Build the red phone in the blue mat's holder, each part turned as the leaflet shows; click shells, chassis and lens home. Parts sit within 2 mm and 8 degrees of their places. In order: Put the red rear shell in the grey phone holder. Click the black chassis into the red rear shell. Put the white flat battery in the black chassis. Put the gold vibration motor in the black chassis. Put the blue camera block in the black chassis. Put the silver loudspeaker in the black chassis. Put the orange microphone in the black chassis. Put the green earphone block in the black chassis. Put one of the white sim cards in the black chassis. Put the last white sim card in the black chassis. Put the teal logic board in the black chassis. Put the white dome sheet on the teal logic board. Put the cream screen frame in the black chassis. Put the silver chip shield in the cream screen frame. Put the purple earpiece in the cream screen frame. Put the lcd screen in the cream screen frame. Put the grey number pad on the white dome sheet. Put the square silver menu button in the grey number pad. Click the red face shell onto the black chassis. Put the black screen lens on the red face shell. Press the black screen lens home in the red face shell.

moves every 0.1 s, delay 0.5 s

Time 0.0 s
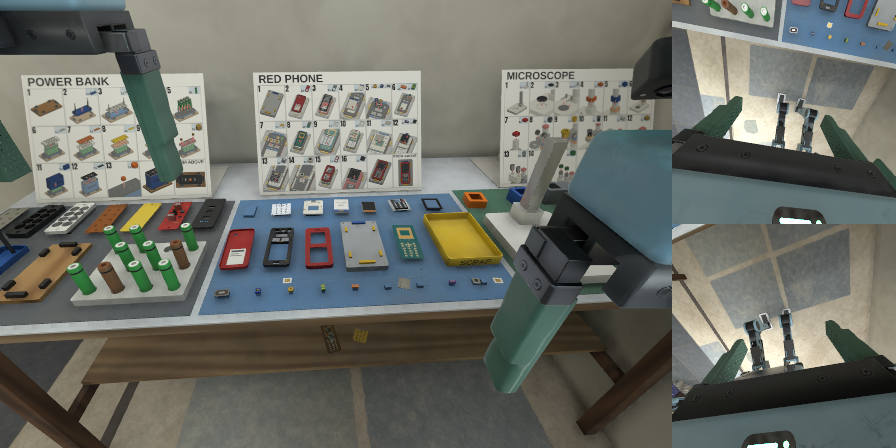C535 R533545273500600500600500500110e601526279 L448530304500600499600500500110e388510272

hold
B502502500
B507506502
B515512503
B522518504
B529524506
B534528507
B538531508
B540533508
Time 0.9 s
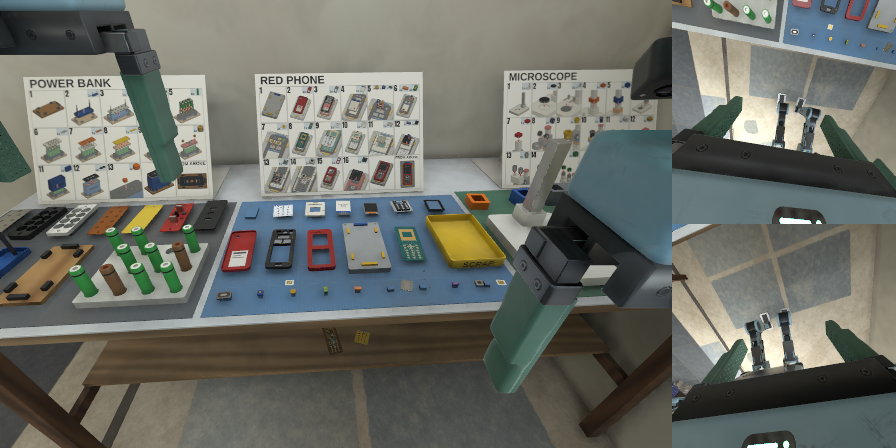C535 R531545275500600500600500500110e598526282 L447530305499600500600501501110e386510274

B542534509
B542535509
B541534508
B539532508
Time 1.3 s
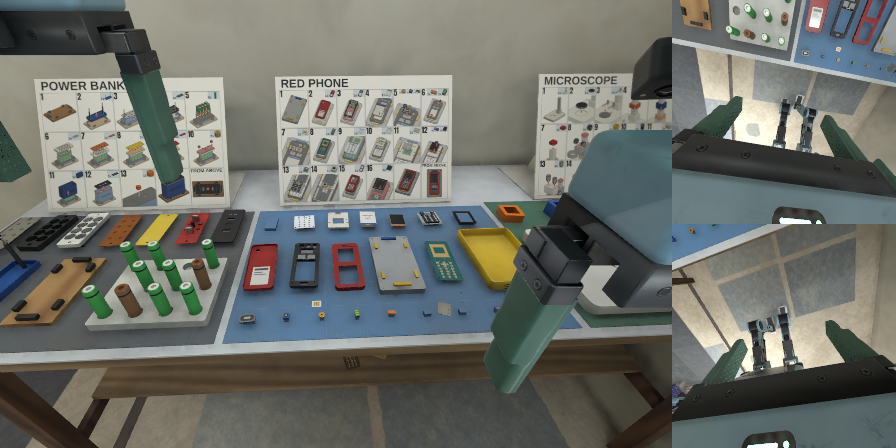C535 R536543281500600500600500500110e603524288 L451527312500600500600500501110e391507280

B536529508
B530525506
B525521505
B518515504
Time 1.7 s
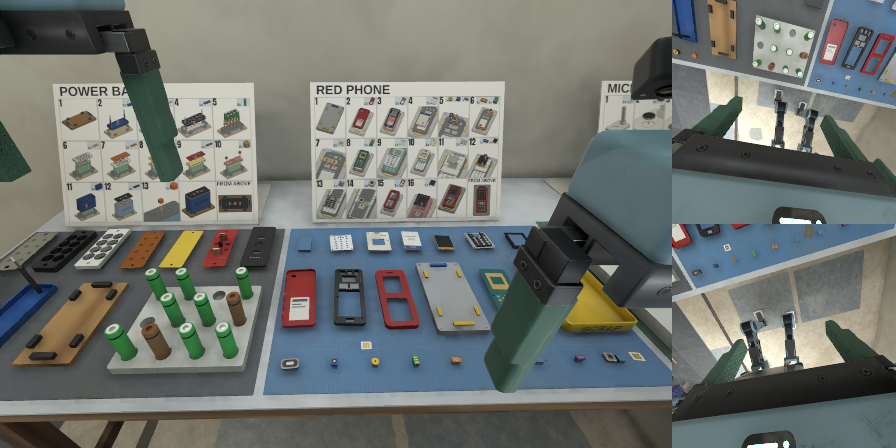C536 R532543277500600500600500502110e600524285 L447528307500600499600500502110e388508274

B511509502
hold
hold
hold
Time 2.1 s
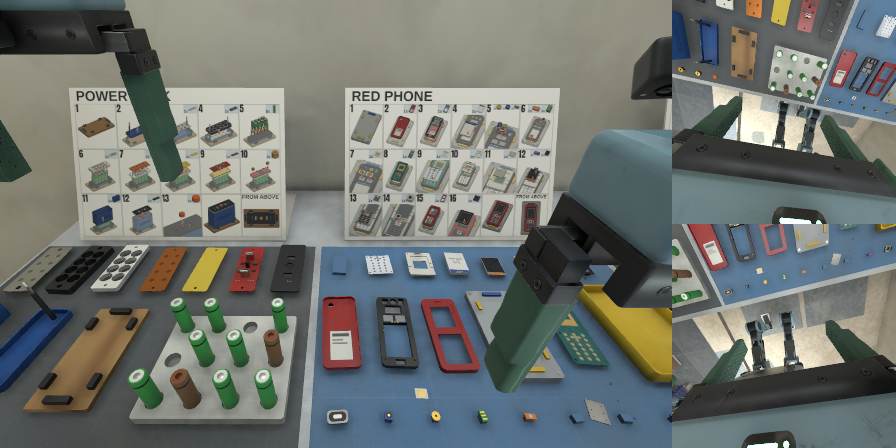C536 R533545276500600499600500500110e600526283 L448530306500600499600500501110e388510274

hold
hold
R497502504e500499500 L498500500
R495504509e499498500 L495500500
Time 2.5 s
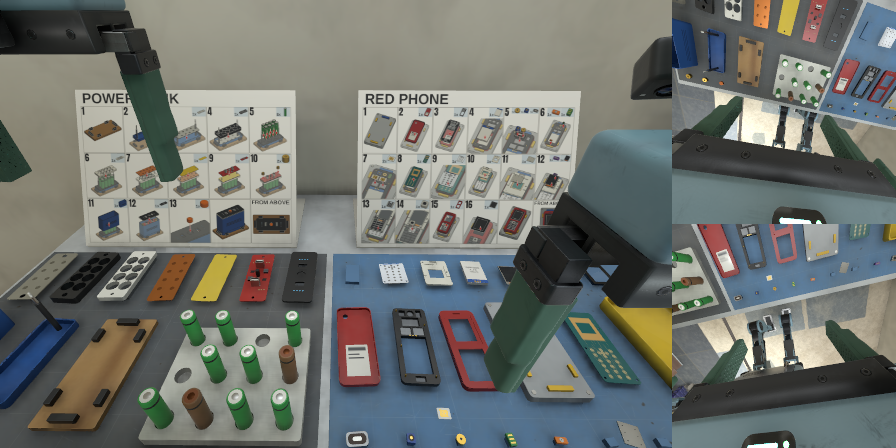C535 R537539272500600500600500500110e605520279 L452524303500600499600500501110e392504270

R490508516e497493499 L491500500
R486511522e497489498 L489500500e493499494
R483513527e494488499 L489500500e492498493
R481514530e490488501 L489500500e492499493
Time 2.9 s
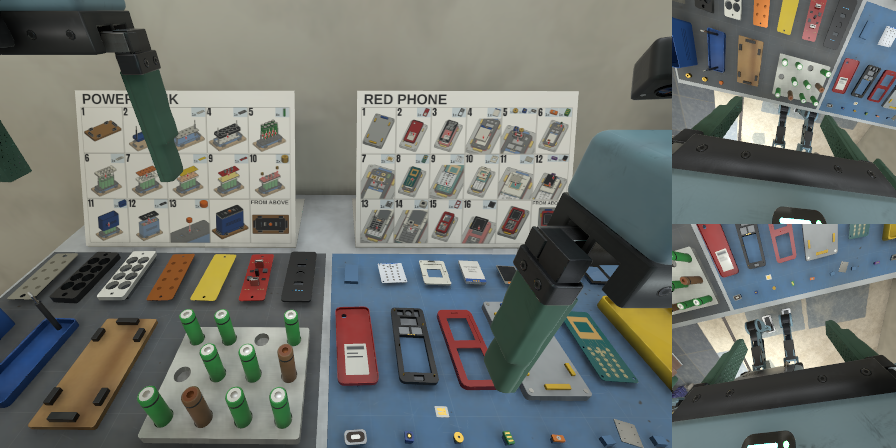C535 R540543272500600500600500500110e608523279 L455527302500600499600500501110e395507269

R481515531e486491504 L491500500
R482514529e487499507 L493500500
R485512524501501501500
R489509518
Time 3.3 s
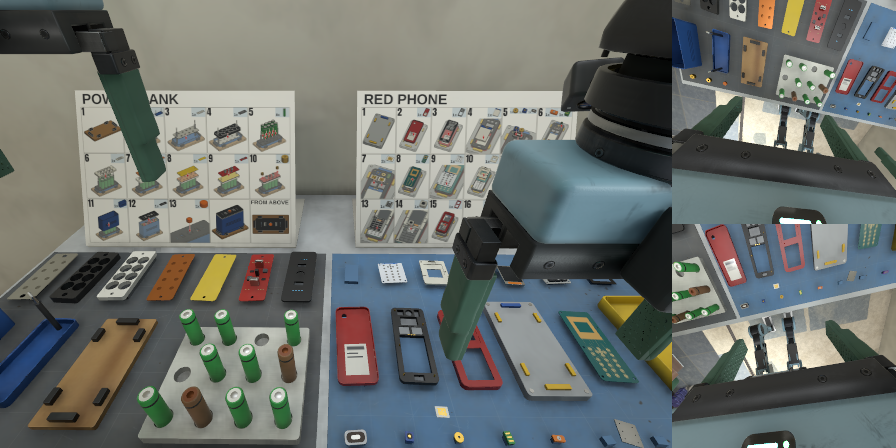C535 R534547281501600499600499500110e606520279 L451527302500600499600500501110e392507267

R493505511
R495503506
R497502504
hold
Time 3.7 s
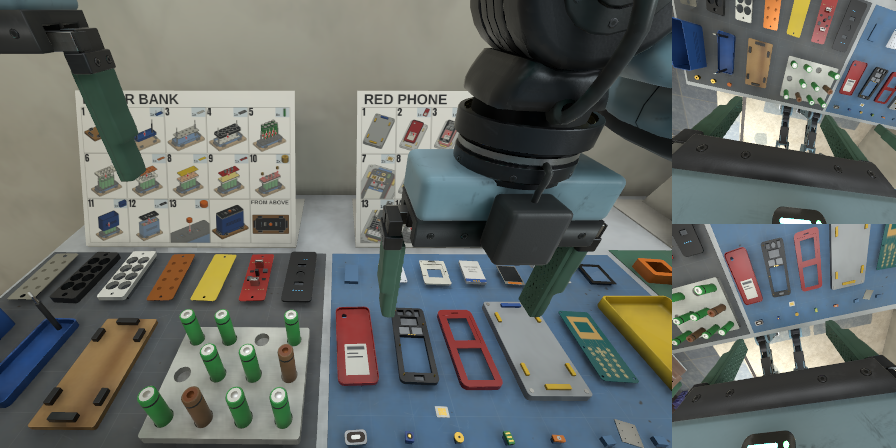C535 R526554293500600499600500500110e600518282 L448527302500600499600500501110e390507266

hold
R500500500
hold
hold
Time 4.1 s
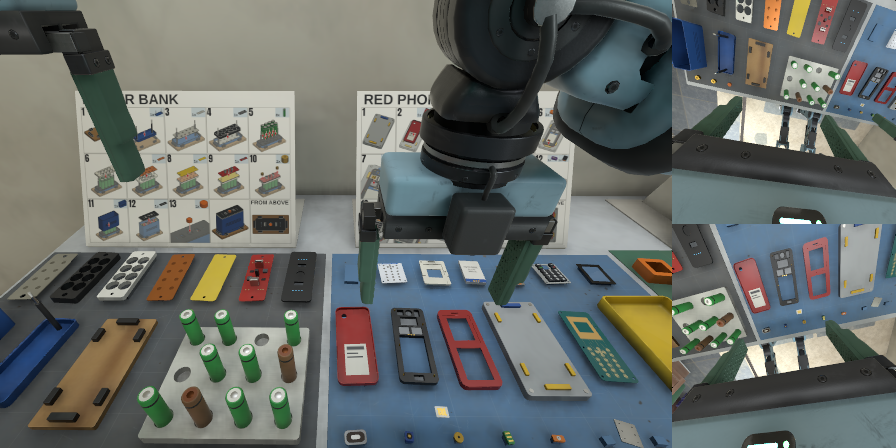C535 R524555297500600500600500500110e597520283 L448527302500600499600500501110e390508266

hold
R498504502500500500460
R496509504500500500460
R492518508500499500460
R487527513500499500473
R482536517
R480542519500499499500e482518511
R480542519e481517511
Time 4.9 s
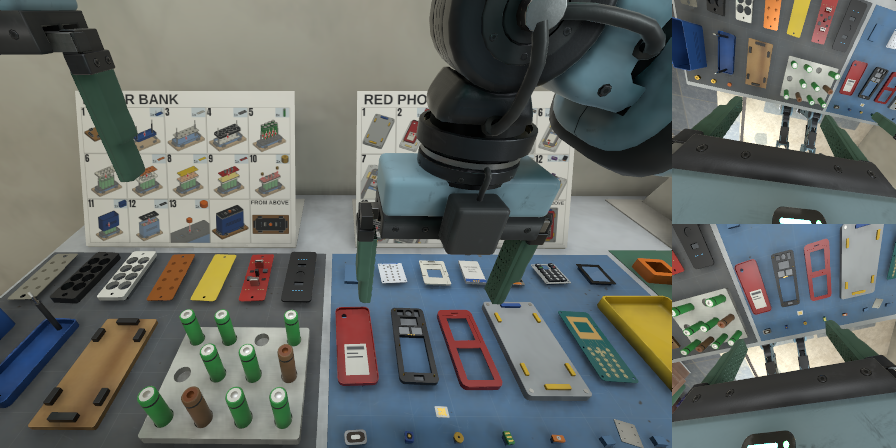C535 R523557298500600500600500500100e597521284 L448527302500600499600500501110e390508266

R481538518500499500500
R485532515
R489526511500499500500
R494517506
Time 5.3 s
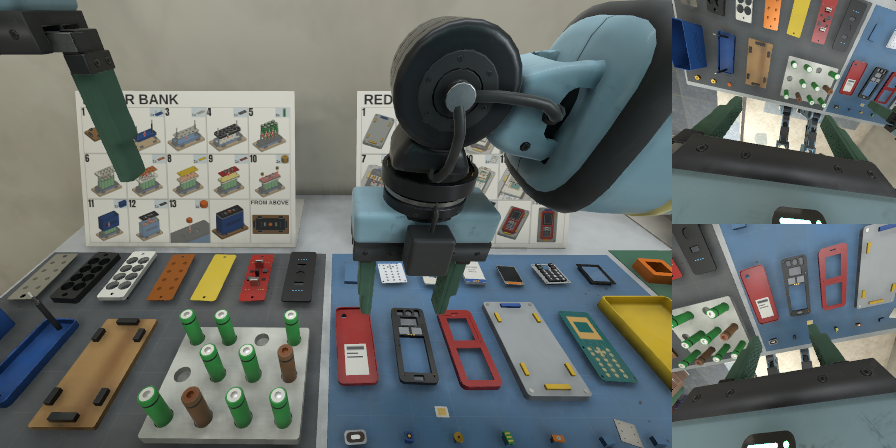C535 R517570304500600500600500501066e590528288 L448527302500600499600500501110e390507266

R497510502
R499505501 L500500500
R499503501
hold
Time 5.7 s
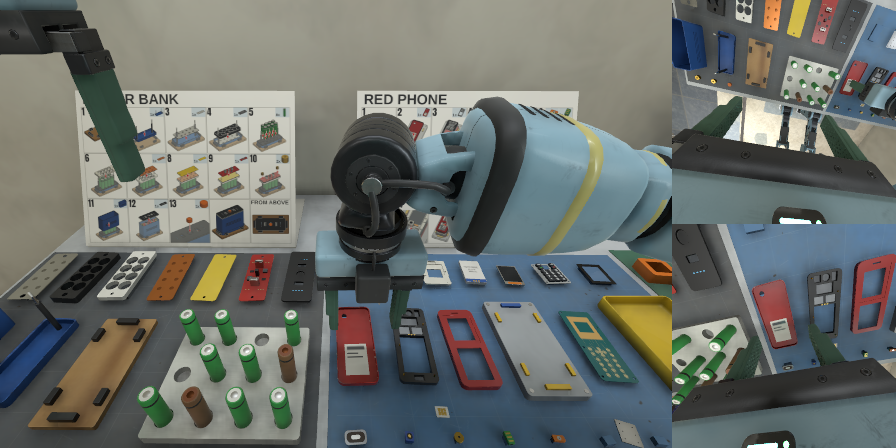C535 R510585311501600499600499502066e583535291 L448527302500600499600500501110e390507266

hold
hold
hold
hold
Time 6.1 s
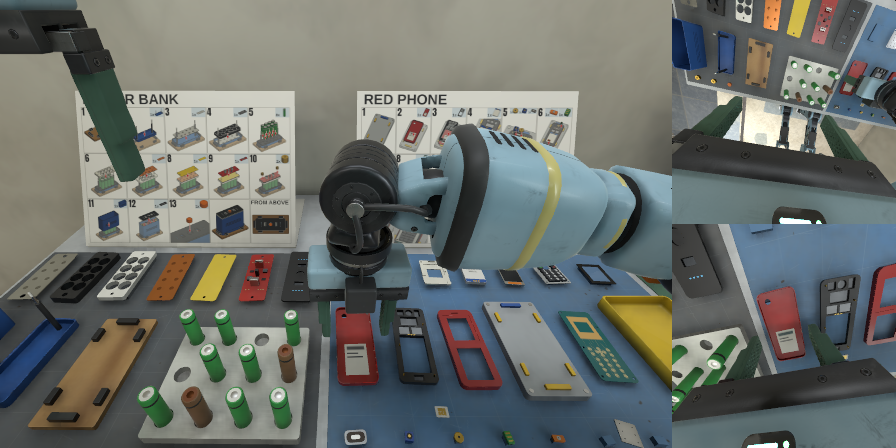C535 R508590312501600499600499503066e582537292 L448527302500600499600500501110e390508266

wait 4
R501500500
hold
hold
hold
R500504499500500500493
R501508498
R501512498
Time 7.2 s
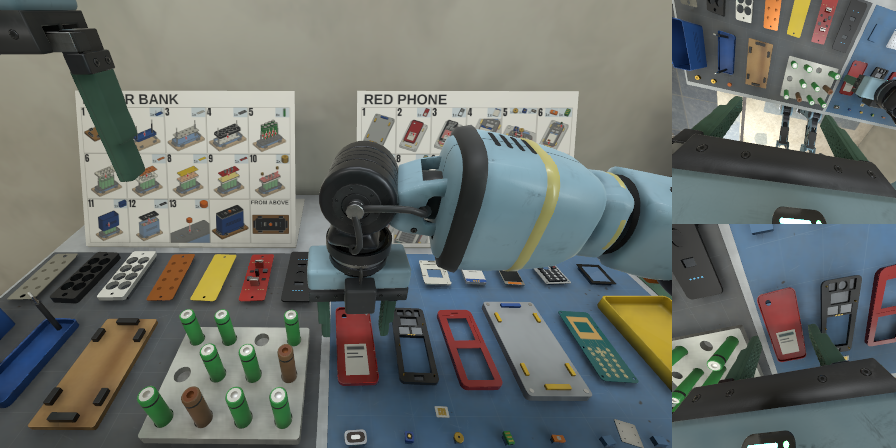C535 R509590312501600499600499503066e582537292 L448527302500600499600500501110e390508266

R501513499
R500510500
R500505500
R500502500500499501500
hold
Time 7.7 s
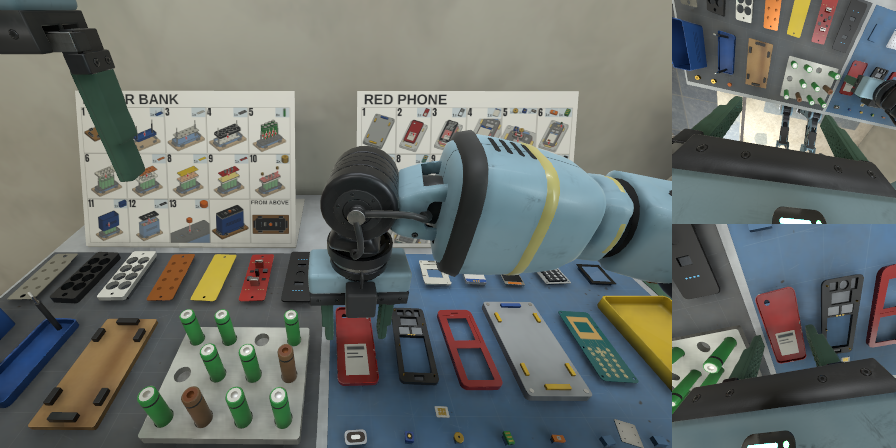C535 R509592312501600499600499503059e583539292 L448527302500600499600500501110e390508266

R500500500500500500500
hold
R500500500500500500489
hold
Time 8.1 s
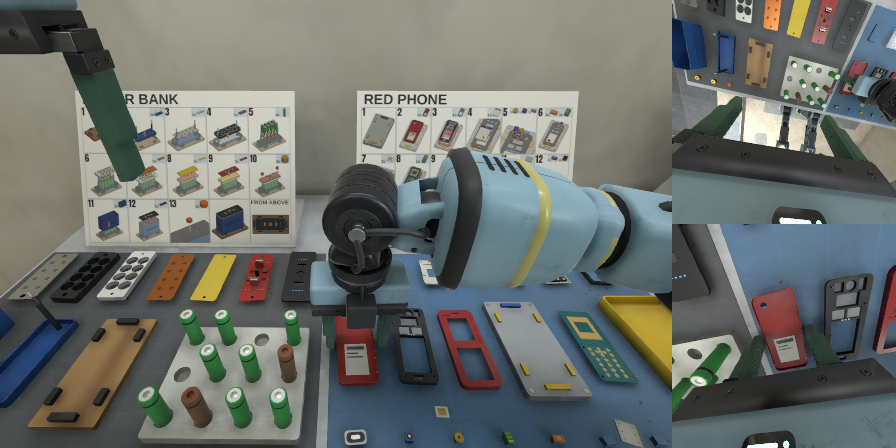C535 R509596311501600499600499503059e583540292 L448527302500600499600500501110e390508266

hold
hold
R500500500500500500495
hold
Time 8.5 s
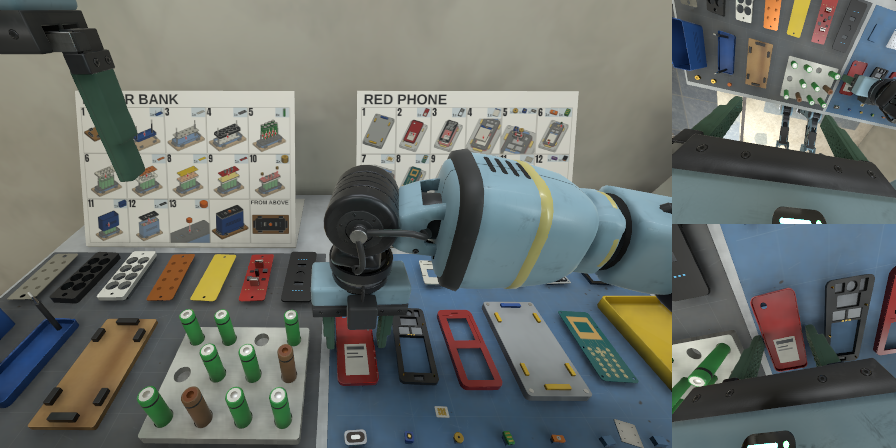C535 R509596311500600499600500503057e583540292 L448527302500600499600500501110e390508266

hold
R500496500
R501490499
R508484500
R518481500500501500500
R532485500
R542492500e537495487
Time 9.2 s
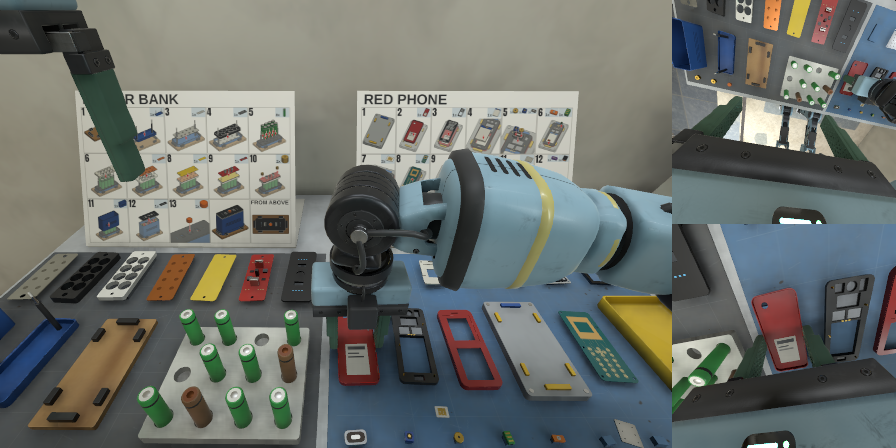C535 R509595311500600499600500503051e583540292 L448527302500600499600500501110e390508266

R547497500e539496484
R548499499500501499500
R548500499
R547500500500501500500
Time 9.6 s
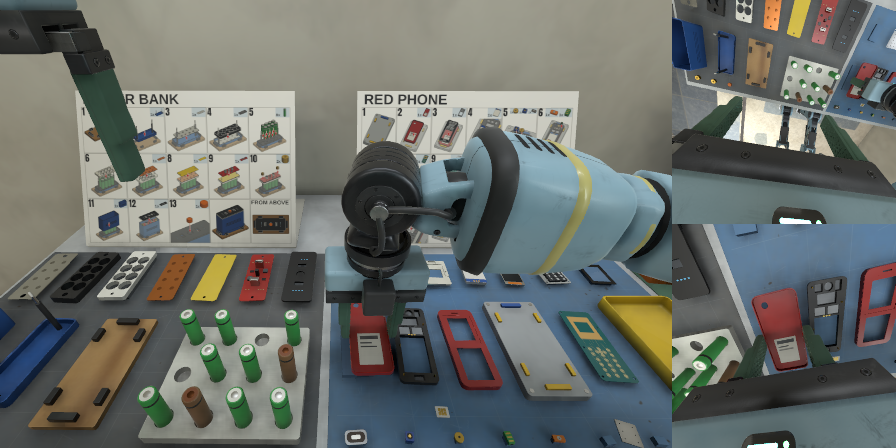C536 R517589312500600499600500503051e591538290 L448528302500600499600500501110e391508266

R547501500
R547501500
R545500499e528500475
R542500500500501499500
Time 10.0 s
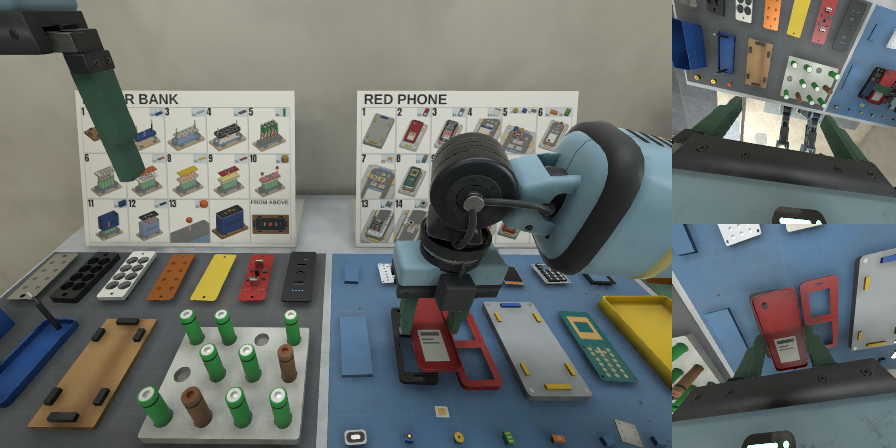C535 R538587311500600500600500502051e609537281 L448527302500600499600500501110e390508266

R534503500
R525507500500501500500
R513507500
R504506500
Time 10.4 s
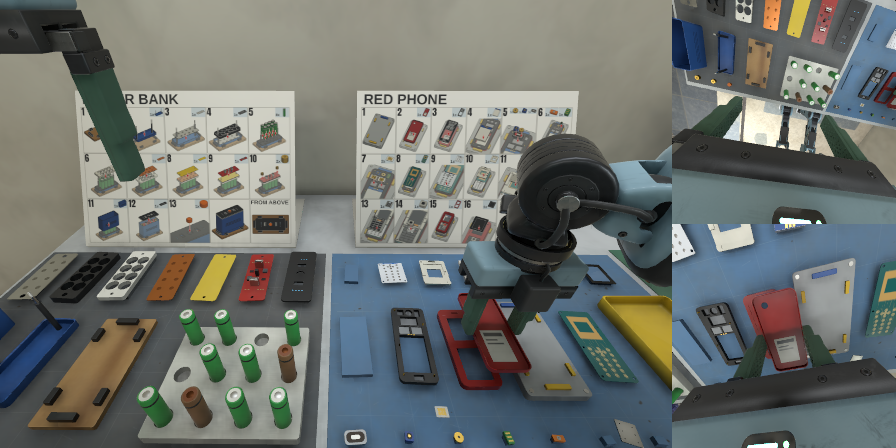C535 R558588311500600499600500501051e623538270 L448527302500600499600500501110e390508266

R501505500
R500503500
R500501500
hold
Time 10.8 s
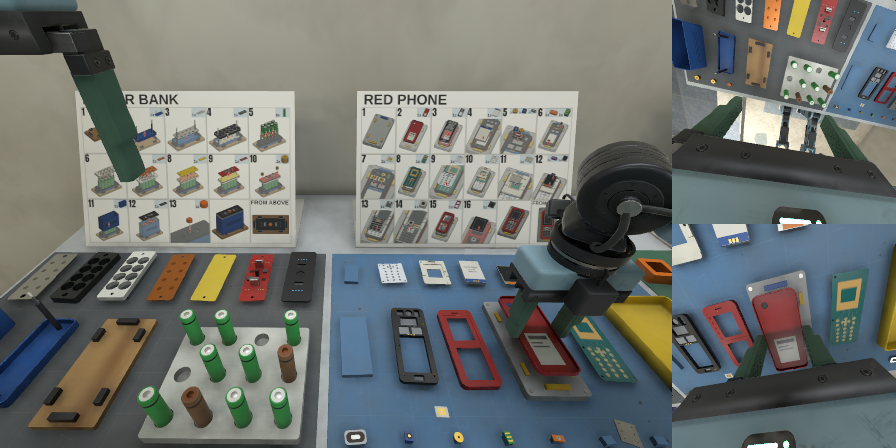C535 R569590311500600499600500500051e630540264 L448527302500600499600500501110e390508266

hold
hold
hold
hold
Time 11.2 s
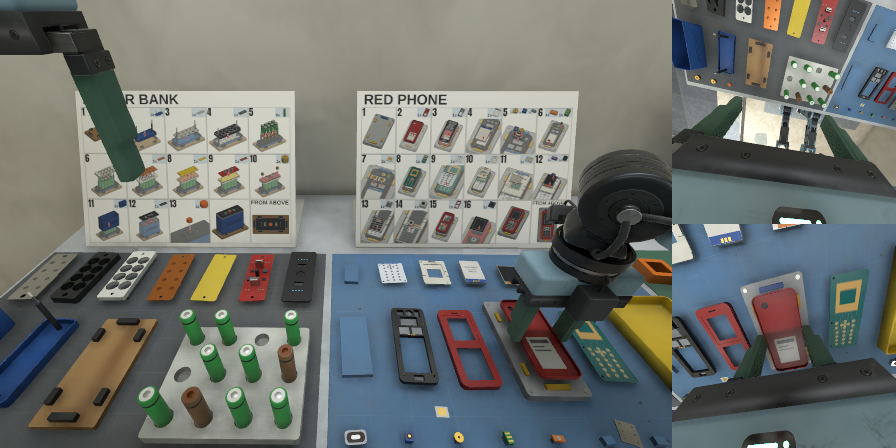C535 R570591311500600500600500500051e630541263 L448527302500600499600500501110e390508266

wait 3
R499504500
R499508500
R500508500
R500505500
R500503500
R500503500
R500503500
R500504500
hold
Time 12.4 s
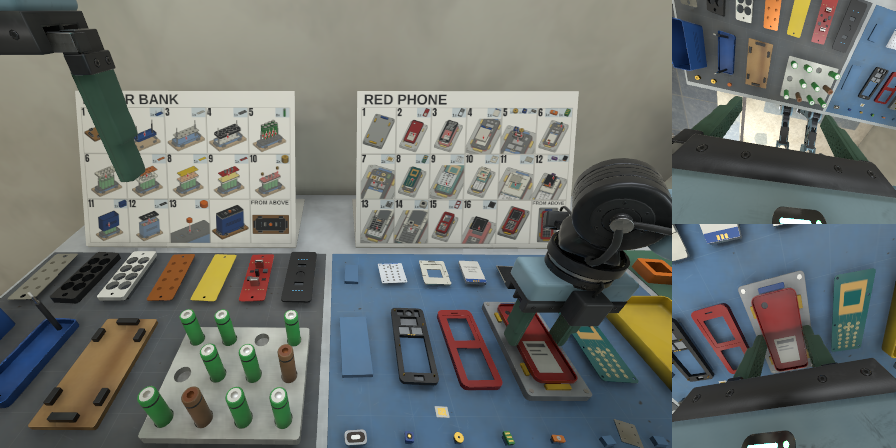C535 R570594311500600499600500500051e630542263 L448527302500600499600500501110e390508266

R500503500
hold
hold
R500501500
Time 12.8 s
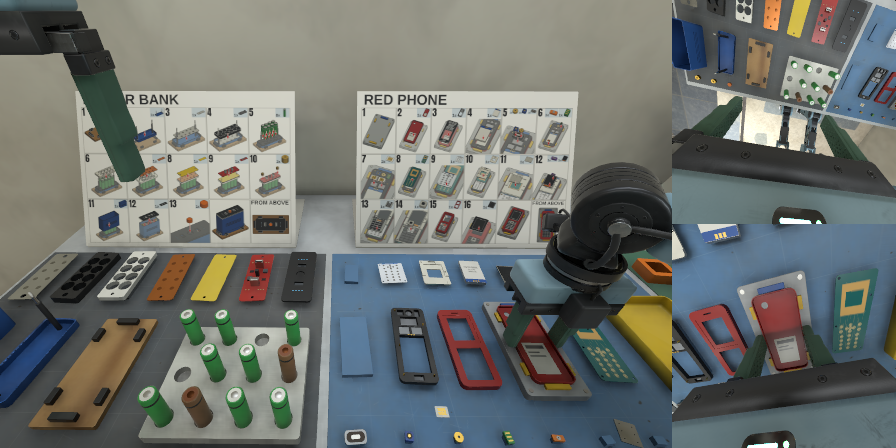C535 R569595311500600500600500500051e630542264 L448527302500600499600500501110e390508266

R500499500
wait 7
R500499500500500500514
R500499500500500500503
hold
hold
hold
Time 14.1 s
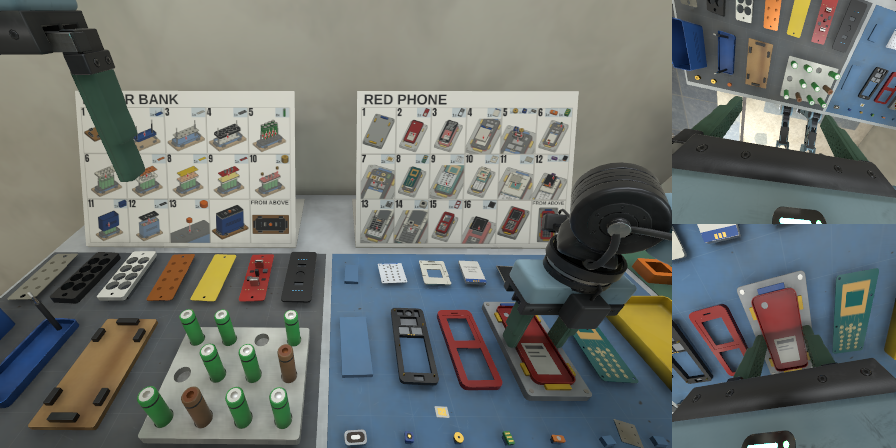C535 R569595311500600500600500500051e630542263 L448527302500600499600500501110e390508266

hold
hold
R500496500
R500492500
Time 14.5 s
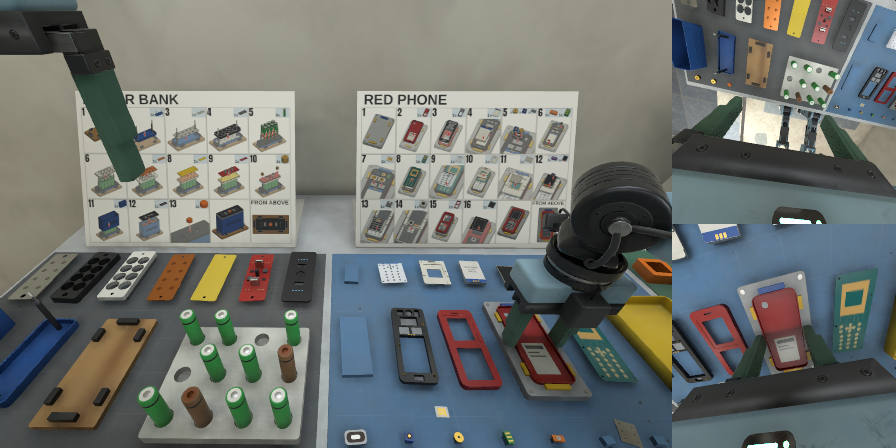C535 R569594311500600500600500500054e630542264 L448527302500600499600500501110e390508266

R500490500
R500490500
R500493500
R500496500
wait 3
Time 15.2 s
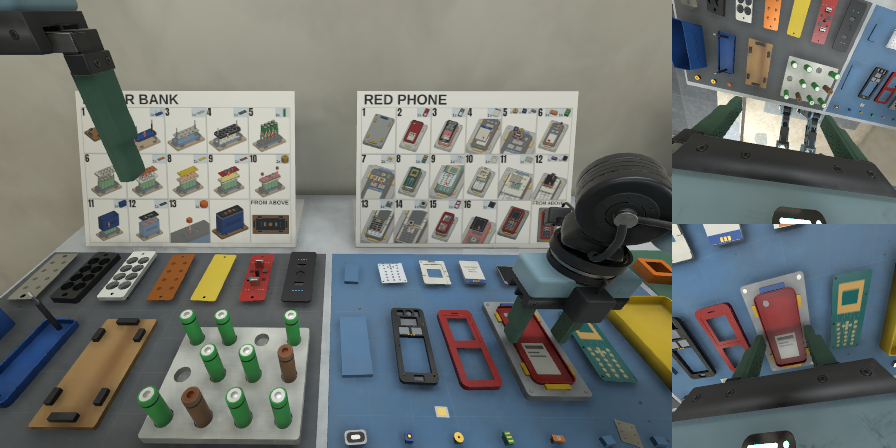C535 R569591311500600500600500500054e630541264 L448527302500600499600500501110e390508266

R497499500500500500509
R492497500
R484497501e491495510
R475498501e486494515
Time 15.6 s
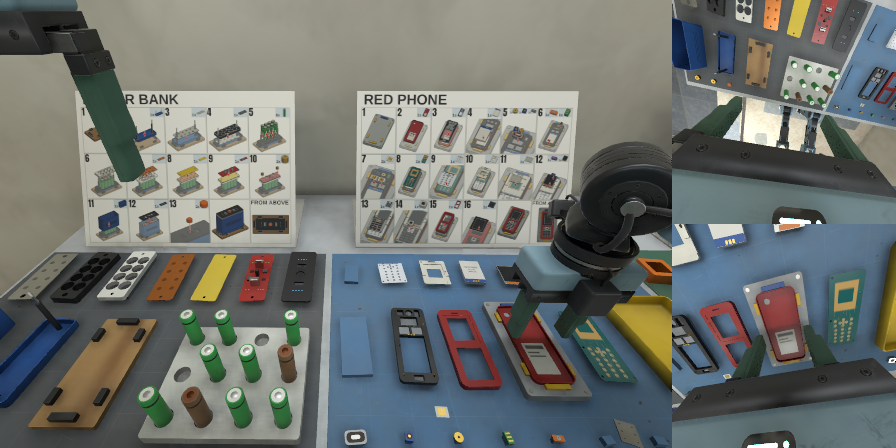C535 R569589311500600500600500500054e630540264 L448527302500600499600500501110e390508266

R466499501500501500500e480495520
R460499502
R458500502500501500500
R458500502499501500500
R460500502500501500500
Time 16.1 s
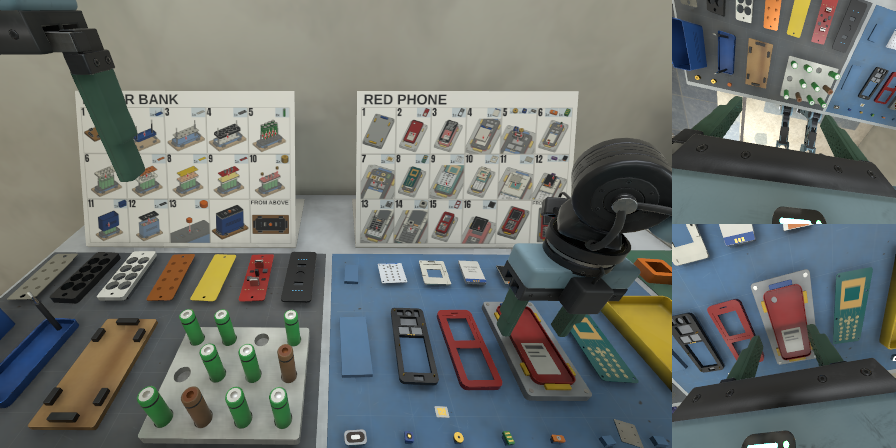C535 R564588311500600500600500500063e626539268 L448527302500600499600500501110e390508266

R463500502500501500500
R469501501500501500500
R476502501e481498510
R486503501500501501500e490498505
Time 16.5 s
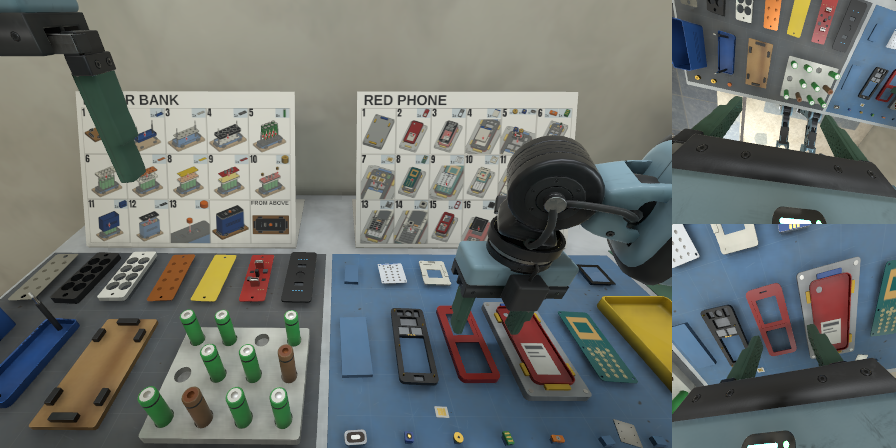C535 R547588312500600499600500498063e613538279 L448528302500600499600500501110e390508266

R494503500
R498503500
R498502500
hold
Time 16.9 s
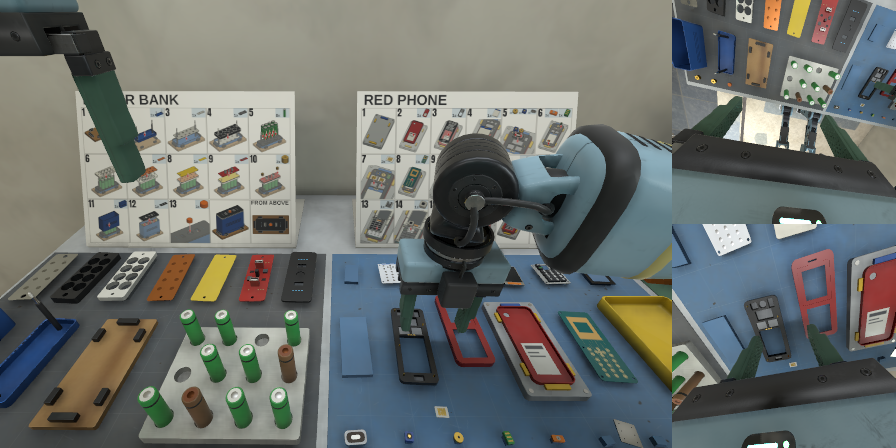C535 R532589313501600499600499497063e602538285 L448527302500600499600500501110e390508266

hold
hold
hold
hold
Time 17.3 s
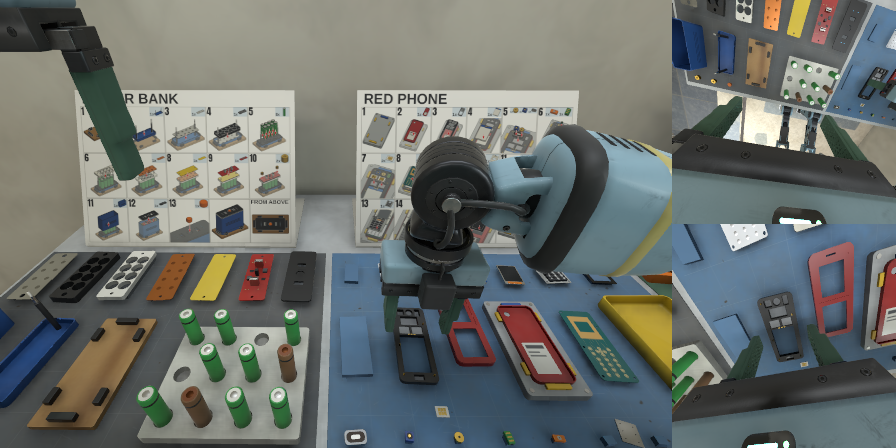C535 R529589313500600499600500496063e601537286 L448527302500600499600500501110e390507266

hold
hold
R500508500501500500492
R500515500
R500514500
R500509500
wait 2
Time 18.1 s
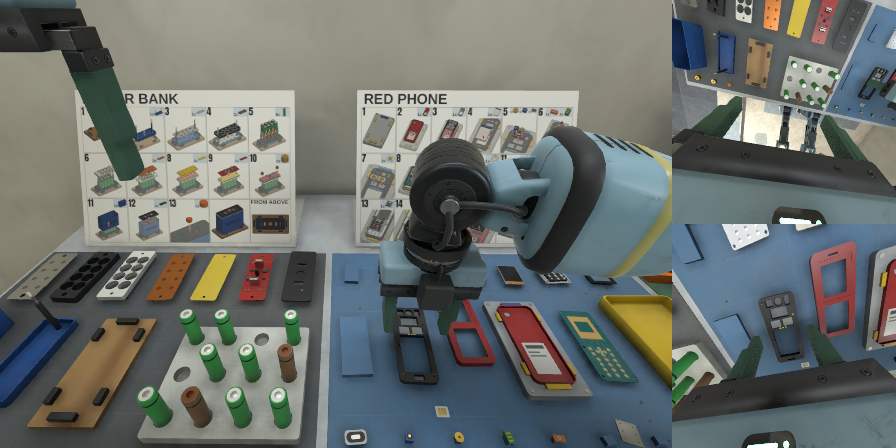C535 R529591313500600499600500496059e601538286 L448527302500600499600500501110e390507266

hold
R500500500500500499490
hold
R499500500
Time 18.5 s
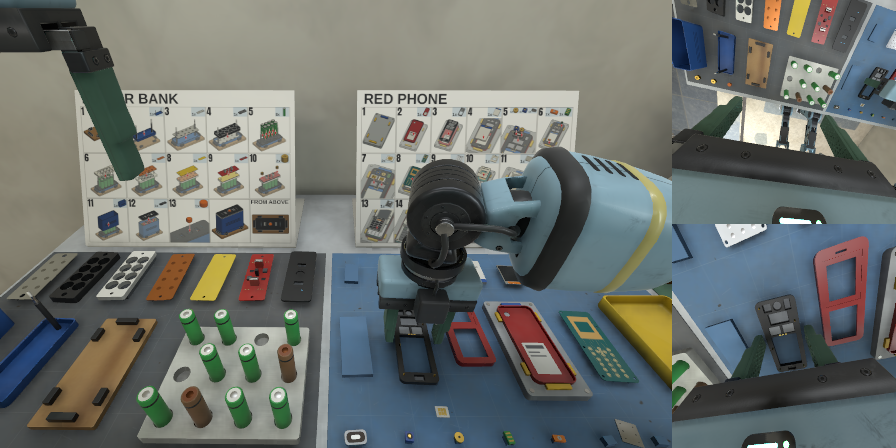C535 R529595313500600500600500496055e601540286 L448527302500600499600500501110e390507266

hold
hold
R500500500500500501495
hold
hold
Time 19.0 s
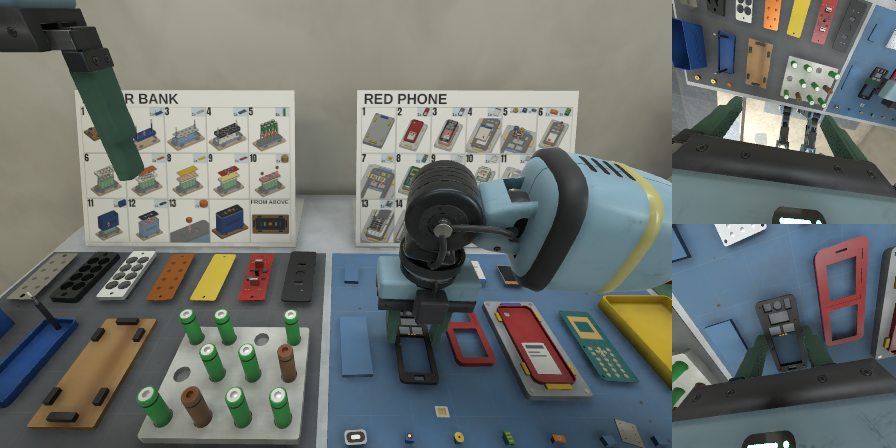C535 R529595313501600500600499496048e600540286 L448527302500600499600500501110e390507266

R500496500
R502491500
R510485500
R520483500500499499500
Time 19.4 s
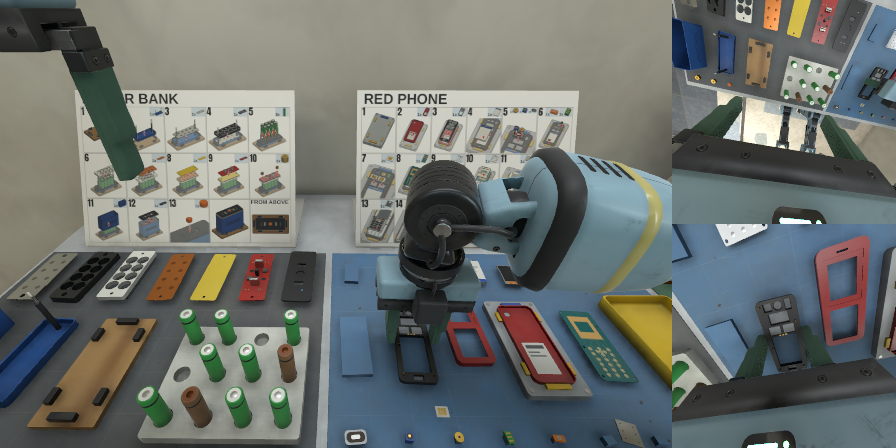C535 R529595313500600500600500496048e601540286 L448527302500600499600500501110e390507266

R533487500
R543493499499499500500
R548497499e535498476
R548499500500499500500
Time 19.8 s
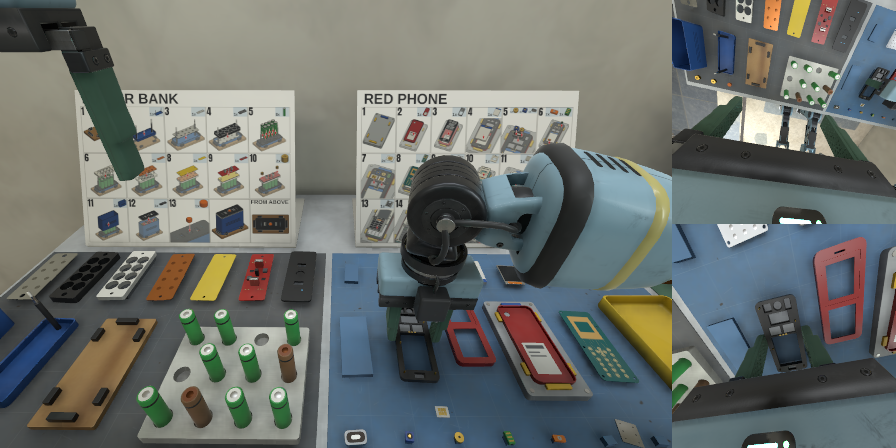C535 R529592313500600500600500496048e602538285 L448527302500600499600500501110e390507266

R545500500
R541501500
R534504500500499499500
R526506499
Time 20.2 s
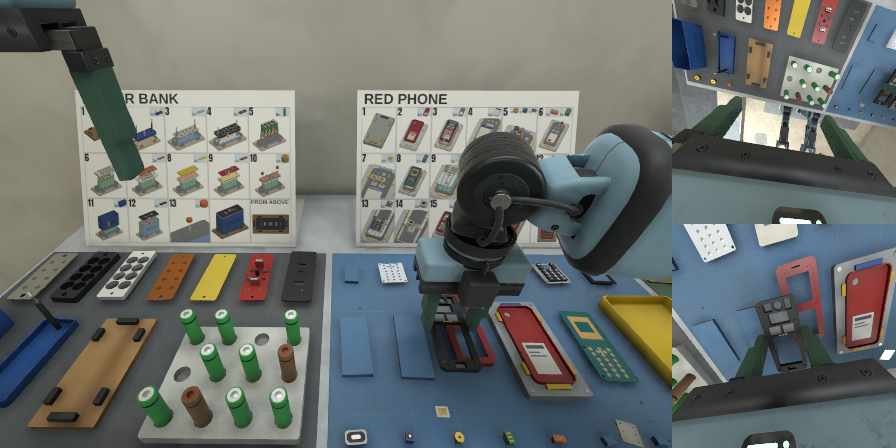C536 R545588313500600499600500498048e616538278 L448528302500600499600500501110e391508266

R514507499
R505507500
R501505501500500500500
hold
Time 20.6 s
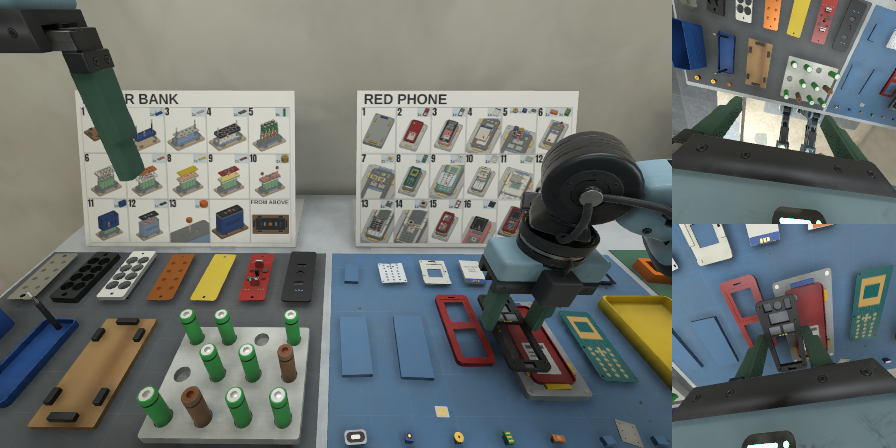C535 R564588313500600499600500498048e627539267 L448527302500600499600500501110e390508266

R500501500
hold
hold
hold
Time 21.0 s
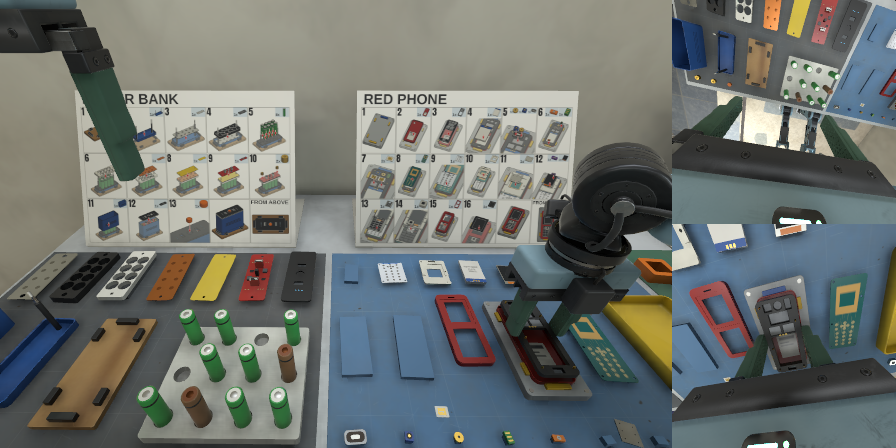C535 R569591313501600499600499499048e629541265 L448527302500600499600500501110e390508266

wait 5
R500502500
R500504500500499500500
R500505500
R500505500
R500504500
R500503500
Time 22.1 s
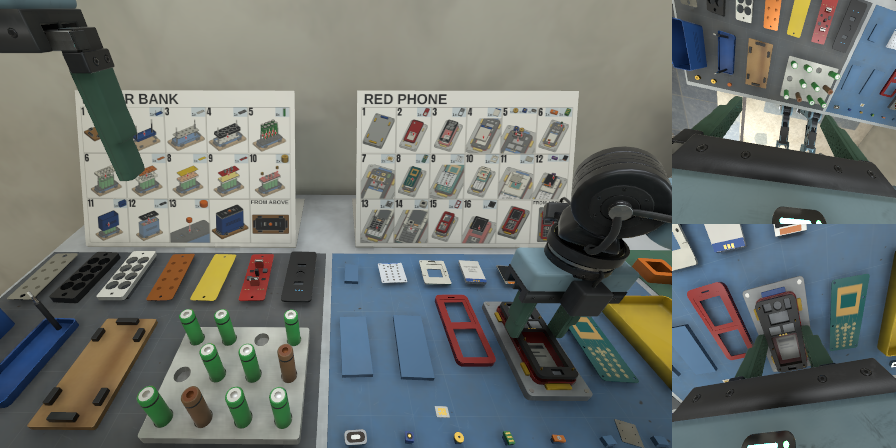C535 R569591313501600499600499499048e629541264 L448527302500600499600500501110e390507266

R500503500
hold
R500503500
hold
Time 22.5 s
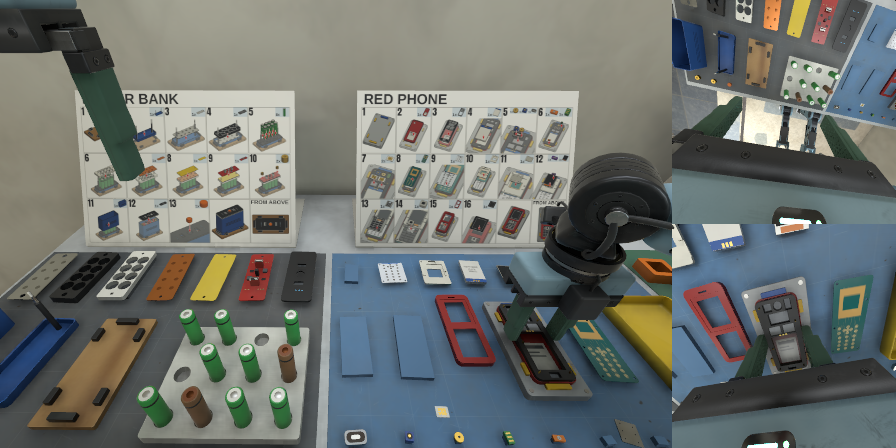C535 R569593313501600499600499500048e629542264 L448527302500600499600500501110e390507266

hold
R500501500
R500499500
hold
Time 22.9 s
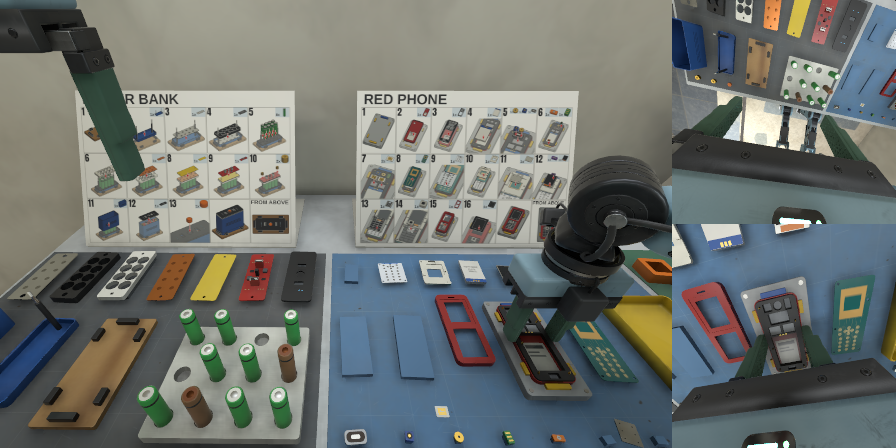C535 R569593313500600500600500500048e629542264 L448527302500600499600500501110e390508266

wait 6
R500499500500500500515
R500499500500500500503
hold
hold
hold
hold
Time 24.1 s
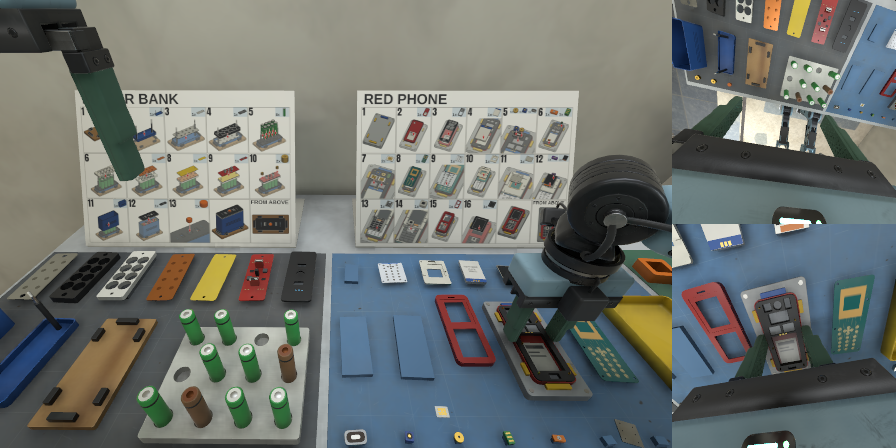C535 R569593313501600499600499500052e629542264 L448527302500600499600500501110e390507266

hold
R500498500
R500494500
R500492500
R500492500e499492500
R500494500e499493500
hold
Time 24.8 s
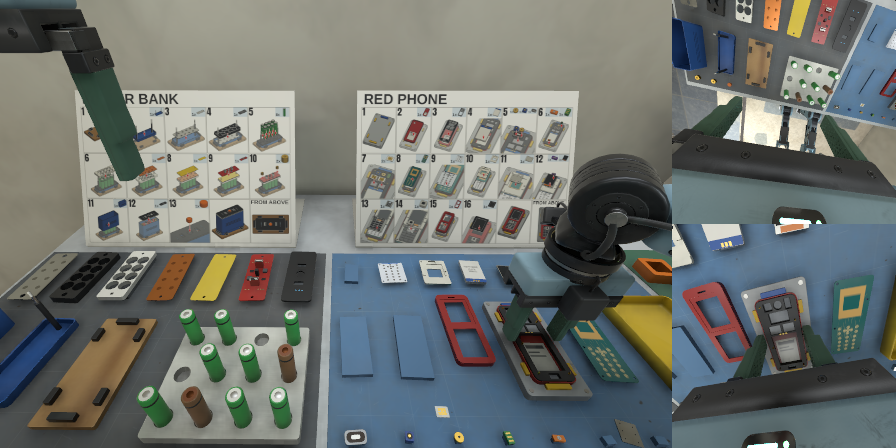C535 R569593313501600499600499500051e629541264 L448527302500600499600500501110e390507266

hold
hold
hold
R500499500500508500497
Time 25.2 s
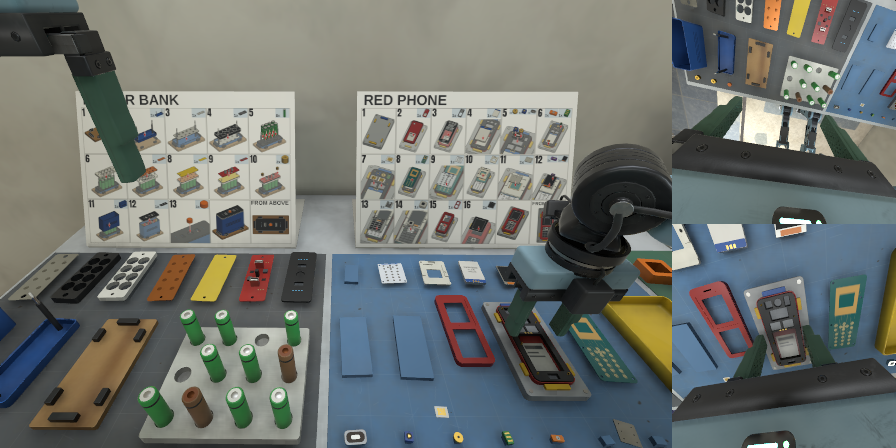C535 R569590313501600499600499500051e629539264 L448527302500600500600500501110e390507266

R500498501500516500507
R499498503500518500500
R499498504500518500500
R499499506500518500500
R498499507500518500500
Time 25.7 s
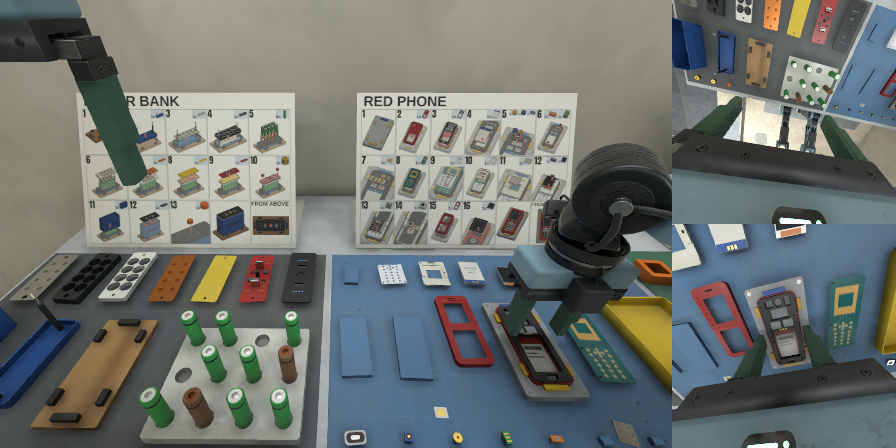C535 R566585312501600499600499499051e625535264 L444523301500600499600500502110e387503264

R498499508500518500500
R499500508500518500500
R499500508500518500500
R498500508501518500500e496495504
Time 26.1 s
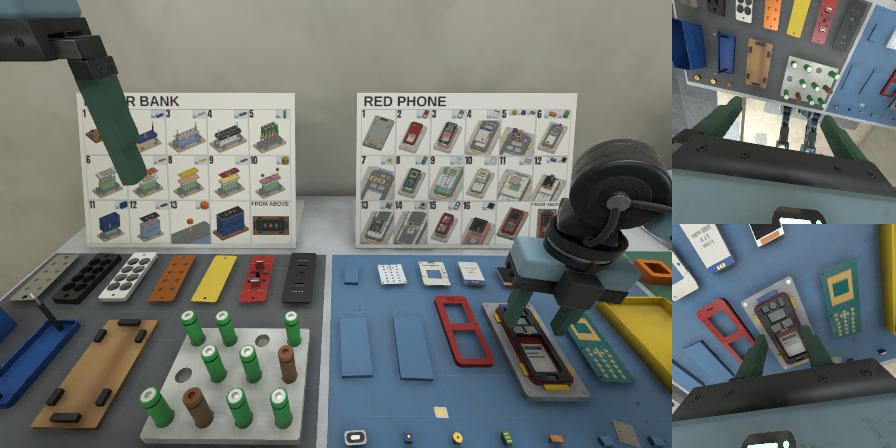C535 R566584313501600499596499472048e624535265 L444523301500600499600500502110e387503264

R498500507501518500500e496497504
R498499507500518500500e496498504
R498499508500518500500
R498500508500518500500
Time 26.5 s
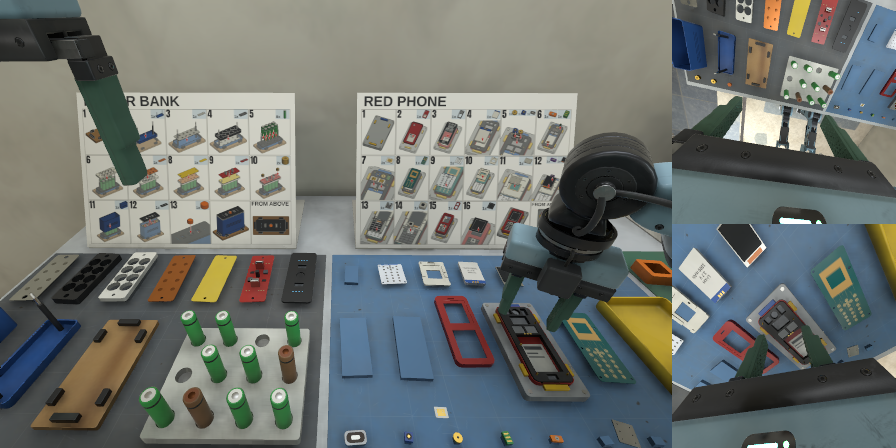C535 R565584317500600499584499446048e622535267 L444523301500600499600500502110e387503264

R498500508500518500500
R498500508500518500500
R499499508501517500500
R499500507501517500500
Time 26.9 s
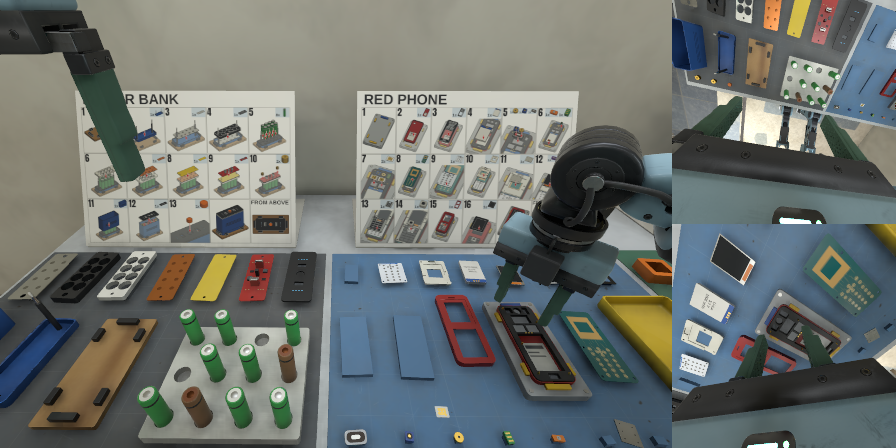C535 R568588321501600499566499425048e624538270 L448527302500600499600500501110e390508266

R498500507500518500500
R498500508500518500500
R498500508500518500500
R498500508500518500500
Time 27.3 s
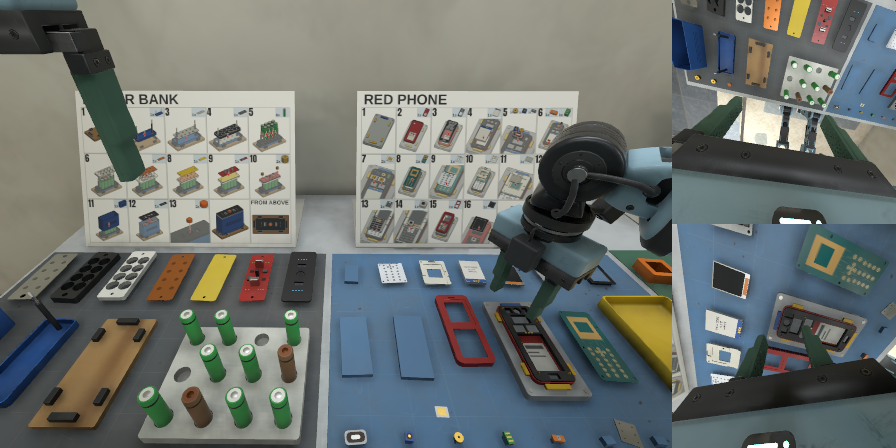C535 R567588324501600499542499409048e622538272 L448527302500600499600500501110e390508266

R498500508500518500500
R498500507500518500500
R499500507500518500500e495497504
R499500508501518500500e495497504
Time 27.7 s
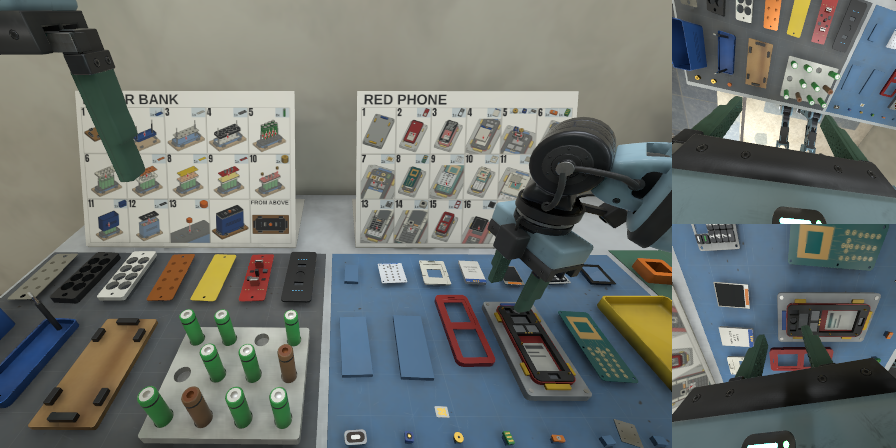C535 R566588328500600499516499401048e619538274 L448527302500600499600500501110e390508266

R498500508501518500500e495496503
R498500508500518500500e494497504
R498500508500518500500
R499501507500518500500
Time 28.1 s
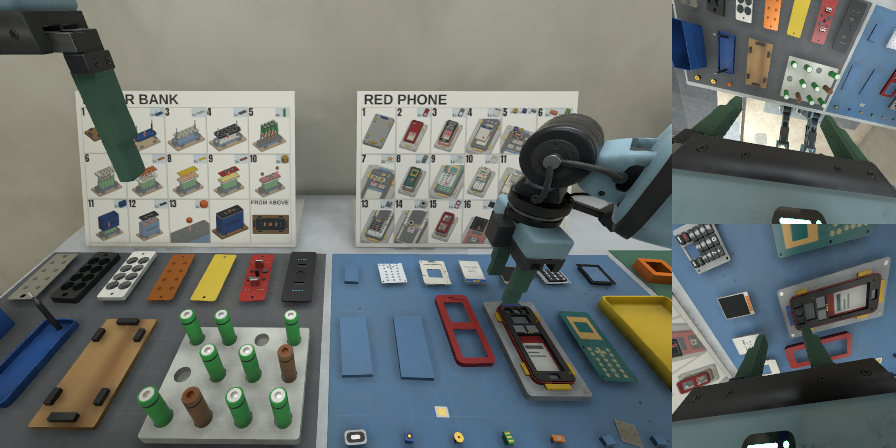C535 R565588331500600499488499401048e617537275 L448527302500600499600500501110e390508266

R498499508500518500500
R498500508500518500500
R498500508500517500500
R498500508500518499500
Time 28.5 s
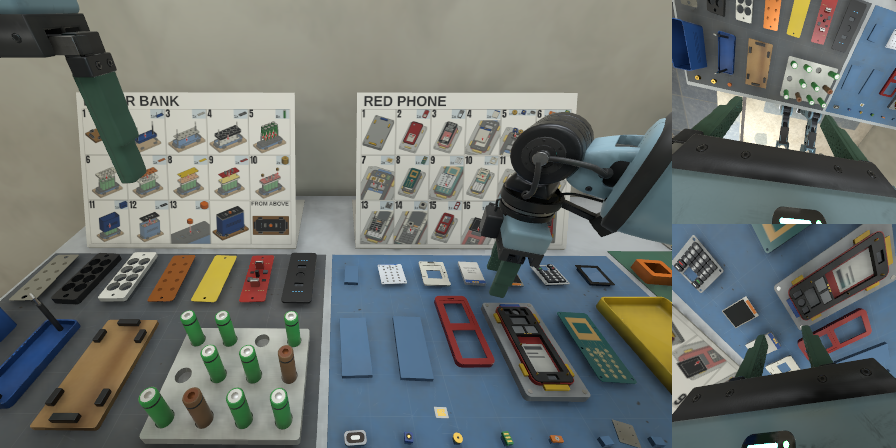C535 R564589335500600499461499408048e615537277 L448528302500600499600500501110e390508266

R498500507501518499500
R499500507501518500500
R499500508500518500500
R498500508500518500500
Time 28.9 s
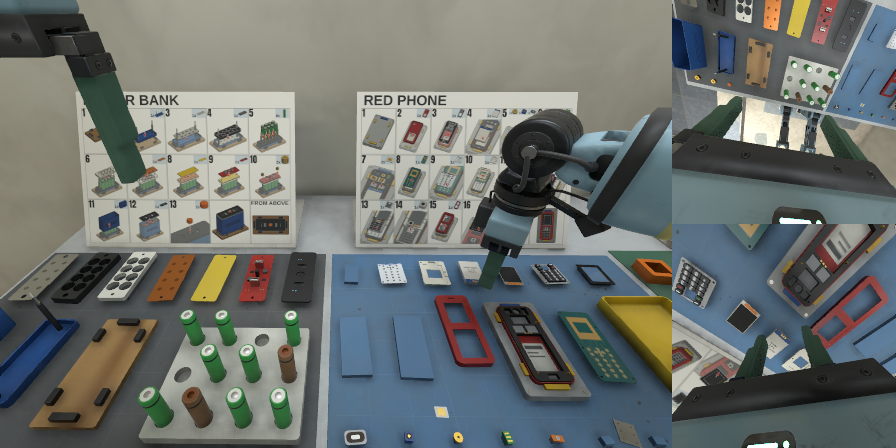C535 R564589338500600499437499422048e612537279 L448528302500600499600500501110e390508266

R498501508500518500500
R498501507500518500500
R498501507500518500500
R499502506500518500500
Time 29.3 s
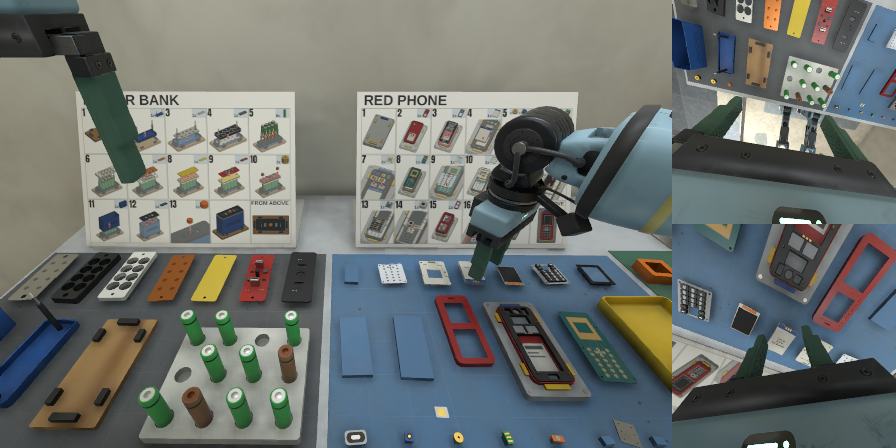C535 R563588342500600499418500442048e609537281 L448528302500600499600500501110e390508266

R499503505500518500500
R499503503501518500500
R500502502501518500500
R501501500500516500500e500497500
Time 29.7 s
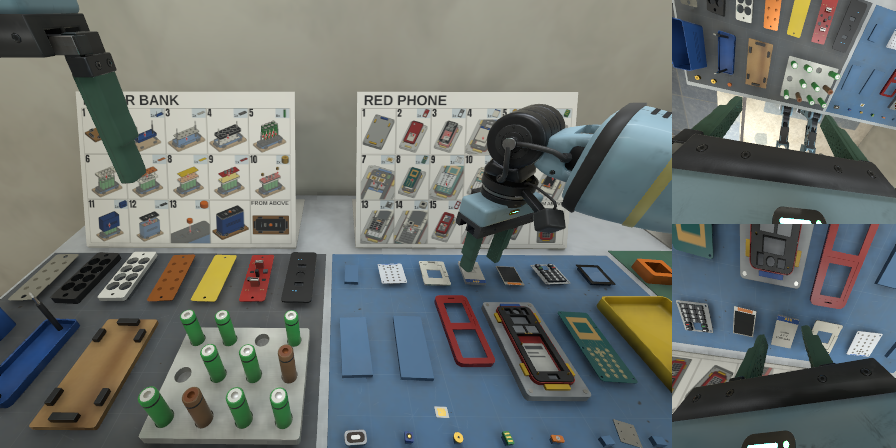C535 R562589345500600499406500467048e606537283 L448528302500600499600500501110e390508266

R500501500500510500500
hold
hold
hold
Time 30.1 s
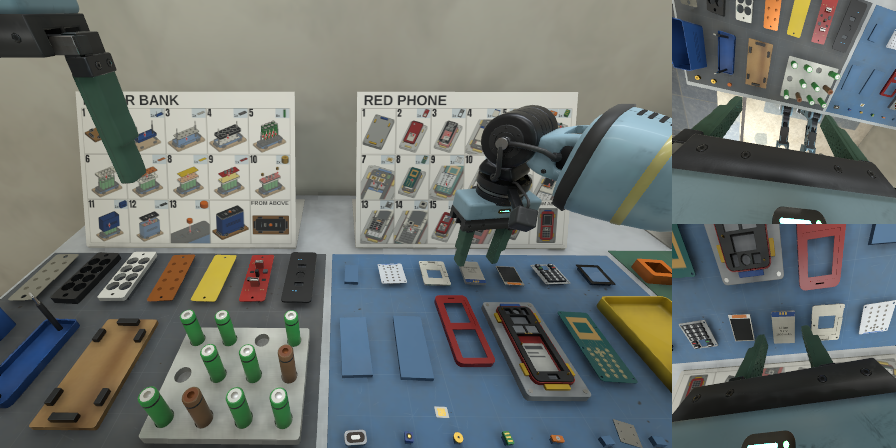C535 R562590347500600500400500495048e605538283 L448528302500600499600500501110e390508266

hold
hold
hold
hold
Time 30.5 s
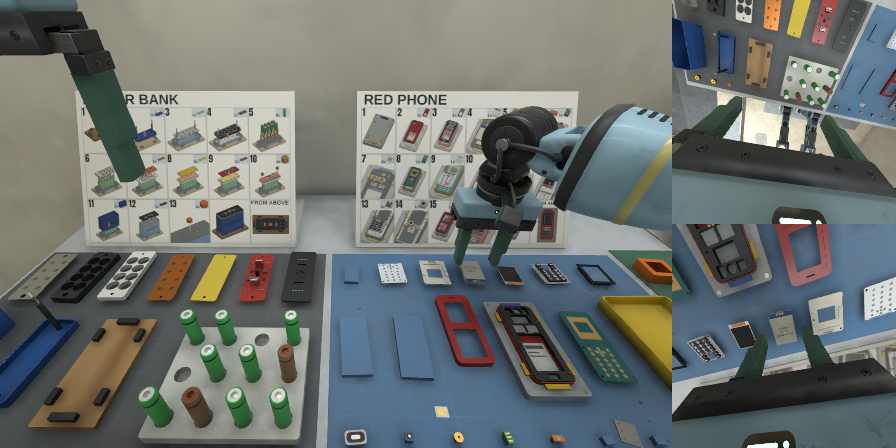C535 R562590347500600500400500507048e605537283 L448527302500600499600500501110e390508266

hold
R500504500500500500492
R500508501
R501511501
R500512501
R500509500
R500505500
R500502500
hold
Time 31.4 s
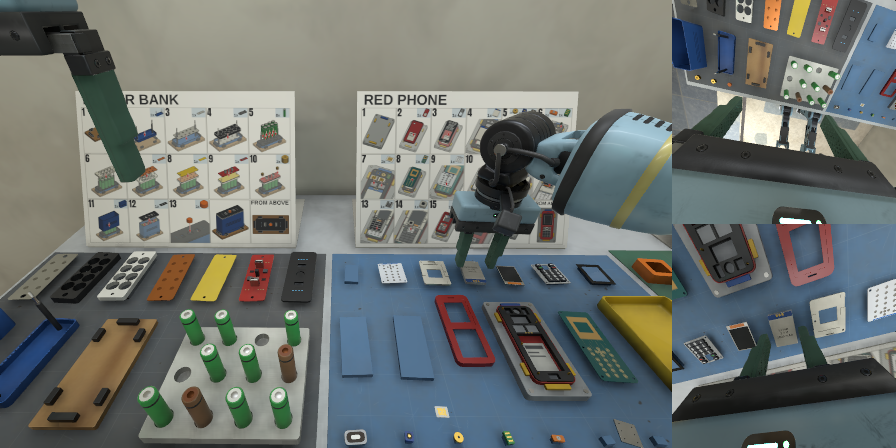C535 R562593347500600500400500507040e605538283 L448527302500600499600500501110e390508266

hold
R500500500500500500491
hold
hold
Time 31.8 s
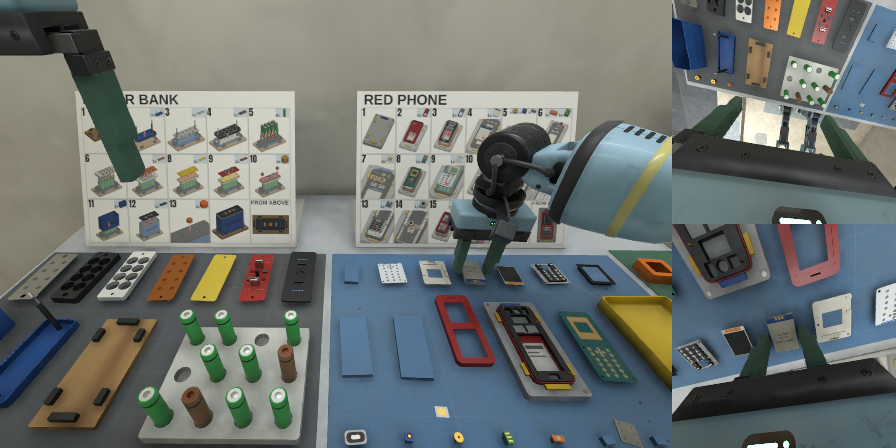C535 R562596347500600499400500507040e605539284 L448527302500600499600500501110e390508266

hold
hold
hold
R500494500
R500488500
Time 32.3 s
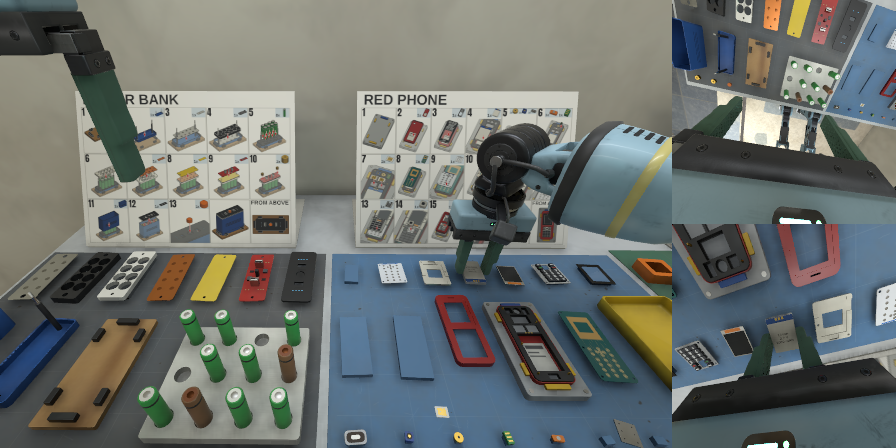C535 R562596347500600499400500507033e605539284 L448527302500600499600500501110e390508266

R500486500
R500487500500499500500
R500491500500493500500
R500495499500486500500
R500497497500482500500
R501498495500482500500
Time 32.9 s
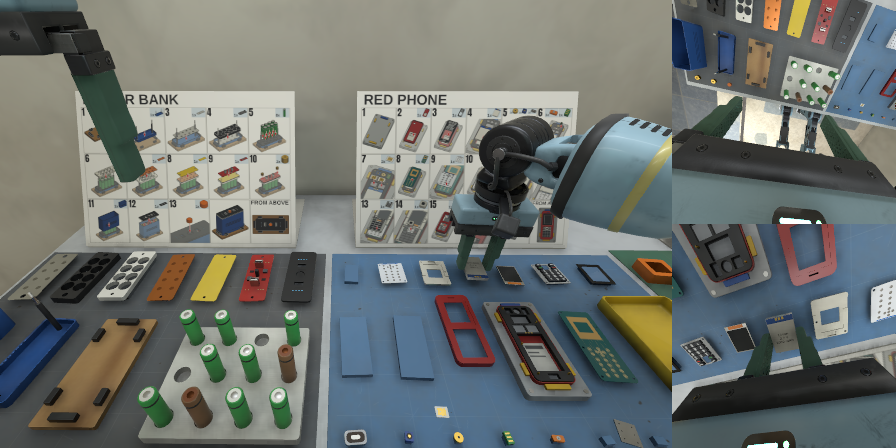C535 R562592347500600500400500507033e605538283 L448527302500600499600500501110e390508266

R501498493500482500500
R501498491500482500500
R502499490500482500500
R502499490500482500500
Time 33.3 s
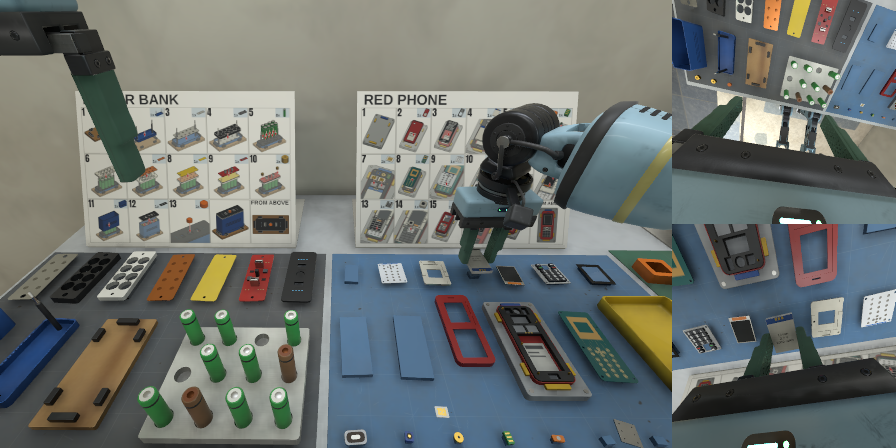C535 R562589347500600500401500489033e605537283 L448527302500600499600500501110e390508266

R502499491500482500500
R502500491500482500500
R502500490499482500500e507498495
R502500490499482500500e507498495
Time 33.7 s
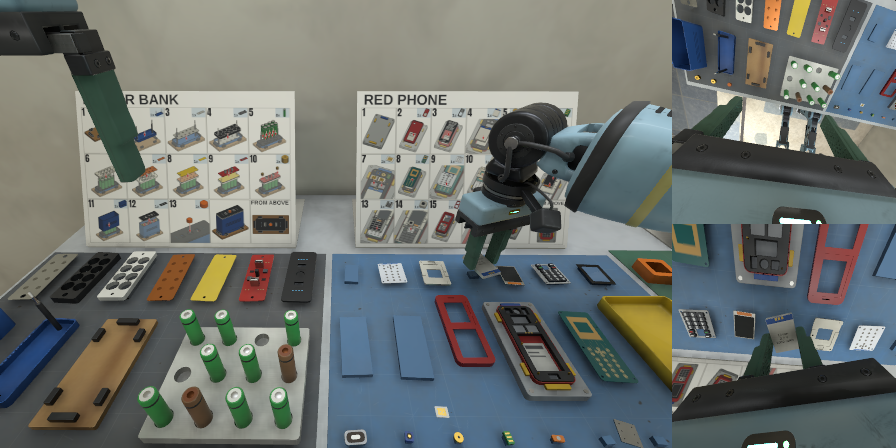C535 R563588343500600500408500462033e609537281 L448527302500600499600500501110e390508266

R501499490500482500500e506499496
R502500491500482500500e507501495
R502500491500482500500e507501495
R502501490499482500500e507499494
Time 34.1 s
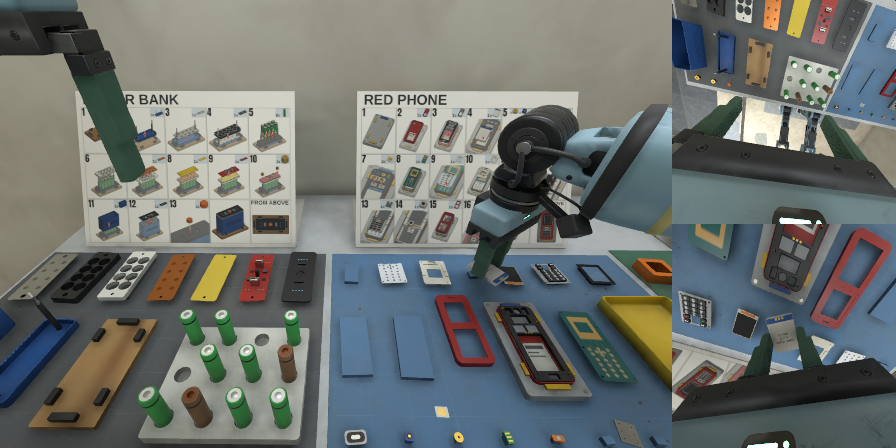C535 R563588339500600500422500438033e612537279 L448527302500600499600500501110e390508266

R502499490500482500500e507499494
R502499491500482500500
R501502490499482500500
R501500491500482500500
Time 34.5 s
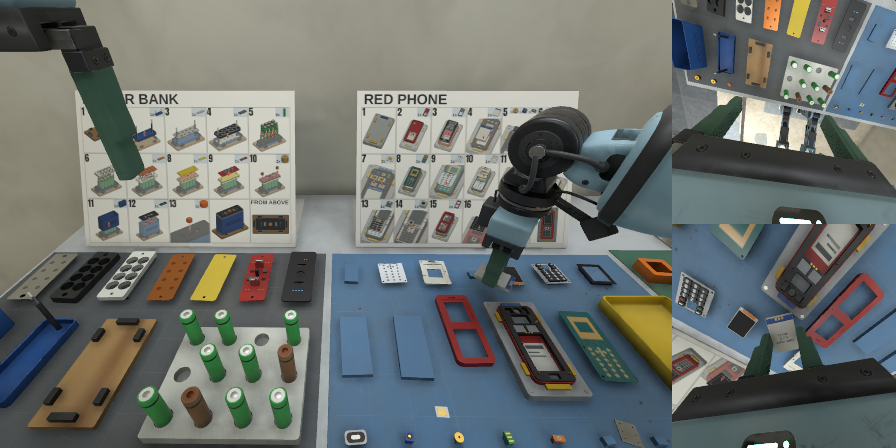C535 R564588334500600500442500419033e615536277 L448527302500600499600500501110e390508266

R502500490500482500500
R502499490500482500500
R502500490499482500500
R502500491499482500500
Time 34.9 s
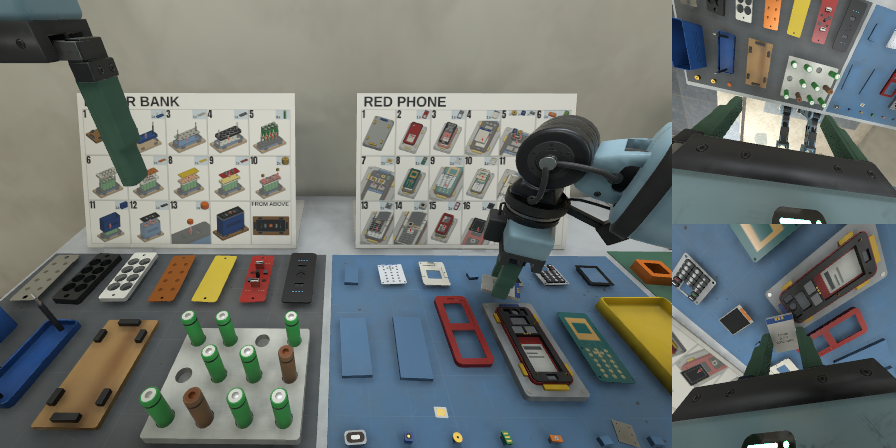C535 R561584330500600499467500406033e615533274 L444523301500600499600500502110e387503264

R501500491500482500500
R502500490500482500500
R502500490500483500500
R502500491500482500500
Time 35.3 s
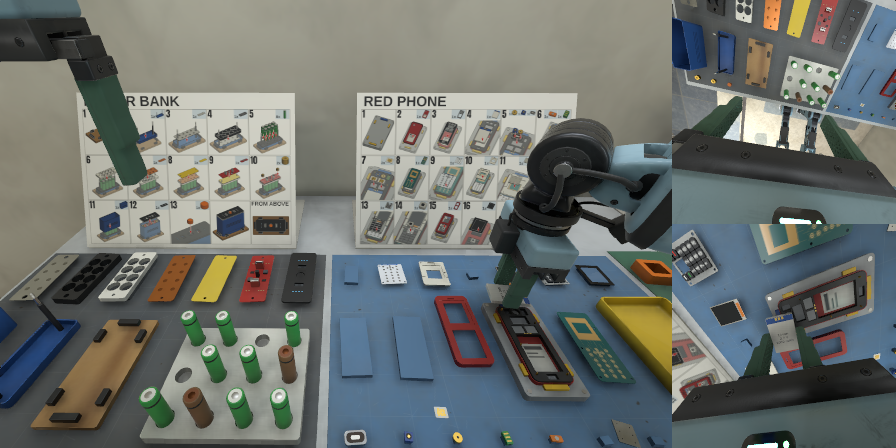C535 R562583325500600499495499400033e617533272 L444523301500600499600500502110e387503264

R502500491500482500500
R501500490499482500500e506497494
R501500490499482500500
R502499491500482500500
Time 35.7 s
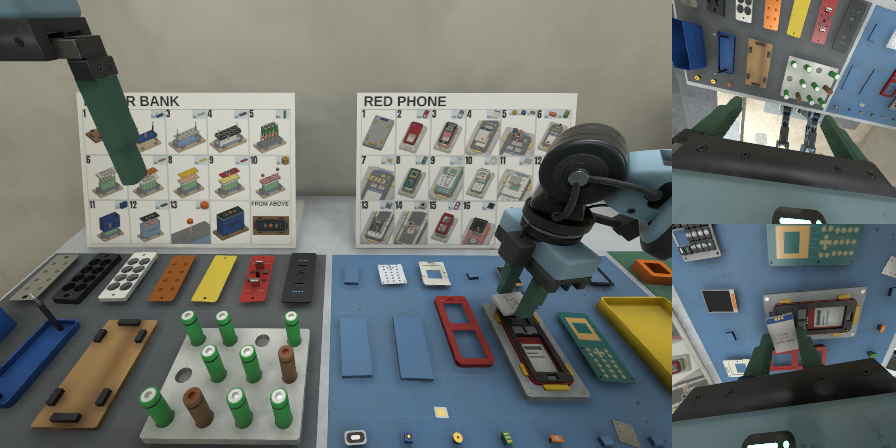C535 R563583321500600500522499402033e620534270 L444523301500600499600500502110e387503264

R502499491500482500500
R502501490500482500500
R502501490500482500500
R502500491499482500500
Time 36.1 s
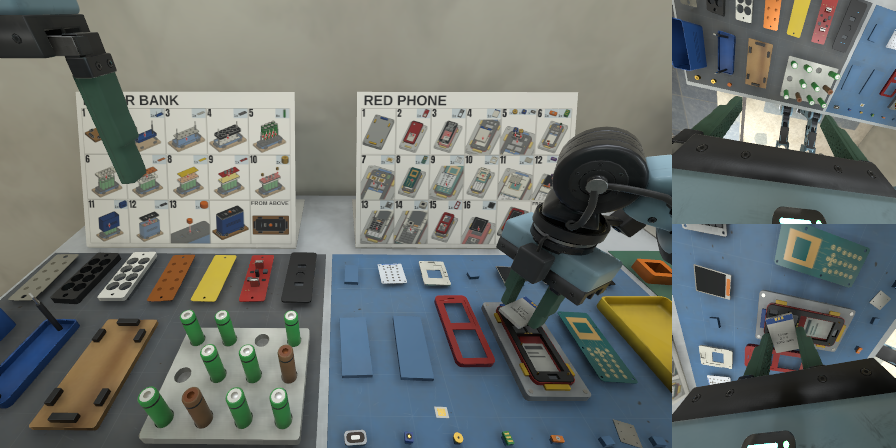C535 R567588317501600499548499412033e626538268 L448528302500600499600500501110e390508266

R501500491499482500500
R501501490500482500500
R502502490500482500500
R502502491500482500500
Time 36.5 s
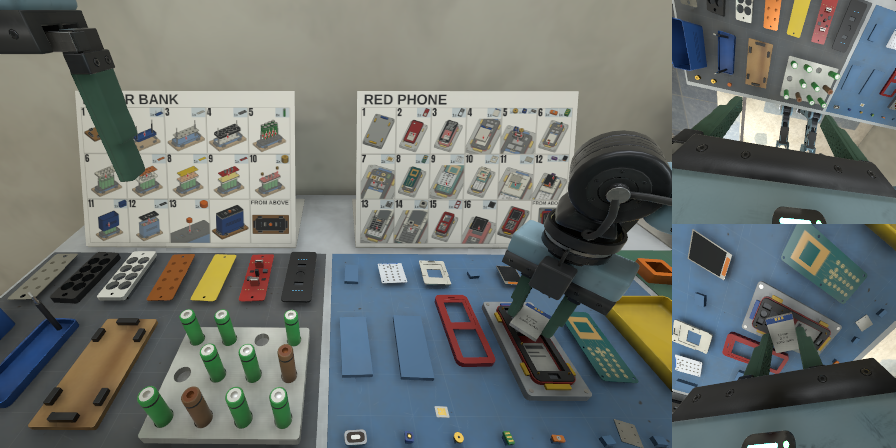C535 R568588313501600500570499429033e628538265 L448527302500600499600500501110e390508266

R501504492500482500500e504499495
R501505494499483500500
R501505496499482500500
R501505498500482500500
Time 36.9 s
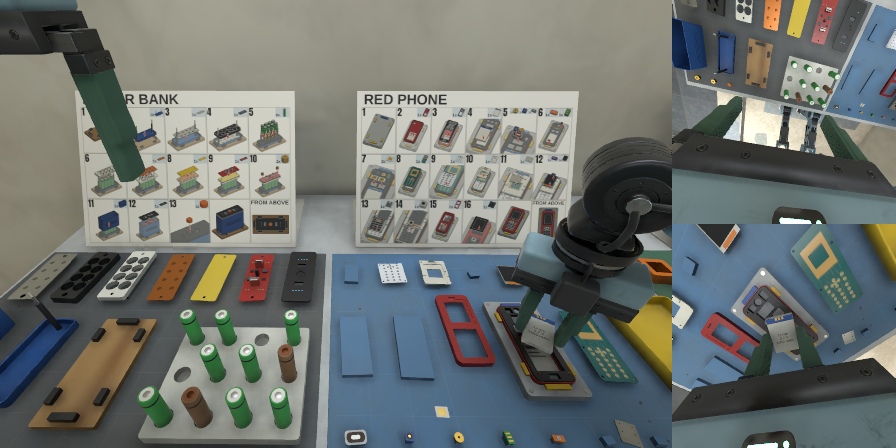C535 R569588309501600499587499451033e630539263 L448527302500600499600500501110e390508266

R500504500500482500500
R500502500500483500500
R500500500500490500500
R500500500
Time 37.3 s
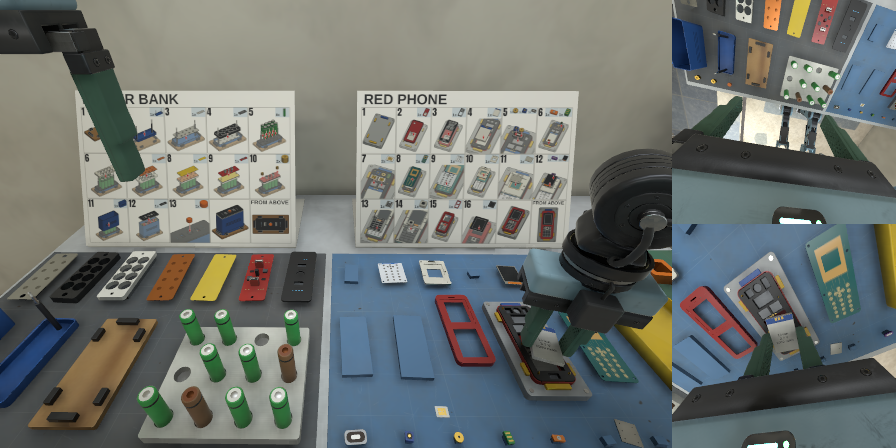C535 R569590306501600499597499477033e631540261 L448527302500600499600500501110e390508266

hold
hold
hold
hold
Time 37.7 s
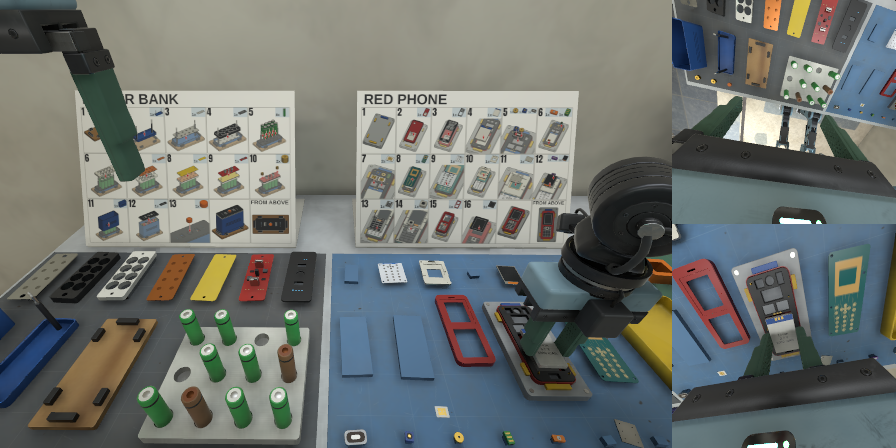C535 R570591306501600499600499499033e632541261 L448527302500600499600500501110e390508266

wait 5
R500502500500499500500
R500504500
R500505500
R500505500
hold
hold
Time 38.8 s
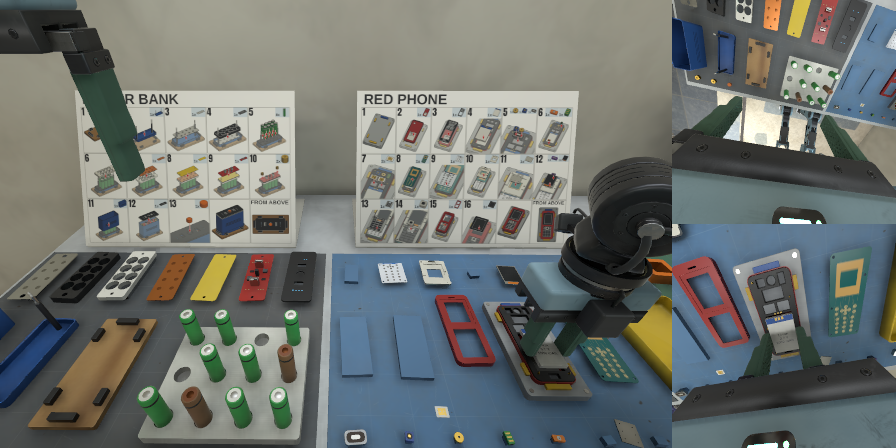C535 R569591306501600499600499500033e632541261 L448527302500600499600500501110e390508266

R500501500500500500503
hold
hold
hold
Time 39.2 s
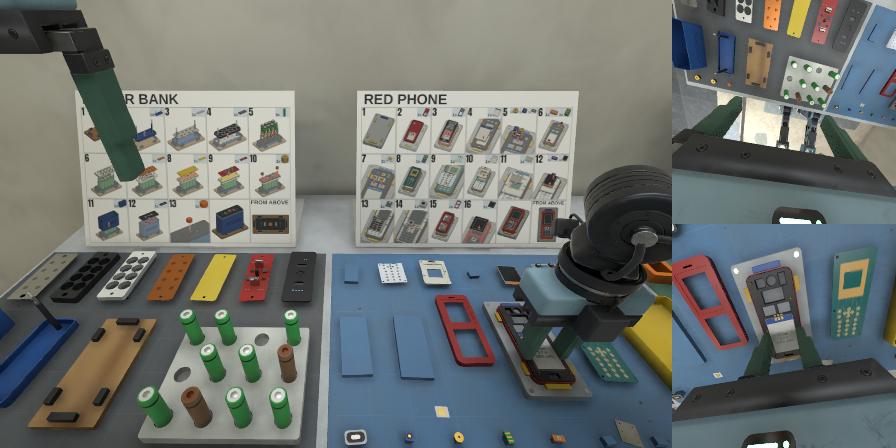C535 R569593306501600499600499500033e632542261 L448527302500600499600500501110e390508266

R500497500
R500494500
R500492500
R500492500
R500494500
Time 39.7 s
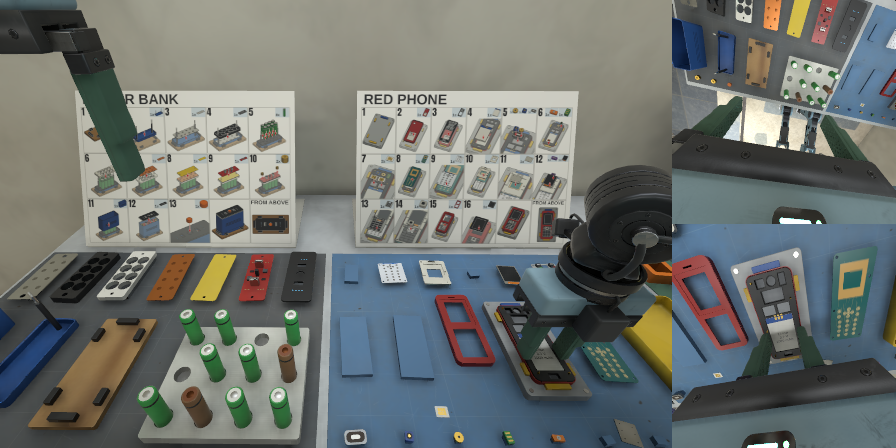C535 R569593306501600499600499500036e632542261 L448527302500600499600500501110e390508266

hold
hold
hold
hold
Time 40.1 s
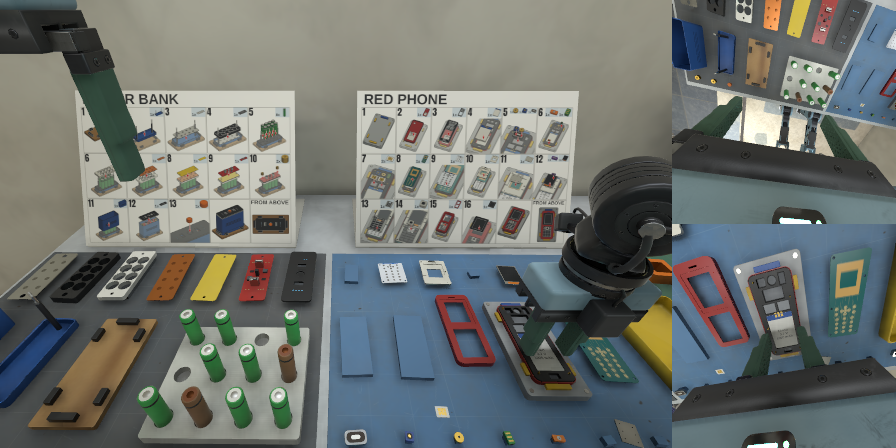C535 R570590306501600499600499500036e632541261 L448527302500600499600500501110e390508266

R497498498500500500488
R493497496
R486497491e497496504
R479498485e494494507
R472499481
R466500477
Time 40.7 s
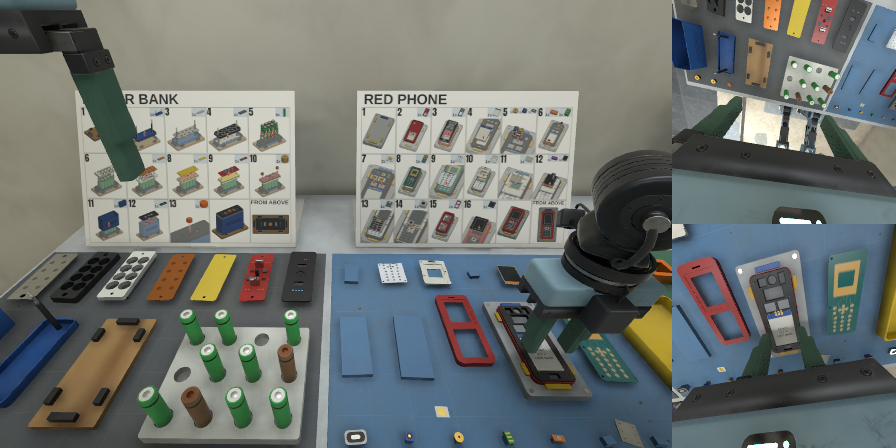C535 R569589306501600499600499500032e631540261 L448527302500600499600500501110e390508266

R464499476
R465500476
R467500477e480493518
R469500479
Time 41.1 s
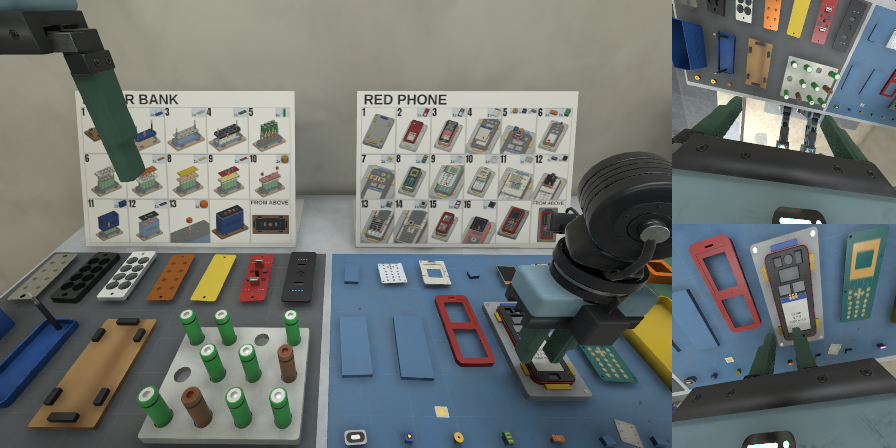C535 R560588300501600499600499500024e628538265 L448527302500600499600500501110e390508266

R474501483
R479503486
R488503492
R495503497
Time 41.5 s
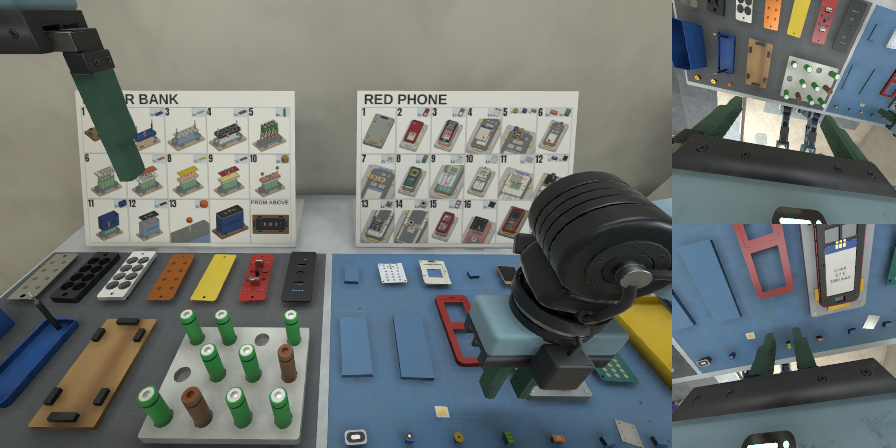C535 R545588289501600499600499500024e620537273 L448527302500600499600500501110e390507266

R498503498
R499502499
hold
hold
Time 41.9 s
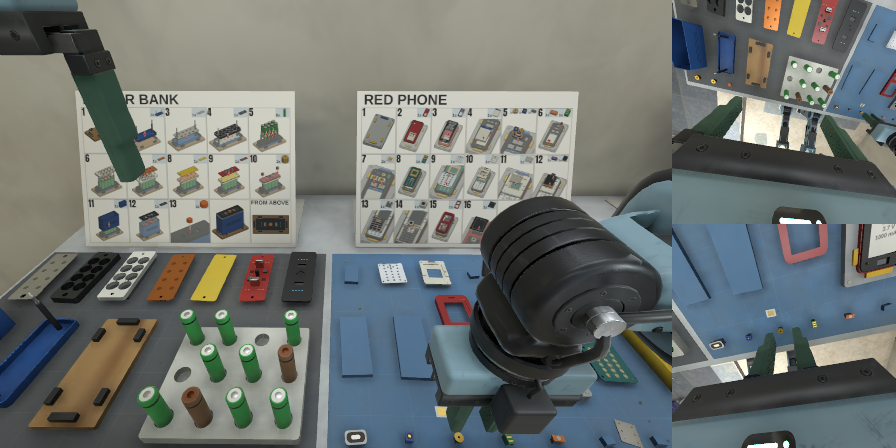C535 R536589283501600499600499500024e613536279 L448527302500600499600500501110e390508266

hold
hold
hold
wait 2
R500505500500501500492
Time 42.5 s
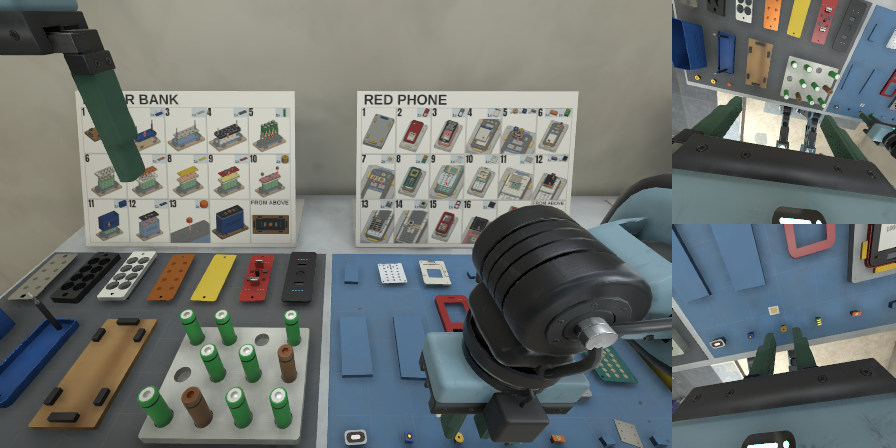C535 R536590283501600499600499500024e612536279 L448527302500600499600500501110e390508266

R500509500
R500512500
R500513500
R500510500
R500505500
R500502500
hold
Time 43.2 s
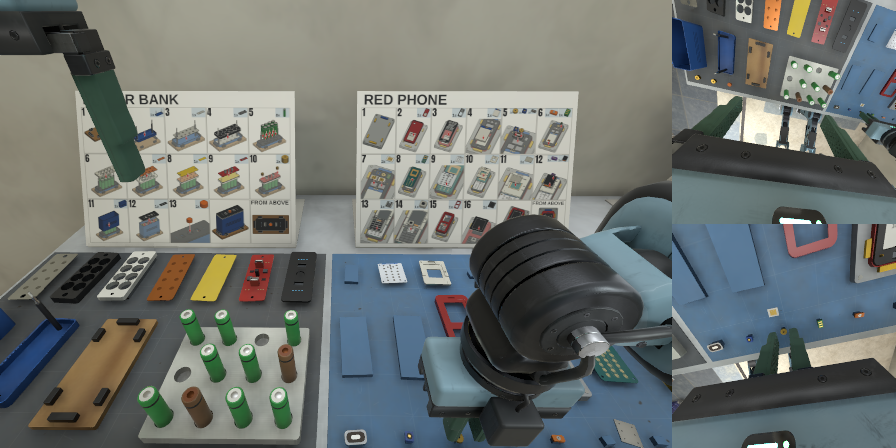C535 R536593283501600499600499499016e612538279 L448527302500600499600500501110e390508266

hold
R500500500500500500497
R500500500500500500509
R500500500500500500497
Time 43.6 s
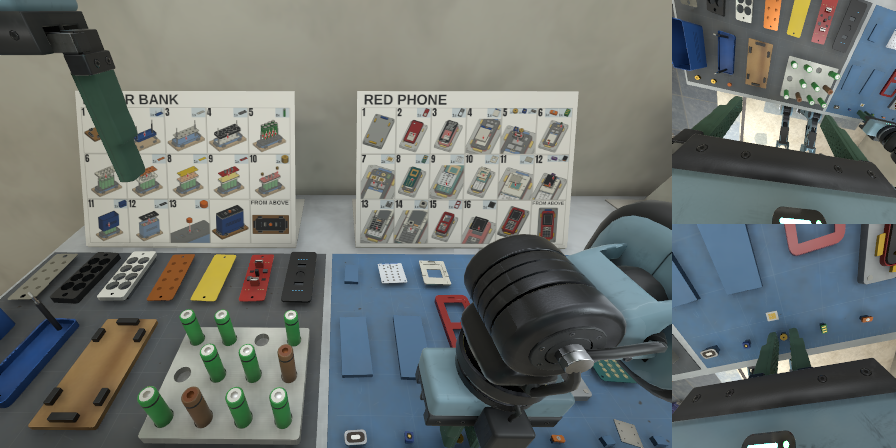C535 R536596283501600499600499499016e612540279 L448527302500600499600500501110e390508266

hold
hold
R500500500500500500497
hold
hold
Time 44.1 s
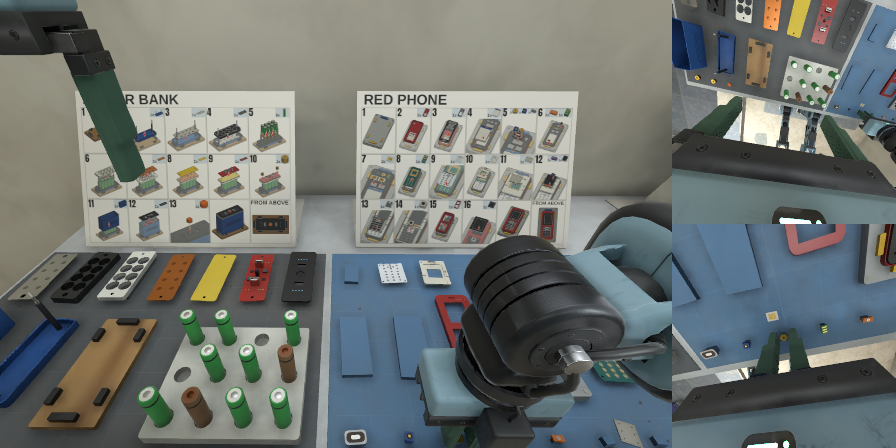C535 R536596283501600499600499499015e612540279 L448527302500600499600500501110e390508266

R500496500
R501490501
R506484507
R512481515
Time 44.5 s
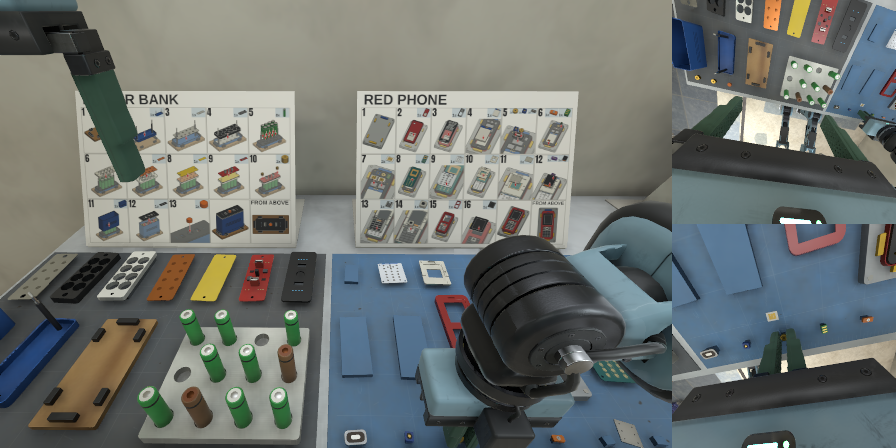C535 R536596283501600499600499499009e612540279 L448527302500600499600500501110e390508266

R521485525e517492487
R529492533
R532497537
R533499539
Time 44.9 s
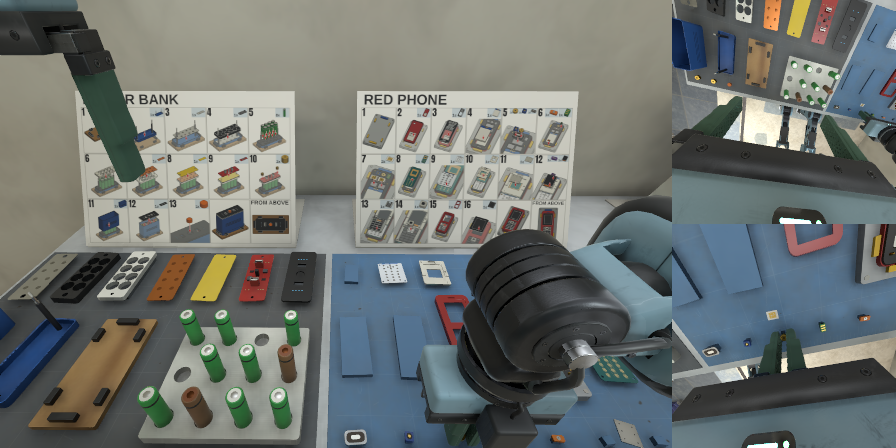C535 R536593283501600499600499499009e613538278 L448527302500600499600500501110e390508266

R533500538
R532501537
R531500536
R529500534501500500500e503499497
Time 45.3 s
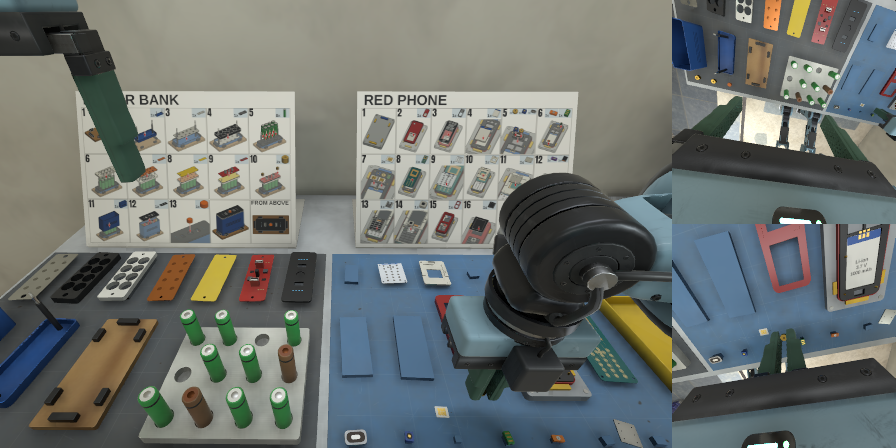C535 R546588295500600499600500499009e621537273 L448527302500600499600500501110e390508266

R523503527e501499499
R516506520
R509507512
R503507504
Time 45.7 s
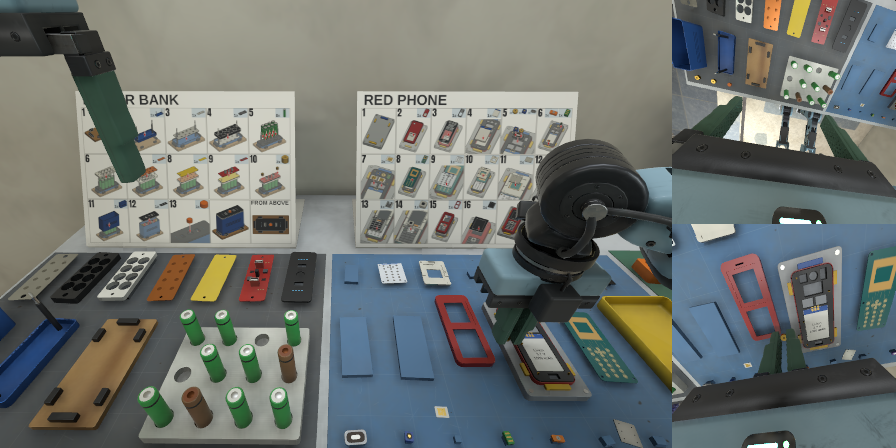C535 R560588312500600499600500499009e624539270 L448527302500600499600500501110e390508266

R501505501
R500503500
hold
hold
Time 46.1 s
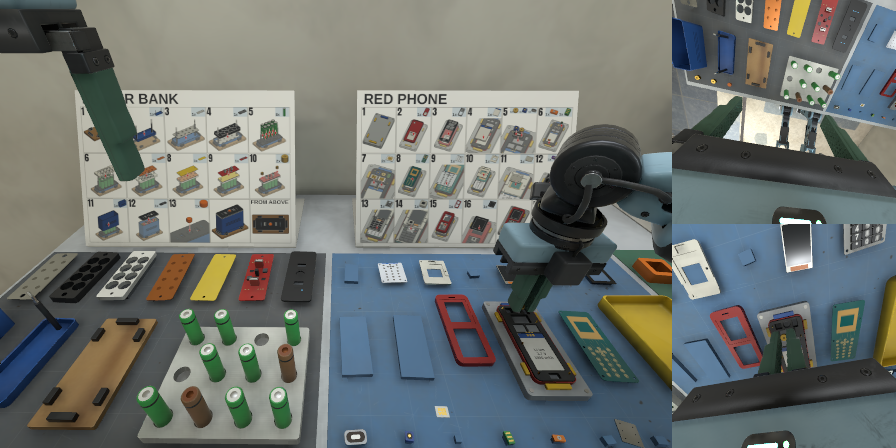C535 R570589323500600499600500499009e624539269 L448527302500600499600500501110e390507266

R500500500
hold
hold
hold
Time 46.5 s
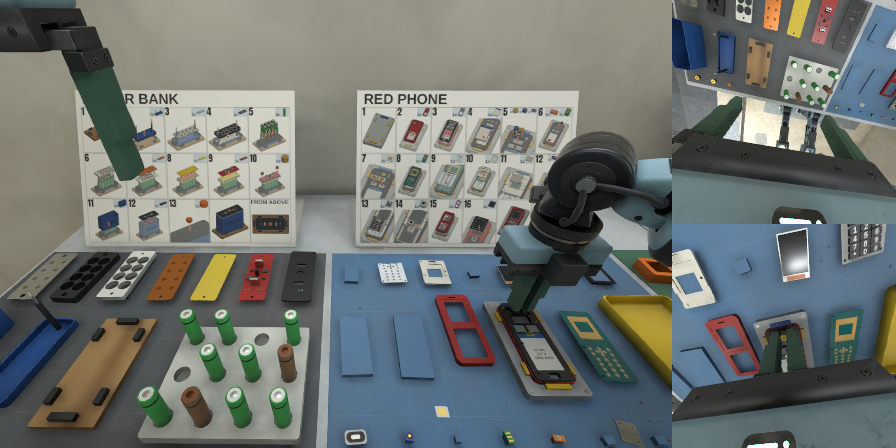C535 R570591323500600500600500499009e624540269 L448527302500600499600500501110e390507266

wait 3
R500503500
R500506500
R500505500
R500503500
hold
hold
R500500500500500500504
hold
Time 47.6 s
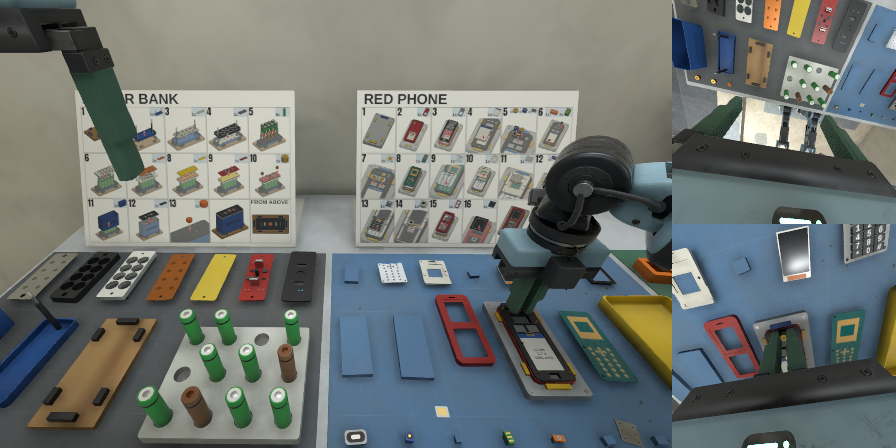C535 R570593323500600499600500499009e624541269 L448527302500600499600500501110e390507266

hold
hold
R500497500
R500494500
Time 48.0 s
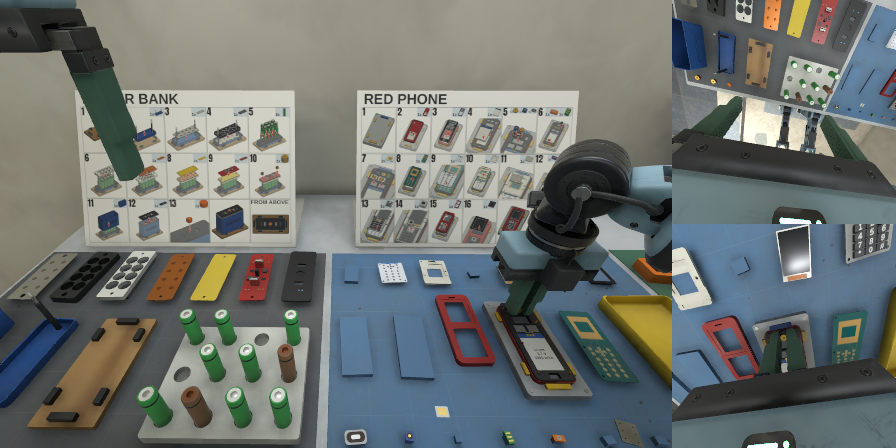C535 R570593323500600500600500499010e624541269 L448527302500600499600500501110e390507266

R500492500
R500492500
R500494500
R500497501
hold
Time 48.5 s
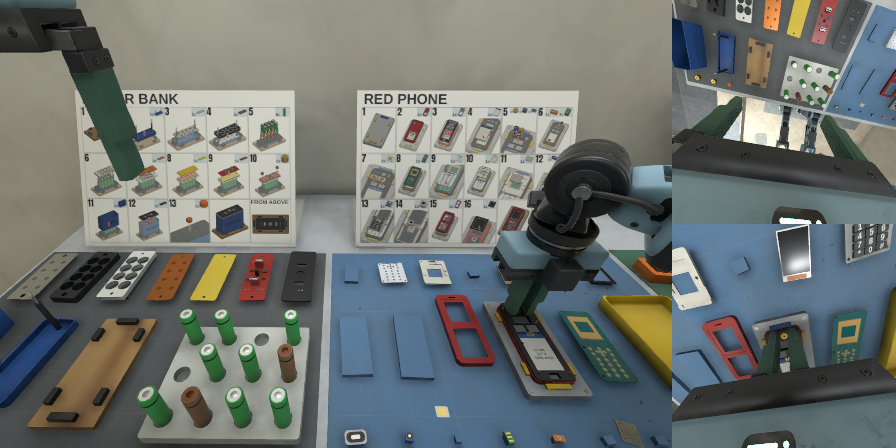C535 R570592323500600500600500499013e624540269 L448527302500600499600500501110e390507266

hold
hold
R498498497500500500510
R494497494
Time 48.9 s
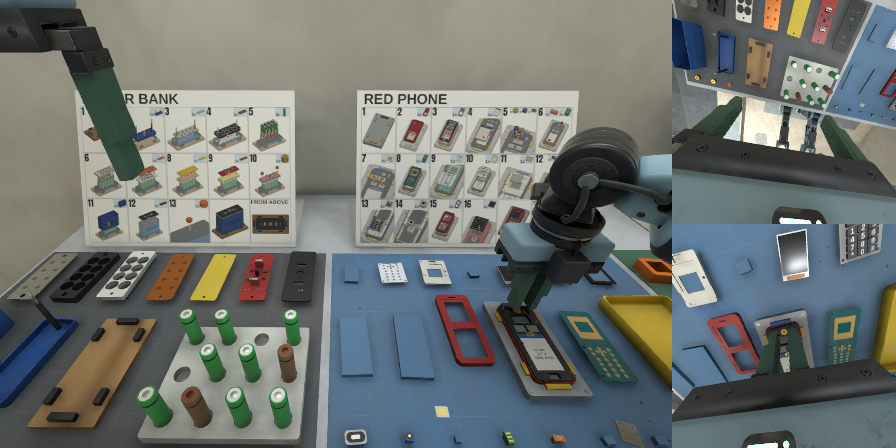C535 R570589323500600500600500499013e624540269 L448527302500600499600500501110e390507266

R487497489
R479498482500501500500
R472499475500502500500
R467499471500502500500e493494506
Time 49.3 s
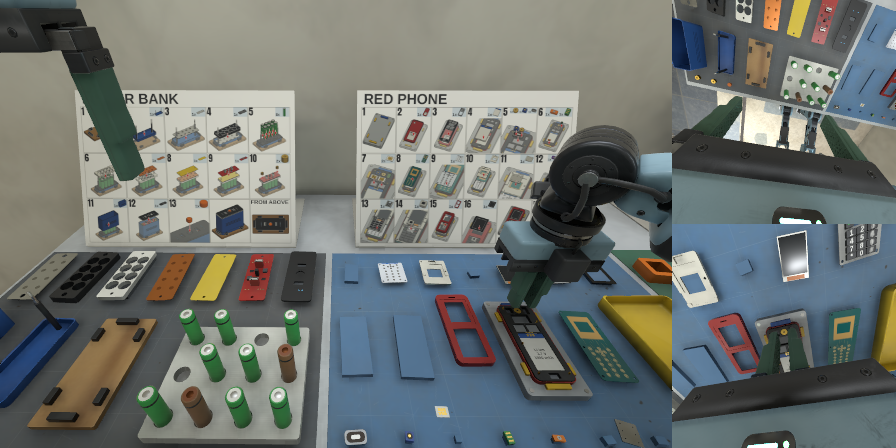C535 R570589323500600499600500499015e624539269 L448527302500600499600500501110e390507266

R466500470499502500500
R465500469499502500500
R465501469
R466500469500501500500
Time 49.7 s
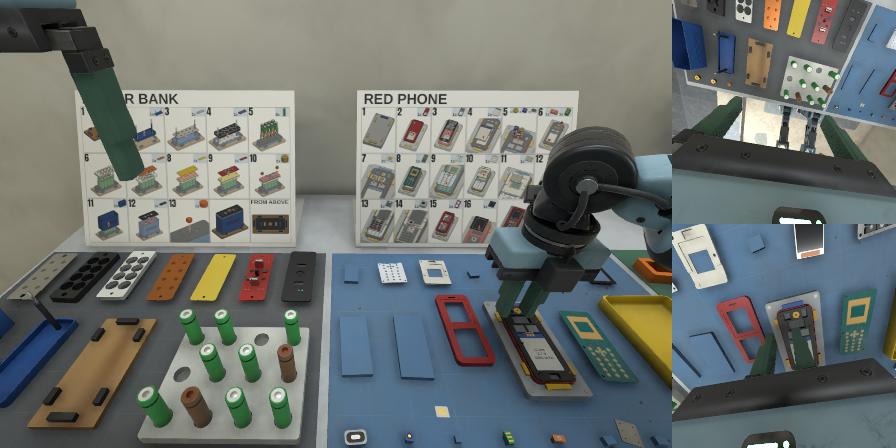C535 R561588315500600500600500498023e623539270 L448527302500600499600500501110e390507266

R466500469500502500500
R465500470e476494516
R467500471499502501500e474493515
R470500474
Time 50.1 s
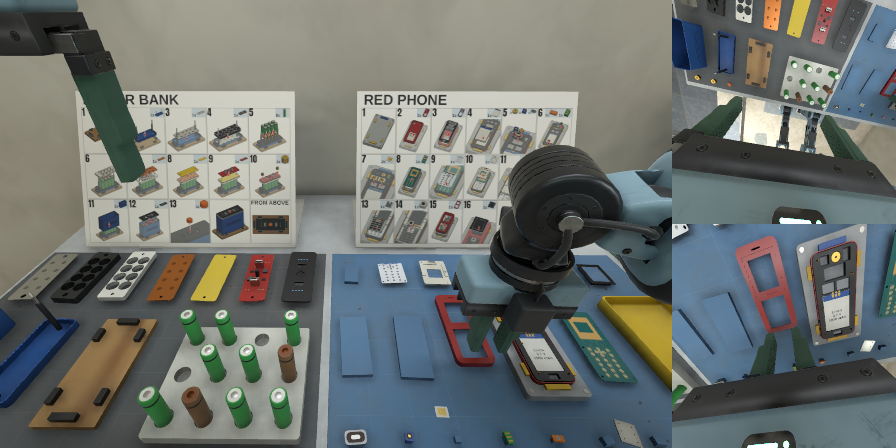C535 R546588302501600500600499495023e618537275 L448527302500600499600500501110e390508266

R476501478500501500500
R481502482500502500500
R488503489
R494504496
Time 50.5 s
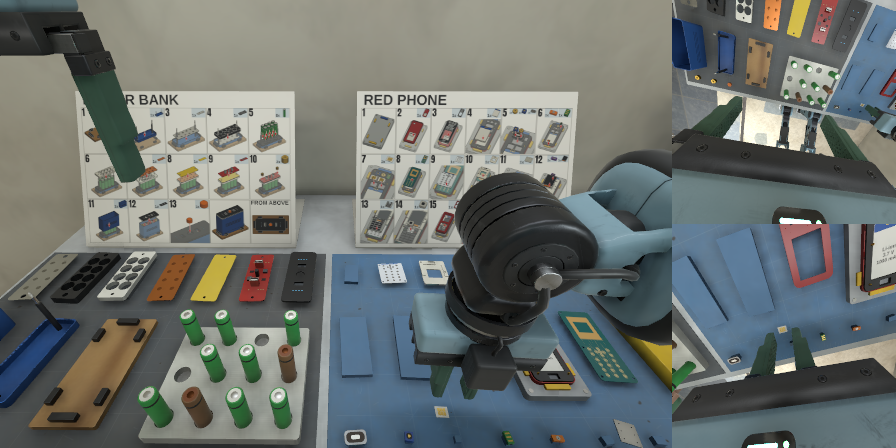C535 R531588288501600500600499492023e607535282 L448527302500600499600500501110e390508266

R498503498
R499502499
hold
hold
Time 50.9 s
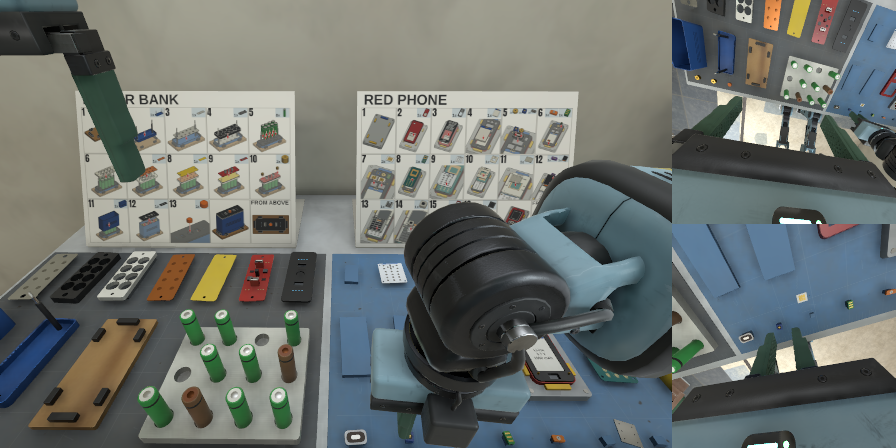C535 R523589281501600500599499490023e599535286 L448527302500600499600500501110e390508266

hold
hold
hold
hold
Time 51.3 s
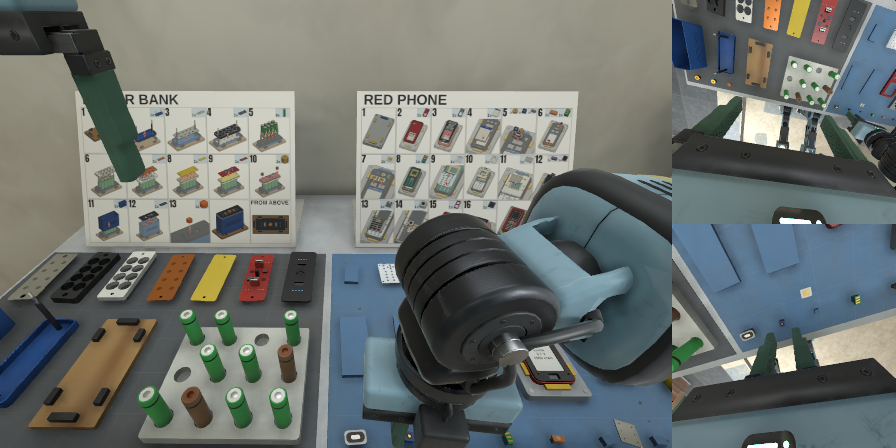C535 R522590280501600499600499490023e599535286 L448527302500600499600500501110e390508266

hold
R500504500500500500493
R500508500
R500511500
R500512500
R500509500
R500506500
hold
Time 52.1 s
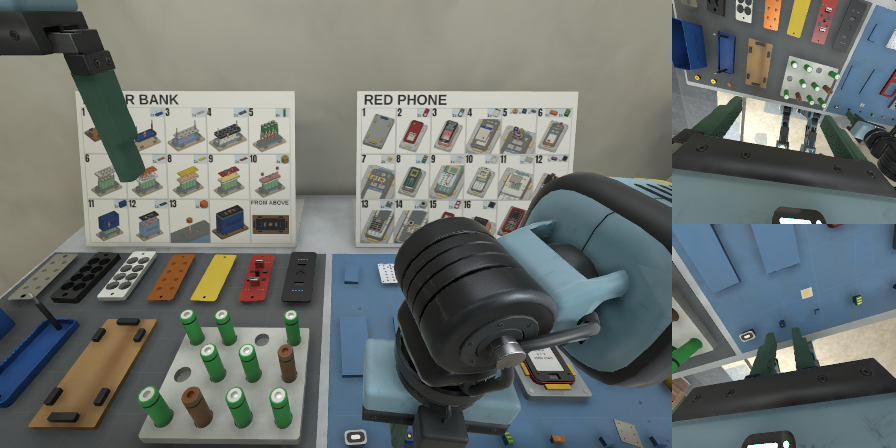C535 R522591280501600499600499490016e599536286 L448527302500600499600500501110e390508266

hold
hold
R500500500500501500493
hold
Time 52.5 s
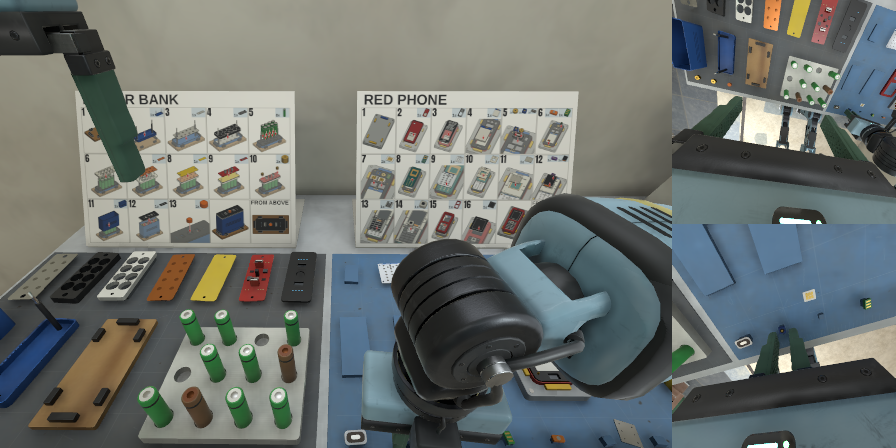C535 R522595280501600499600499490016e599539287 L448527302500600499600500501110e390508266

hold
hold
hold
hold
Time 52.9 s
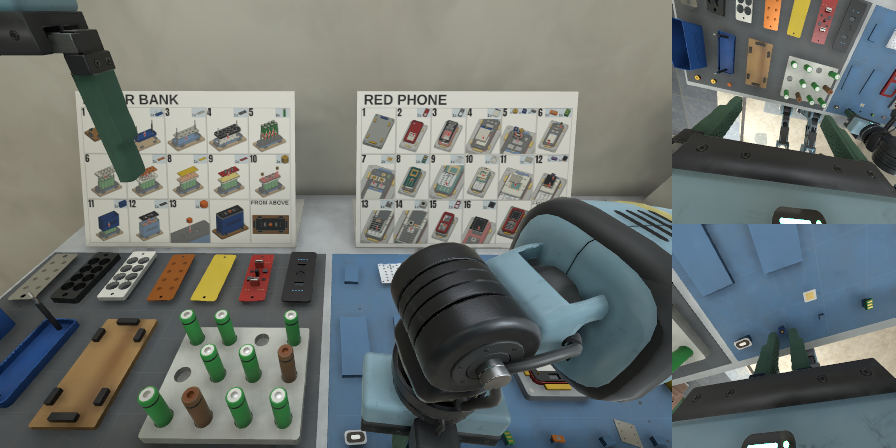C535 R522596280501600499599499490008e599539287 L448527302500600499600500501110e390508266

R500495500
R501490501500499500500
R506485506
R514483512500499500500
R524486521500498500500e524492487
R531492528500498500500
R535496531500498500500
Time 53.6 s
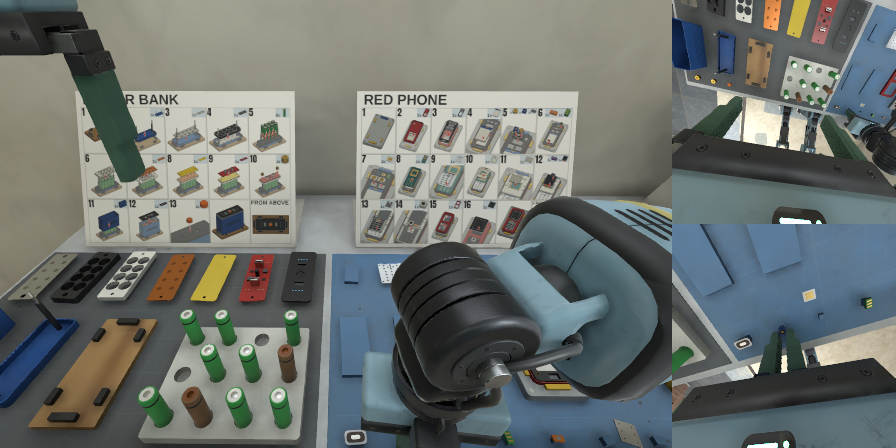C535 R522594280501600499599499490009e599538287 L448527302500600499600500501110e390508266

R536499531
R535500531500498500500
R535500532
R535500532500498499500
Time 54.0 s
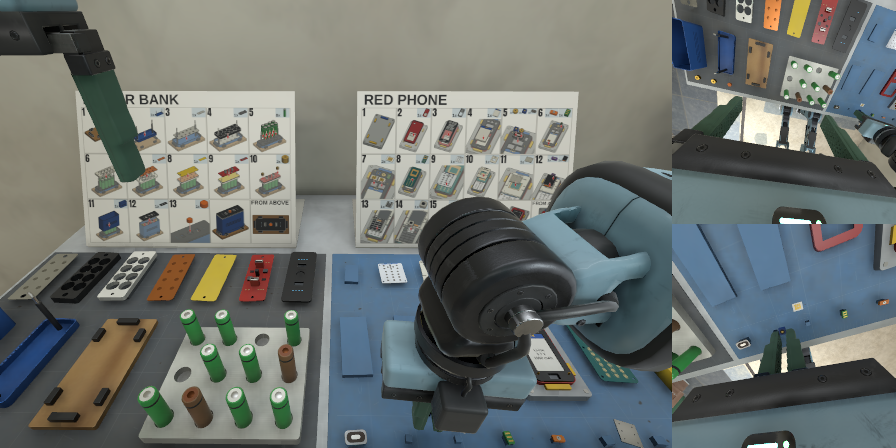C535 R530588287500600499600500492009e608535281 L448527302500600499600500501110e390508266

R535500531500498499500e513501489
R533500529501498500500e511500490
R530501527501498500500e509501492
R525504522e504502496
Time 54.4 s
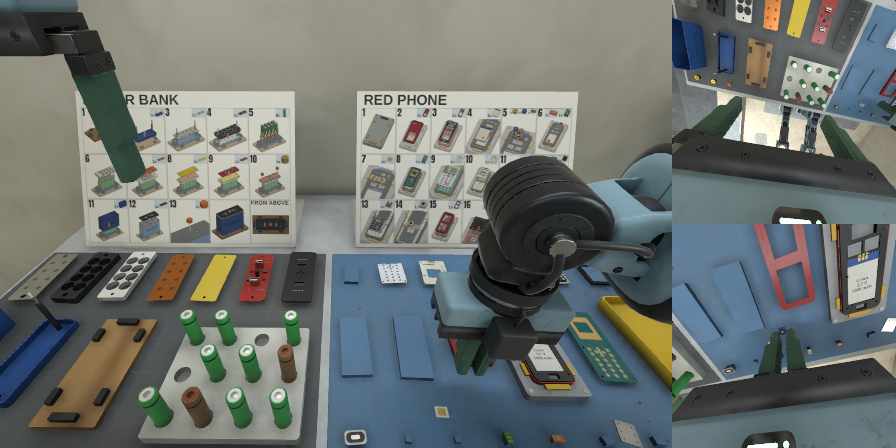C535 R545588301500600499600500495009e618538275 L448527302500600499600500501110e390508266

R519506517500499500500
R510507510501499500500
R504508503
R500504500
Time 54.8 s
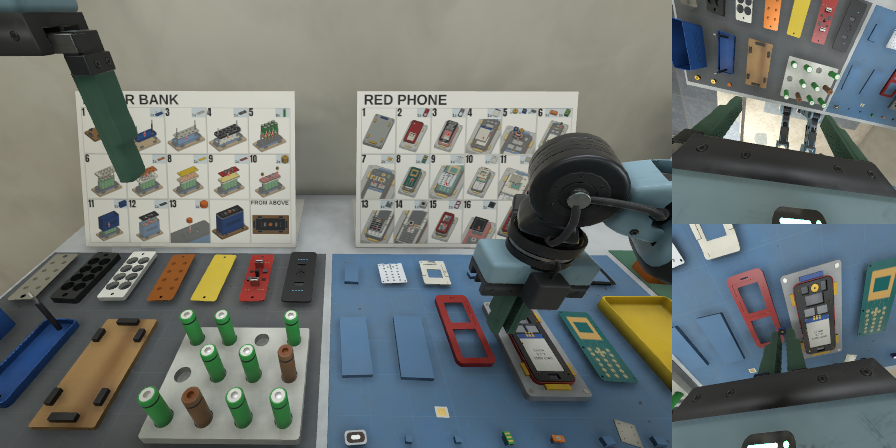C535 R560588315500600499600500498009e623539270 L448527302500600499600500501110e390508266

R500502500
R500501500
hold
hold
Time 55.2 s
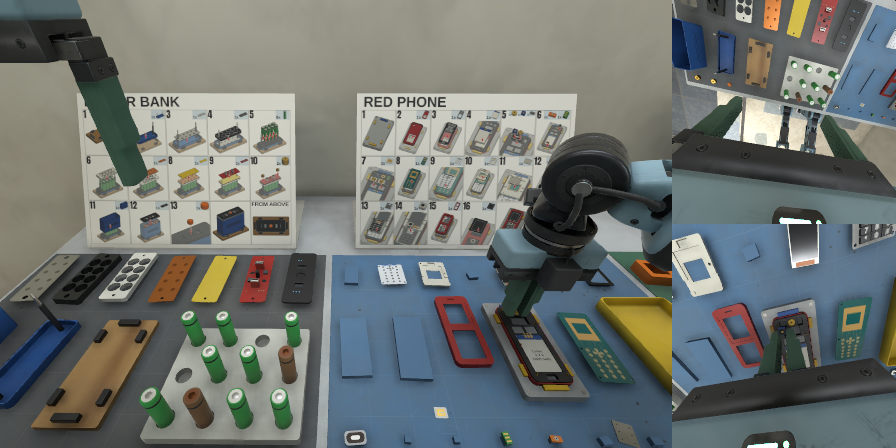C535 R563586320500600499600500500009e621536269 L444523301500600499600500502110e387503264

hold
hold
hold
hold
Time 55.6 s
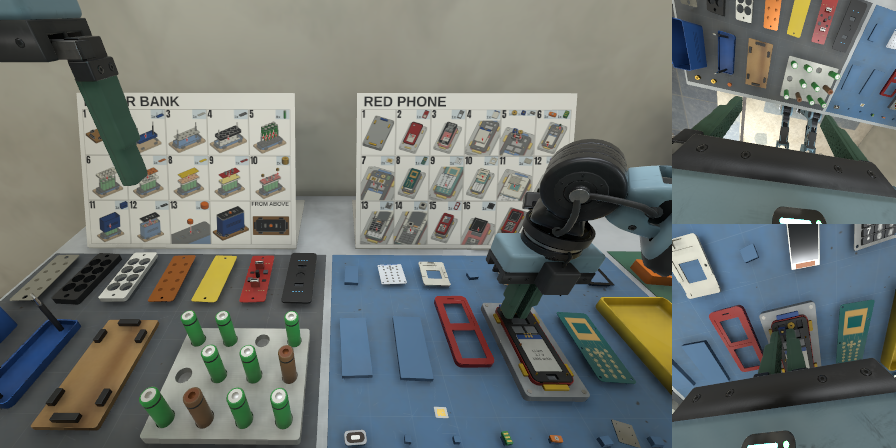C535 R563587320500600500600500500009e621536269 L444523301500600499600500502110e387503264

hold
hold
R500502500499499500500
R500504500
R500505500500499500500
R500504500
hold
R500501500
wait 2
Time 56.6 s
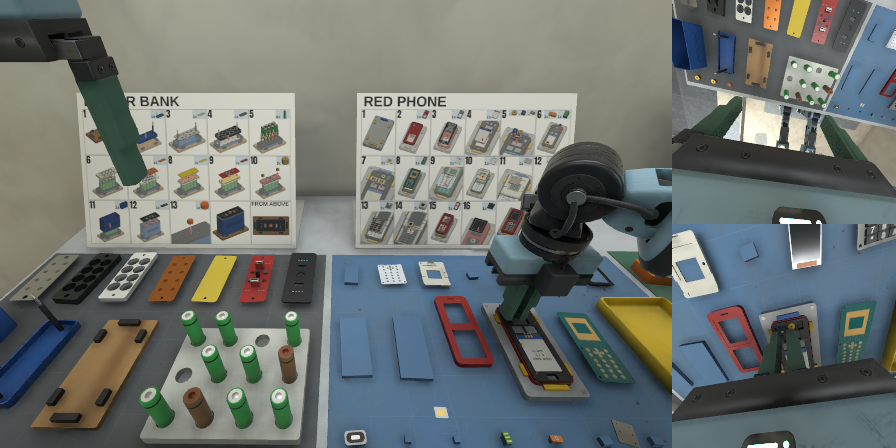C535 R563588320500600499600500501009e621537269 L444523301500600499600500502110e387503264

R500501500500500500503
hold
hold
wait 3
R500497500
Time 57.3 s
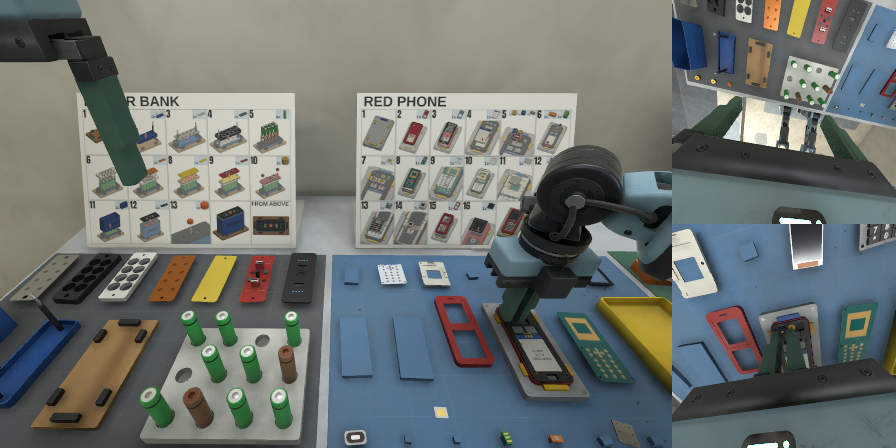C535 R563589320500600499600500502012e621537269 L444523301500600499600500502110e387503264

R500494500
R500492500
R500492500
R500494500
R499497500
hold
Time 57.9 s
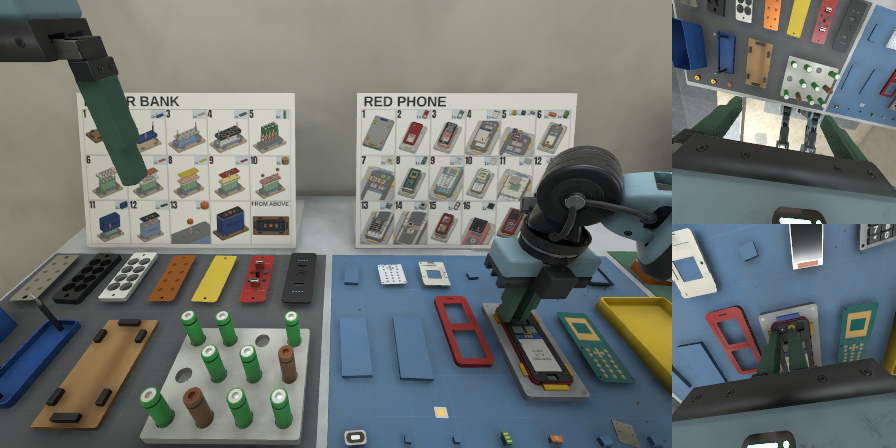C535 R563588320500600499600500502012e621537269 L444523301500600499600500502110e387503264

hold
hold
R498498498500508500516
R494497496500515500500
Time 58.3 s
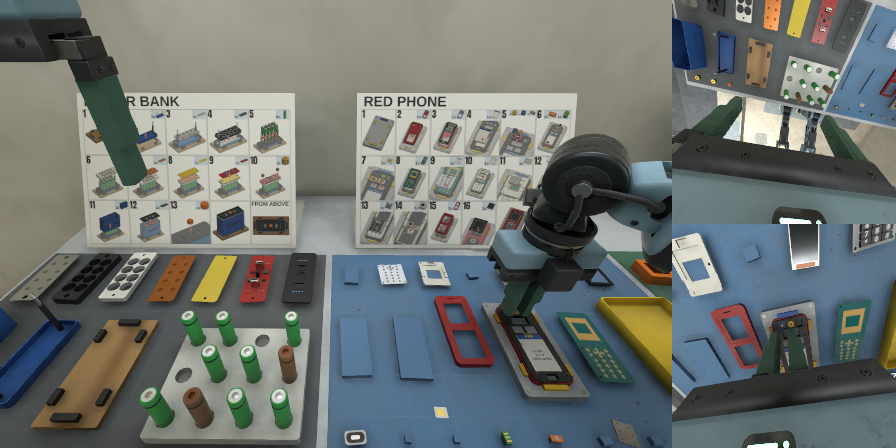C535 R563585320500600499600500501012e620536269 L444523301500600499600500502110e387503264

R486497491500518500500
R480498487500518500500
R474499483500518500500e492493507
R469500481500518500500e490494509
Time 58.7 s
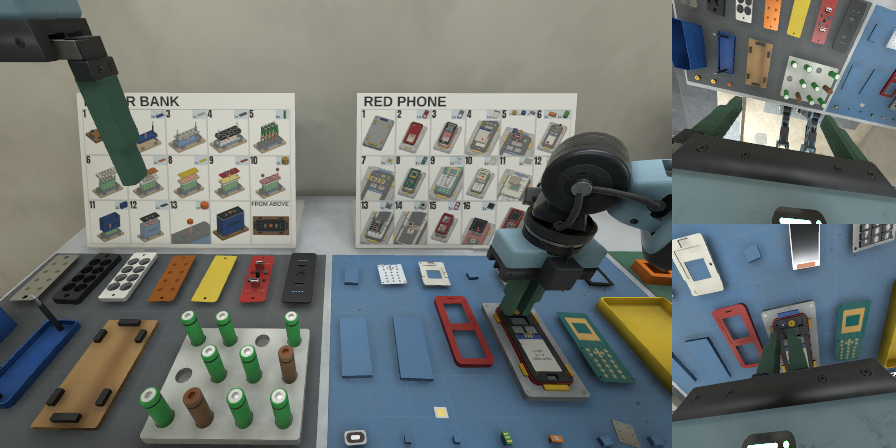C535 R563585320500600499600500497017e620535269 L444523301500600499600500502110e387503264

R468500480500518500500
R468499479500518500500
R468499479499518500500
R468500480499518500500
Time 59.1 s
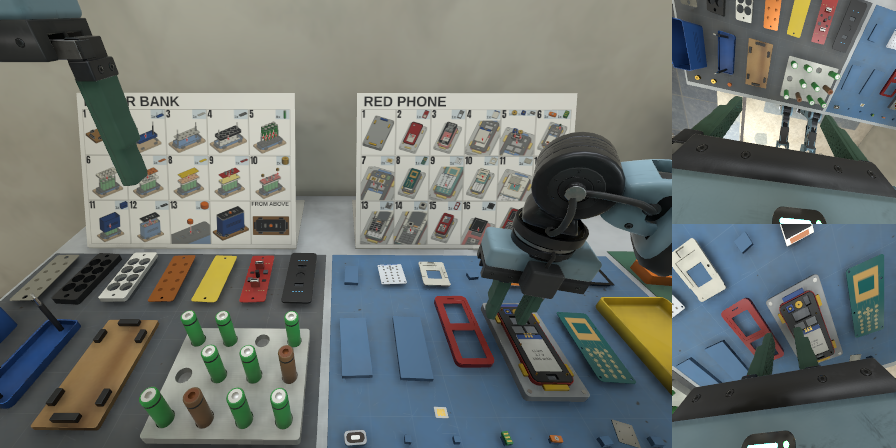C535 R554584314500600500595500470028e618534272 L444523301500600499600500502110e387503264

R467500480500518500500
R468500479500518500500e478493513
R468500479500518500500
R468500480500518501500
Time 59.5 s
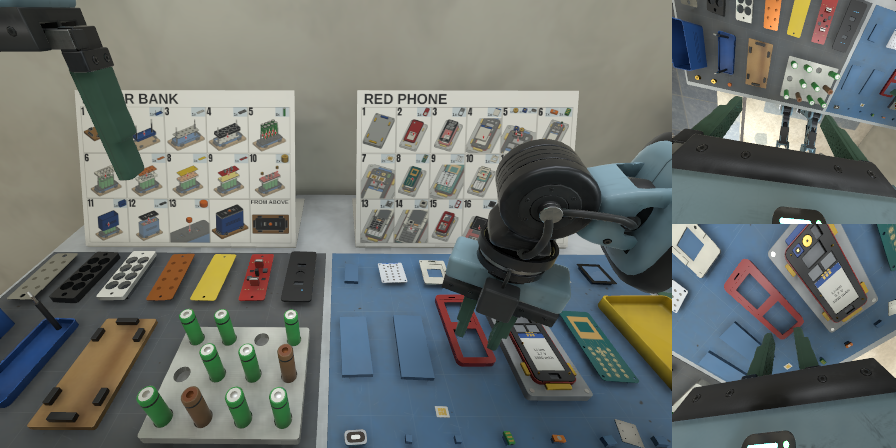C535 R544588306501600499583499445028e615537277 L448527302500600499600500501110e390507266

R468500480500518501500
R469500480500518500500
R470500480500518500500
R472501482500518500500
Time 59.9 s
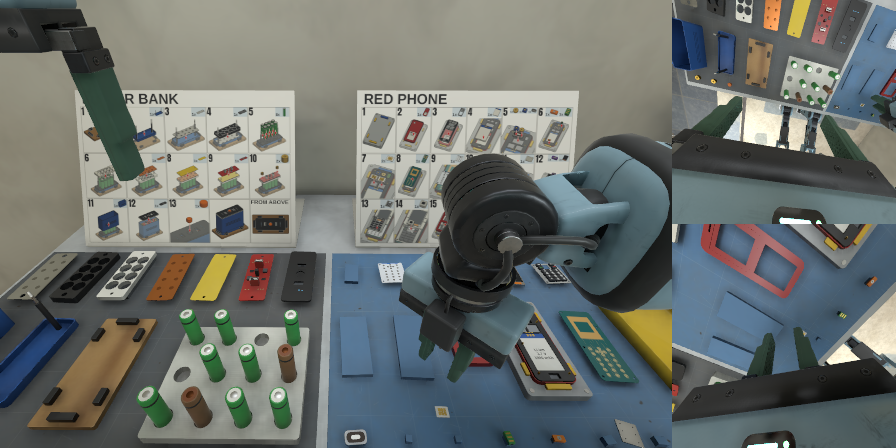C535 R530588297501600499565499424028e605534283 L448527302500600499600500501110e390507266

R477502486500518500500e477492507
R482502489500518500500e482495504
R490503493500517500500e490497503
R495503497500516501500
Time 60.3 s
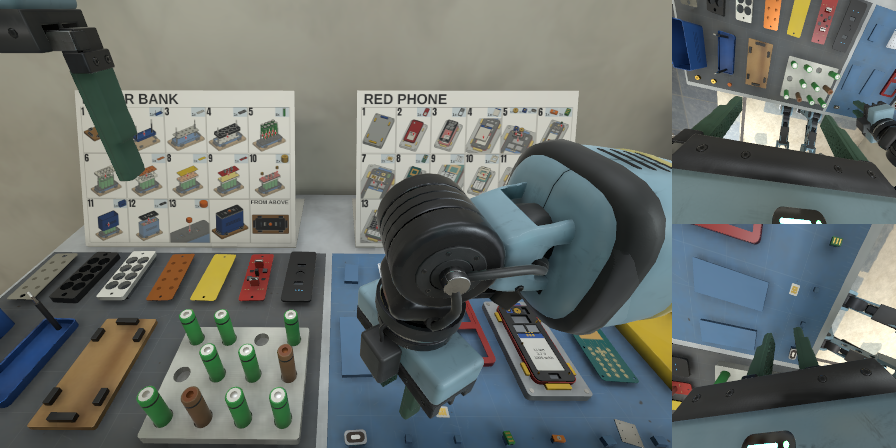C535 R516588288501600499542499409028e593532288 L448527302500600499600500501110e390507266

R498503499500510501500
R499502500500503500500
hold
R500500500500500500500
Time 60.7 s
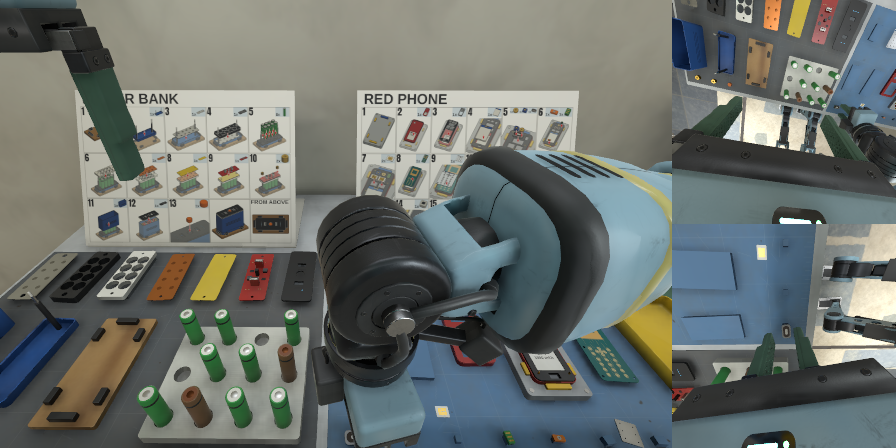C535 R508589283501600499516499401028e584530290 L448527302500600500600500501110e390507266

hold
hold
hold
hold
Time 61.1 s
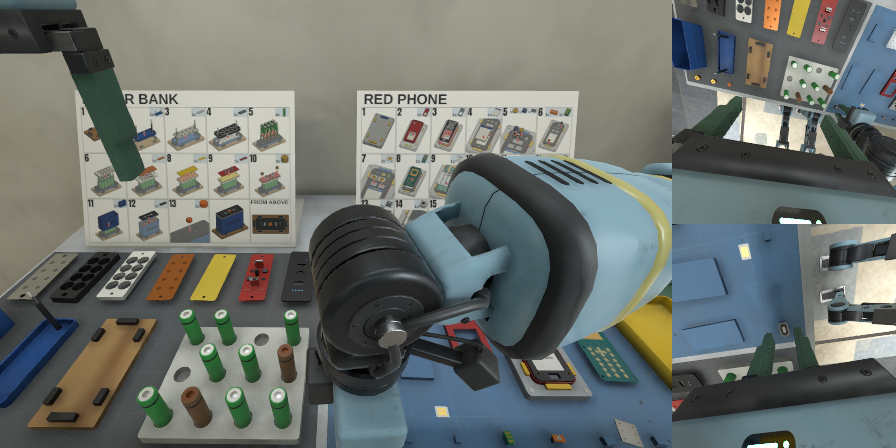C535 R508590282501600499506499400028e584530290 L448527302500600499600500501110e390508266

hold
R500504500500500500493
R500509500
R501512499
R501513499
R500510500
R499505500
R500502500
hold
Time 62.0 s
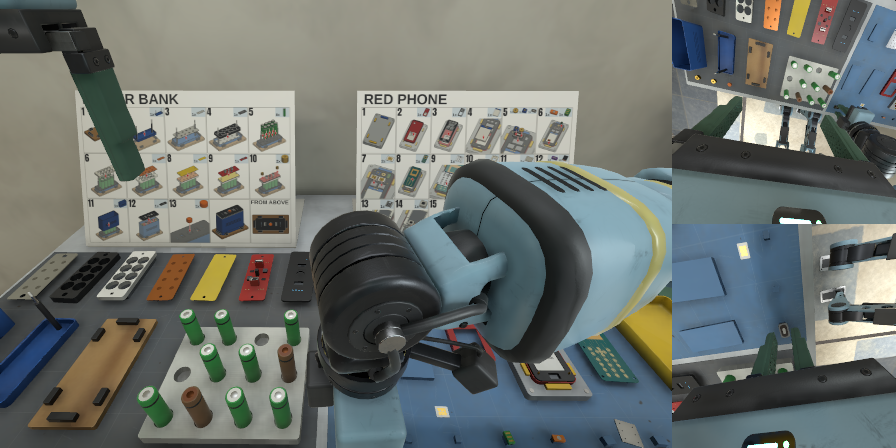C535 R508592282501600499506499400021e584532291 L448527302500600499600500501110e390508266

hold
hold
R500500500501500500492
hold
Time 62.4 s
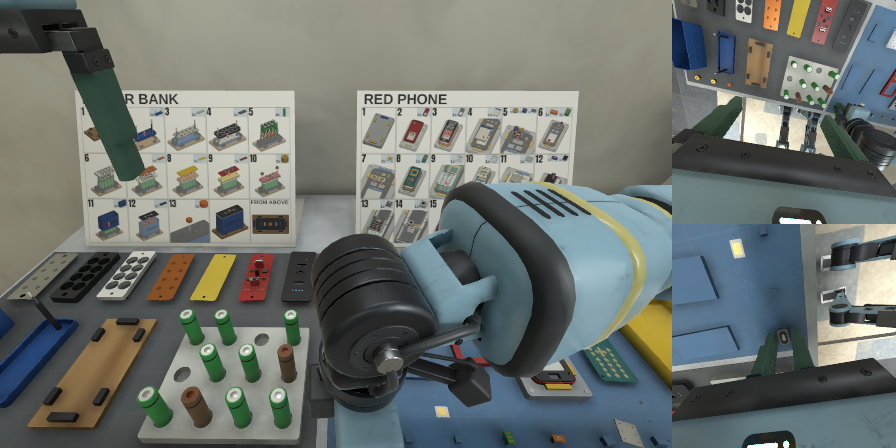C535 R508596282501600499507499400021e584534291 L448527302500600499600500501110e390507266

hold
R500500500500500500497
hold
hold
R500496500500500500496
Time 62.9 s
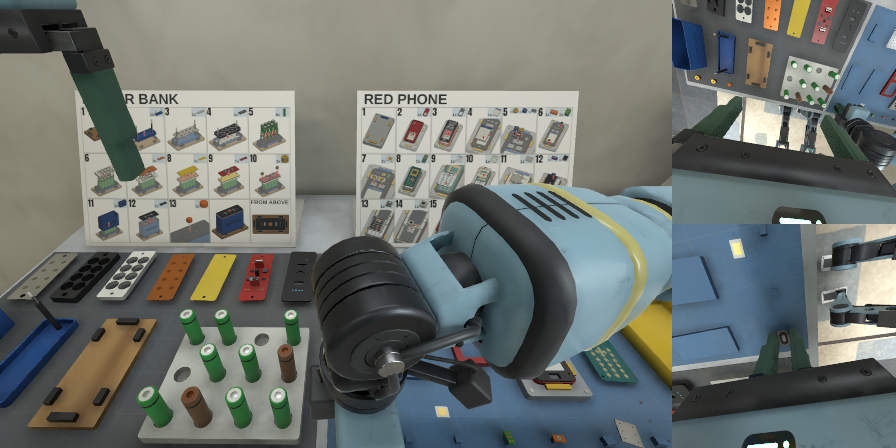C535 R508596282501600500507500400013e584534291 L448527302500600499600500501110e390508266

R501491501500500500509
R507484505
R516481509499501500500
R528485516
R537492522500501500500
R541496525e538500485
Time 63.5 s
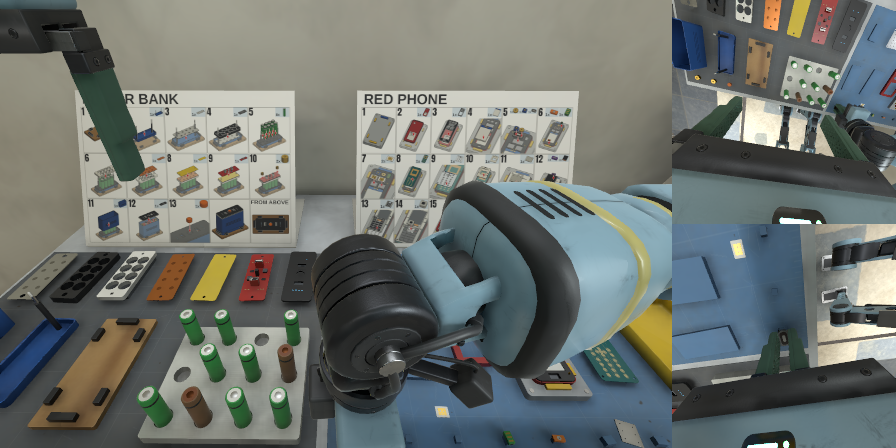C535 R508594282501600500507500400013e584533291 L448527302500600499600500501110e390508266

R541499525500501500500e536501483
R541499525500502500500
R542500524
R541500524500501499500
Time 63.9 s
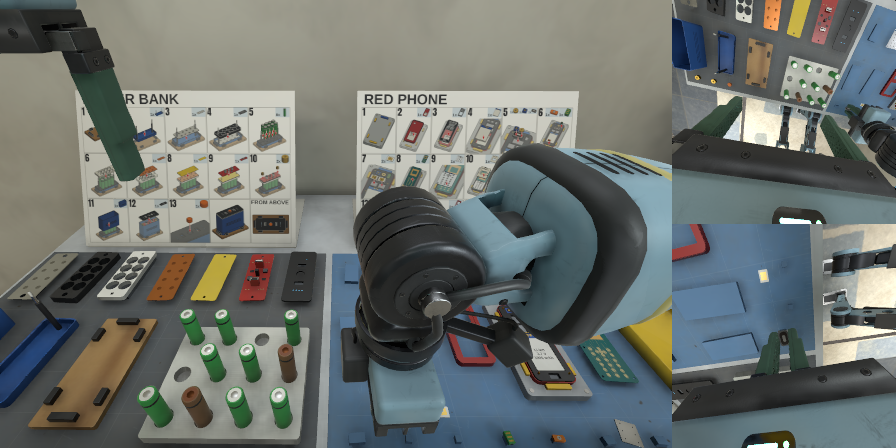C536 R519588290500600499505499400014e597532287 L448528303500600499600500501110e391508266

R541500525500501499500
R541500524
R541500524500501500500e519502484
R539501523e515500486
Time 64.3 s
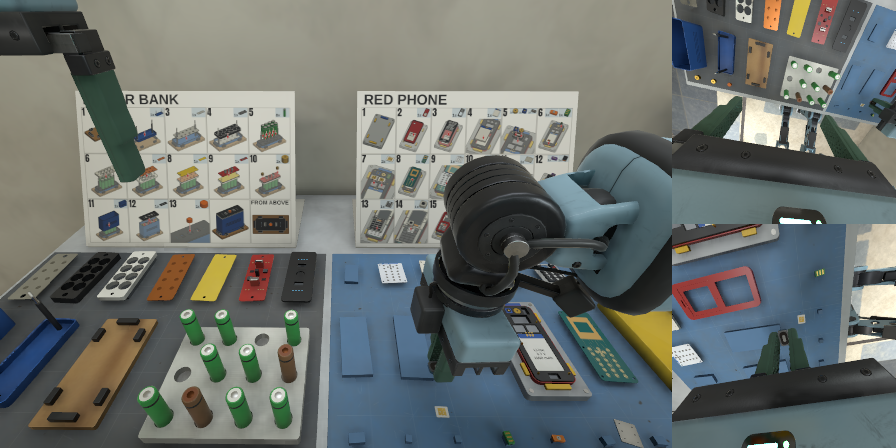C535 R537587300500600499503499400014e612533279 L448527302500600499600500501110e390508266

R536501522501502499500
R530504518
R522506513500501500500
R512507507
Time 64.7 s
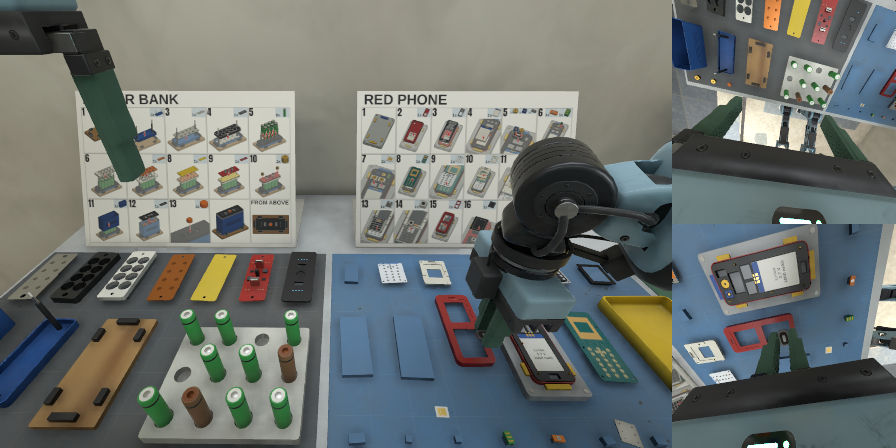C535 R555587311500600499502499400014e621535272 L448527302500600499600500501110e390508266

R504506503
R500505501
R500503500
hold
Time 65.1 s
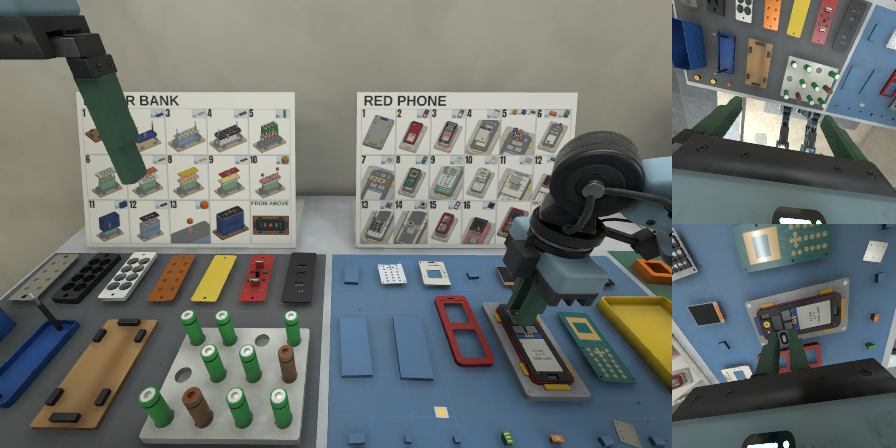C535 R568590319500600499500499400014e625537268 L448528302500600499600500501110e390508266

hold
hold
hold
hold
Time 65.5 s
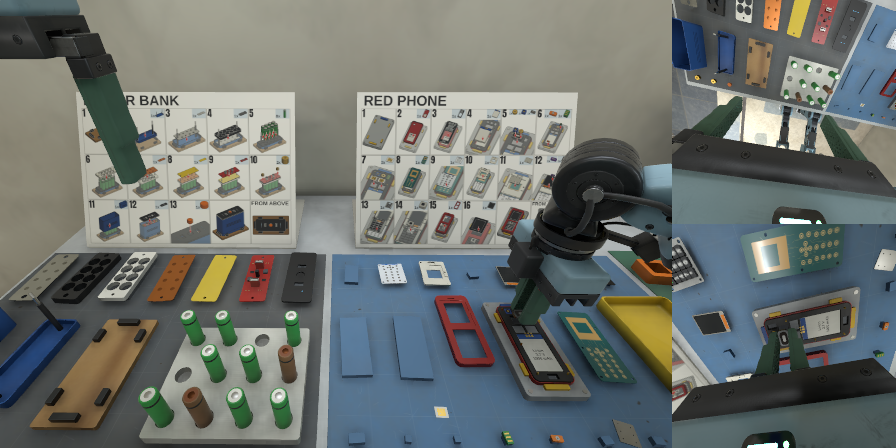C535 R570592320500600499500499400014e626538268 L448528302500600499600500501110e390508266

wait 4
R500503500
R500505500
R500505500
R500503500
hold
hold
hold
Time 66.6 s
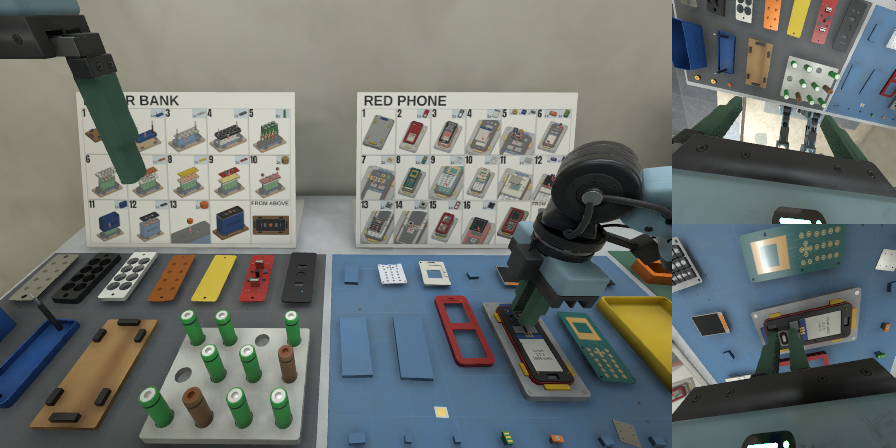C535 R570593320500600499500499400014e626539268 L448528302500600499600500501110e390508266

R500500500500500501514
R500500500500500501503
R500500500500500500500
hold
hold
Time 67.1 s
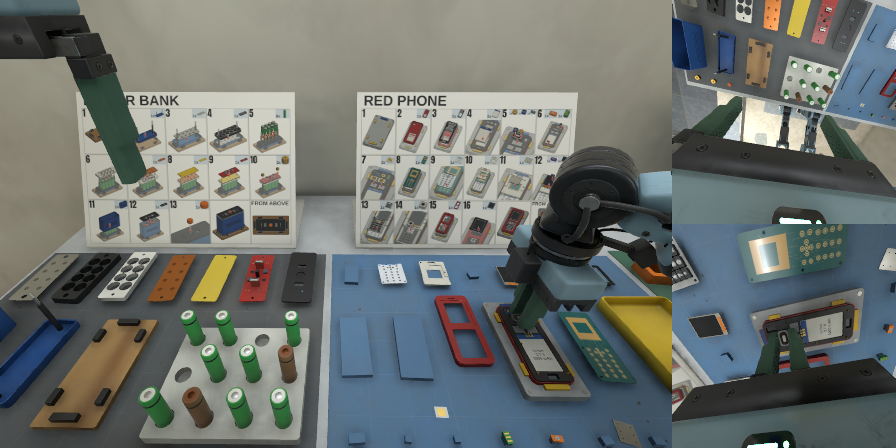C535 R570594320500600499500499400014e626539268 L448528302500600499600500501110e390508266

hold
hold
R500497500
R500494500
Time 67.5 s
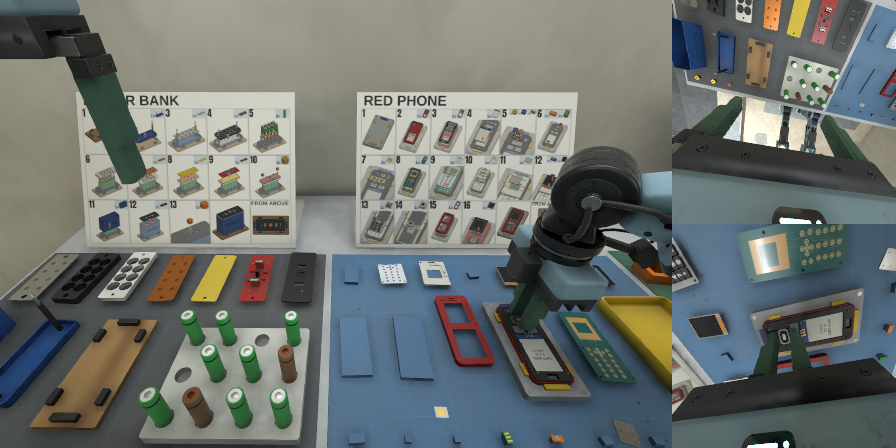C535 R570594320500600499500499400017e626539267 L448528302500600499600500501110e390508266

R500492500
R500492500
R500494500
R500497500
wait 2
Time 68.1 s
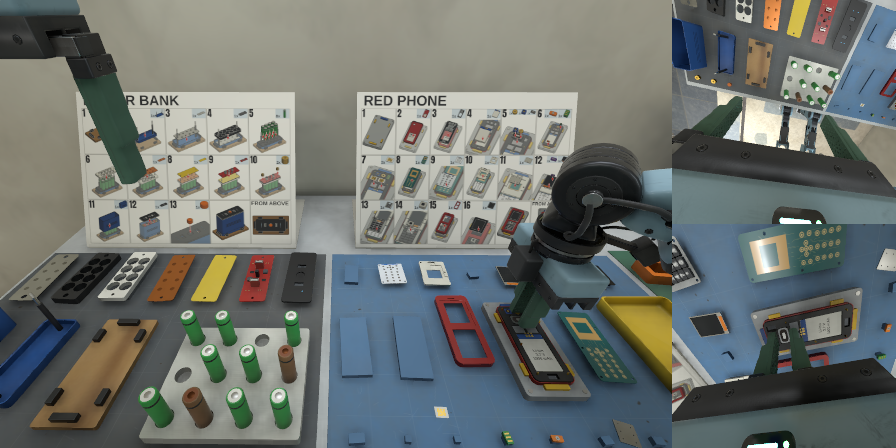C535 R570592320500600499500499400017e626538267 L448528302500600499600500501110e390508266

hold
R499498498500493500509
R499497496500485500500
R499498492500482500500
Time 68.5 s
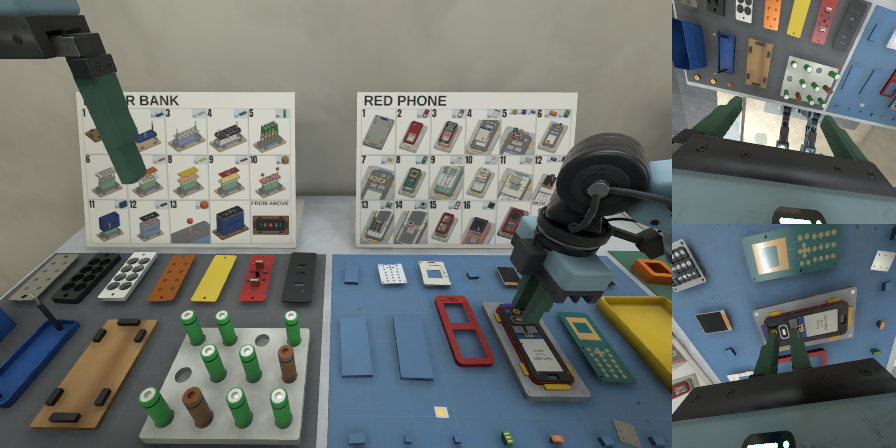C535 R570590320500600499500499400017e626538267 L448528302500600499600500501110e390508266

R498499487500482500500
R497499483500482500500
R496499481500483500500e506497493
R496499480500483500500
R496500480500482500500
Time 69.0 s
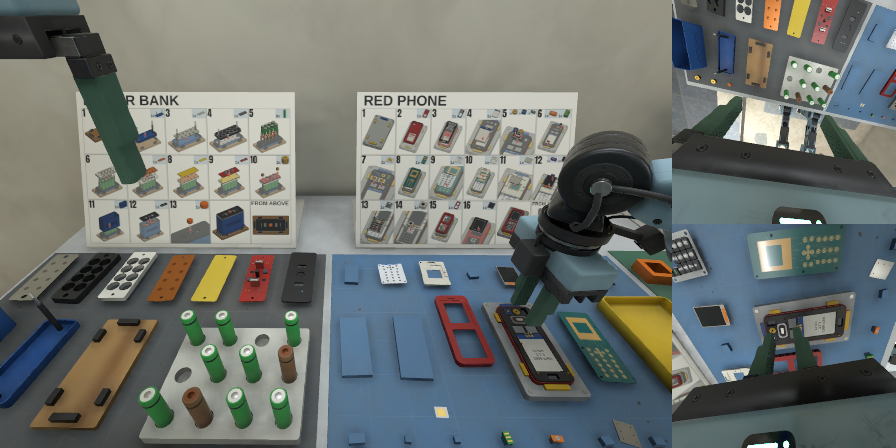C535 R569589319500600499514499401026e627538267 L448528302500600499600500501110e390508266

R496500480500482500500
R496500480499483500500
R496500480499483500500
R496500480500482500500
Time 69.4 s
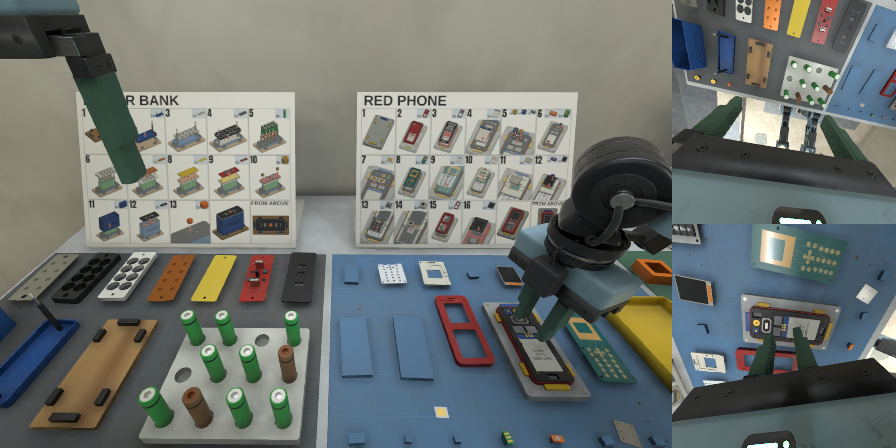C535 R568589311500600500540500409026e629537264 L448528302500600499600500501110e390508266

R496500480500482500500
R496500479499482500500
R496500479499483500500e502497496
R496501480500483500500
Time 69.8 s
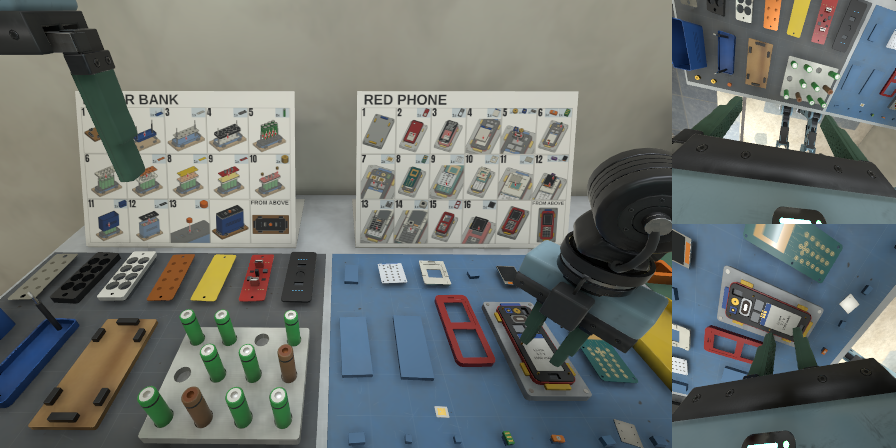C535 R566588302500600499563499423026e632537261 L448527302500600499600500501110e390508266

R496501481500482500500
R496501483500482500500
R497502486500483500500
R498503489499483500500
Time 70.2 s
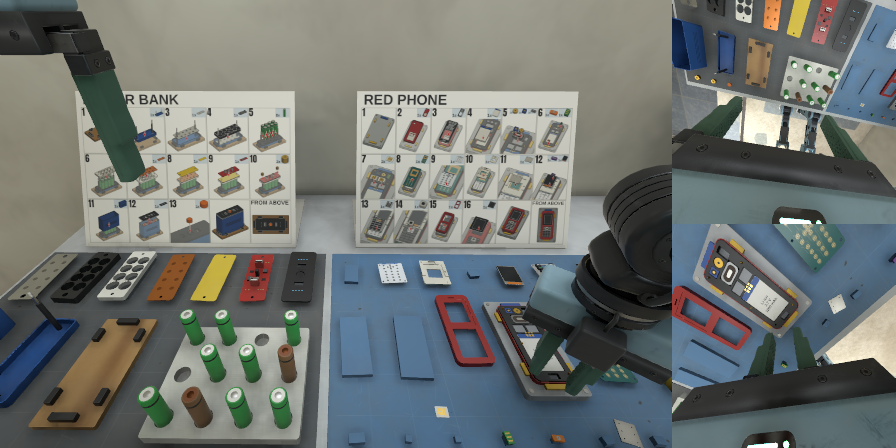C535 R564588293500600499582499443026e633537258 L448527302500600499600500501110e390508266

R499503494499482500500
R500502498500484500500
R500502500500490500500
hold
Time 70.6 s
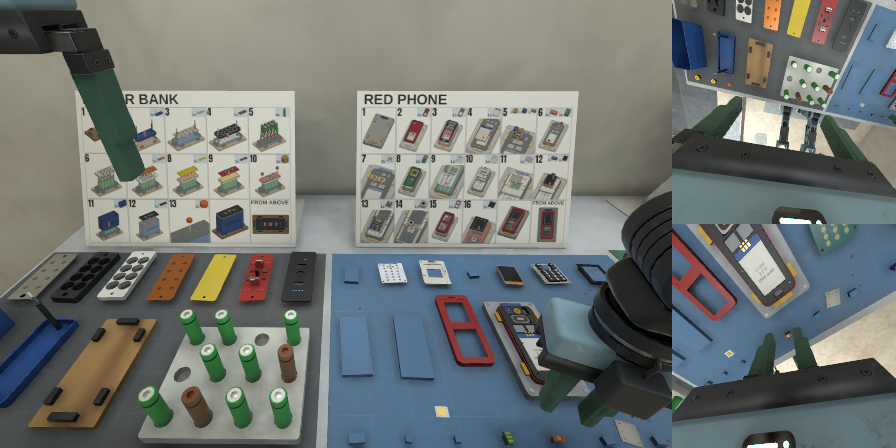C535 R563588285500600500595500467026e634538257 L448527302500600499600500501110e390508266

hold
R500500500
hold
hold
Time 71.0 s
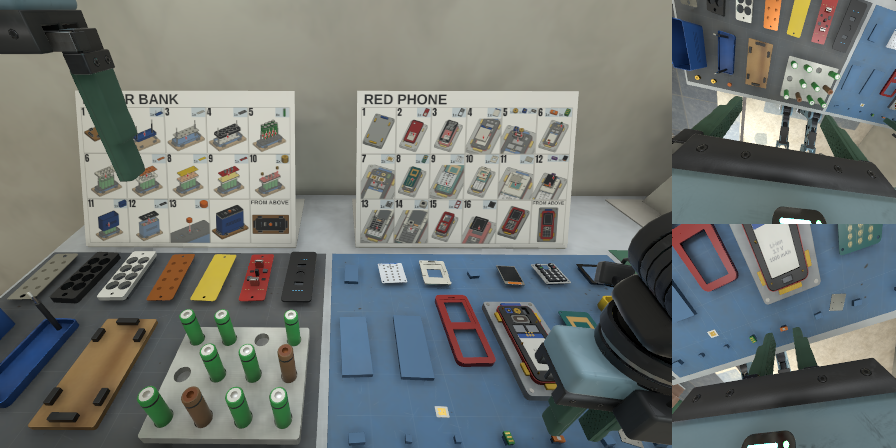C535 R562589282500600499600500491026e635539257 L448527302500600499600500501110e390508266

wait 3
R500504500500500500493
R500509500e500501500
R500512500e500502500
R500512500e500504500
R500509500e500503500
R500506500
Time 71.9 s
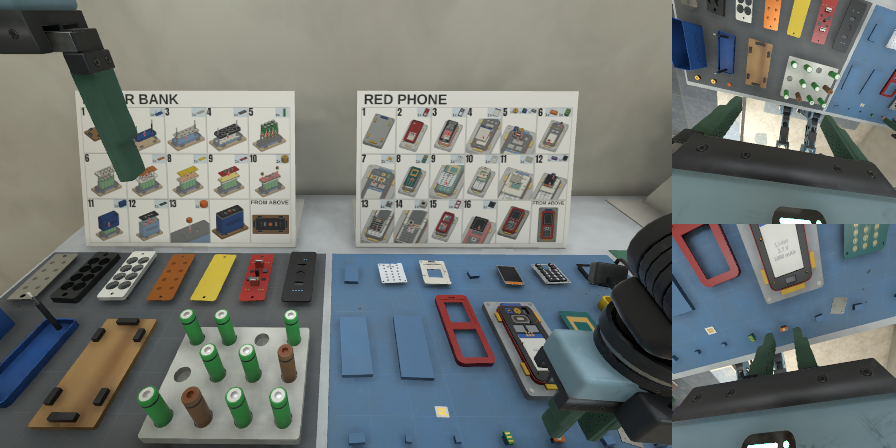C535 R562590282500600499600500493026e635539257 L448527302500600499600500501110e390508266

hold
hold
hold
R500500500500500500494
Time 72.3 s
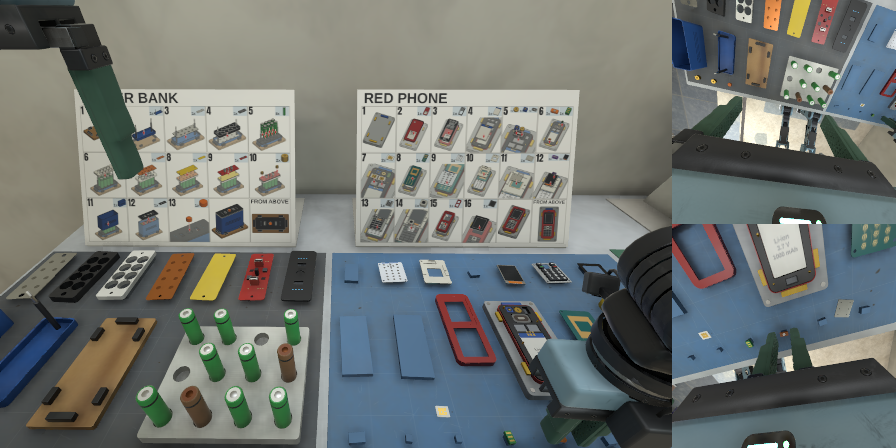C535 R562594282500600499600499493019e635540256 L448526302500600500600500501110e390507266

hold
hold
hold
hold
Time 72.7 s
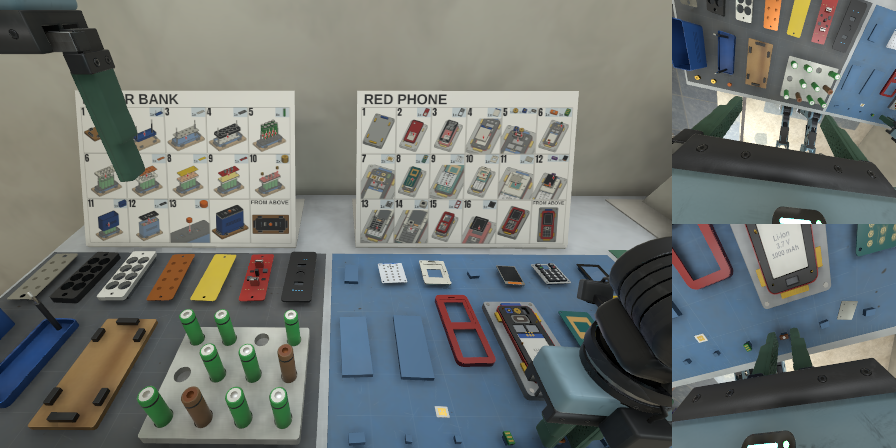C535 R562596282500600499600500493019e635541257 L448527302500600499600500501110e390508266

hold
R500500500500500500497
hold
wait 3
R500500500500500500496
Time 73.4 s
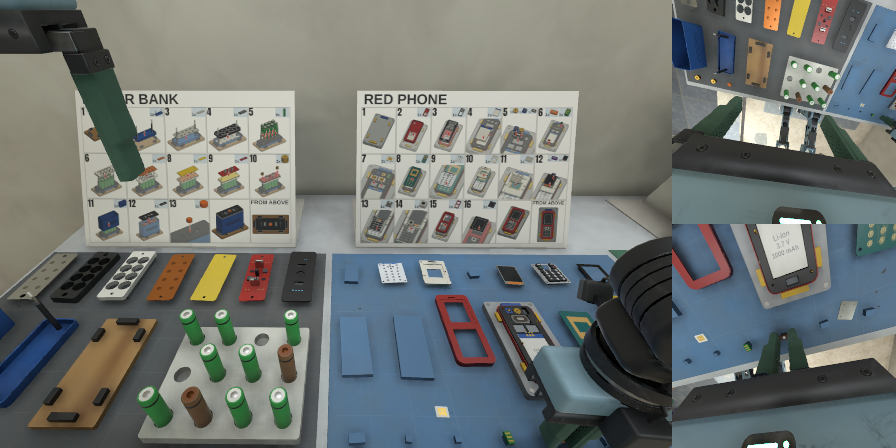C535 R562596282500600499600500493012e635541257 L448527302500600499600500501110e390508266

R500500500500500500509
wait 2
R500495500
R500490501500499500500
R502484506500498500500
R506480512500498500500
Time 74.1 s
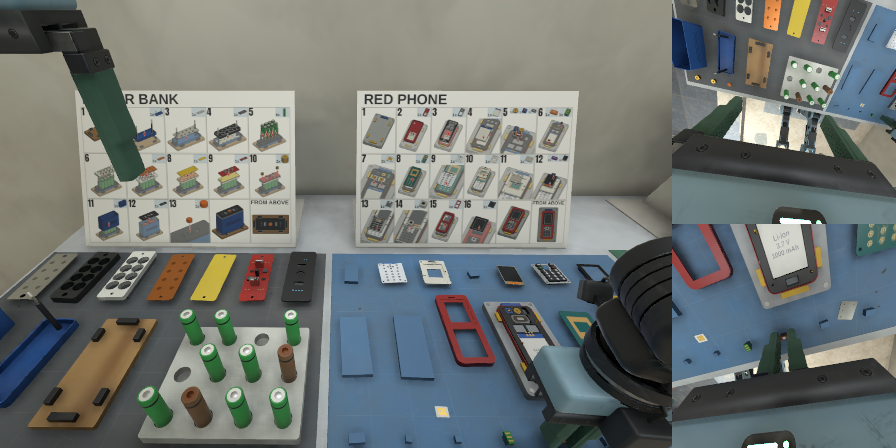C535 R562596282500600499600500493011e635541257 L448527302500600499600500501110e390508266

R511485523500498500500
R514494531500498500500
R513501529500498500500
R510506522500498500500
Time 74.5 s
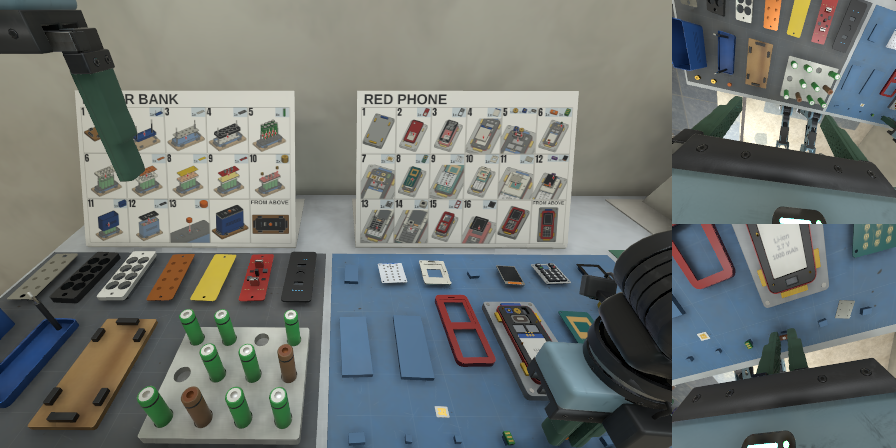C535 R563593283500600499600500494012e635539257 L448527302500600499600500501110e390508266

R506507512501498499500
R502506505501498499500
R500504501
R500503500
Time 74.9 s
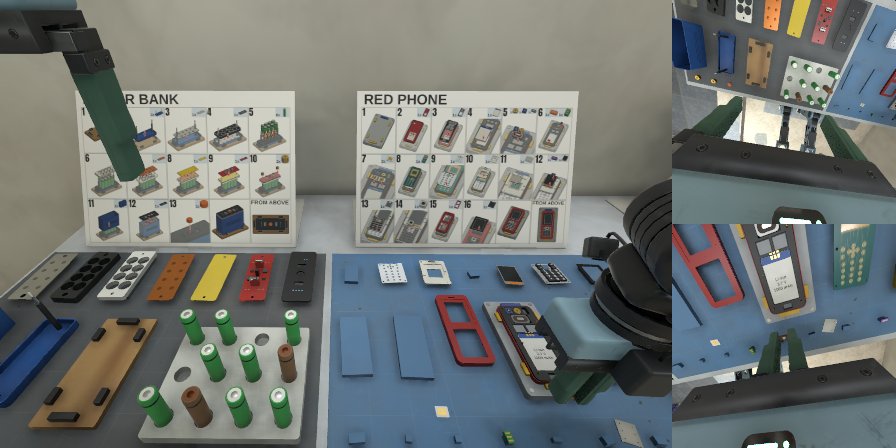C535 R567588294500600499600500497012e635539257 L448527302500600499600500501110e390508266

hold
hold
hold
hold
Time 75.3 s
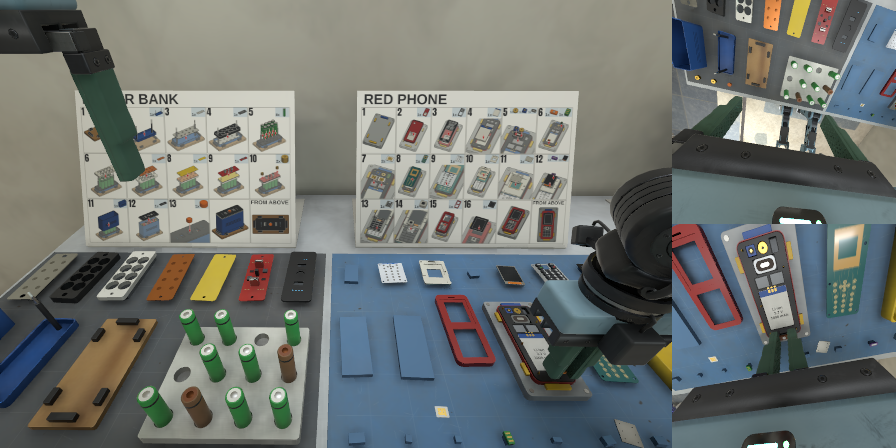C535 R569590298501600499600499500012e634540258 L448527302500600499600500501110e390508266

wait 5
R500503500e501499499
R499506500e500498500
R499505500
R500503500
hold
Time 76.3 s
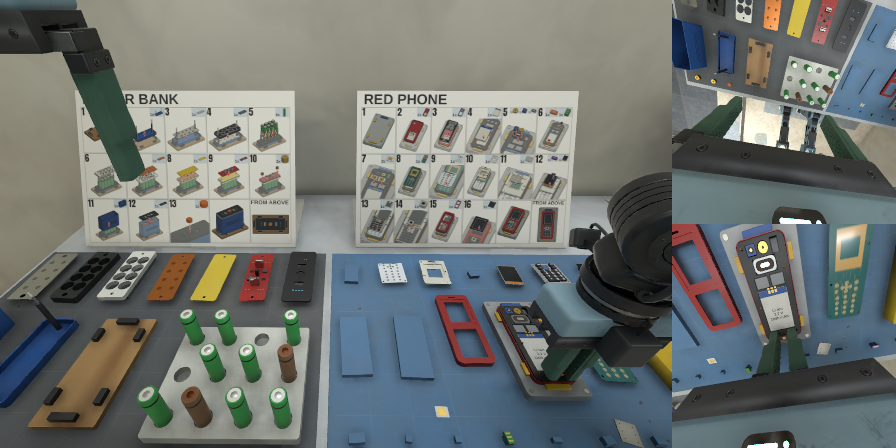C535 R569591298501600499600499500012e634540257 L448527302500600499600500501110e390508266

R500501500
hold
hold
R500501500500500500514
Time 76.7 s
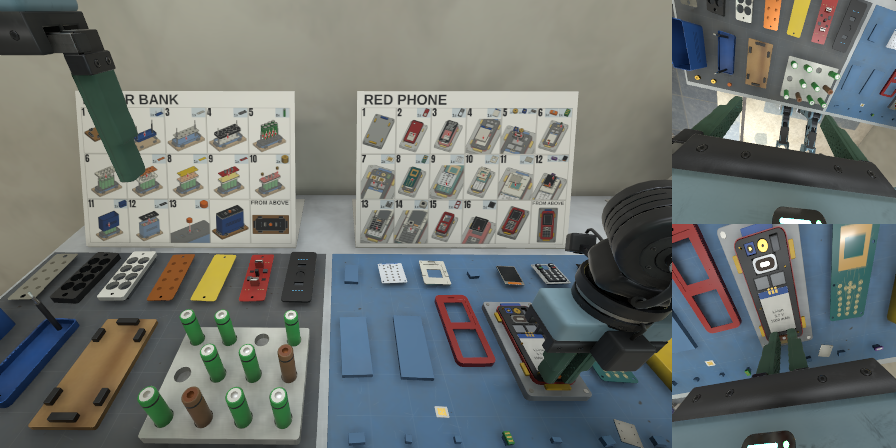C535 R569593298501600499600499500012e634540258 L448527302500600499600500501110e390508266

R500501500500500500503
hold
hold
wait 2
R500498500
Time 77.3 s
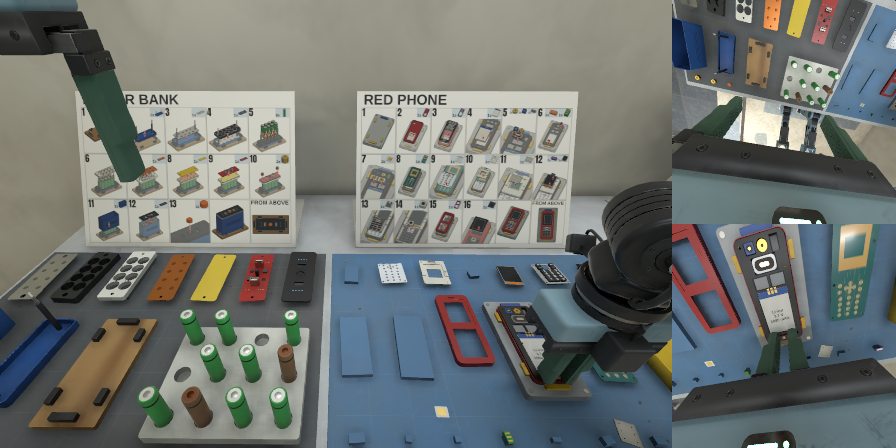C535 R569593298501600500600499500015e634540257 L448527302500600499600500501110e390508266

R500494500
R500491500
R500491500
R500494500
hold
R500499500
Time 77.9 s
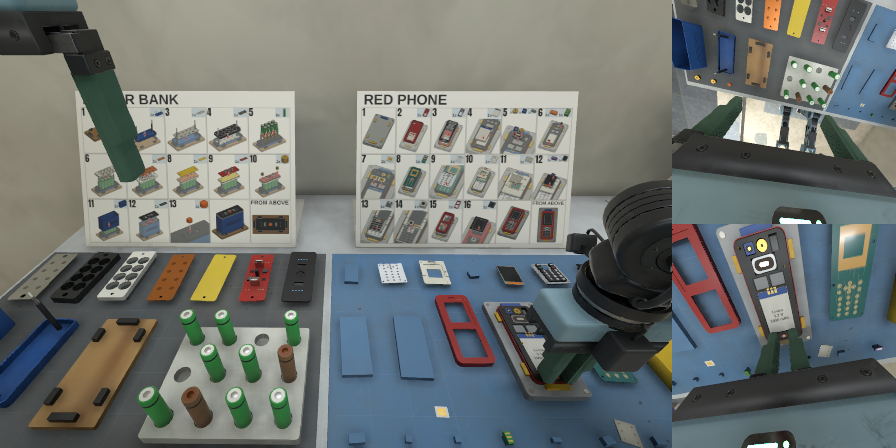C535 R569592298501600499600499500015e634540257 L448527302500600499600500501110e390508266

hold
hold
hold
R497499498500499500506
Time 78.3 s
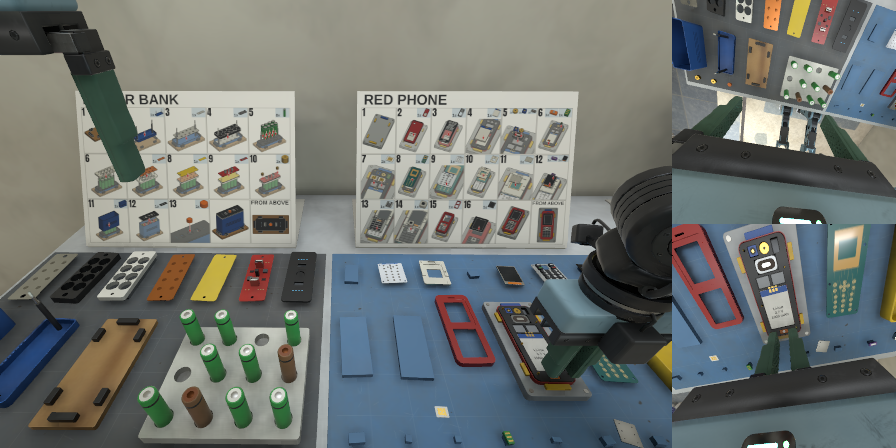C535 R569589298501600499600499500015e634539257 L448527302500600499600500501110e390508266

R493497495500498500500
R485497489500498500500
R476498482500498500500
R470499477500497501500
R468500476500497501500
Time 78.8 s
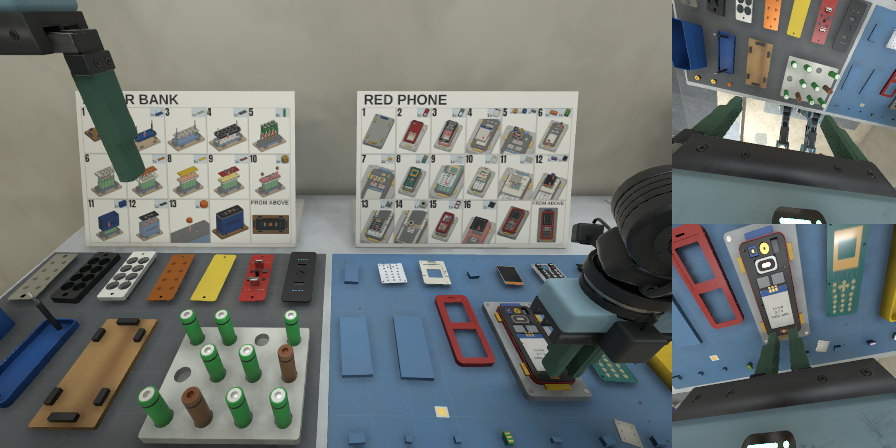C535 R569589298501600499600499500019e634539258 L448527302500600499600500501110e390508266

R471501478499497500500e484494518
R478502483499497500500e487494514
R486503490
R493503495500498500500
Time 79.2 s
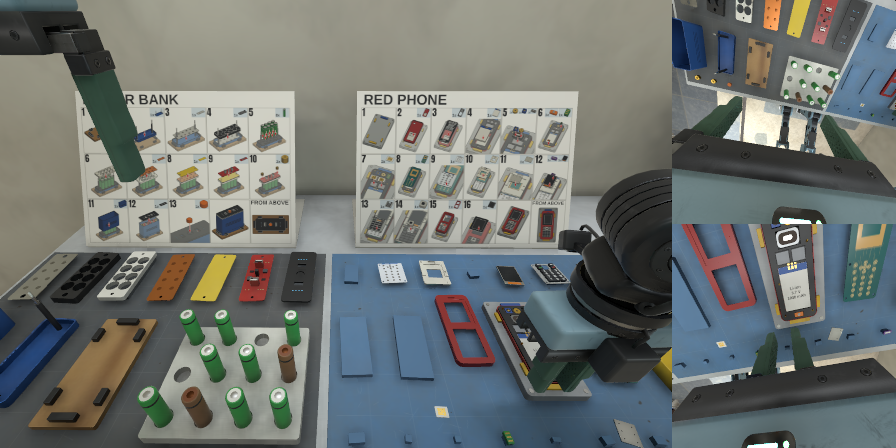C535 R559588291500600500600500504021e631538262 L448527302500600499600500501110e390508266

R498503498
R499502499
hold
hold
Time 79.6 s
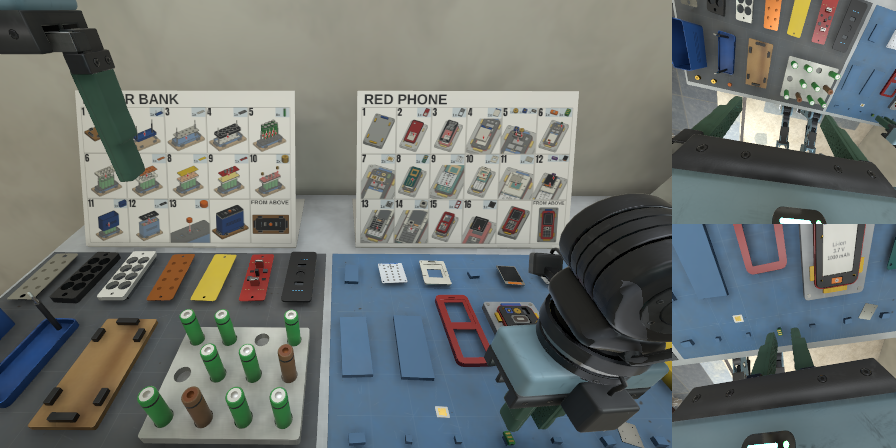C536 R550589284501600499600500508021e625537269 L448528302500600499600500501110e391508266

hold
hold
hold
hold
hold
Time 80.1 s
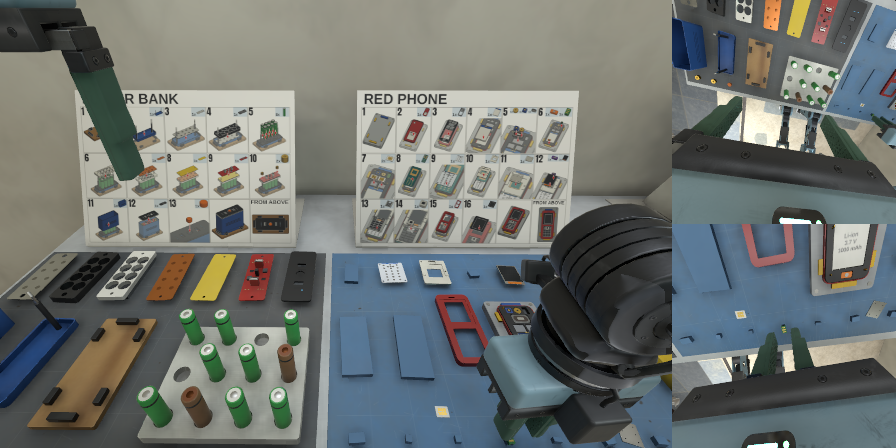C535 R549589282501600499600499509021e624536269 L448527302500600499600500501110e390507266

R500505500500500500493
R500509500
R500511500
R500512500
R500509500
R500505500500500501500
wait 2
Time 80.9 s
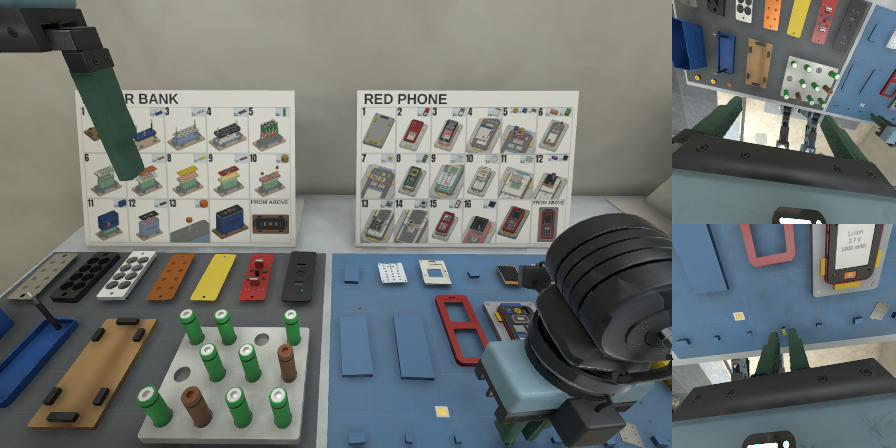C535 R549592282501600499600499509014e624538269 L448527302500600499600500501110e390507266

hold
R500500500500500500494
hold
hold
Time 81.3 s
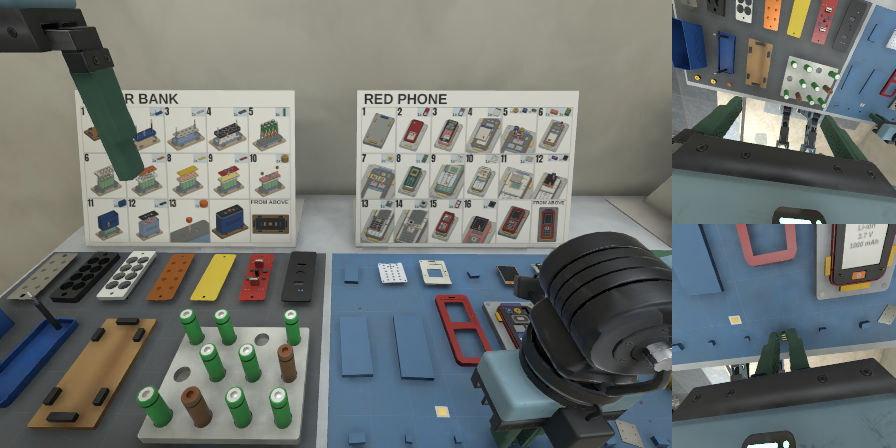C535 R549595282500600499600500509014e625540269 L448527302500600499600500501110e390507266

hold
hold
hold
R500496500
R501491501500501500500
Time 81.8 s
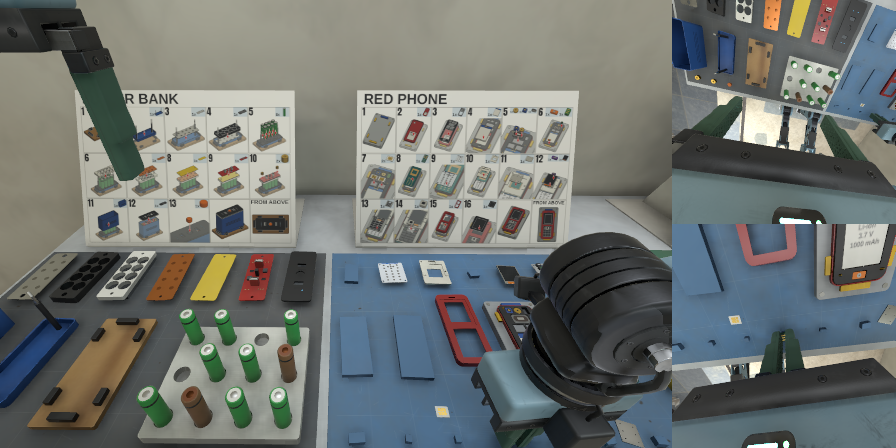C535 R549595282500600499600500509007e625540269 L448527302500600499600500501110e390507266

R504486507
R509483514500502500500
R515486525
R520491534500502500500e506496493
R522497537500502500500
R523499538500502499500
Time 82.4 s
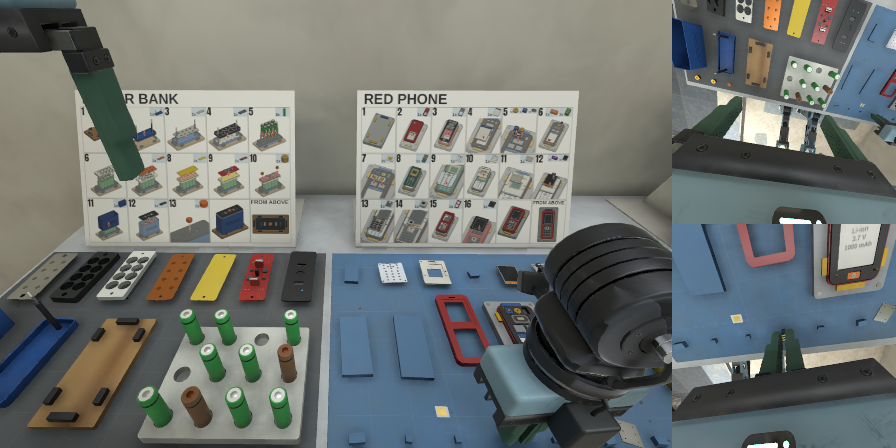C535 R550592284500600499600500508007e625538268 L448527302500600499600500501110e390507266

R523500538500502499500
R523500538501502500500
R522500537
R520501534501502500500e496497504
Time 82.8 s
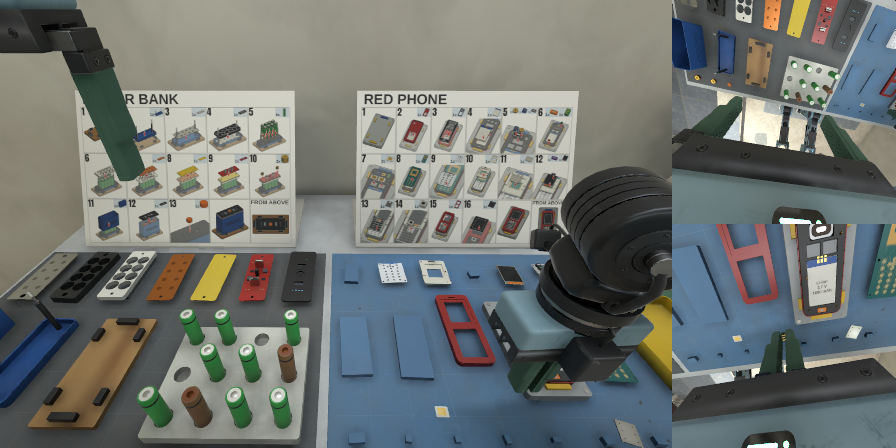C535 R558587297499600499600501505007e628537265 L448527302500600499600500501110e390507266

R516504527e496497504
R512506520501502499500e497503504
R506507511e498505503
R502506504e499501501
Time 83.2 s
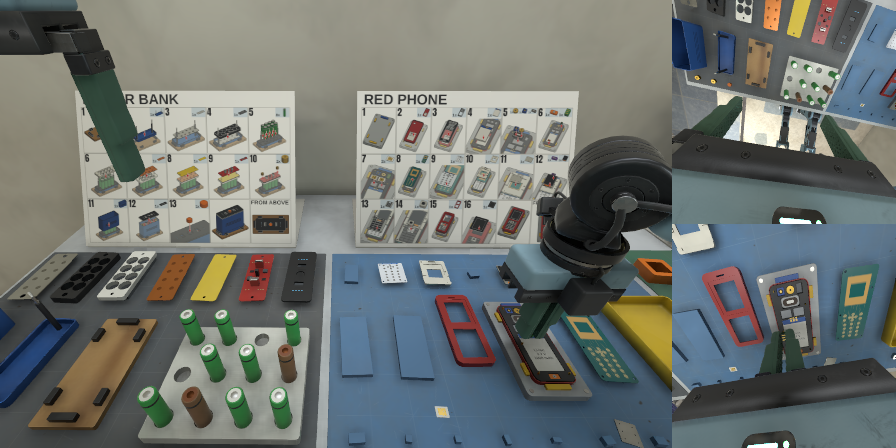C535 R568588314500600499600500502007e627539266 L448527302500600499600500501110e390508266

R500504501
R500503500
R500502500
hold
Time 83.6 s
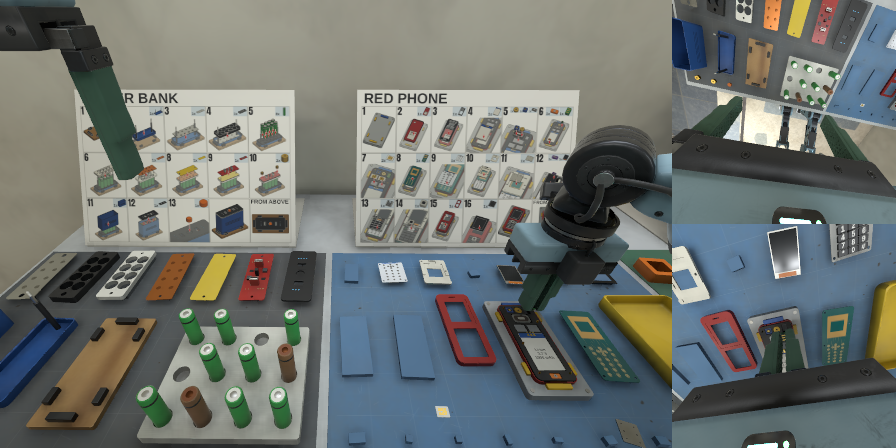C535 R573589323500600499600500500007e626538267 L448527302499600499600501501110e390508266

hold
hold
hold
hold
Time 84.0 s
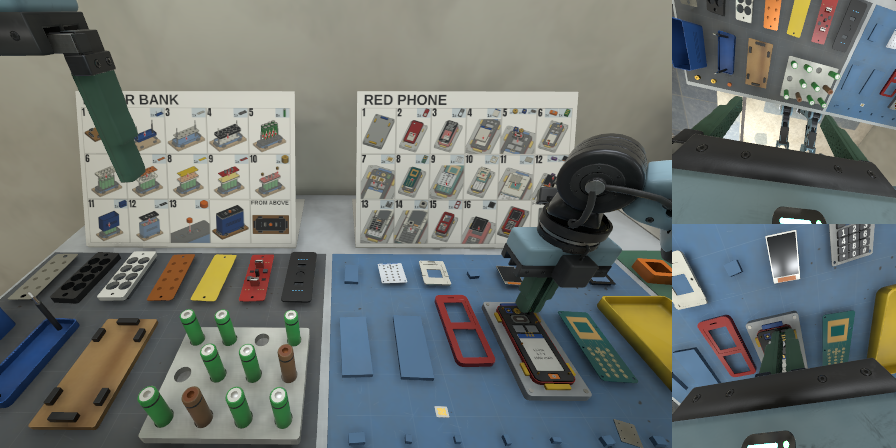C535 R573591323500600500600500500007e626539268 L448527302500600499600500501110e390508266

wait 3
R500502500
R500504500
R500505500
R500504500
R500503500
R500501500
hold
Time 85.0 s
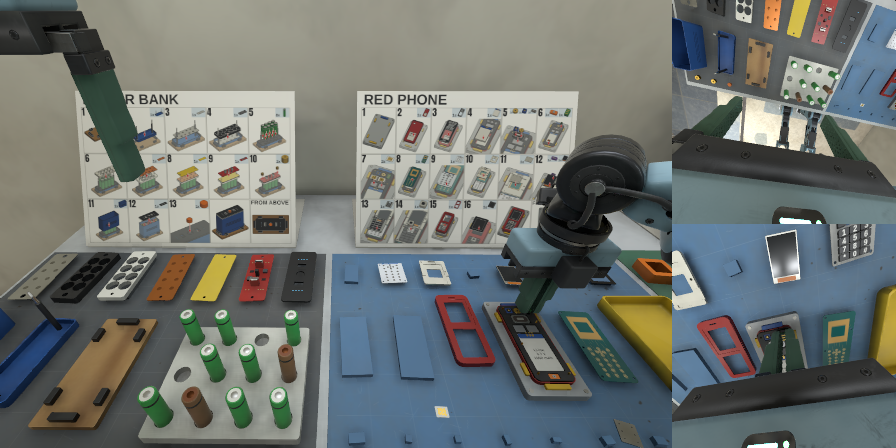C535 R573592323500600500600500500007e626539268 L448527302500600499600500501110e390508266

hold
R500501500499500500503
hold
hold
hold
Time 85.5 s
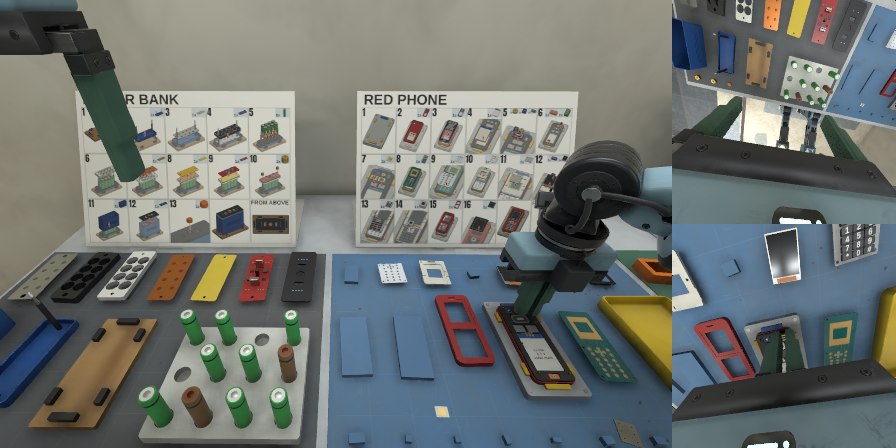C535 R573593323500600500600500500007e626540268 L448527302500600499600500501110e390508266

hold
hold
R499498500
R499494500
R500491500
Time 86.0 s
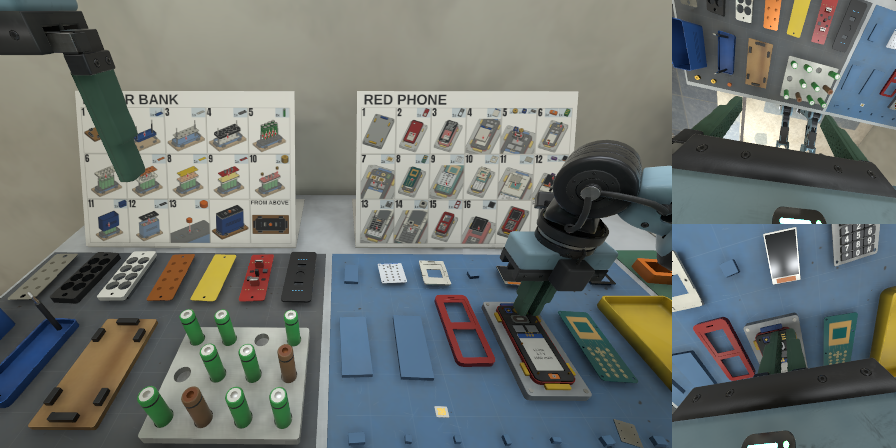C535 R573593323500600499600500500009e626540268 L448527302500600499600500501110e390508266

R500491500
R500495500
R500498500
hold
hold
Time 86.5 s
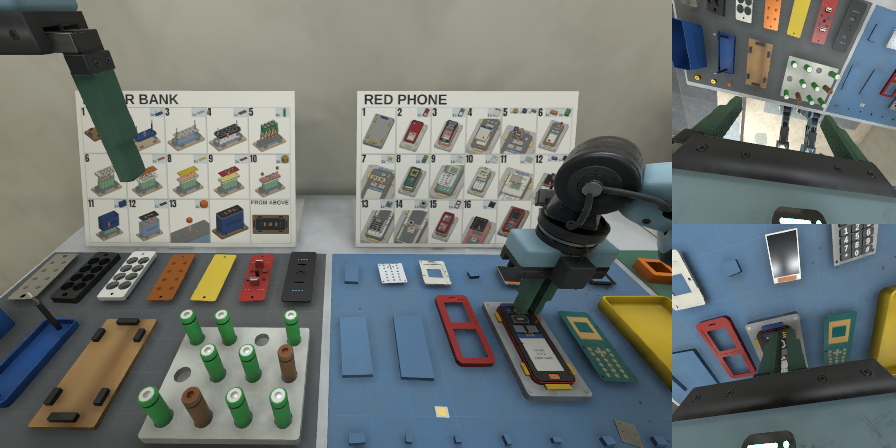C535 R573591323500600499600500500009e626539268 L448527302500600499600500501110e390508266

hold
R497498498500500500520
R493496494
R484497487
R475498479500501500500
R467499472
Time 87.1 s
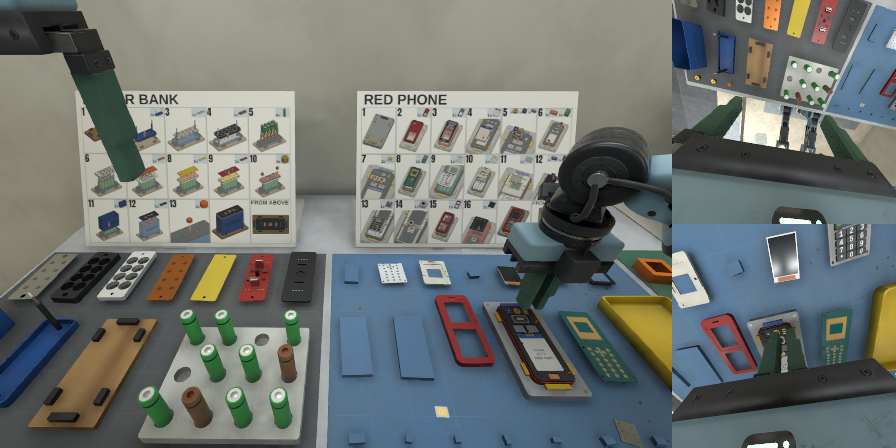C535 R573590323500600499600500500009e626539268 L448527302500600499600500501110e390508266

R461499468500501500500
R459500466
R459500466500501500500e485493513
R461500468
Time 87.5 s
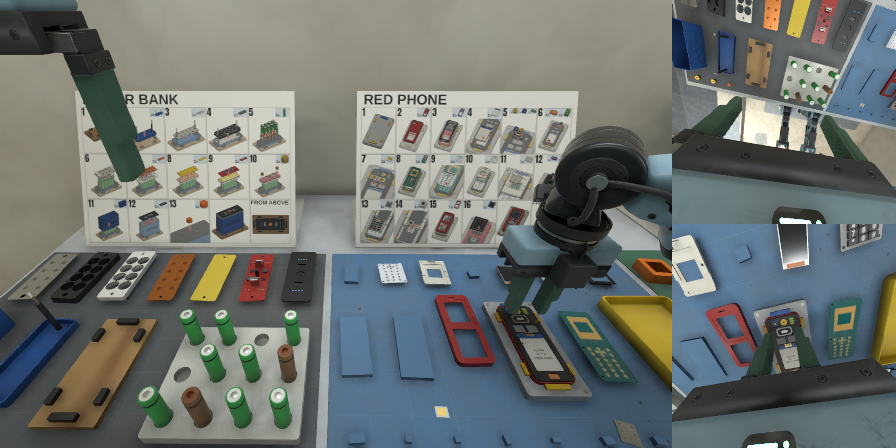C535 R566588318500600499600500499029e625538269 L448527302500600499600500501110e390508266

R464500470
R470502475499501501500
R476502481
R486503489
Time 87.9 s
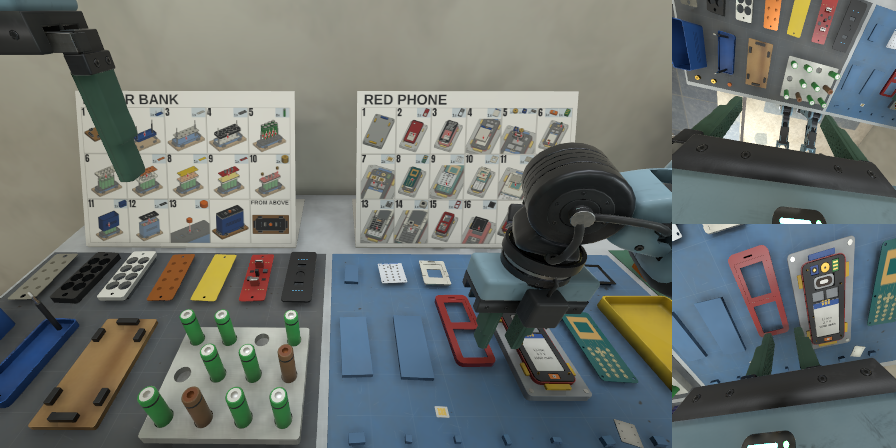C535 R549588303501600500600499498029e619536273 L448527302500600499600500501110e390507266

R493503495
R497503497
hold
R500501500
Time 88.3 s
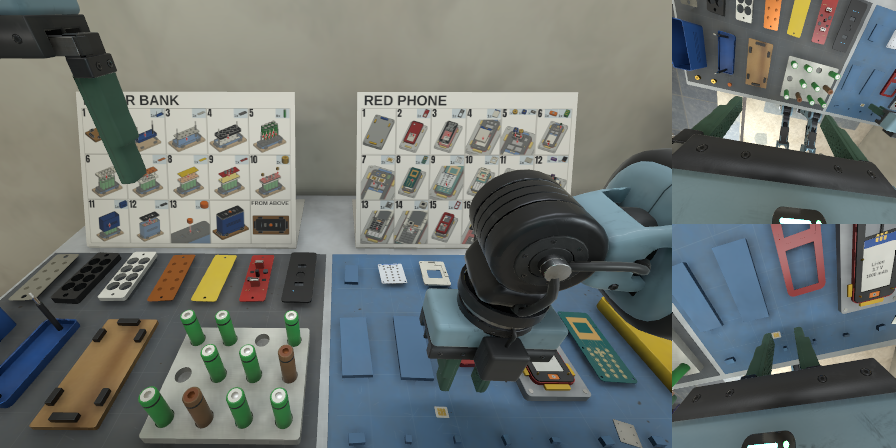C535 R536589292501600499600499496029e611536280 L448528302500600499600500501110e390508266

hold
hold
hold
hold
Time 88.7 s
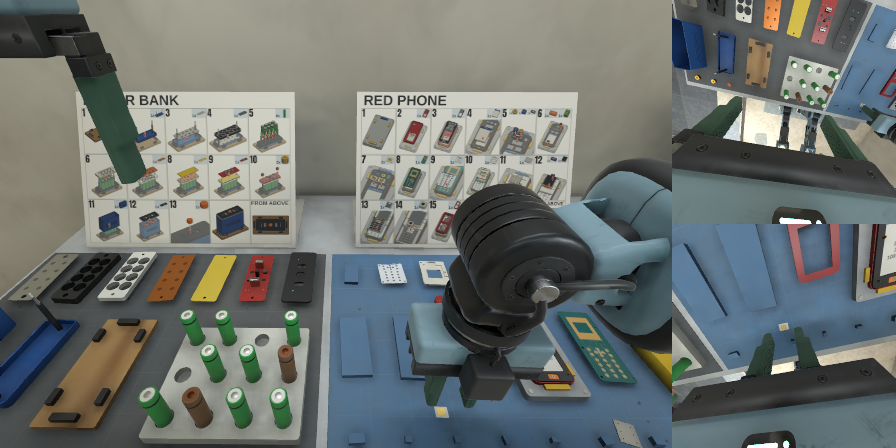C535 R534590290500600499600500497029e610536281 L448528302500600499600500501110e390508266

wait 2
R499506500500500500492
R499513500
R500518500
R501519500e501506500
R500514500
R500508500501500500500
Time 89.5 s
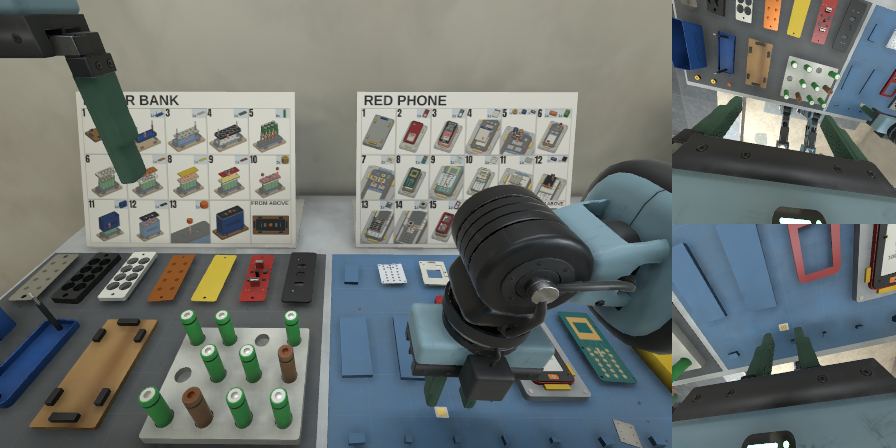C535 R533591290500600499600500496028e610537281 L448528302500600499600500501110e390508266

hold
hold
hold
R500503500500500500494
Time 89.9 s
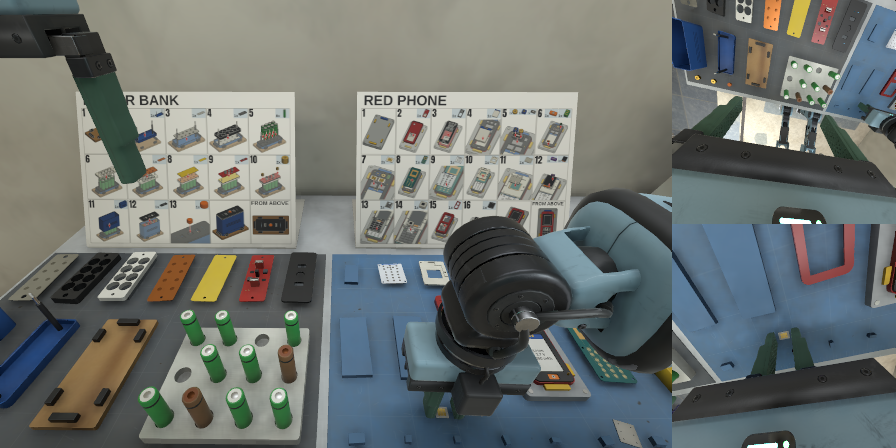C535 R533598290500600499600500497021e610540281 L448528302500600499600500501110e390508266

hold
hold
hold
hold
hold
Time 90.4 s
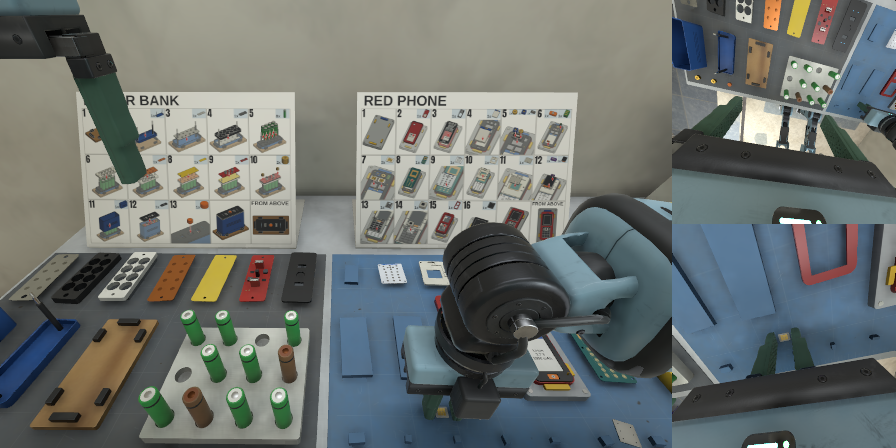C535 R533598290500600500600500497020e610540281 L448528302500600499600500501110e390508266

R500503500500500500497
hold
hold
R500503500500500500496
R500503500500500500509
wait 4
R500500500
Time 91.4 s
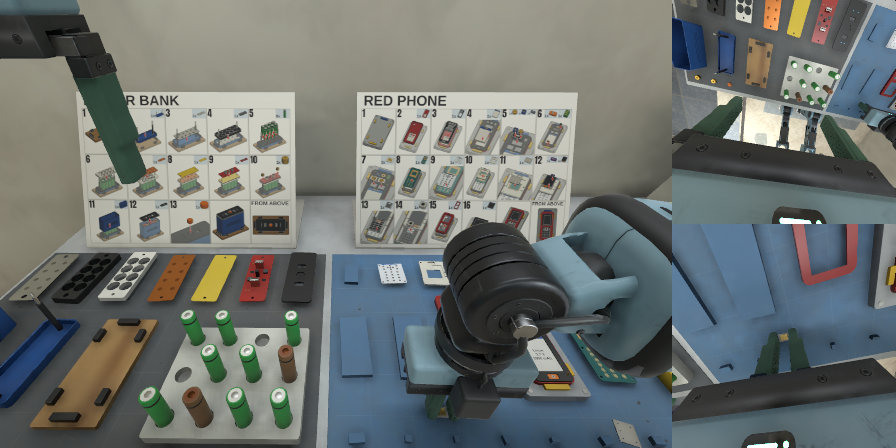C535 R533598290500600500600500497015e610540281 L448528302500600499600500501110e390508266

R500496500
R500493500
R500492499
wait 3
R500495501
R501490501
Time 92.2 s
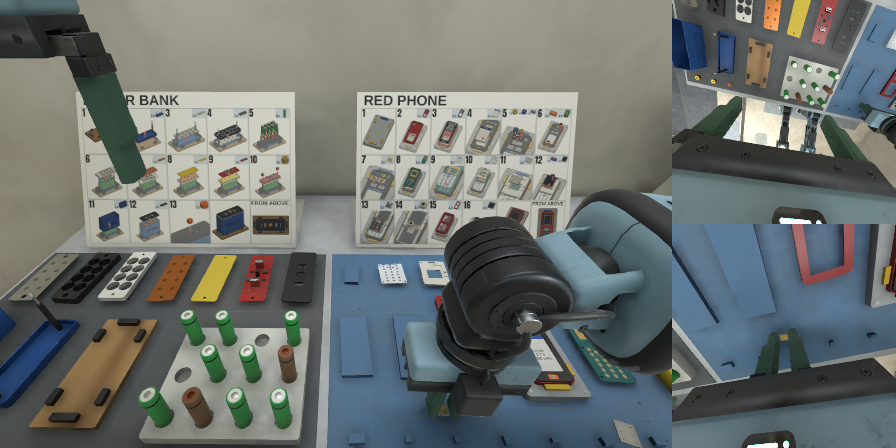C535 R533596290500600500600500497015e610539281 L448528302500600499600500501110e390508266

R508485506
R517483512
R528487521499499500500
R536493527
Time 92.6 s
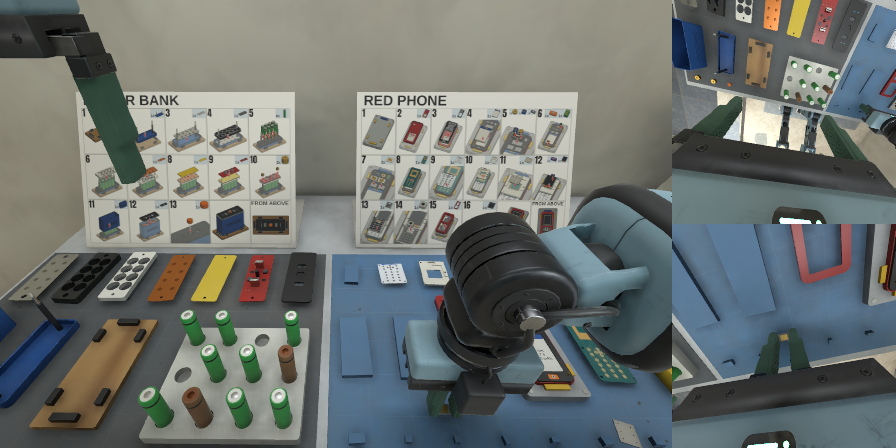C535 R533595290500600500600500496015e610538281 L448528302500600499600500501110e390508266

R540497530
R540499529501499499500e520502483
R538501528e515500486
R535501526e511501489
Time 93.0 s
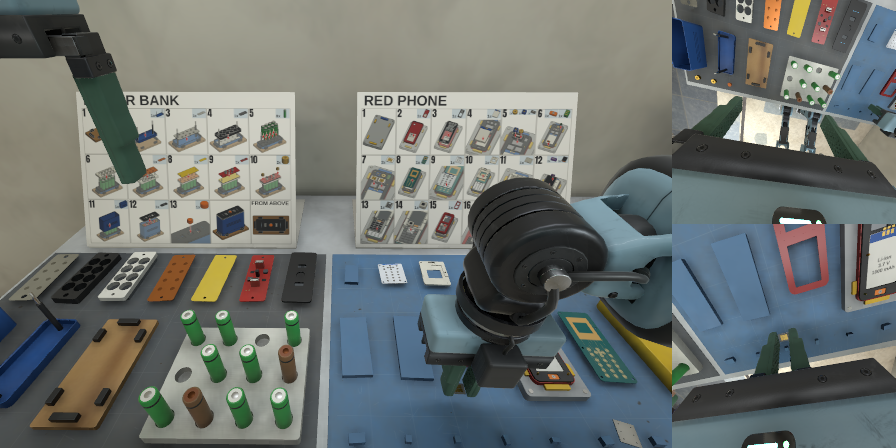C536 R541589296500600499600500498015e616537278 L448528303500600499600500501110e390508266

R529503521500499500500
R521507516
R512508509
R504507503
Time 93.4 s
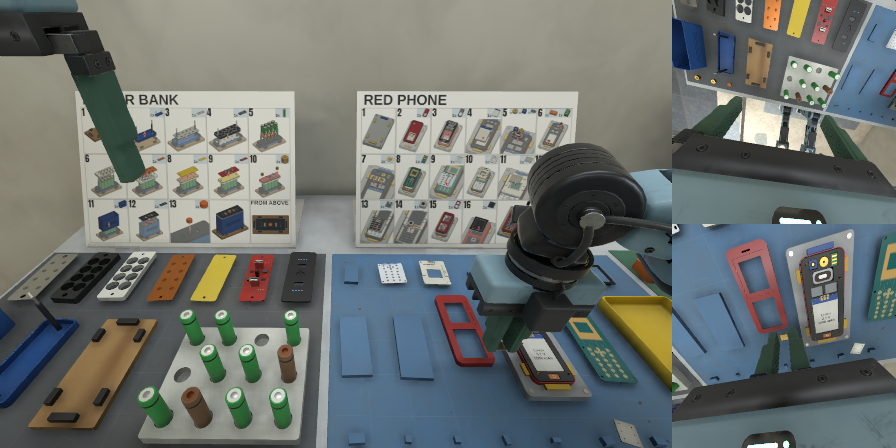C535 R557588308500600499600500499015e624537270 L448527302500600499600500501110e390508266

R500504501
R500502500
R500501500
hold
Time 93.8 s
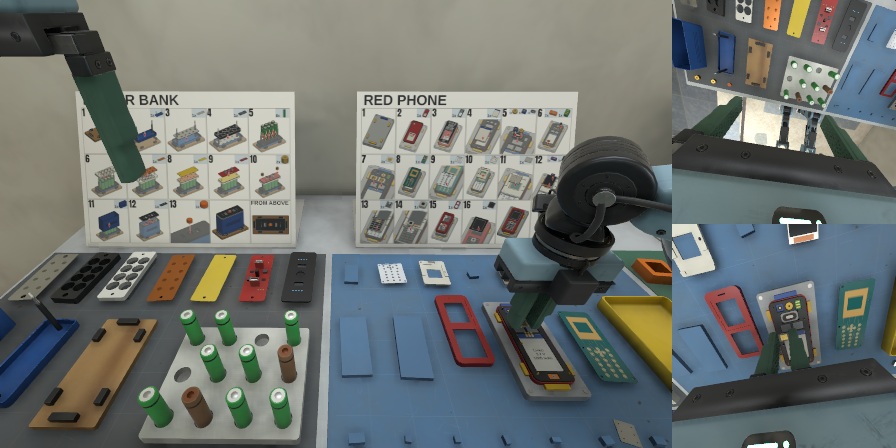C535 R567590316500600499600500499015e626539267 L448528302500600499600500501110e390508266

hold
hold
hold
hold
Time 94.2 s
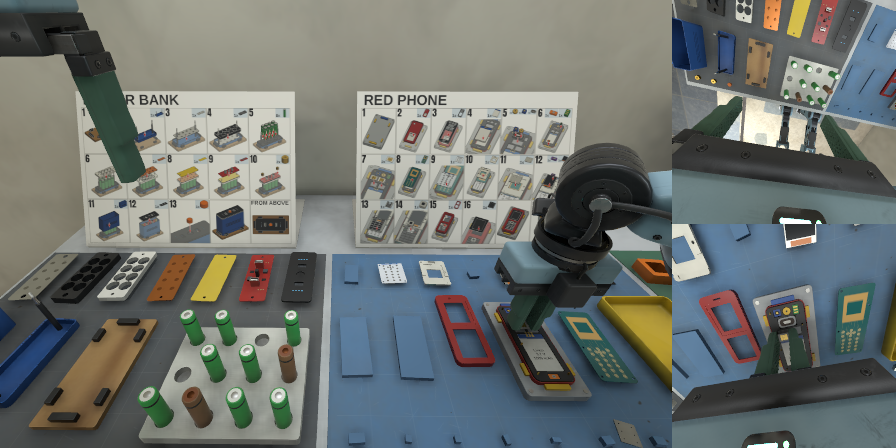C535 R567591316500600499600500499015e627540267 L448527302500600499600500501110e390508266

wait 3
R500504501
R500507501
hold
R500502500
hold
hold
R500501500500500500514
R500501500500500500503
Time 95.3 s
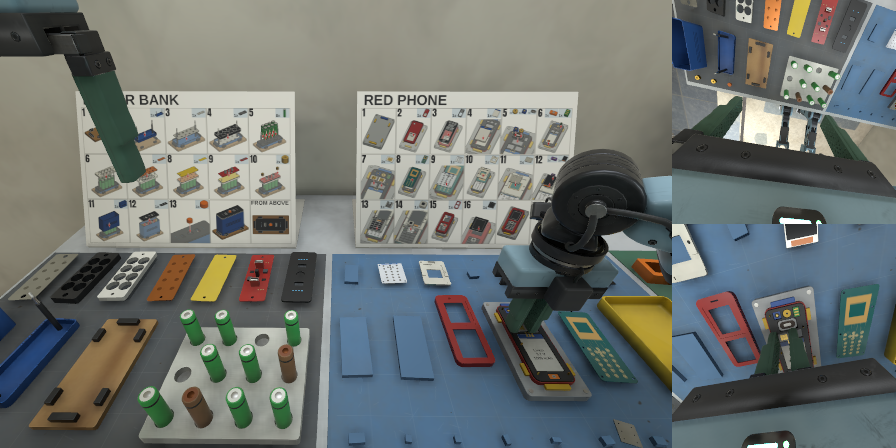C535 R567593316500600499600500499015e627540267 L448527302500600499600500501110e390508266

hold
hold
hold
hold
R500498500
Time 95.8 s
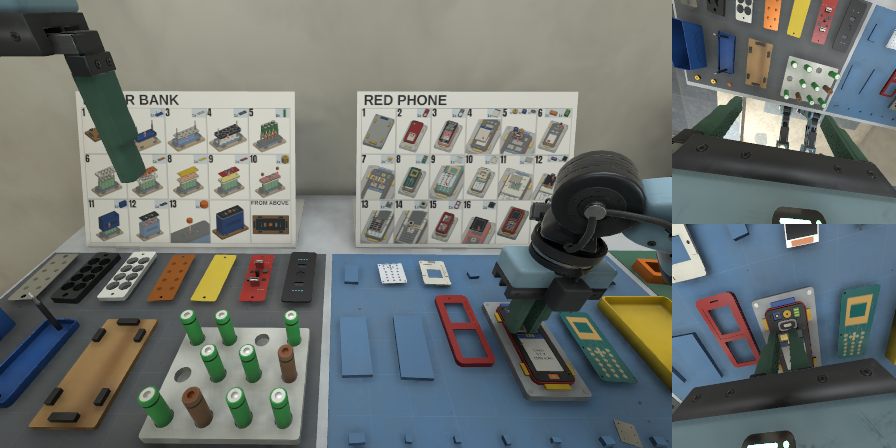C535 R567593316500600500600500499020e627540267 L448527302500600499600500501110e390508266

R500494500
R500491500
R499491500
R500494500
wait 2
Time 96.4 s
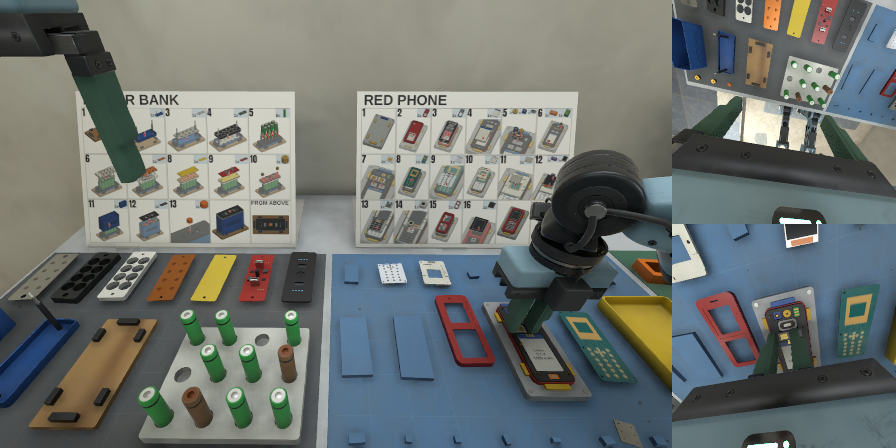C535 R567592316500600499600500499018e627540267 L448528302500600499600500501110e390508266

R500500500
hold
hold
R503498498500500500511
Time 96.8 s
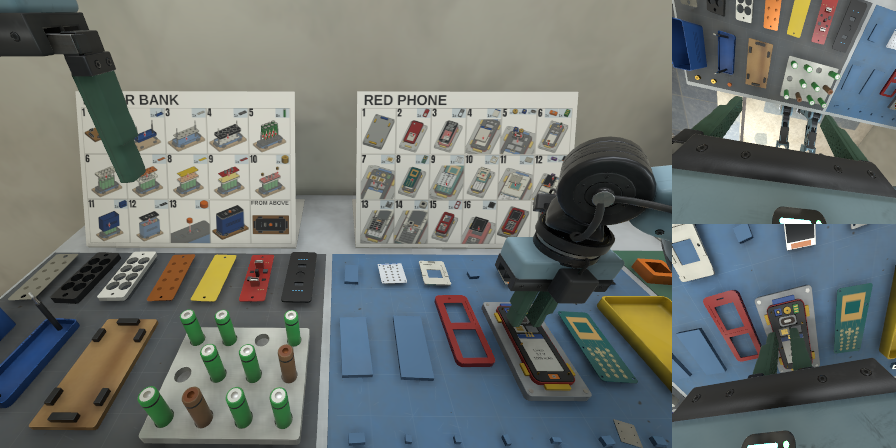C535 R567590316500600499600500499018e627539267 L448527302500600499600500501110e390508266

R507497496500501500500
R516497491
R525498485500502500500
R533499480
R539500477500502500500
R541500476499502500500e524501460
R541500476499503500500
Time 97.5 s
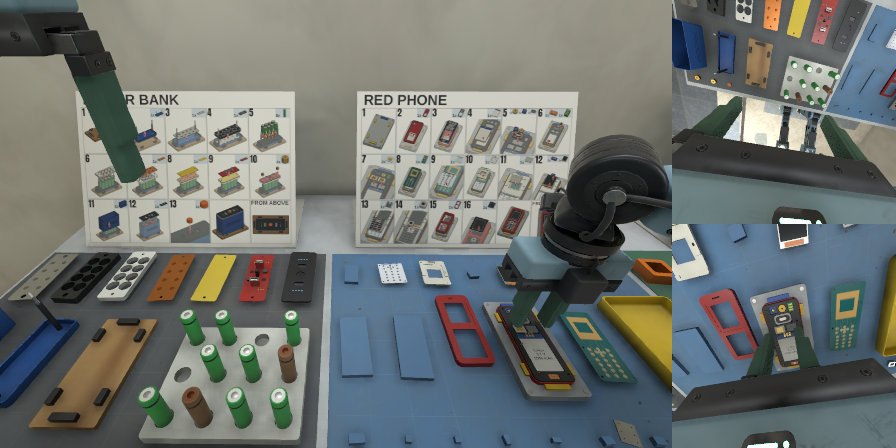C535 R571589314500600499600500499029e629539264 L448528302500600499600500501110e390508266

R541500476
R541500476500502499500
R541500477500502499500
R541500477500502500500
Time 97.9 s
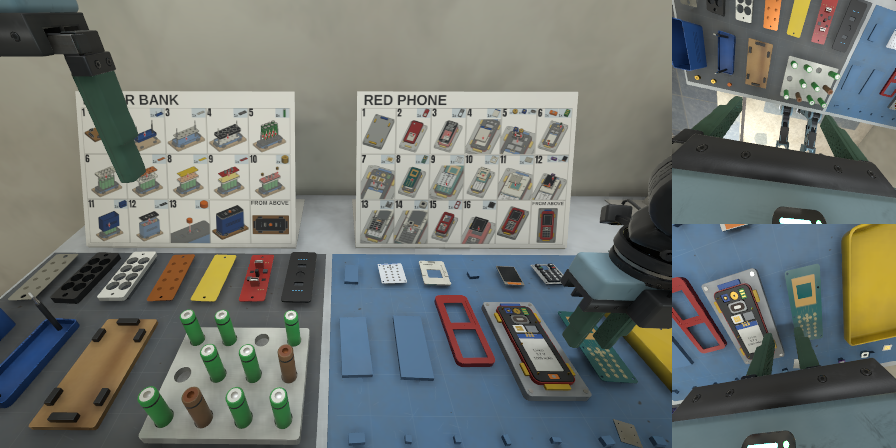C535 R587588304500600499600500495029e640540249 L448528302500600499600500501110e390508266

R539500477499502500500
R536500479499503500500
R530501483
R523502487500502499500
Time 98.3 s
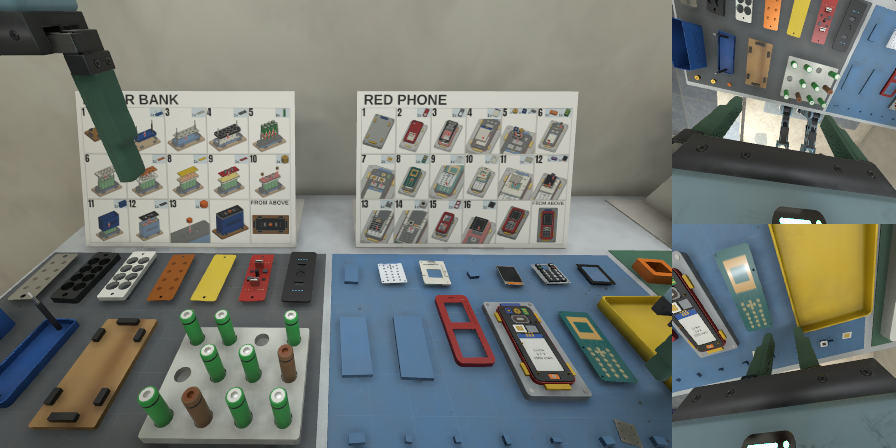C535 R605588294500600500600500492029e647543230 L448527302500600499600500501110e390508266

R514503492
R507504496
R503503498
R501502499
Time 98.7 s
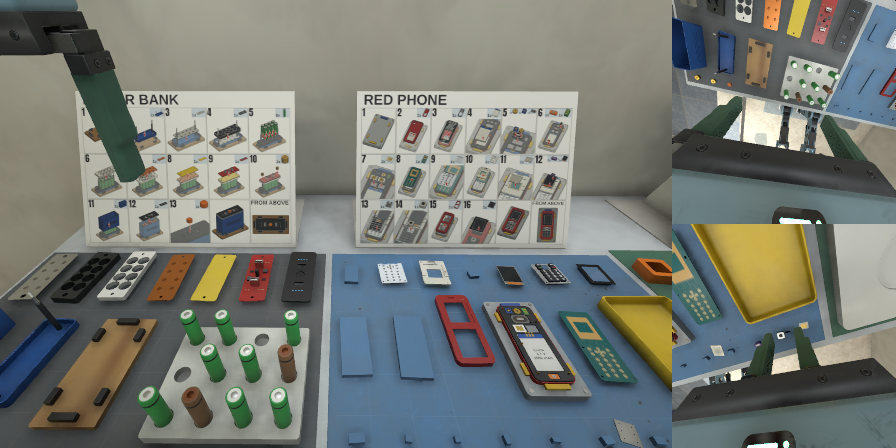C535 R621588285500600499599500489029e649544215 L448527302500600499600500501110e390508266

R500501500
hold
hold
hold
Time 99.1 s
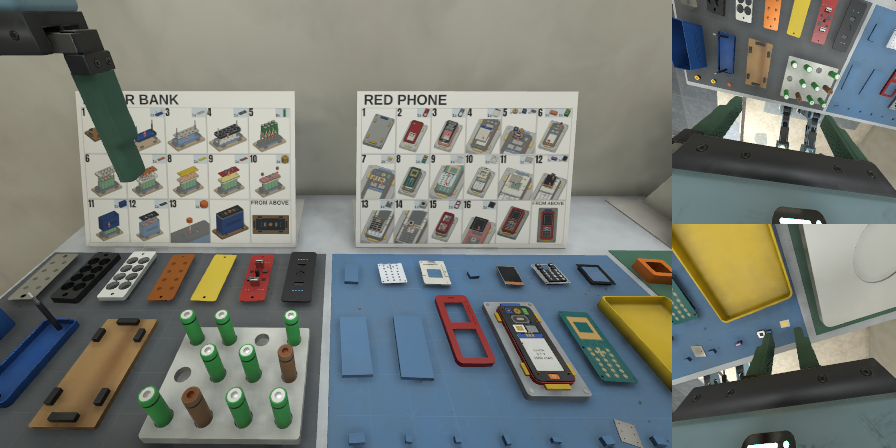C535 R625590283500600499599499487029e649545211 L448527302500600499600500501110e390508266

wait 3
R500506500500500500493
R500513501
R501517501
R501518501
R501514500
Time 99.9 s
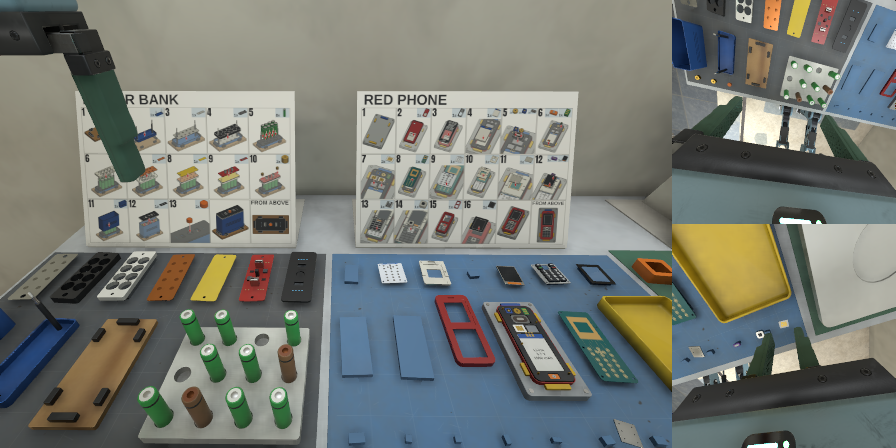C535 R625590283501600499599499487029e649545210 L448527302500600499600500501110e390508266

R500508500
R500503500
hold
hold
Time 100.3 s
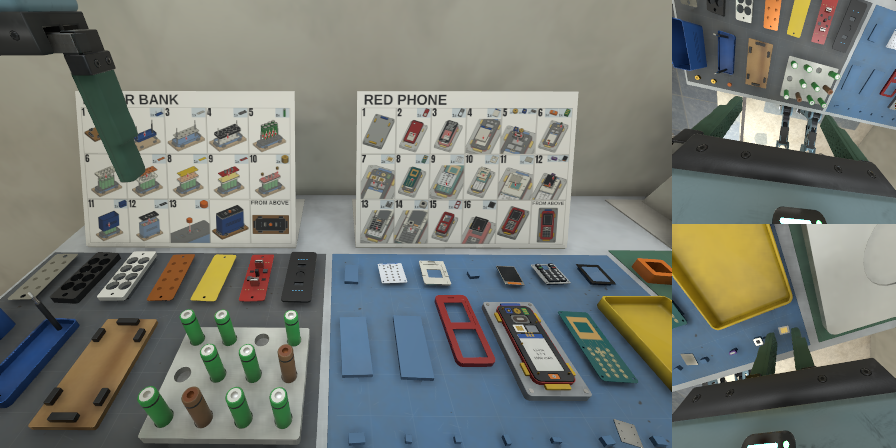C535 R625597283500600499599499487022e649545210 L448527302500600499600500501110e390508266

R500503500500500500494
hold
hold
hold
hold
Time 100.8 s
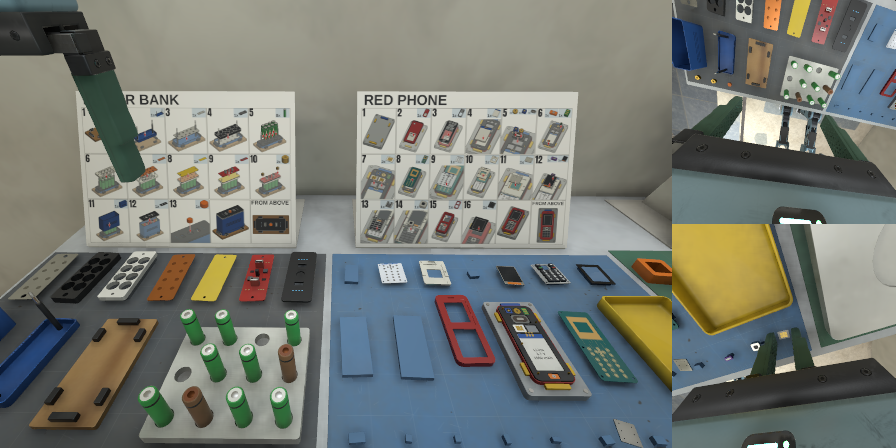C536 R626599284500600499599500488021e650546211 L448528303500600499600500501110e391508266

hold
R501503500500500500497
R501503500500500500496
R501503500500500499509
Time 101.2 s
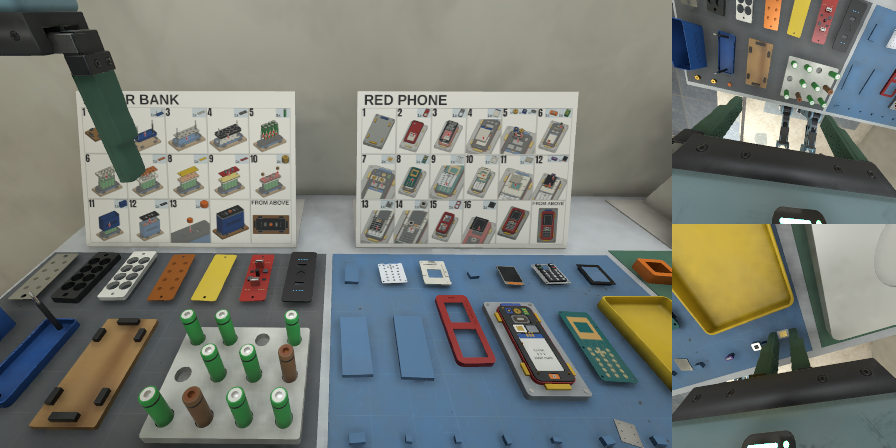C536 R626599284500600500599500488016e650546211 L448528303500600499600500501110e391508266

hold
hold
hold
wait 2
R501499500
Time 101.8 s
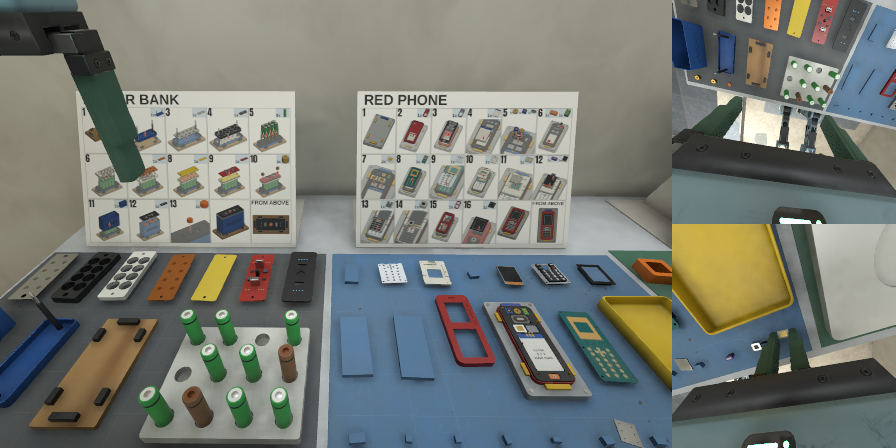C536 R626599284500600500599500488014e650546211 L448528303500600499600500501110e391508266

R500493500
R495482503500499500500
R488474507
R476478515500498500500
R465487522499497500500
R458494525
R456498526500498500500e492492543 Le500500500
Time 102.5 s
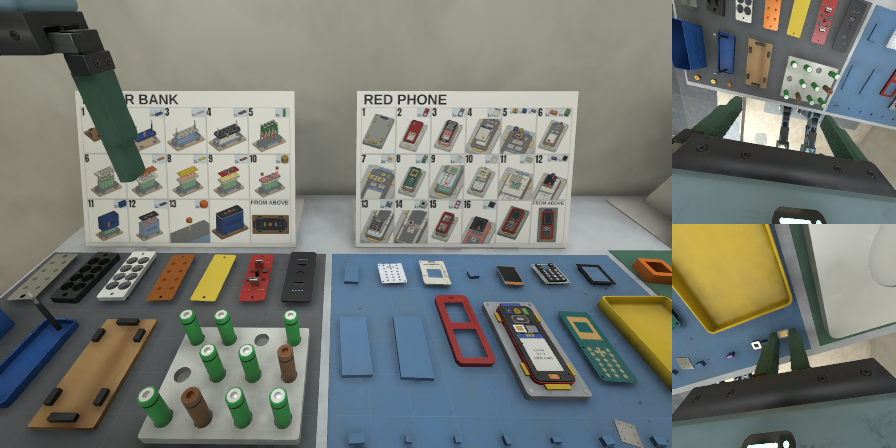C535 R624594283501600500599499488015e649545211 L448527302500600499600500501110e390508266

R457500525501498501500
R457499526501498501500
R457501526500498500500
R456501526500497500500
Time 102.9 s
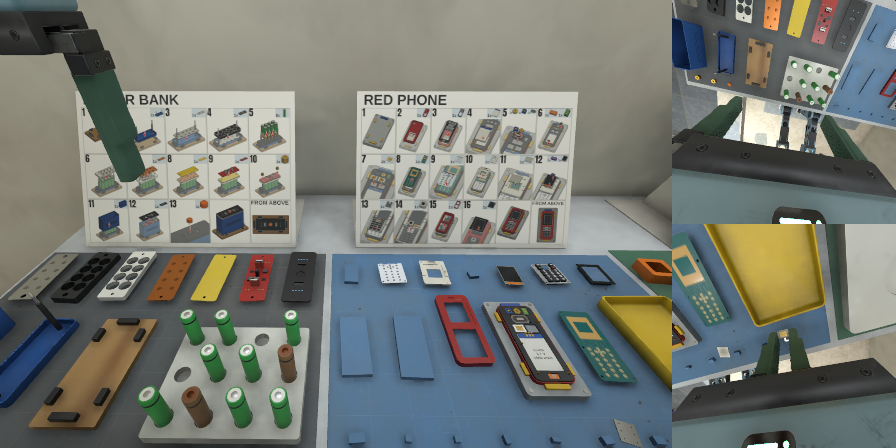C535 R610588292501600499600499491015e647544226 L448527302500600499600500501110e390508266

R459500525e478495540
R463500523501498501500e478492534
R469503518501497501500e481497527
R477506513e485501520
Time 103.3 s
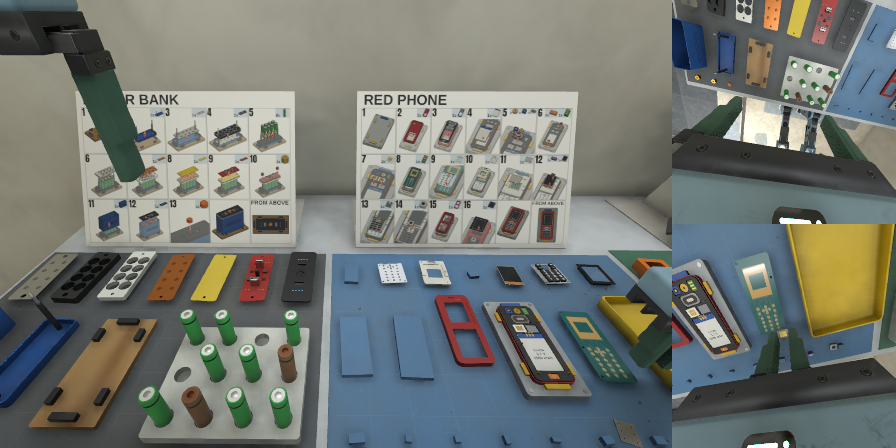C535 R591588303501600499600499494015e641540246 L448527302500600499600500501110e390508266

R488508508500499500500
R496506504
R499505500
hold
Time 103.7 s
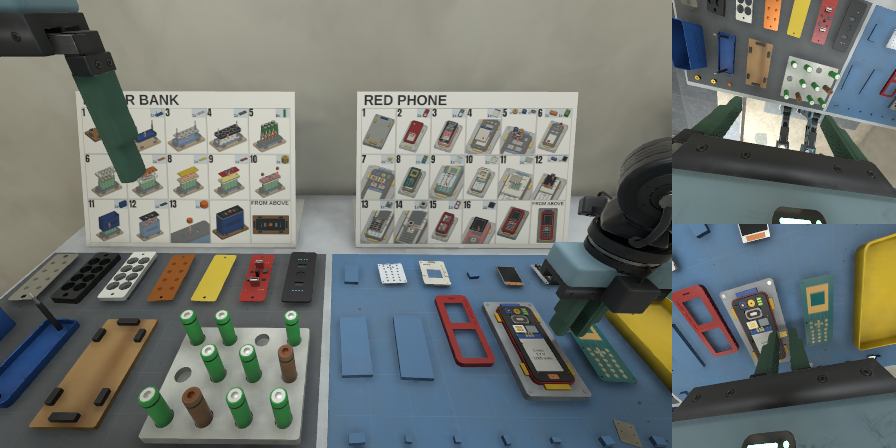C535 R575588313500600499600500498015e632539261 L448528302500600500600500501110e390508266

R500501500
hold
hold
hold
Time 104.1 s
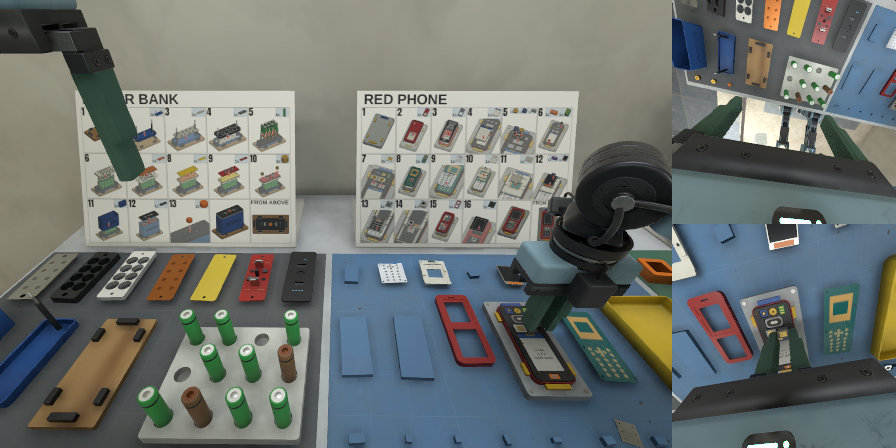C535 R572591315500600499600500499015e629539264 L448527302500600499600500501110e390507266

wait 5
R500504500
R500507499
R501505499
R501502500
hold
hold
R500501500500500500515
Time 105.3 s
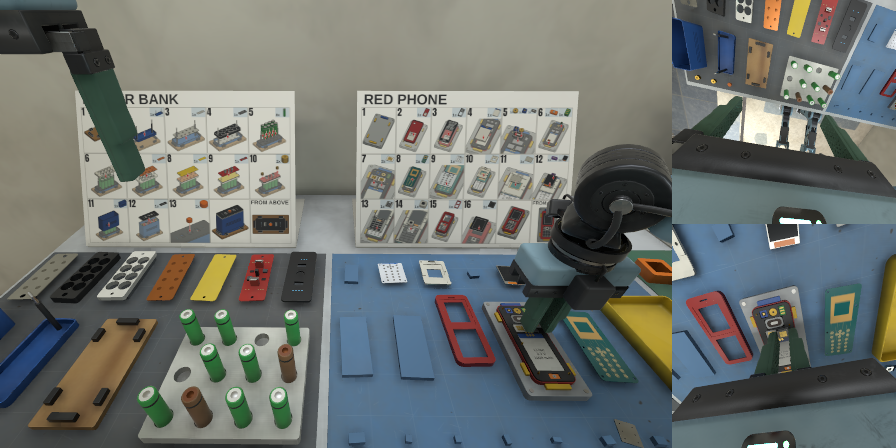C535 R572592315500600499600500499015e629540264 L448527302500600499600500501110e390508266

R500501500500500500503
hold
hold
hold
hold
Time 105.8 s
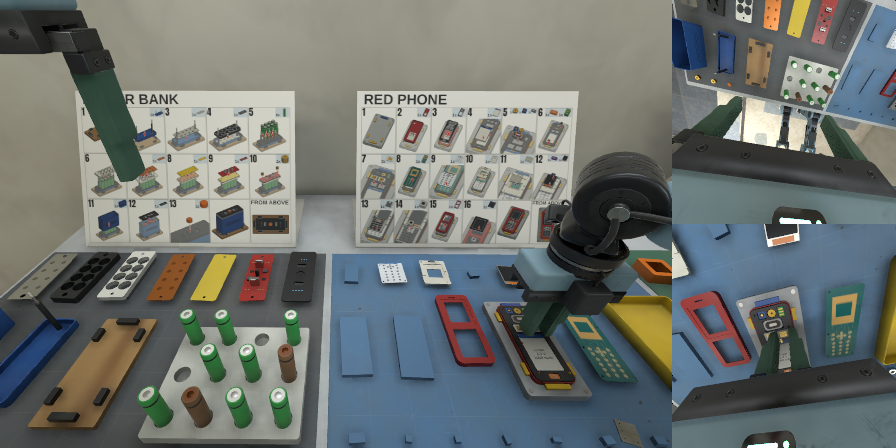C535 R572593315500600499600500499015e629540264 L448527302500600499600500501110e390508266

R500498500
R500494500
R499491500
R499491500
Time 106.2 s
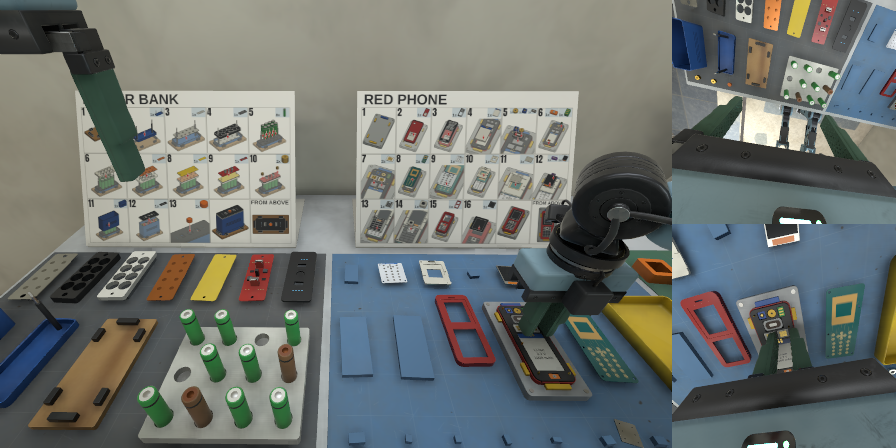C535 R572593315500600499600500499018e630540264 L448527302500600499600500501110e390508266

R500494500
hold
hold
hold
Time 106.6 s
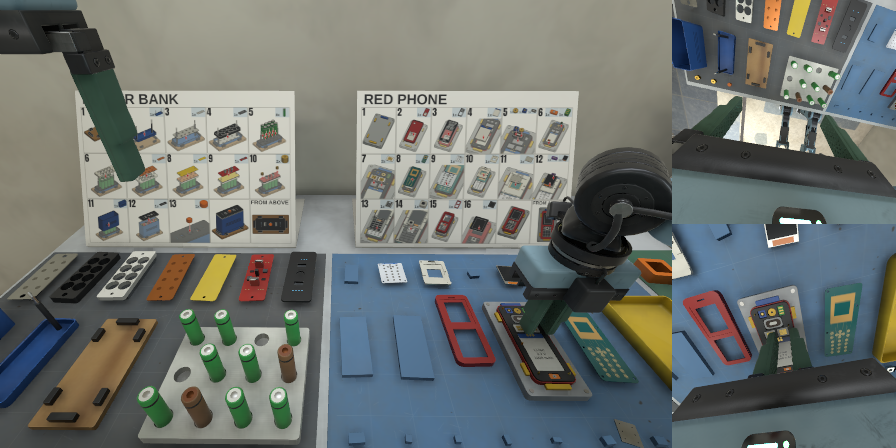C535 R572591314500600499600500499018e629539264 L448527302500600499600500501110e390508266

hold
R503498500500500500540
R507497499500501500540
R515497498500502500540
R523498497
R530499496500502500500
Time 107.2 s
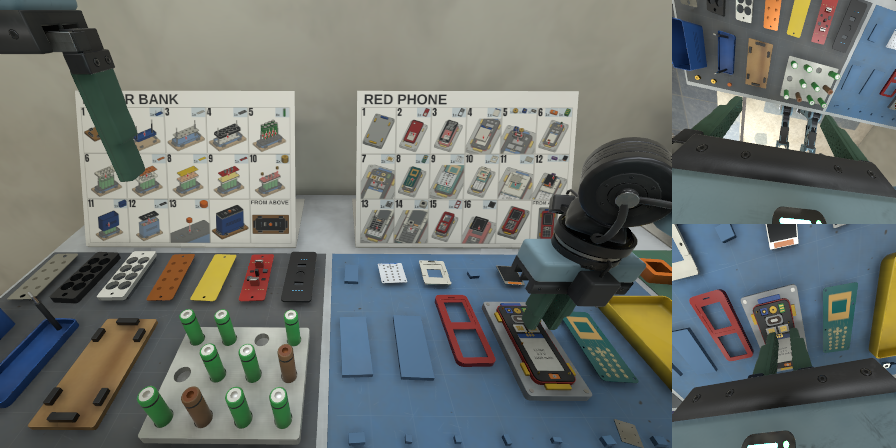C535 R572589315500600499600500499018e629539264 L448527302500600499600500501110e390508266

R533500495500502500500
R529501495500502500500
R523502496500502500500
R513503498e504498493
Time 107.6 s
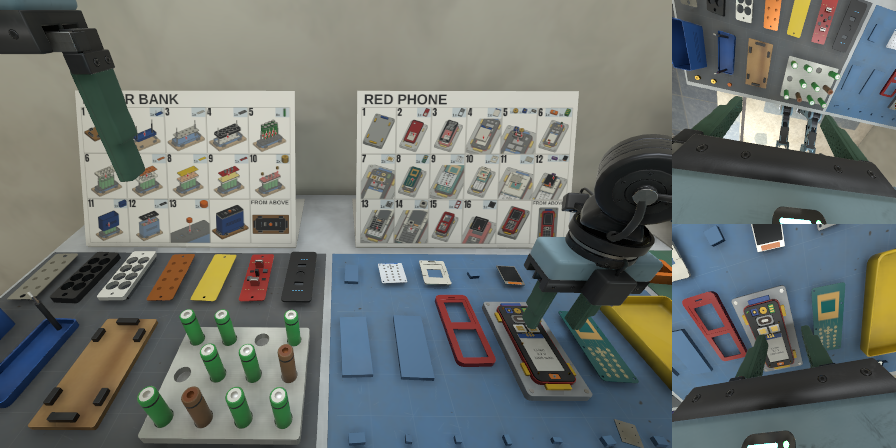C535 R578588314500600499600500498059e632539260 L448527302500600499600500501110e390508266

R505503500500501499500
R502502500
R501502500
R501502500
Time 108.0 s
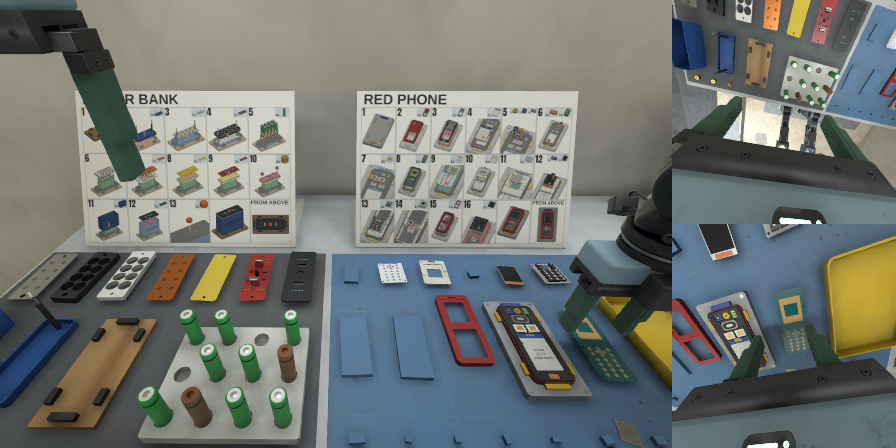C535 R590588312500600500600500494059e638541252 L448527302500600499600500501110e390508266

hold
hold
hold
hold
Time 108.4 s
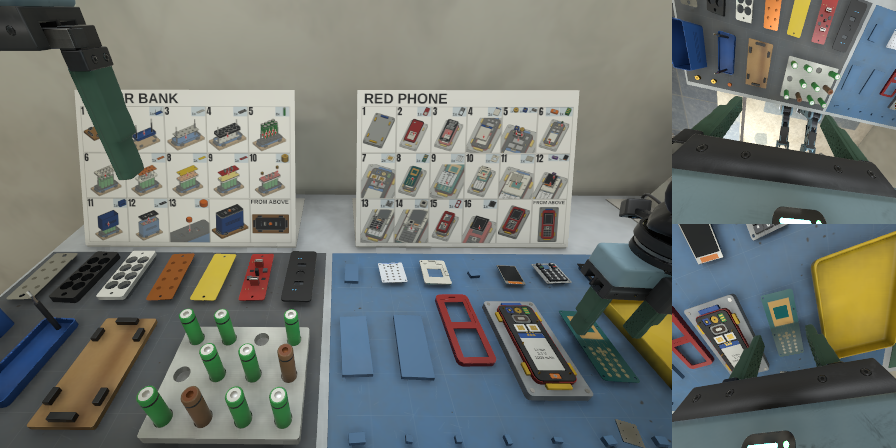C535 R592589312501600500600499493059e638540251 L448527302500600499600500501110e390507266

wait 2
R500504500500500500493
R500509500
R500513500
R501514500
R500511500
R500506500
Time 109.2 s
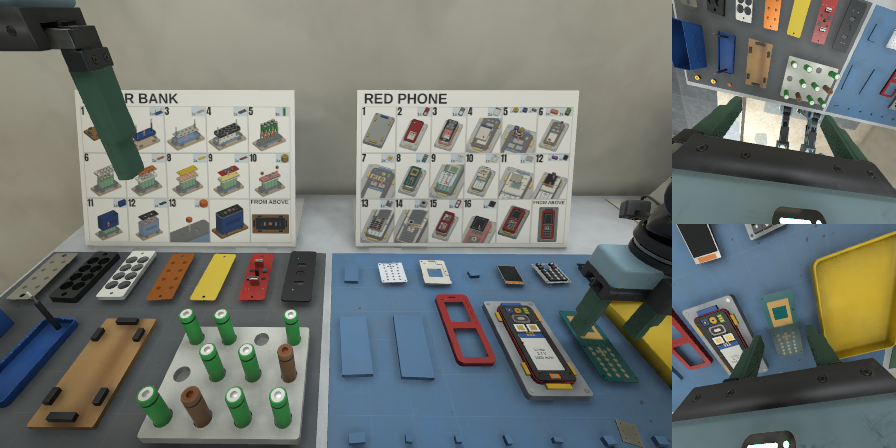C535 R592590312501600500600499493054e638540251 L448527302500600499600500501110e390507266

hold
hold
hold
R500500500500500500497
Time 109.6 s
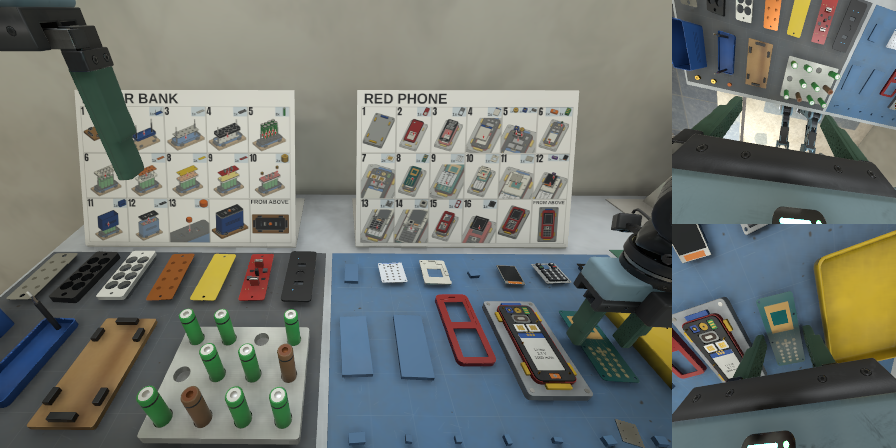C535 R592596312500600499600499493052e639542251 L448527302500600499600500501110e390507266

R500500500500500500496
hold
R500500500500500500497
hold
R500500500500500500497
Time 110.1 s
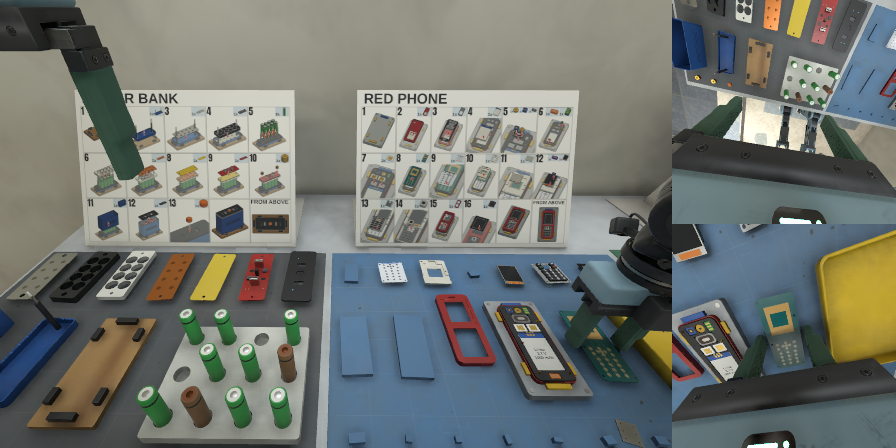C535 R592596312501600499600499493051e639542250 L448527302500600499600500501110e390507266

hold
hold
R500500500500500500496
R500500500500500500509
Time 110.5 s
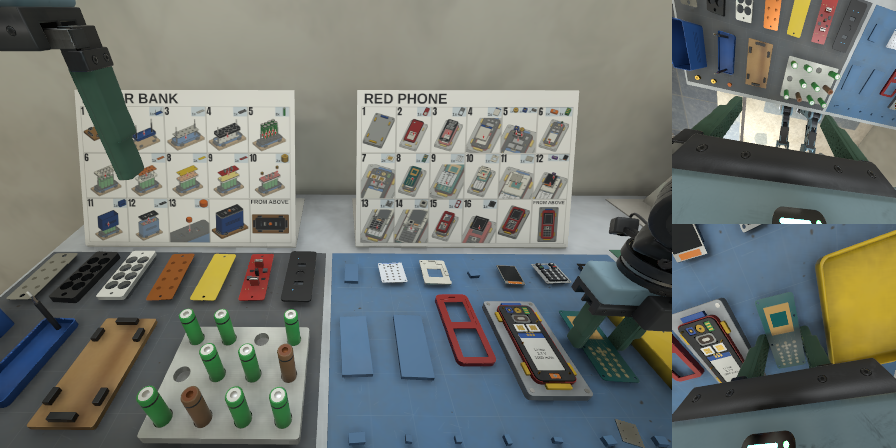C535 R592596312501600499600499494045e639542250 L448527302500600499600500501110e390507266

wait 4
R500496500
R499492500
R495485500500499500500
R489480500500498500500
R477483499499498500500
R467489499
R464496499500498500500e487492519
R466500499e487495518
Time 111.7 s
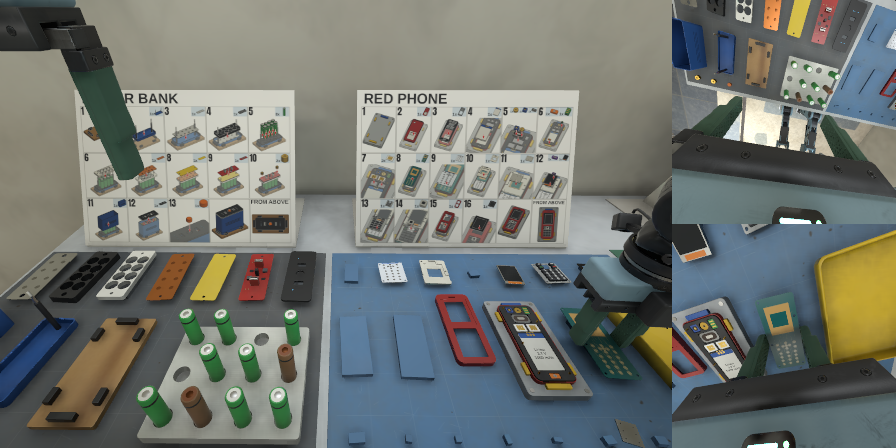C535 R591592312500600500600499494045e638541251 L448527302500600499600500501110e390507266

R472504500500498501500e488500516
R480507500500498501500e491503512
R489507500e495501506
R496506499500499500500
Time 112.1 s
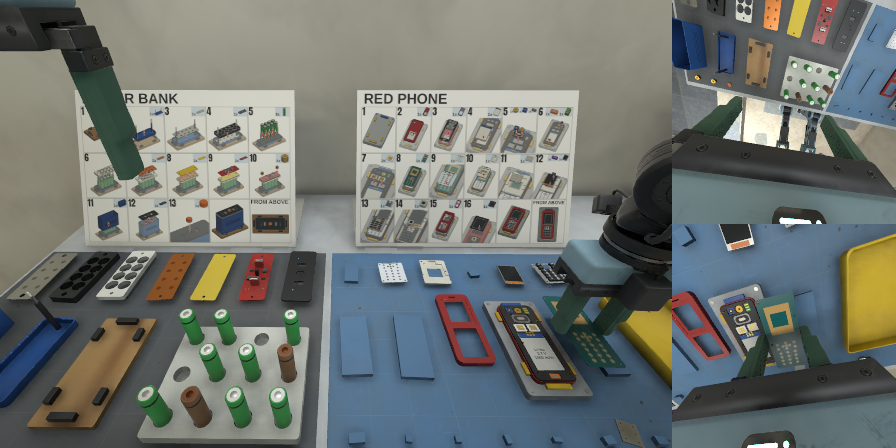C535 R579587311501600499600499497045e634538258 L448527302500600499600500501110e390507266

R499503500
R500503500
hold
hold
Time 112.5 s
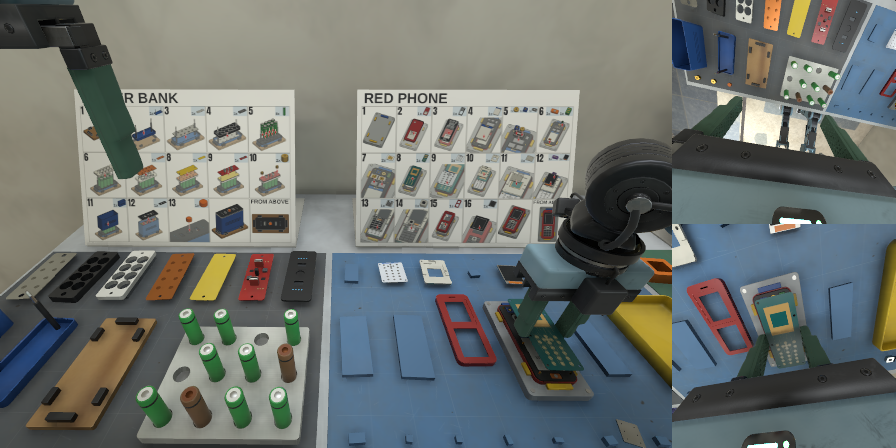C535 R570589311500600499600500499045e630538263 L448527302500600499600500501110e390507266

R500500500
hold
hold
hold
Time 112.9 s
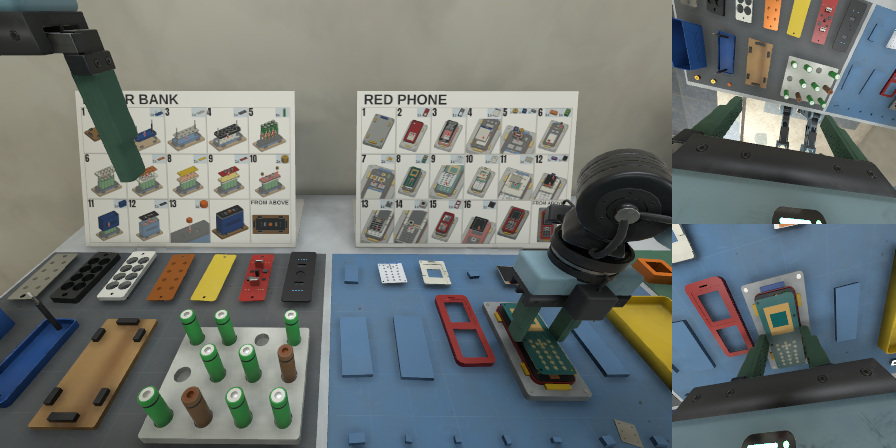C535 R569591311500600499600500500045e630539264 L448527302500600499600500501110e390508266

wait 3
R500502500
R500504500
R500505500
R500504500
hold
R500501500
hold
hold
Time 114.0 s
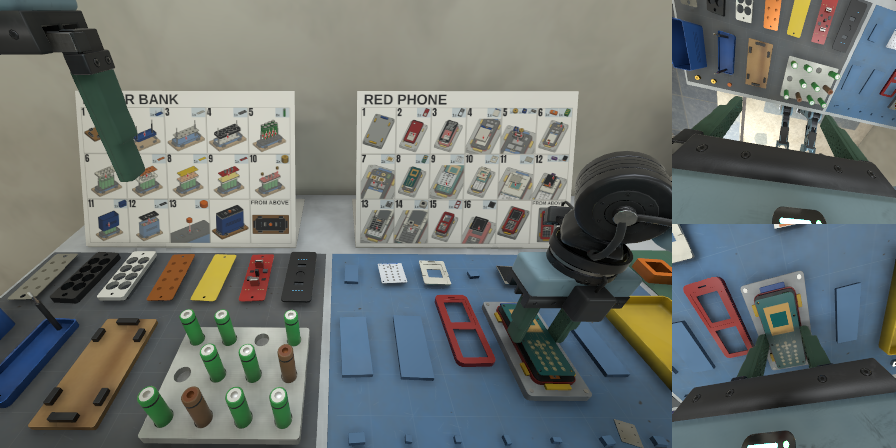C535 R569592311500600499600500500045e630540264 L448527302500600499600500501110e390508266

R500500500500500500514
R500500500500500500503
hold
hold
hold
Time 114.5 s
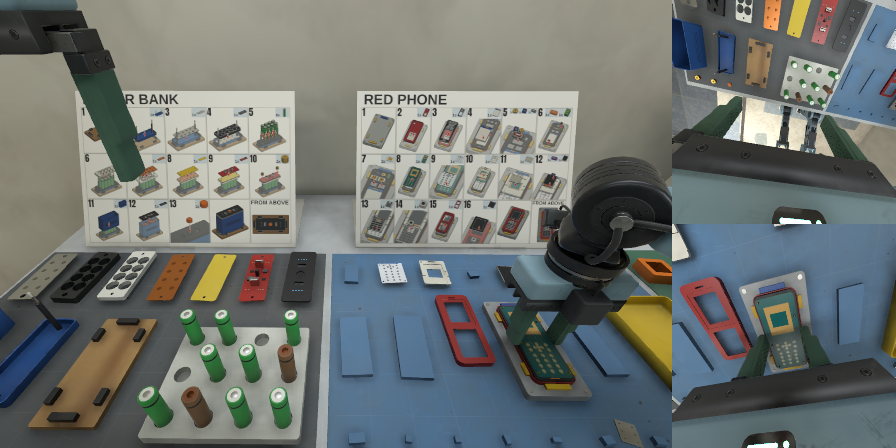C535 R569593311500600499600500500045e630540264 L448527302500600499600500501110e390508266

hold
R500497500
R500494500
R500492500
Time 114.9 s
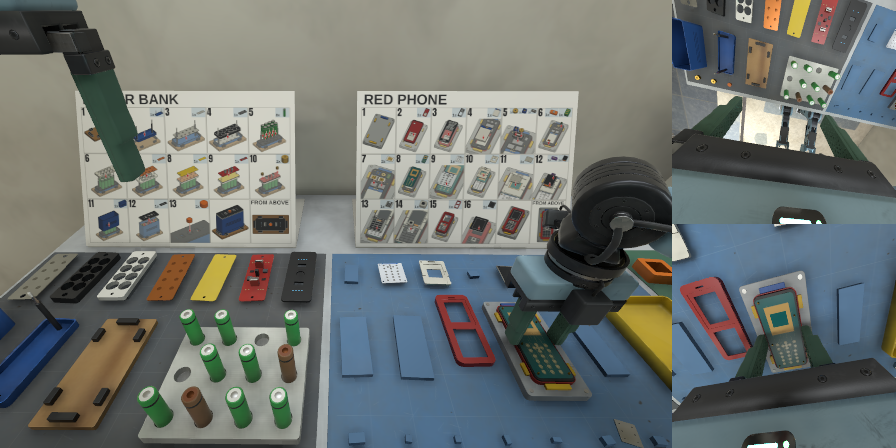C535 R569593311500600499600500500048e630540264 L448527302500600499600500501110e390508266

R500492500
R500494500
R500497500
hold
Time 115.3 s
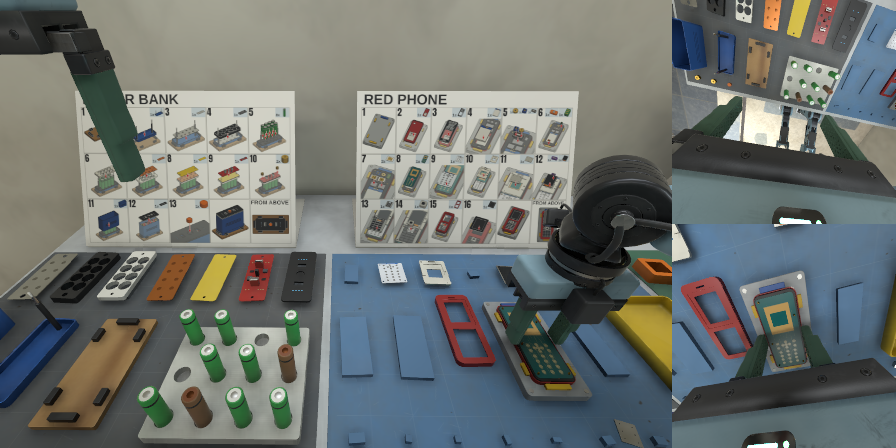C535 R569592311500600499600500500048e630539264 L448527302500600499600500501110e390508266

hold
hold
R497498502500500500510
R493497505
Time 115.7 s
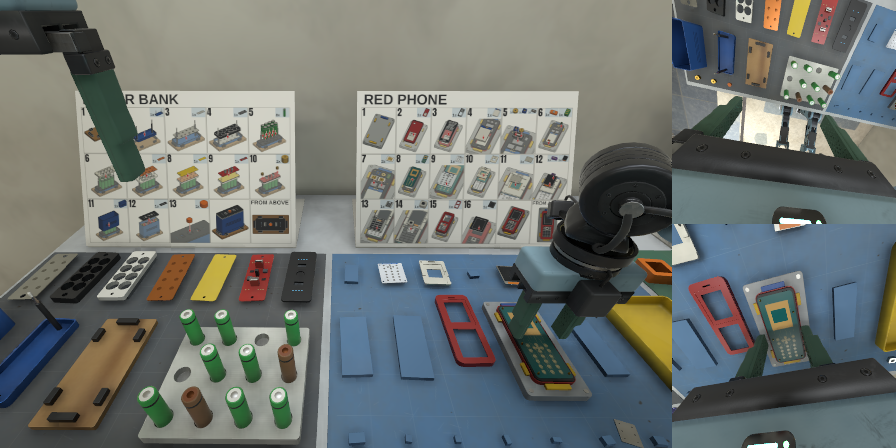C535 R569589311500600499600500500048e630539264 L448527302500600499600500501110e390508266

R486497512500499500500
R479498518
R471499524500499500500
R466500528
R464500530500499500500e465496527
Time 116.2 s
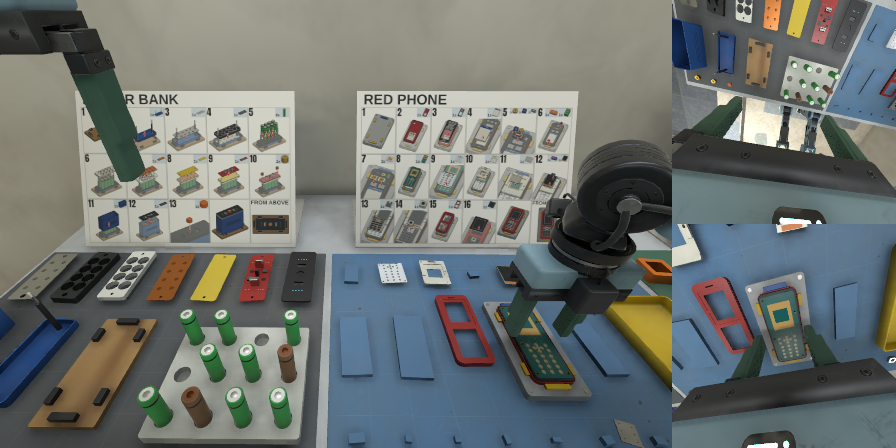C535 R568589312500600499600500500058e628538265 L448527302500600499600500501110e390508266

R464500530e463497525
R464500530501499500500e461499523
R465500529e459498521
R467500528501499500500
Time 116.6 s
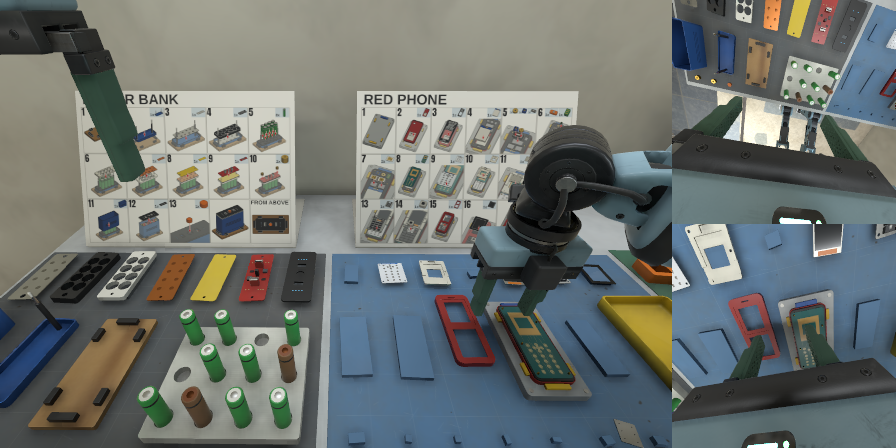C535 R556588322500600499600500501058e617538276 L448527302500600499600500501110e390508266

R468500526
R474501522501499500500
R480502516500498500500
R488503510
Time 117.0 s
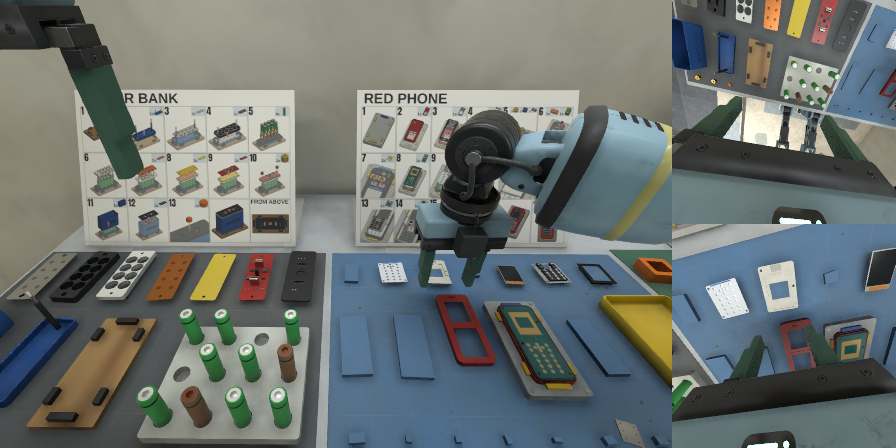C535 R540588335500600499600500503058e599536286 L448527302500600499600500501110e390507266

R494504505
R499503502
R499502501
hold
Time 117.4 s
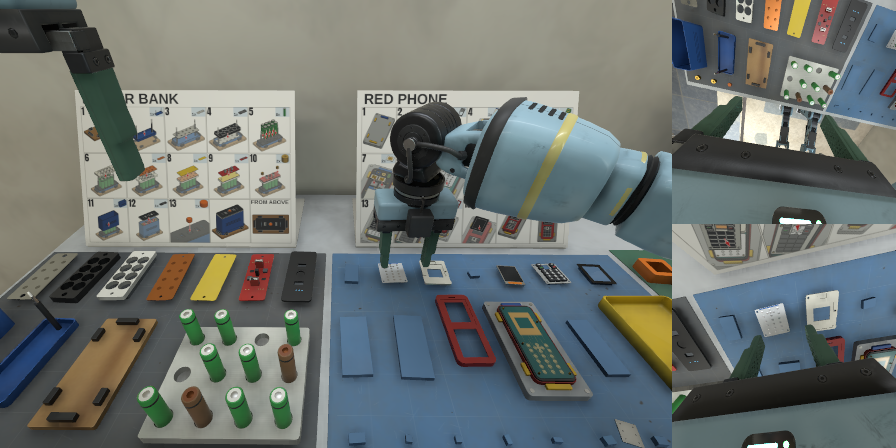C536 R529589345501600499600499505058e584537292 L448528302500600499600500501110e391508266

hold
hold
hold
hold
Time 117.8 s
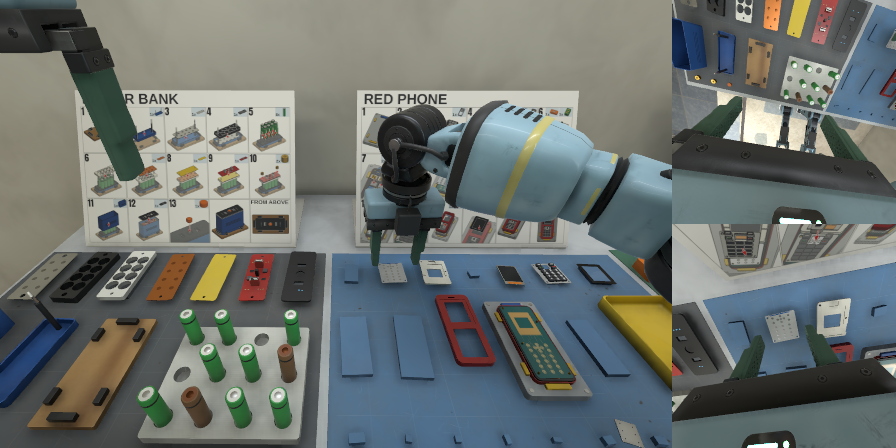C535 R527590346500600499600500505058e581538292 L448527302500600499600500501110e390507266

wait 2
R500505500500500500493
R500509501
R500513501
R500514500
R500511500
R500506500
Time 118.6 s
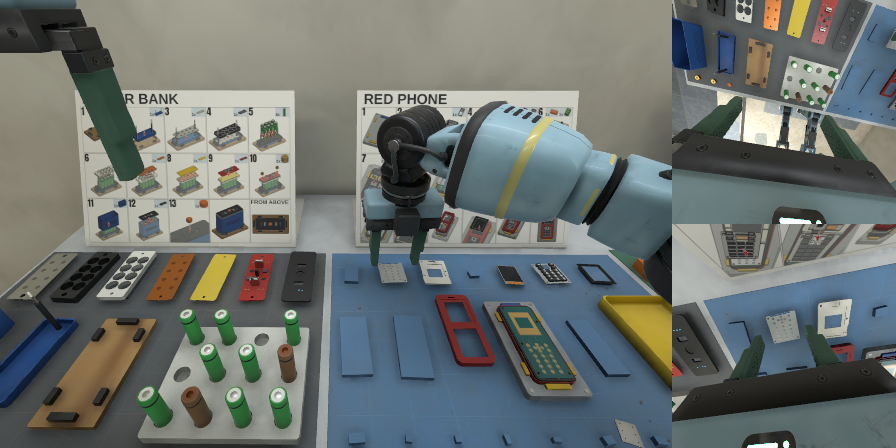C535 R527590346500600499600500505052e581538292 L448527302500600499600500501110e390507266

hold
hold
hold
R500500500500501500497
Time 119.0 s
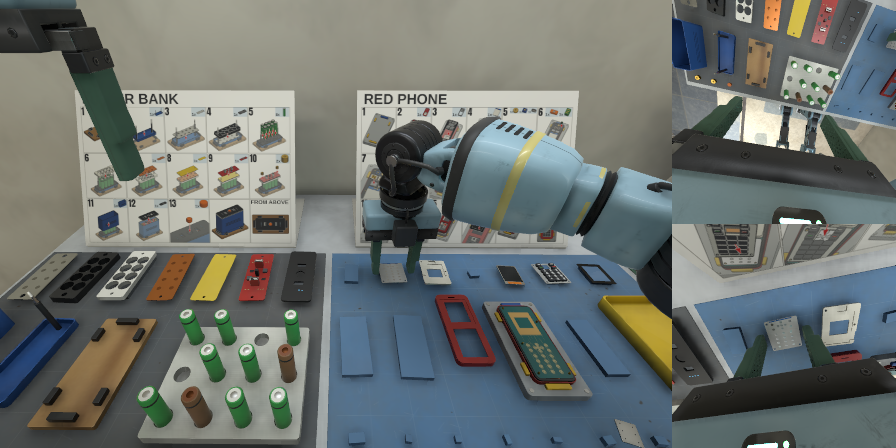C535 R527596346501600499600500505051e581541292 L448527302500600499600500501110e390507266

R500500500500501500496
hold
R500500500500500500497
hold
R500500500500500500497
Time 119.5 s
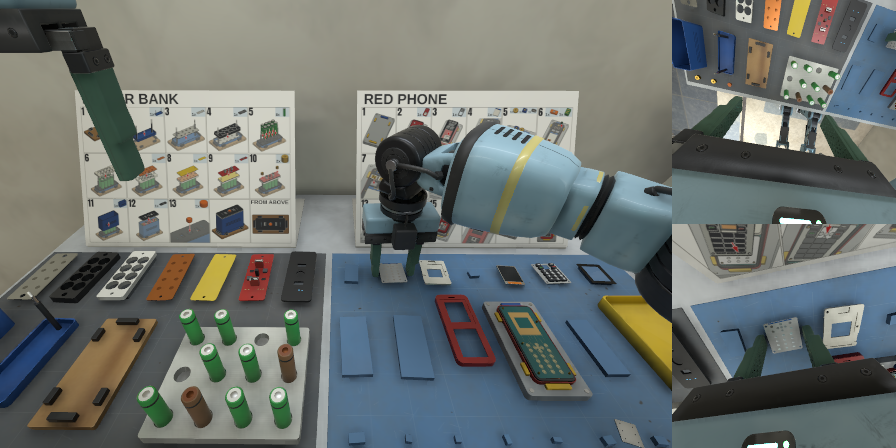C535 R527596346500600499600500505050e581541292 L448527302500600499600500501110e390507266

hold
hold
R500500500500500500496
R500500500500500500509
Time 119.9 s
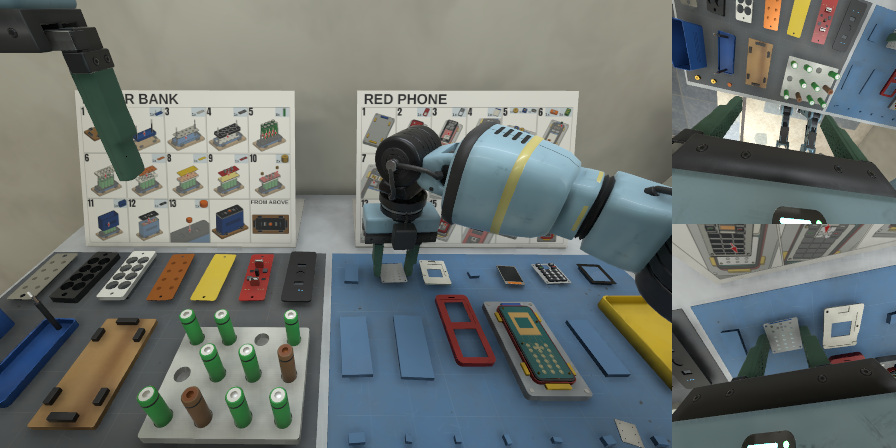C535 R527596346500600499600500504043e581541292 L448527302500600499600500501110e390507266

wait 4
R500496500
R501491499
R505484495
R512480488
R522483479500501500500
R529490471
R533495467500501500500
R534499466
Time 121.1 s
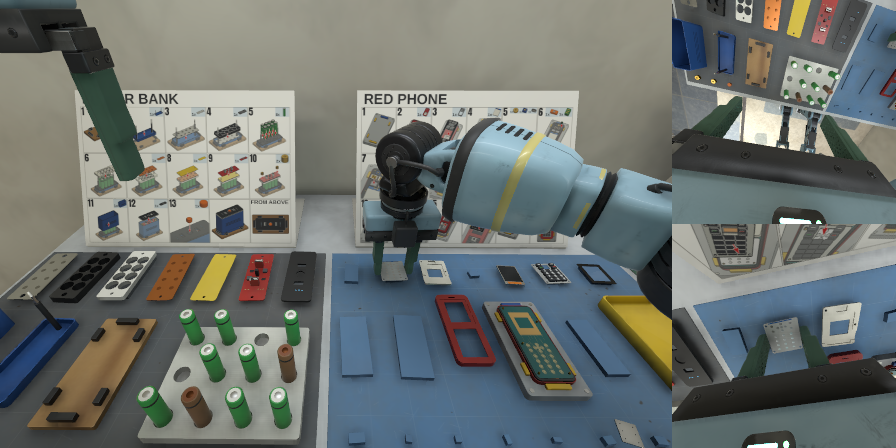C535 R527594346500600499600500504044e582539292 L448527302500600499600500501110e390507266

R534501466499501500500e542499477
R534501466e541498474
R534500466499501500500
R534500467
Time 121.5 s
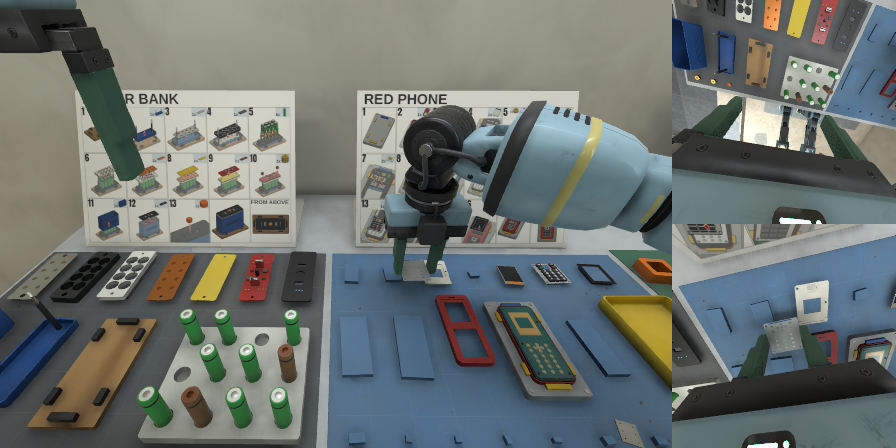C535 R537587336500600500600500503044e599537286 L448527302500600499600500501110e390507266

R532500468499501500500
R529502470
R524504475499501500500
R518506482
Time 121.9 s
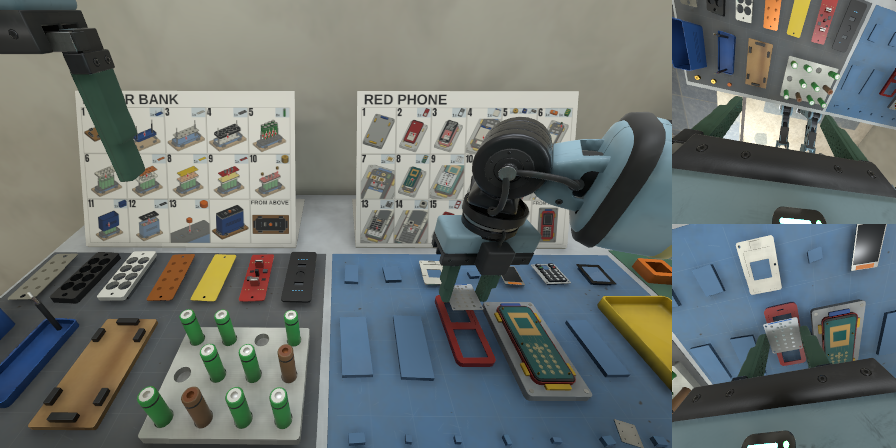C535 R552588321500600500600500502044e617537275 L448527302500600499600500501110e390508266

R510507491
R504507497
R501505500500501499500
R500503500
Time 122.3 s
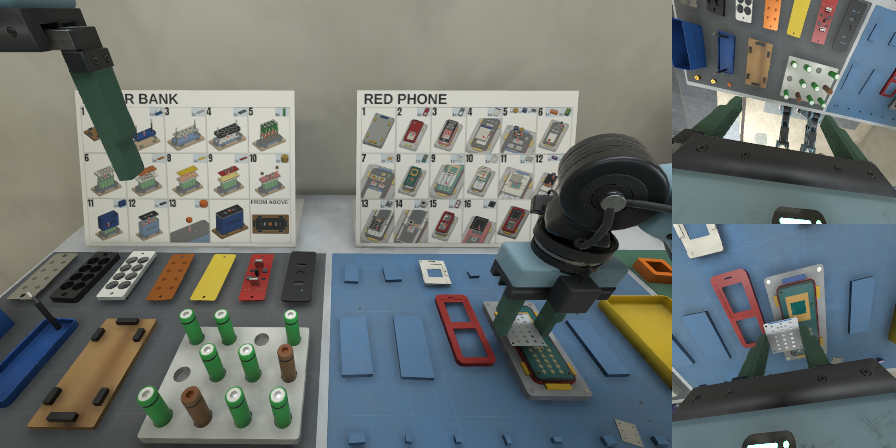C535 R566588308500600500600500501044e630538263 L448527302500600499600500501110e390507266

R500501499500500500500
hold
R500500500
hold
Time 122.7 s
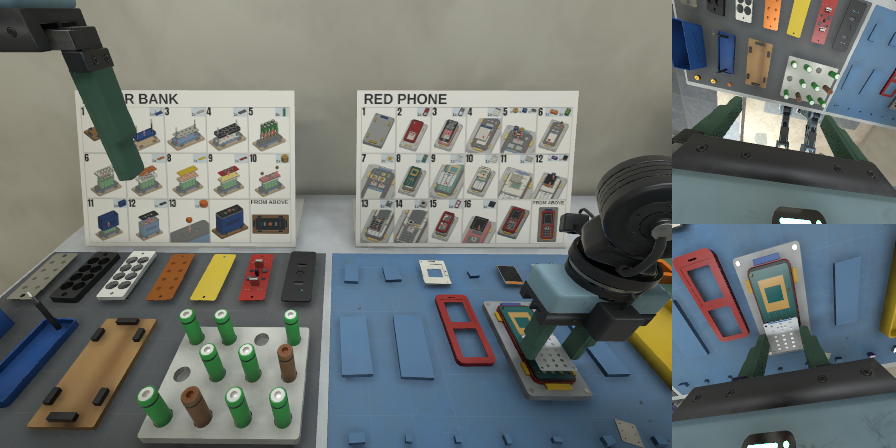C535 R569590304500600499600500500044e632540260 L448527302500600499600500501110e390507266

hold
hold
hold
hold
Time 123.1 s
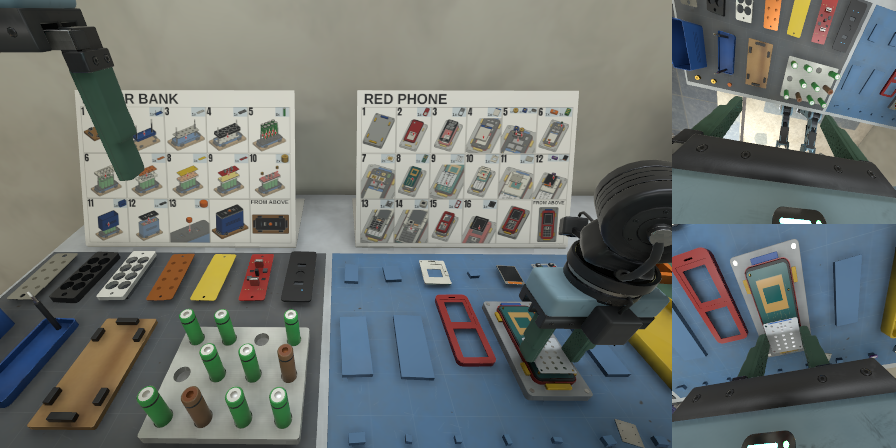C535 R569591304500600499600500499044e632540260 L448527302500600499600500501110e390507266

hold
R500502500
R500504500
R500505500
R500504500
hold
R500501500
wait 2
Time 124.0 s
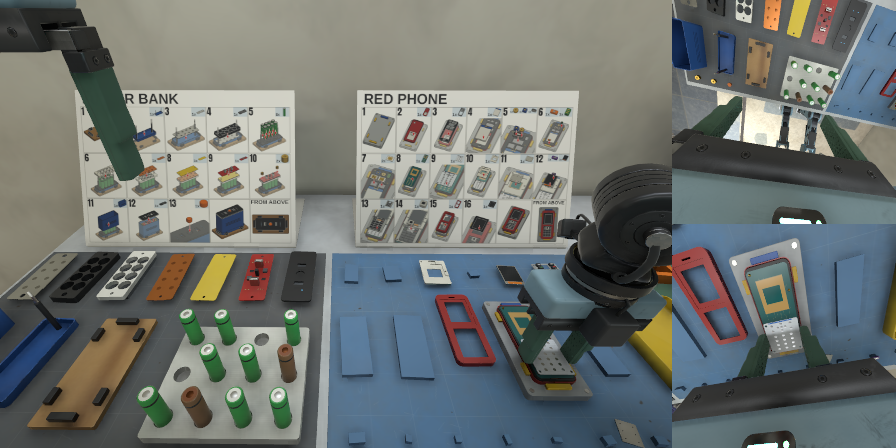C535 R569592304500600499600500500044e632540260 L448527302500600499600500501110e390507266

R500501500500499500514
R500501500500499500503
R501501500500500500500
R500500501500500500497
hold
R500500500
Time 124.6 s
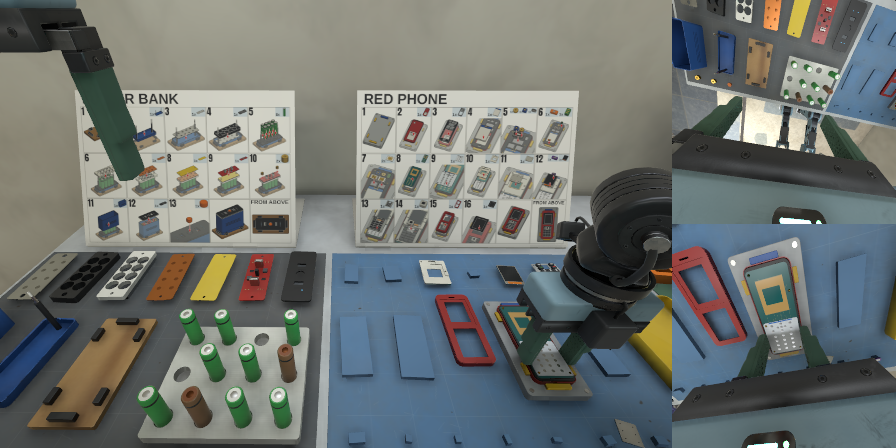C535 R569593304500600499600500500046e632541260 L448527302500600499600500501110e390507266

hold
R500500500500500500497
hold
R500500500500500500497
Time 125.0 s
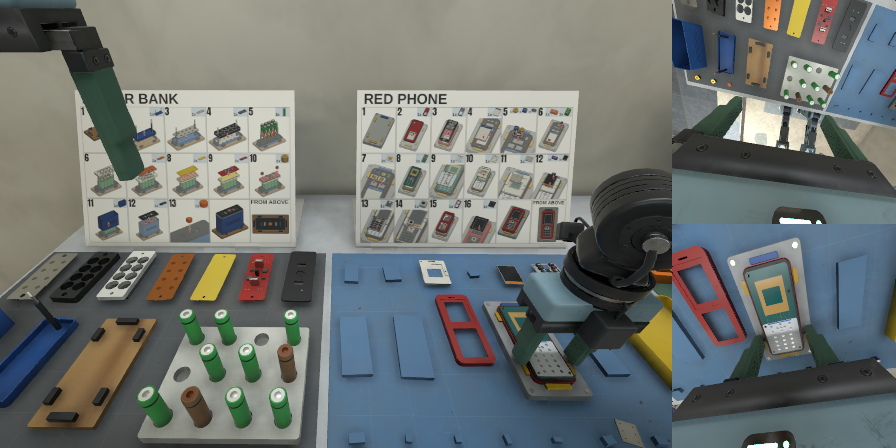C535 R569593304500600499600500500056e632541260 L448527302500600499600500501110e390507266

hold
R500500500500500500497
R500498500
R500495500
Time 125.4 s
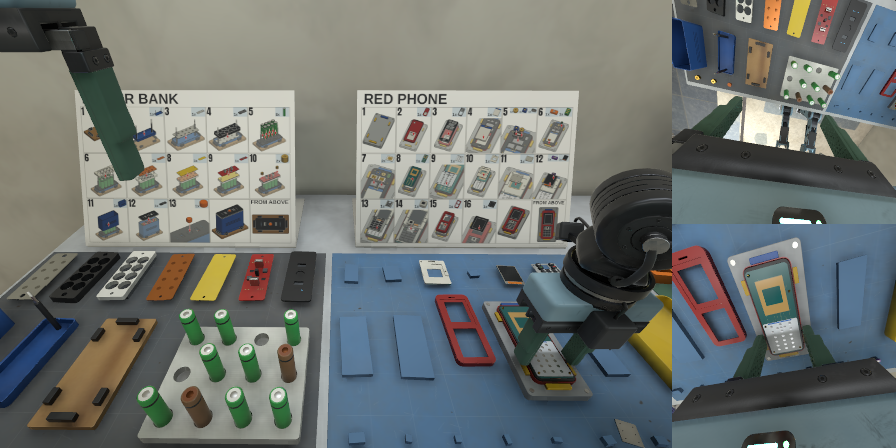C535 R569593304500600499600500500052e632541260 L448527302500600499600500501110e390507266

R500493500e501495499
R500492500e499492500
R500493500e499494500
R500496500e501498499
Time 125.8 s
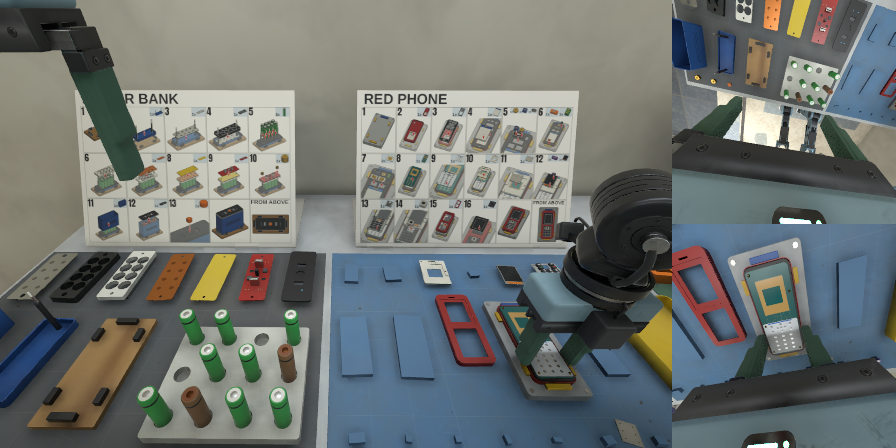C535 R569593304500600499600500500046e632541260 L448527302500600499600500501110e390507266

R500499500500500500504
hold
R500499500500500500497
hold
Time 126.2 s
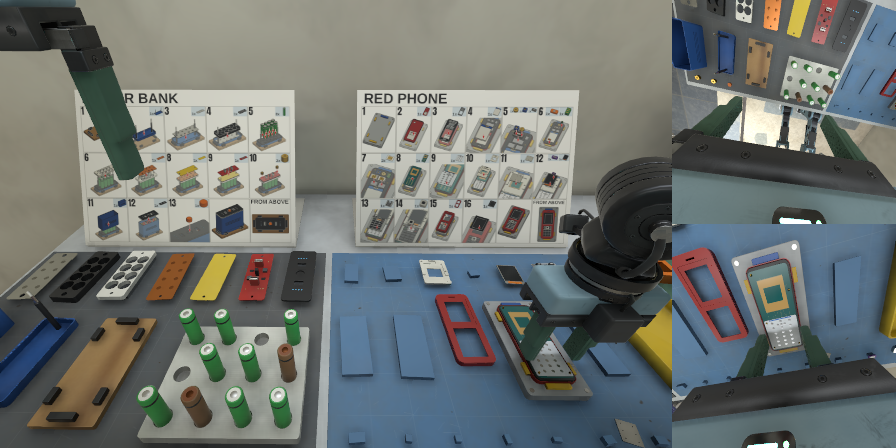C535 R569589304500600499600500500046e632538260 L448527302500600500600500501110e390507265

hold
hold
hold
hold
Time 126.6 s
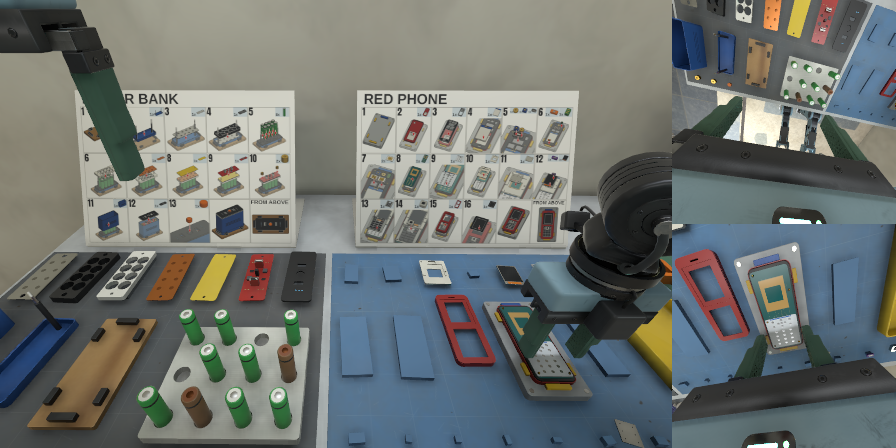C535 R569589304500600499600500500046e632538260 L448527302500600499600500501110e390507266

R498499503500500500513
R496497508500501500500
R490497517
R485498527
R480499536500501500500
R477499542
R475500544
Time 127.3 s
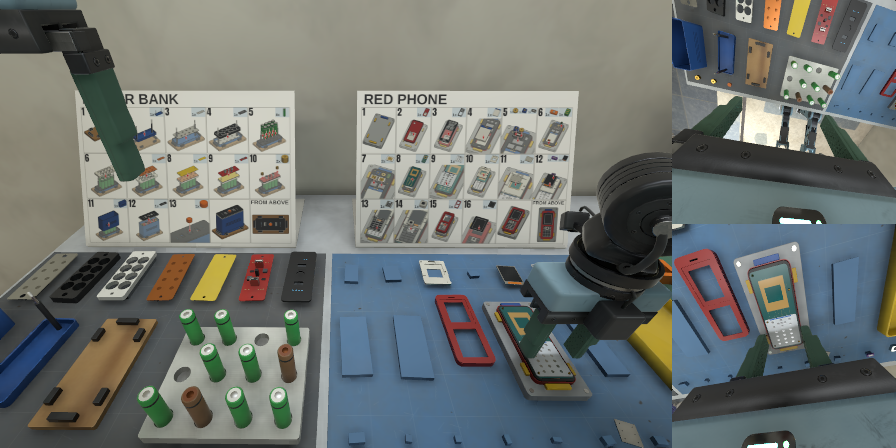C535 R569589305500600499600500500055e631538261 L448527302500600499600500501110e390508266

R474500545501501500500e462497529
R476500542e462495525
R478500539501501500500
R482501533
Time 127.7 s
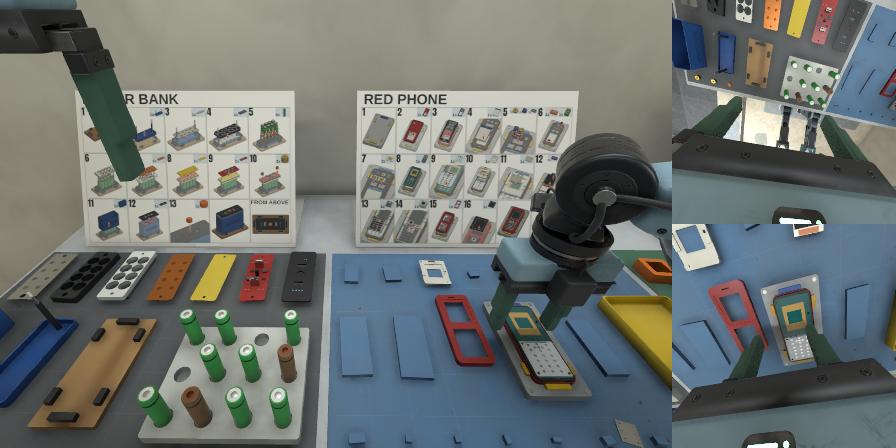C535 R562588318500600499600500499059e620538273 L448527302500600499600500501110e390508266

R486502525501501500500
R492502516
R496504508
hold
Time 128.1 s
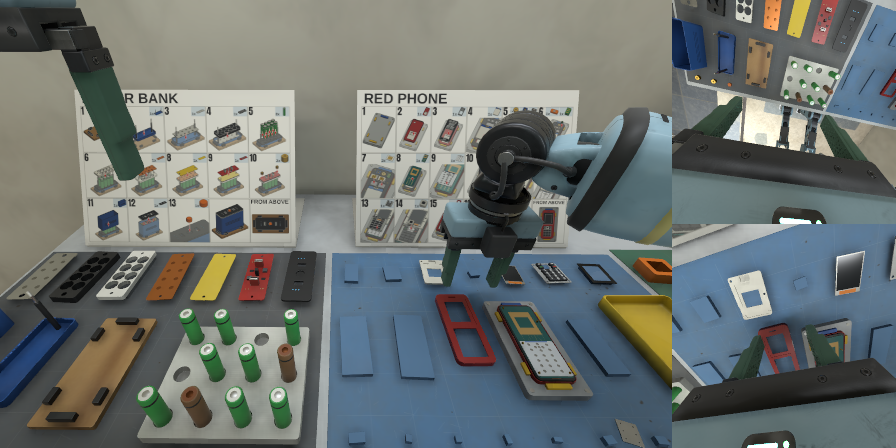C535 R551588337500600499600500497059e603536284 L448527302500600499600500501110e390507265

R499502502
hold
hold
hold
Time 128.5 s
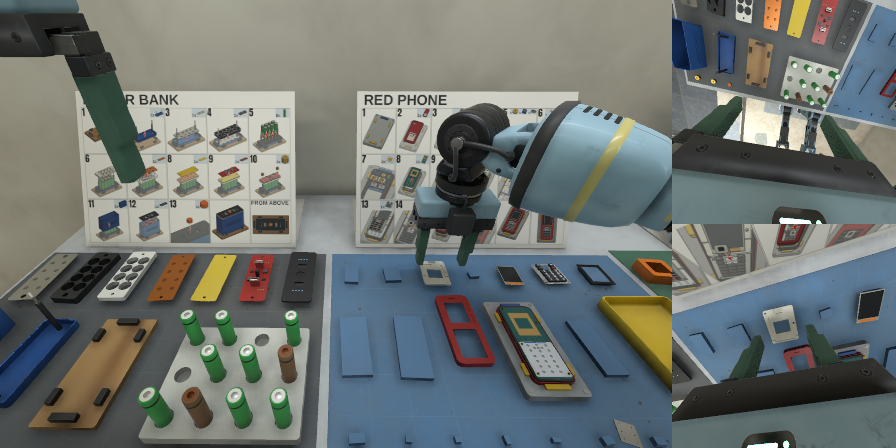C535 R546589346500600499600500496059e595538288 L448528302500600499600500501110e390508266

hold
hold
hold
hold
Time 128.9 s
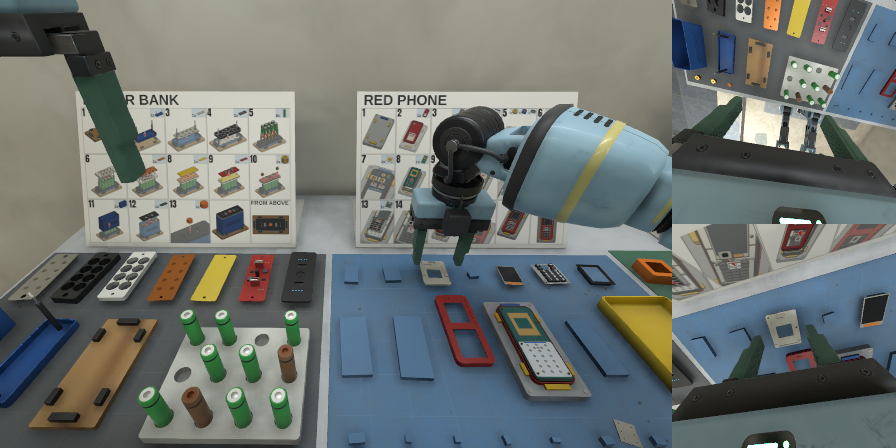C535 R545590347500600500600500496059e595538288 L448527302500600499600500501110e390508266

R500504500500500500492
R500509500
R501513500
R501513500
R500510500
R500506500
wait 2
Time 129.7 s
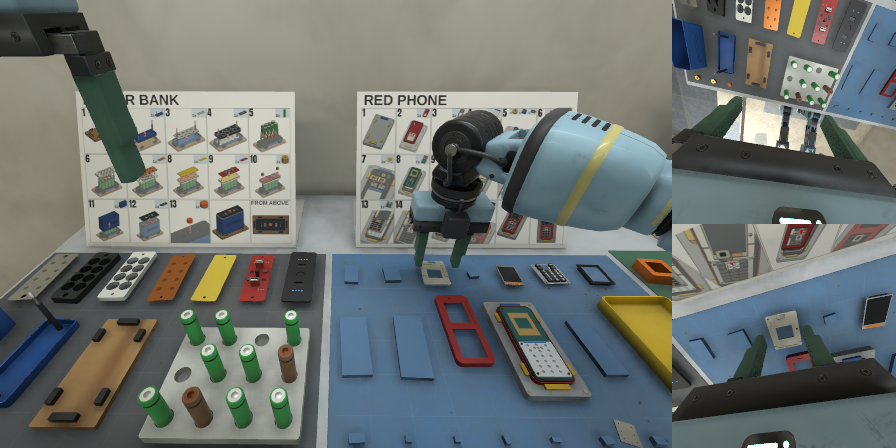C535 R545593347500600500600500496051e595540288 L448528302500600499600500501110e390508266

hold
R500500500499500500497
R500500500499500500496
hold
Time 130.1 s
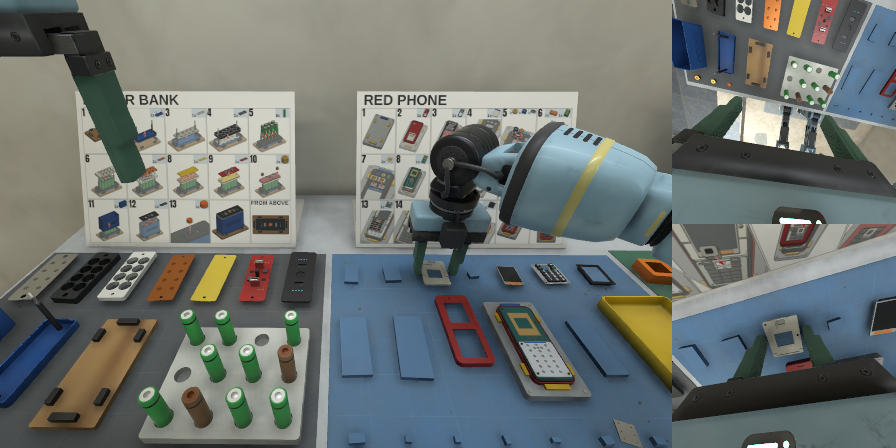C535 R545596347500600500600500496051e595541288 L448527302500600499600500501110e390508266

R500500500500500500497
hold
R500500500500500500497
hold
hold
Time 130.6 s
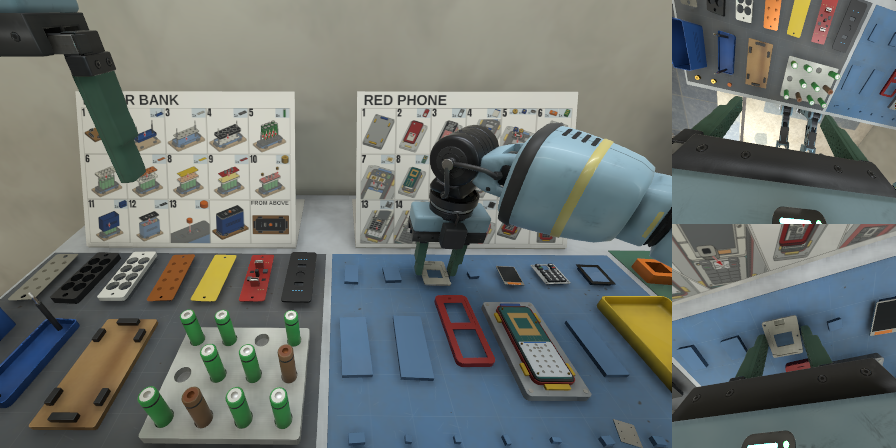C535 R546596347500600499600500496047e595541288 L448528302500600499600500501110e390508266

R500500500500500500496
R500500500500500500509
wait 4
R500496500
R500491499
R504485494
R510481488
R519484478500499500500
R525490470
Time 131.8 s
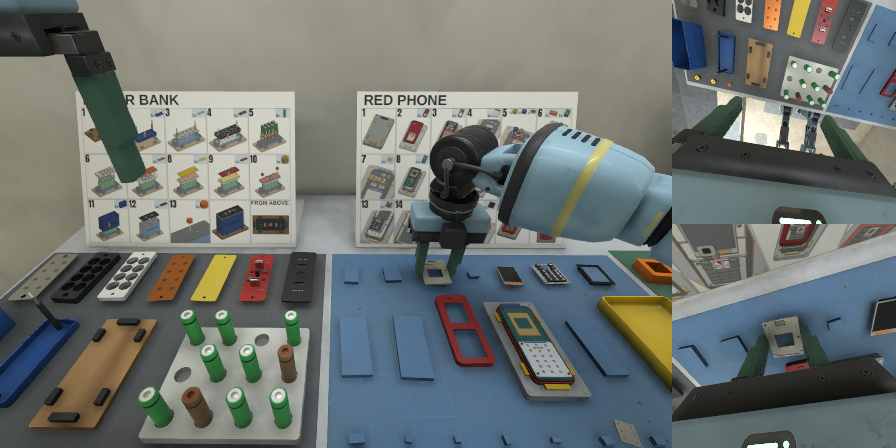C535 R546596347500600499600500496045e595541288 L448527302500600499600500501110e390508266

R529495466500499500500
R529499466
R527501467499499500500
R525501469e530500475
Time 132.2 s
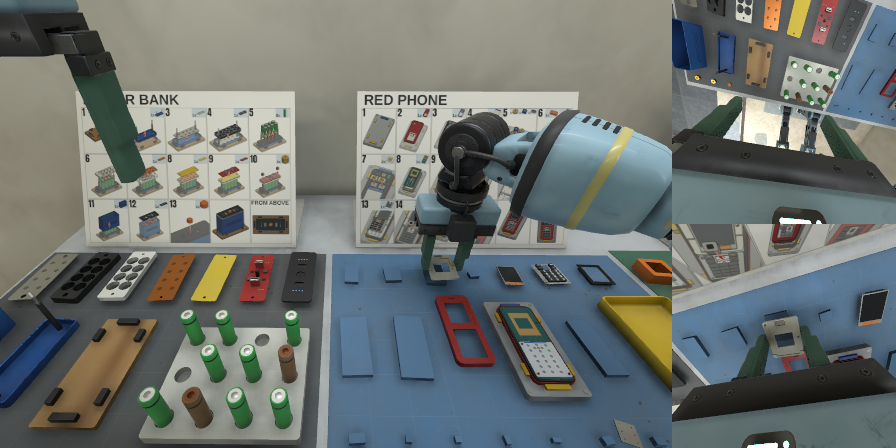C536 R549590344500600499600500497045e602538286 L448528303500600499600500501110e391508266

R521504475499499500500e523500479
R515506482e516501484
R508506490e509503491
R503506496e504502496
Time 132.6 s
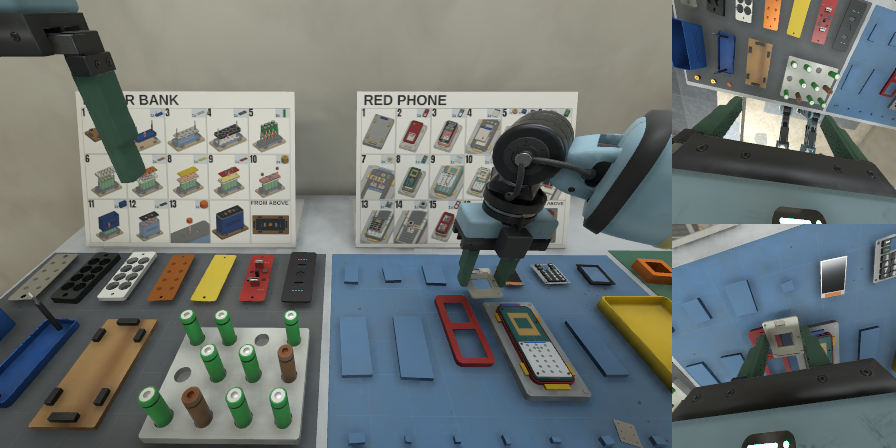C535 R561588329500600500600500498045e618538275 L448528302500600499600500501110e390508266

R501505499e501501499
R500502500e500500500
R500502500e500501500
Re500500500
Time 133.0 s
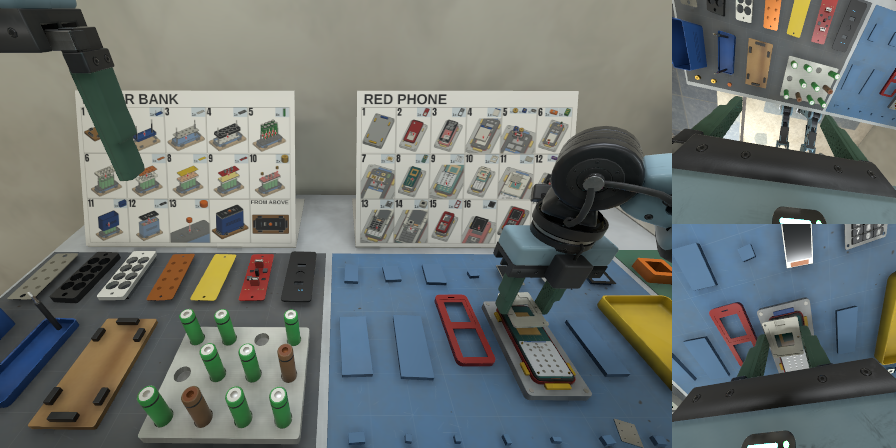C535 R569589319500600499600500499045e626538267 L448527302500600500600500501110e390507266

hold
hold
hold
hold
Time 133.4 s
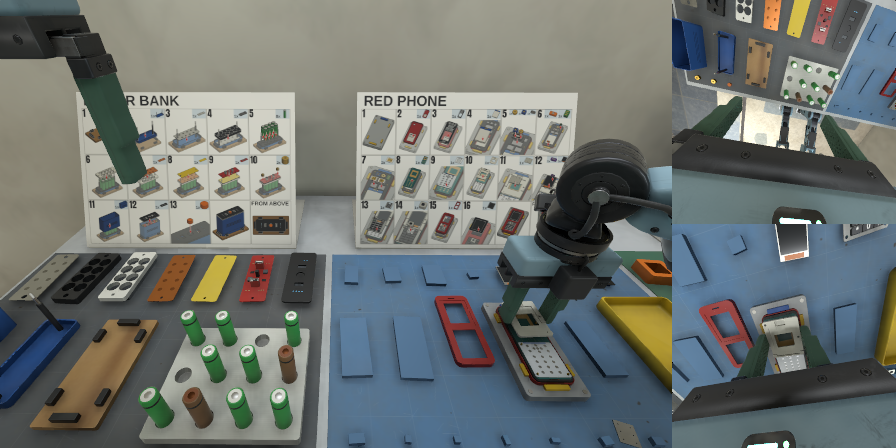C535 R569592318500600499600500499045e626539267 L448528302500600499600500501110e390508266

hold
hold
hold
R500503500
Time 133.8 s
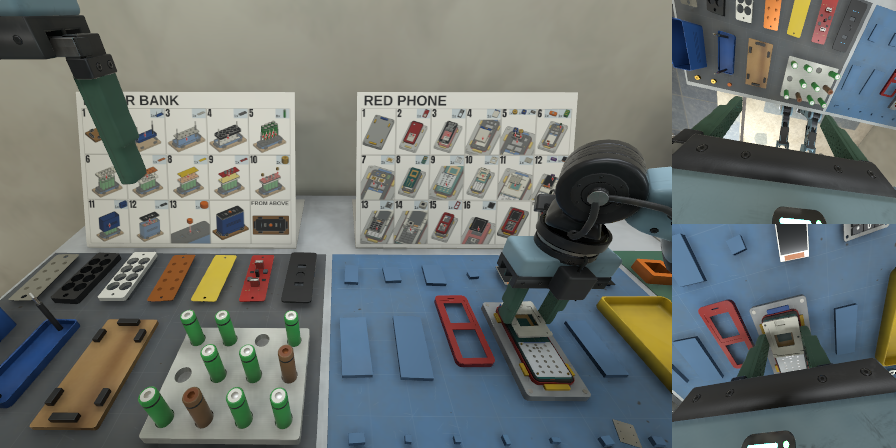C535 R569591318500600499600500499045e626539267 L448528302500600499600500501110e390508266

R500505500500499500500
R500505500
R501504500
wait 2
R500501500
hold
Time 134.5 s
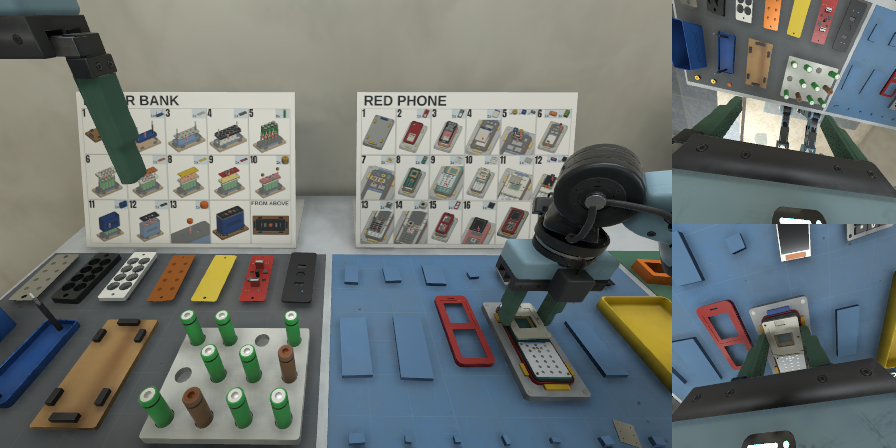C535 R569593318500600499600500500045e626540267 L448528302500600499600500501110e390508266

R500501500500500500515
R500501500500500500503
hold
hold
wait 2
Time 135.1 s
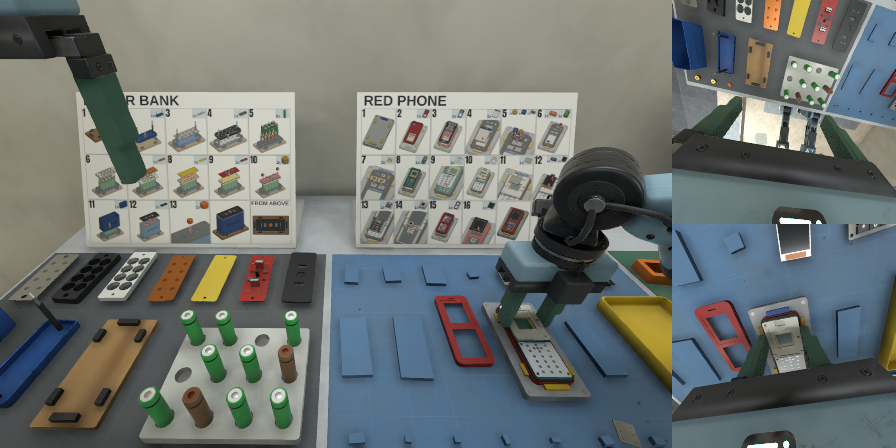C535 R570593318500600499600500500049e627540267 L448528302500600499600500501110e390508266

hold
R500497500
R500494500
R500492500
R500492500
R500494500
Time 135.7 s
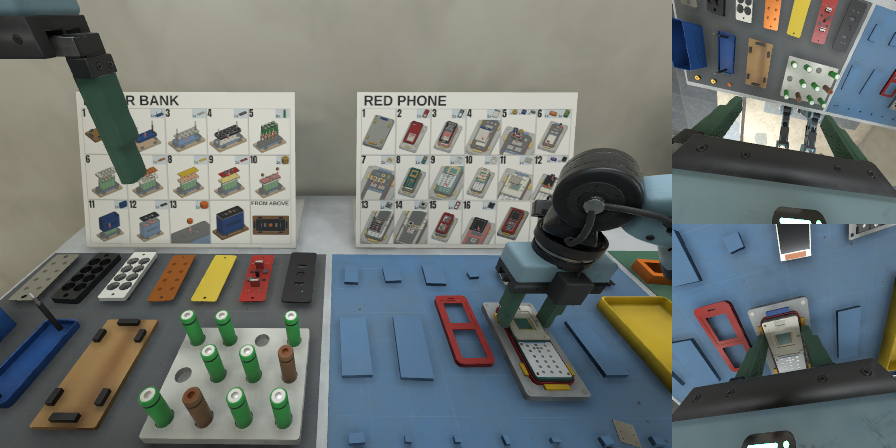C535 R570594318500600499600500500048e627540267 L448528302500600499600500501110e390508266

hold
hold
R500500500
hold
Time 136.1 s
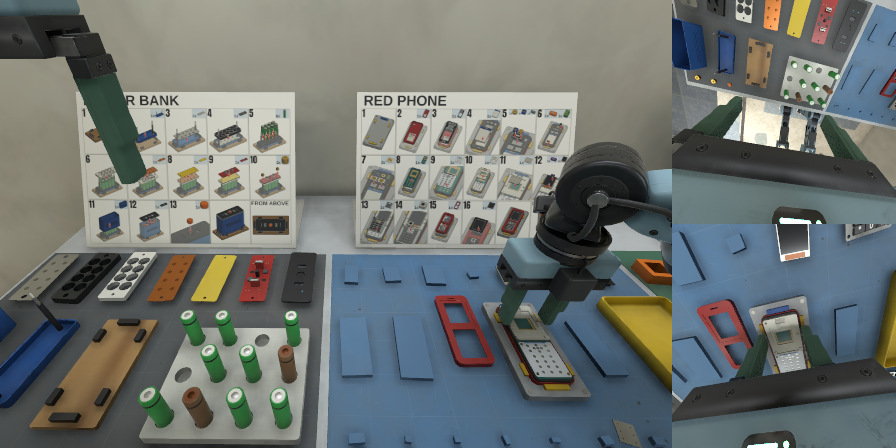C535 R570591318500600499600500500048e627539267 L448528302500600499600500501110e390508266

hold
R500499499500508500490
R501498498500515500500
R502497495500518500500
R503498492500518500500
R505499489500517500500
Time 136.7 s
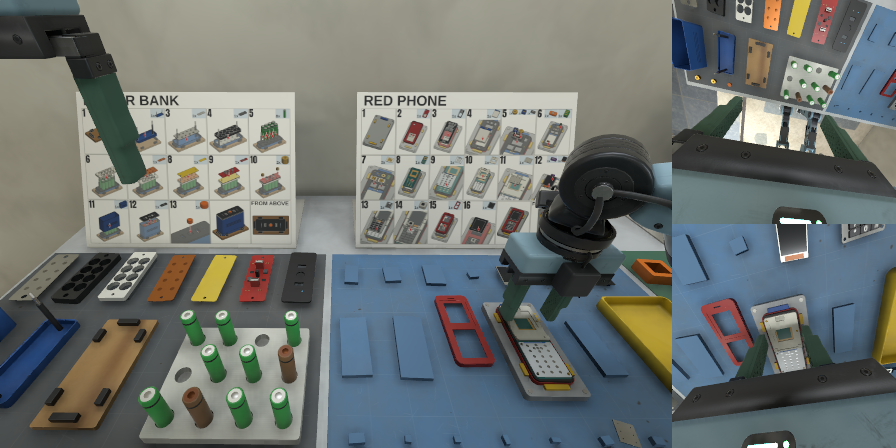C535 R570590318500600499600500500048e627539267 L448528302500600499600500501110e390508266

R506499487500517500500
R506499486500518500500
R506500486500518500500
R506500487500517500500
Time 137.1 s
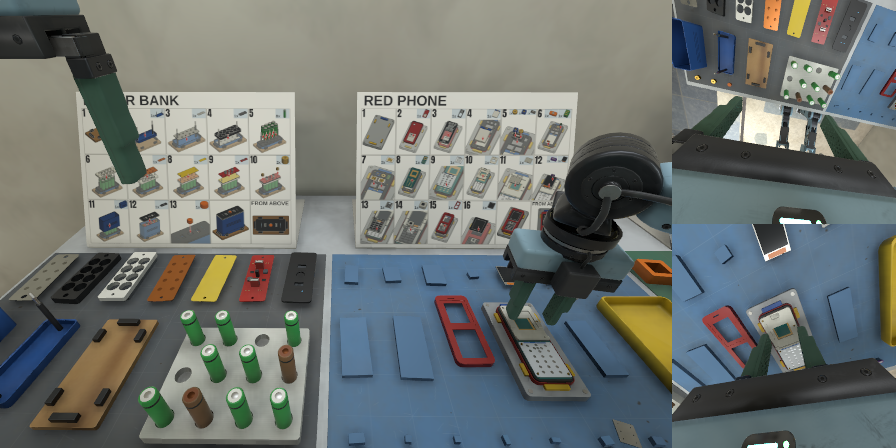C535 R570589316500600499597500475038e628539265 L448528302500600499600500501110e390508266

R505500487500517500500
R506500486500517500500e508496489
R506500486500518500500
R506499486500518500500
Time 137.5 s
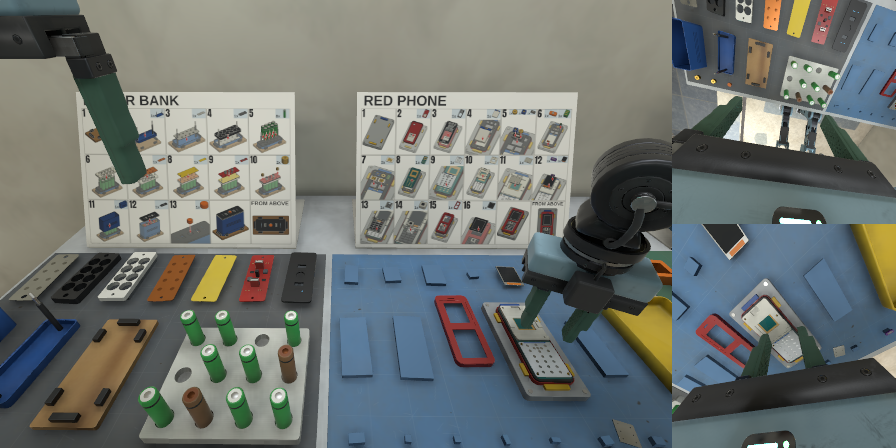C535 R573589310500600500586500450038e632539261 L448528302500600499600500501110e390508266

R506499487499517500500
R506500487499517500500
R506501486500518500500
R506500486500517500500
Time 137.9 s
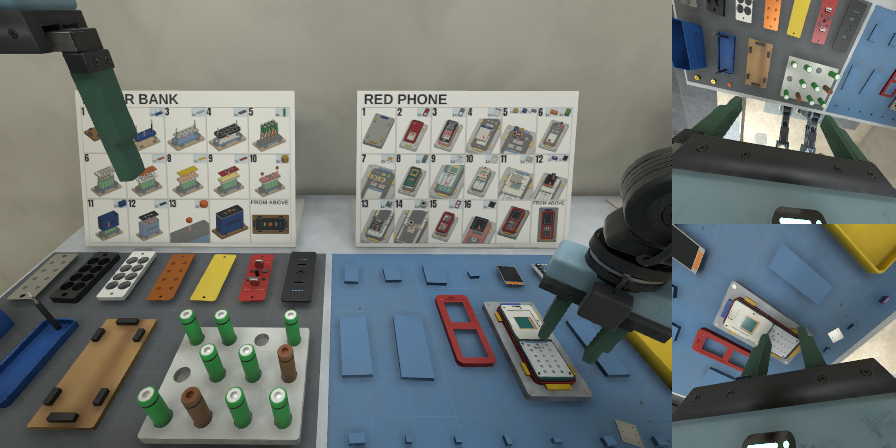C535 R576588304500600500570500428038e635538255 L448527302500600499600500501110e390508266

R506500486500517500500
R505500487500518500500
R505500487500517500500
R506500486500517500500
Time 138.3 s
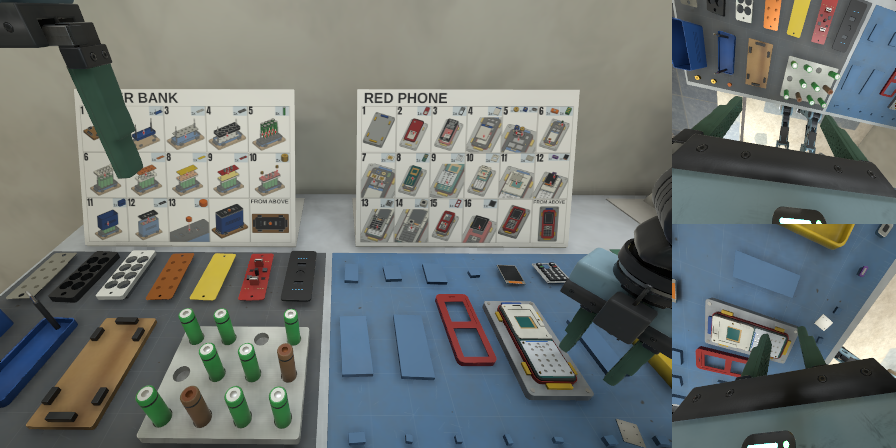C535 R578587298500600499548499412038e638538250 L448526302500600499600500501110e390507266

R506501486500517500500
R506501487500517500500e505499488
R505501489499518500500e504499489
R504502491500518500500e503500491
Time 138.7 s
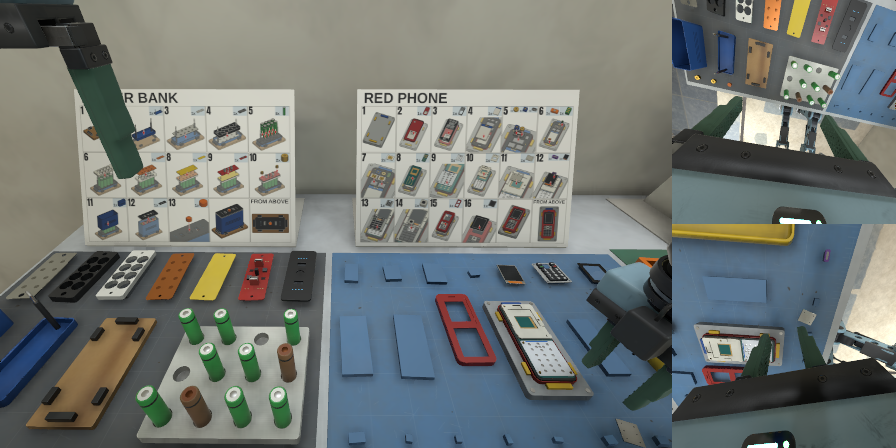C535 R581587292500600500523500403038e641539245 L448527302500600499600500501110e390507266

R503504493500517500500
R502503496500517500500
R501502499500516500500
R500501500500510500500
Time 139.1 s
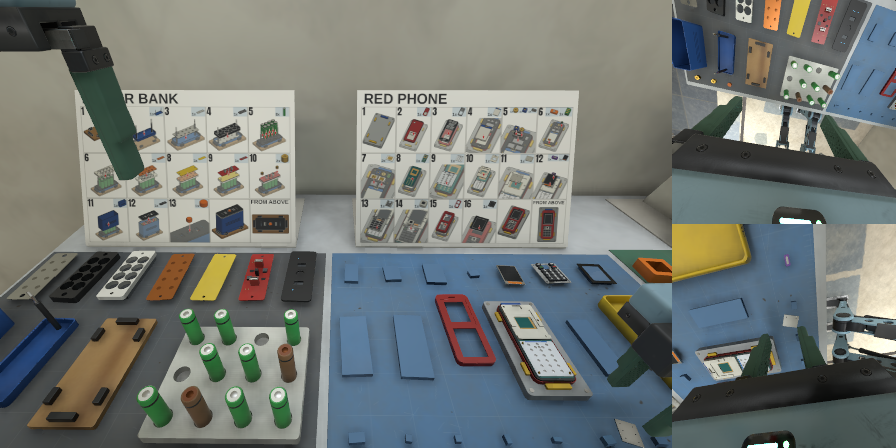C535 R583588286500600499496499400038e644540239 L448527302500600499600500501110e390507266

hold
R500501500
hold
hold
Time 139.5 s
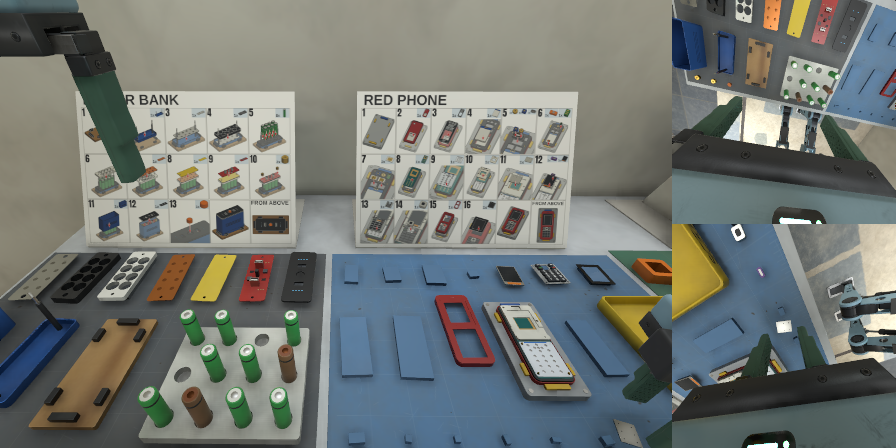C535 R584590285500600500471500404038e644541237 L448528302500600499600500501110e390508266

hold
hold
hold
hold
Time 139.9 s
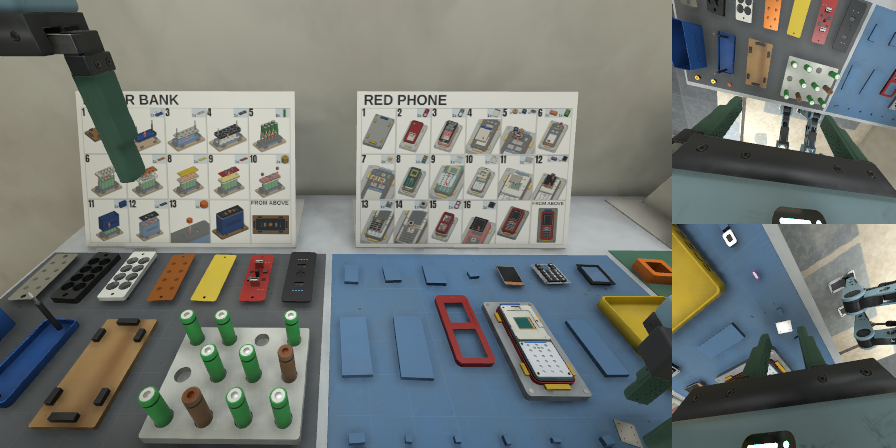C535 R584590285500600500468500405038e644541237 L448527302500600499600500501110e390508266

R500505500500500500493
R500511500
R500516500
R500516500
R500512500500500501500
R500507500
R500503500
hold
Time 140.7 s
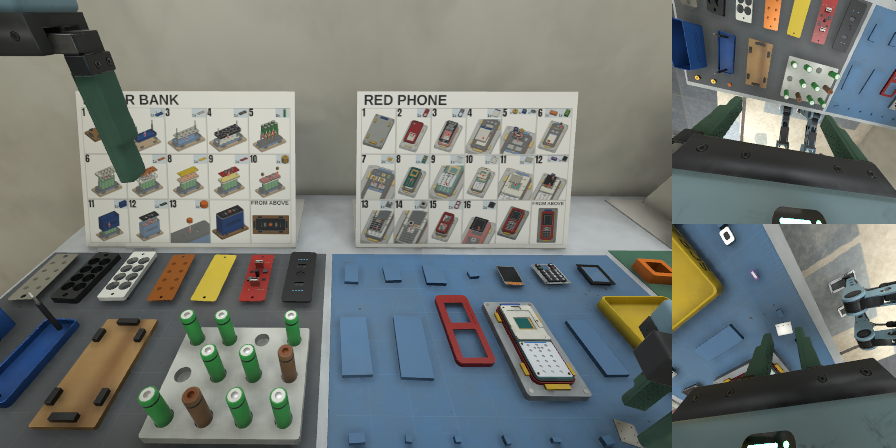C535 R584593285500600500468500405031e645542237 L448527302500600499600500501110e390508266

hold
R500500500500500500497
R500500500500500500496
hold
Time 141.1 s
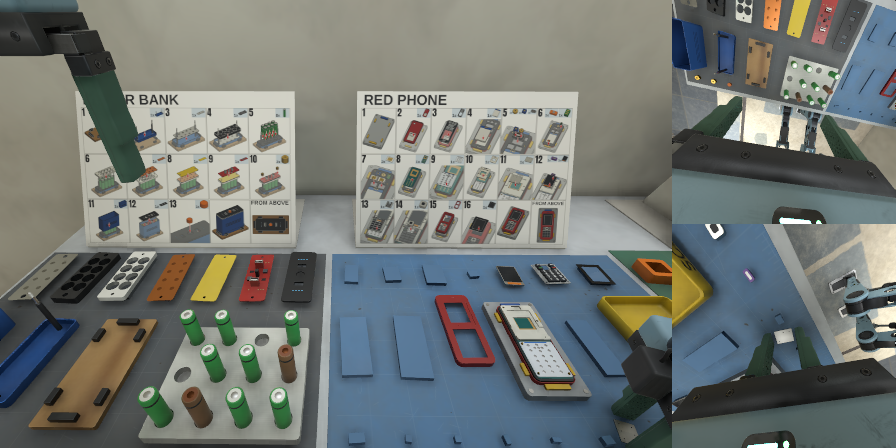C535 R584598285499600499468499405031e645543237 L448527302500600499600500501110e390508266

R500500500500500500497
hold
R500500500500500500497
hold
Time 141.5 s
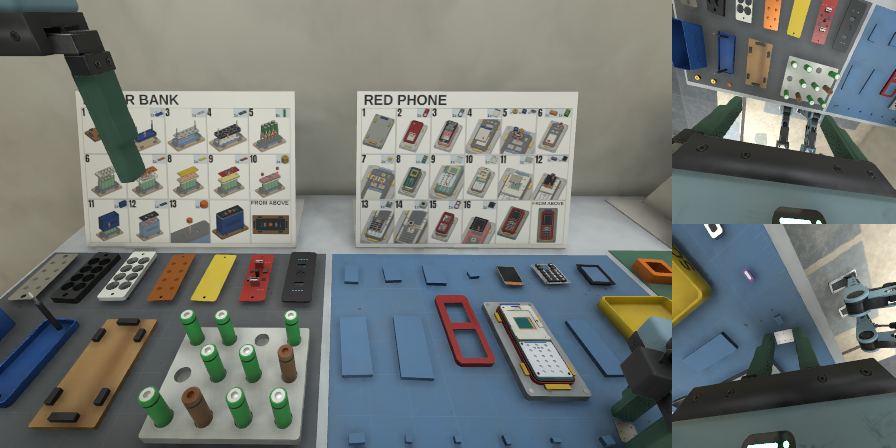C535 R584598285499600499468499405027e645543237 L448527302500600499600500501110e390508266

hold
R500500500500500500496
R500500500500500500509
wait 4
R500494500
R500488500
R500486500
R500487500
R500487500
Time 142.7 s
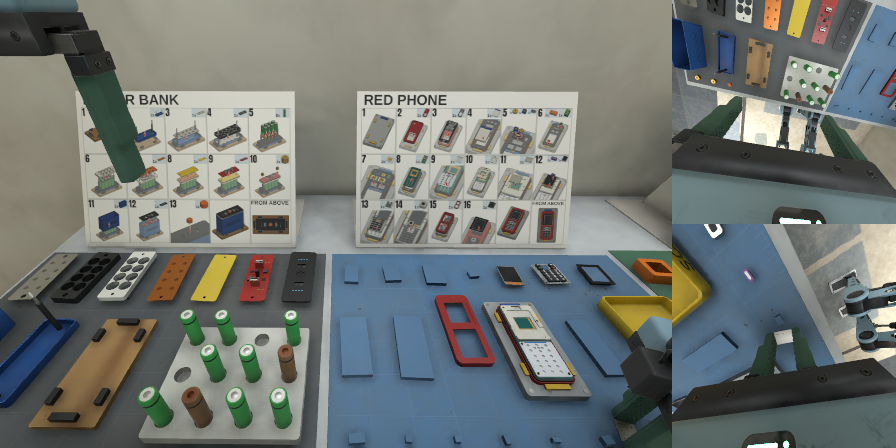C535 R584598285499600499468499405024e645543237 L448527302500600499600500501110e390508266

R499487500500499500500
R499491501500492500500
R499495502500486500500
R498498505500483500500e498496506
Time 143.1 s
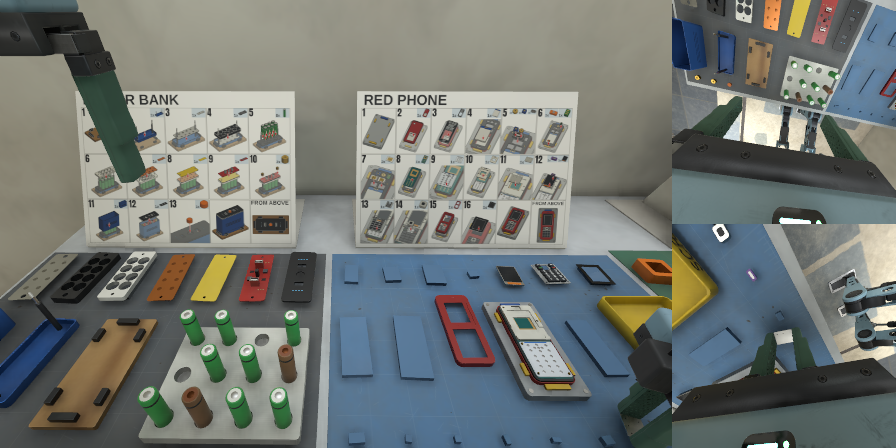C535 R584593285499600499468499405024e645542237 L448527302500600499600500501110e390508266

R497498508500482500500e497496510
R495498511500482500500e495497513
R494499513500483500500e494498514
R494499514500483500500e494497514
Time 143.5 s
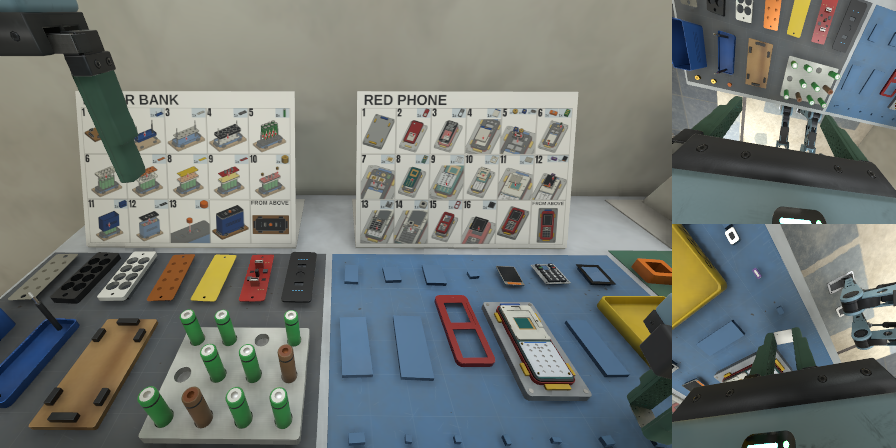C535 R584589285499600499476499403024e644541238 L448527302500600499600500501110e390508266

R494500514500483500500e495498513
R494500514500483500500e494498513
R494500514501482500500
R494500513501482500500
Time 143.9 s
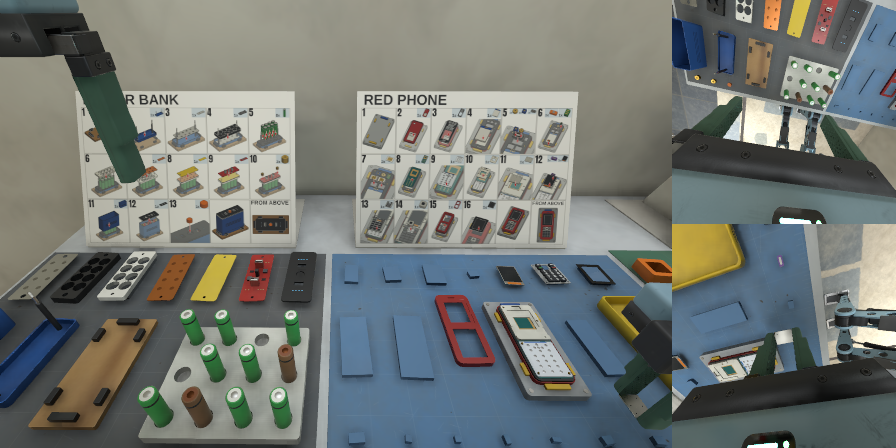C535 R582588289499600499503499400024e642539242 L448527302500600499600500501110e390508266

R494500513500483500500
R494500514500483500500
R494500514500482500500
R494500514500483500500
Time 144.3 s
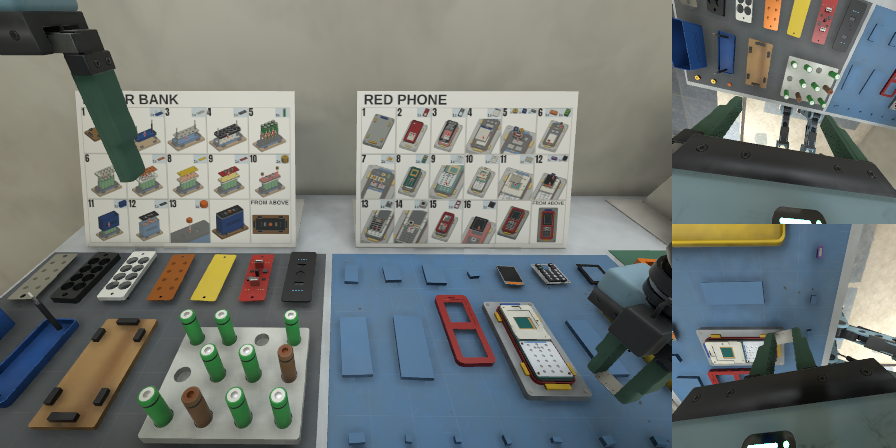C535 R579587295499600499529499404024e640539248 L448527302500600499600500501110e390507266

R494500514500483500500
R494500513501482500500e492496511
R494500513501483500500
R494500514500483500500
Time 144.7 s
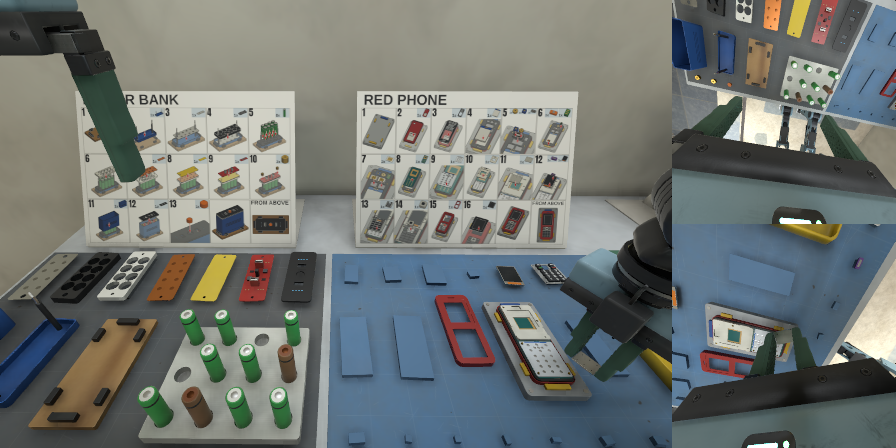C535 R577588301500600499554499416024e636539254 L448527302500600499600500501110e390508266

R494501514500483500500
R494501514500482500500
R494501513500482500500
R495503512501483500500
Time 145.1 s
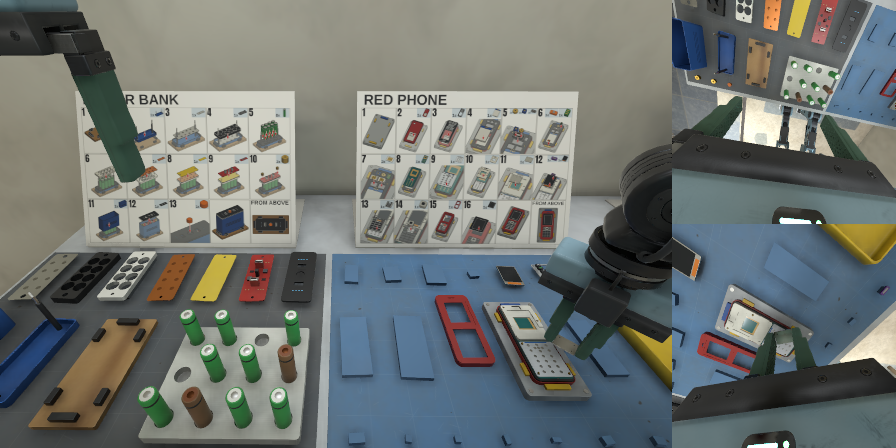C535 R574588307500600499574500433024e633538259 L448527302500600499600500501110e390507266

R495505511501483500500
R497506508500483500500
R498506504500482500500
R500505501500482500500
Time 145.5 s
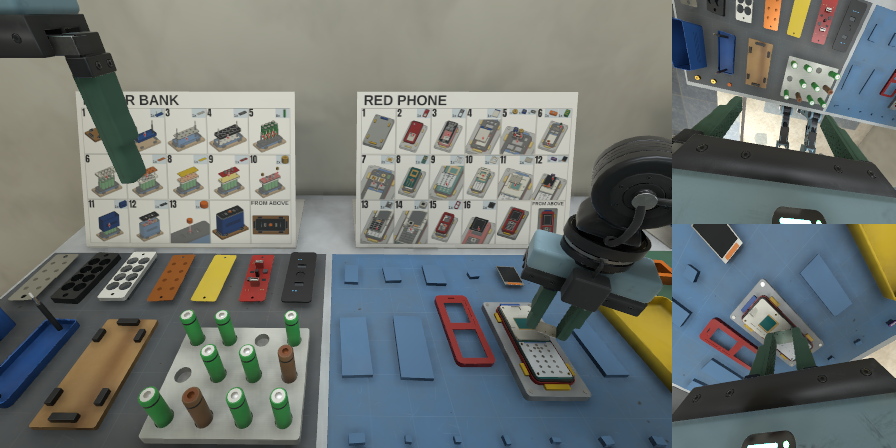C535 R571588313500600499590499455024e629538264 L448528302500600499600500501110e390508266

R500503500500484500500e501498499
R500501500500490500500
R500500500
hold
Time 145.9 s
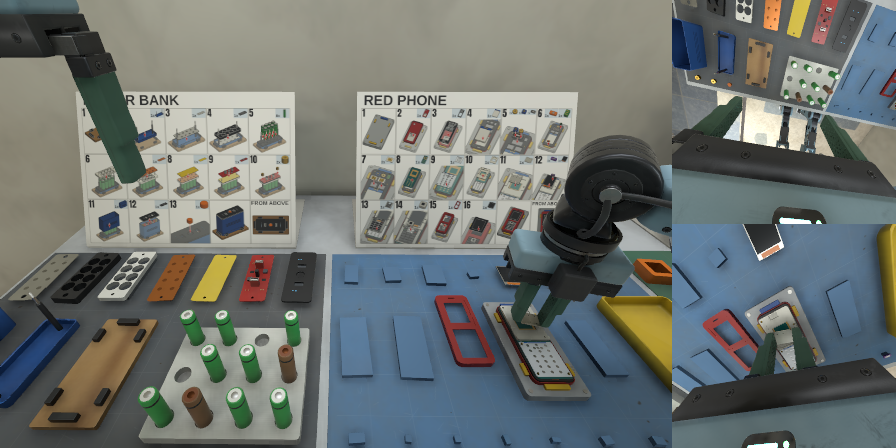C535 R570590317500600499598500481024e627540266 L448528302500600499600500501110e390508266

hold
hold
hold
hold
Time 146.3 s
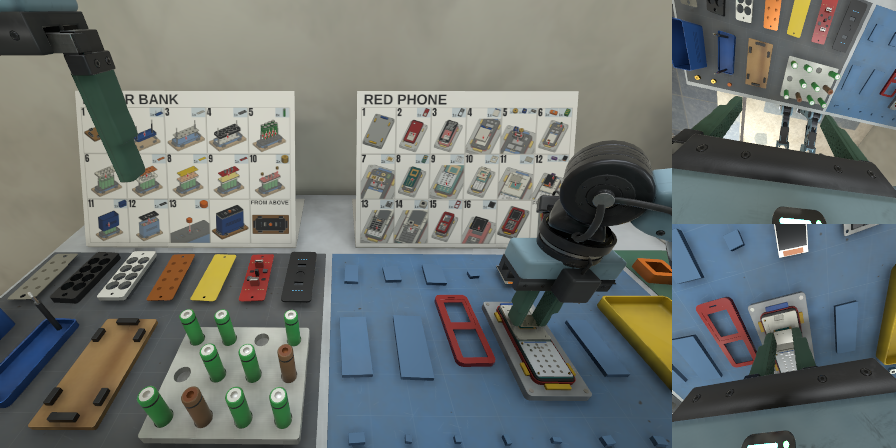C535 R569591317500600499600500500024e627539266 L448527302500600499600500501110e390508266

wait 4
R500501500
R500503500
hold
hold
hold
R500500500500500499515
R500500500500500499503
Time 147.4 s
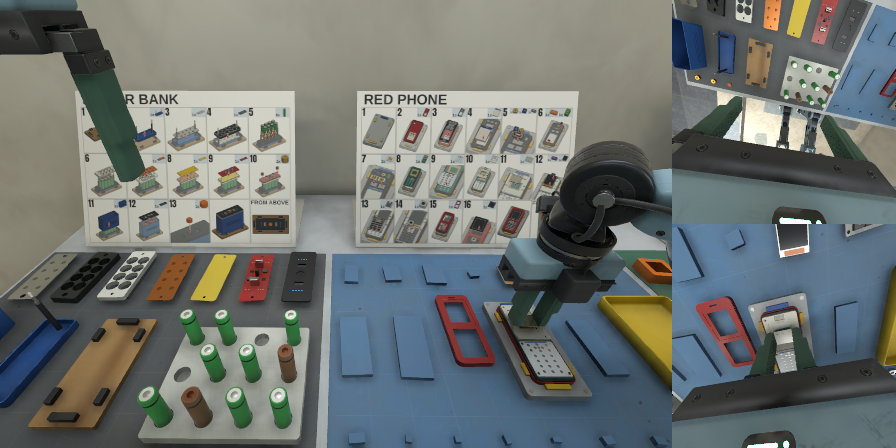C535 R570592317500600499600500500024e627539266 L448527302500600499600500501110e390508266

R500500500500500500500
hold
hold
hold
hold
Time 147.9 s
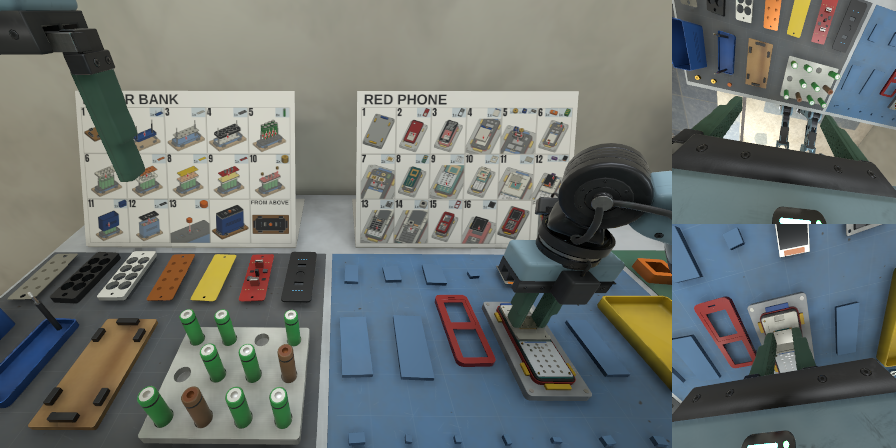C535 R570592317501600499600499500032e627539267 L448527302500600499600500501110e390508266

R500498500
R500496500
R500494500
R500494500
R500496500
R500498500
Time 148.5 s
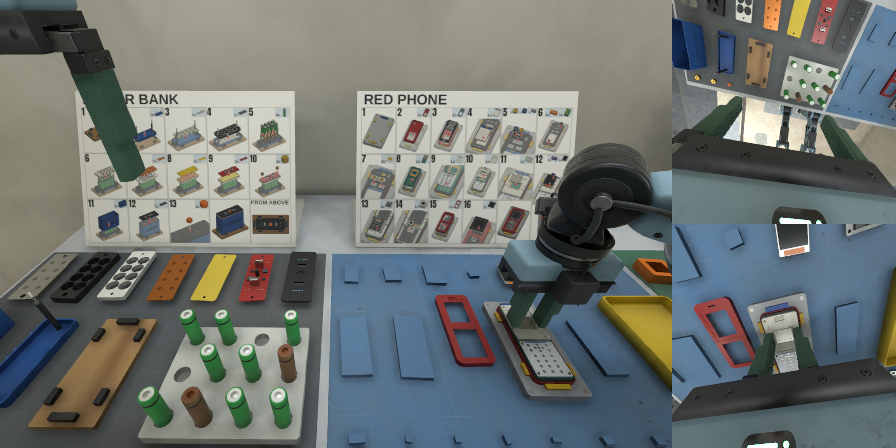C535 R570592317501600499600499500027e627539266 L448527302500600499600500501110e390508266

hold
hold
hold
R502498498
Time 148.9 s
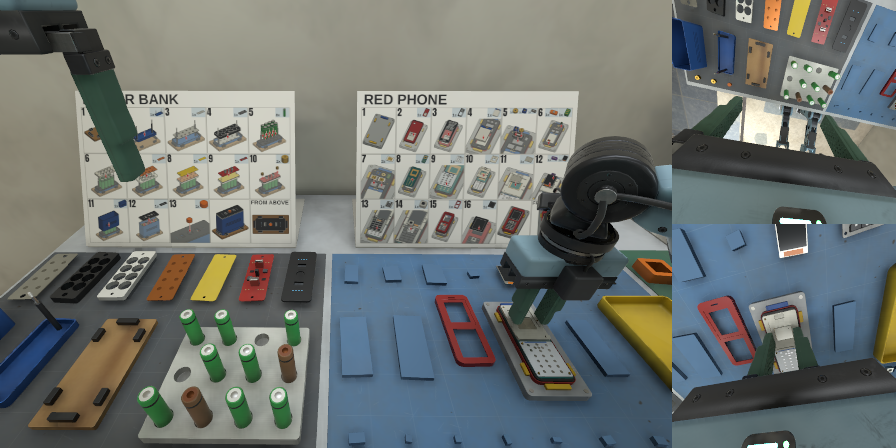C535 R570590317500600499600500500027e627539266 L448527302500600499600500501110e390508266

R506497494
R514497486500499500500
R522498478500498500500
R529499470
R534500465500499500500
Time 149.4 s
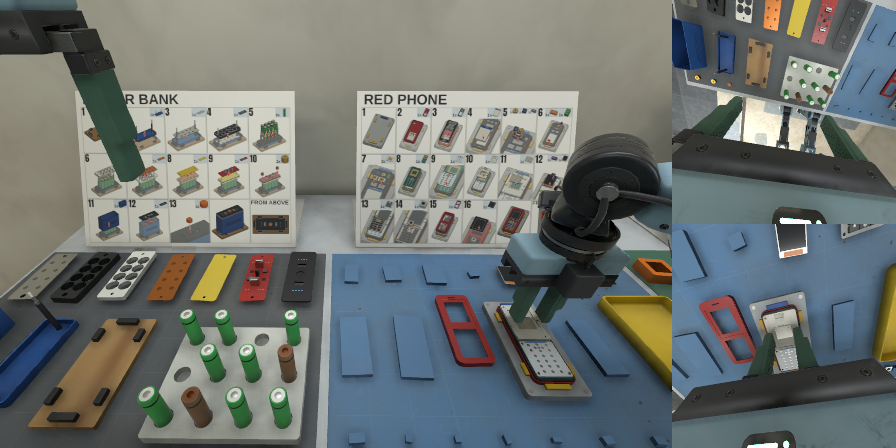C535 R570589317501600499600499500027e627538266 L448527302500600499600500501110e390508266

R536500463500498500500
R536500464
R534500466499499500500
R532500468499499500500
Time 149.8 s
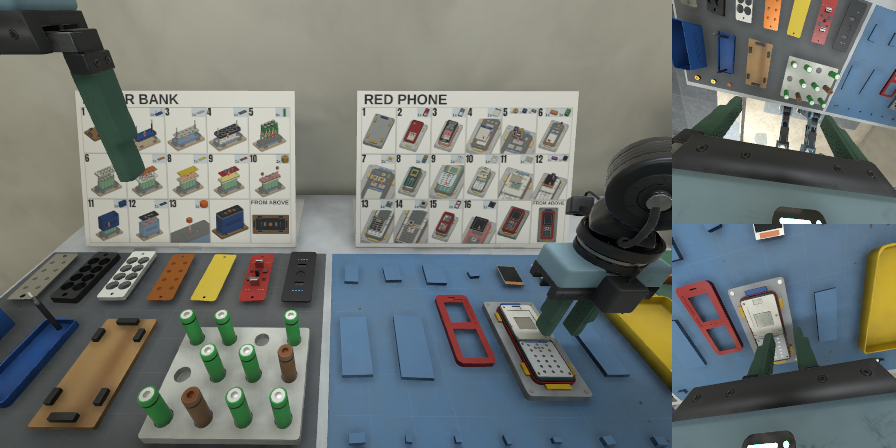C535 R579588308500600499600500502027e635539256 L448527302500600499600500501110e390508266

R525501474499498500500
R520502480
R513503488
R506503494
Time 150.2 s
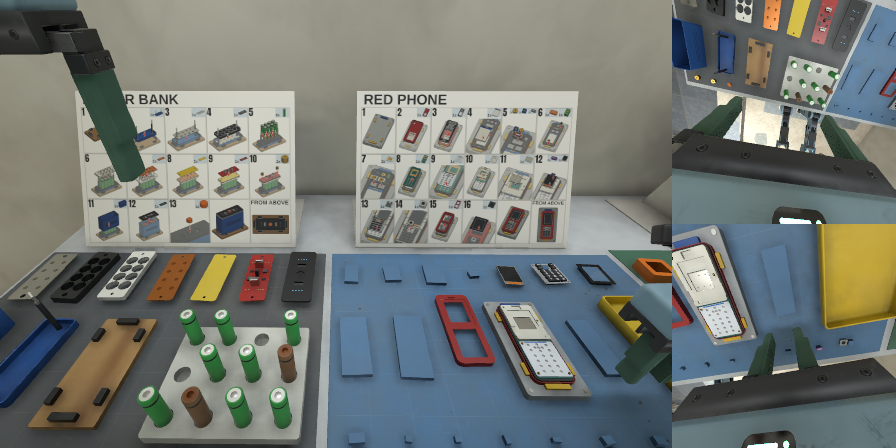C535 R595588292500600500600500504027e645542235 L448527302500600499600500501110e390508266

R502503498500499500500
R501502499
hold
R500501500
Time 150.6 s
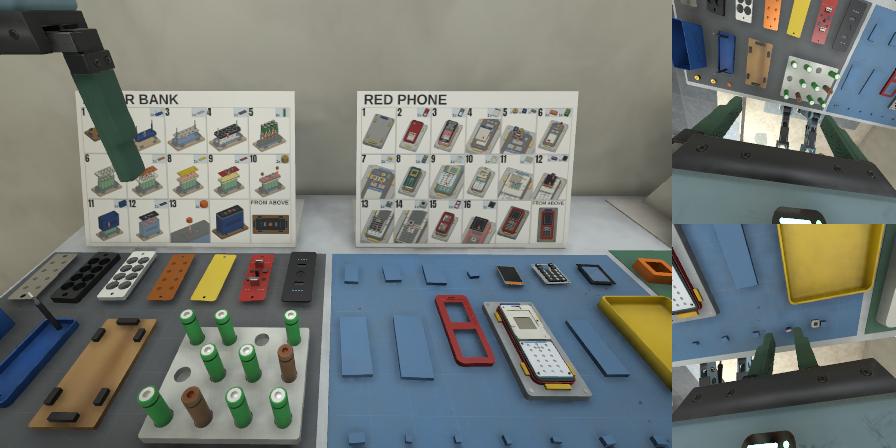C535 R604589283500600499600500506027e648544221 L448527302500600499600500501110e390508266

hold
hold
hold
hold
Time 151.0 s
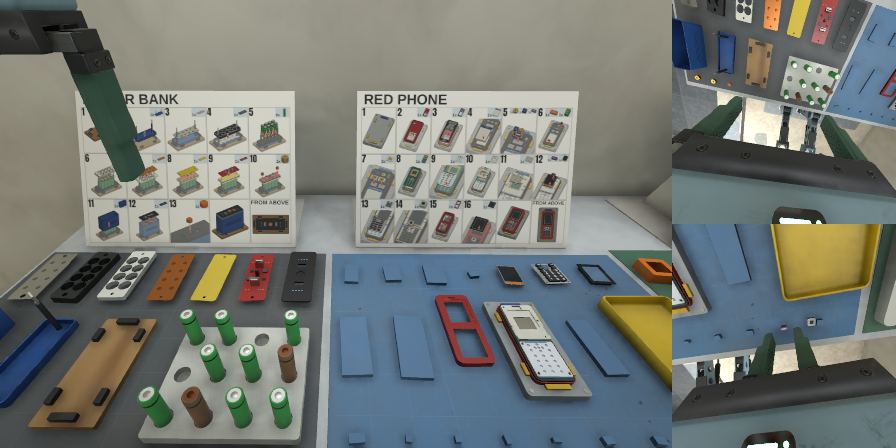C535 R604589282500600499600500507027e648544220 L448527302500600499600500501110e390508266

hold
R500504500500500500492
R500508500
R500512500500501500500
R500513500
R500509500
R500505500
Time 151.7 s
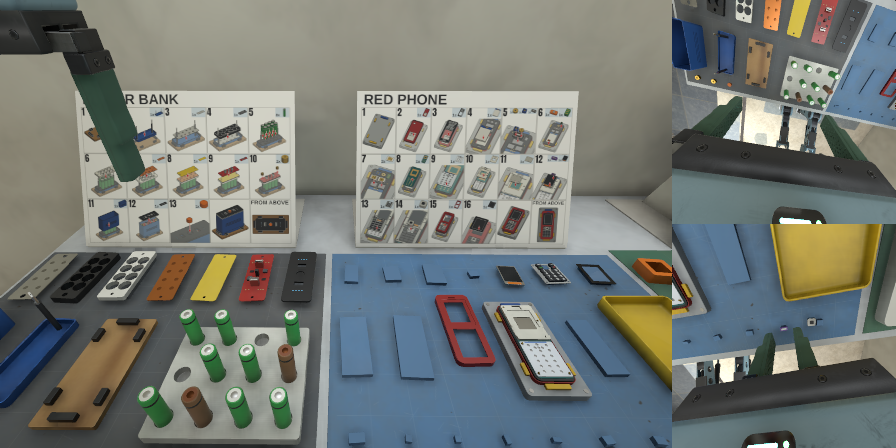C535 R604590282500600499600500506027e648544220 L448527302500600499600500501110e390508266

hold
R500501500
hold
hold
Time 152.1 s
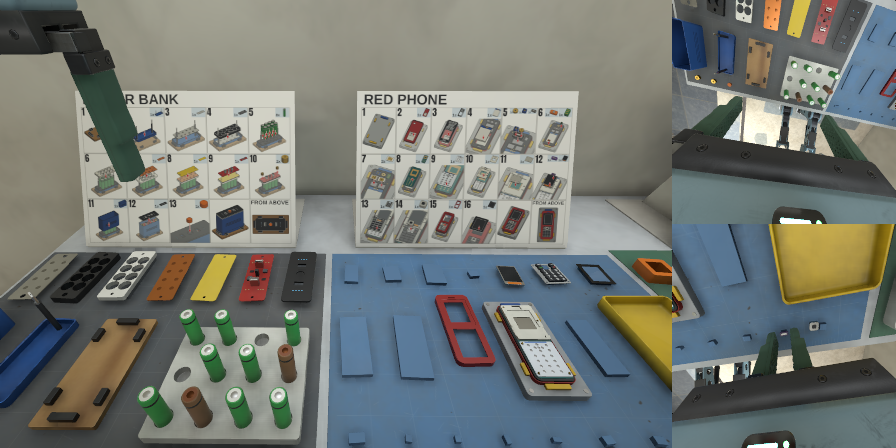C535 R604595282500600499600500506019e648545220 L448527302500600499600500501110e390508266

R500500500500500499494
hold
hold
hold
R500500500500500500497
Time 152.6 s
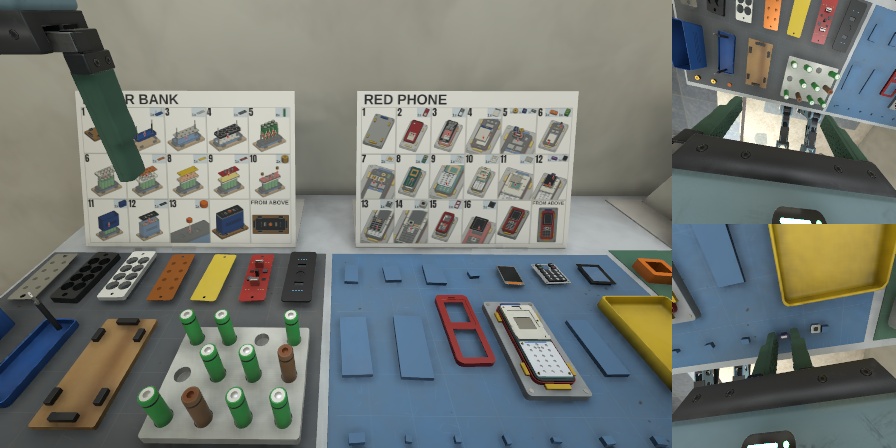C535 R604596282500600499600500506019e648545220 L448527302500600499600500501110e390508266

R500500500500500500509
R500500500500500500497
hold
hold
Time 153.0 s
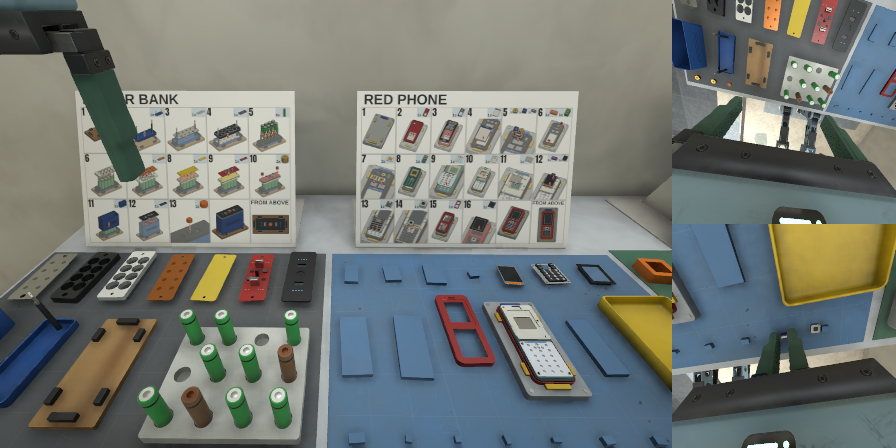C535 R604596282501600499600499506013e648545220 L448527302500600499600500501110e390508266

R500500500500500500509
hold
hold
R500495500
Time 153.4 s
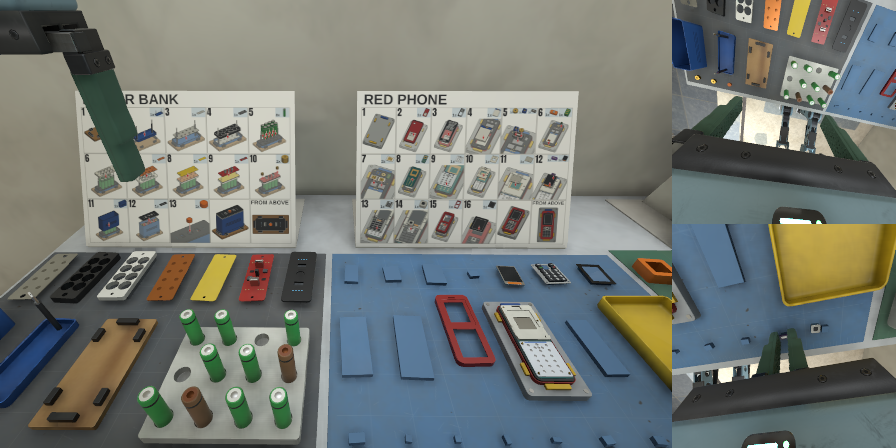C535 R604596282501600499600499506011e648545220 L448527302500600499600500501110e390508266

R499490501500501500500
R494485507
R487481516
R478485527500501500500e493492538
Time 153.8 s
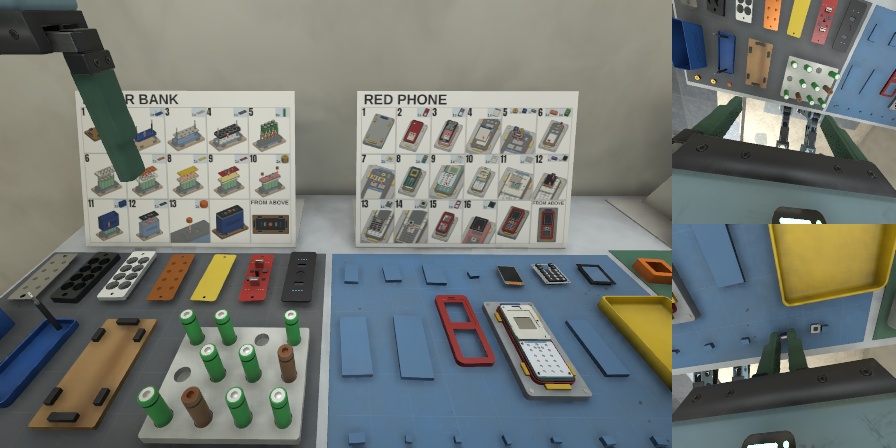C535 R604596282501600499600499506011e648545220 L448527302500600499600500501110e390508266

R471492534e488490547
R468497538500501500500e484491550
R468500538e481494547
R468500539501501501500e479495543
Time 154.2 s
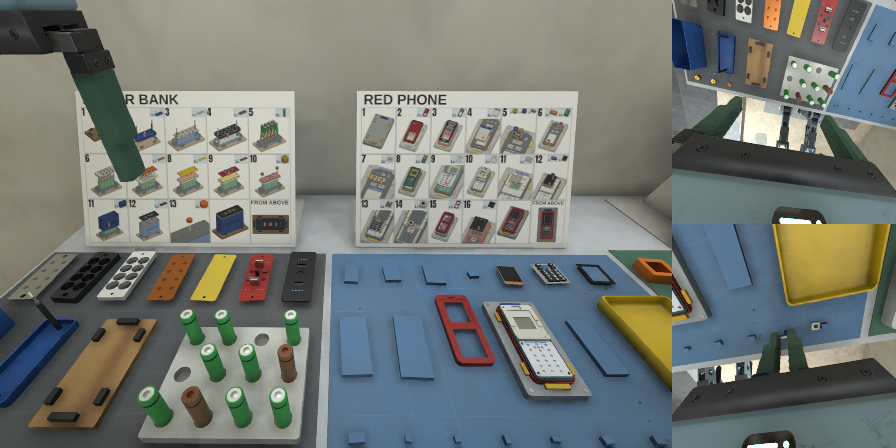C535 R601589286501600499600499505012e648544226 L448527302500600499600500501110e390508266

R468500539501501501500e475496543
R470500536500501500500e474497539
R472501534500501500500e474496534
R477502528501502500500
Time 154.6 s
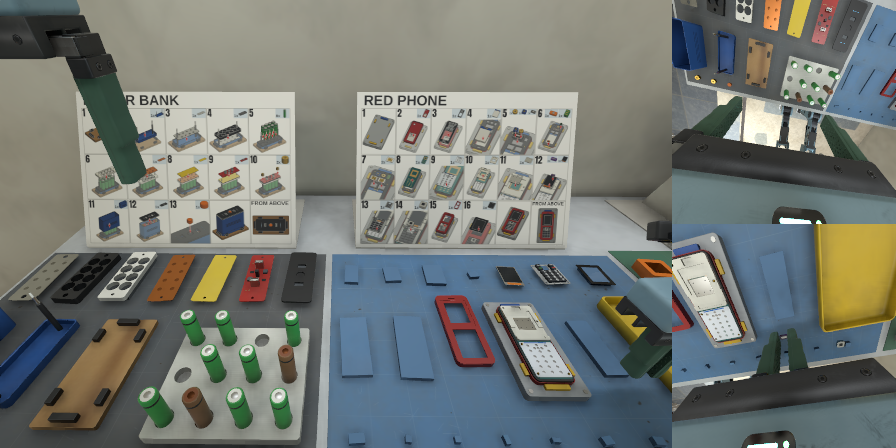C535 R588588302501600498600499503012e641540247 L448528302500600499600500501110e390508266

R483504521
R490506512
R496506505
R499504501
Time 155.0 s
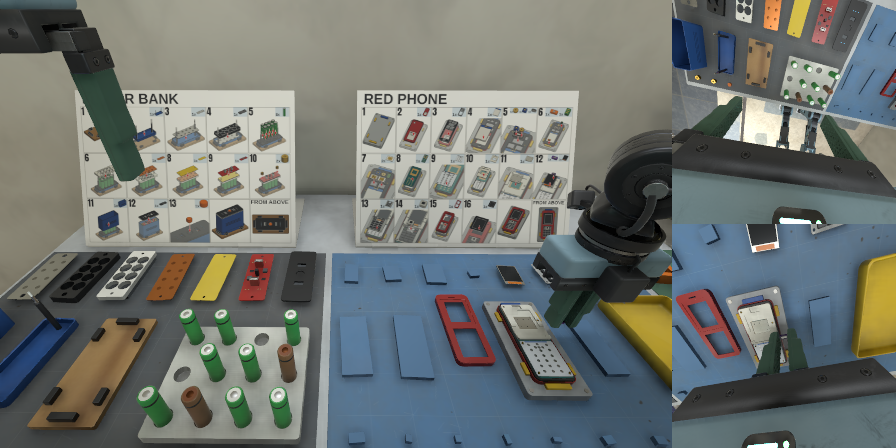C535 R575587318500600498600500501012e629538264 L448527302500600499600500501110e390507266

R500502500
R500501500
hold
hold
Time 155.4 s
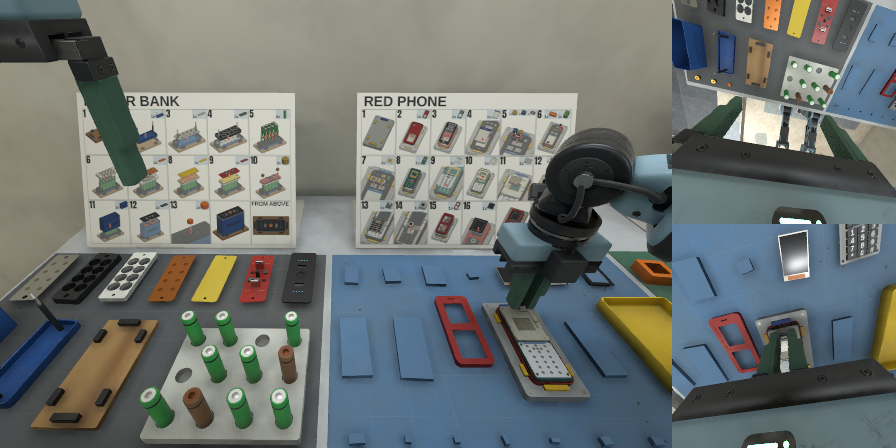C535 R566586323501600499600499500012e620534269 L444523301500600499600500502110e387503264

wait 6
R500502500
R500504500
R500504500
R500503500
hold
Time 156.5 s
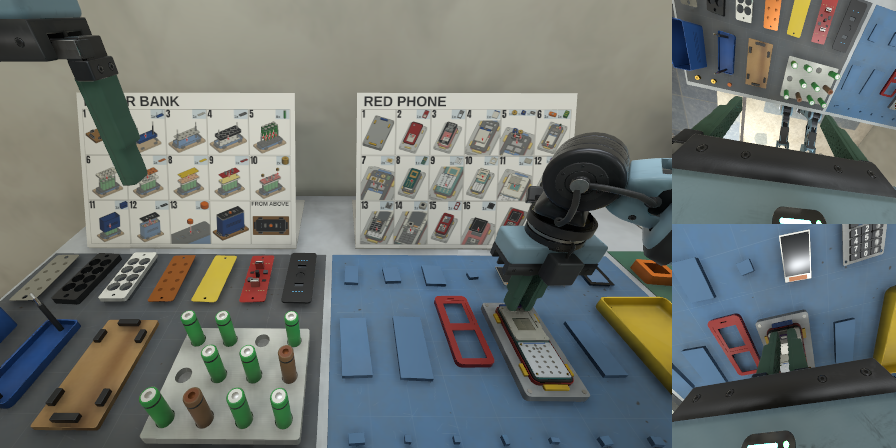C535 R566586323500600499600500501012e620535269 L444523301500600499600500502110e387503264

hold
hold
R500500500500500500515
R500500500500500500503
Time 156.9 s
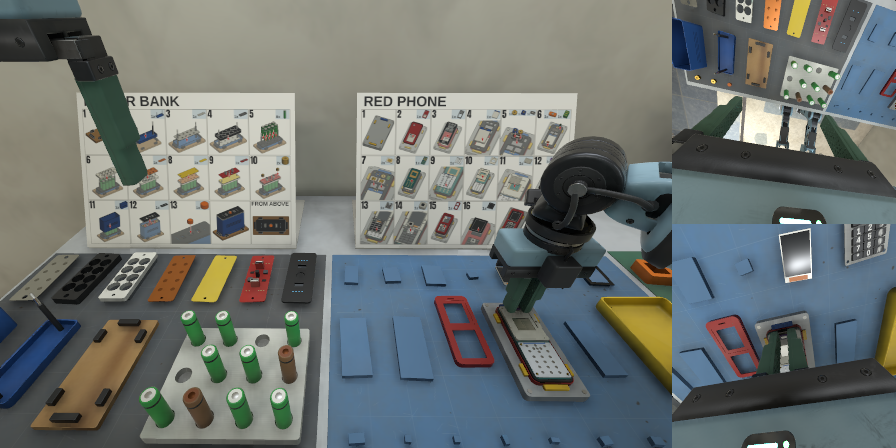C535 R566588323501600499600499501012e620535269 L444523301500600499600500502110e387503264

hold
R500500500500500500497
hold
R500500500500500500497
R500500500500500500497
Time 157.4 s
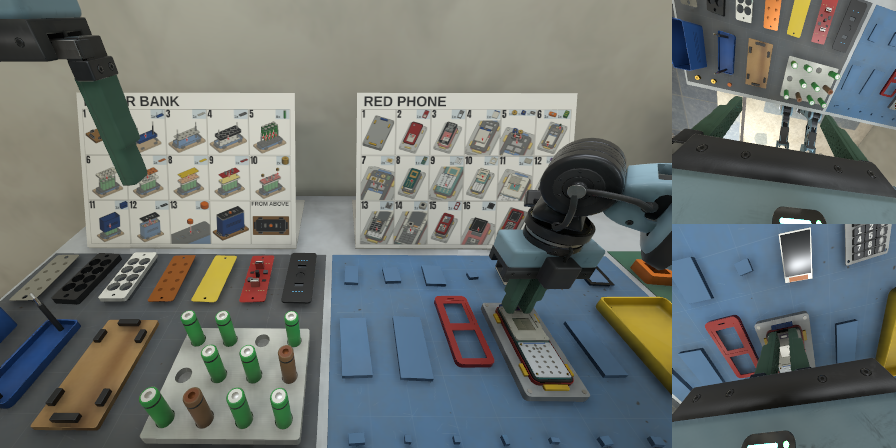C535 R566588323501600499600499501025e620535269 L444523301500600499600500502110e387503264

hold
hold
R500500500500500500496
hold
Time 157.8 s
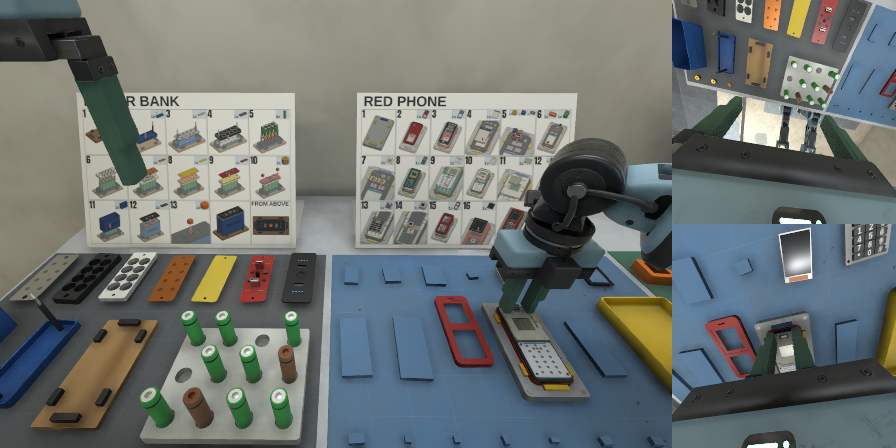C535 R566588323501600499600499501022e620535269 L444523301500600499600500502110e387503264

hold
R500498500500500500497
R500496500500500500496
R500494500
R500494500
R500496500
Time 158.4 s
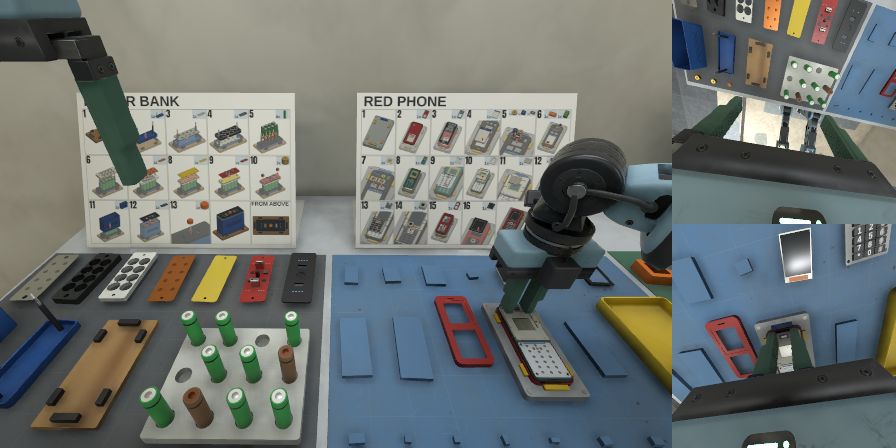C535 R566588323501600499600499501018e620535269 L444523301500600499600500502110e387503264

R500498500
hold
hold
hold
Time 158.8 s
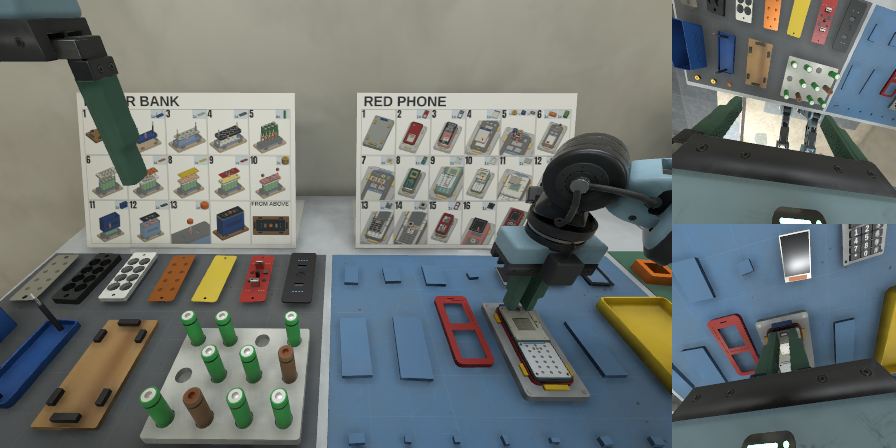C535 R566586323500600499600500501014e620535269 L444523301500600499600500502110e387503264

R501498503500501500532
R503497507
R506497515500501500500
R510498524500502500500
R513499531500503500500
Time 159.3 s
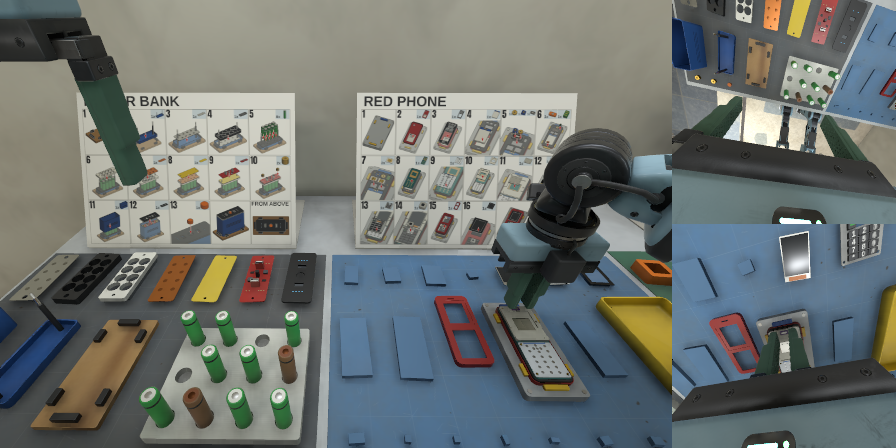C535 R566585323501600499600499501014e620534269 L444523301500600499600500502110e387503264

R514500533
R511501529501502500500
R509502523501503500500
R506503514
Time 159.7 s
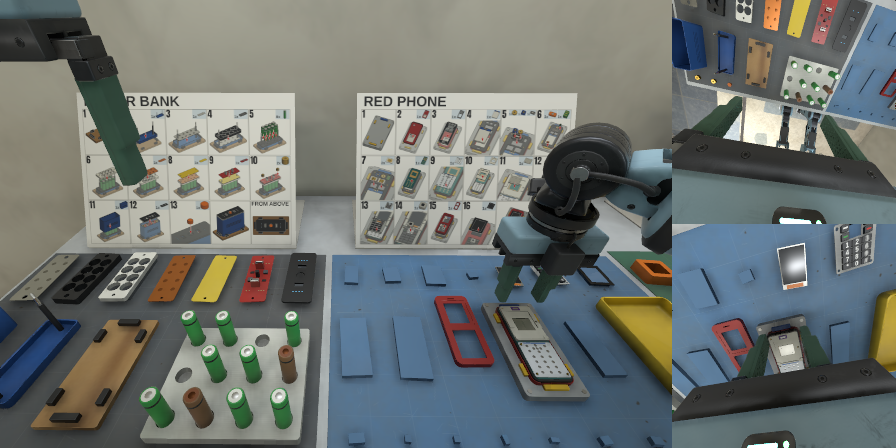C535 R568584328500600499600500499046e618534272 L444523301500600499600500502110e387503264

R503504507500501500500
R501503503
R500502501
hold
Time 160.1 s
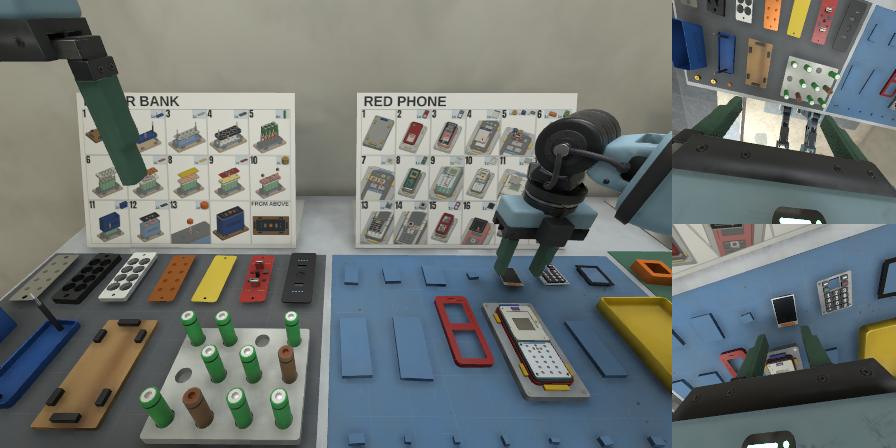C535 R573584341500600499600500495046e612535276 L444523301500600499600500502110e387503264

R500501500
hold
hold
hold
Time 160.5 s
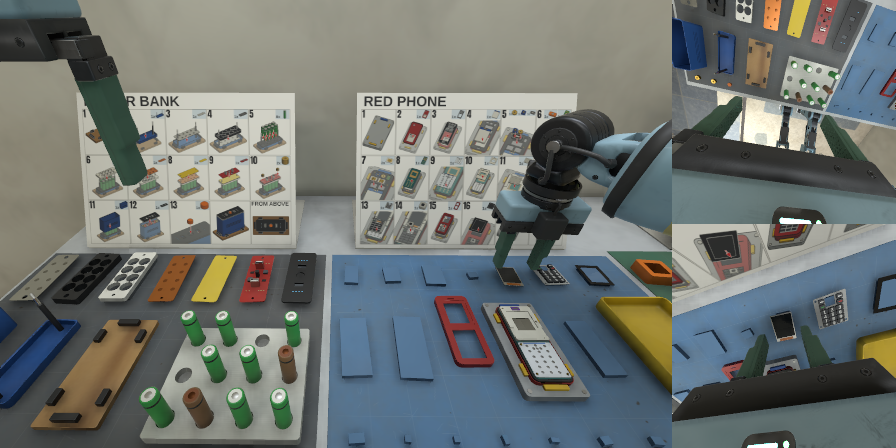C535 R574585344500600499600500493046e611535277 L444523301500600499600500502110e387503264

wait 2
R500504500500500500492
R500509500
R501512500
R501513500
R500510500
R500506500
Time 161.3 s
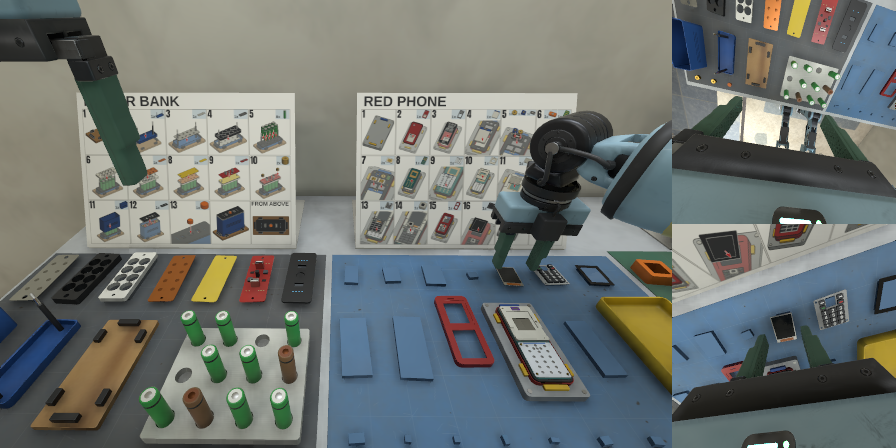C535 R574586344500600499600500493046e611535277 L444523301500600499600500502110e387503264

hold
hold
hold
R500500500500501499497
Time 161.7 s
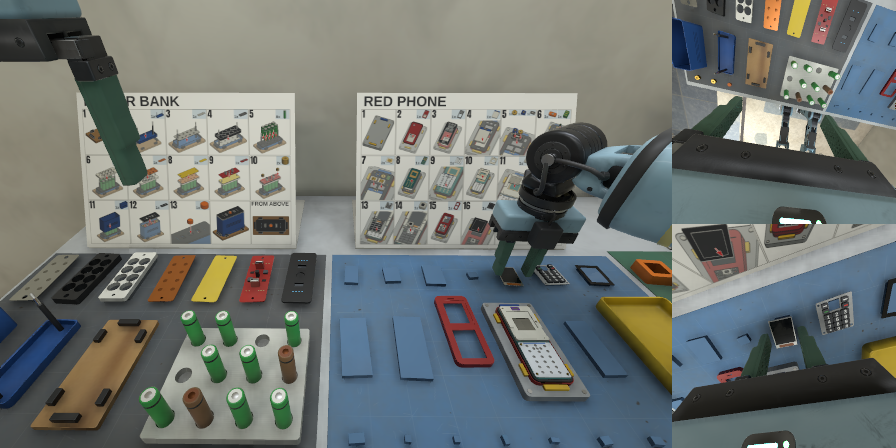C535 R575591344500600499600500493038e611538277 L444523301500600499600500502110e387503264

R500500500500501499509
R499500500500500500497
hold
hold
R500500500500500500497
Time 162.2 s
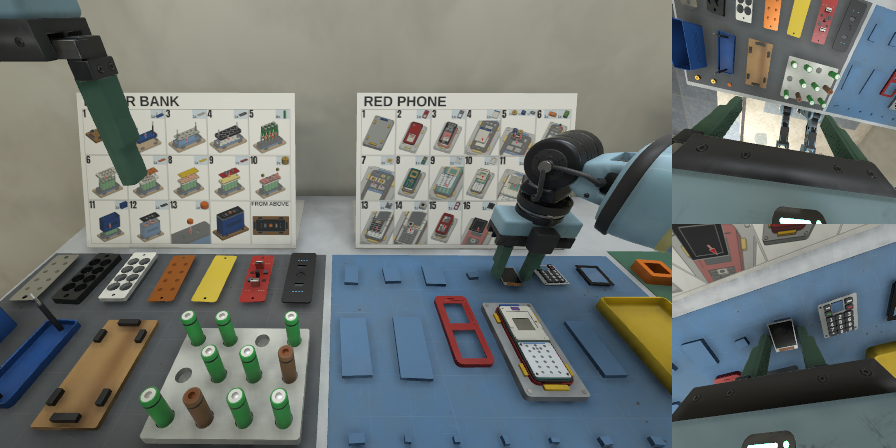C535 R575592344500600499600500493038e611538277 L444523301500600499600500502110e387503264

hold
hold
hold
hold
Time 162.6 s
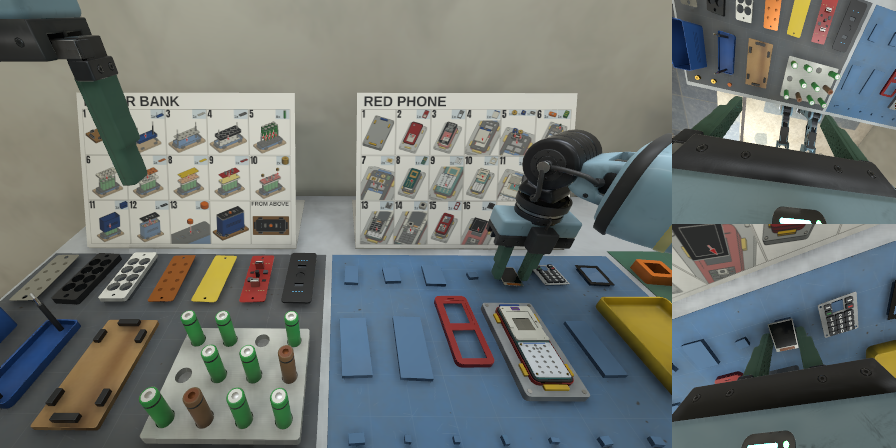C535 R574592344501600499600499493034e611538277 L444523301500600499600500502110e387503264

R500496500
R500490499500499500500
R498484493500498500500
R495481484500498500500e510487491
R491485470500498500500e516491487
R488491461500498500500e519496484
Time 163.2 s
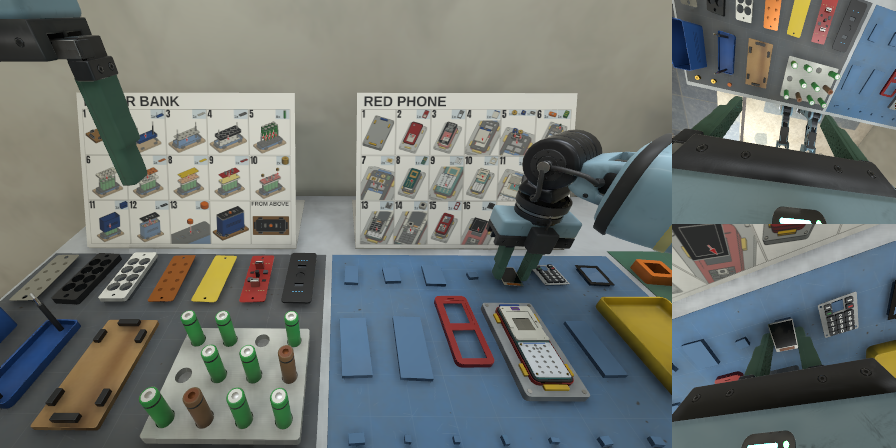C535 R574591344501600499600499493032e611538277 L444523301500600499600500502110e387503264

R487496458500498500500
R488499461
R490503467499498501500
R492506475499498501500
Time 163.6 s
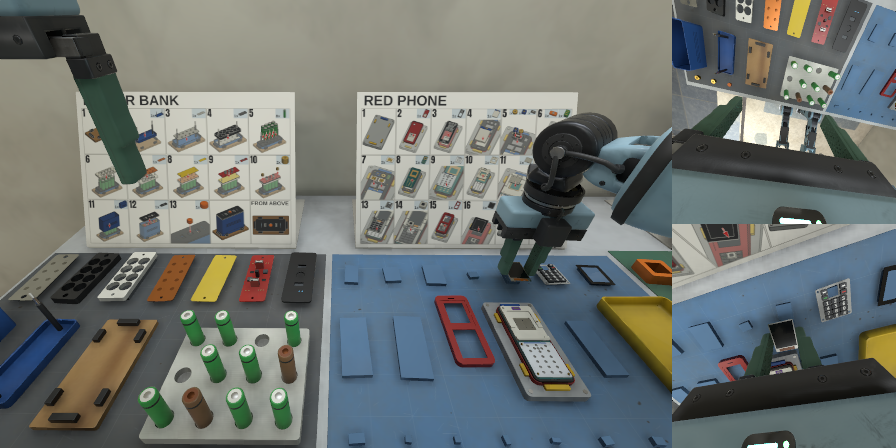C535 R576589338501600500600499495032e619539274 L448528302500600499600500501110e390508266

R495507486
R498506495499499500500
R500504499
R500503500
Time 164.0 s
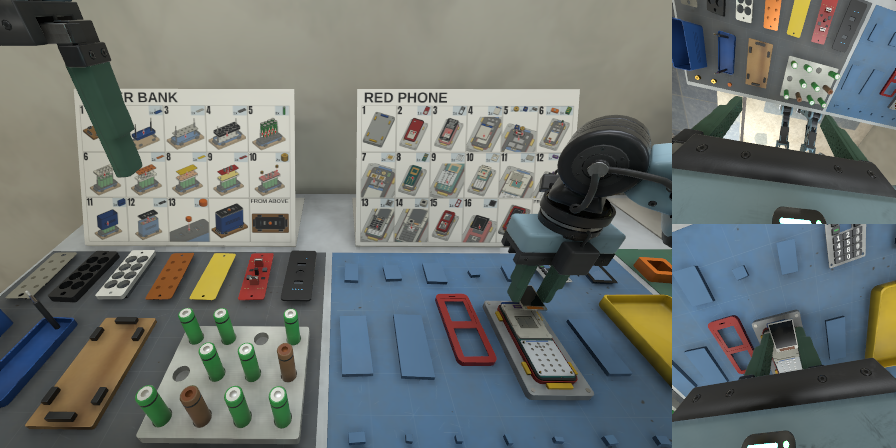C535 R571587321501600500600499498032e626537267 L448526302500600500600500501110e390507266

hold
hold
hold
hold
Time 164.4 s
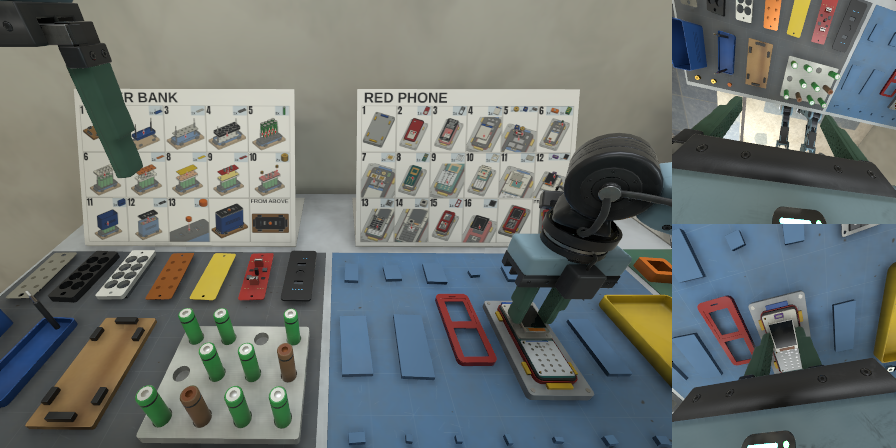C535 R570589317500600499600500500032e627538266 L448526302500600499600500501110e390507266

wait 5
R500502499
R500503499
R500503500
R500502500501499500500
hold
R500500500500500500500
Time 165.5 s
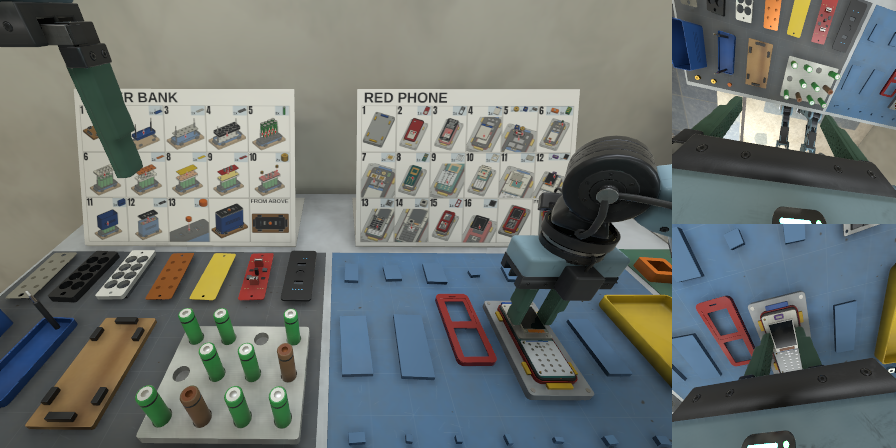C535 R570590317500600499600500500032e627539266 L448526302500600499600500501110e390507266

hold
hold
R500500500500500500504
hold
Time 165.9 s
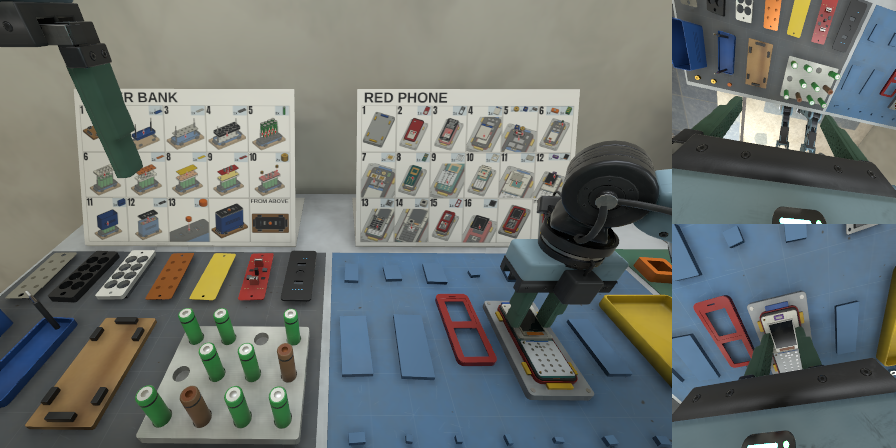C535 R570591316500600500600500501032e627539266 L448526302500600499600500501110e390507266

hold
hold
R500498500
R500496500
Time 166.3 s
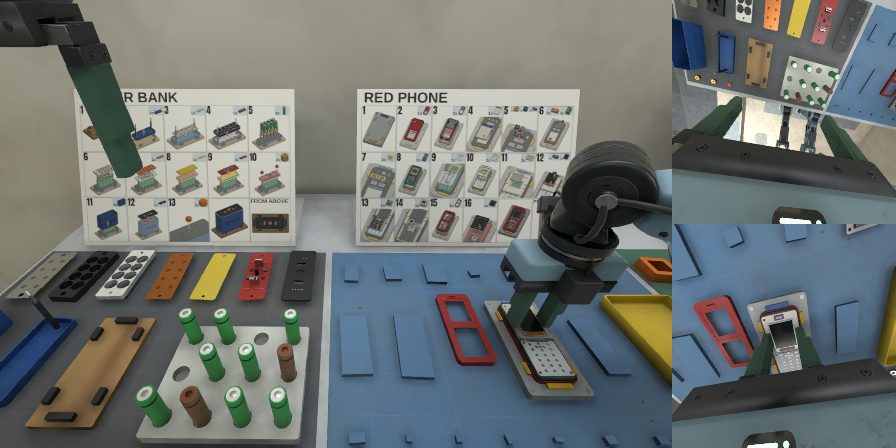C535 R570591317500600499600500500036e627539266 L448526302500600499600500501110e390507266

R500494500
R500494500
R500496500
R500498500
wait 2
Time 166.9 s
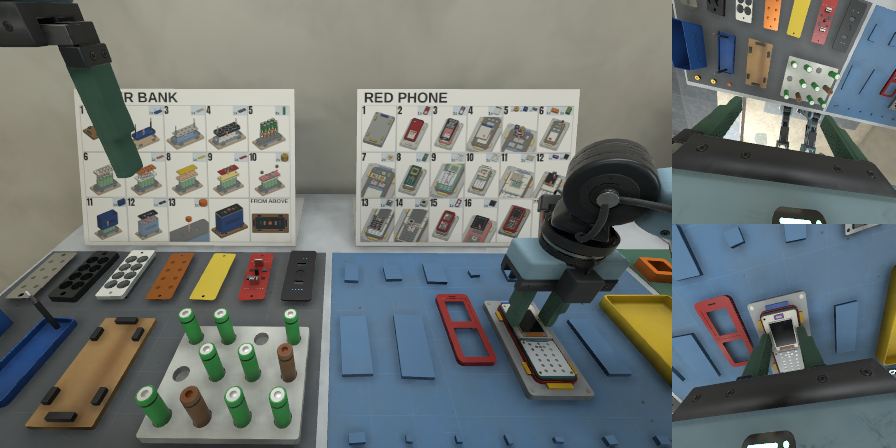C535 R570590317500600499600500500036e627539266 L448526302500600499600500501110e390507266

hold
R502498503500500500522
R506497507
R514497515500499500500
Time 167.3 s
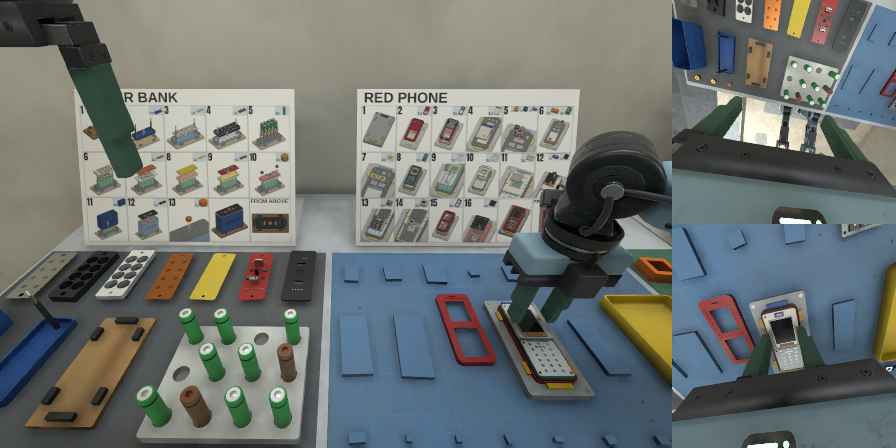C535 R570588317500600499600500500036e627538266 L448526302500600499600500501110e390507266

R522498523e499498501
R530500532500499500500e496497504
R534500537
R534500536500499500500
R531501534500498500500
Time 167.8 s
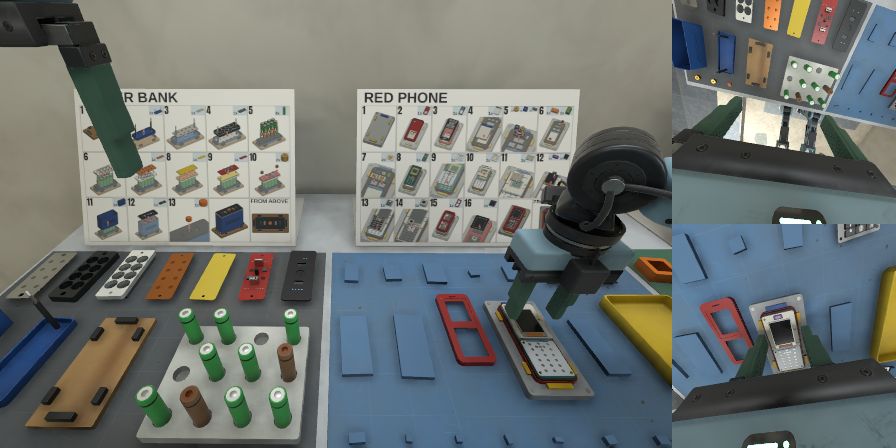C535 R572587319500600499600500501058e627538266 L448526302500600499600500501110e390507266

R526501529
R521502522501499499500
R513503514
R506504507
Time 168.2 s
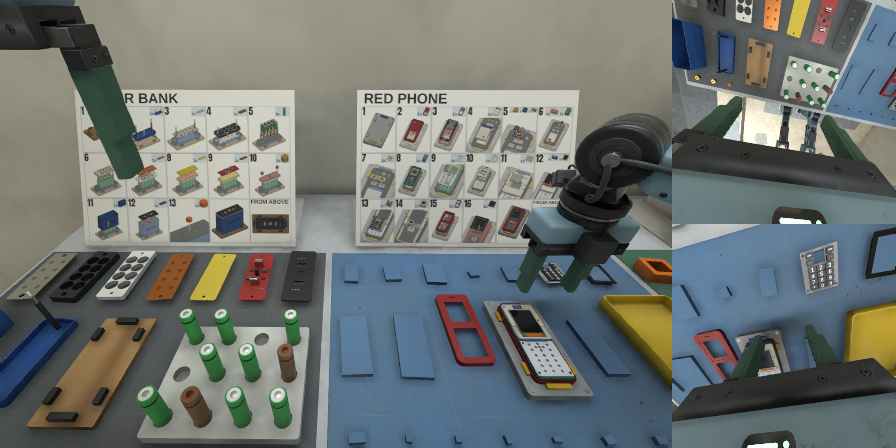C535 R585587333500600499600500502058e624538269 L448527302500600499600500501110e390507266

R502503503
R501502501
R501501501
hold
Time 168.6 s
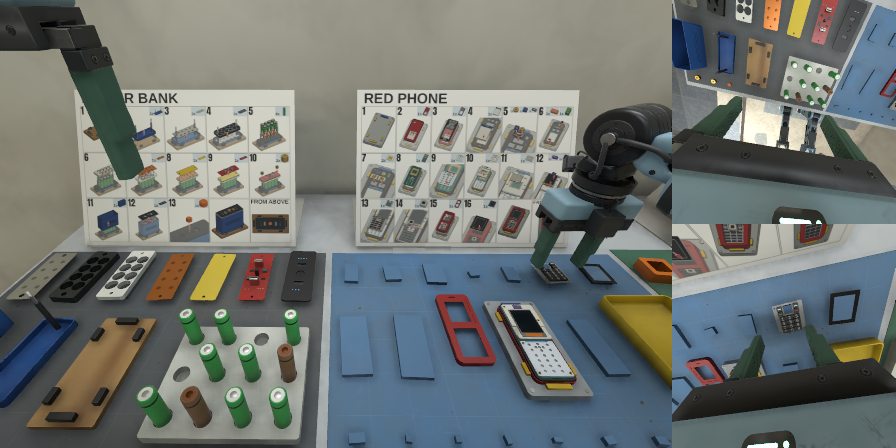C535 R595588345500600499600500504058e620539273 L448527302500600499600500501110e390507266

R500500500
hold
hold
hold
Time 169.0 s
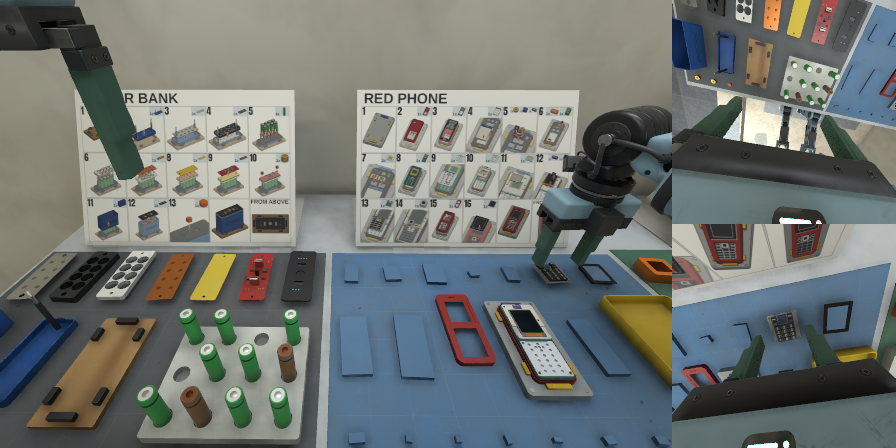C535 R596589346500600499600500504058e620539273 L448527302500600499600500501110e390507266

hold
R500505500500499500492
R500509500
R500513500
R500514500
R500511500
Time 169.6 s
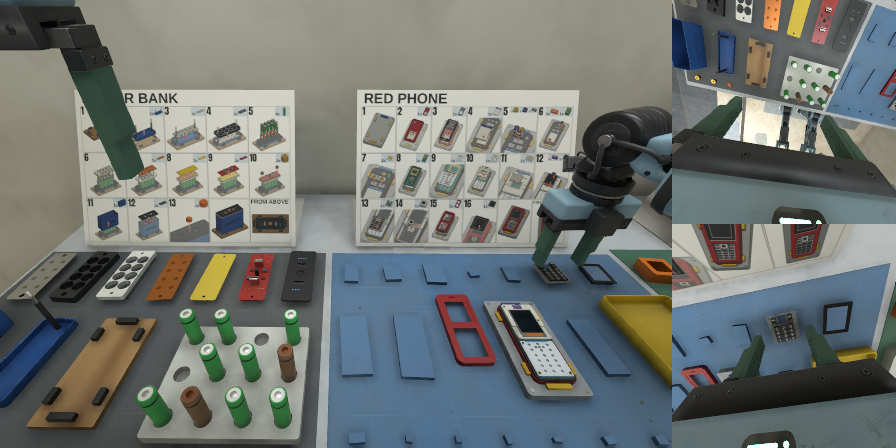C535 R596589346501600500600499504058e620539273 L448527302500600499600500501110e390507266

R500505500
R500502500
hold
hold
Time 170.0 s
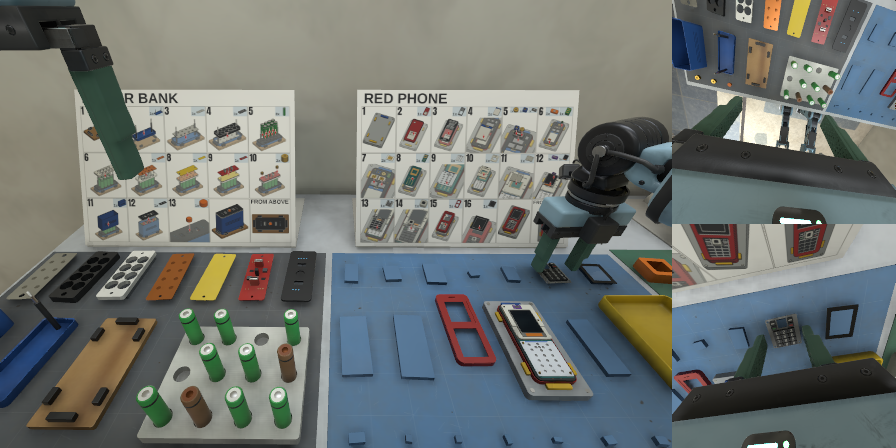C535 R596594346501600499600499505050e620541273 L448527302500600499600500501110e390507266

hold
R500500500500500500497
R500500500500500500496
hold
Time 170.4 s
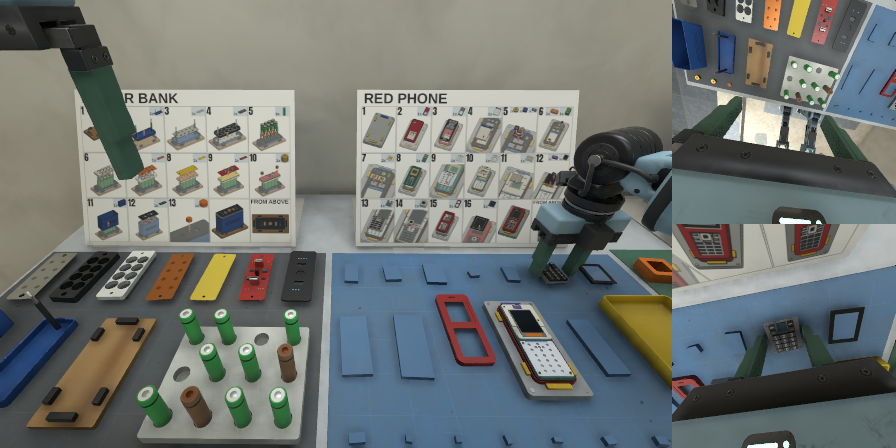C535 R596596346501600500600499505050e620542273 L448527302500600499600500501110e390507266

R500500500500500500497
hold
hold
hold
hold
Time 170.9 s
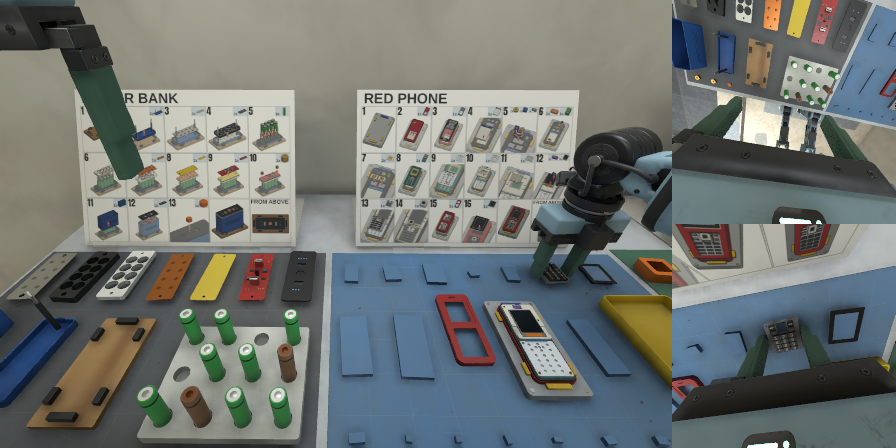C535 R596596346501600500600499505046e620542273 L448527302500600499600500501110e390507266

R500495500
R499490499
R496484493500501500500
R491480486
R483484475500501500500
R478490465e516492483
R475496461500501500500e516494482
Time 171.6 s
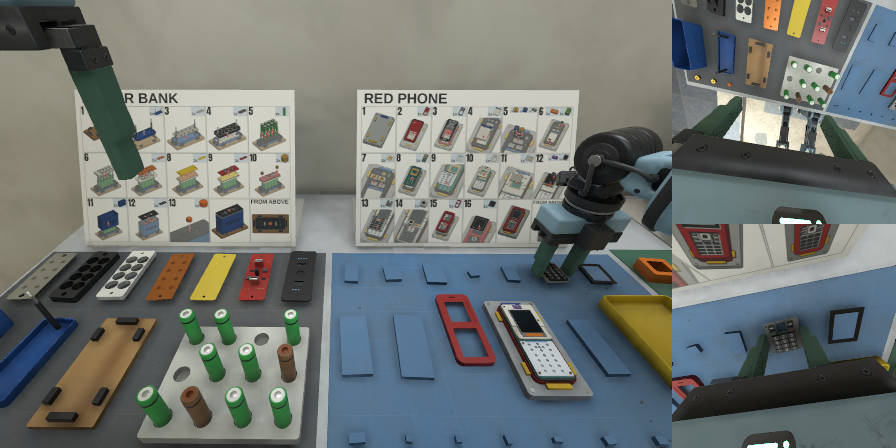C535 R596595346501600500600499505044e620541273 L448527302500600499600500501110e390507266

R474499460
R474501460499501501500
R474501461
R475501462499501500500
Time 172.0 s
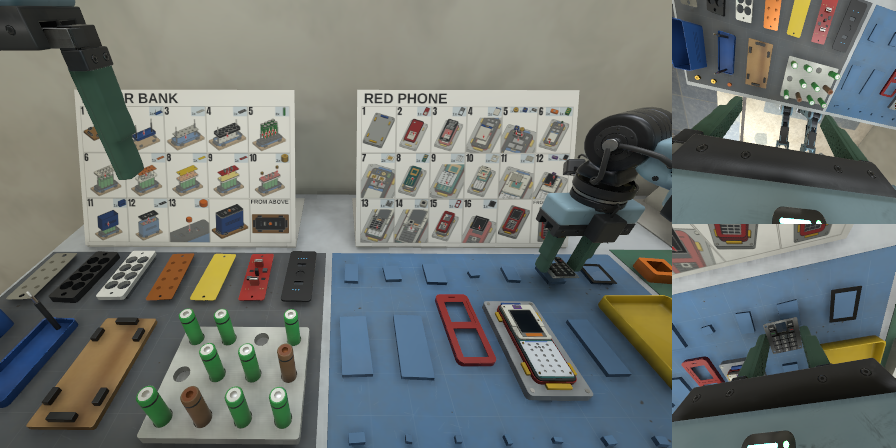C535 R591588338501600500600499503044e626538268 L448527302500600499600500501110e390507266

R477501464499501500500
R481503471499501501500
R486506479499501501500
R492507488
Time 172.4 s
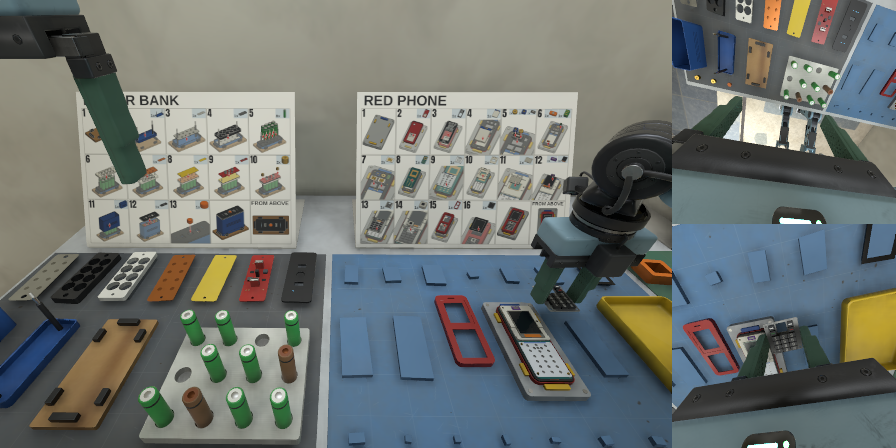C535 R580588320501600500600499502044e631539262 L448528302500600499600500501110e390508266

R497507496500501500500
R500505499
R500503500
hold
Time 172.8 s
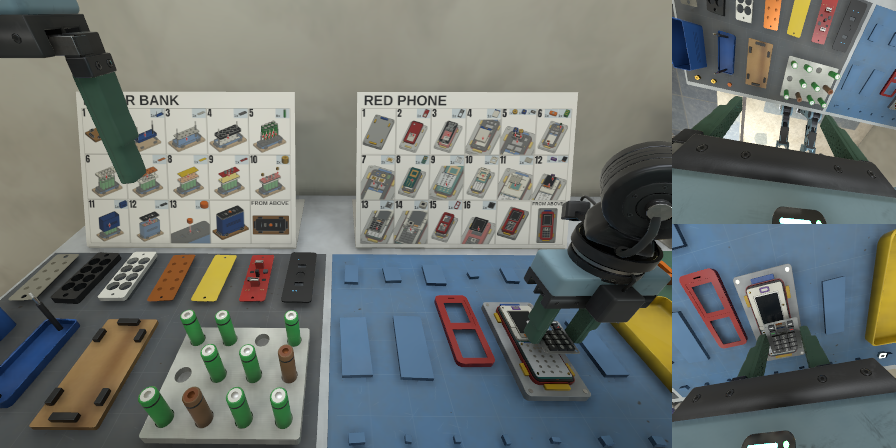C535 R571589306500600500600500501044e632540260 L448528302500600499600500501110e390508266

hold
hold
hold
hold
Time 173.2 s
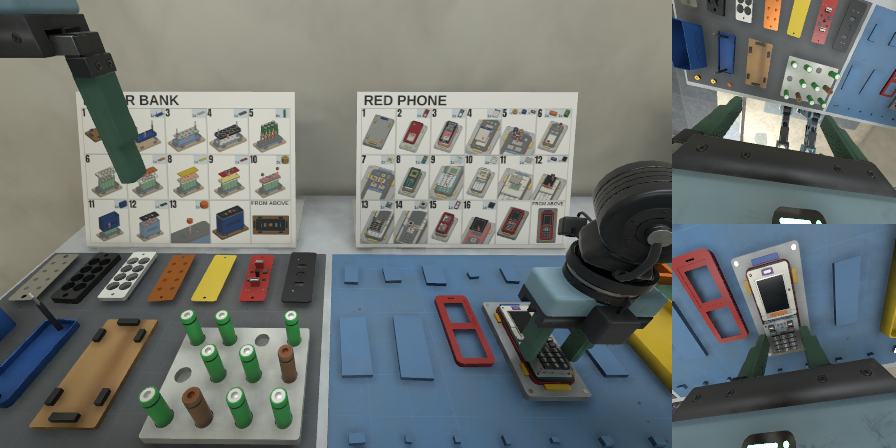C535 R570591304500600500600500499044e632540260 L448528302500600499600500501110e390508266

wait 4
R500502500
R500504500500499500500
R500505500
R500504500
hold
R500501500
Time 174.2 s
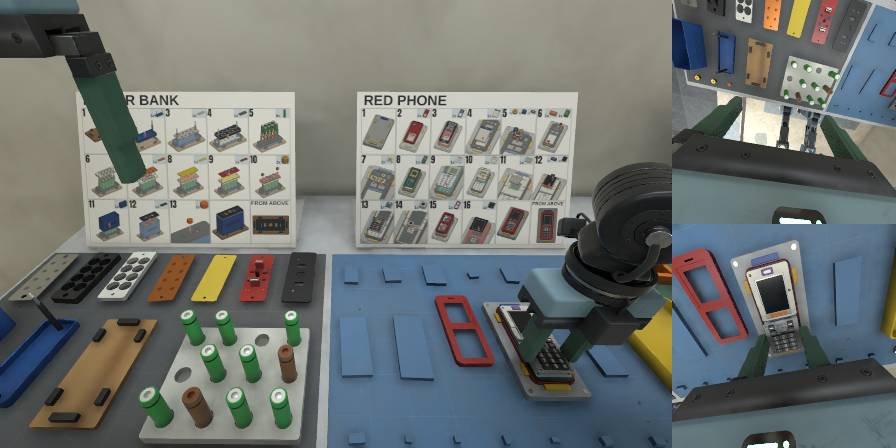C535 R569592304500600499600500500044e632541260 L448528302500600499600500501110e390508266

hold
hold
R500501500500500500504
hold
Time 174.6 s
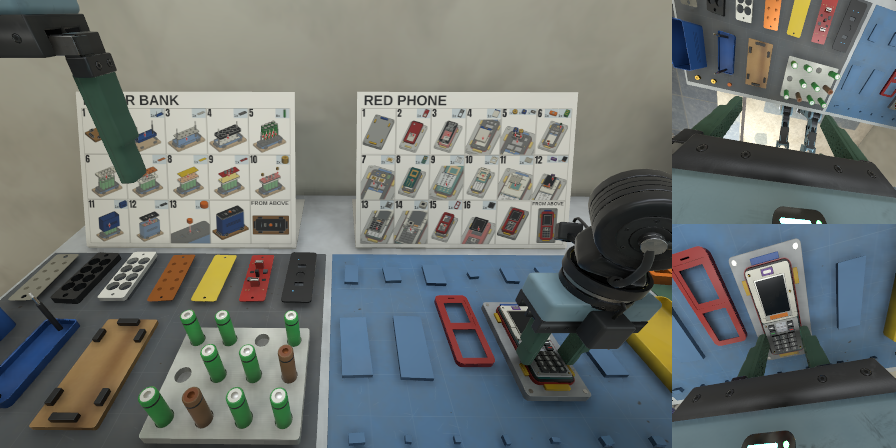C535 R569593304500600500600500500044e632541260 L448528302500600499600500501110e390508266

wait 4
R500497500
R500494500
R500492500e501494499
R500492500e501494499
R500494500e501496499
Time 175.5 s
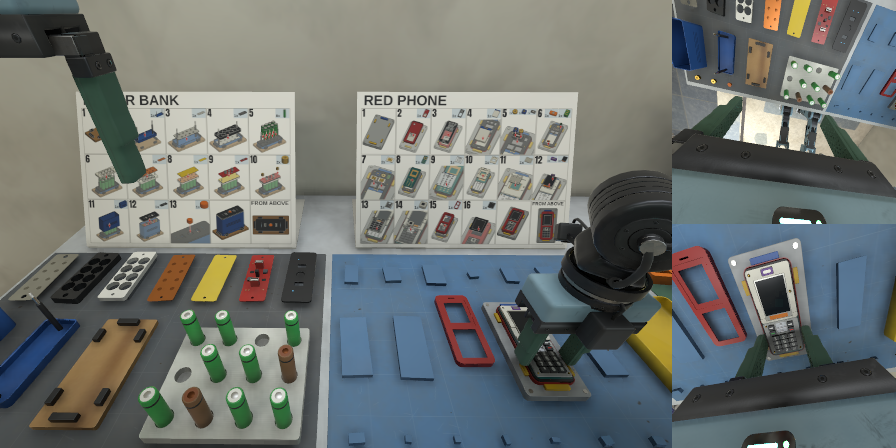C535 R569593304500600500600500500048e632541260 L448528302500600499600500501110e390508266

R500497500
R500499500
hold
hold
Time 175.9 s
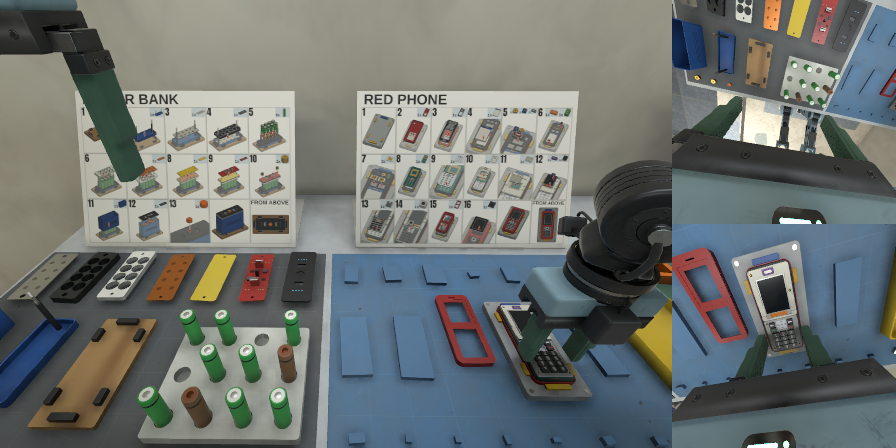C535 R569590304500600500600500500048e632539260 L448527302500600499600500501110e390508266

R502499499500508500478
R504497498500516500500
R509497496500518500500
R514498493500518500500
R518499491500518500500
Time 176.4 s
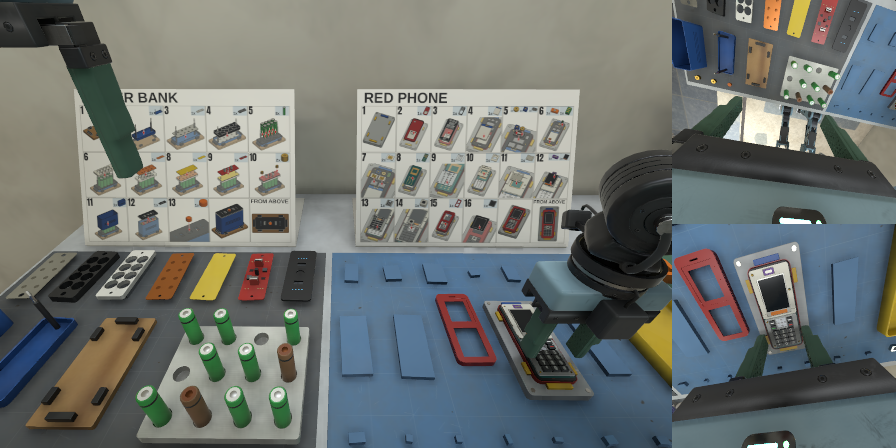C535 R569588304500600500600500500048e632538260 L448526302500600499600500501110e390507266

R521499490500518500500
R523500490500518500500
R522500490500518500500
R522500490500518500500
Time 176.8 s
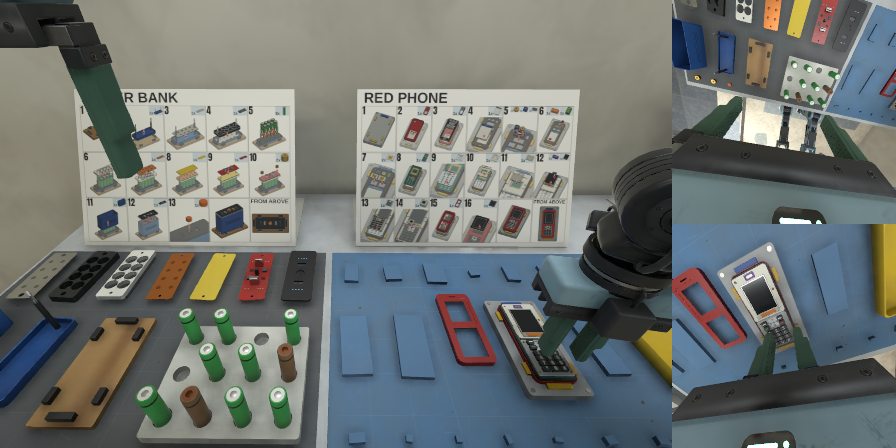C535 R573587302501600499597499475026e635538256 L448526302500600499600500501110e390507266

R522500489500518500500
R522500489499517500500e510500477
R522500490499518500500
R522501490500518500500
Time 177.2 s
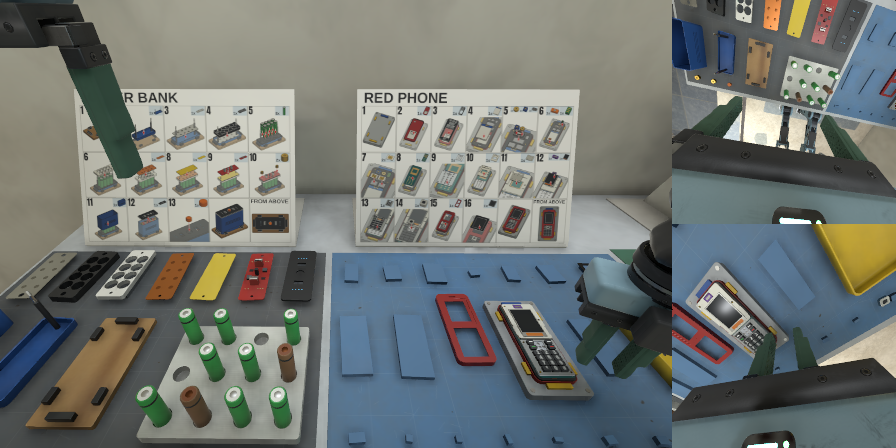C535 R583587298500600500586500449026e640539247 L448526302500600499600500501110e390507266

R523501489500518500500
R522499490500518500500
R522500490500518499500
R522500490500518499500
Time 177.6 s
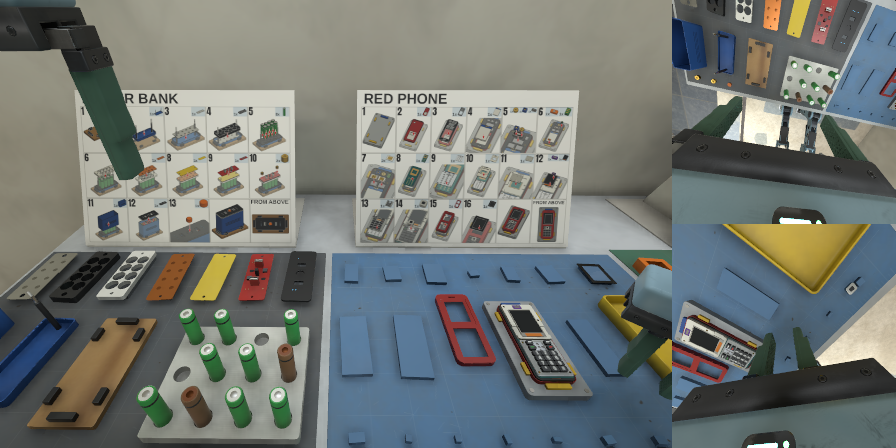C535 R593587293500600499569499428026e644540237 L448527302500600500600500501110e390507266

R522500490500518500500
R521500490500518500500
R519501491500517500500
R516502493500517500500
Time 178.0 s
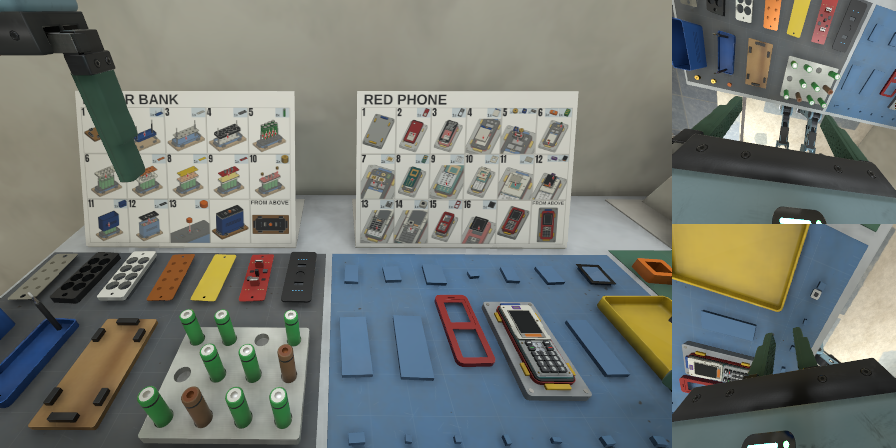C535 R602588289500600499546499411026e647543227 L448527302500600499600500501110e390508266

R512503495500518500500
R507503497500518500500
R503502499500517499500
R501502500500511499500
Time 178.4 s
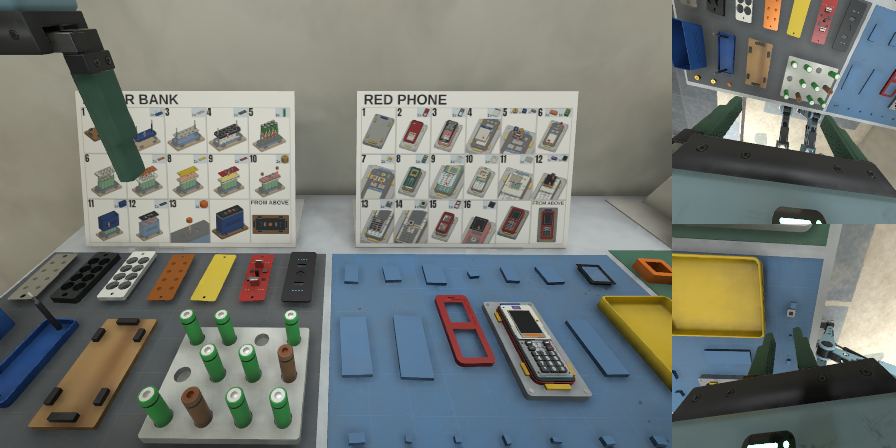C535 R612588285500600499521499402026e649544218 L448527302500600499600500501110e390508266

hold
hold
hold
hold
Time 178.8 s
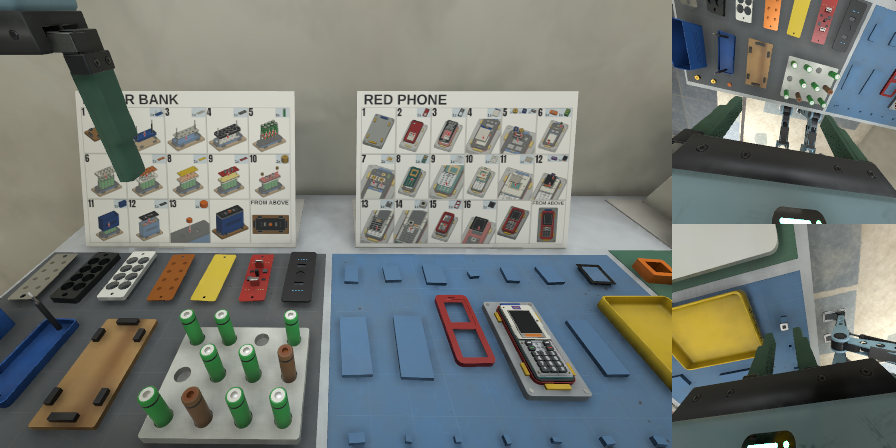C535 R615589283500600499494499400026e649544215 L448527302500600499600500501110e390508266

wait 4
R500505500500500500492
R500511499
R500515499
R500515500500501501500
R500511500
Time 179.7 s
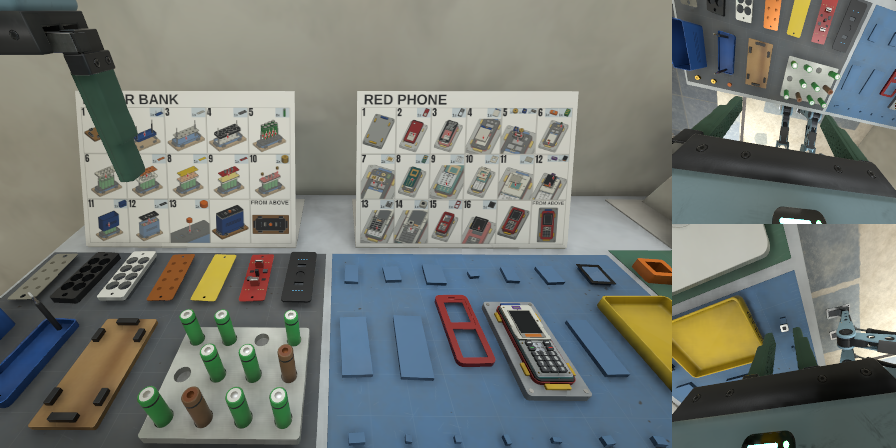C535 R615590283501600499491499400026e649544215 L448527302500600499600500501110e390508266

R500506500
hold
R500501500
hold
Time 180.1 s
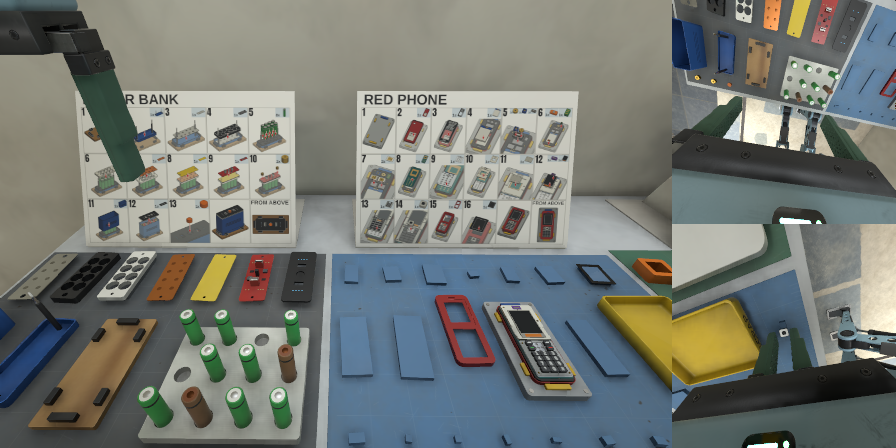C535 R615595283500600499490499400018e649545214 L448527302500600499600500501110e390508266

hold
R500500500500500500493
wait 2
R500500500500500500497
hold
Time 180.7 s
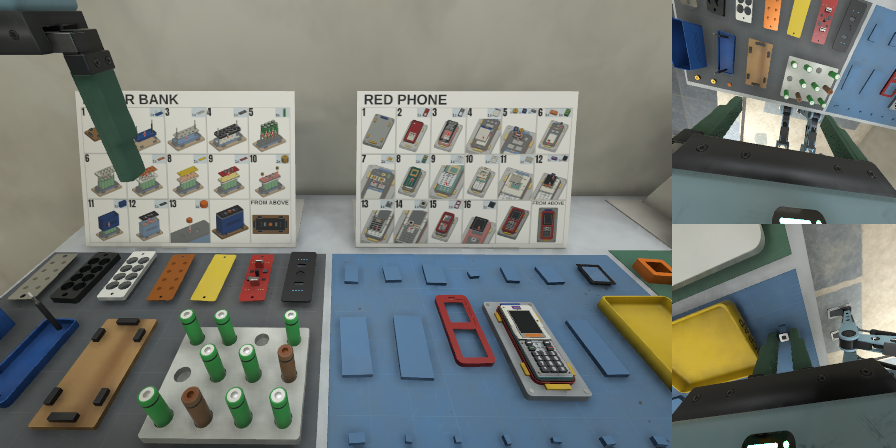C535 R615597283500600499490499401018e649545214 L448527302500600499600500501110e390508266

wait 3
R500494500
R500488500
R500486500
R500486500
R500486500
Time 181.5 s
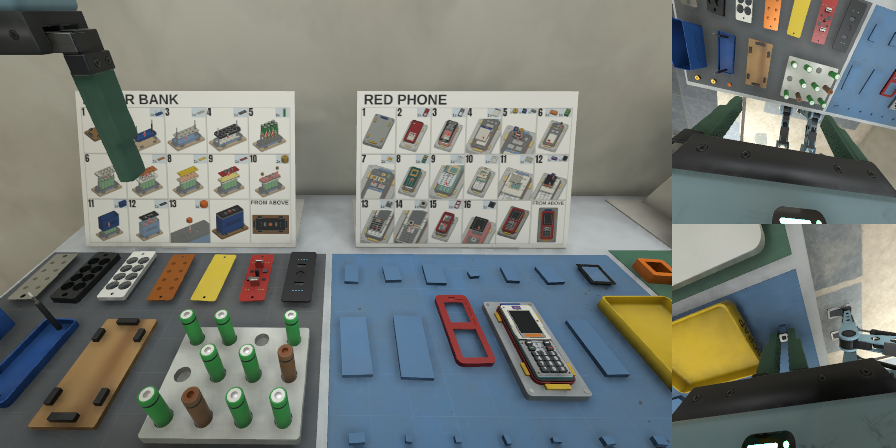C535 R615597283500600499490499401012e649545214 L448527302500600499600500501110e390508266

R499487500500499500500
R498492501500493500500
R495497503500486500500
R491499505500482500500
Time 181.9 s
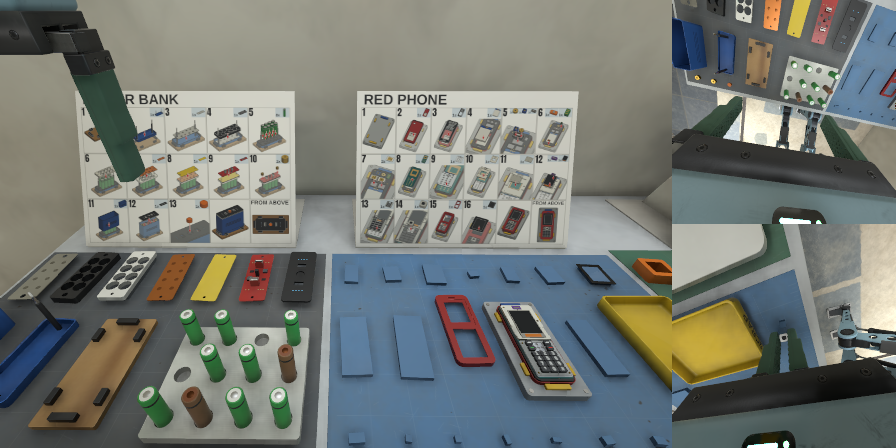C535 R615591283500600499490499401012e649545214 L448527302500600499600500501110e390508266

R486500508500481500500
R482500510500482500500
R479500512500482500500
R478500512500482500500e496495523 Le500500500
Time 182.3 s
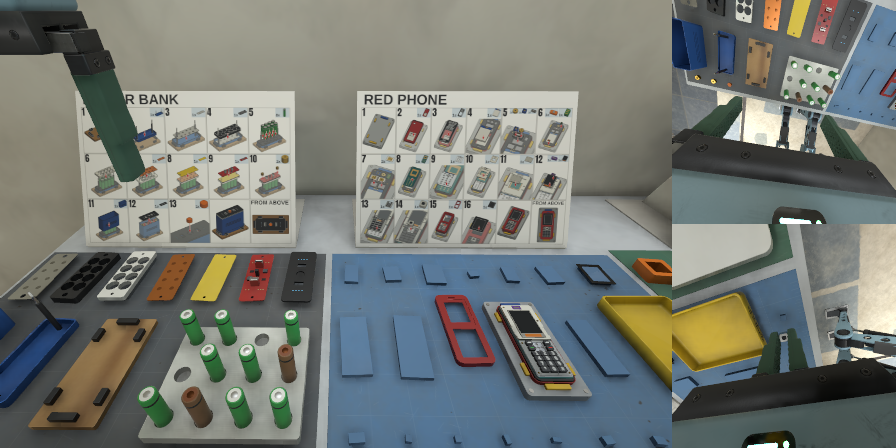C535 R614588284500600500500500400012e649544216 L448527302500600499600500501110e390508266

R478500512500482500500e496494523
R478499512500482500500e495495523
R478500512500482500500e494496524
R478500512500482501500e493496523
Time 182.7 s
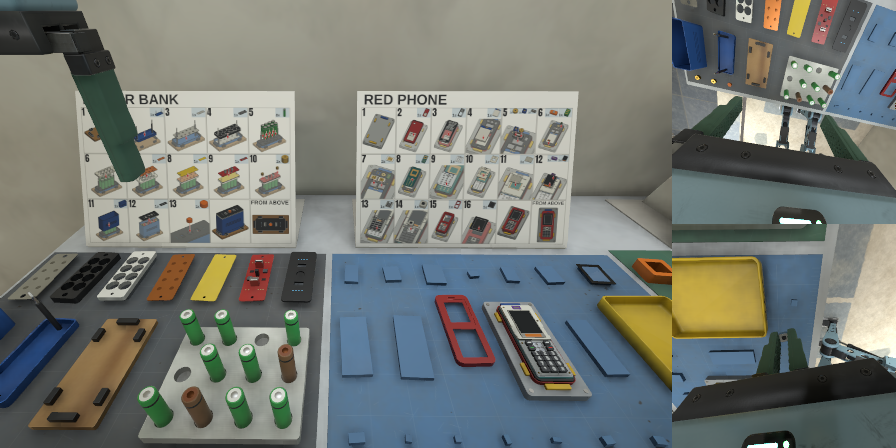C535 R607588288500600499528499404012e648544224 L448527302500600499600500501110e390508266

R478500512500482501500
R477500513500482500500
R477500513500482500500
R478500512501482500500
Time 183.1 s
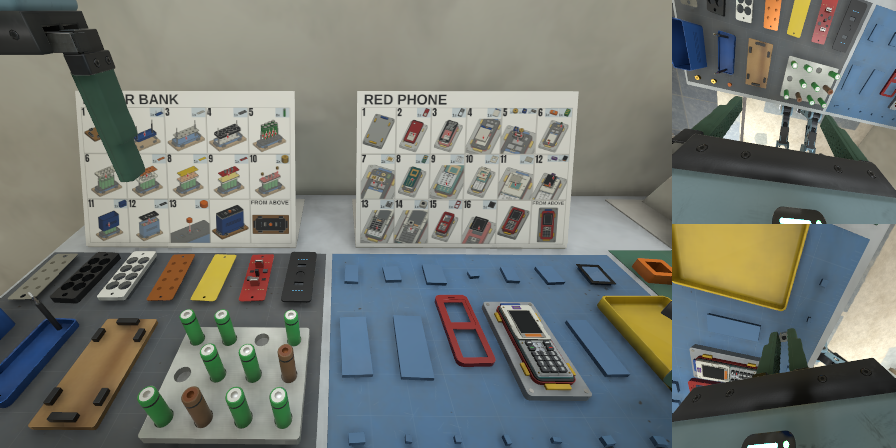C535 R597587293500600499554499416012e645541234 L448527302500600499600500501110e390508266

R478500512501482500500
R478500512500482500500
R478500512500482500500
R480500511500482500500e488495519
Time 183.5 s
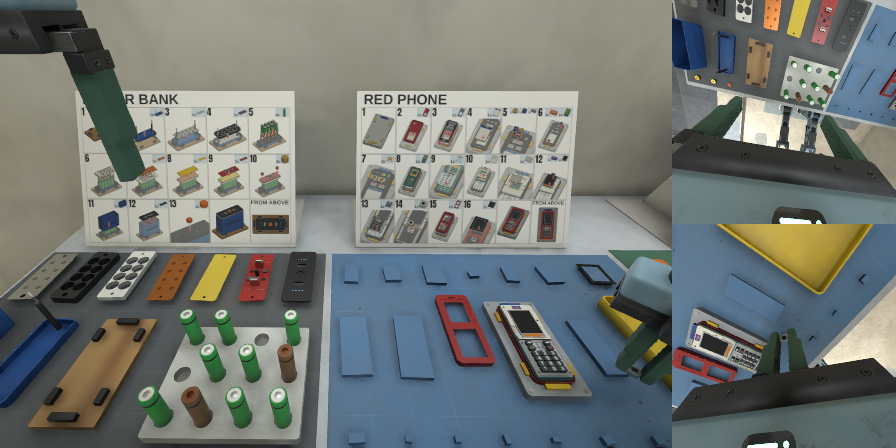C535 R587587298500600499575499434012e641540245 L448527302500600499600500501110e390508266

R482501510500482500500
R484502509500482500500
R488502507500482500500
R493503504500482501500
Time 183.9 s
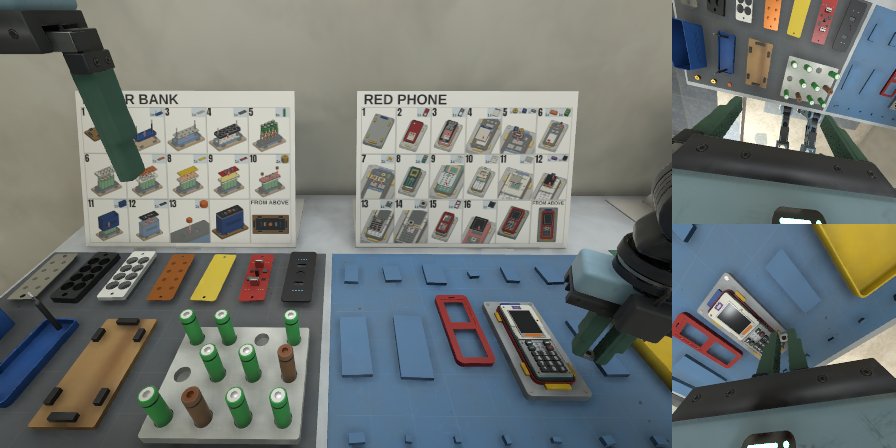C535 R577588304500600499590500457012e636539255 L448527302500600499600500501110e390508266

R497503501500483501500
R500502500501490500500
R500501500
R500501500500500500500
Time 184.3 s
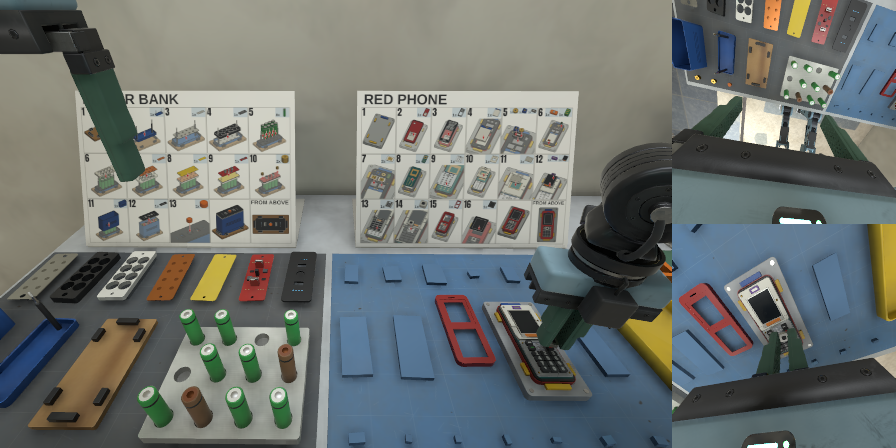C535 R570588307500600499599499484012e631538261 L448527302500600499600500501110e390508266

hold
hold
hold
hold
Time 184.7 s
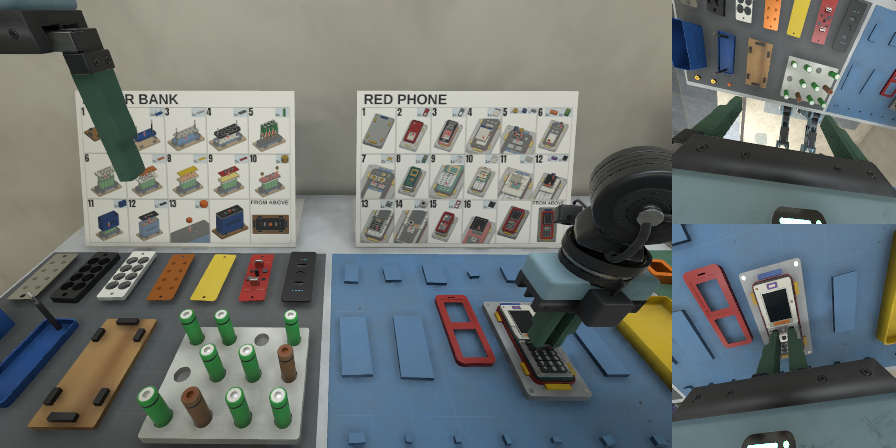C535 R569589308500600500600500500012e631539262 L448527302500600499600500501110e390508266

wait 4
R500502500
R500504501
R500505500
R500504500
hold
R500501500
hold
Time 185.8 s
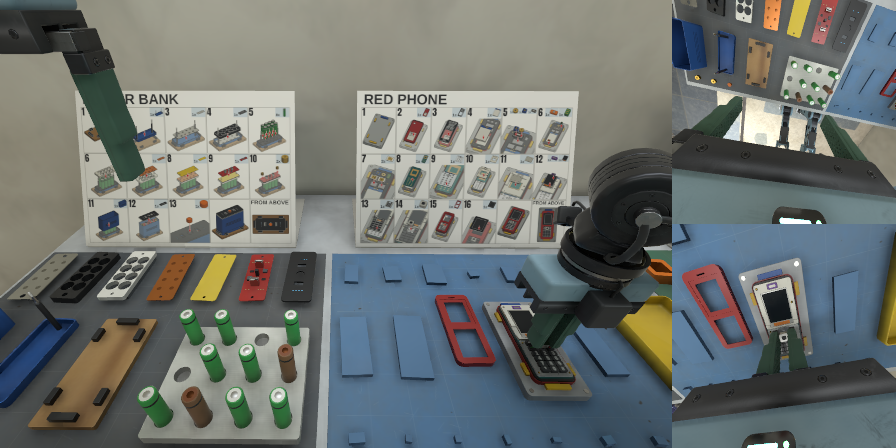C535 R569590308500600500600500500012e631539262 L448527302500600499600500501110e390508266

hold
R500500500499499499503
hold
R500500500500500500500
R500500500
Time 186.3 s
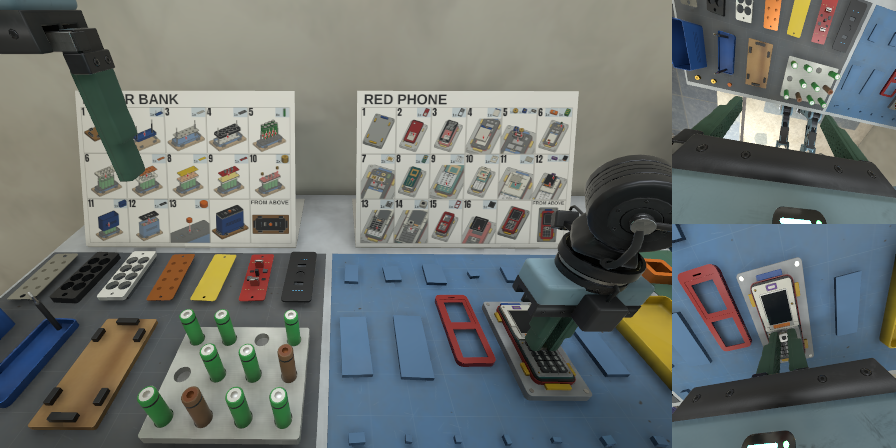C535 R569591308500600500600500500012e631540262 L448527302500600499600500501110e390508266

hold
hold
R500498500
R500497500
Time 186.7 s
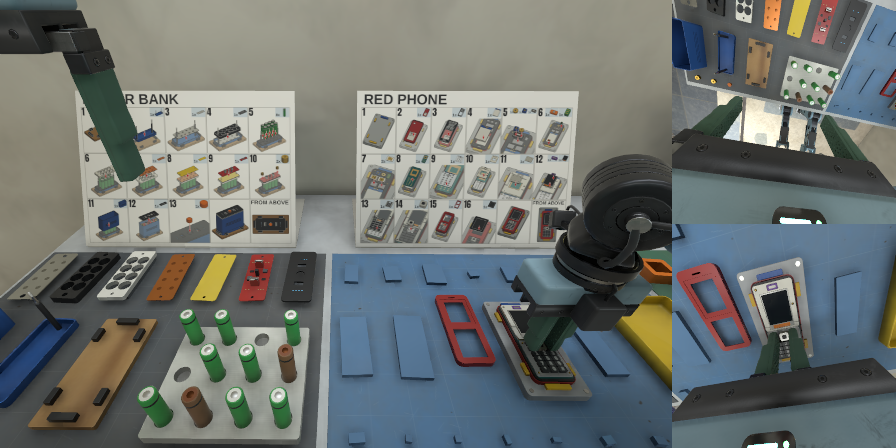C535 R569591308501600499600499501015e631540262 L448527302500600499600500501110e390508266

R500496500
R500496500
R500497500
hold
hold
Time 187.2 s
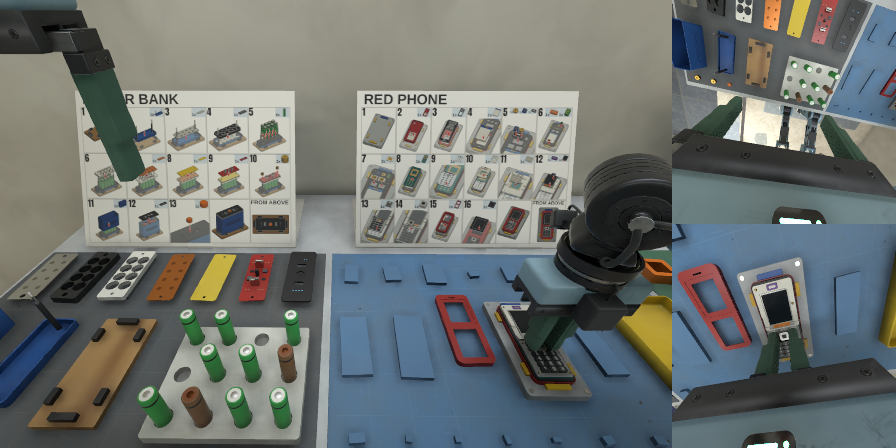C535 R569591308500600499600500501015e631540262 L448527302500600499600500501110e390508266

hold
hold
R497498501500500500540
R493496501500500500540
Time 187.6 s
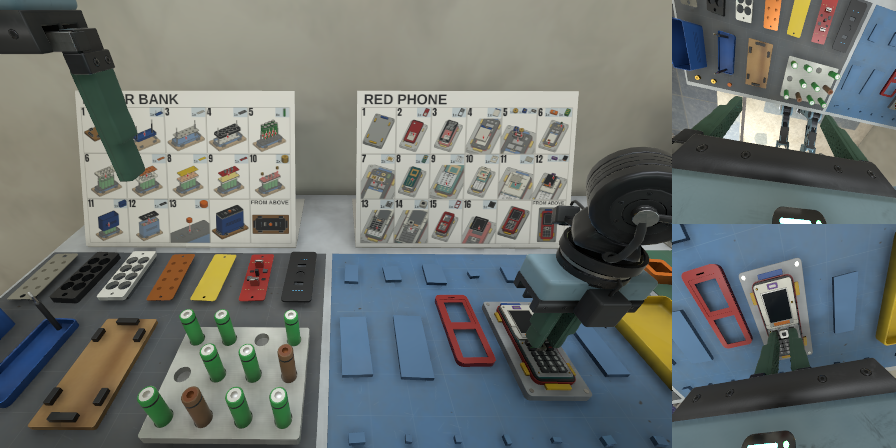C535 R569589308500600499600500501015e631539262 L448527302500600499600500501110e390508266

R484496502500500500540e490494511
R475498504500500500530e486494516
R468499505e480496521
R465500505500499500500e478499522
R469501504e479497519
R476503503
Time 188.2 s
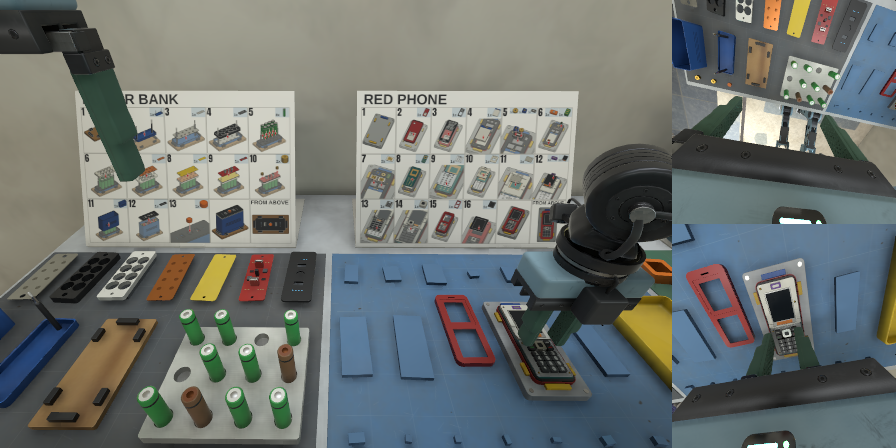C535 R567588308500600499600500500043e628538265 L448527302500600499600500501110e390507266

R486502502
R494503501
R497503501
hold
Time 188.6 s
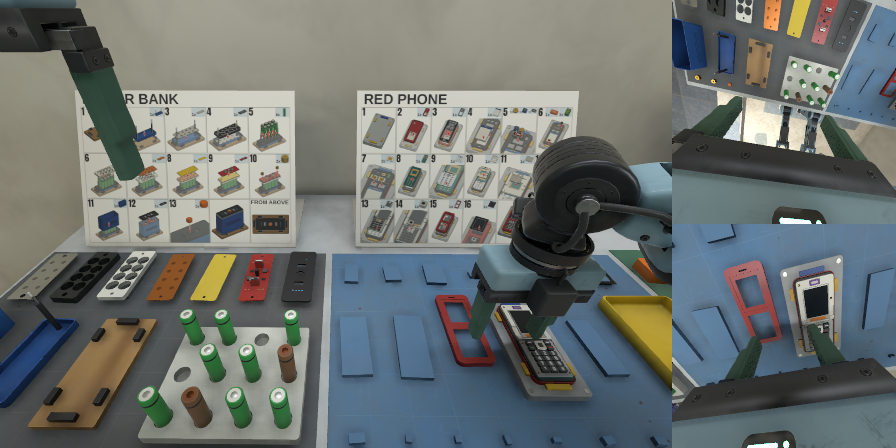C535 R553588310500600499600500501066e619537274 L448527302500600499600500501110e390507266

R499501500
hold
hold
hold
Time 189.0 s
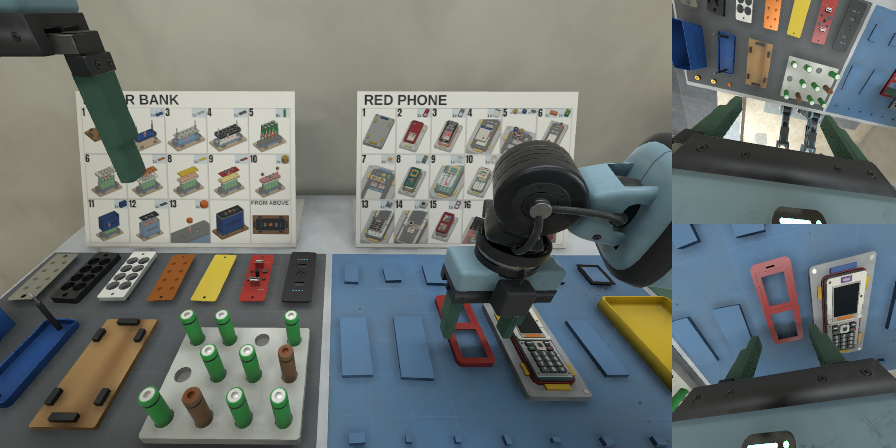C535 R548590311501600499600500501066e616537276 L448527302500600499600500501110e390508266

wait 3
R501497503
R501495506
R502496514
R503499520
R502502515
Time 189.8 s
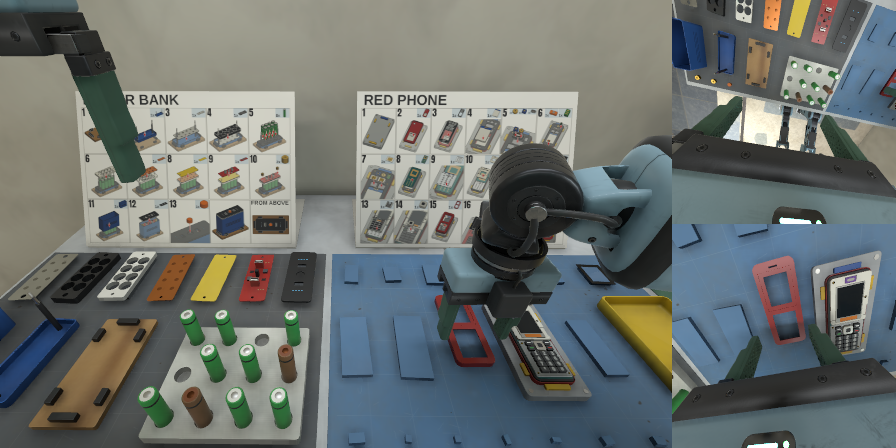C535 R547590311500600499600500501066e616537276 L448527302500600499600500501110e390508266

R501504507
R501504502
R501503501
R500501501
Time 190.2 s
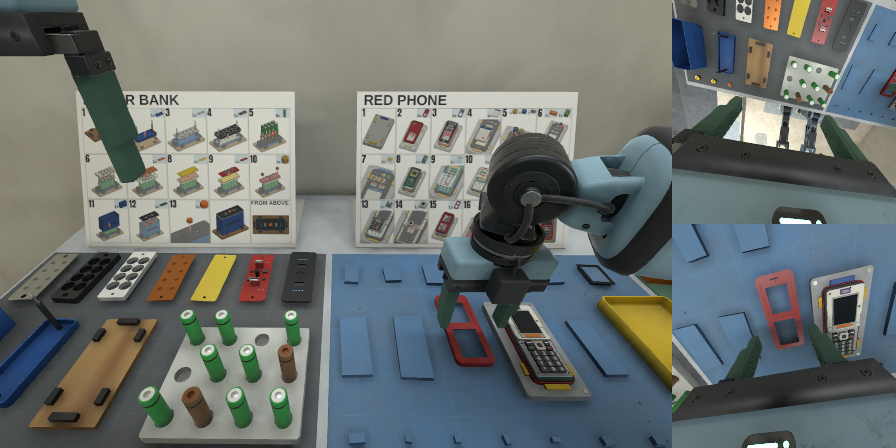C535 R548588317500600499600500501066e614537278 L448527302500600499600500501110e390508266

hold
hold
hold
hold
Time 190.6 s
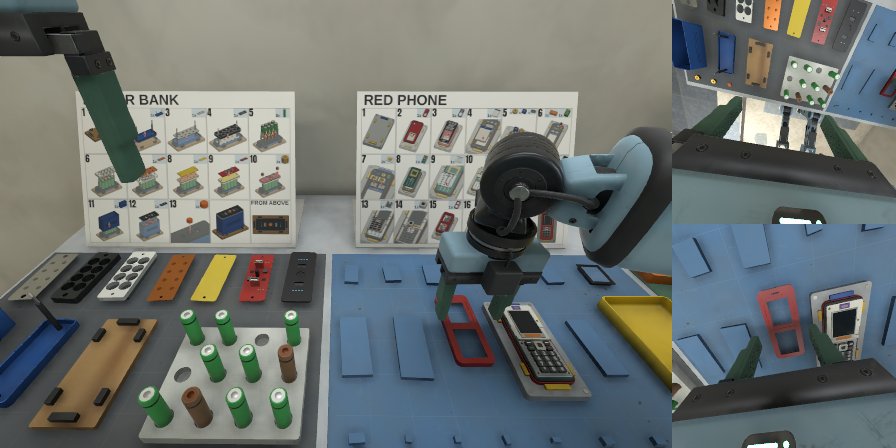C535 R549590319500600499600500502066e614538278 L448527302500600499600500501110e390508266

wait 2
R500506500500500500492
R500511500
R500515500
R500515500
R500512500
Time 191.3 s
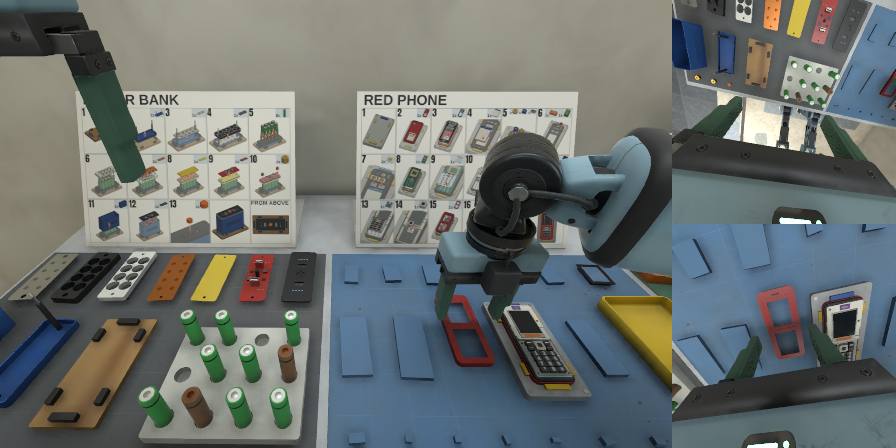C535 R549590319500600499600500501066e614538278 L448527302500600499600500501110e390508266

R500506500
R501503500
hold
R500500500
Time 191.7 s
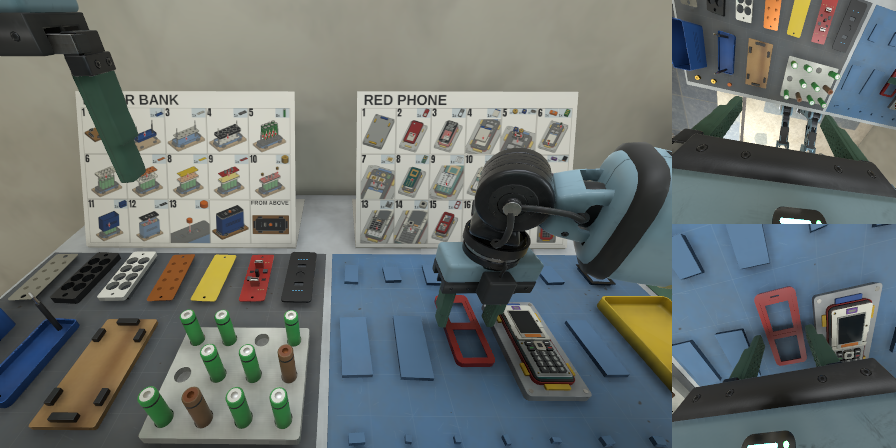C535 R549596319500600499600500501058e614541278 L448527302500600499600500501110e390508266

hold
R500500500500500500490
R500500500
hold
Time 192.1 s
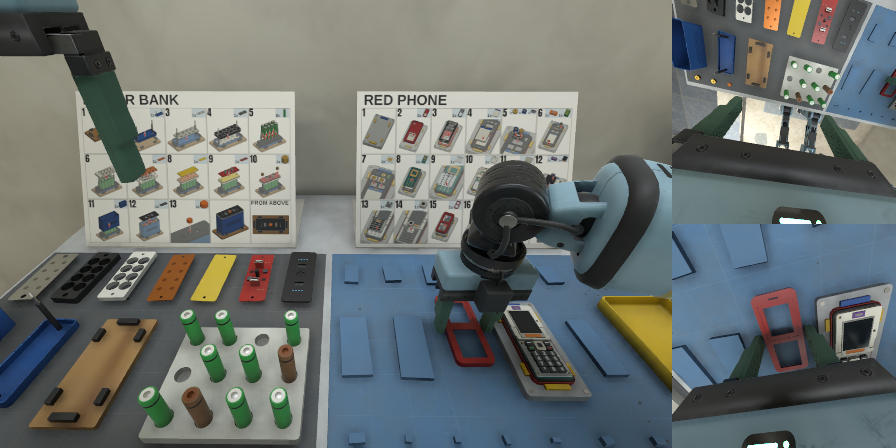C535 R549598319500600499600500501058e614542278 L448527302500600499600500501110e390508266

hold
R500500500500500500495
hold
hold
R500495500
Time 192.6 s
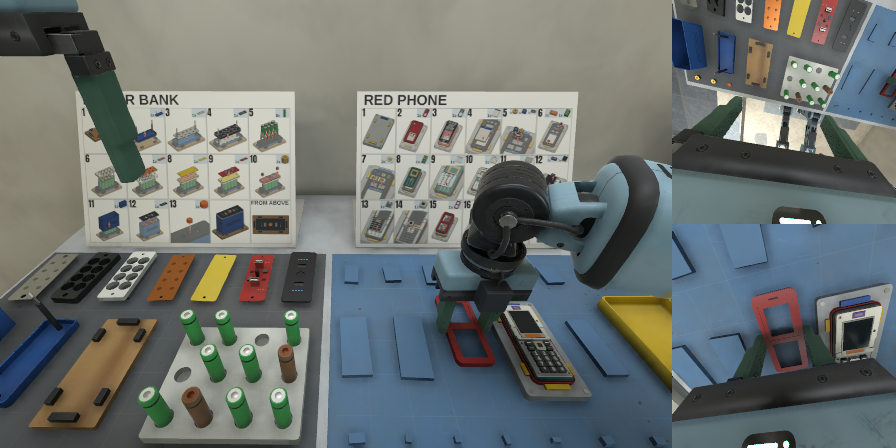C535 R549598319500600499600500501051e614542278 L448527302500600499600500501110e390508266

R501489500
R508481497500501500500
R516476494
R529482489e522490481
R538492486
R536498486
R528501489
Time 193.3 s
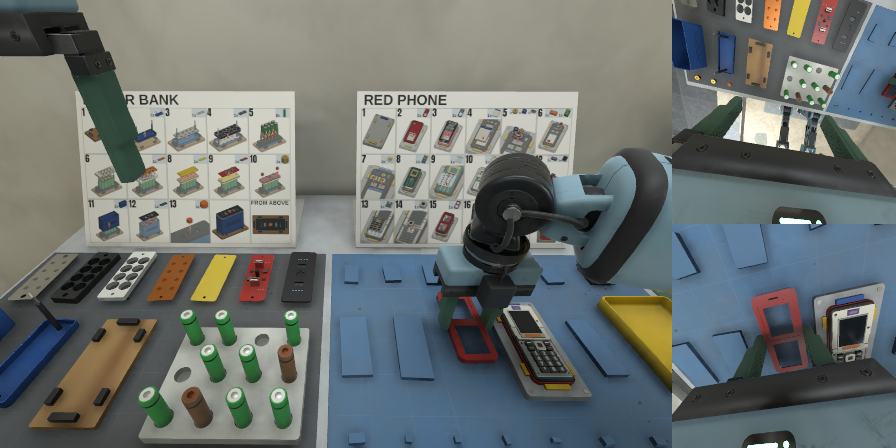C535 R550593318500600499600500501051e615540277 L448528302500600499600500501110e390508266

R517504494500501500500
R509504498
R504503499
R501502499
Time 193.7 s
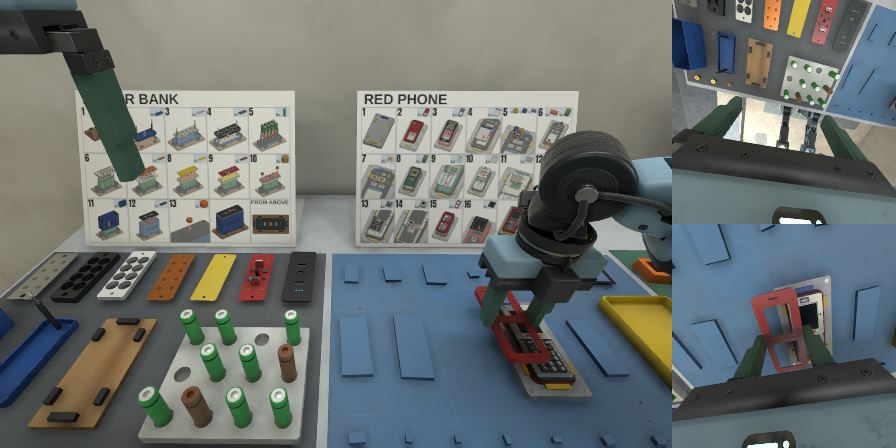C535 R564588313500600499600500501051e626537267 L448527302500600499600500501110e390508266

R500501500
R500501500
hold
hold
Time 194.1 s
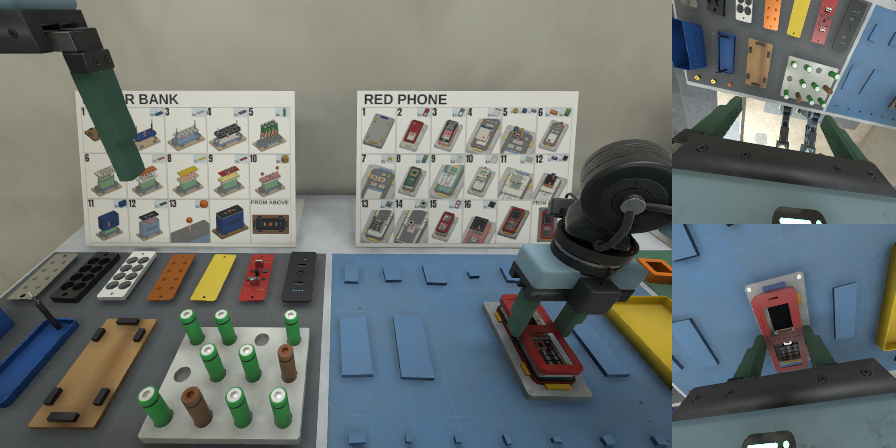C535 R569589311500600499600500500051e630539263 L448527302500600499600500501110e390508266

hold
hold
hold
hold
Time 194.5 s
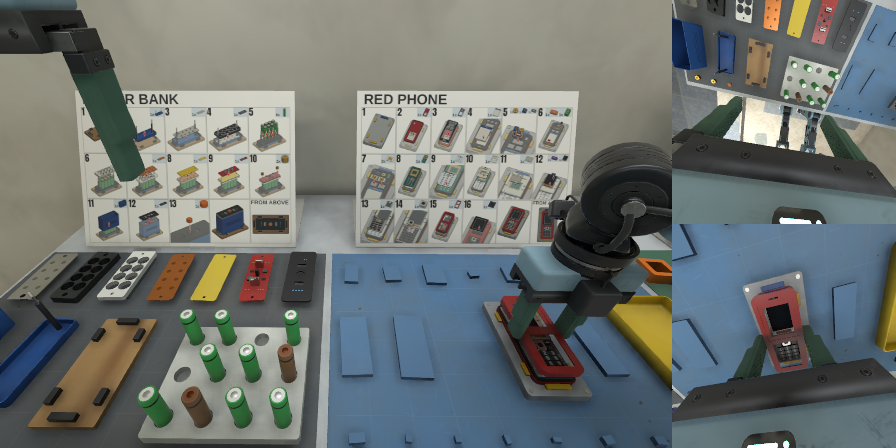C535 R569589311500600499600500500051e630539263 L448527302500600499600500501110e390508266

hold
R500501500
R500503500
R500505500
R500506500
R500506500
R500504500
R500503501
R500502501
R500502500
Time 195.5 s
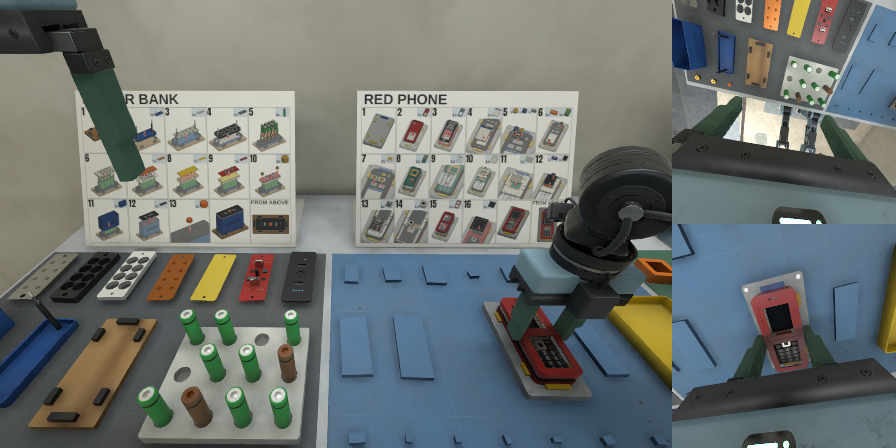C535 R569591311500600499600500500051e630540263 L448527302500600499600500501110e390508266

R500503500
hold
hold
R500501500
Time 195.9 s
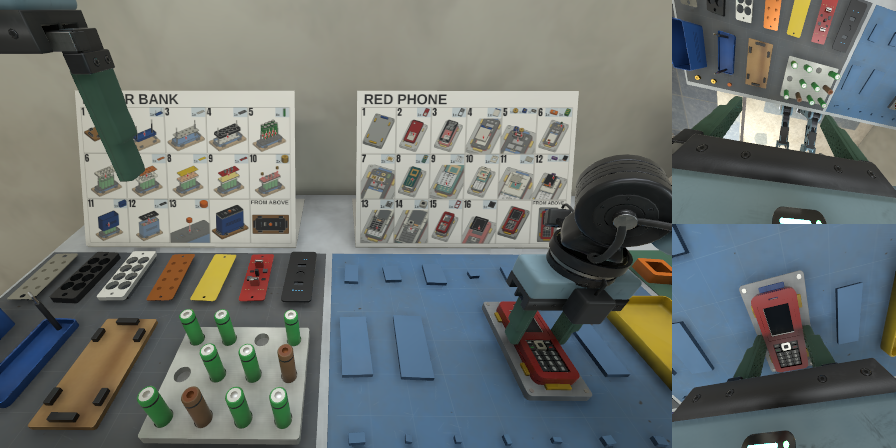C535 R569593311500600499600500500051e630540263 L448527302500600499600500501110e390508266

R500499500
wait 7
R500499500500500500514
R500499500500500500503
hold
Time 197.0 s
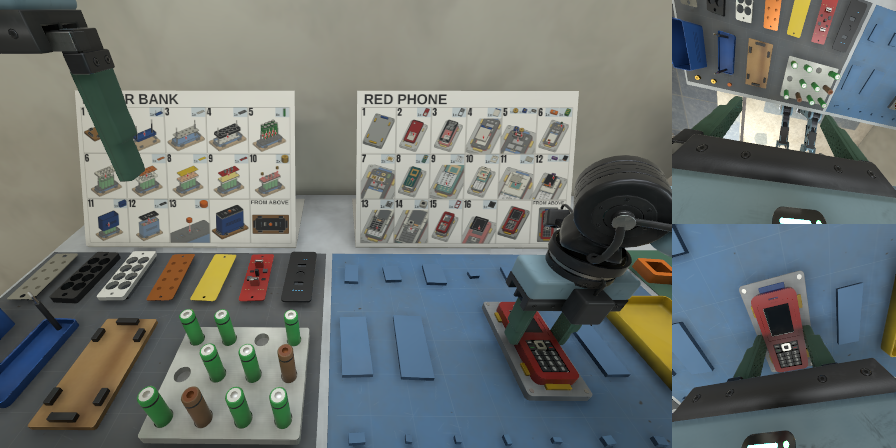C535 R569593311500600499600500500051e630540263 L448527302500600499600500501110e390508266

hold
hold
hold
hold
R500498500
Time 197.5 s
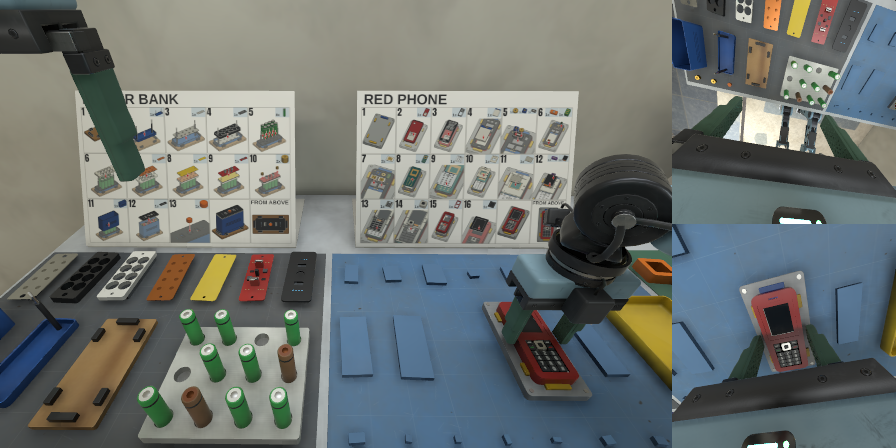C535 R569592311500600499600500500054e630540263 L448527302500600499600500501110e390508266

R500495500
R500493500
R500493500
R500495500
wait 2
R500500500
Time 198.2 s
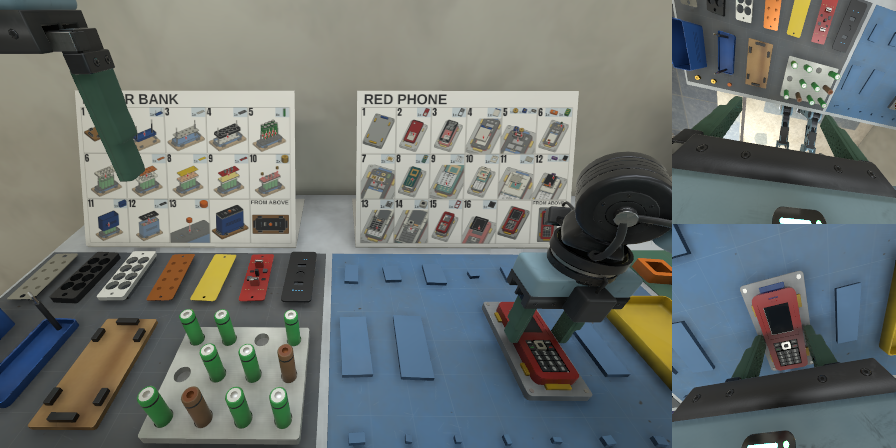C535 R569591311500600499600500500054e630540263 L448527302500600499600500501110e390508266

hold
hold
R503498502
R507497505
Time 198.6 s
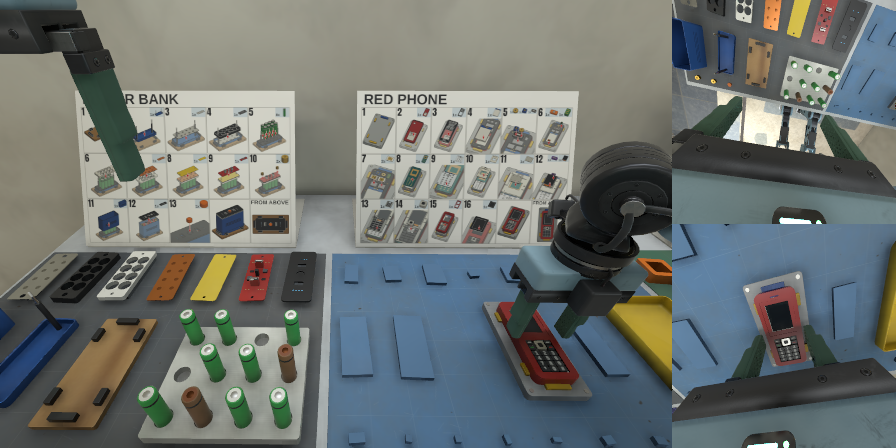C535 R569589311500600499600500500054e630539263 L448527302500600499600500501110e390508266

R515497511
R524498518500501500500e503497496
R532499524
R538499527500501500500
R540500528
R540500529500501499500
R539500530500502499500
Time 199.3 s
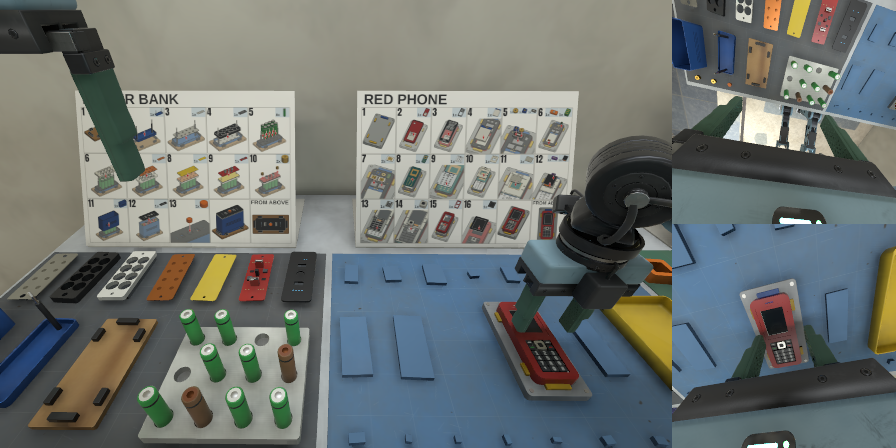C535 R574588315500600499600500500054e630539262 L448527302500600499600500501110e390508266

R539500529
R538500528501501500500
R535501526e490498512
R528501521501501499500e490497511
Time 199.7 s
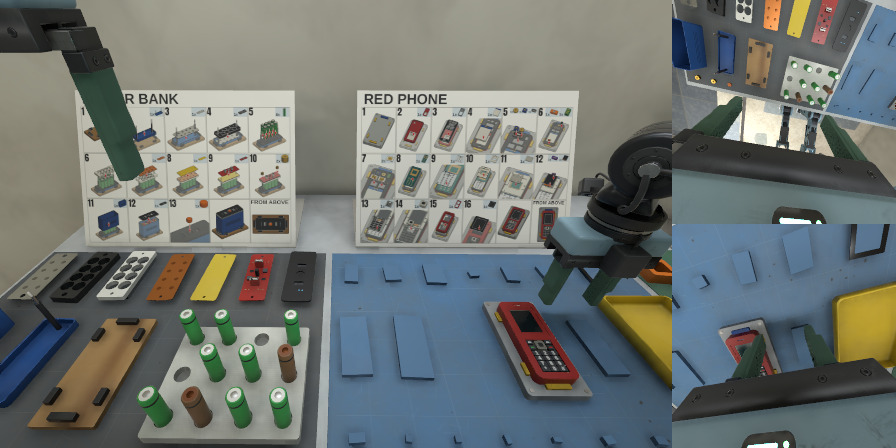C535 R591588327500600499600500498054e631539262 L448527302500600499600500501110e390507266

R522501516e491499510
R513503511500501499500e492499507
R506504505
R502503502
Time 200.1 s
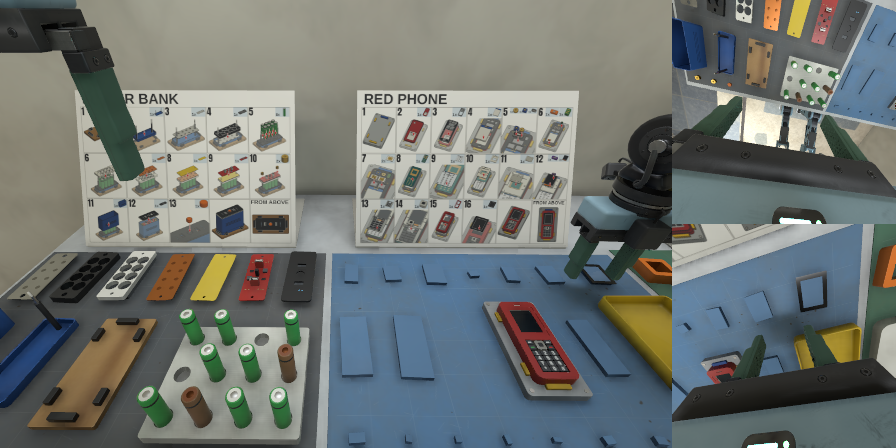C535 R608588339499600499600501496054e627539267 L448527302500600499600500501110e390508266

R502502501
R501501501
hold
hold
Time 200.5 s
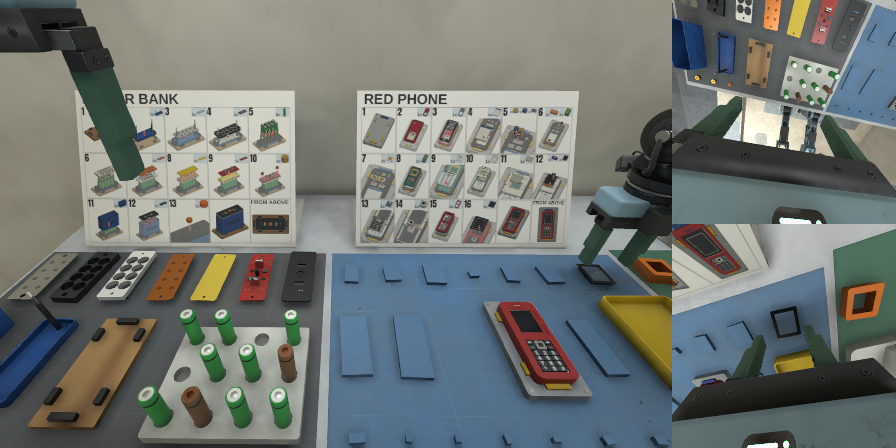C535 R616589346500600499600500495054e624539270 L448527302500600500600500501110e390507266

hold
hold
hold
hold
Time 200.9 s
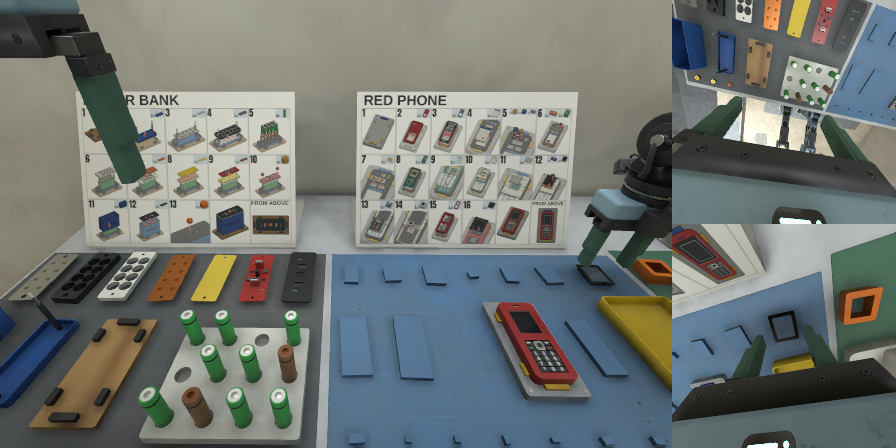C535 R616590346501600499600499494054e623540270 L448528302500600499600500501110e390508266

R500504500500500500492
R500509500
R500513501
R501514501
R500511500501500500500
R500506500
hold
R500501500
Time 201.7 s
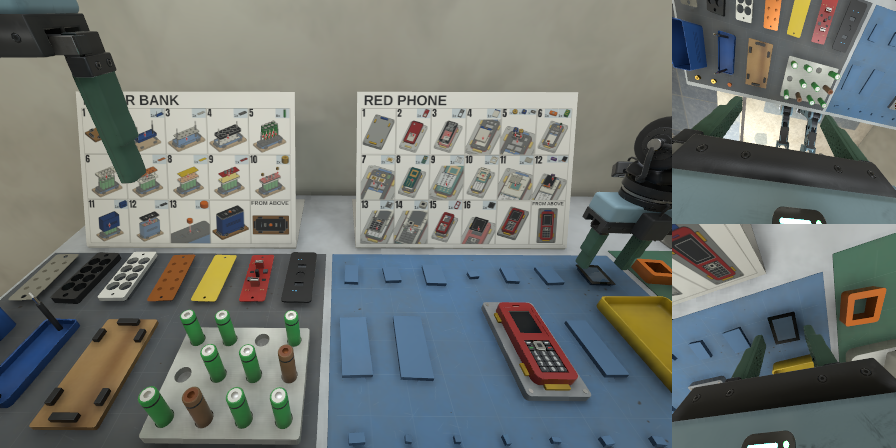C535 R616593346501600499600499494054e623541270 L448528302500600499600500501110e390508266

hold
hold
hold
hold
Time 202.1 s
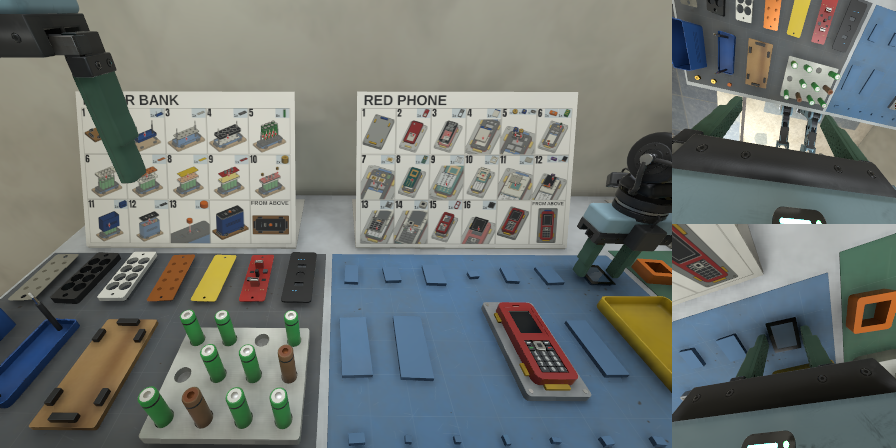C535 R617597346501600500600499494046e624542270 L448528302500600499600500501110e390508266

R500500500500500500497
R500500500500500500496
hold
R500500500500500500497
hold
R500500500500500500497
hold
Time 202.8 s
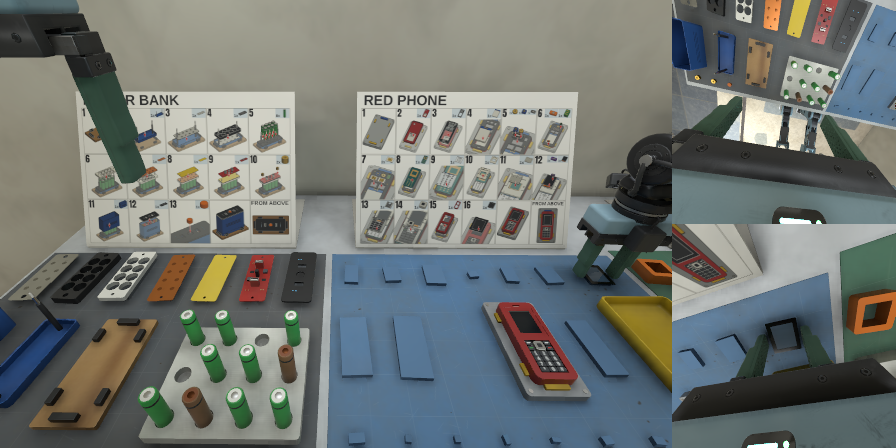C535 R616597346501600500600499494042e624542270 L448528302500600499600500501110e390508266

hold
R500500500500500500496
R500500500500500500509
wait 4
R500495500
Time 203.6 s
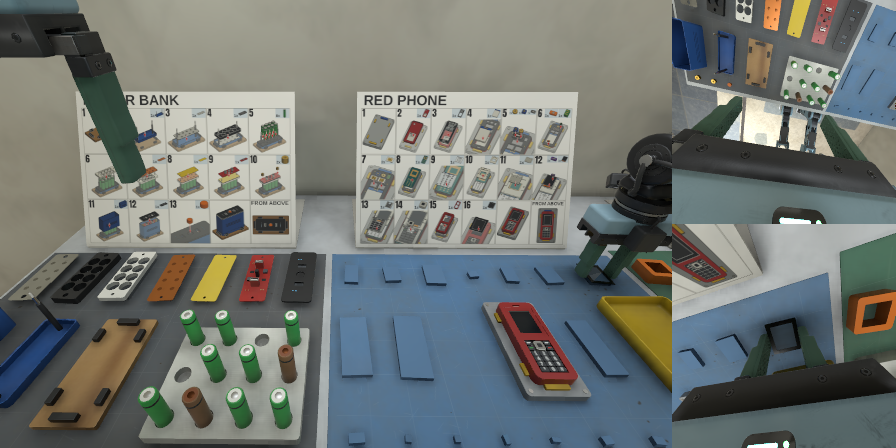C535 R616597346501600500600499494039e624542270 L448528302500600499600500501110e390508266

R499490499
R492483495
R483480490500499500500
R471484483
R462491476499499500500
R457496474
R455499473499499501500
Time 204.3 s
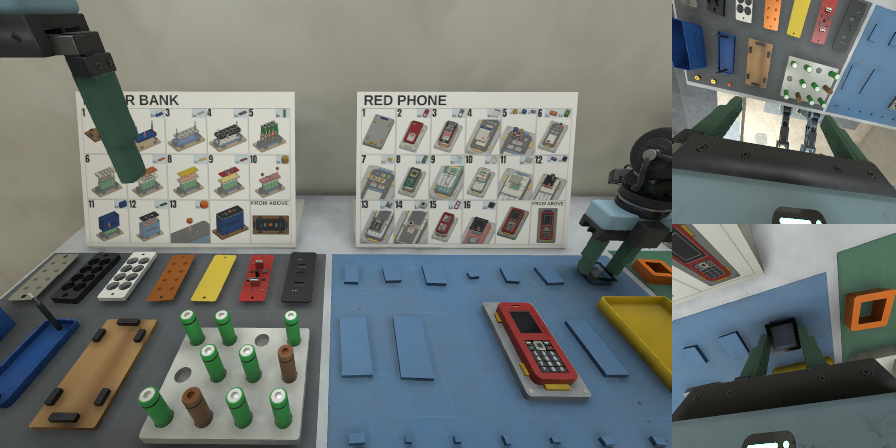C535 R615593346501600500600499494039e625541269 L448528302500600499600500501110e390508266

R456501473
R457501474499499500500e500498500
R458501475500498500500e498496502
R460501476e497496503
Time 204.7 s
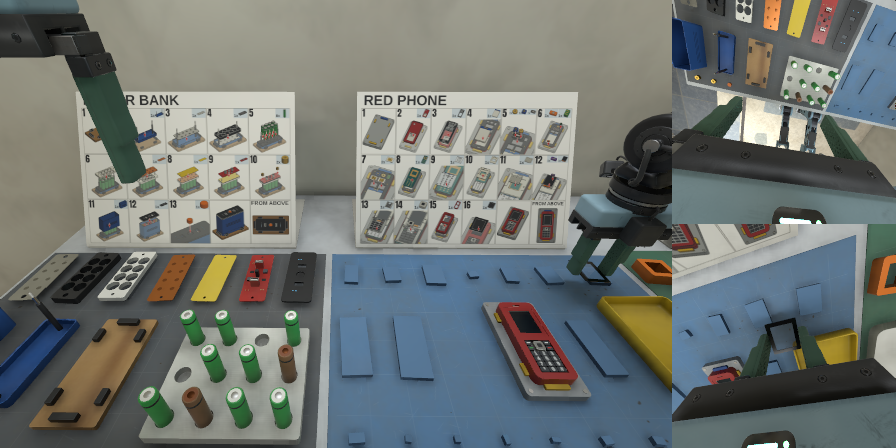C535 R600588336501600500600499496039e628539265 L448528302500600499600500501110e390508266

R468502481499499501500e496498504
R475504485499499501500e496503505
R486506492e498504503
R495506497e499501501
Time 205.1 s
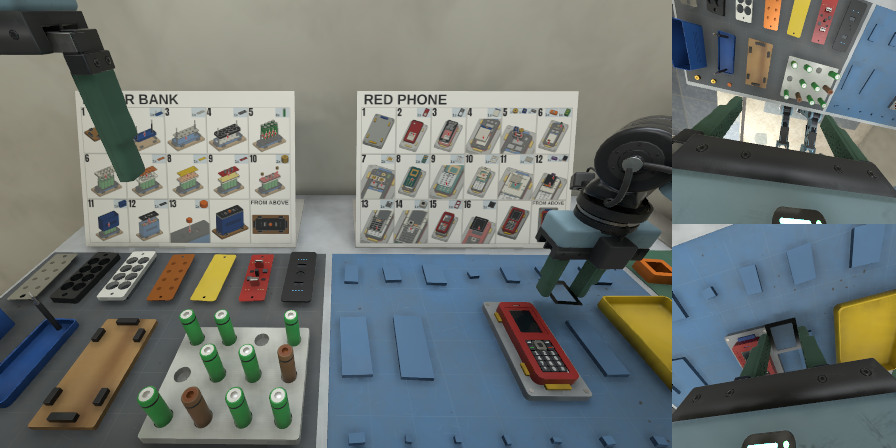C535 R581588324501600500600499498039e628538265 L448527302500600499600500501110e390508266

R498503499
R499503500
R500503500
hold
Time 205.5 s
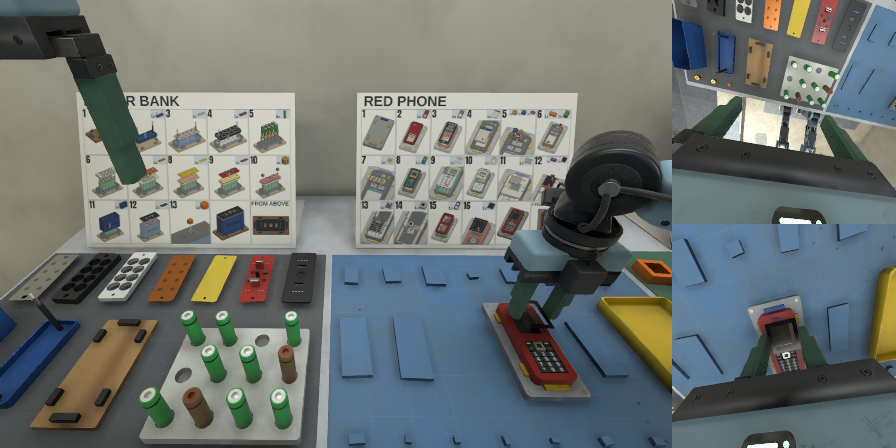C535 R570590318501600499600499499039e627539267 L448528302500600499600500501110e390508266

hold
hold
hold
hold
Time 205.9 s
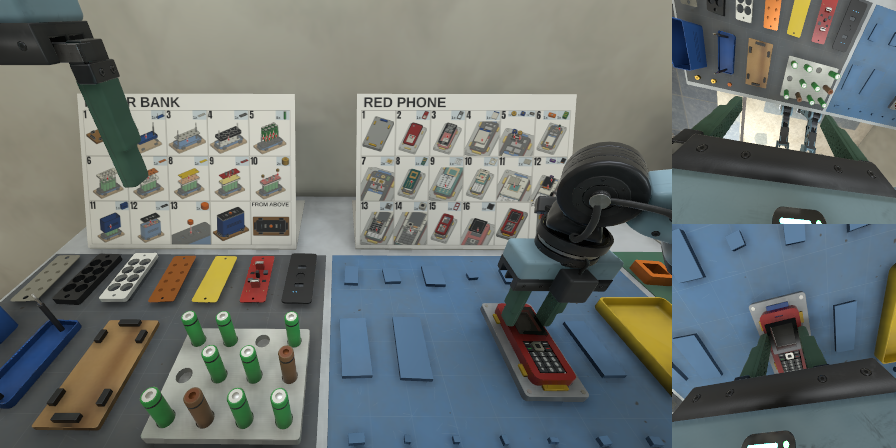C535 R566587317500600499600500500039e623535266 L444524301500600499600500502110e387503264

hold
hold
hold
R500501500
R500502500
R500503500
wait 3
R500500500500500500514
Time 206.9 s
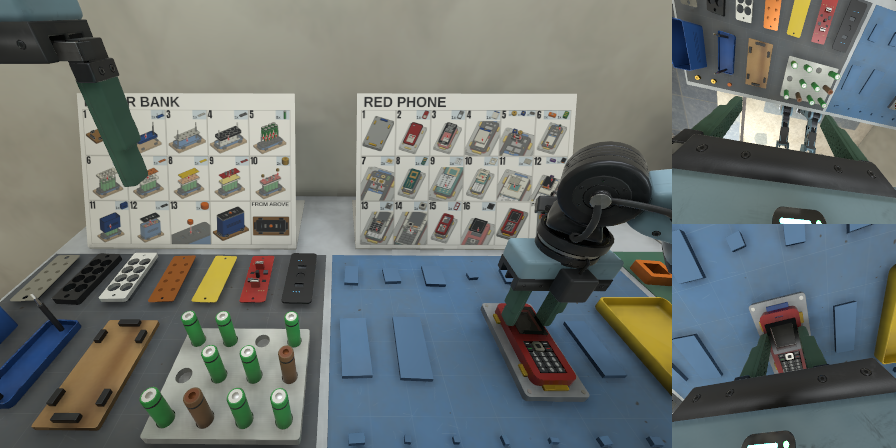C535 R566587317500600499600500500039e623535266 L444523301500600499600500502110e387503264

R500500500500500500503
hold
R500500500500500500497
hold
R500500500500500500497
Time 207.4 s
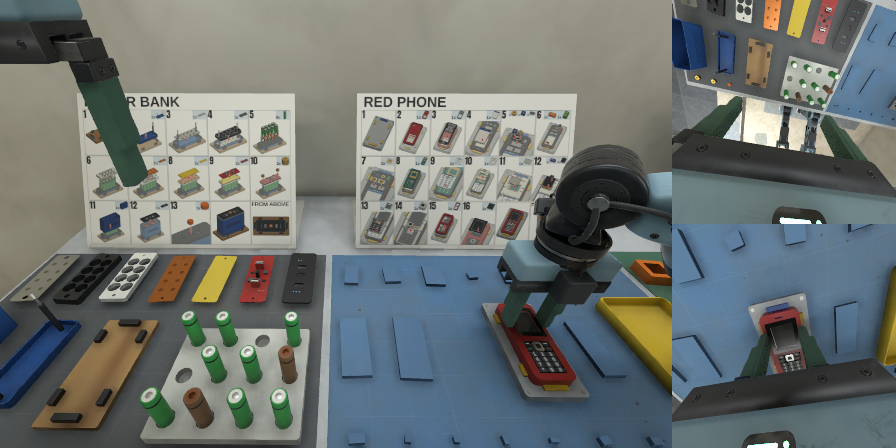C535 R566587317500600499600500500039e624535266 L444523301500600499600500502110e387503264

hold
R500500500500500500497
hold
hold
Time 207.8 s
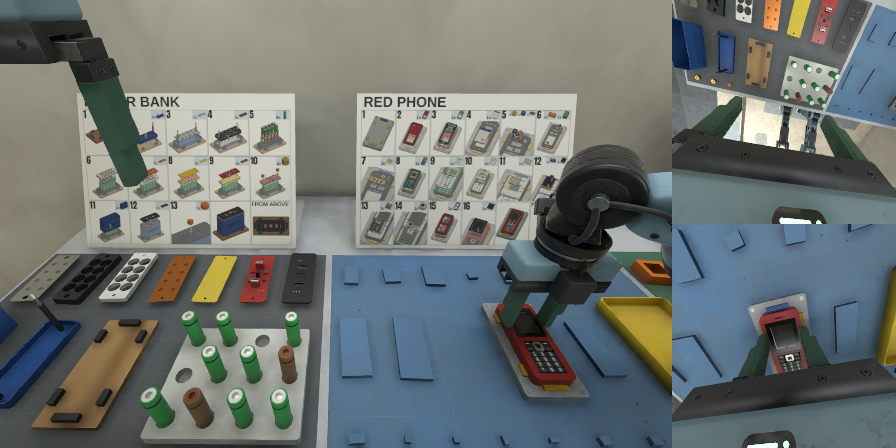C535 R566587317500600499600500500048e624535266 L444523301500600499600500502110e387503264

R500498500
R500497500
R500496500
R500496500500500500504
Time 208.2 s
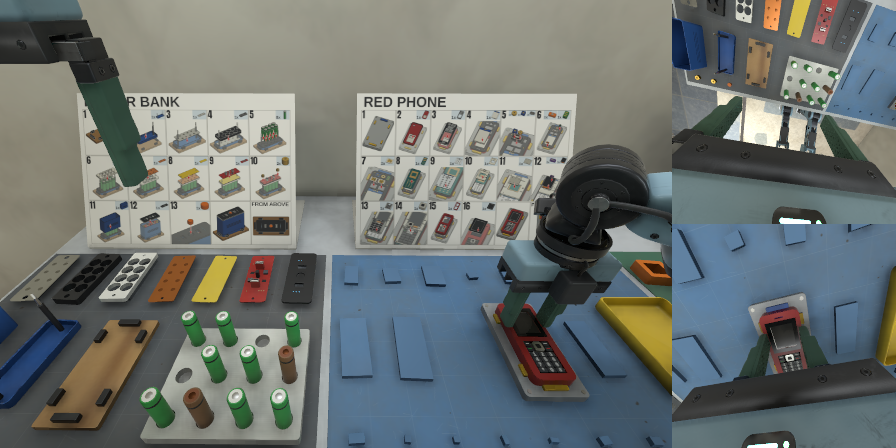C535 R566587317500600499600500500041e624535266 L444523301500600499600500502110e387503264

R500497500
R500498500
hold
hold
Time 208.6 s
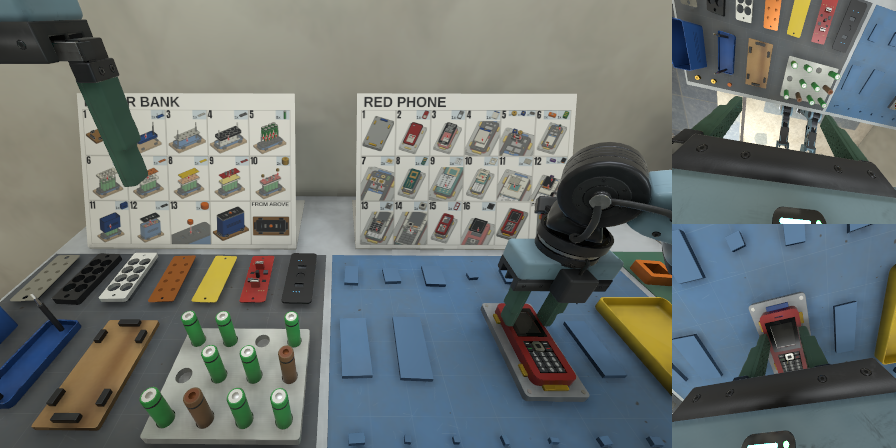C535 R566586317500600499600500500041e624535266 L444523301500600499600500502110e387503264

R500500500500500500497
hold
hold
hold
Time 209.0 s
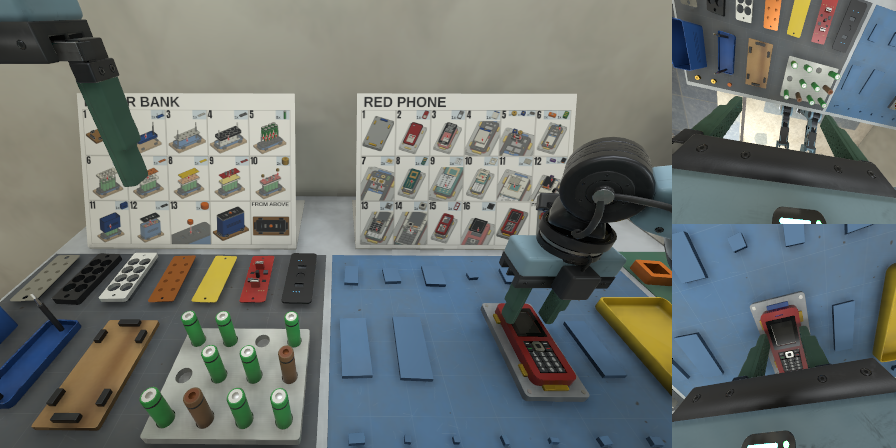C535 R566585317500600499600500500045e623534266 L444523301500600499600500502110e387503264

hold
hold
R500500500500500500470
hold
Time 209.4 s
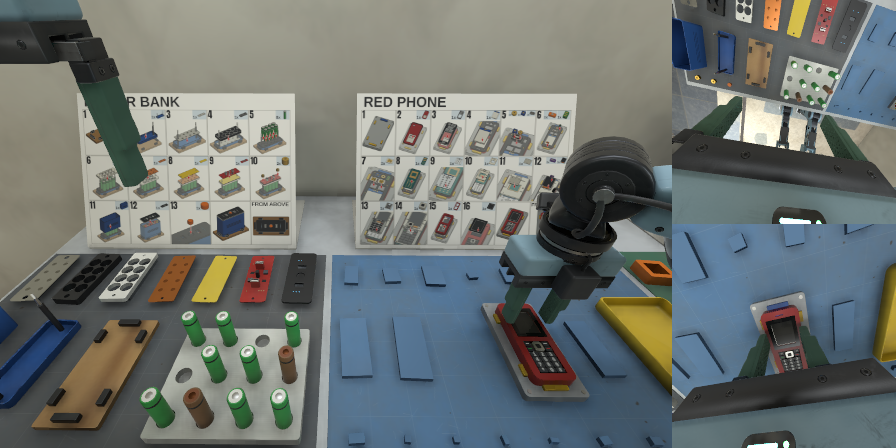C535 R566585317500600499600500500042e623534266 L444523301500600499600500502110e387503264

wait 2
R500502500
R500503500
R500504500
R500503500
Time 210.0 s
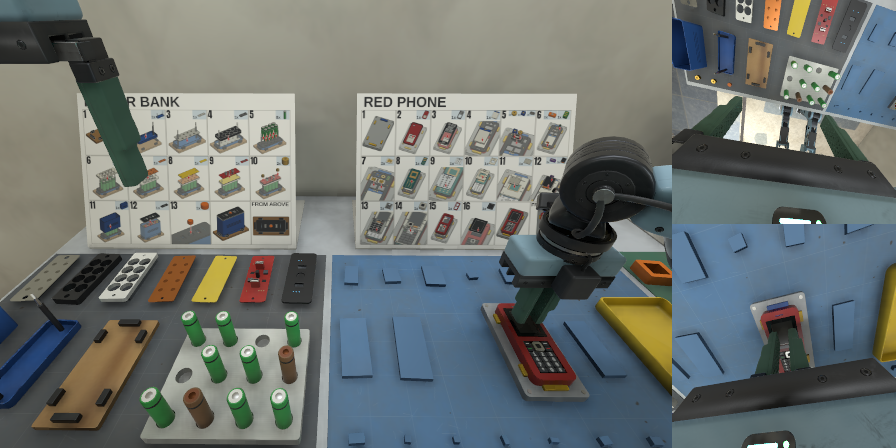C535 R566585317500600499600500500012e623534266 L444523301500600499600500502110e387503264

R500503500
R500503500
R500503500
hold
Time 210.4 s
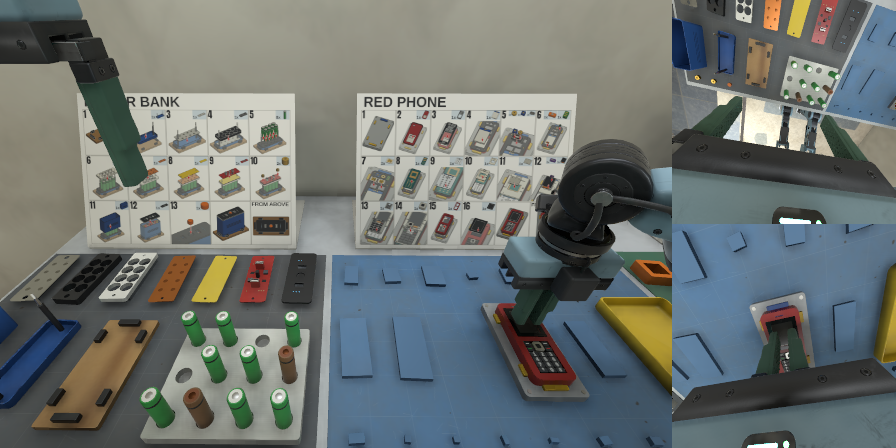C535 R566586317500600499600500500012e623535266 L444523301500600499600500502110e387503264

hold
hold
R500499500500500500518
R500497500
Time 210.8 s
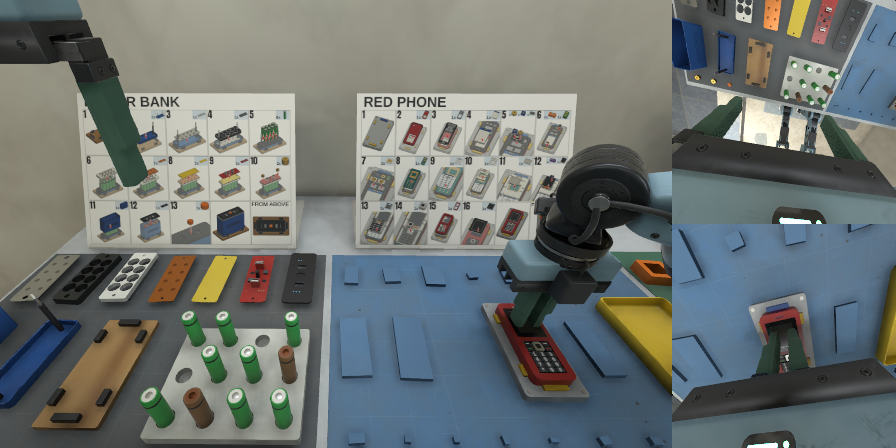C535 R566587317500600499600500500012e624535266 L444523301500600499600500502110e387503264

R500492500
R500489499
R500488500
R500489500
R500493500
R500496500
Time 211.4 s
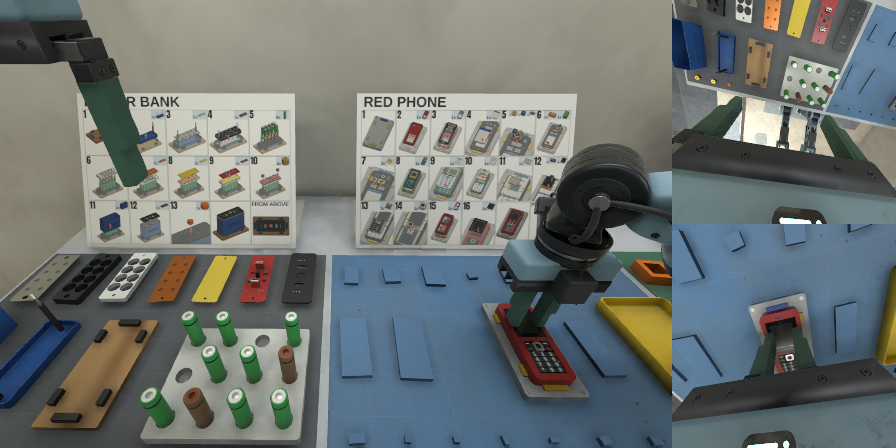C535 R566587317500600499600500500030e624535266 L444523301500600499600500502110e387503264

R500498500
hold
hold
hold
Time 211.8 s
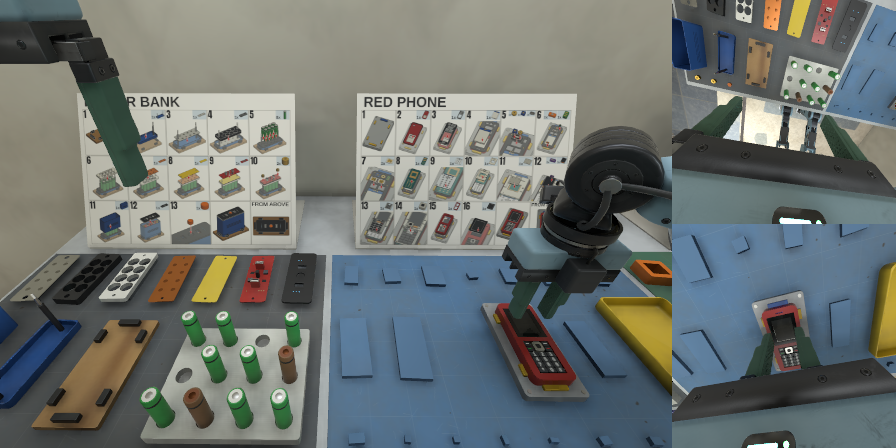C535 R566582317500600500600500500030e623533266 L444523301500600499600500502110e387503264

hold
R500494500500500500540
R500487499500500500540
R500479497500500500540
R502473492500500500532
R506473481e508488488
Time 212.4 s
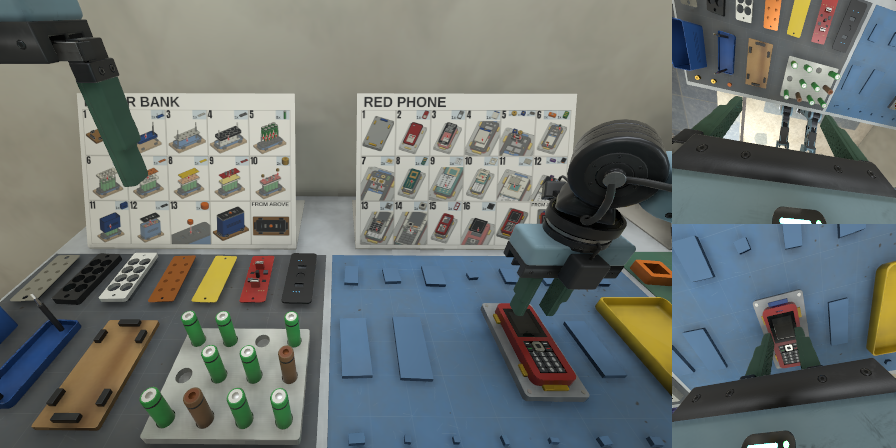C535 R566581317500600499600500500030e623533266 L444523301500600499600500502110e387503264

R510476470e515490480
R511482465e517495477
R511487465e516498477
R509492470e513499480
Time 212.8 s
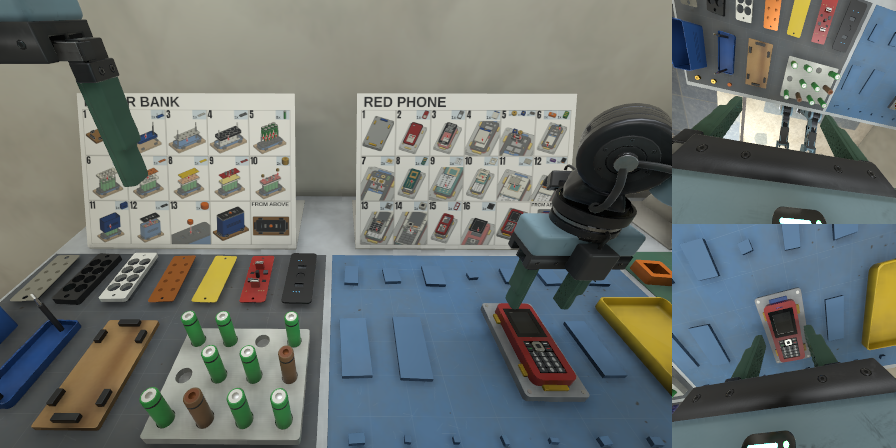C535 R566574316500600499600500500069e624530265 L444523301500600499600500502110e387503264

R507493476
R505496484
R503497490
hold
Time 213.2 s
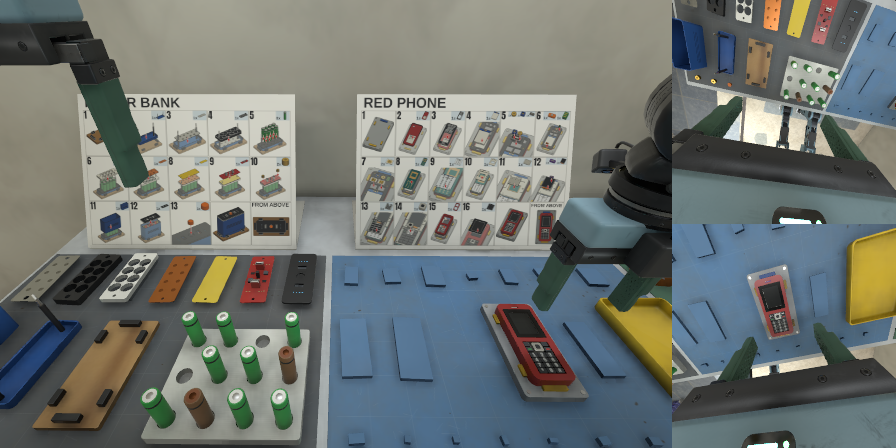C535 R570565303500600500600500500080e631528256 L444524301500600499600500502110e387504264

hold
hold
hold
hold
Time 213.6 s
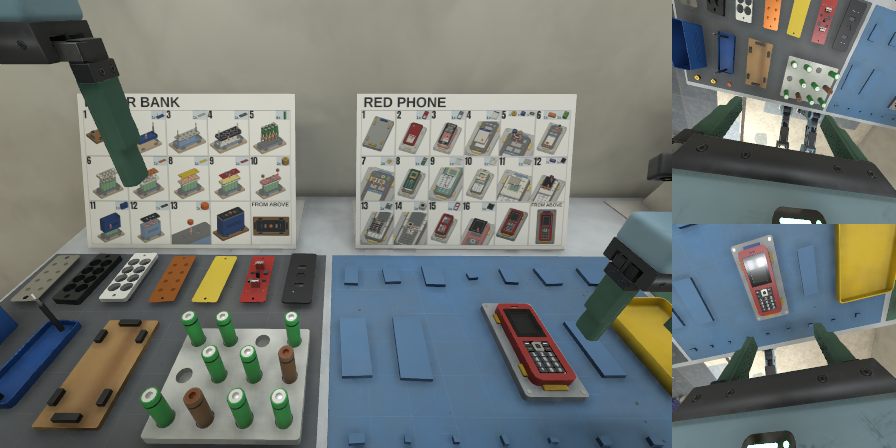C535 R573562294500600500600500500080e634527251 L444524301500600499600500502110e387503264

hold
hold
hold
hold
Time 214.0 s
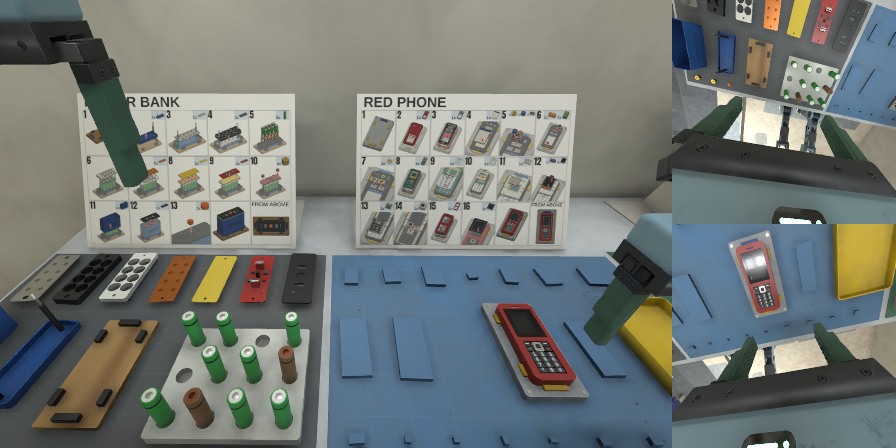C535 R573562293500600500600500500080e634527251 L444524301500600499600500502110e387503264

hold
hold
hold
hold
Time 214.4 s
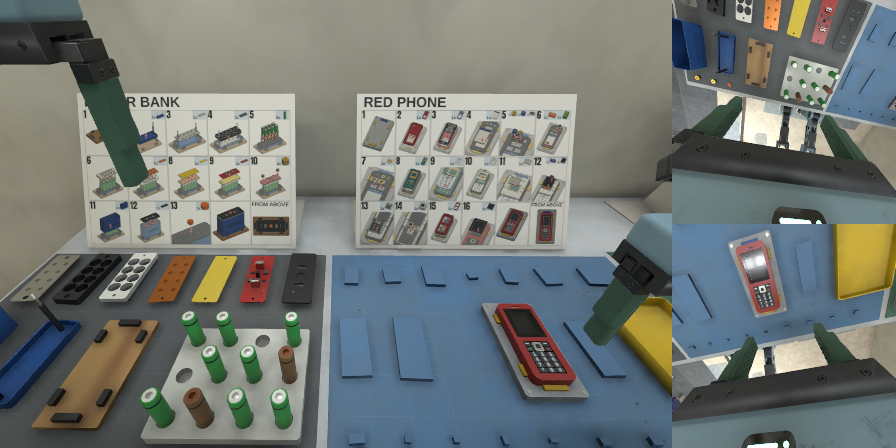C535 R573562293500600499600500500080e634527251 L444524301500600499600500502110e387503264

hold
hold
hold
hold
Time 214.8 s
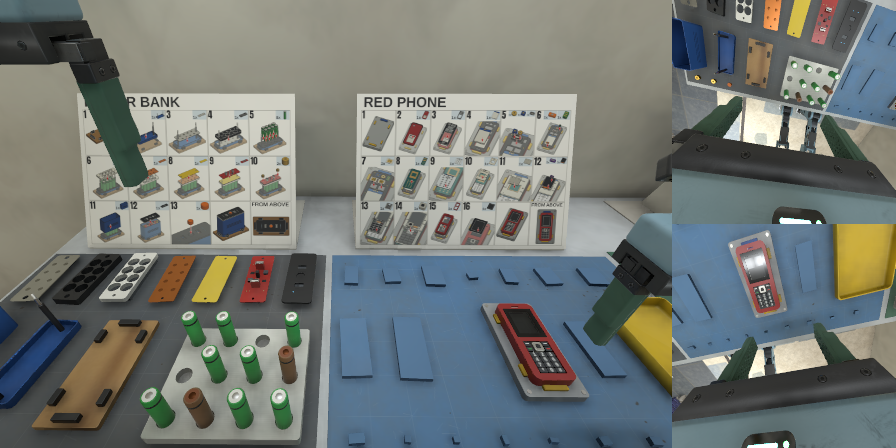C535 R573562293500600499600500500080e634527251 L444524301500600499600500502110e387503264

done
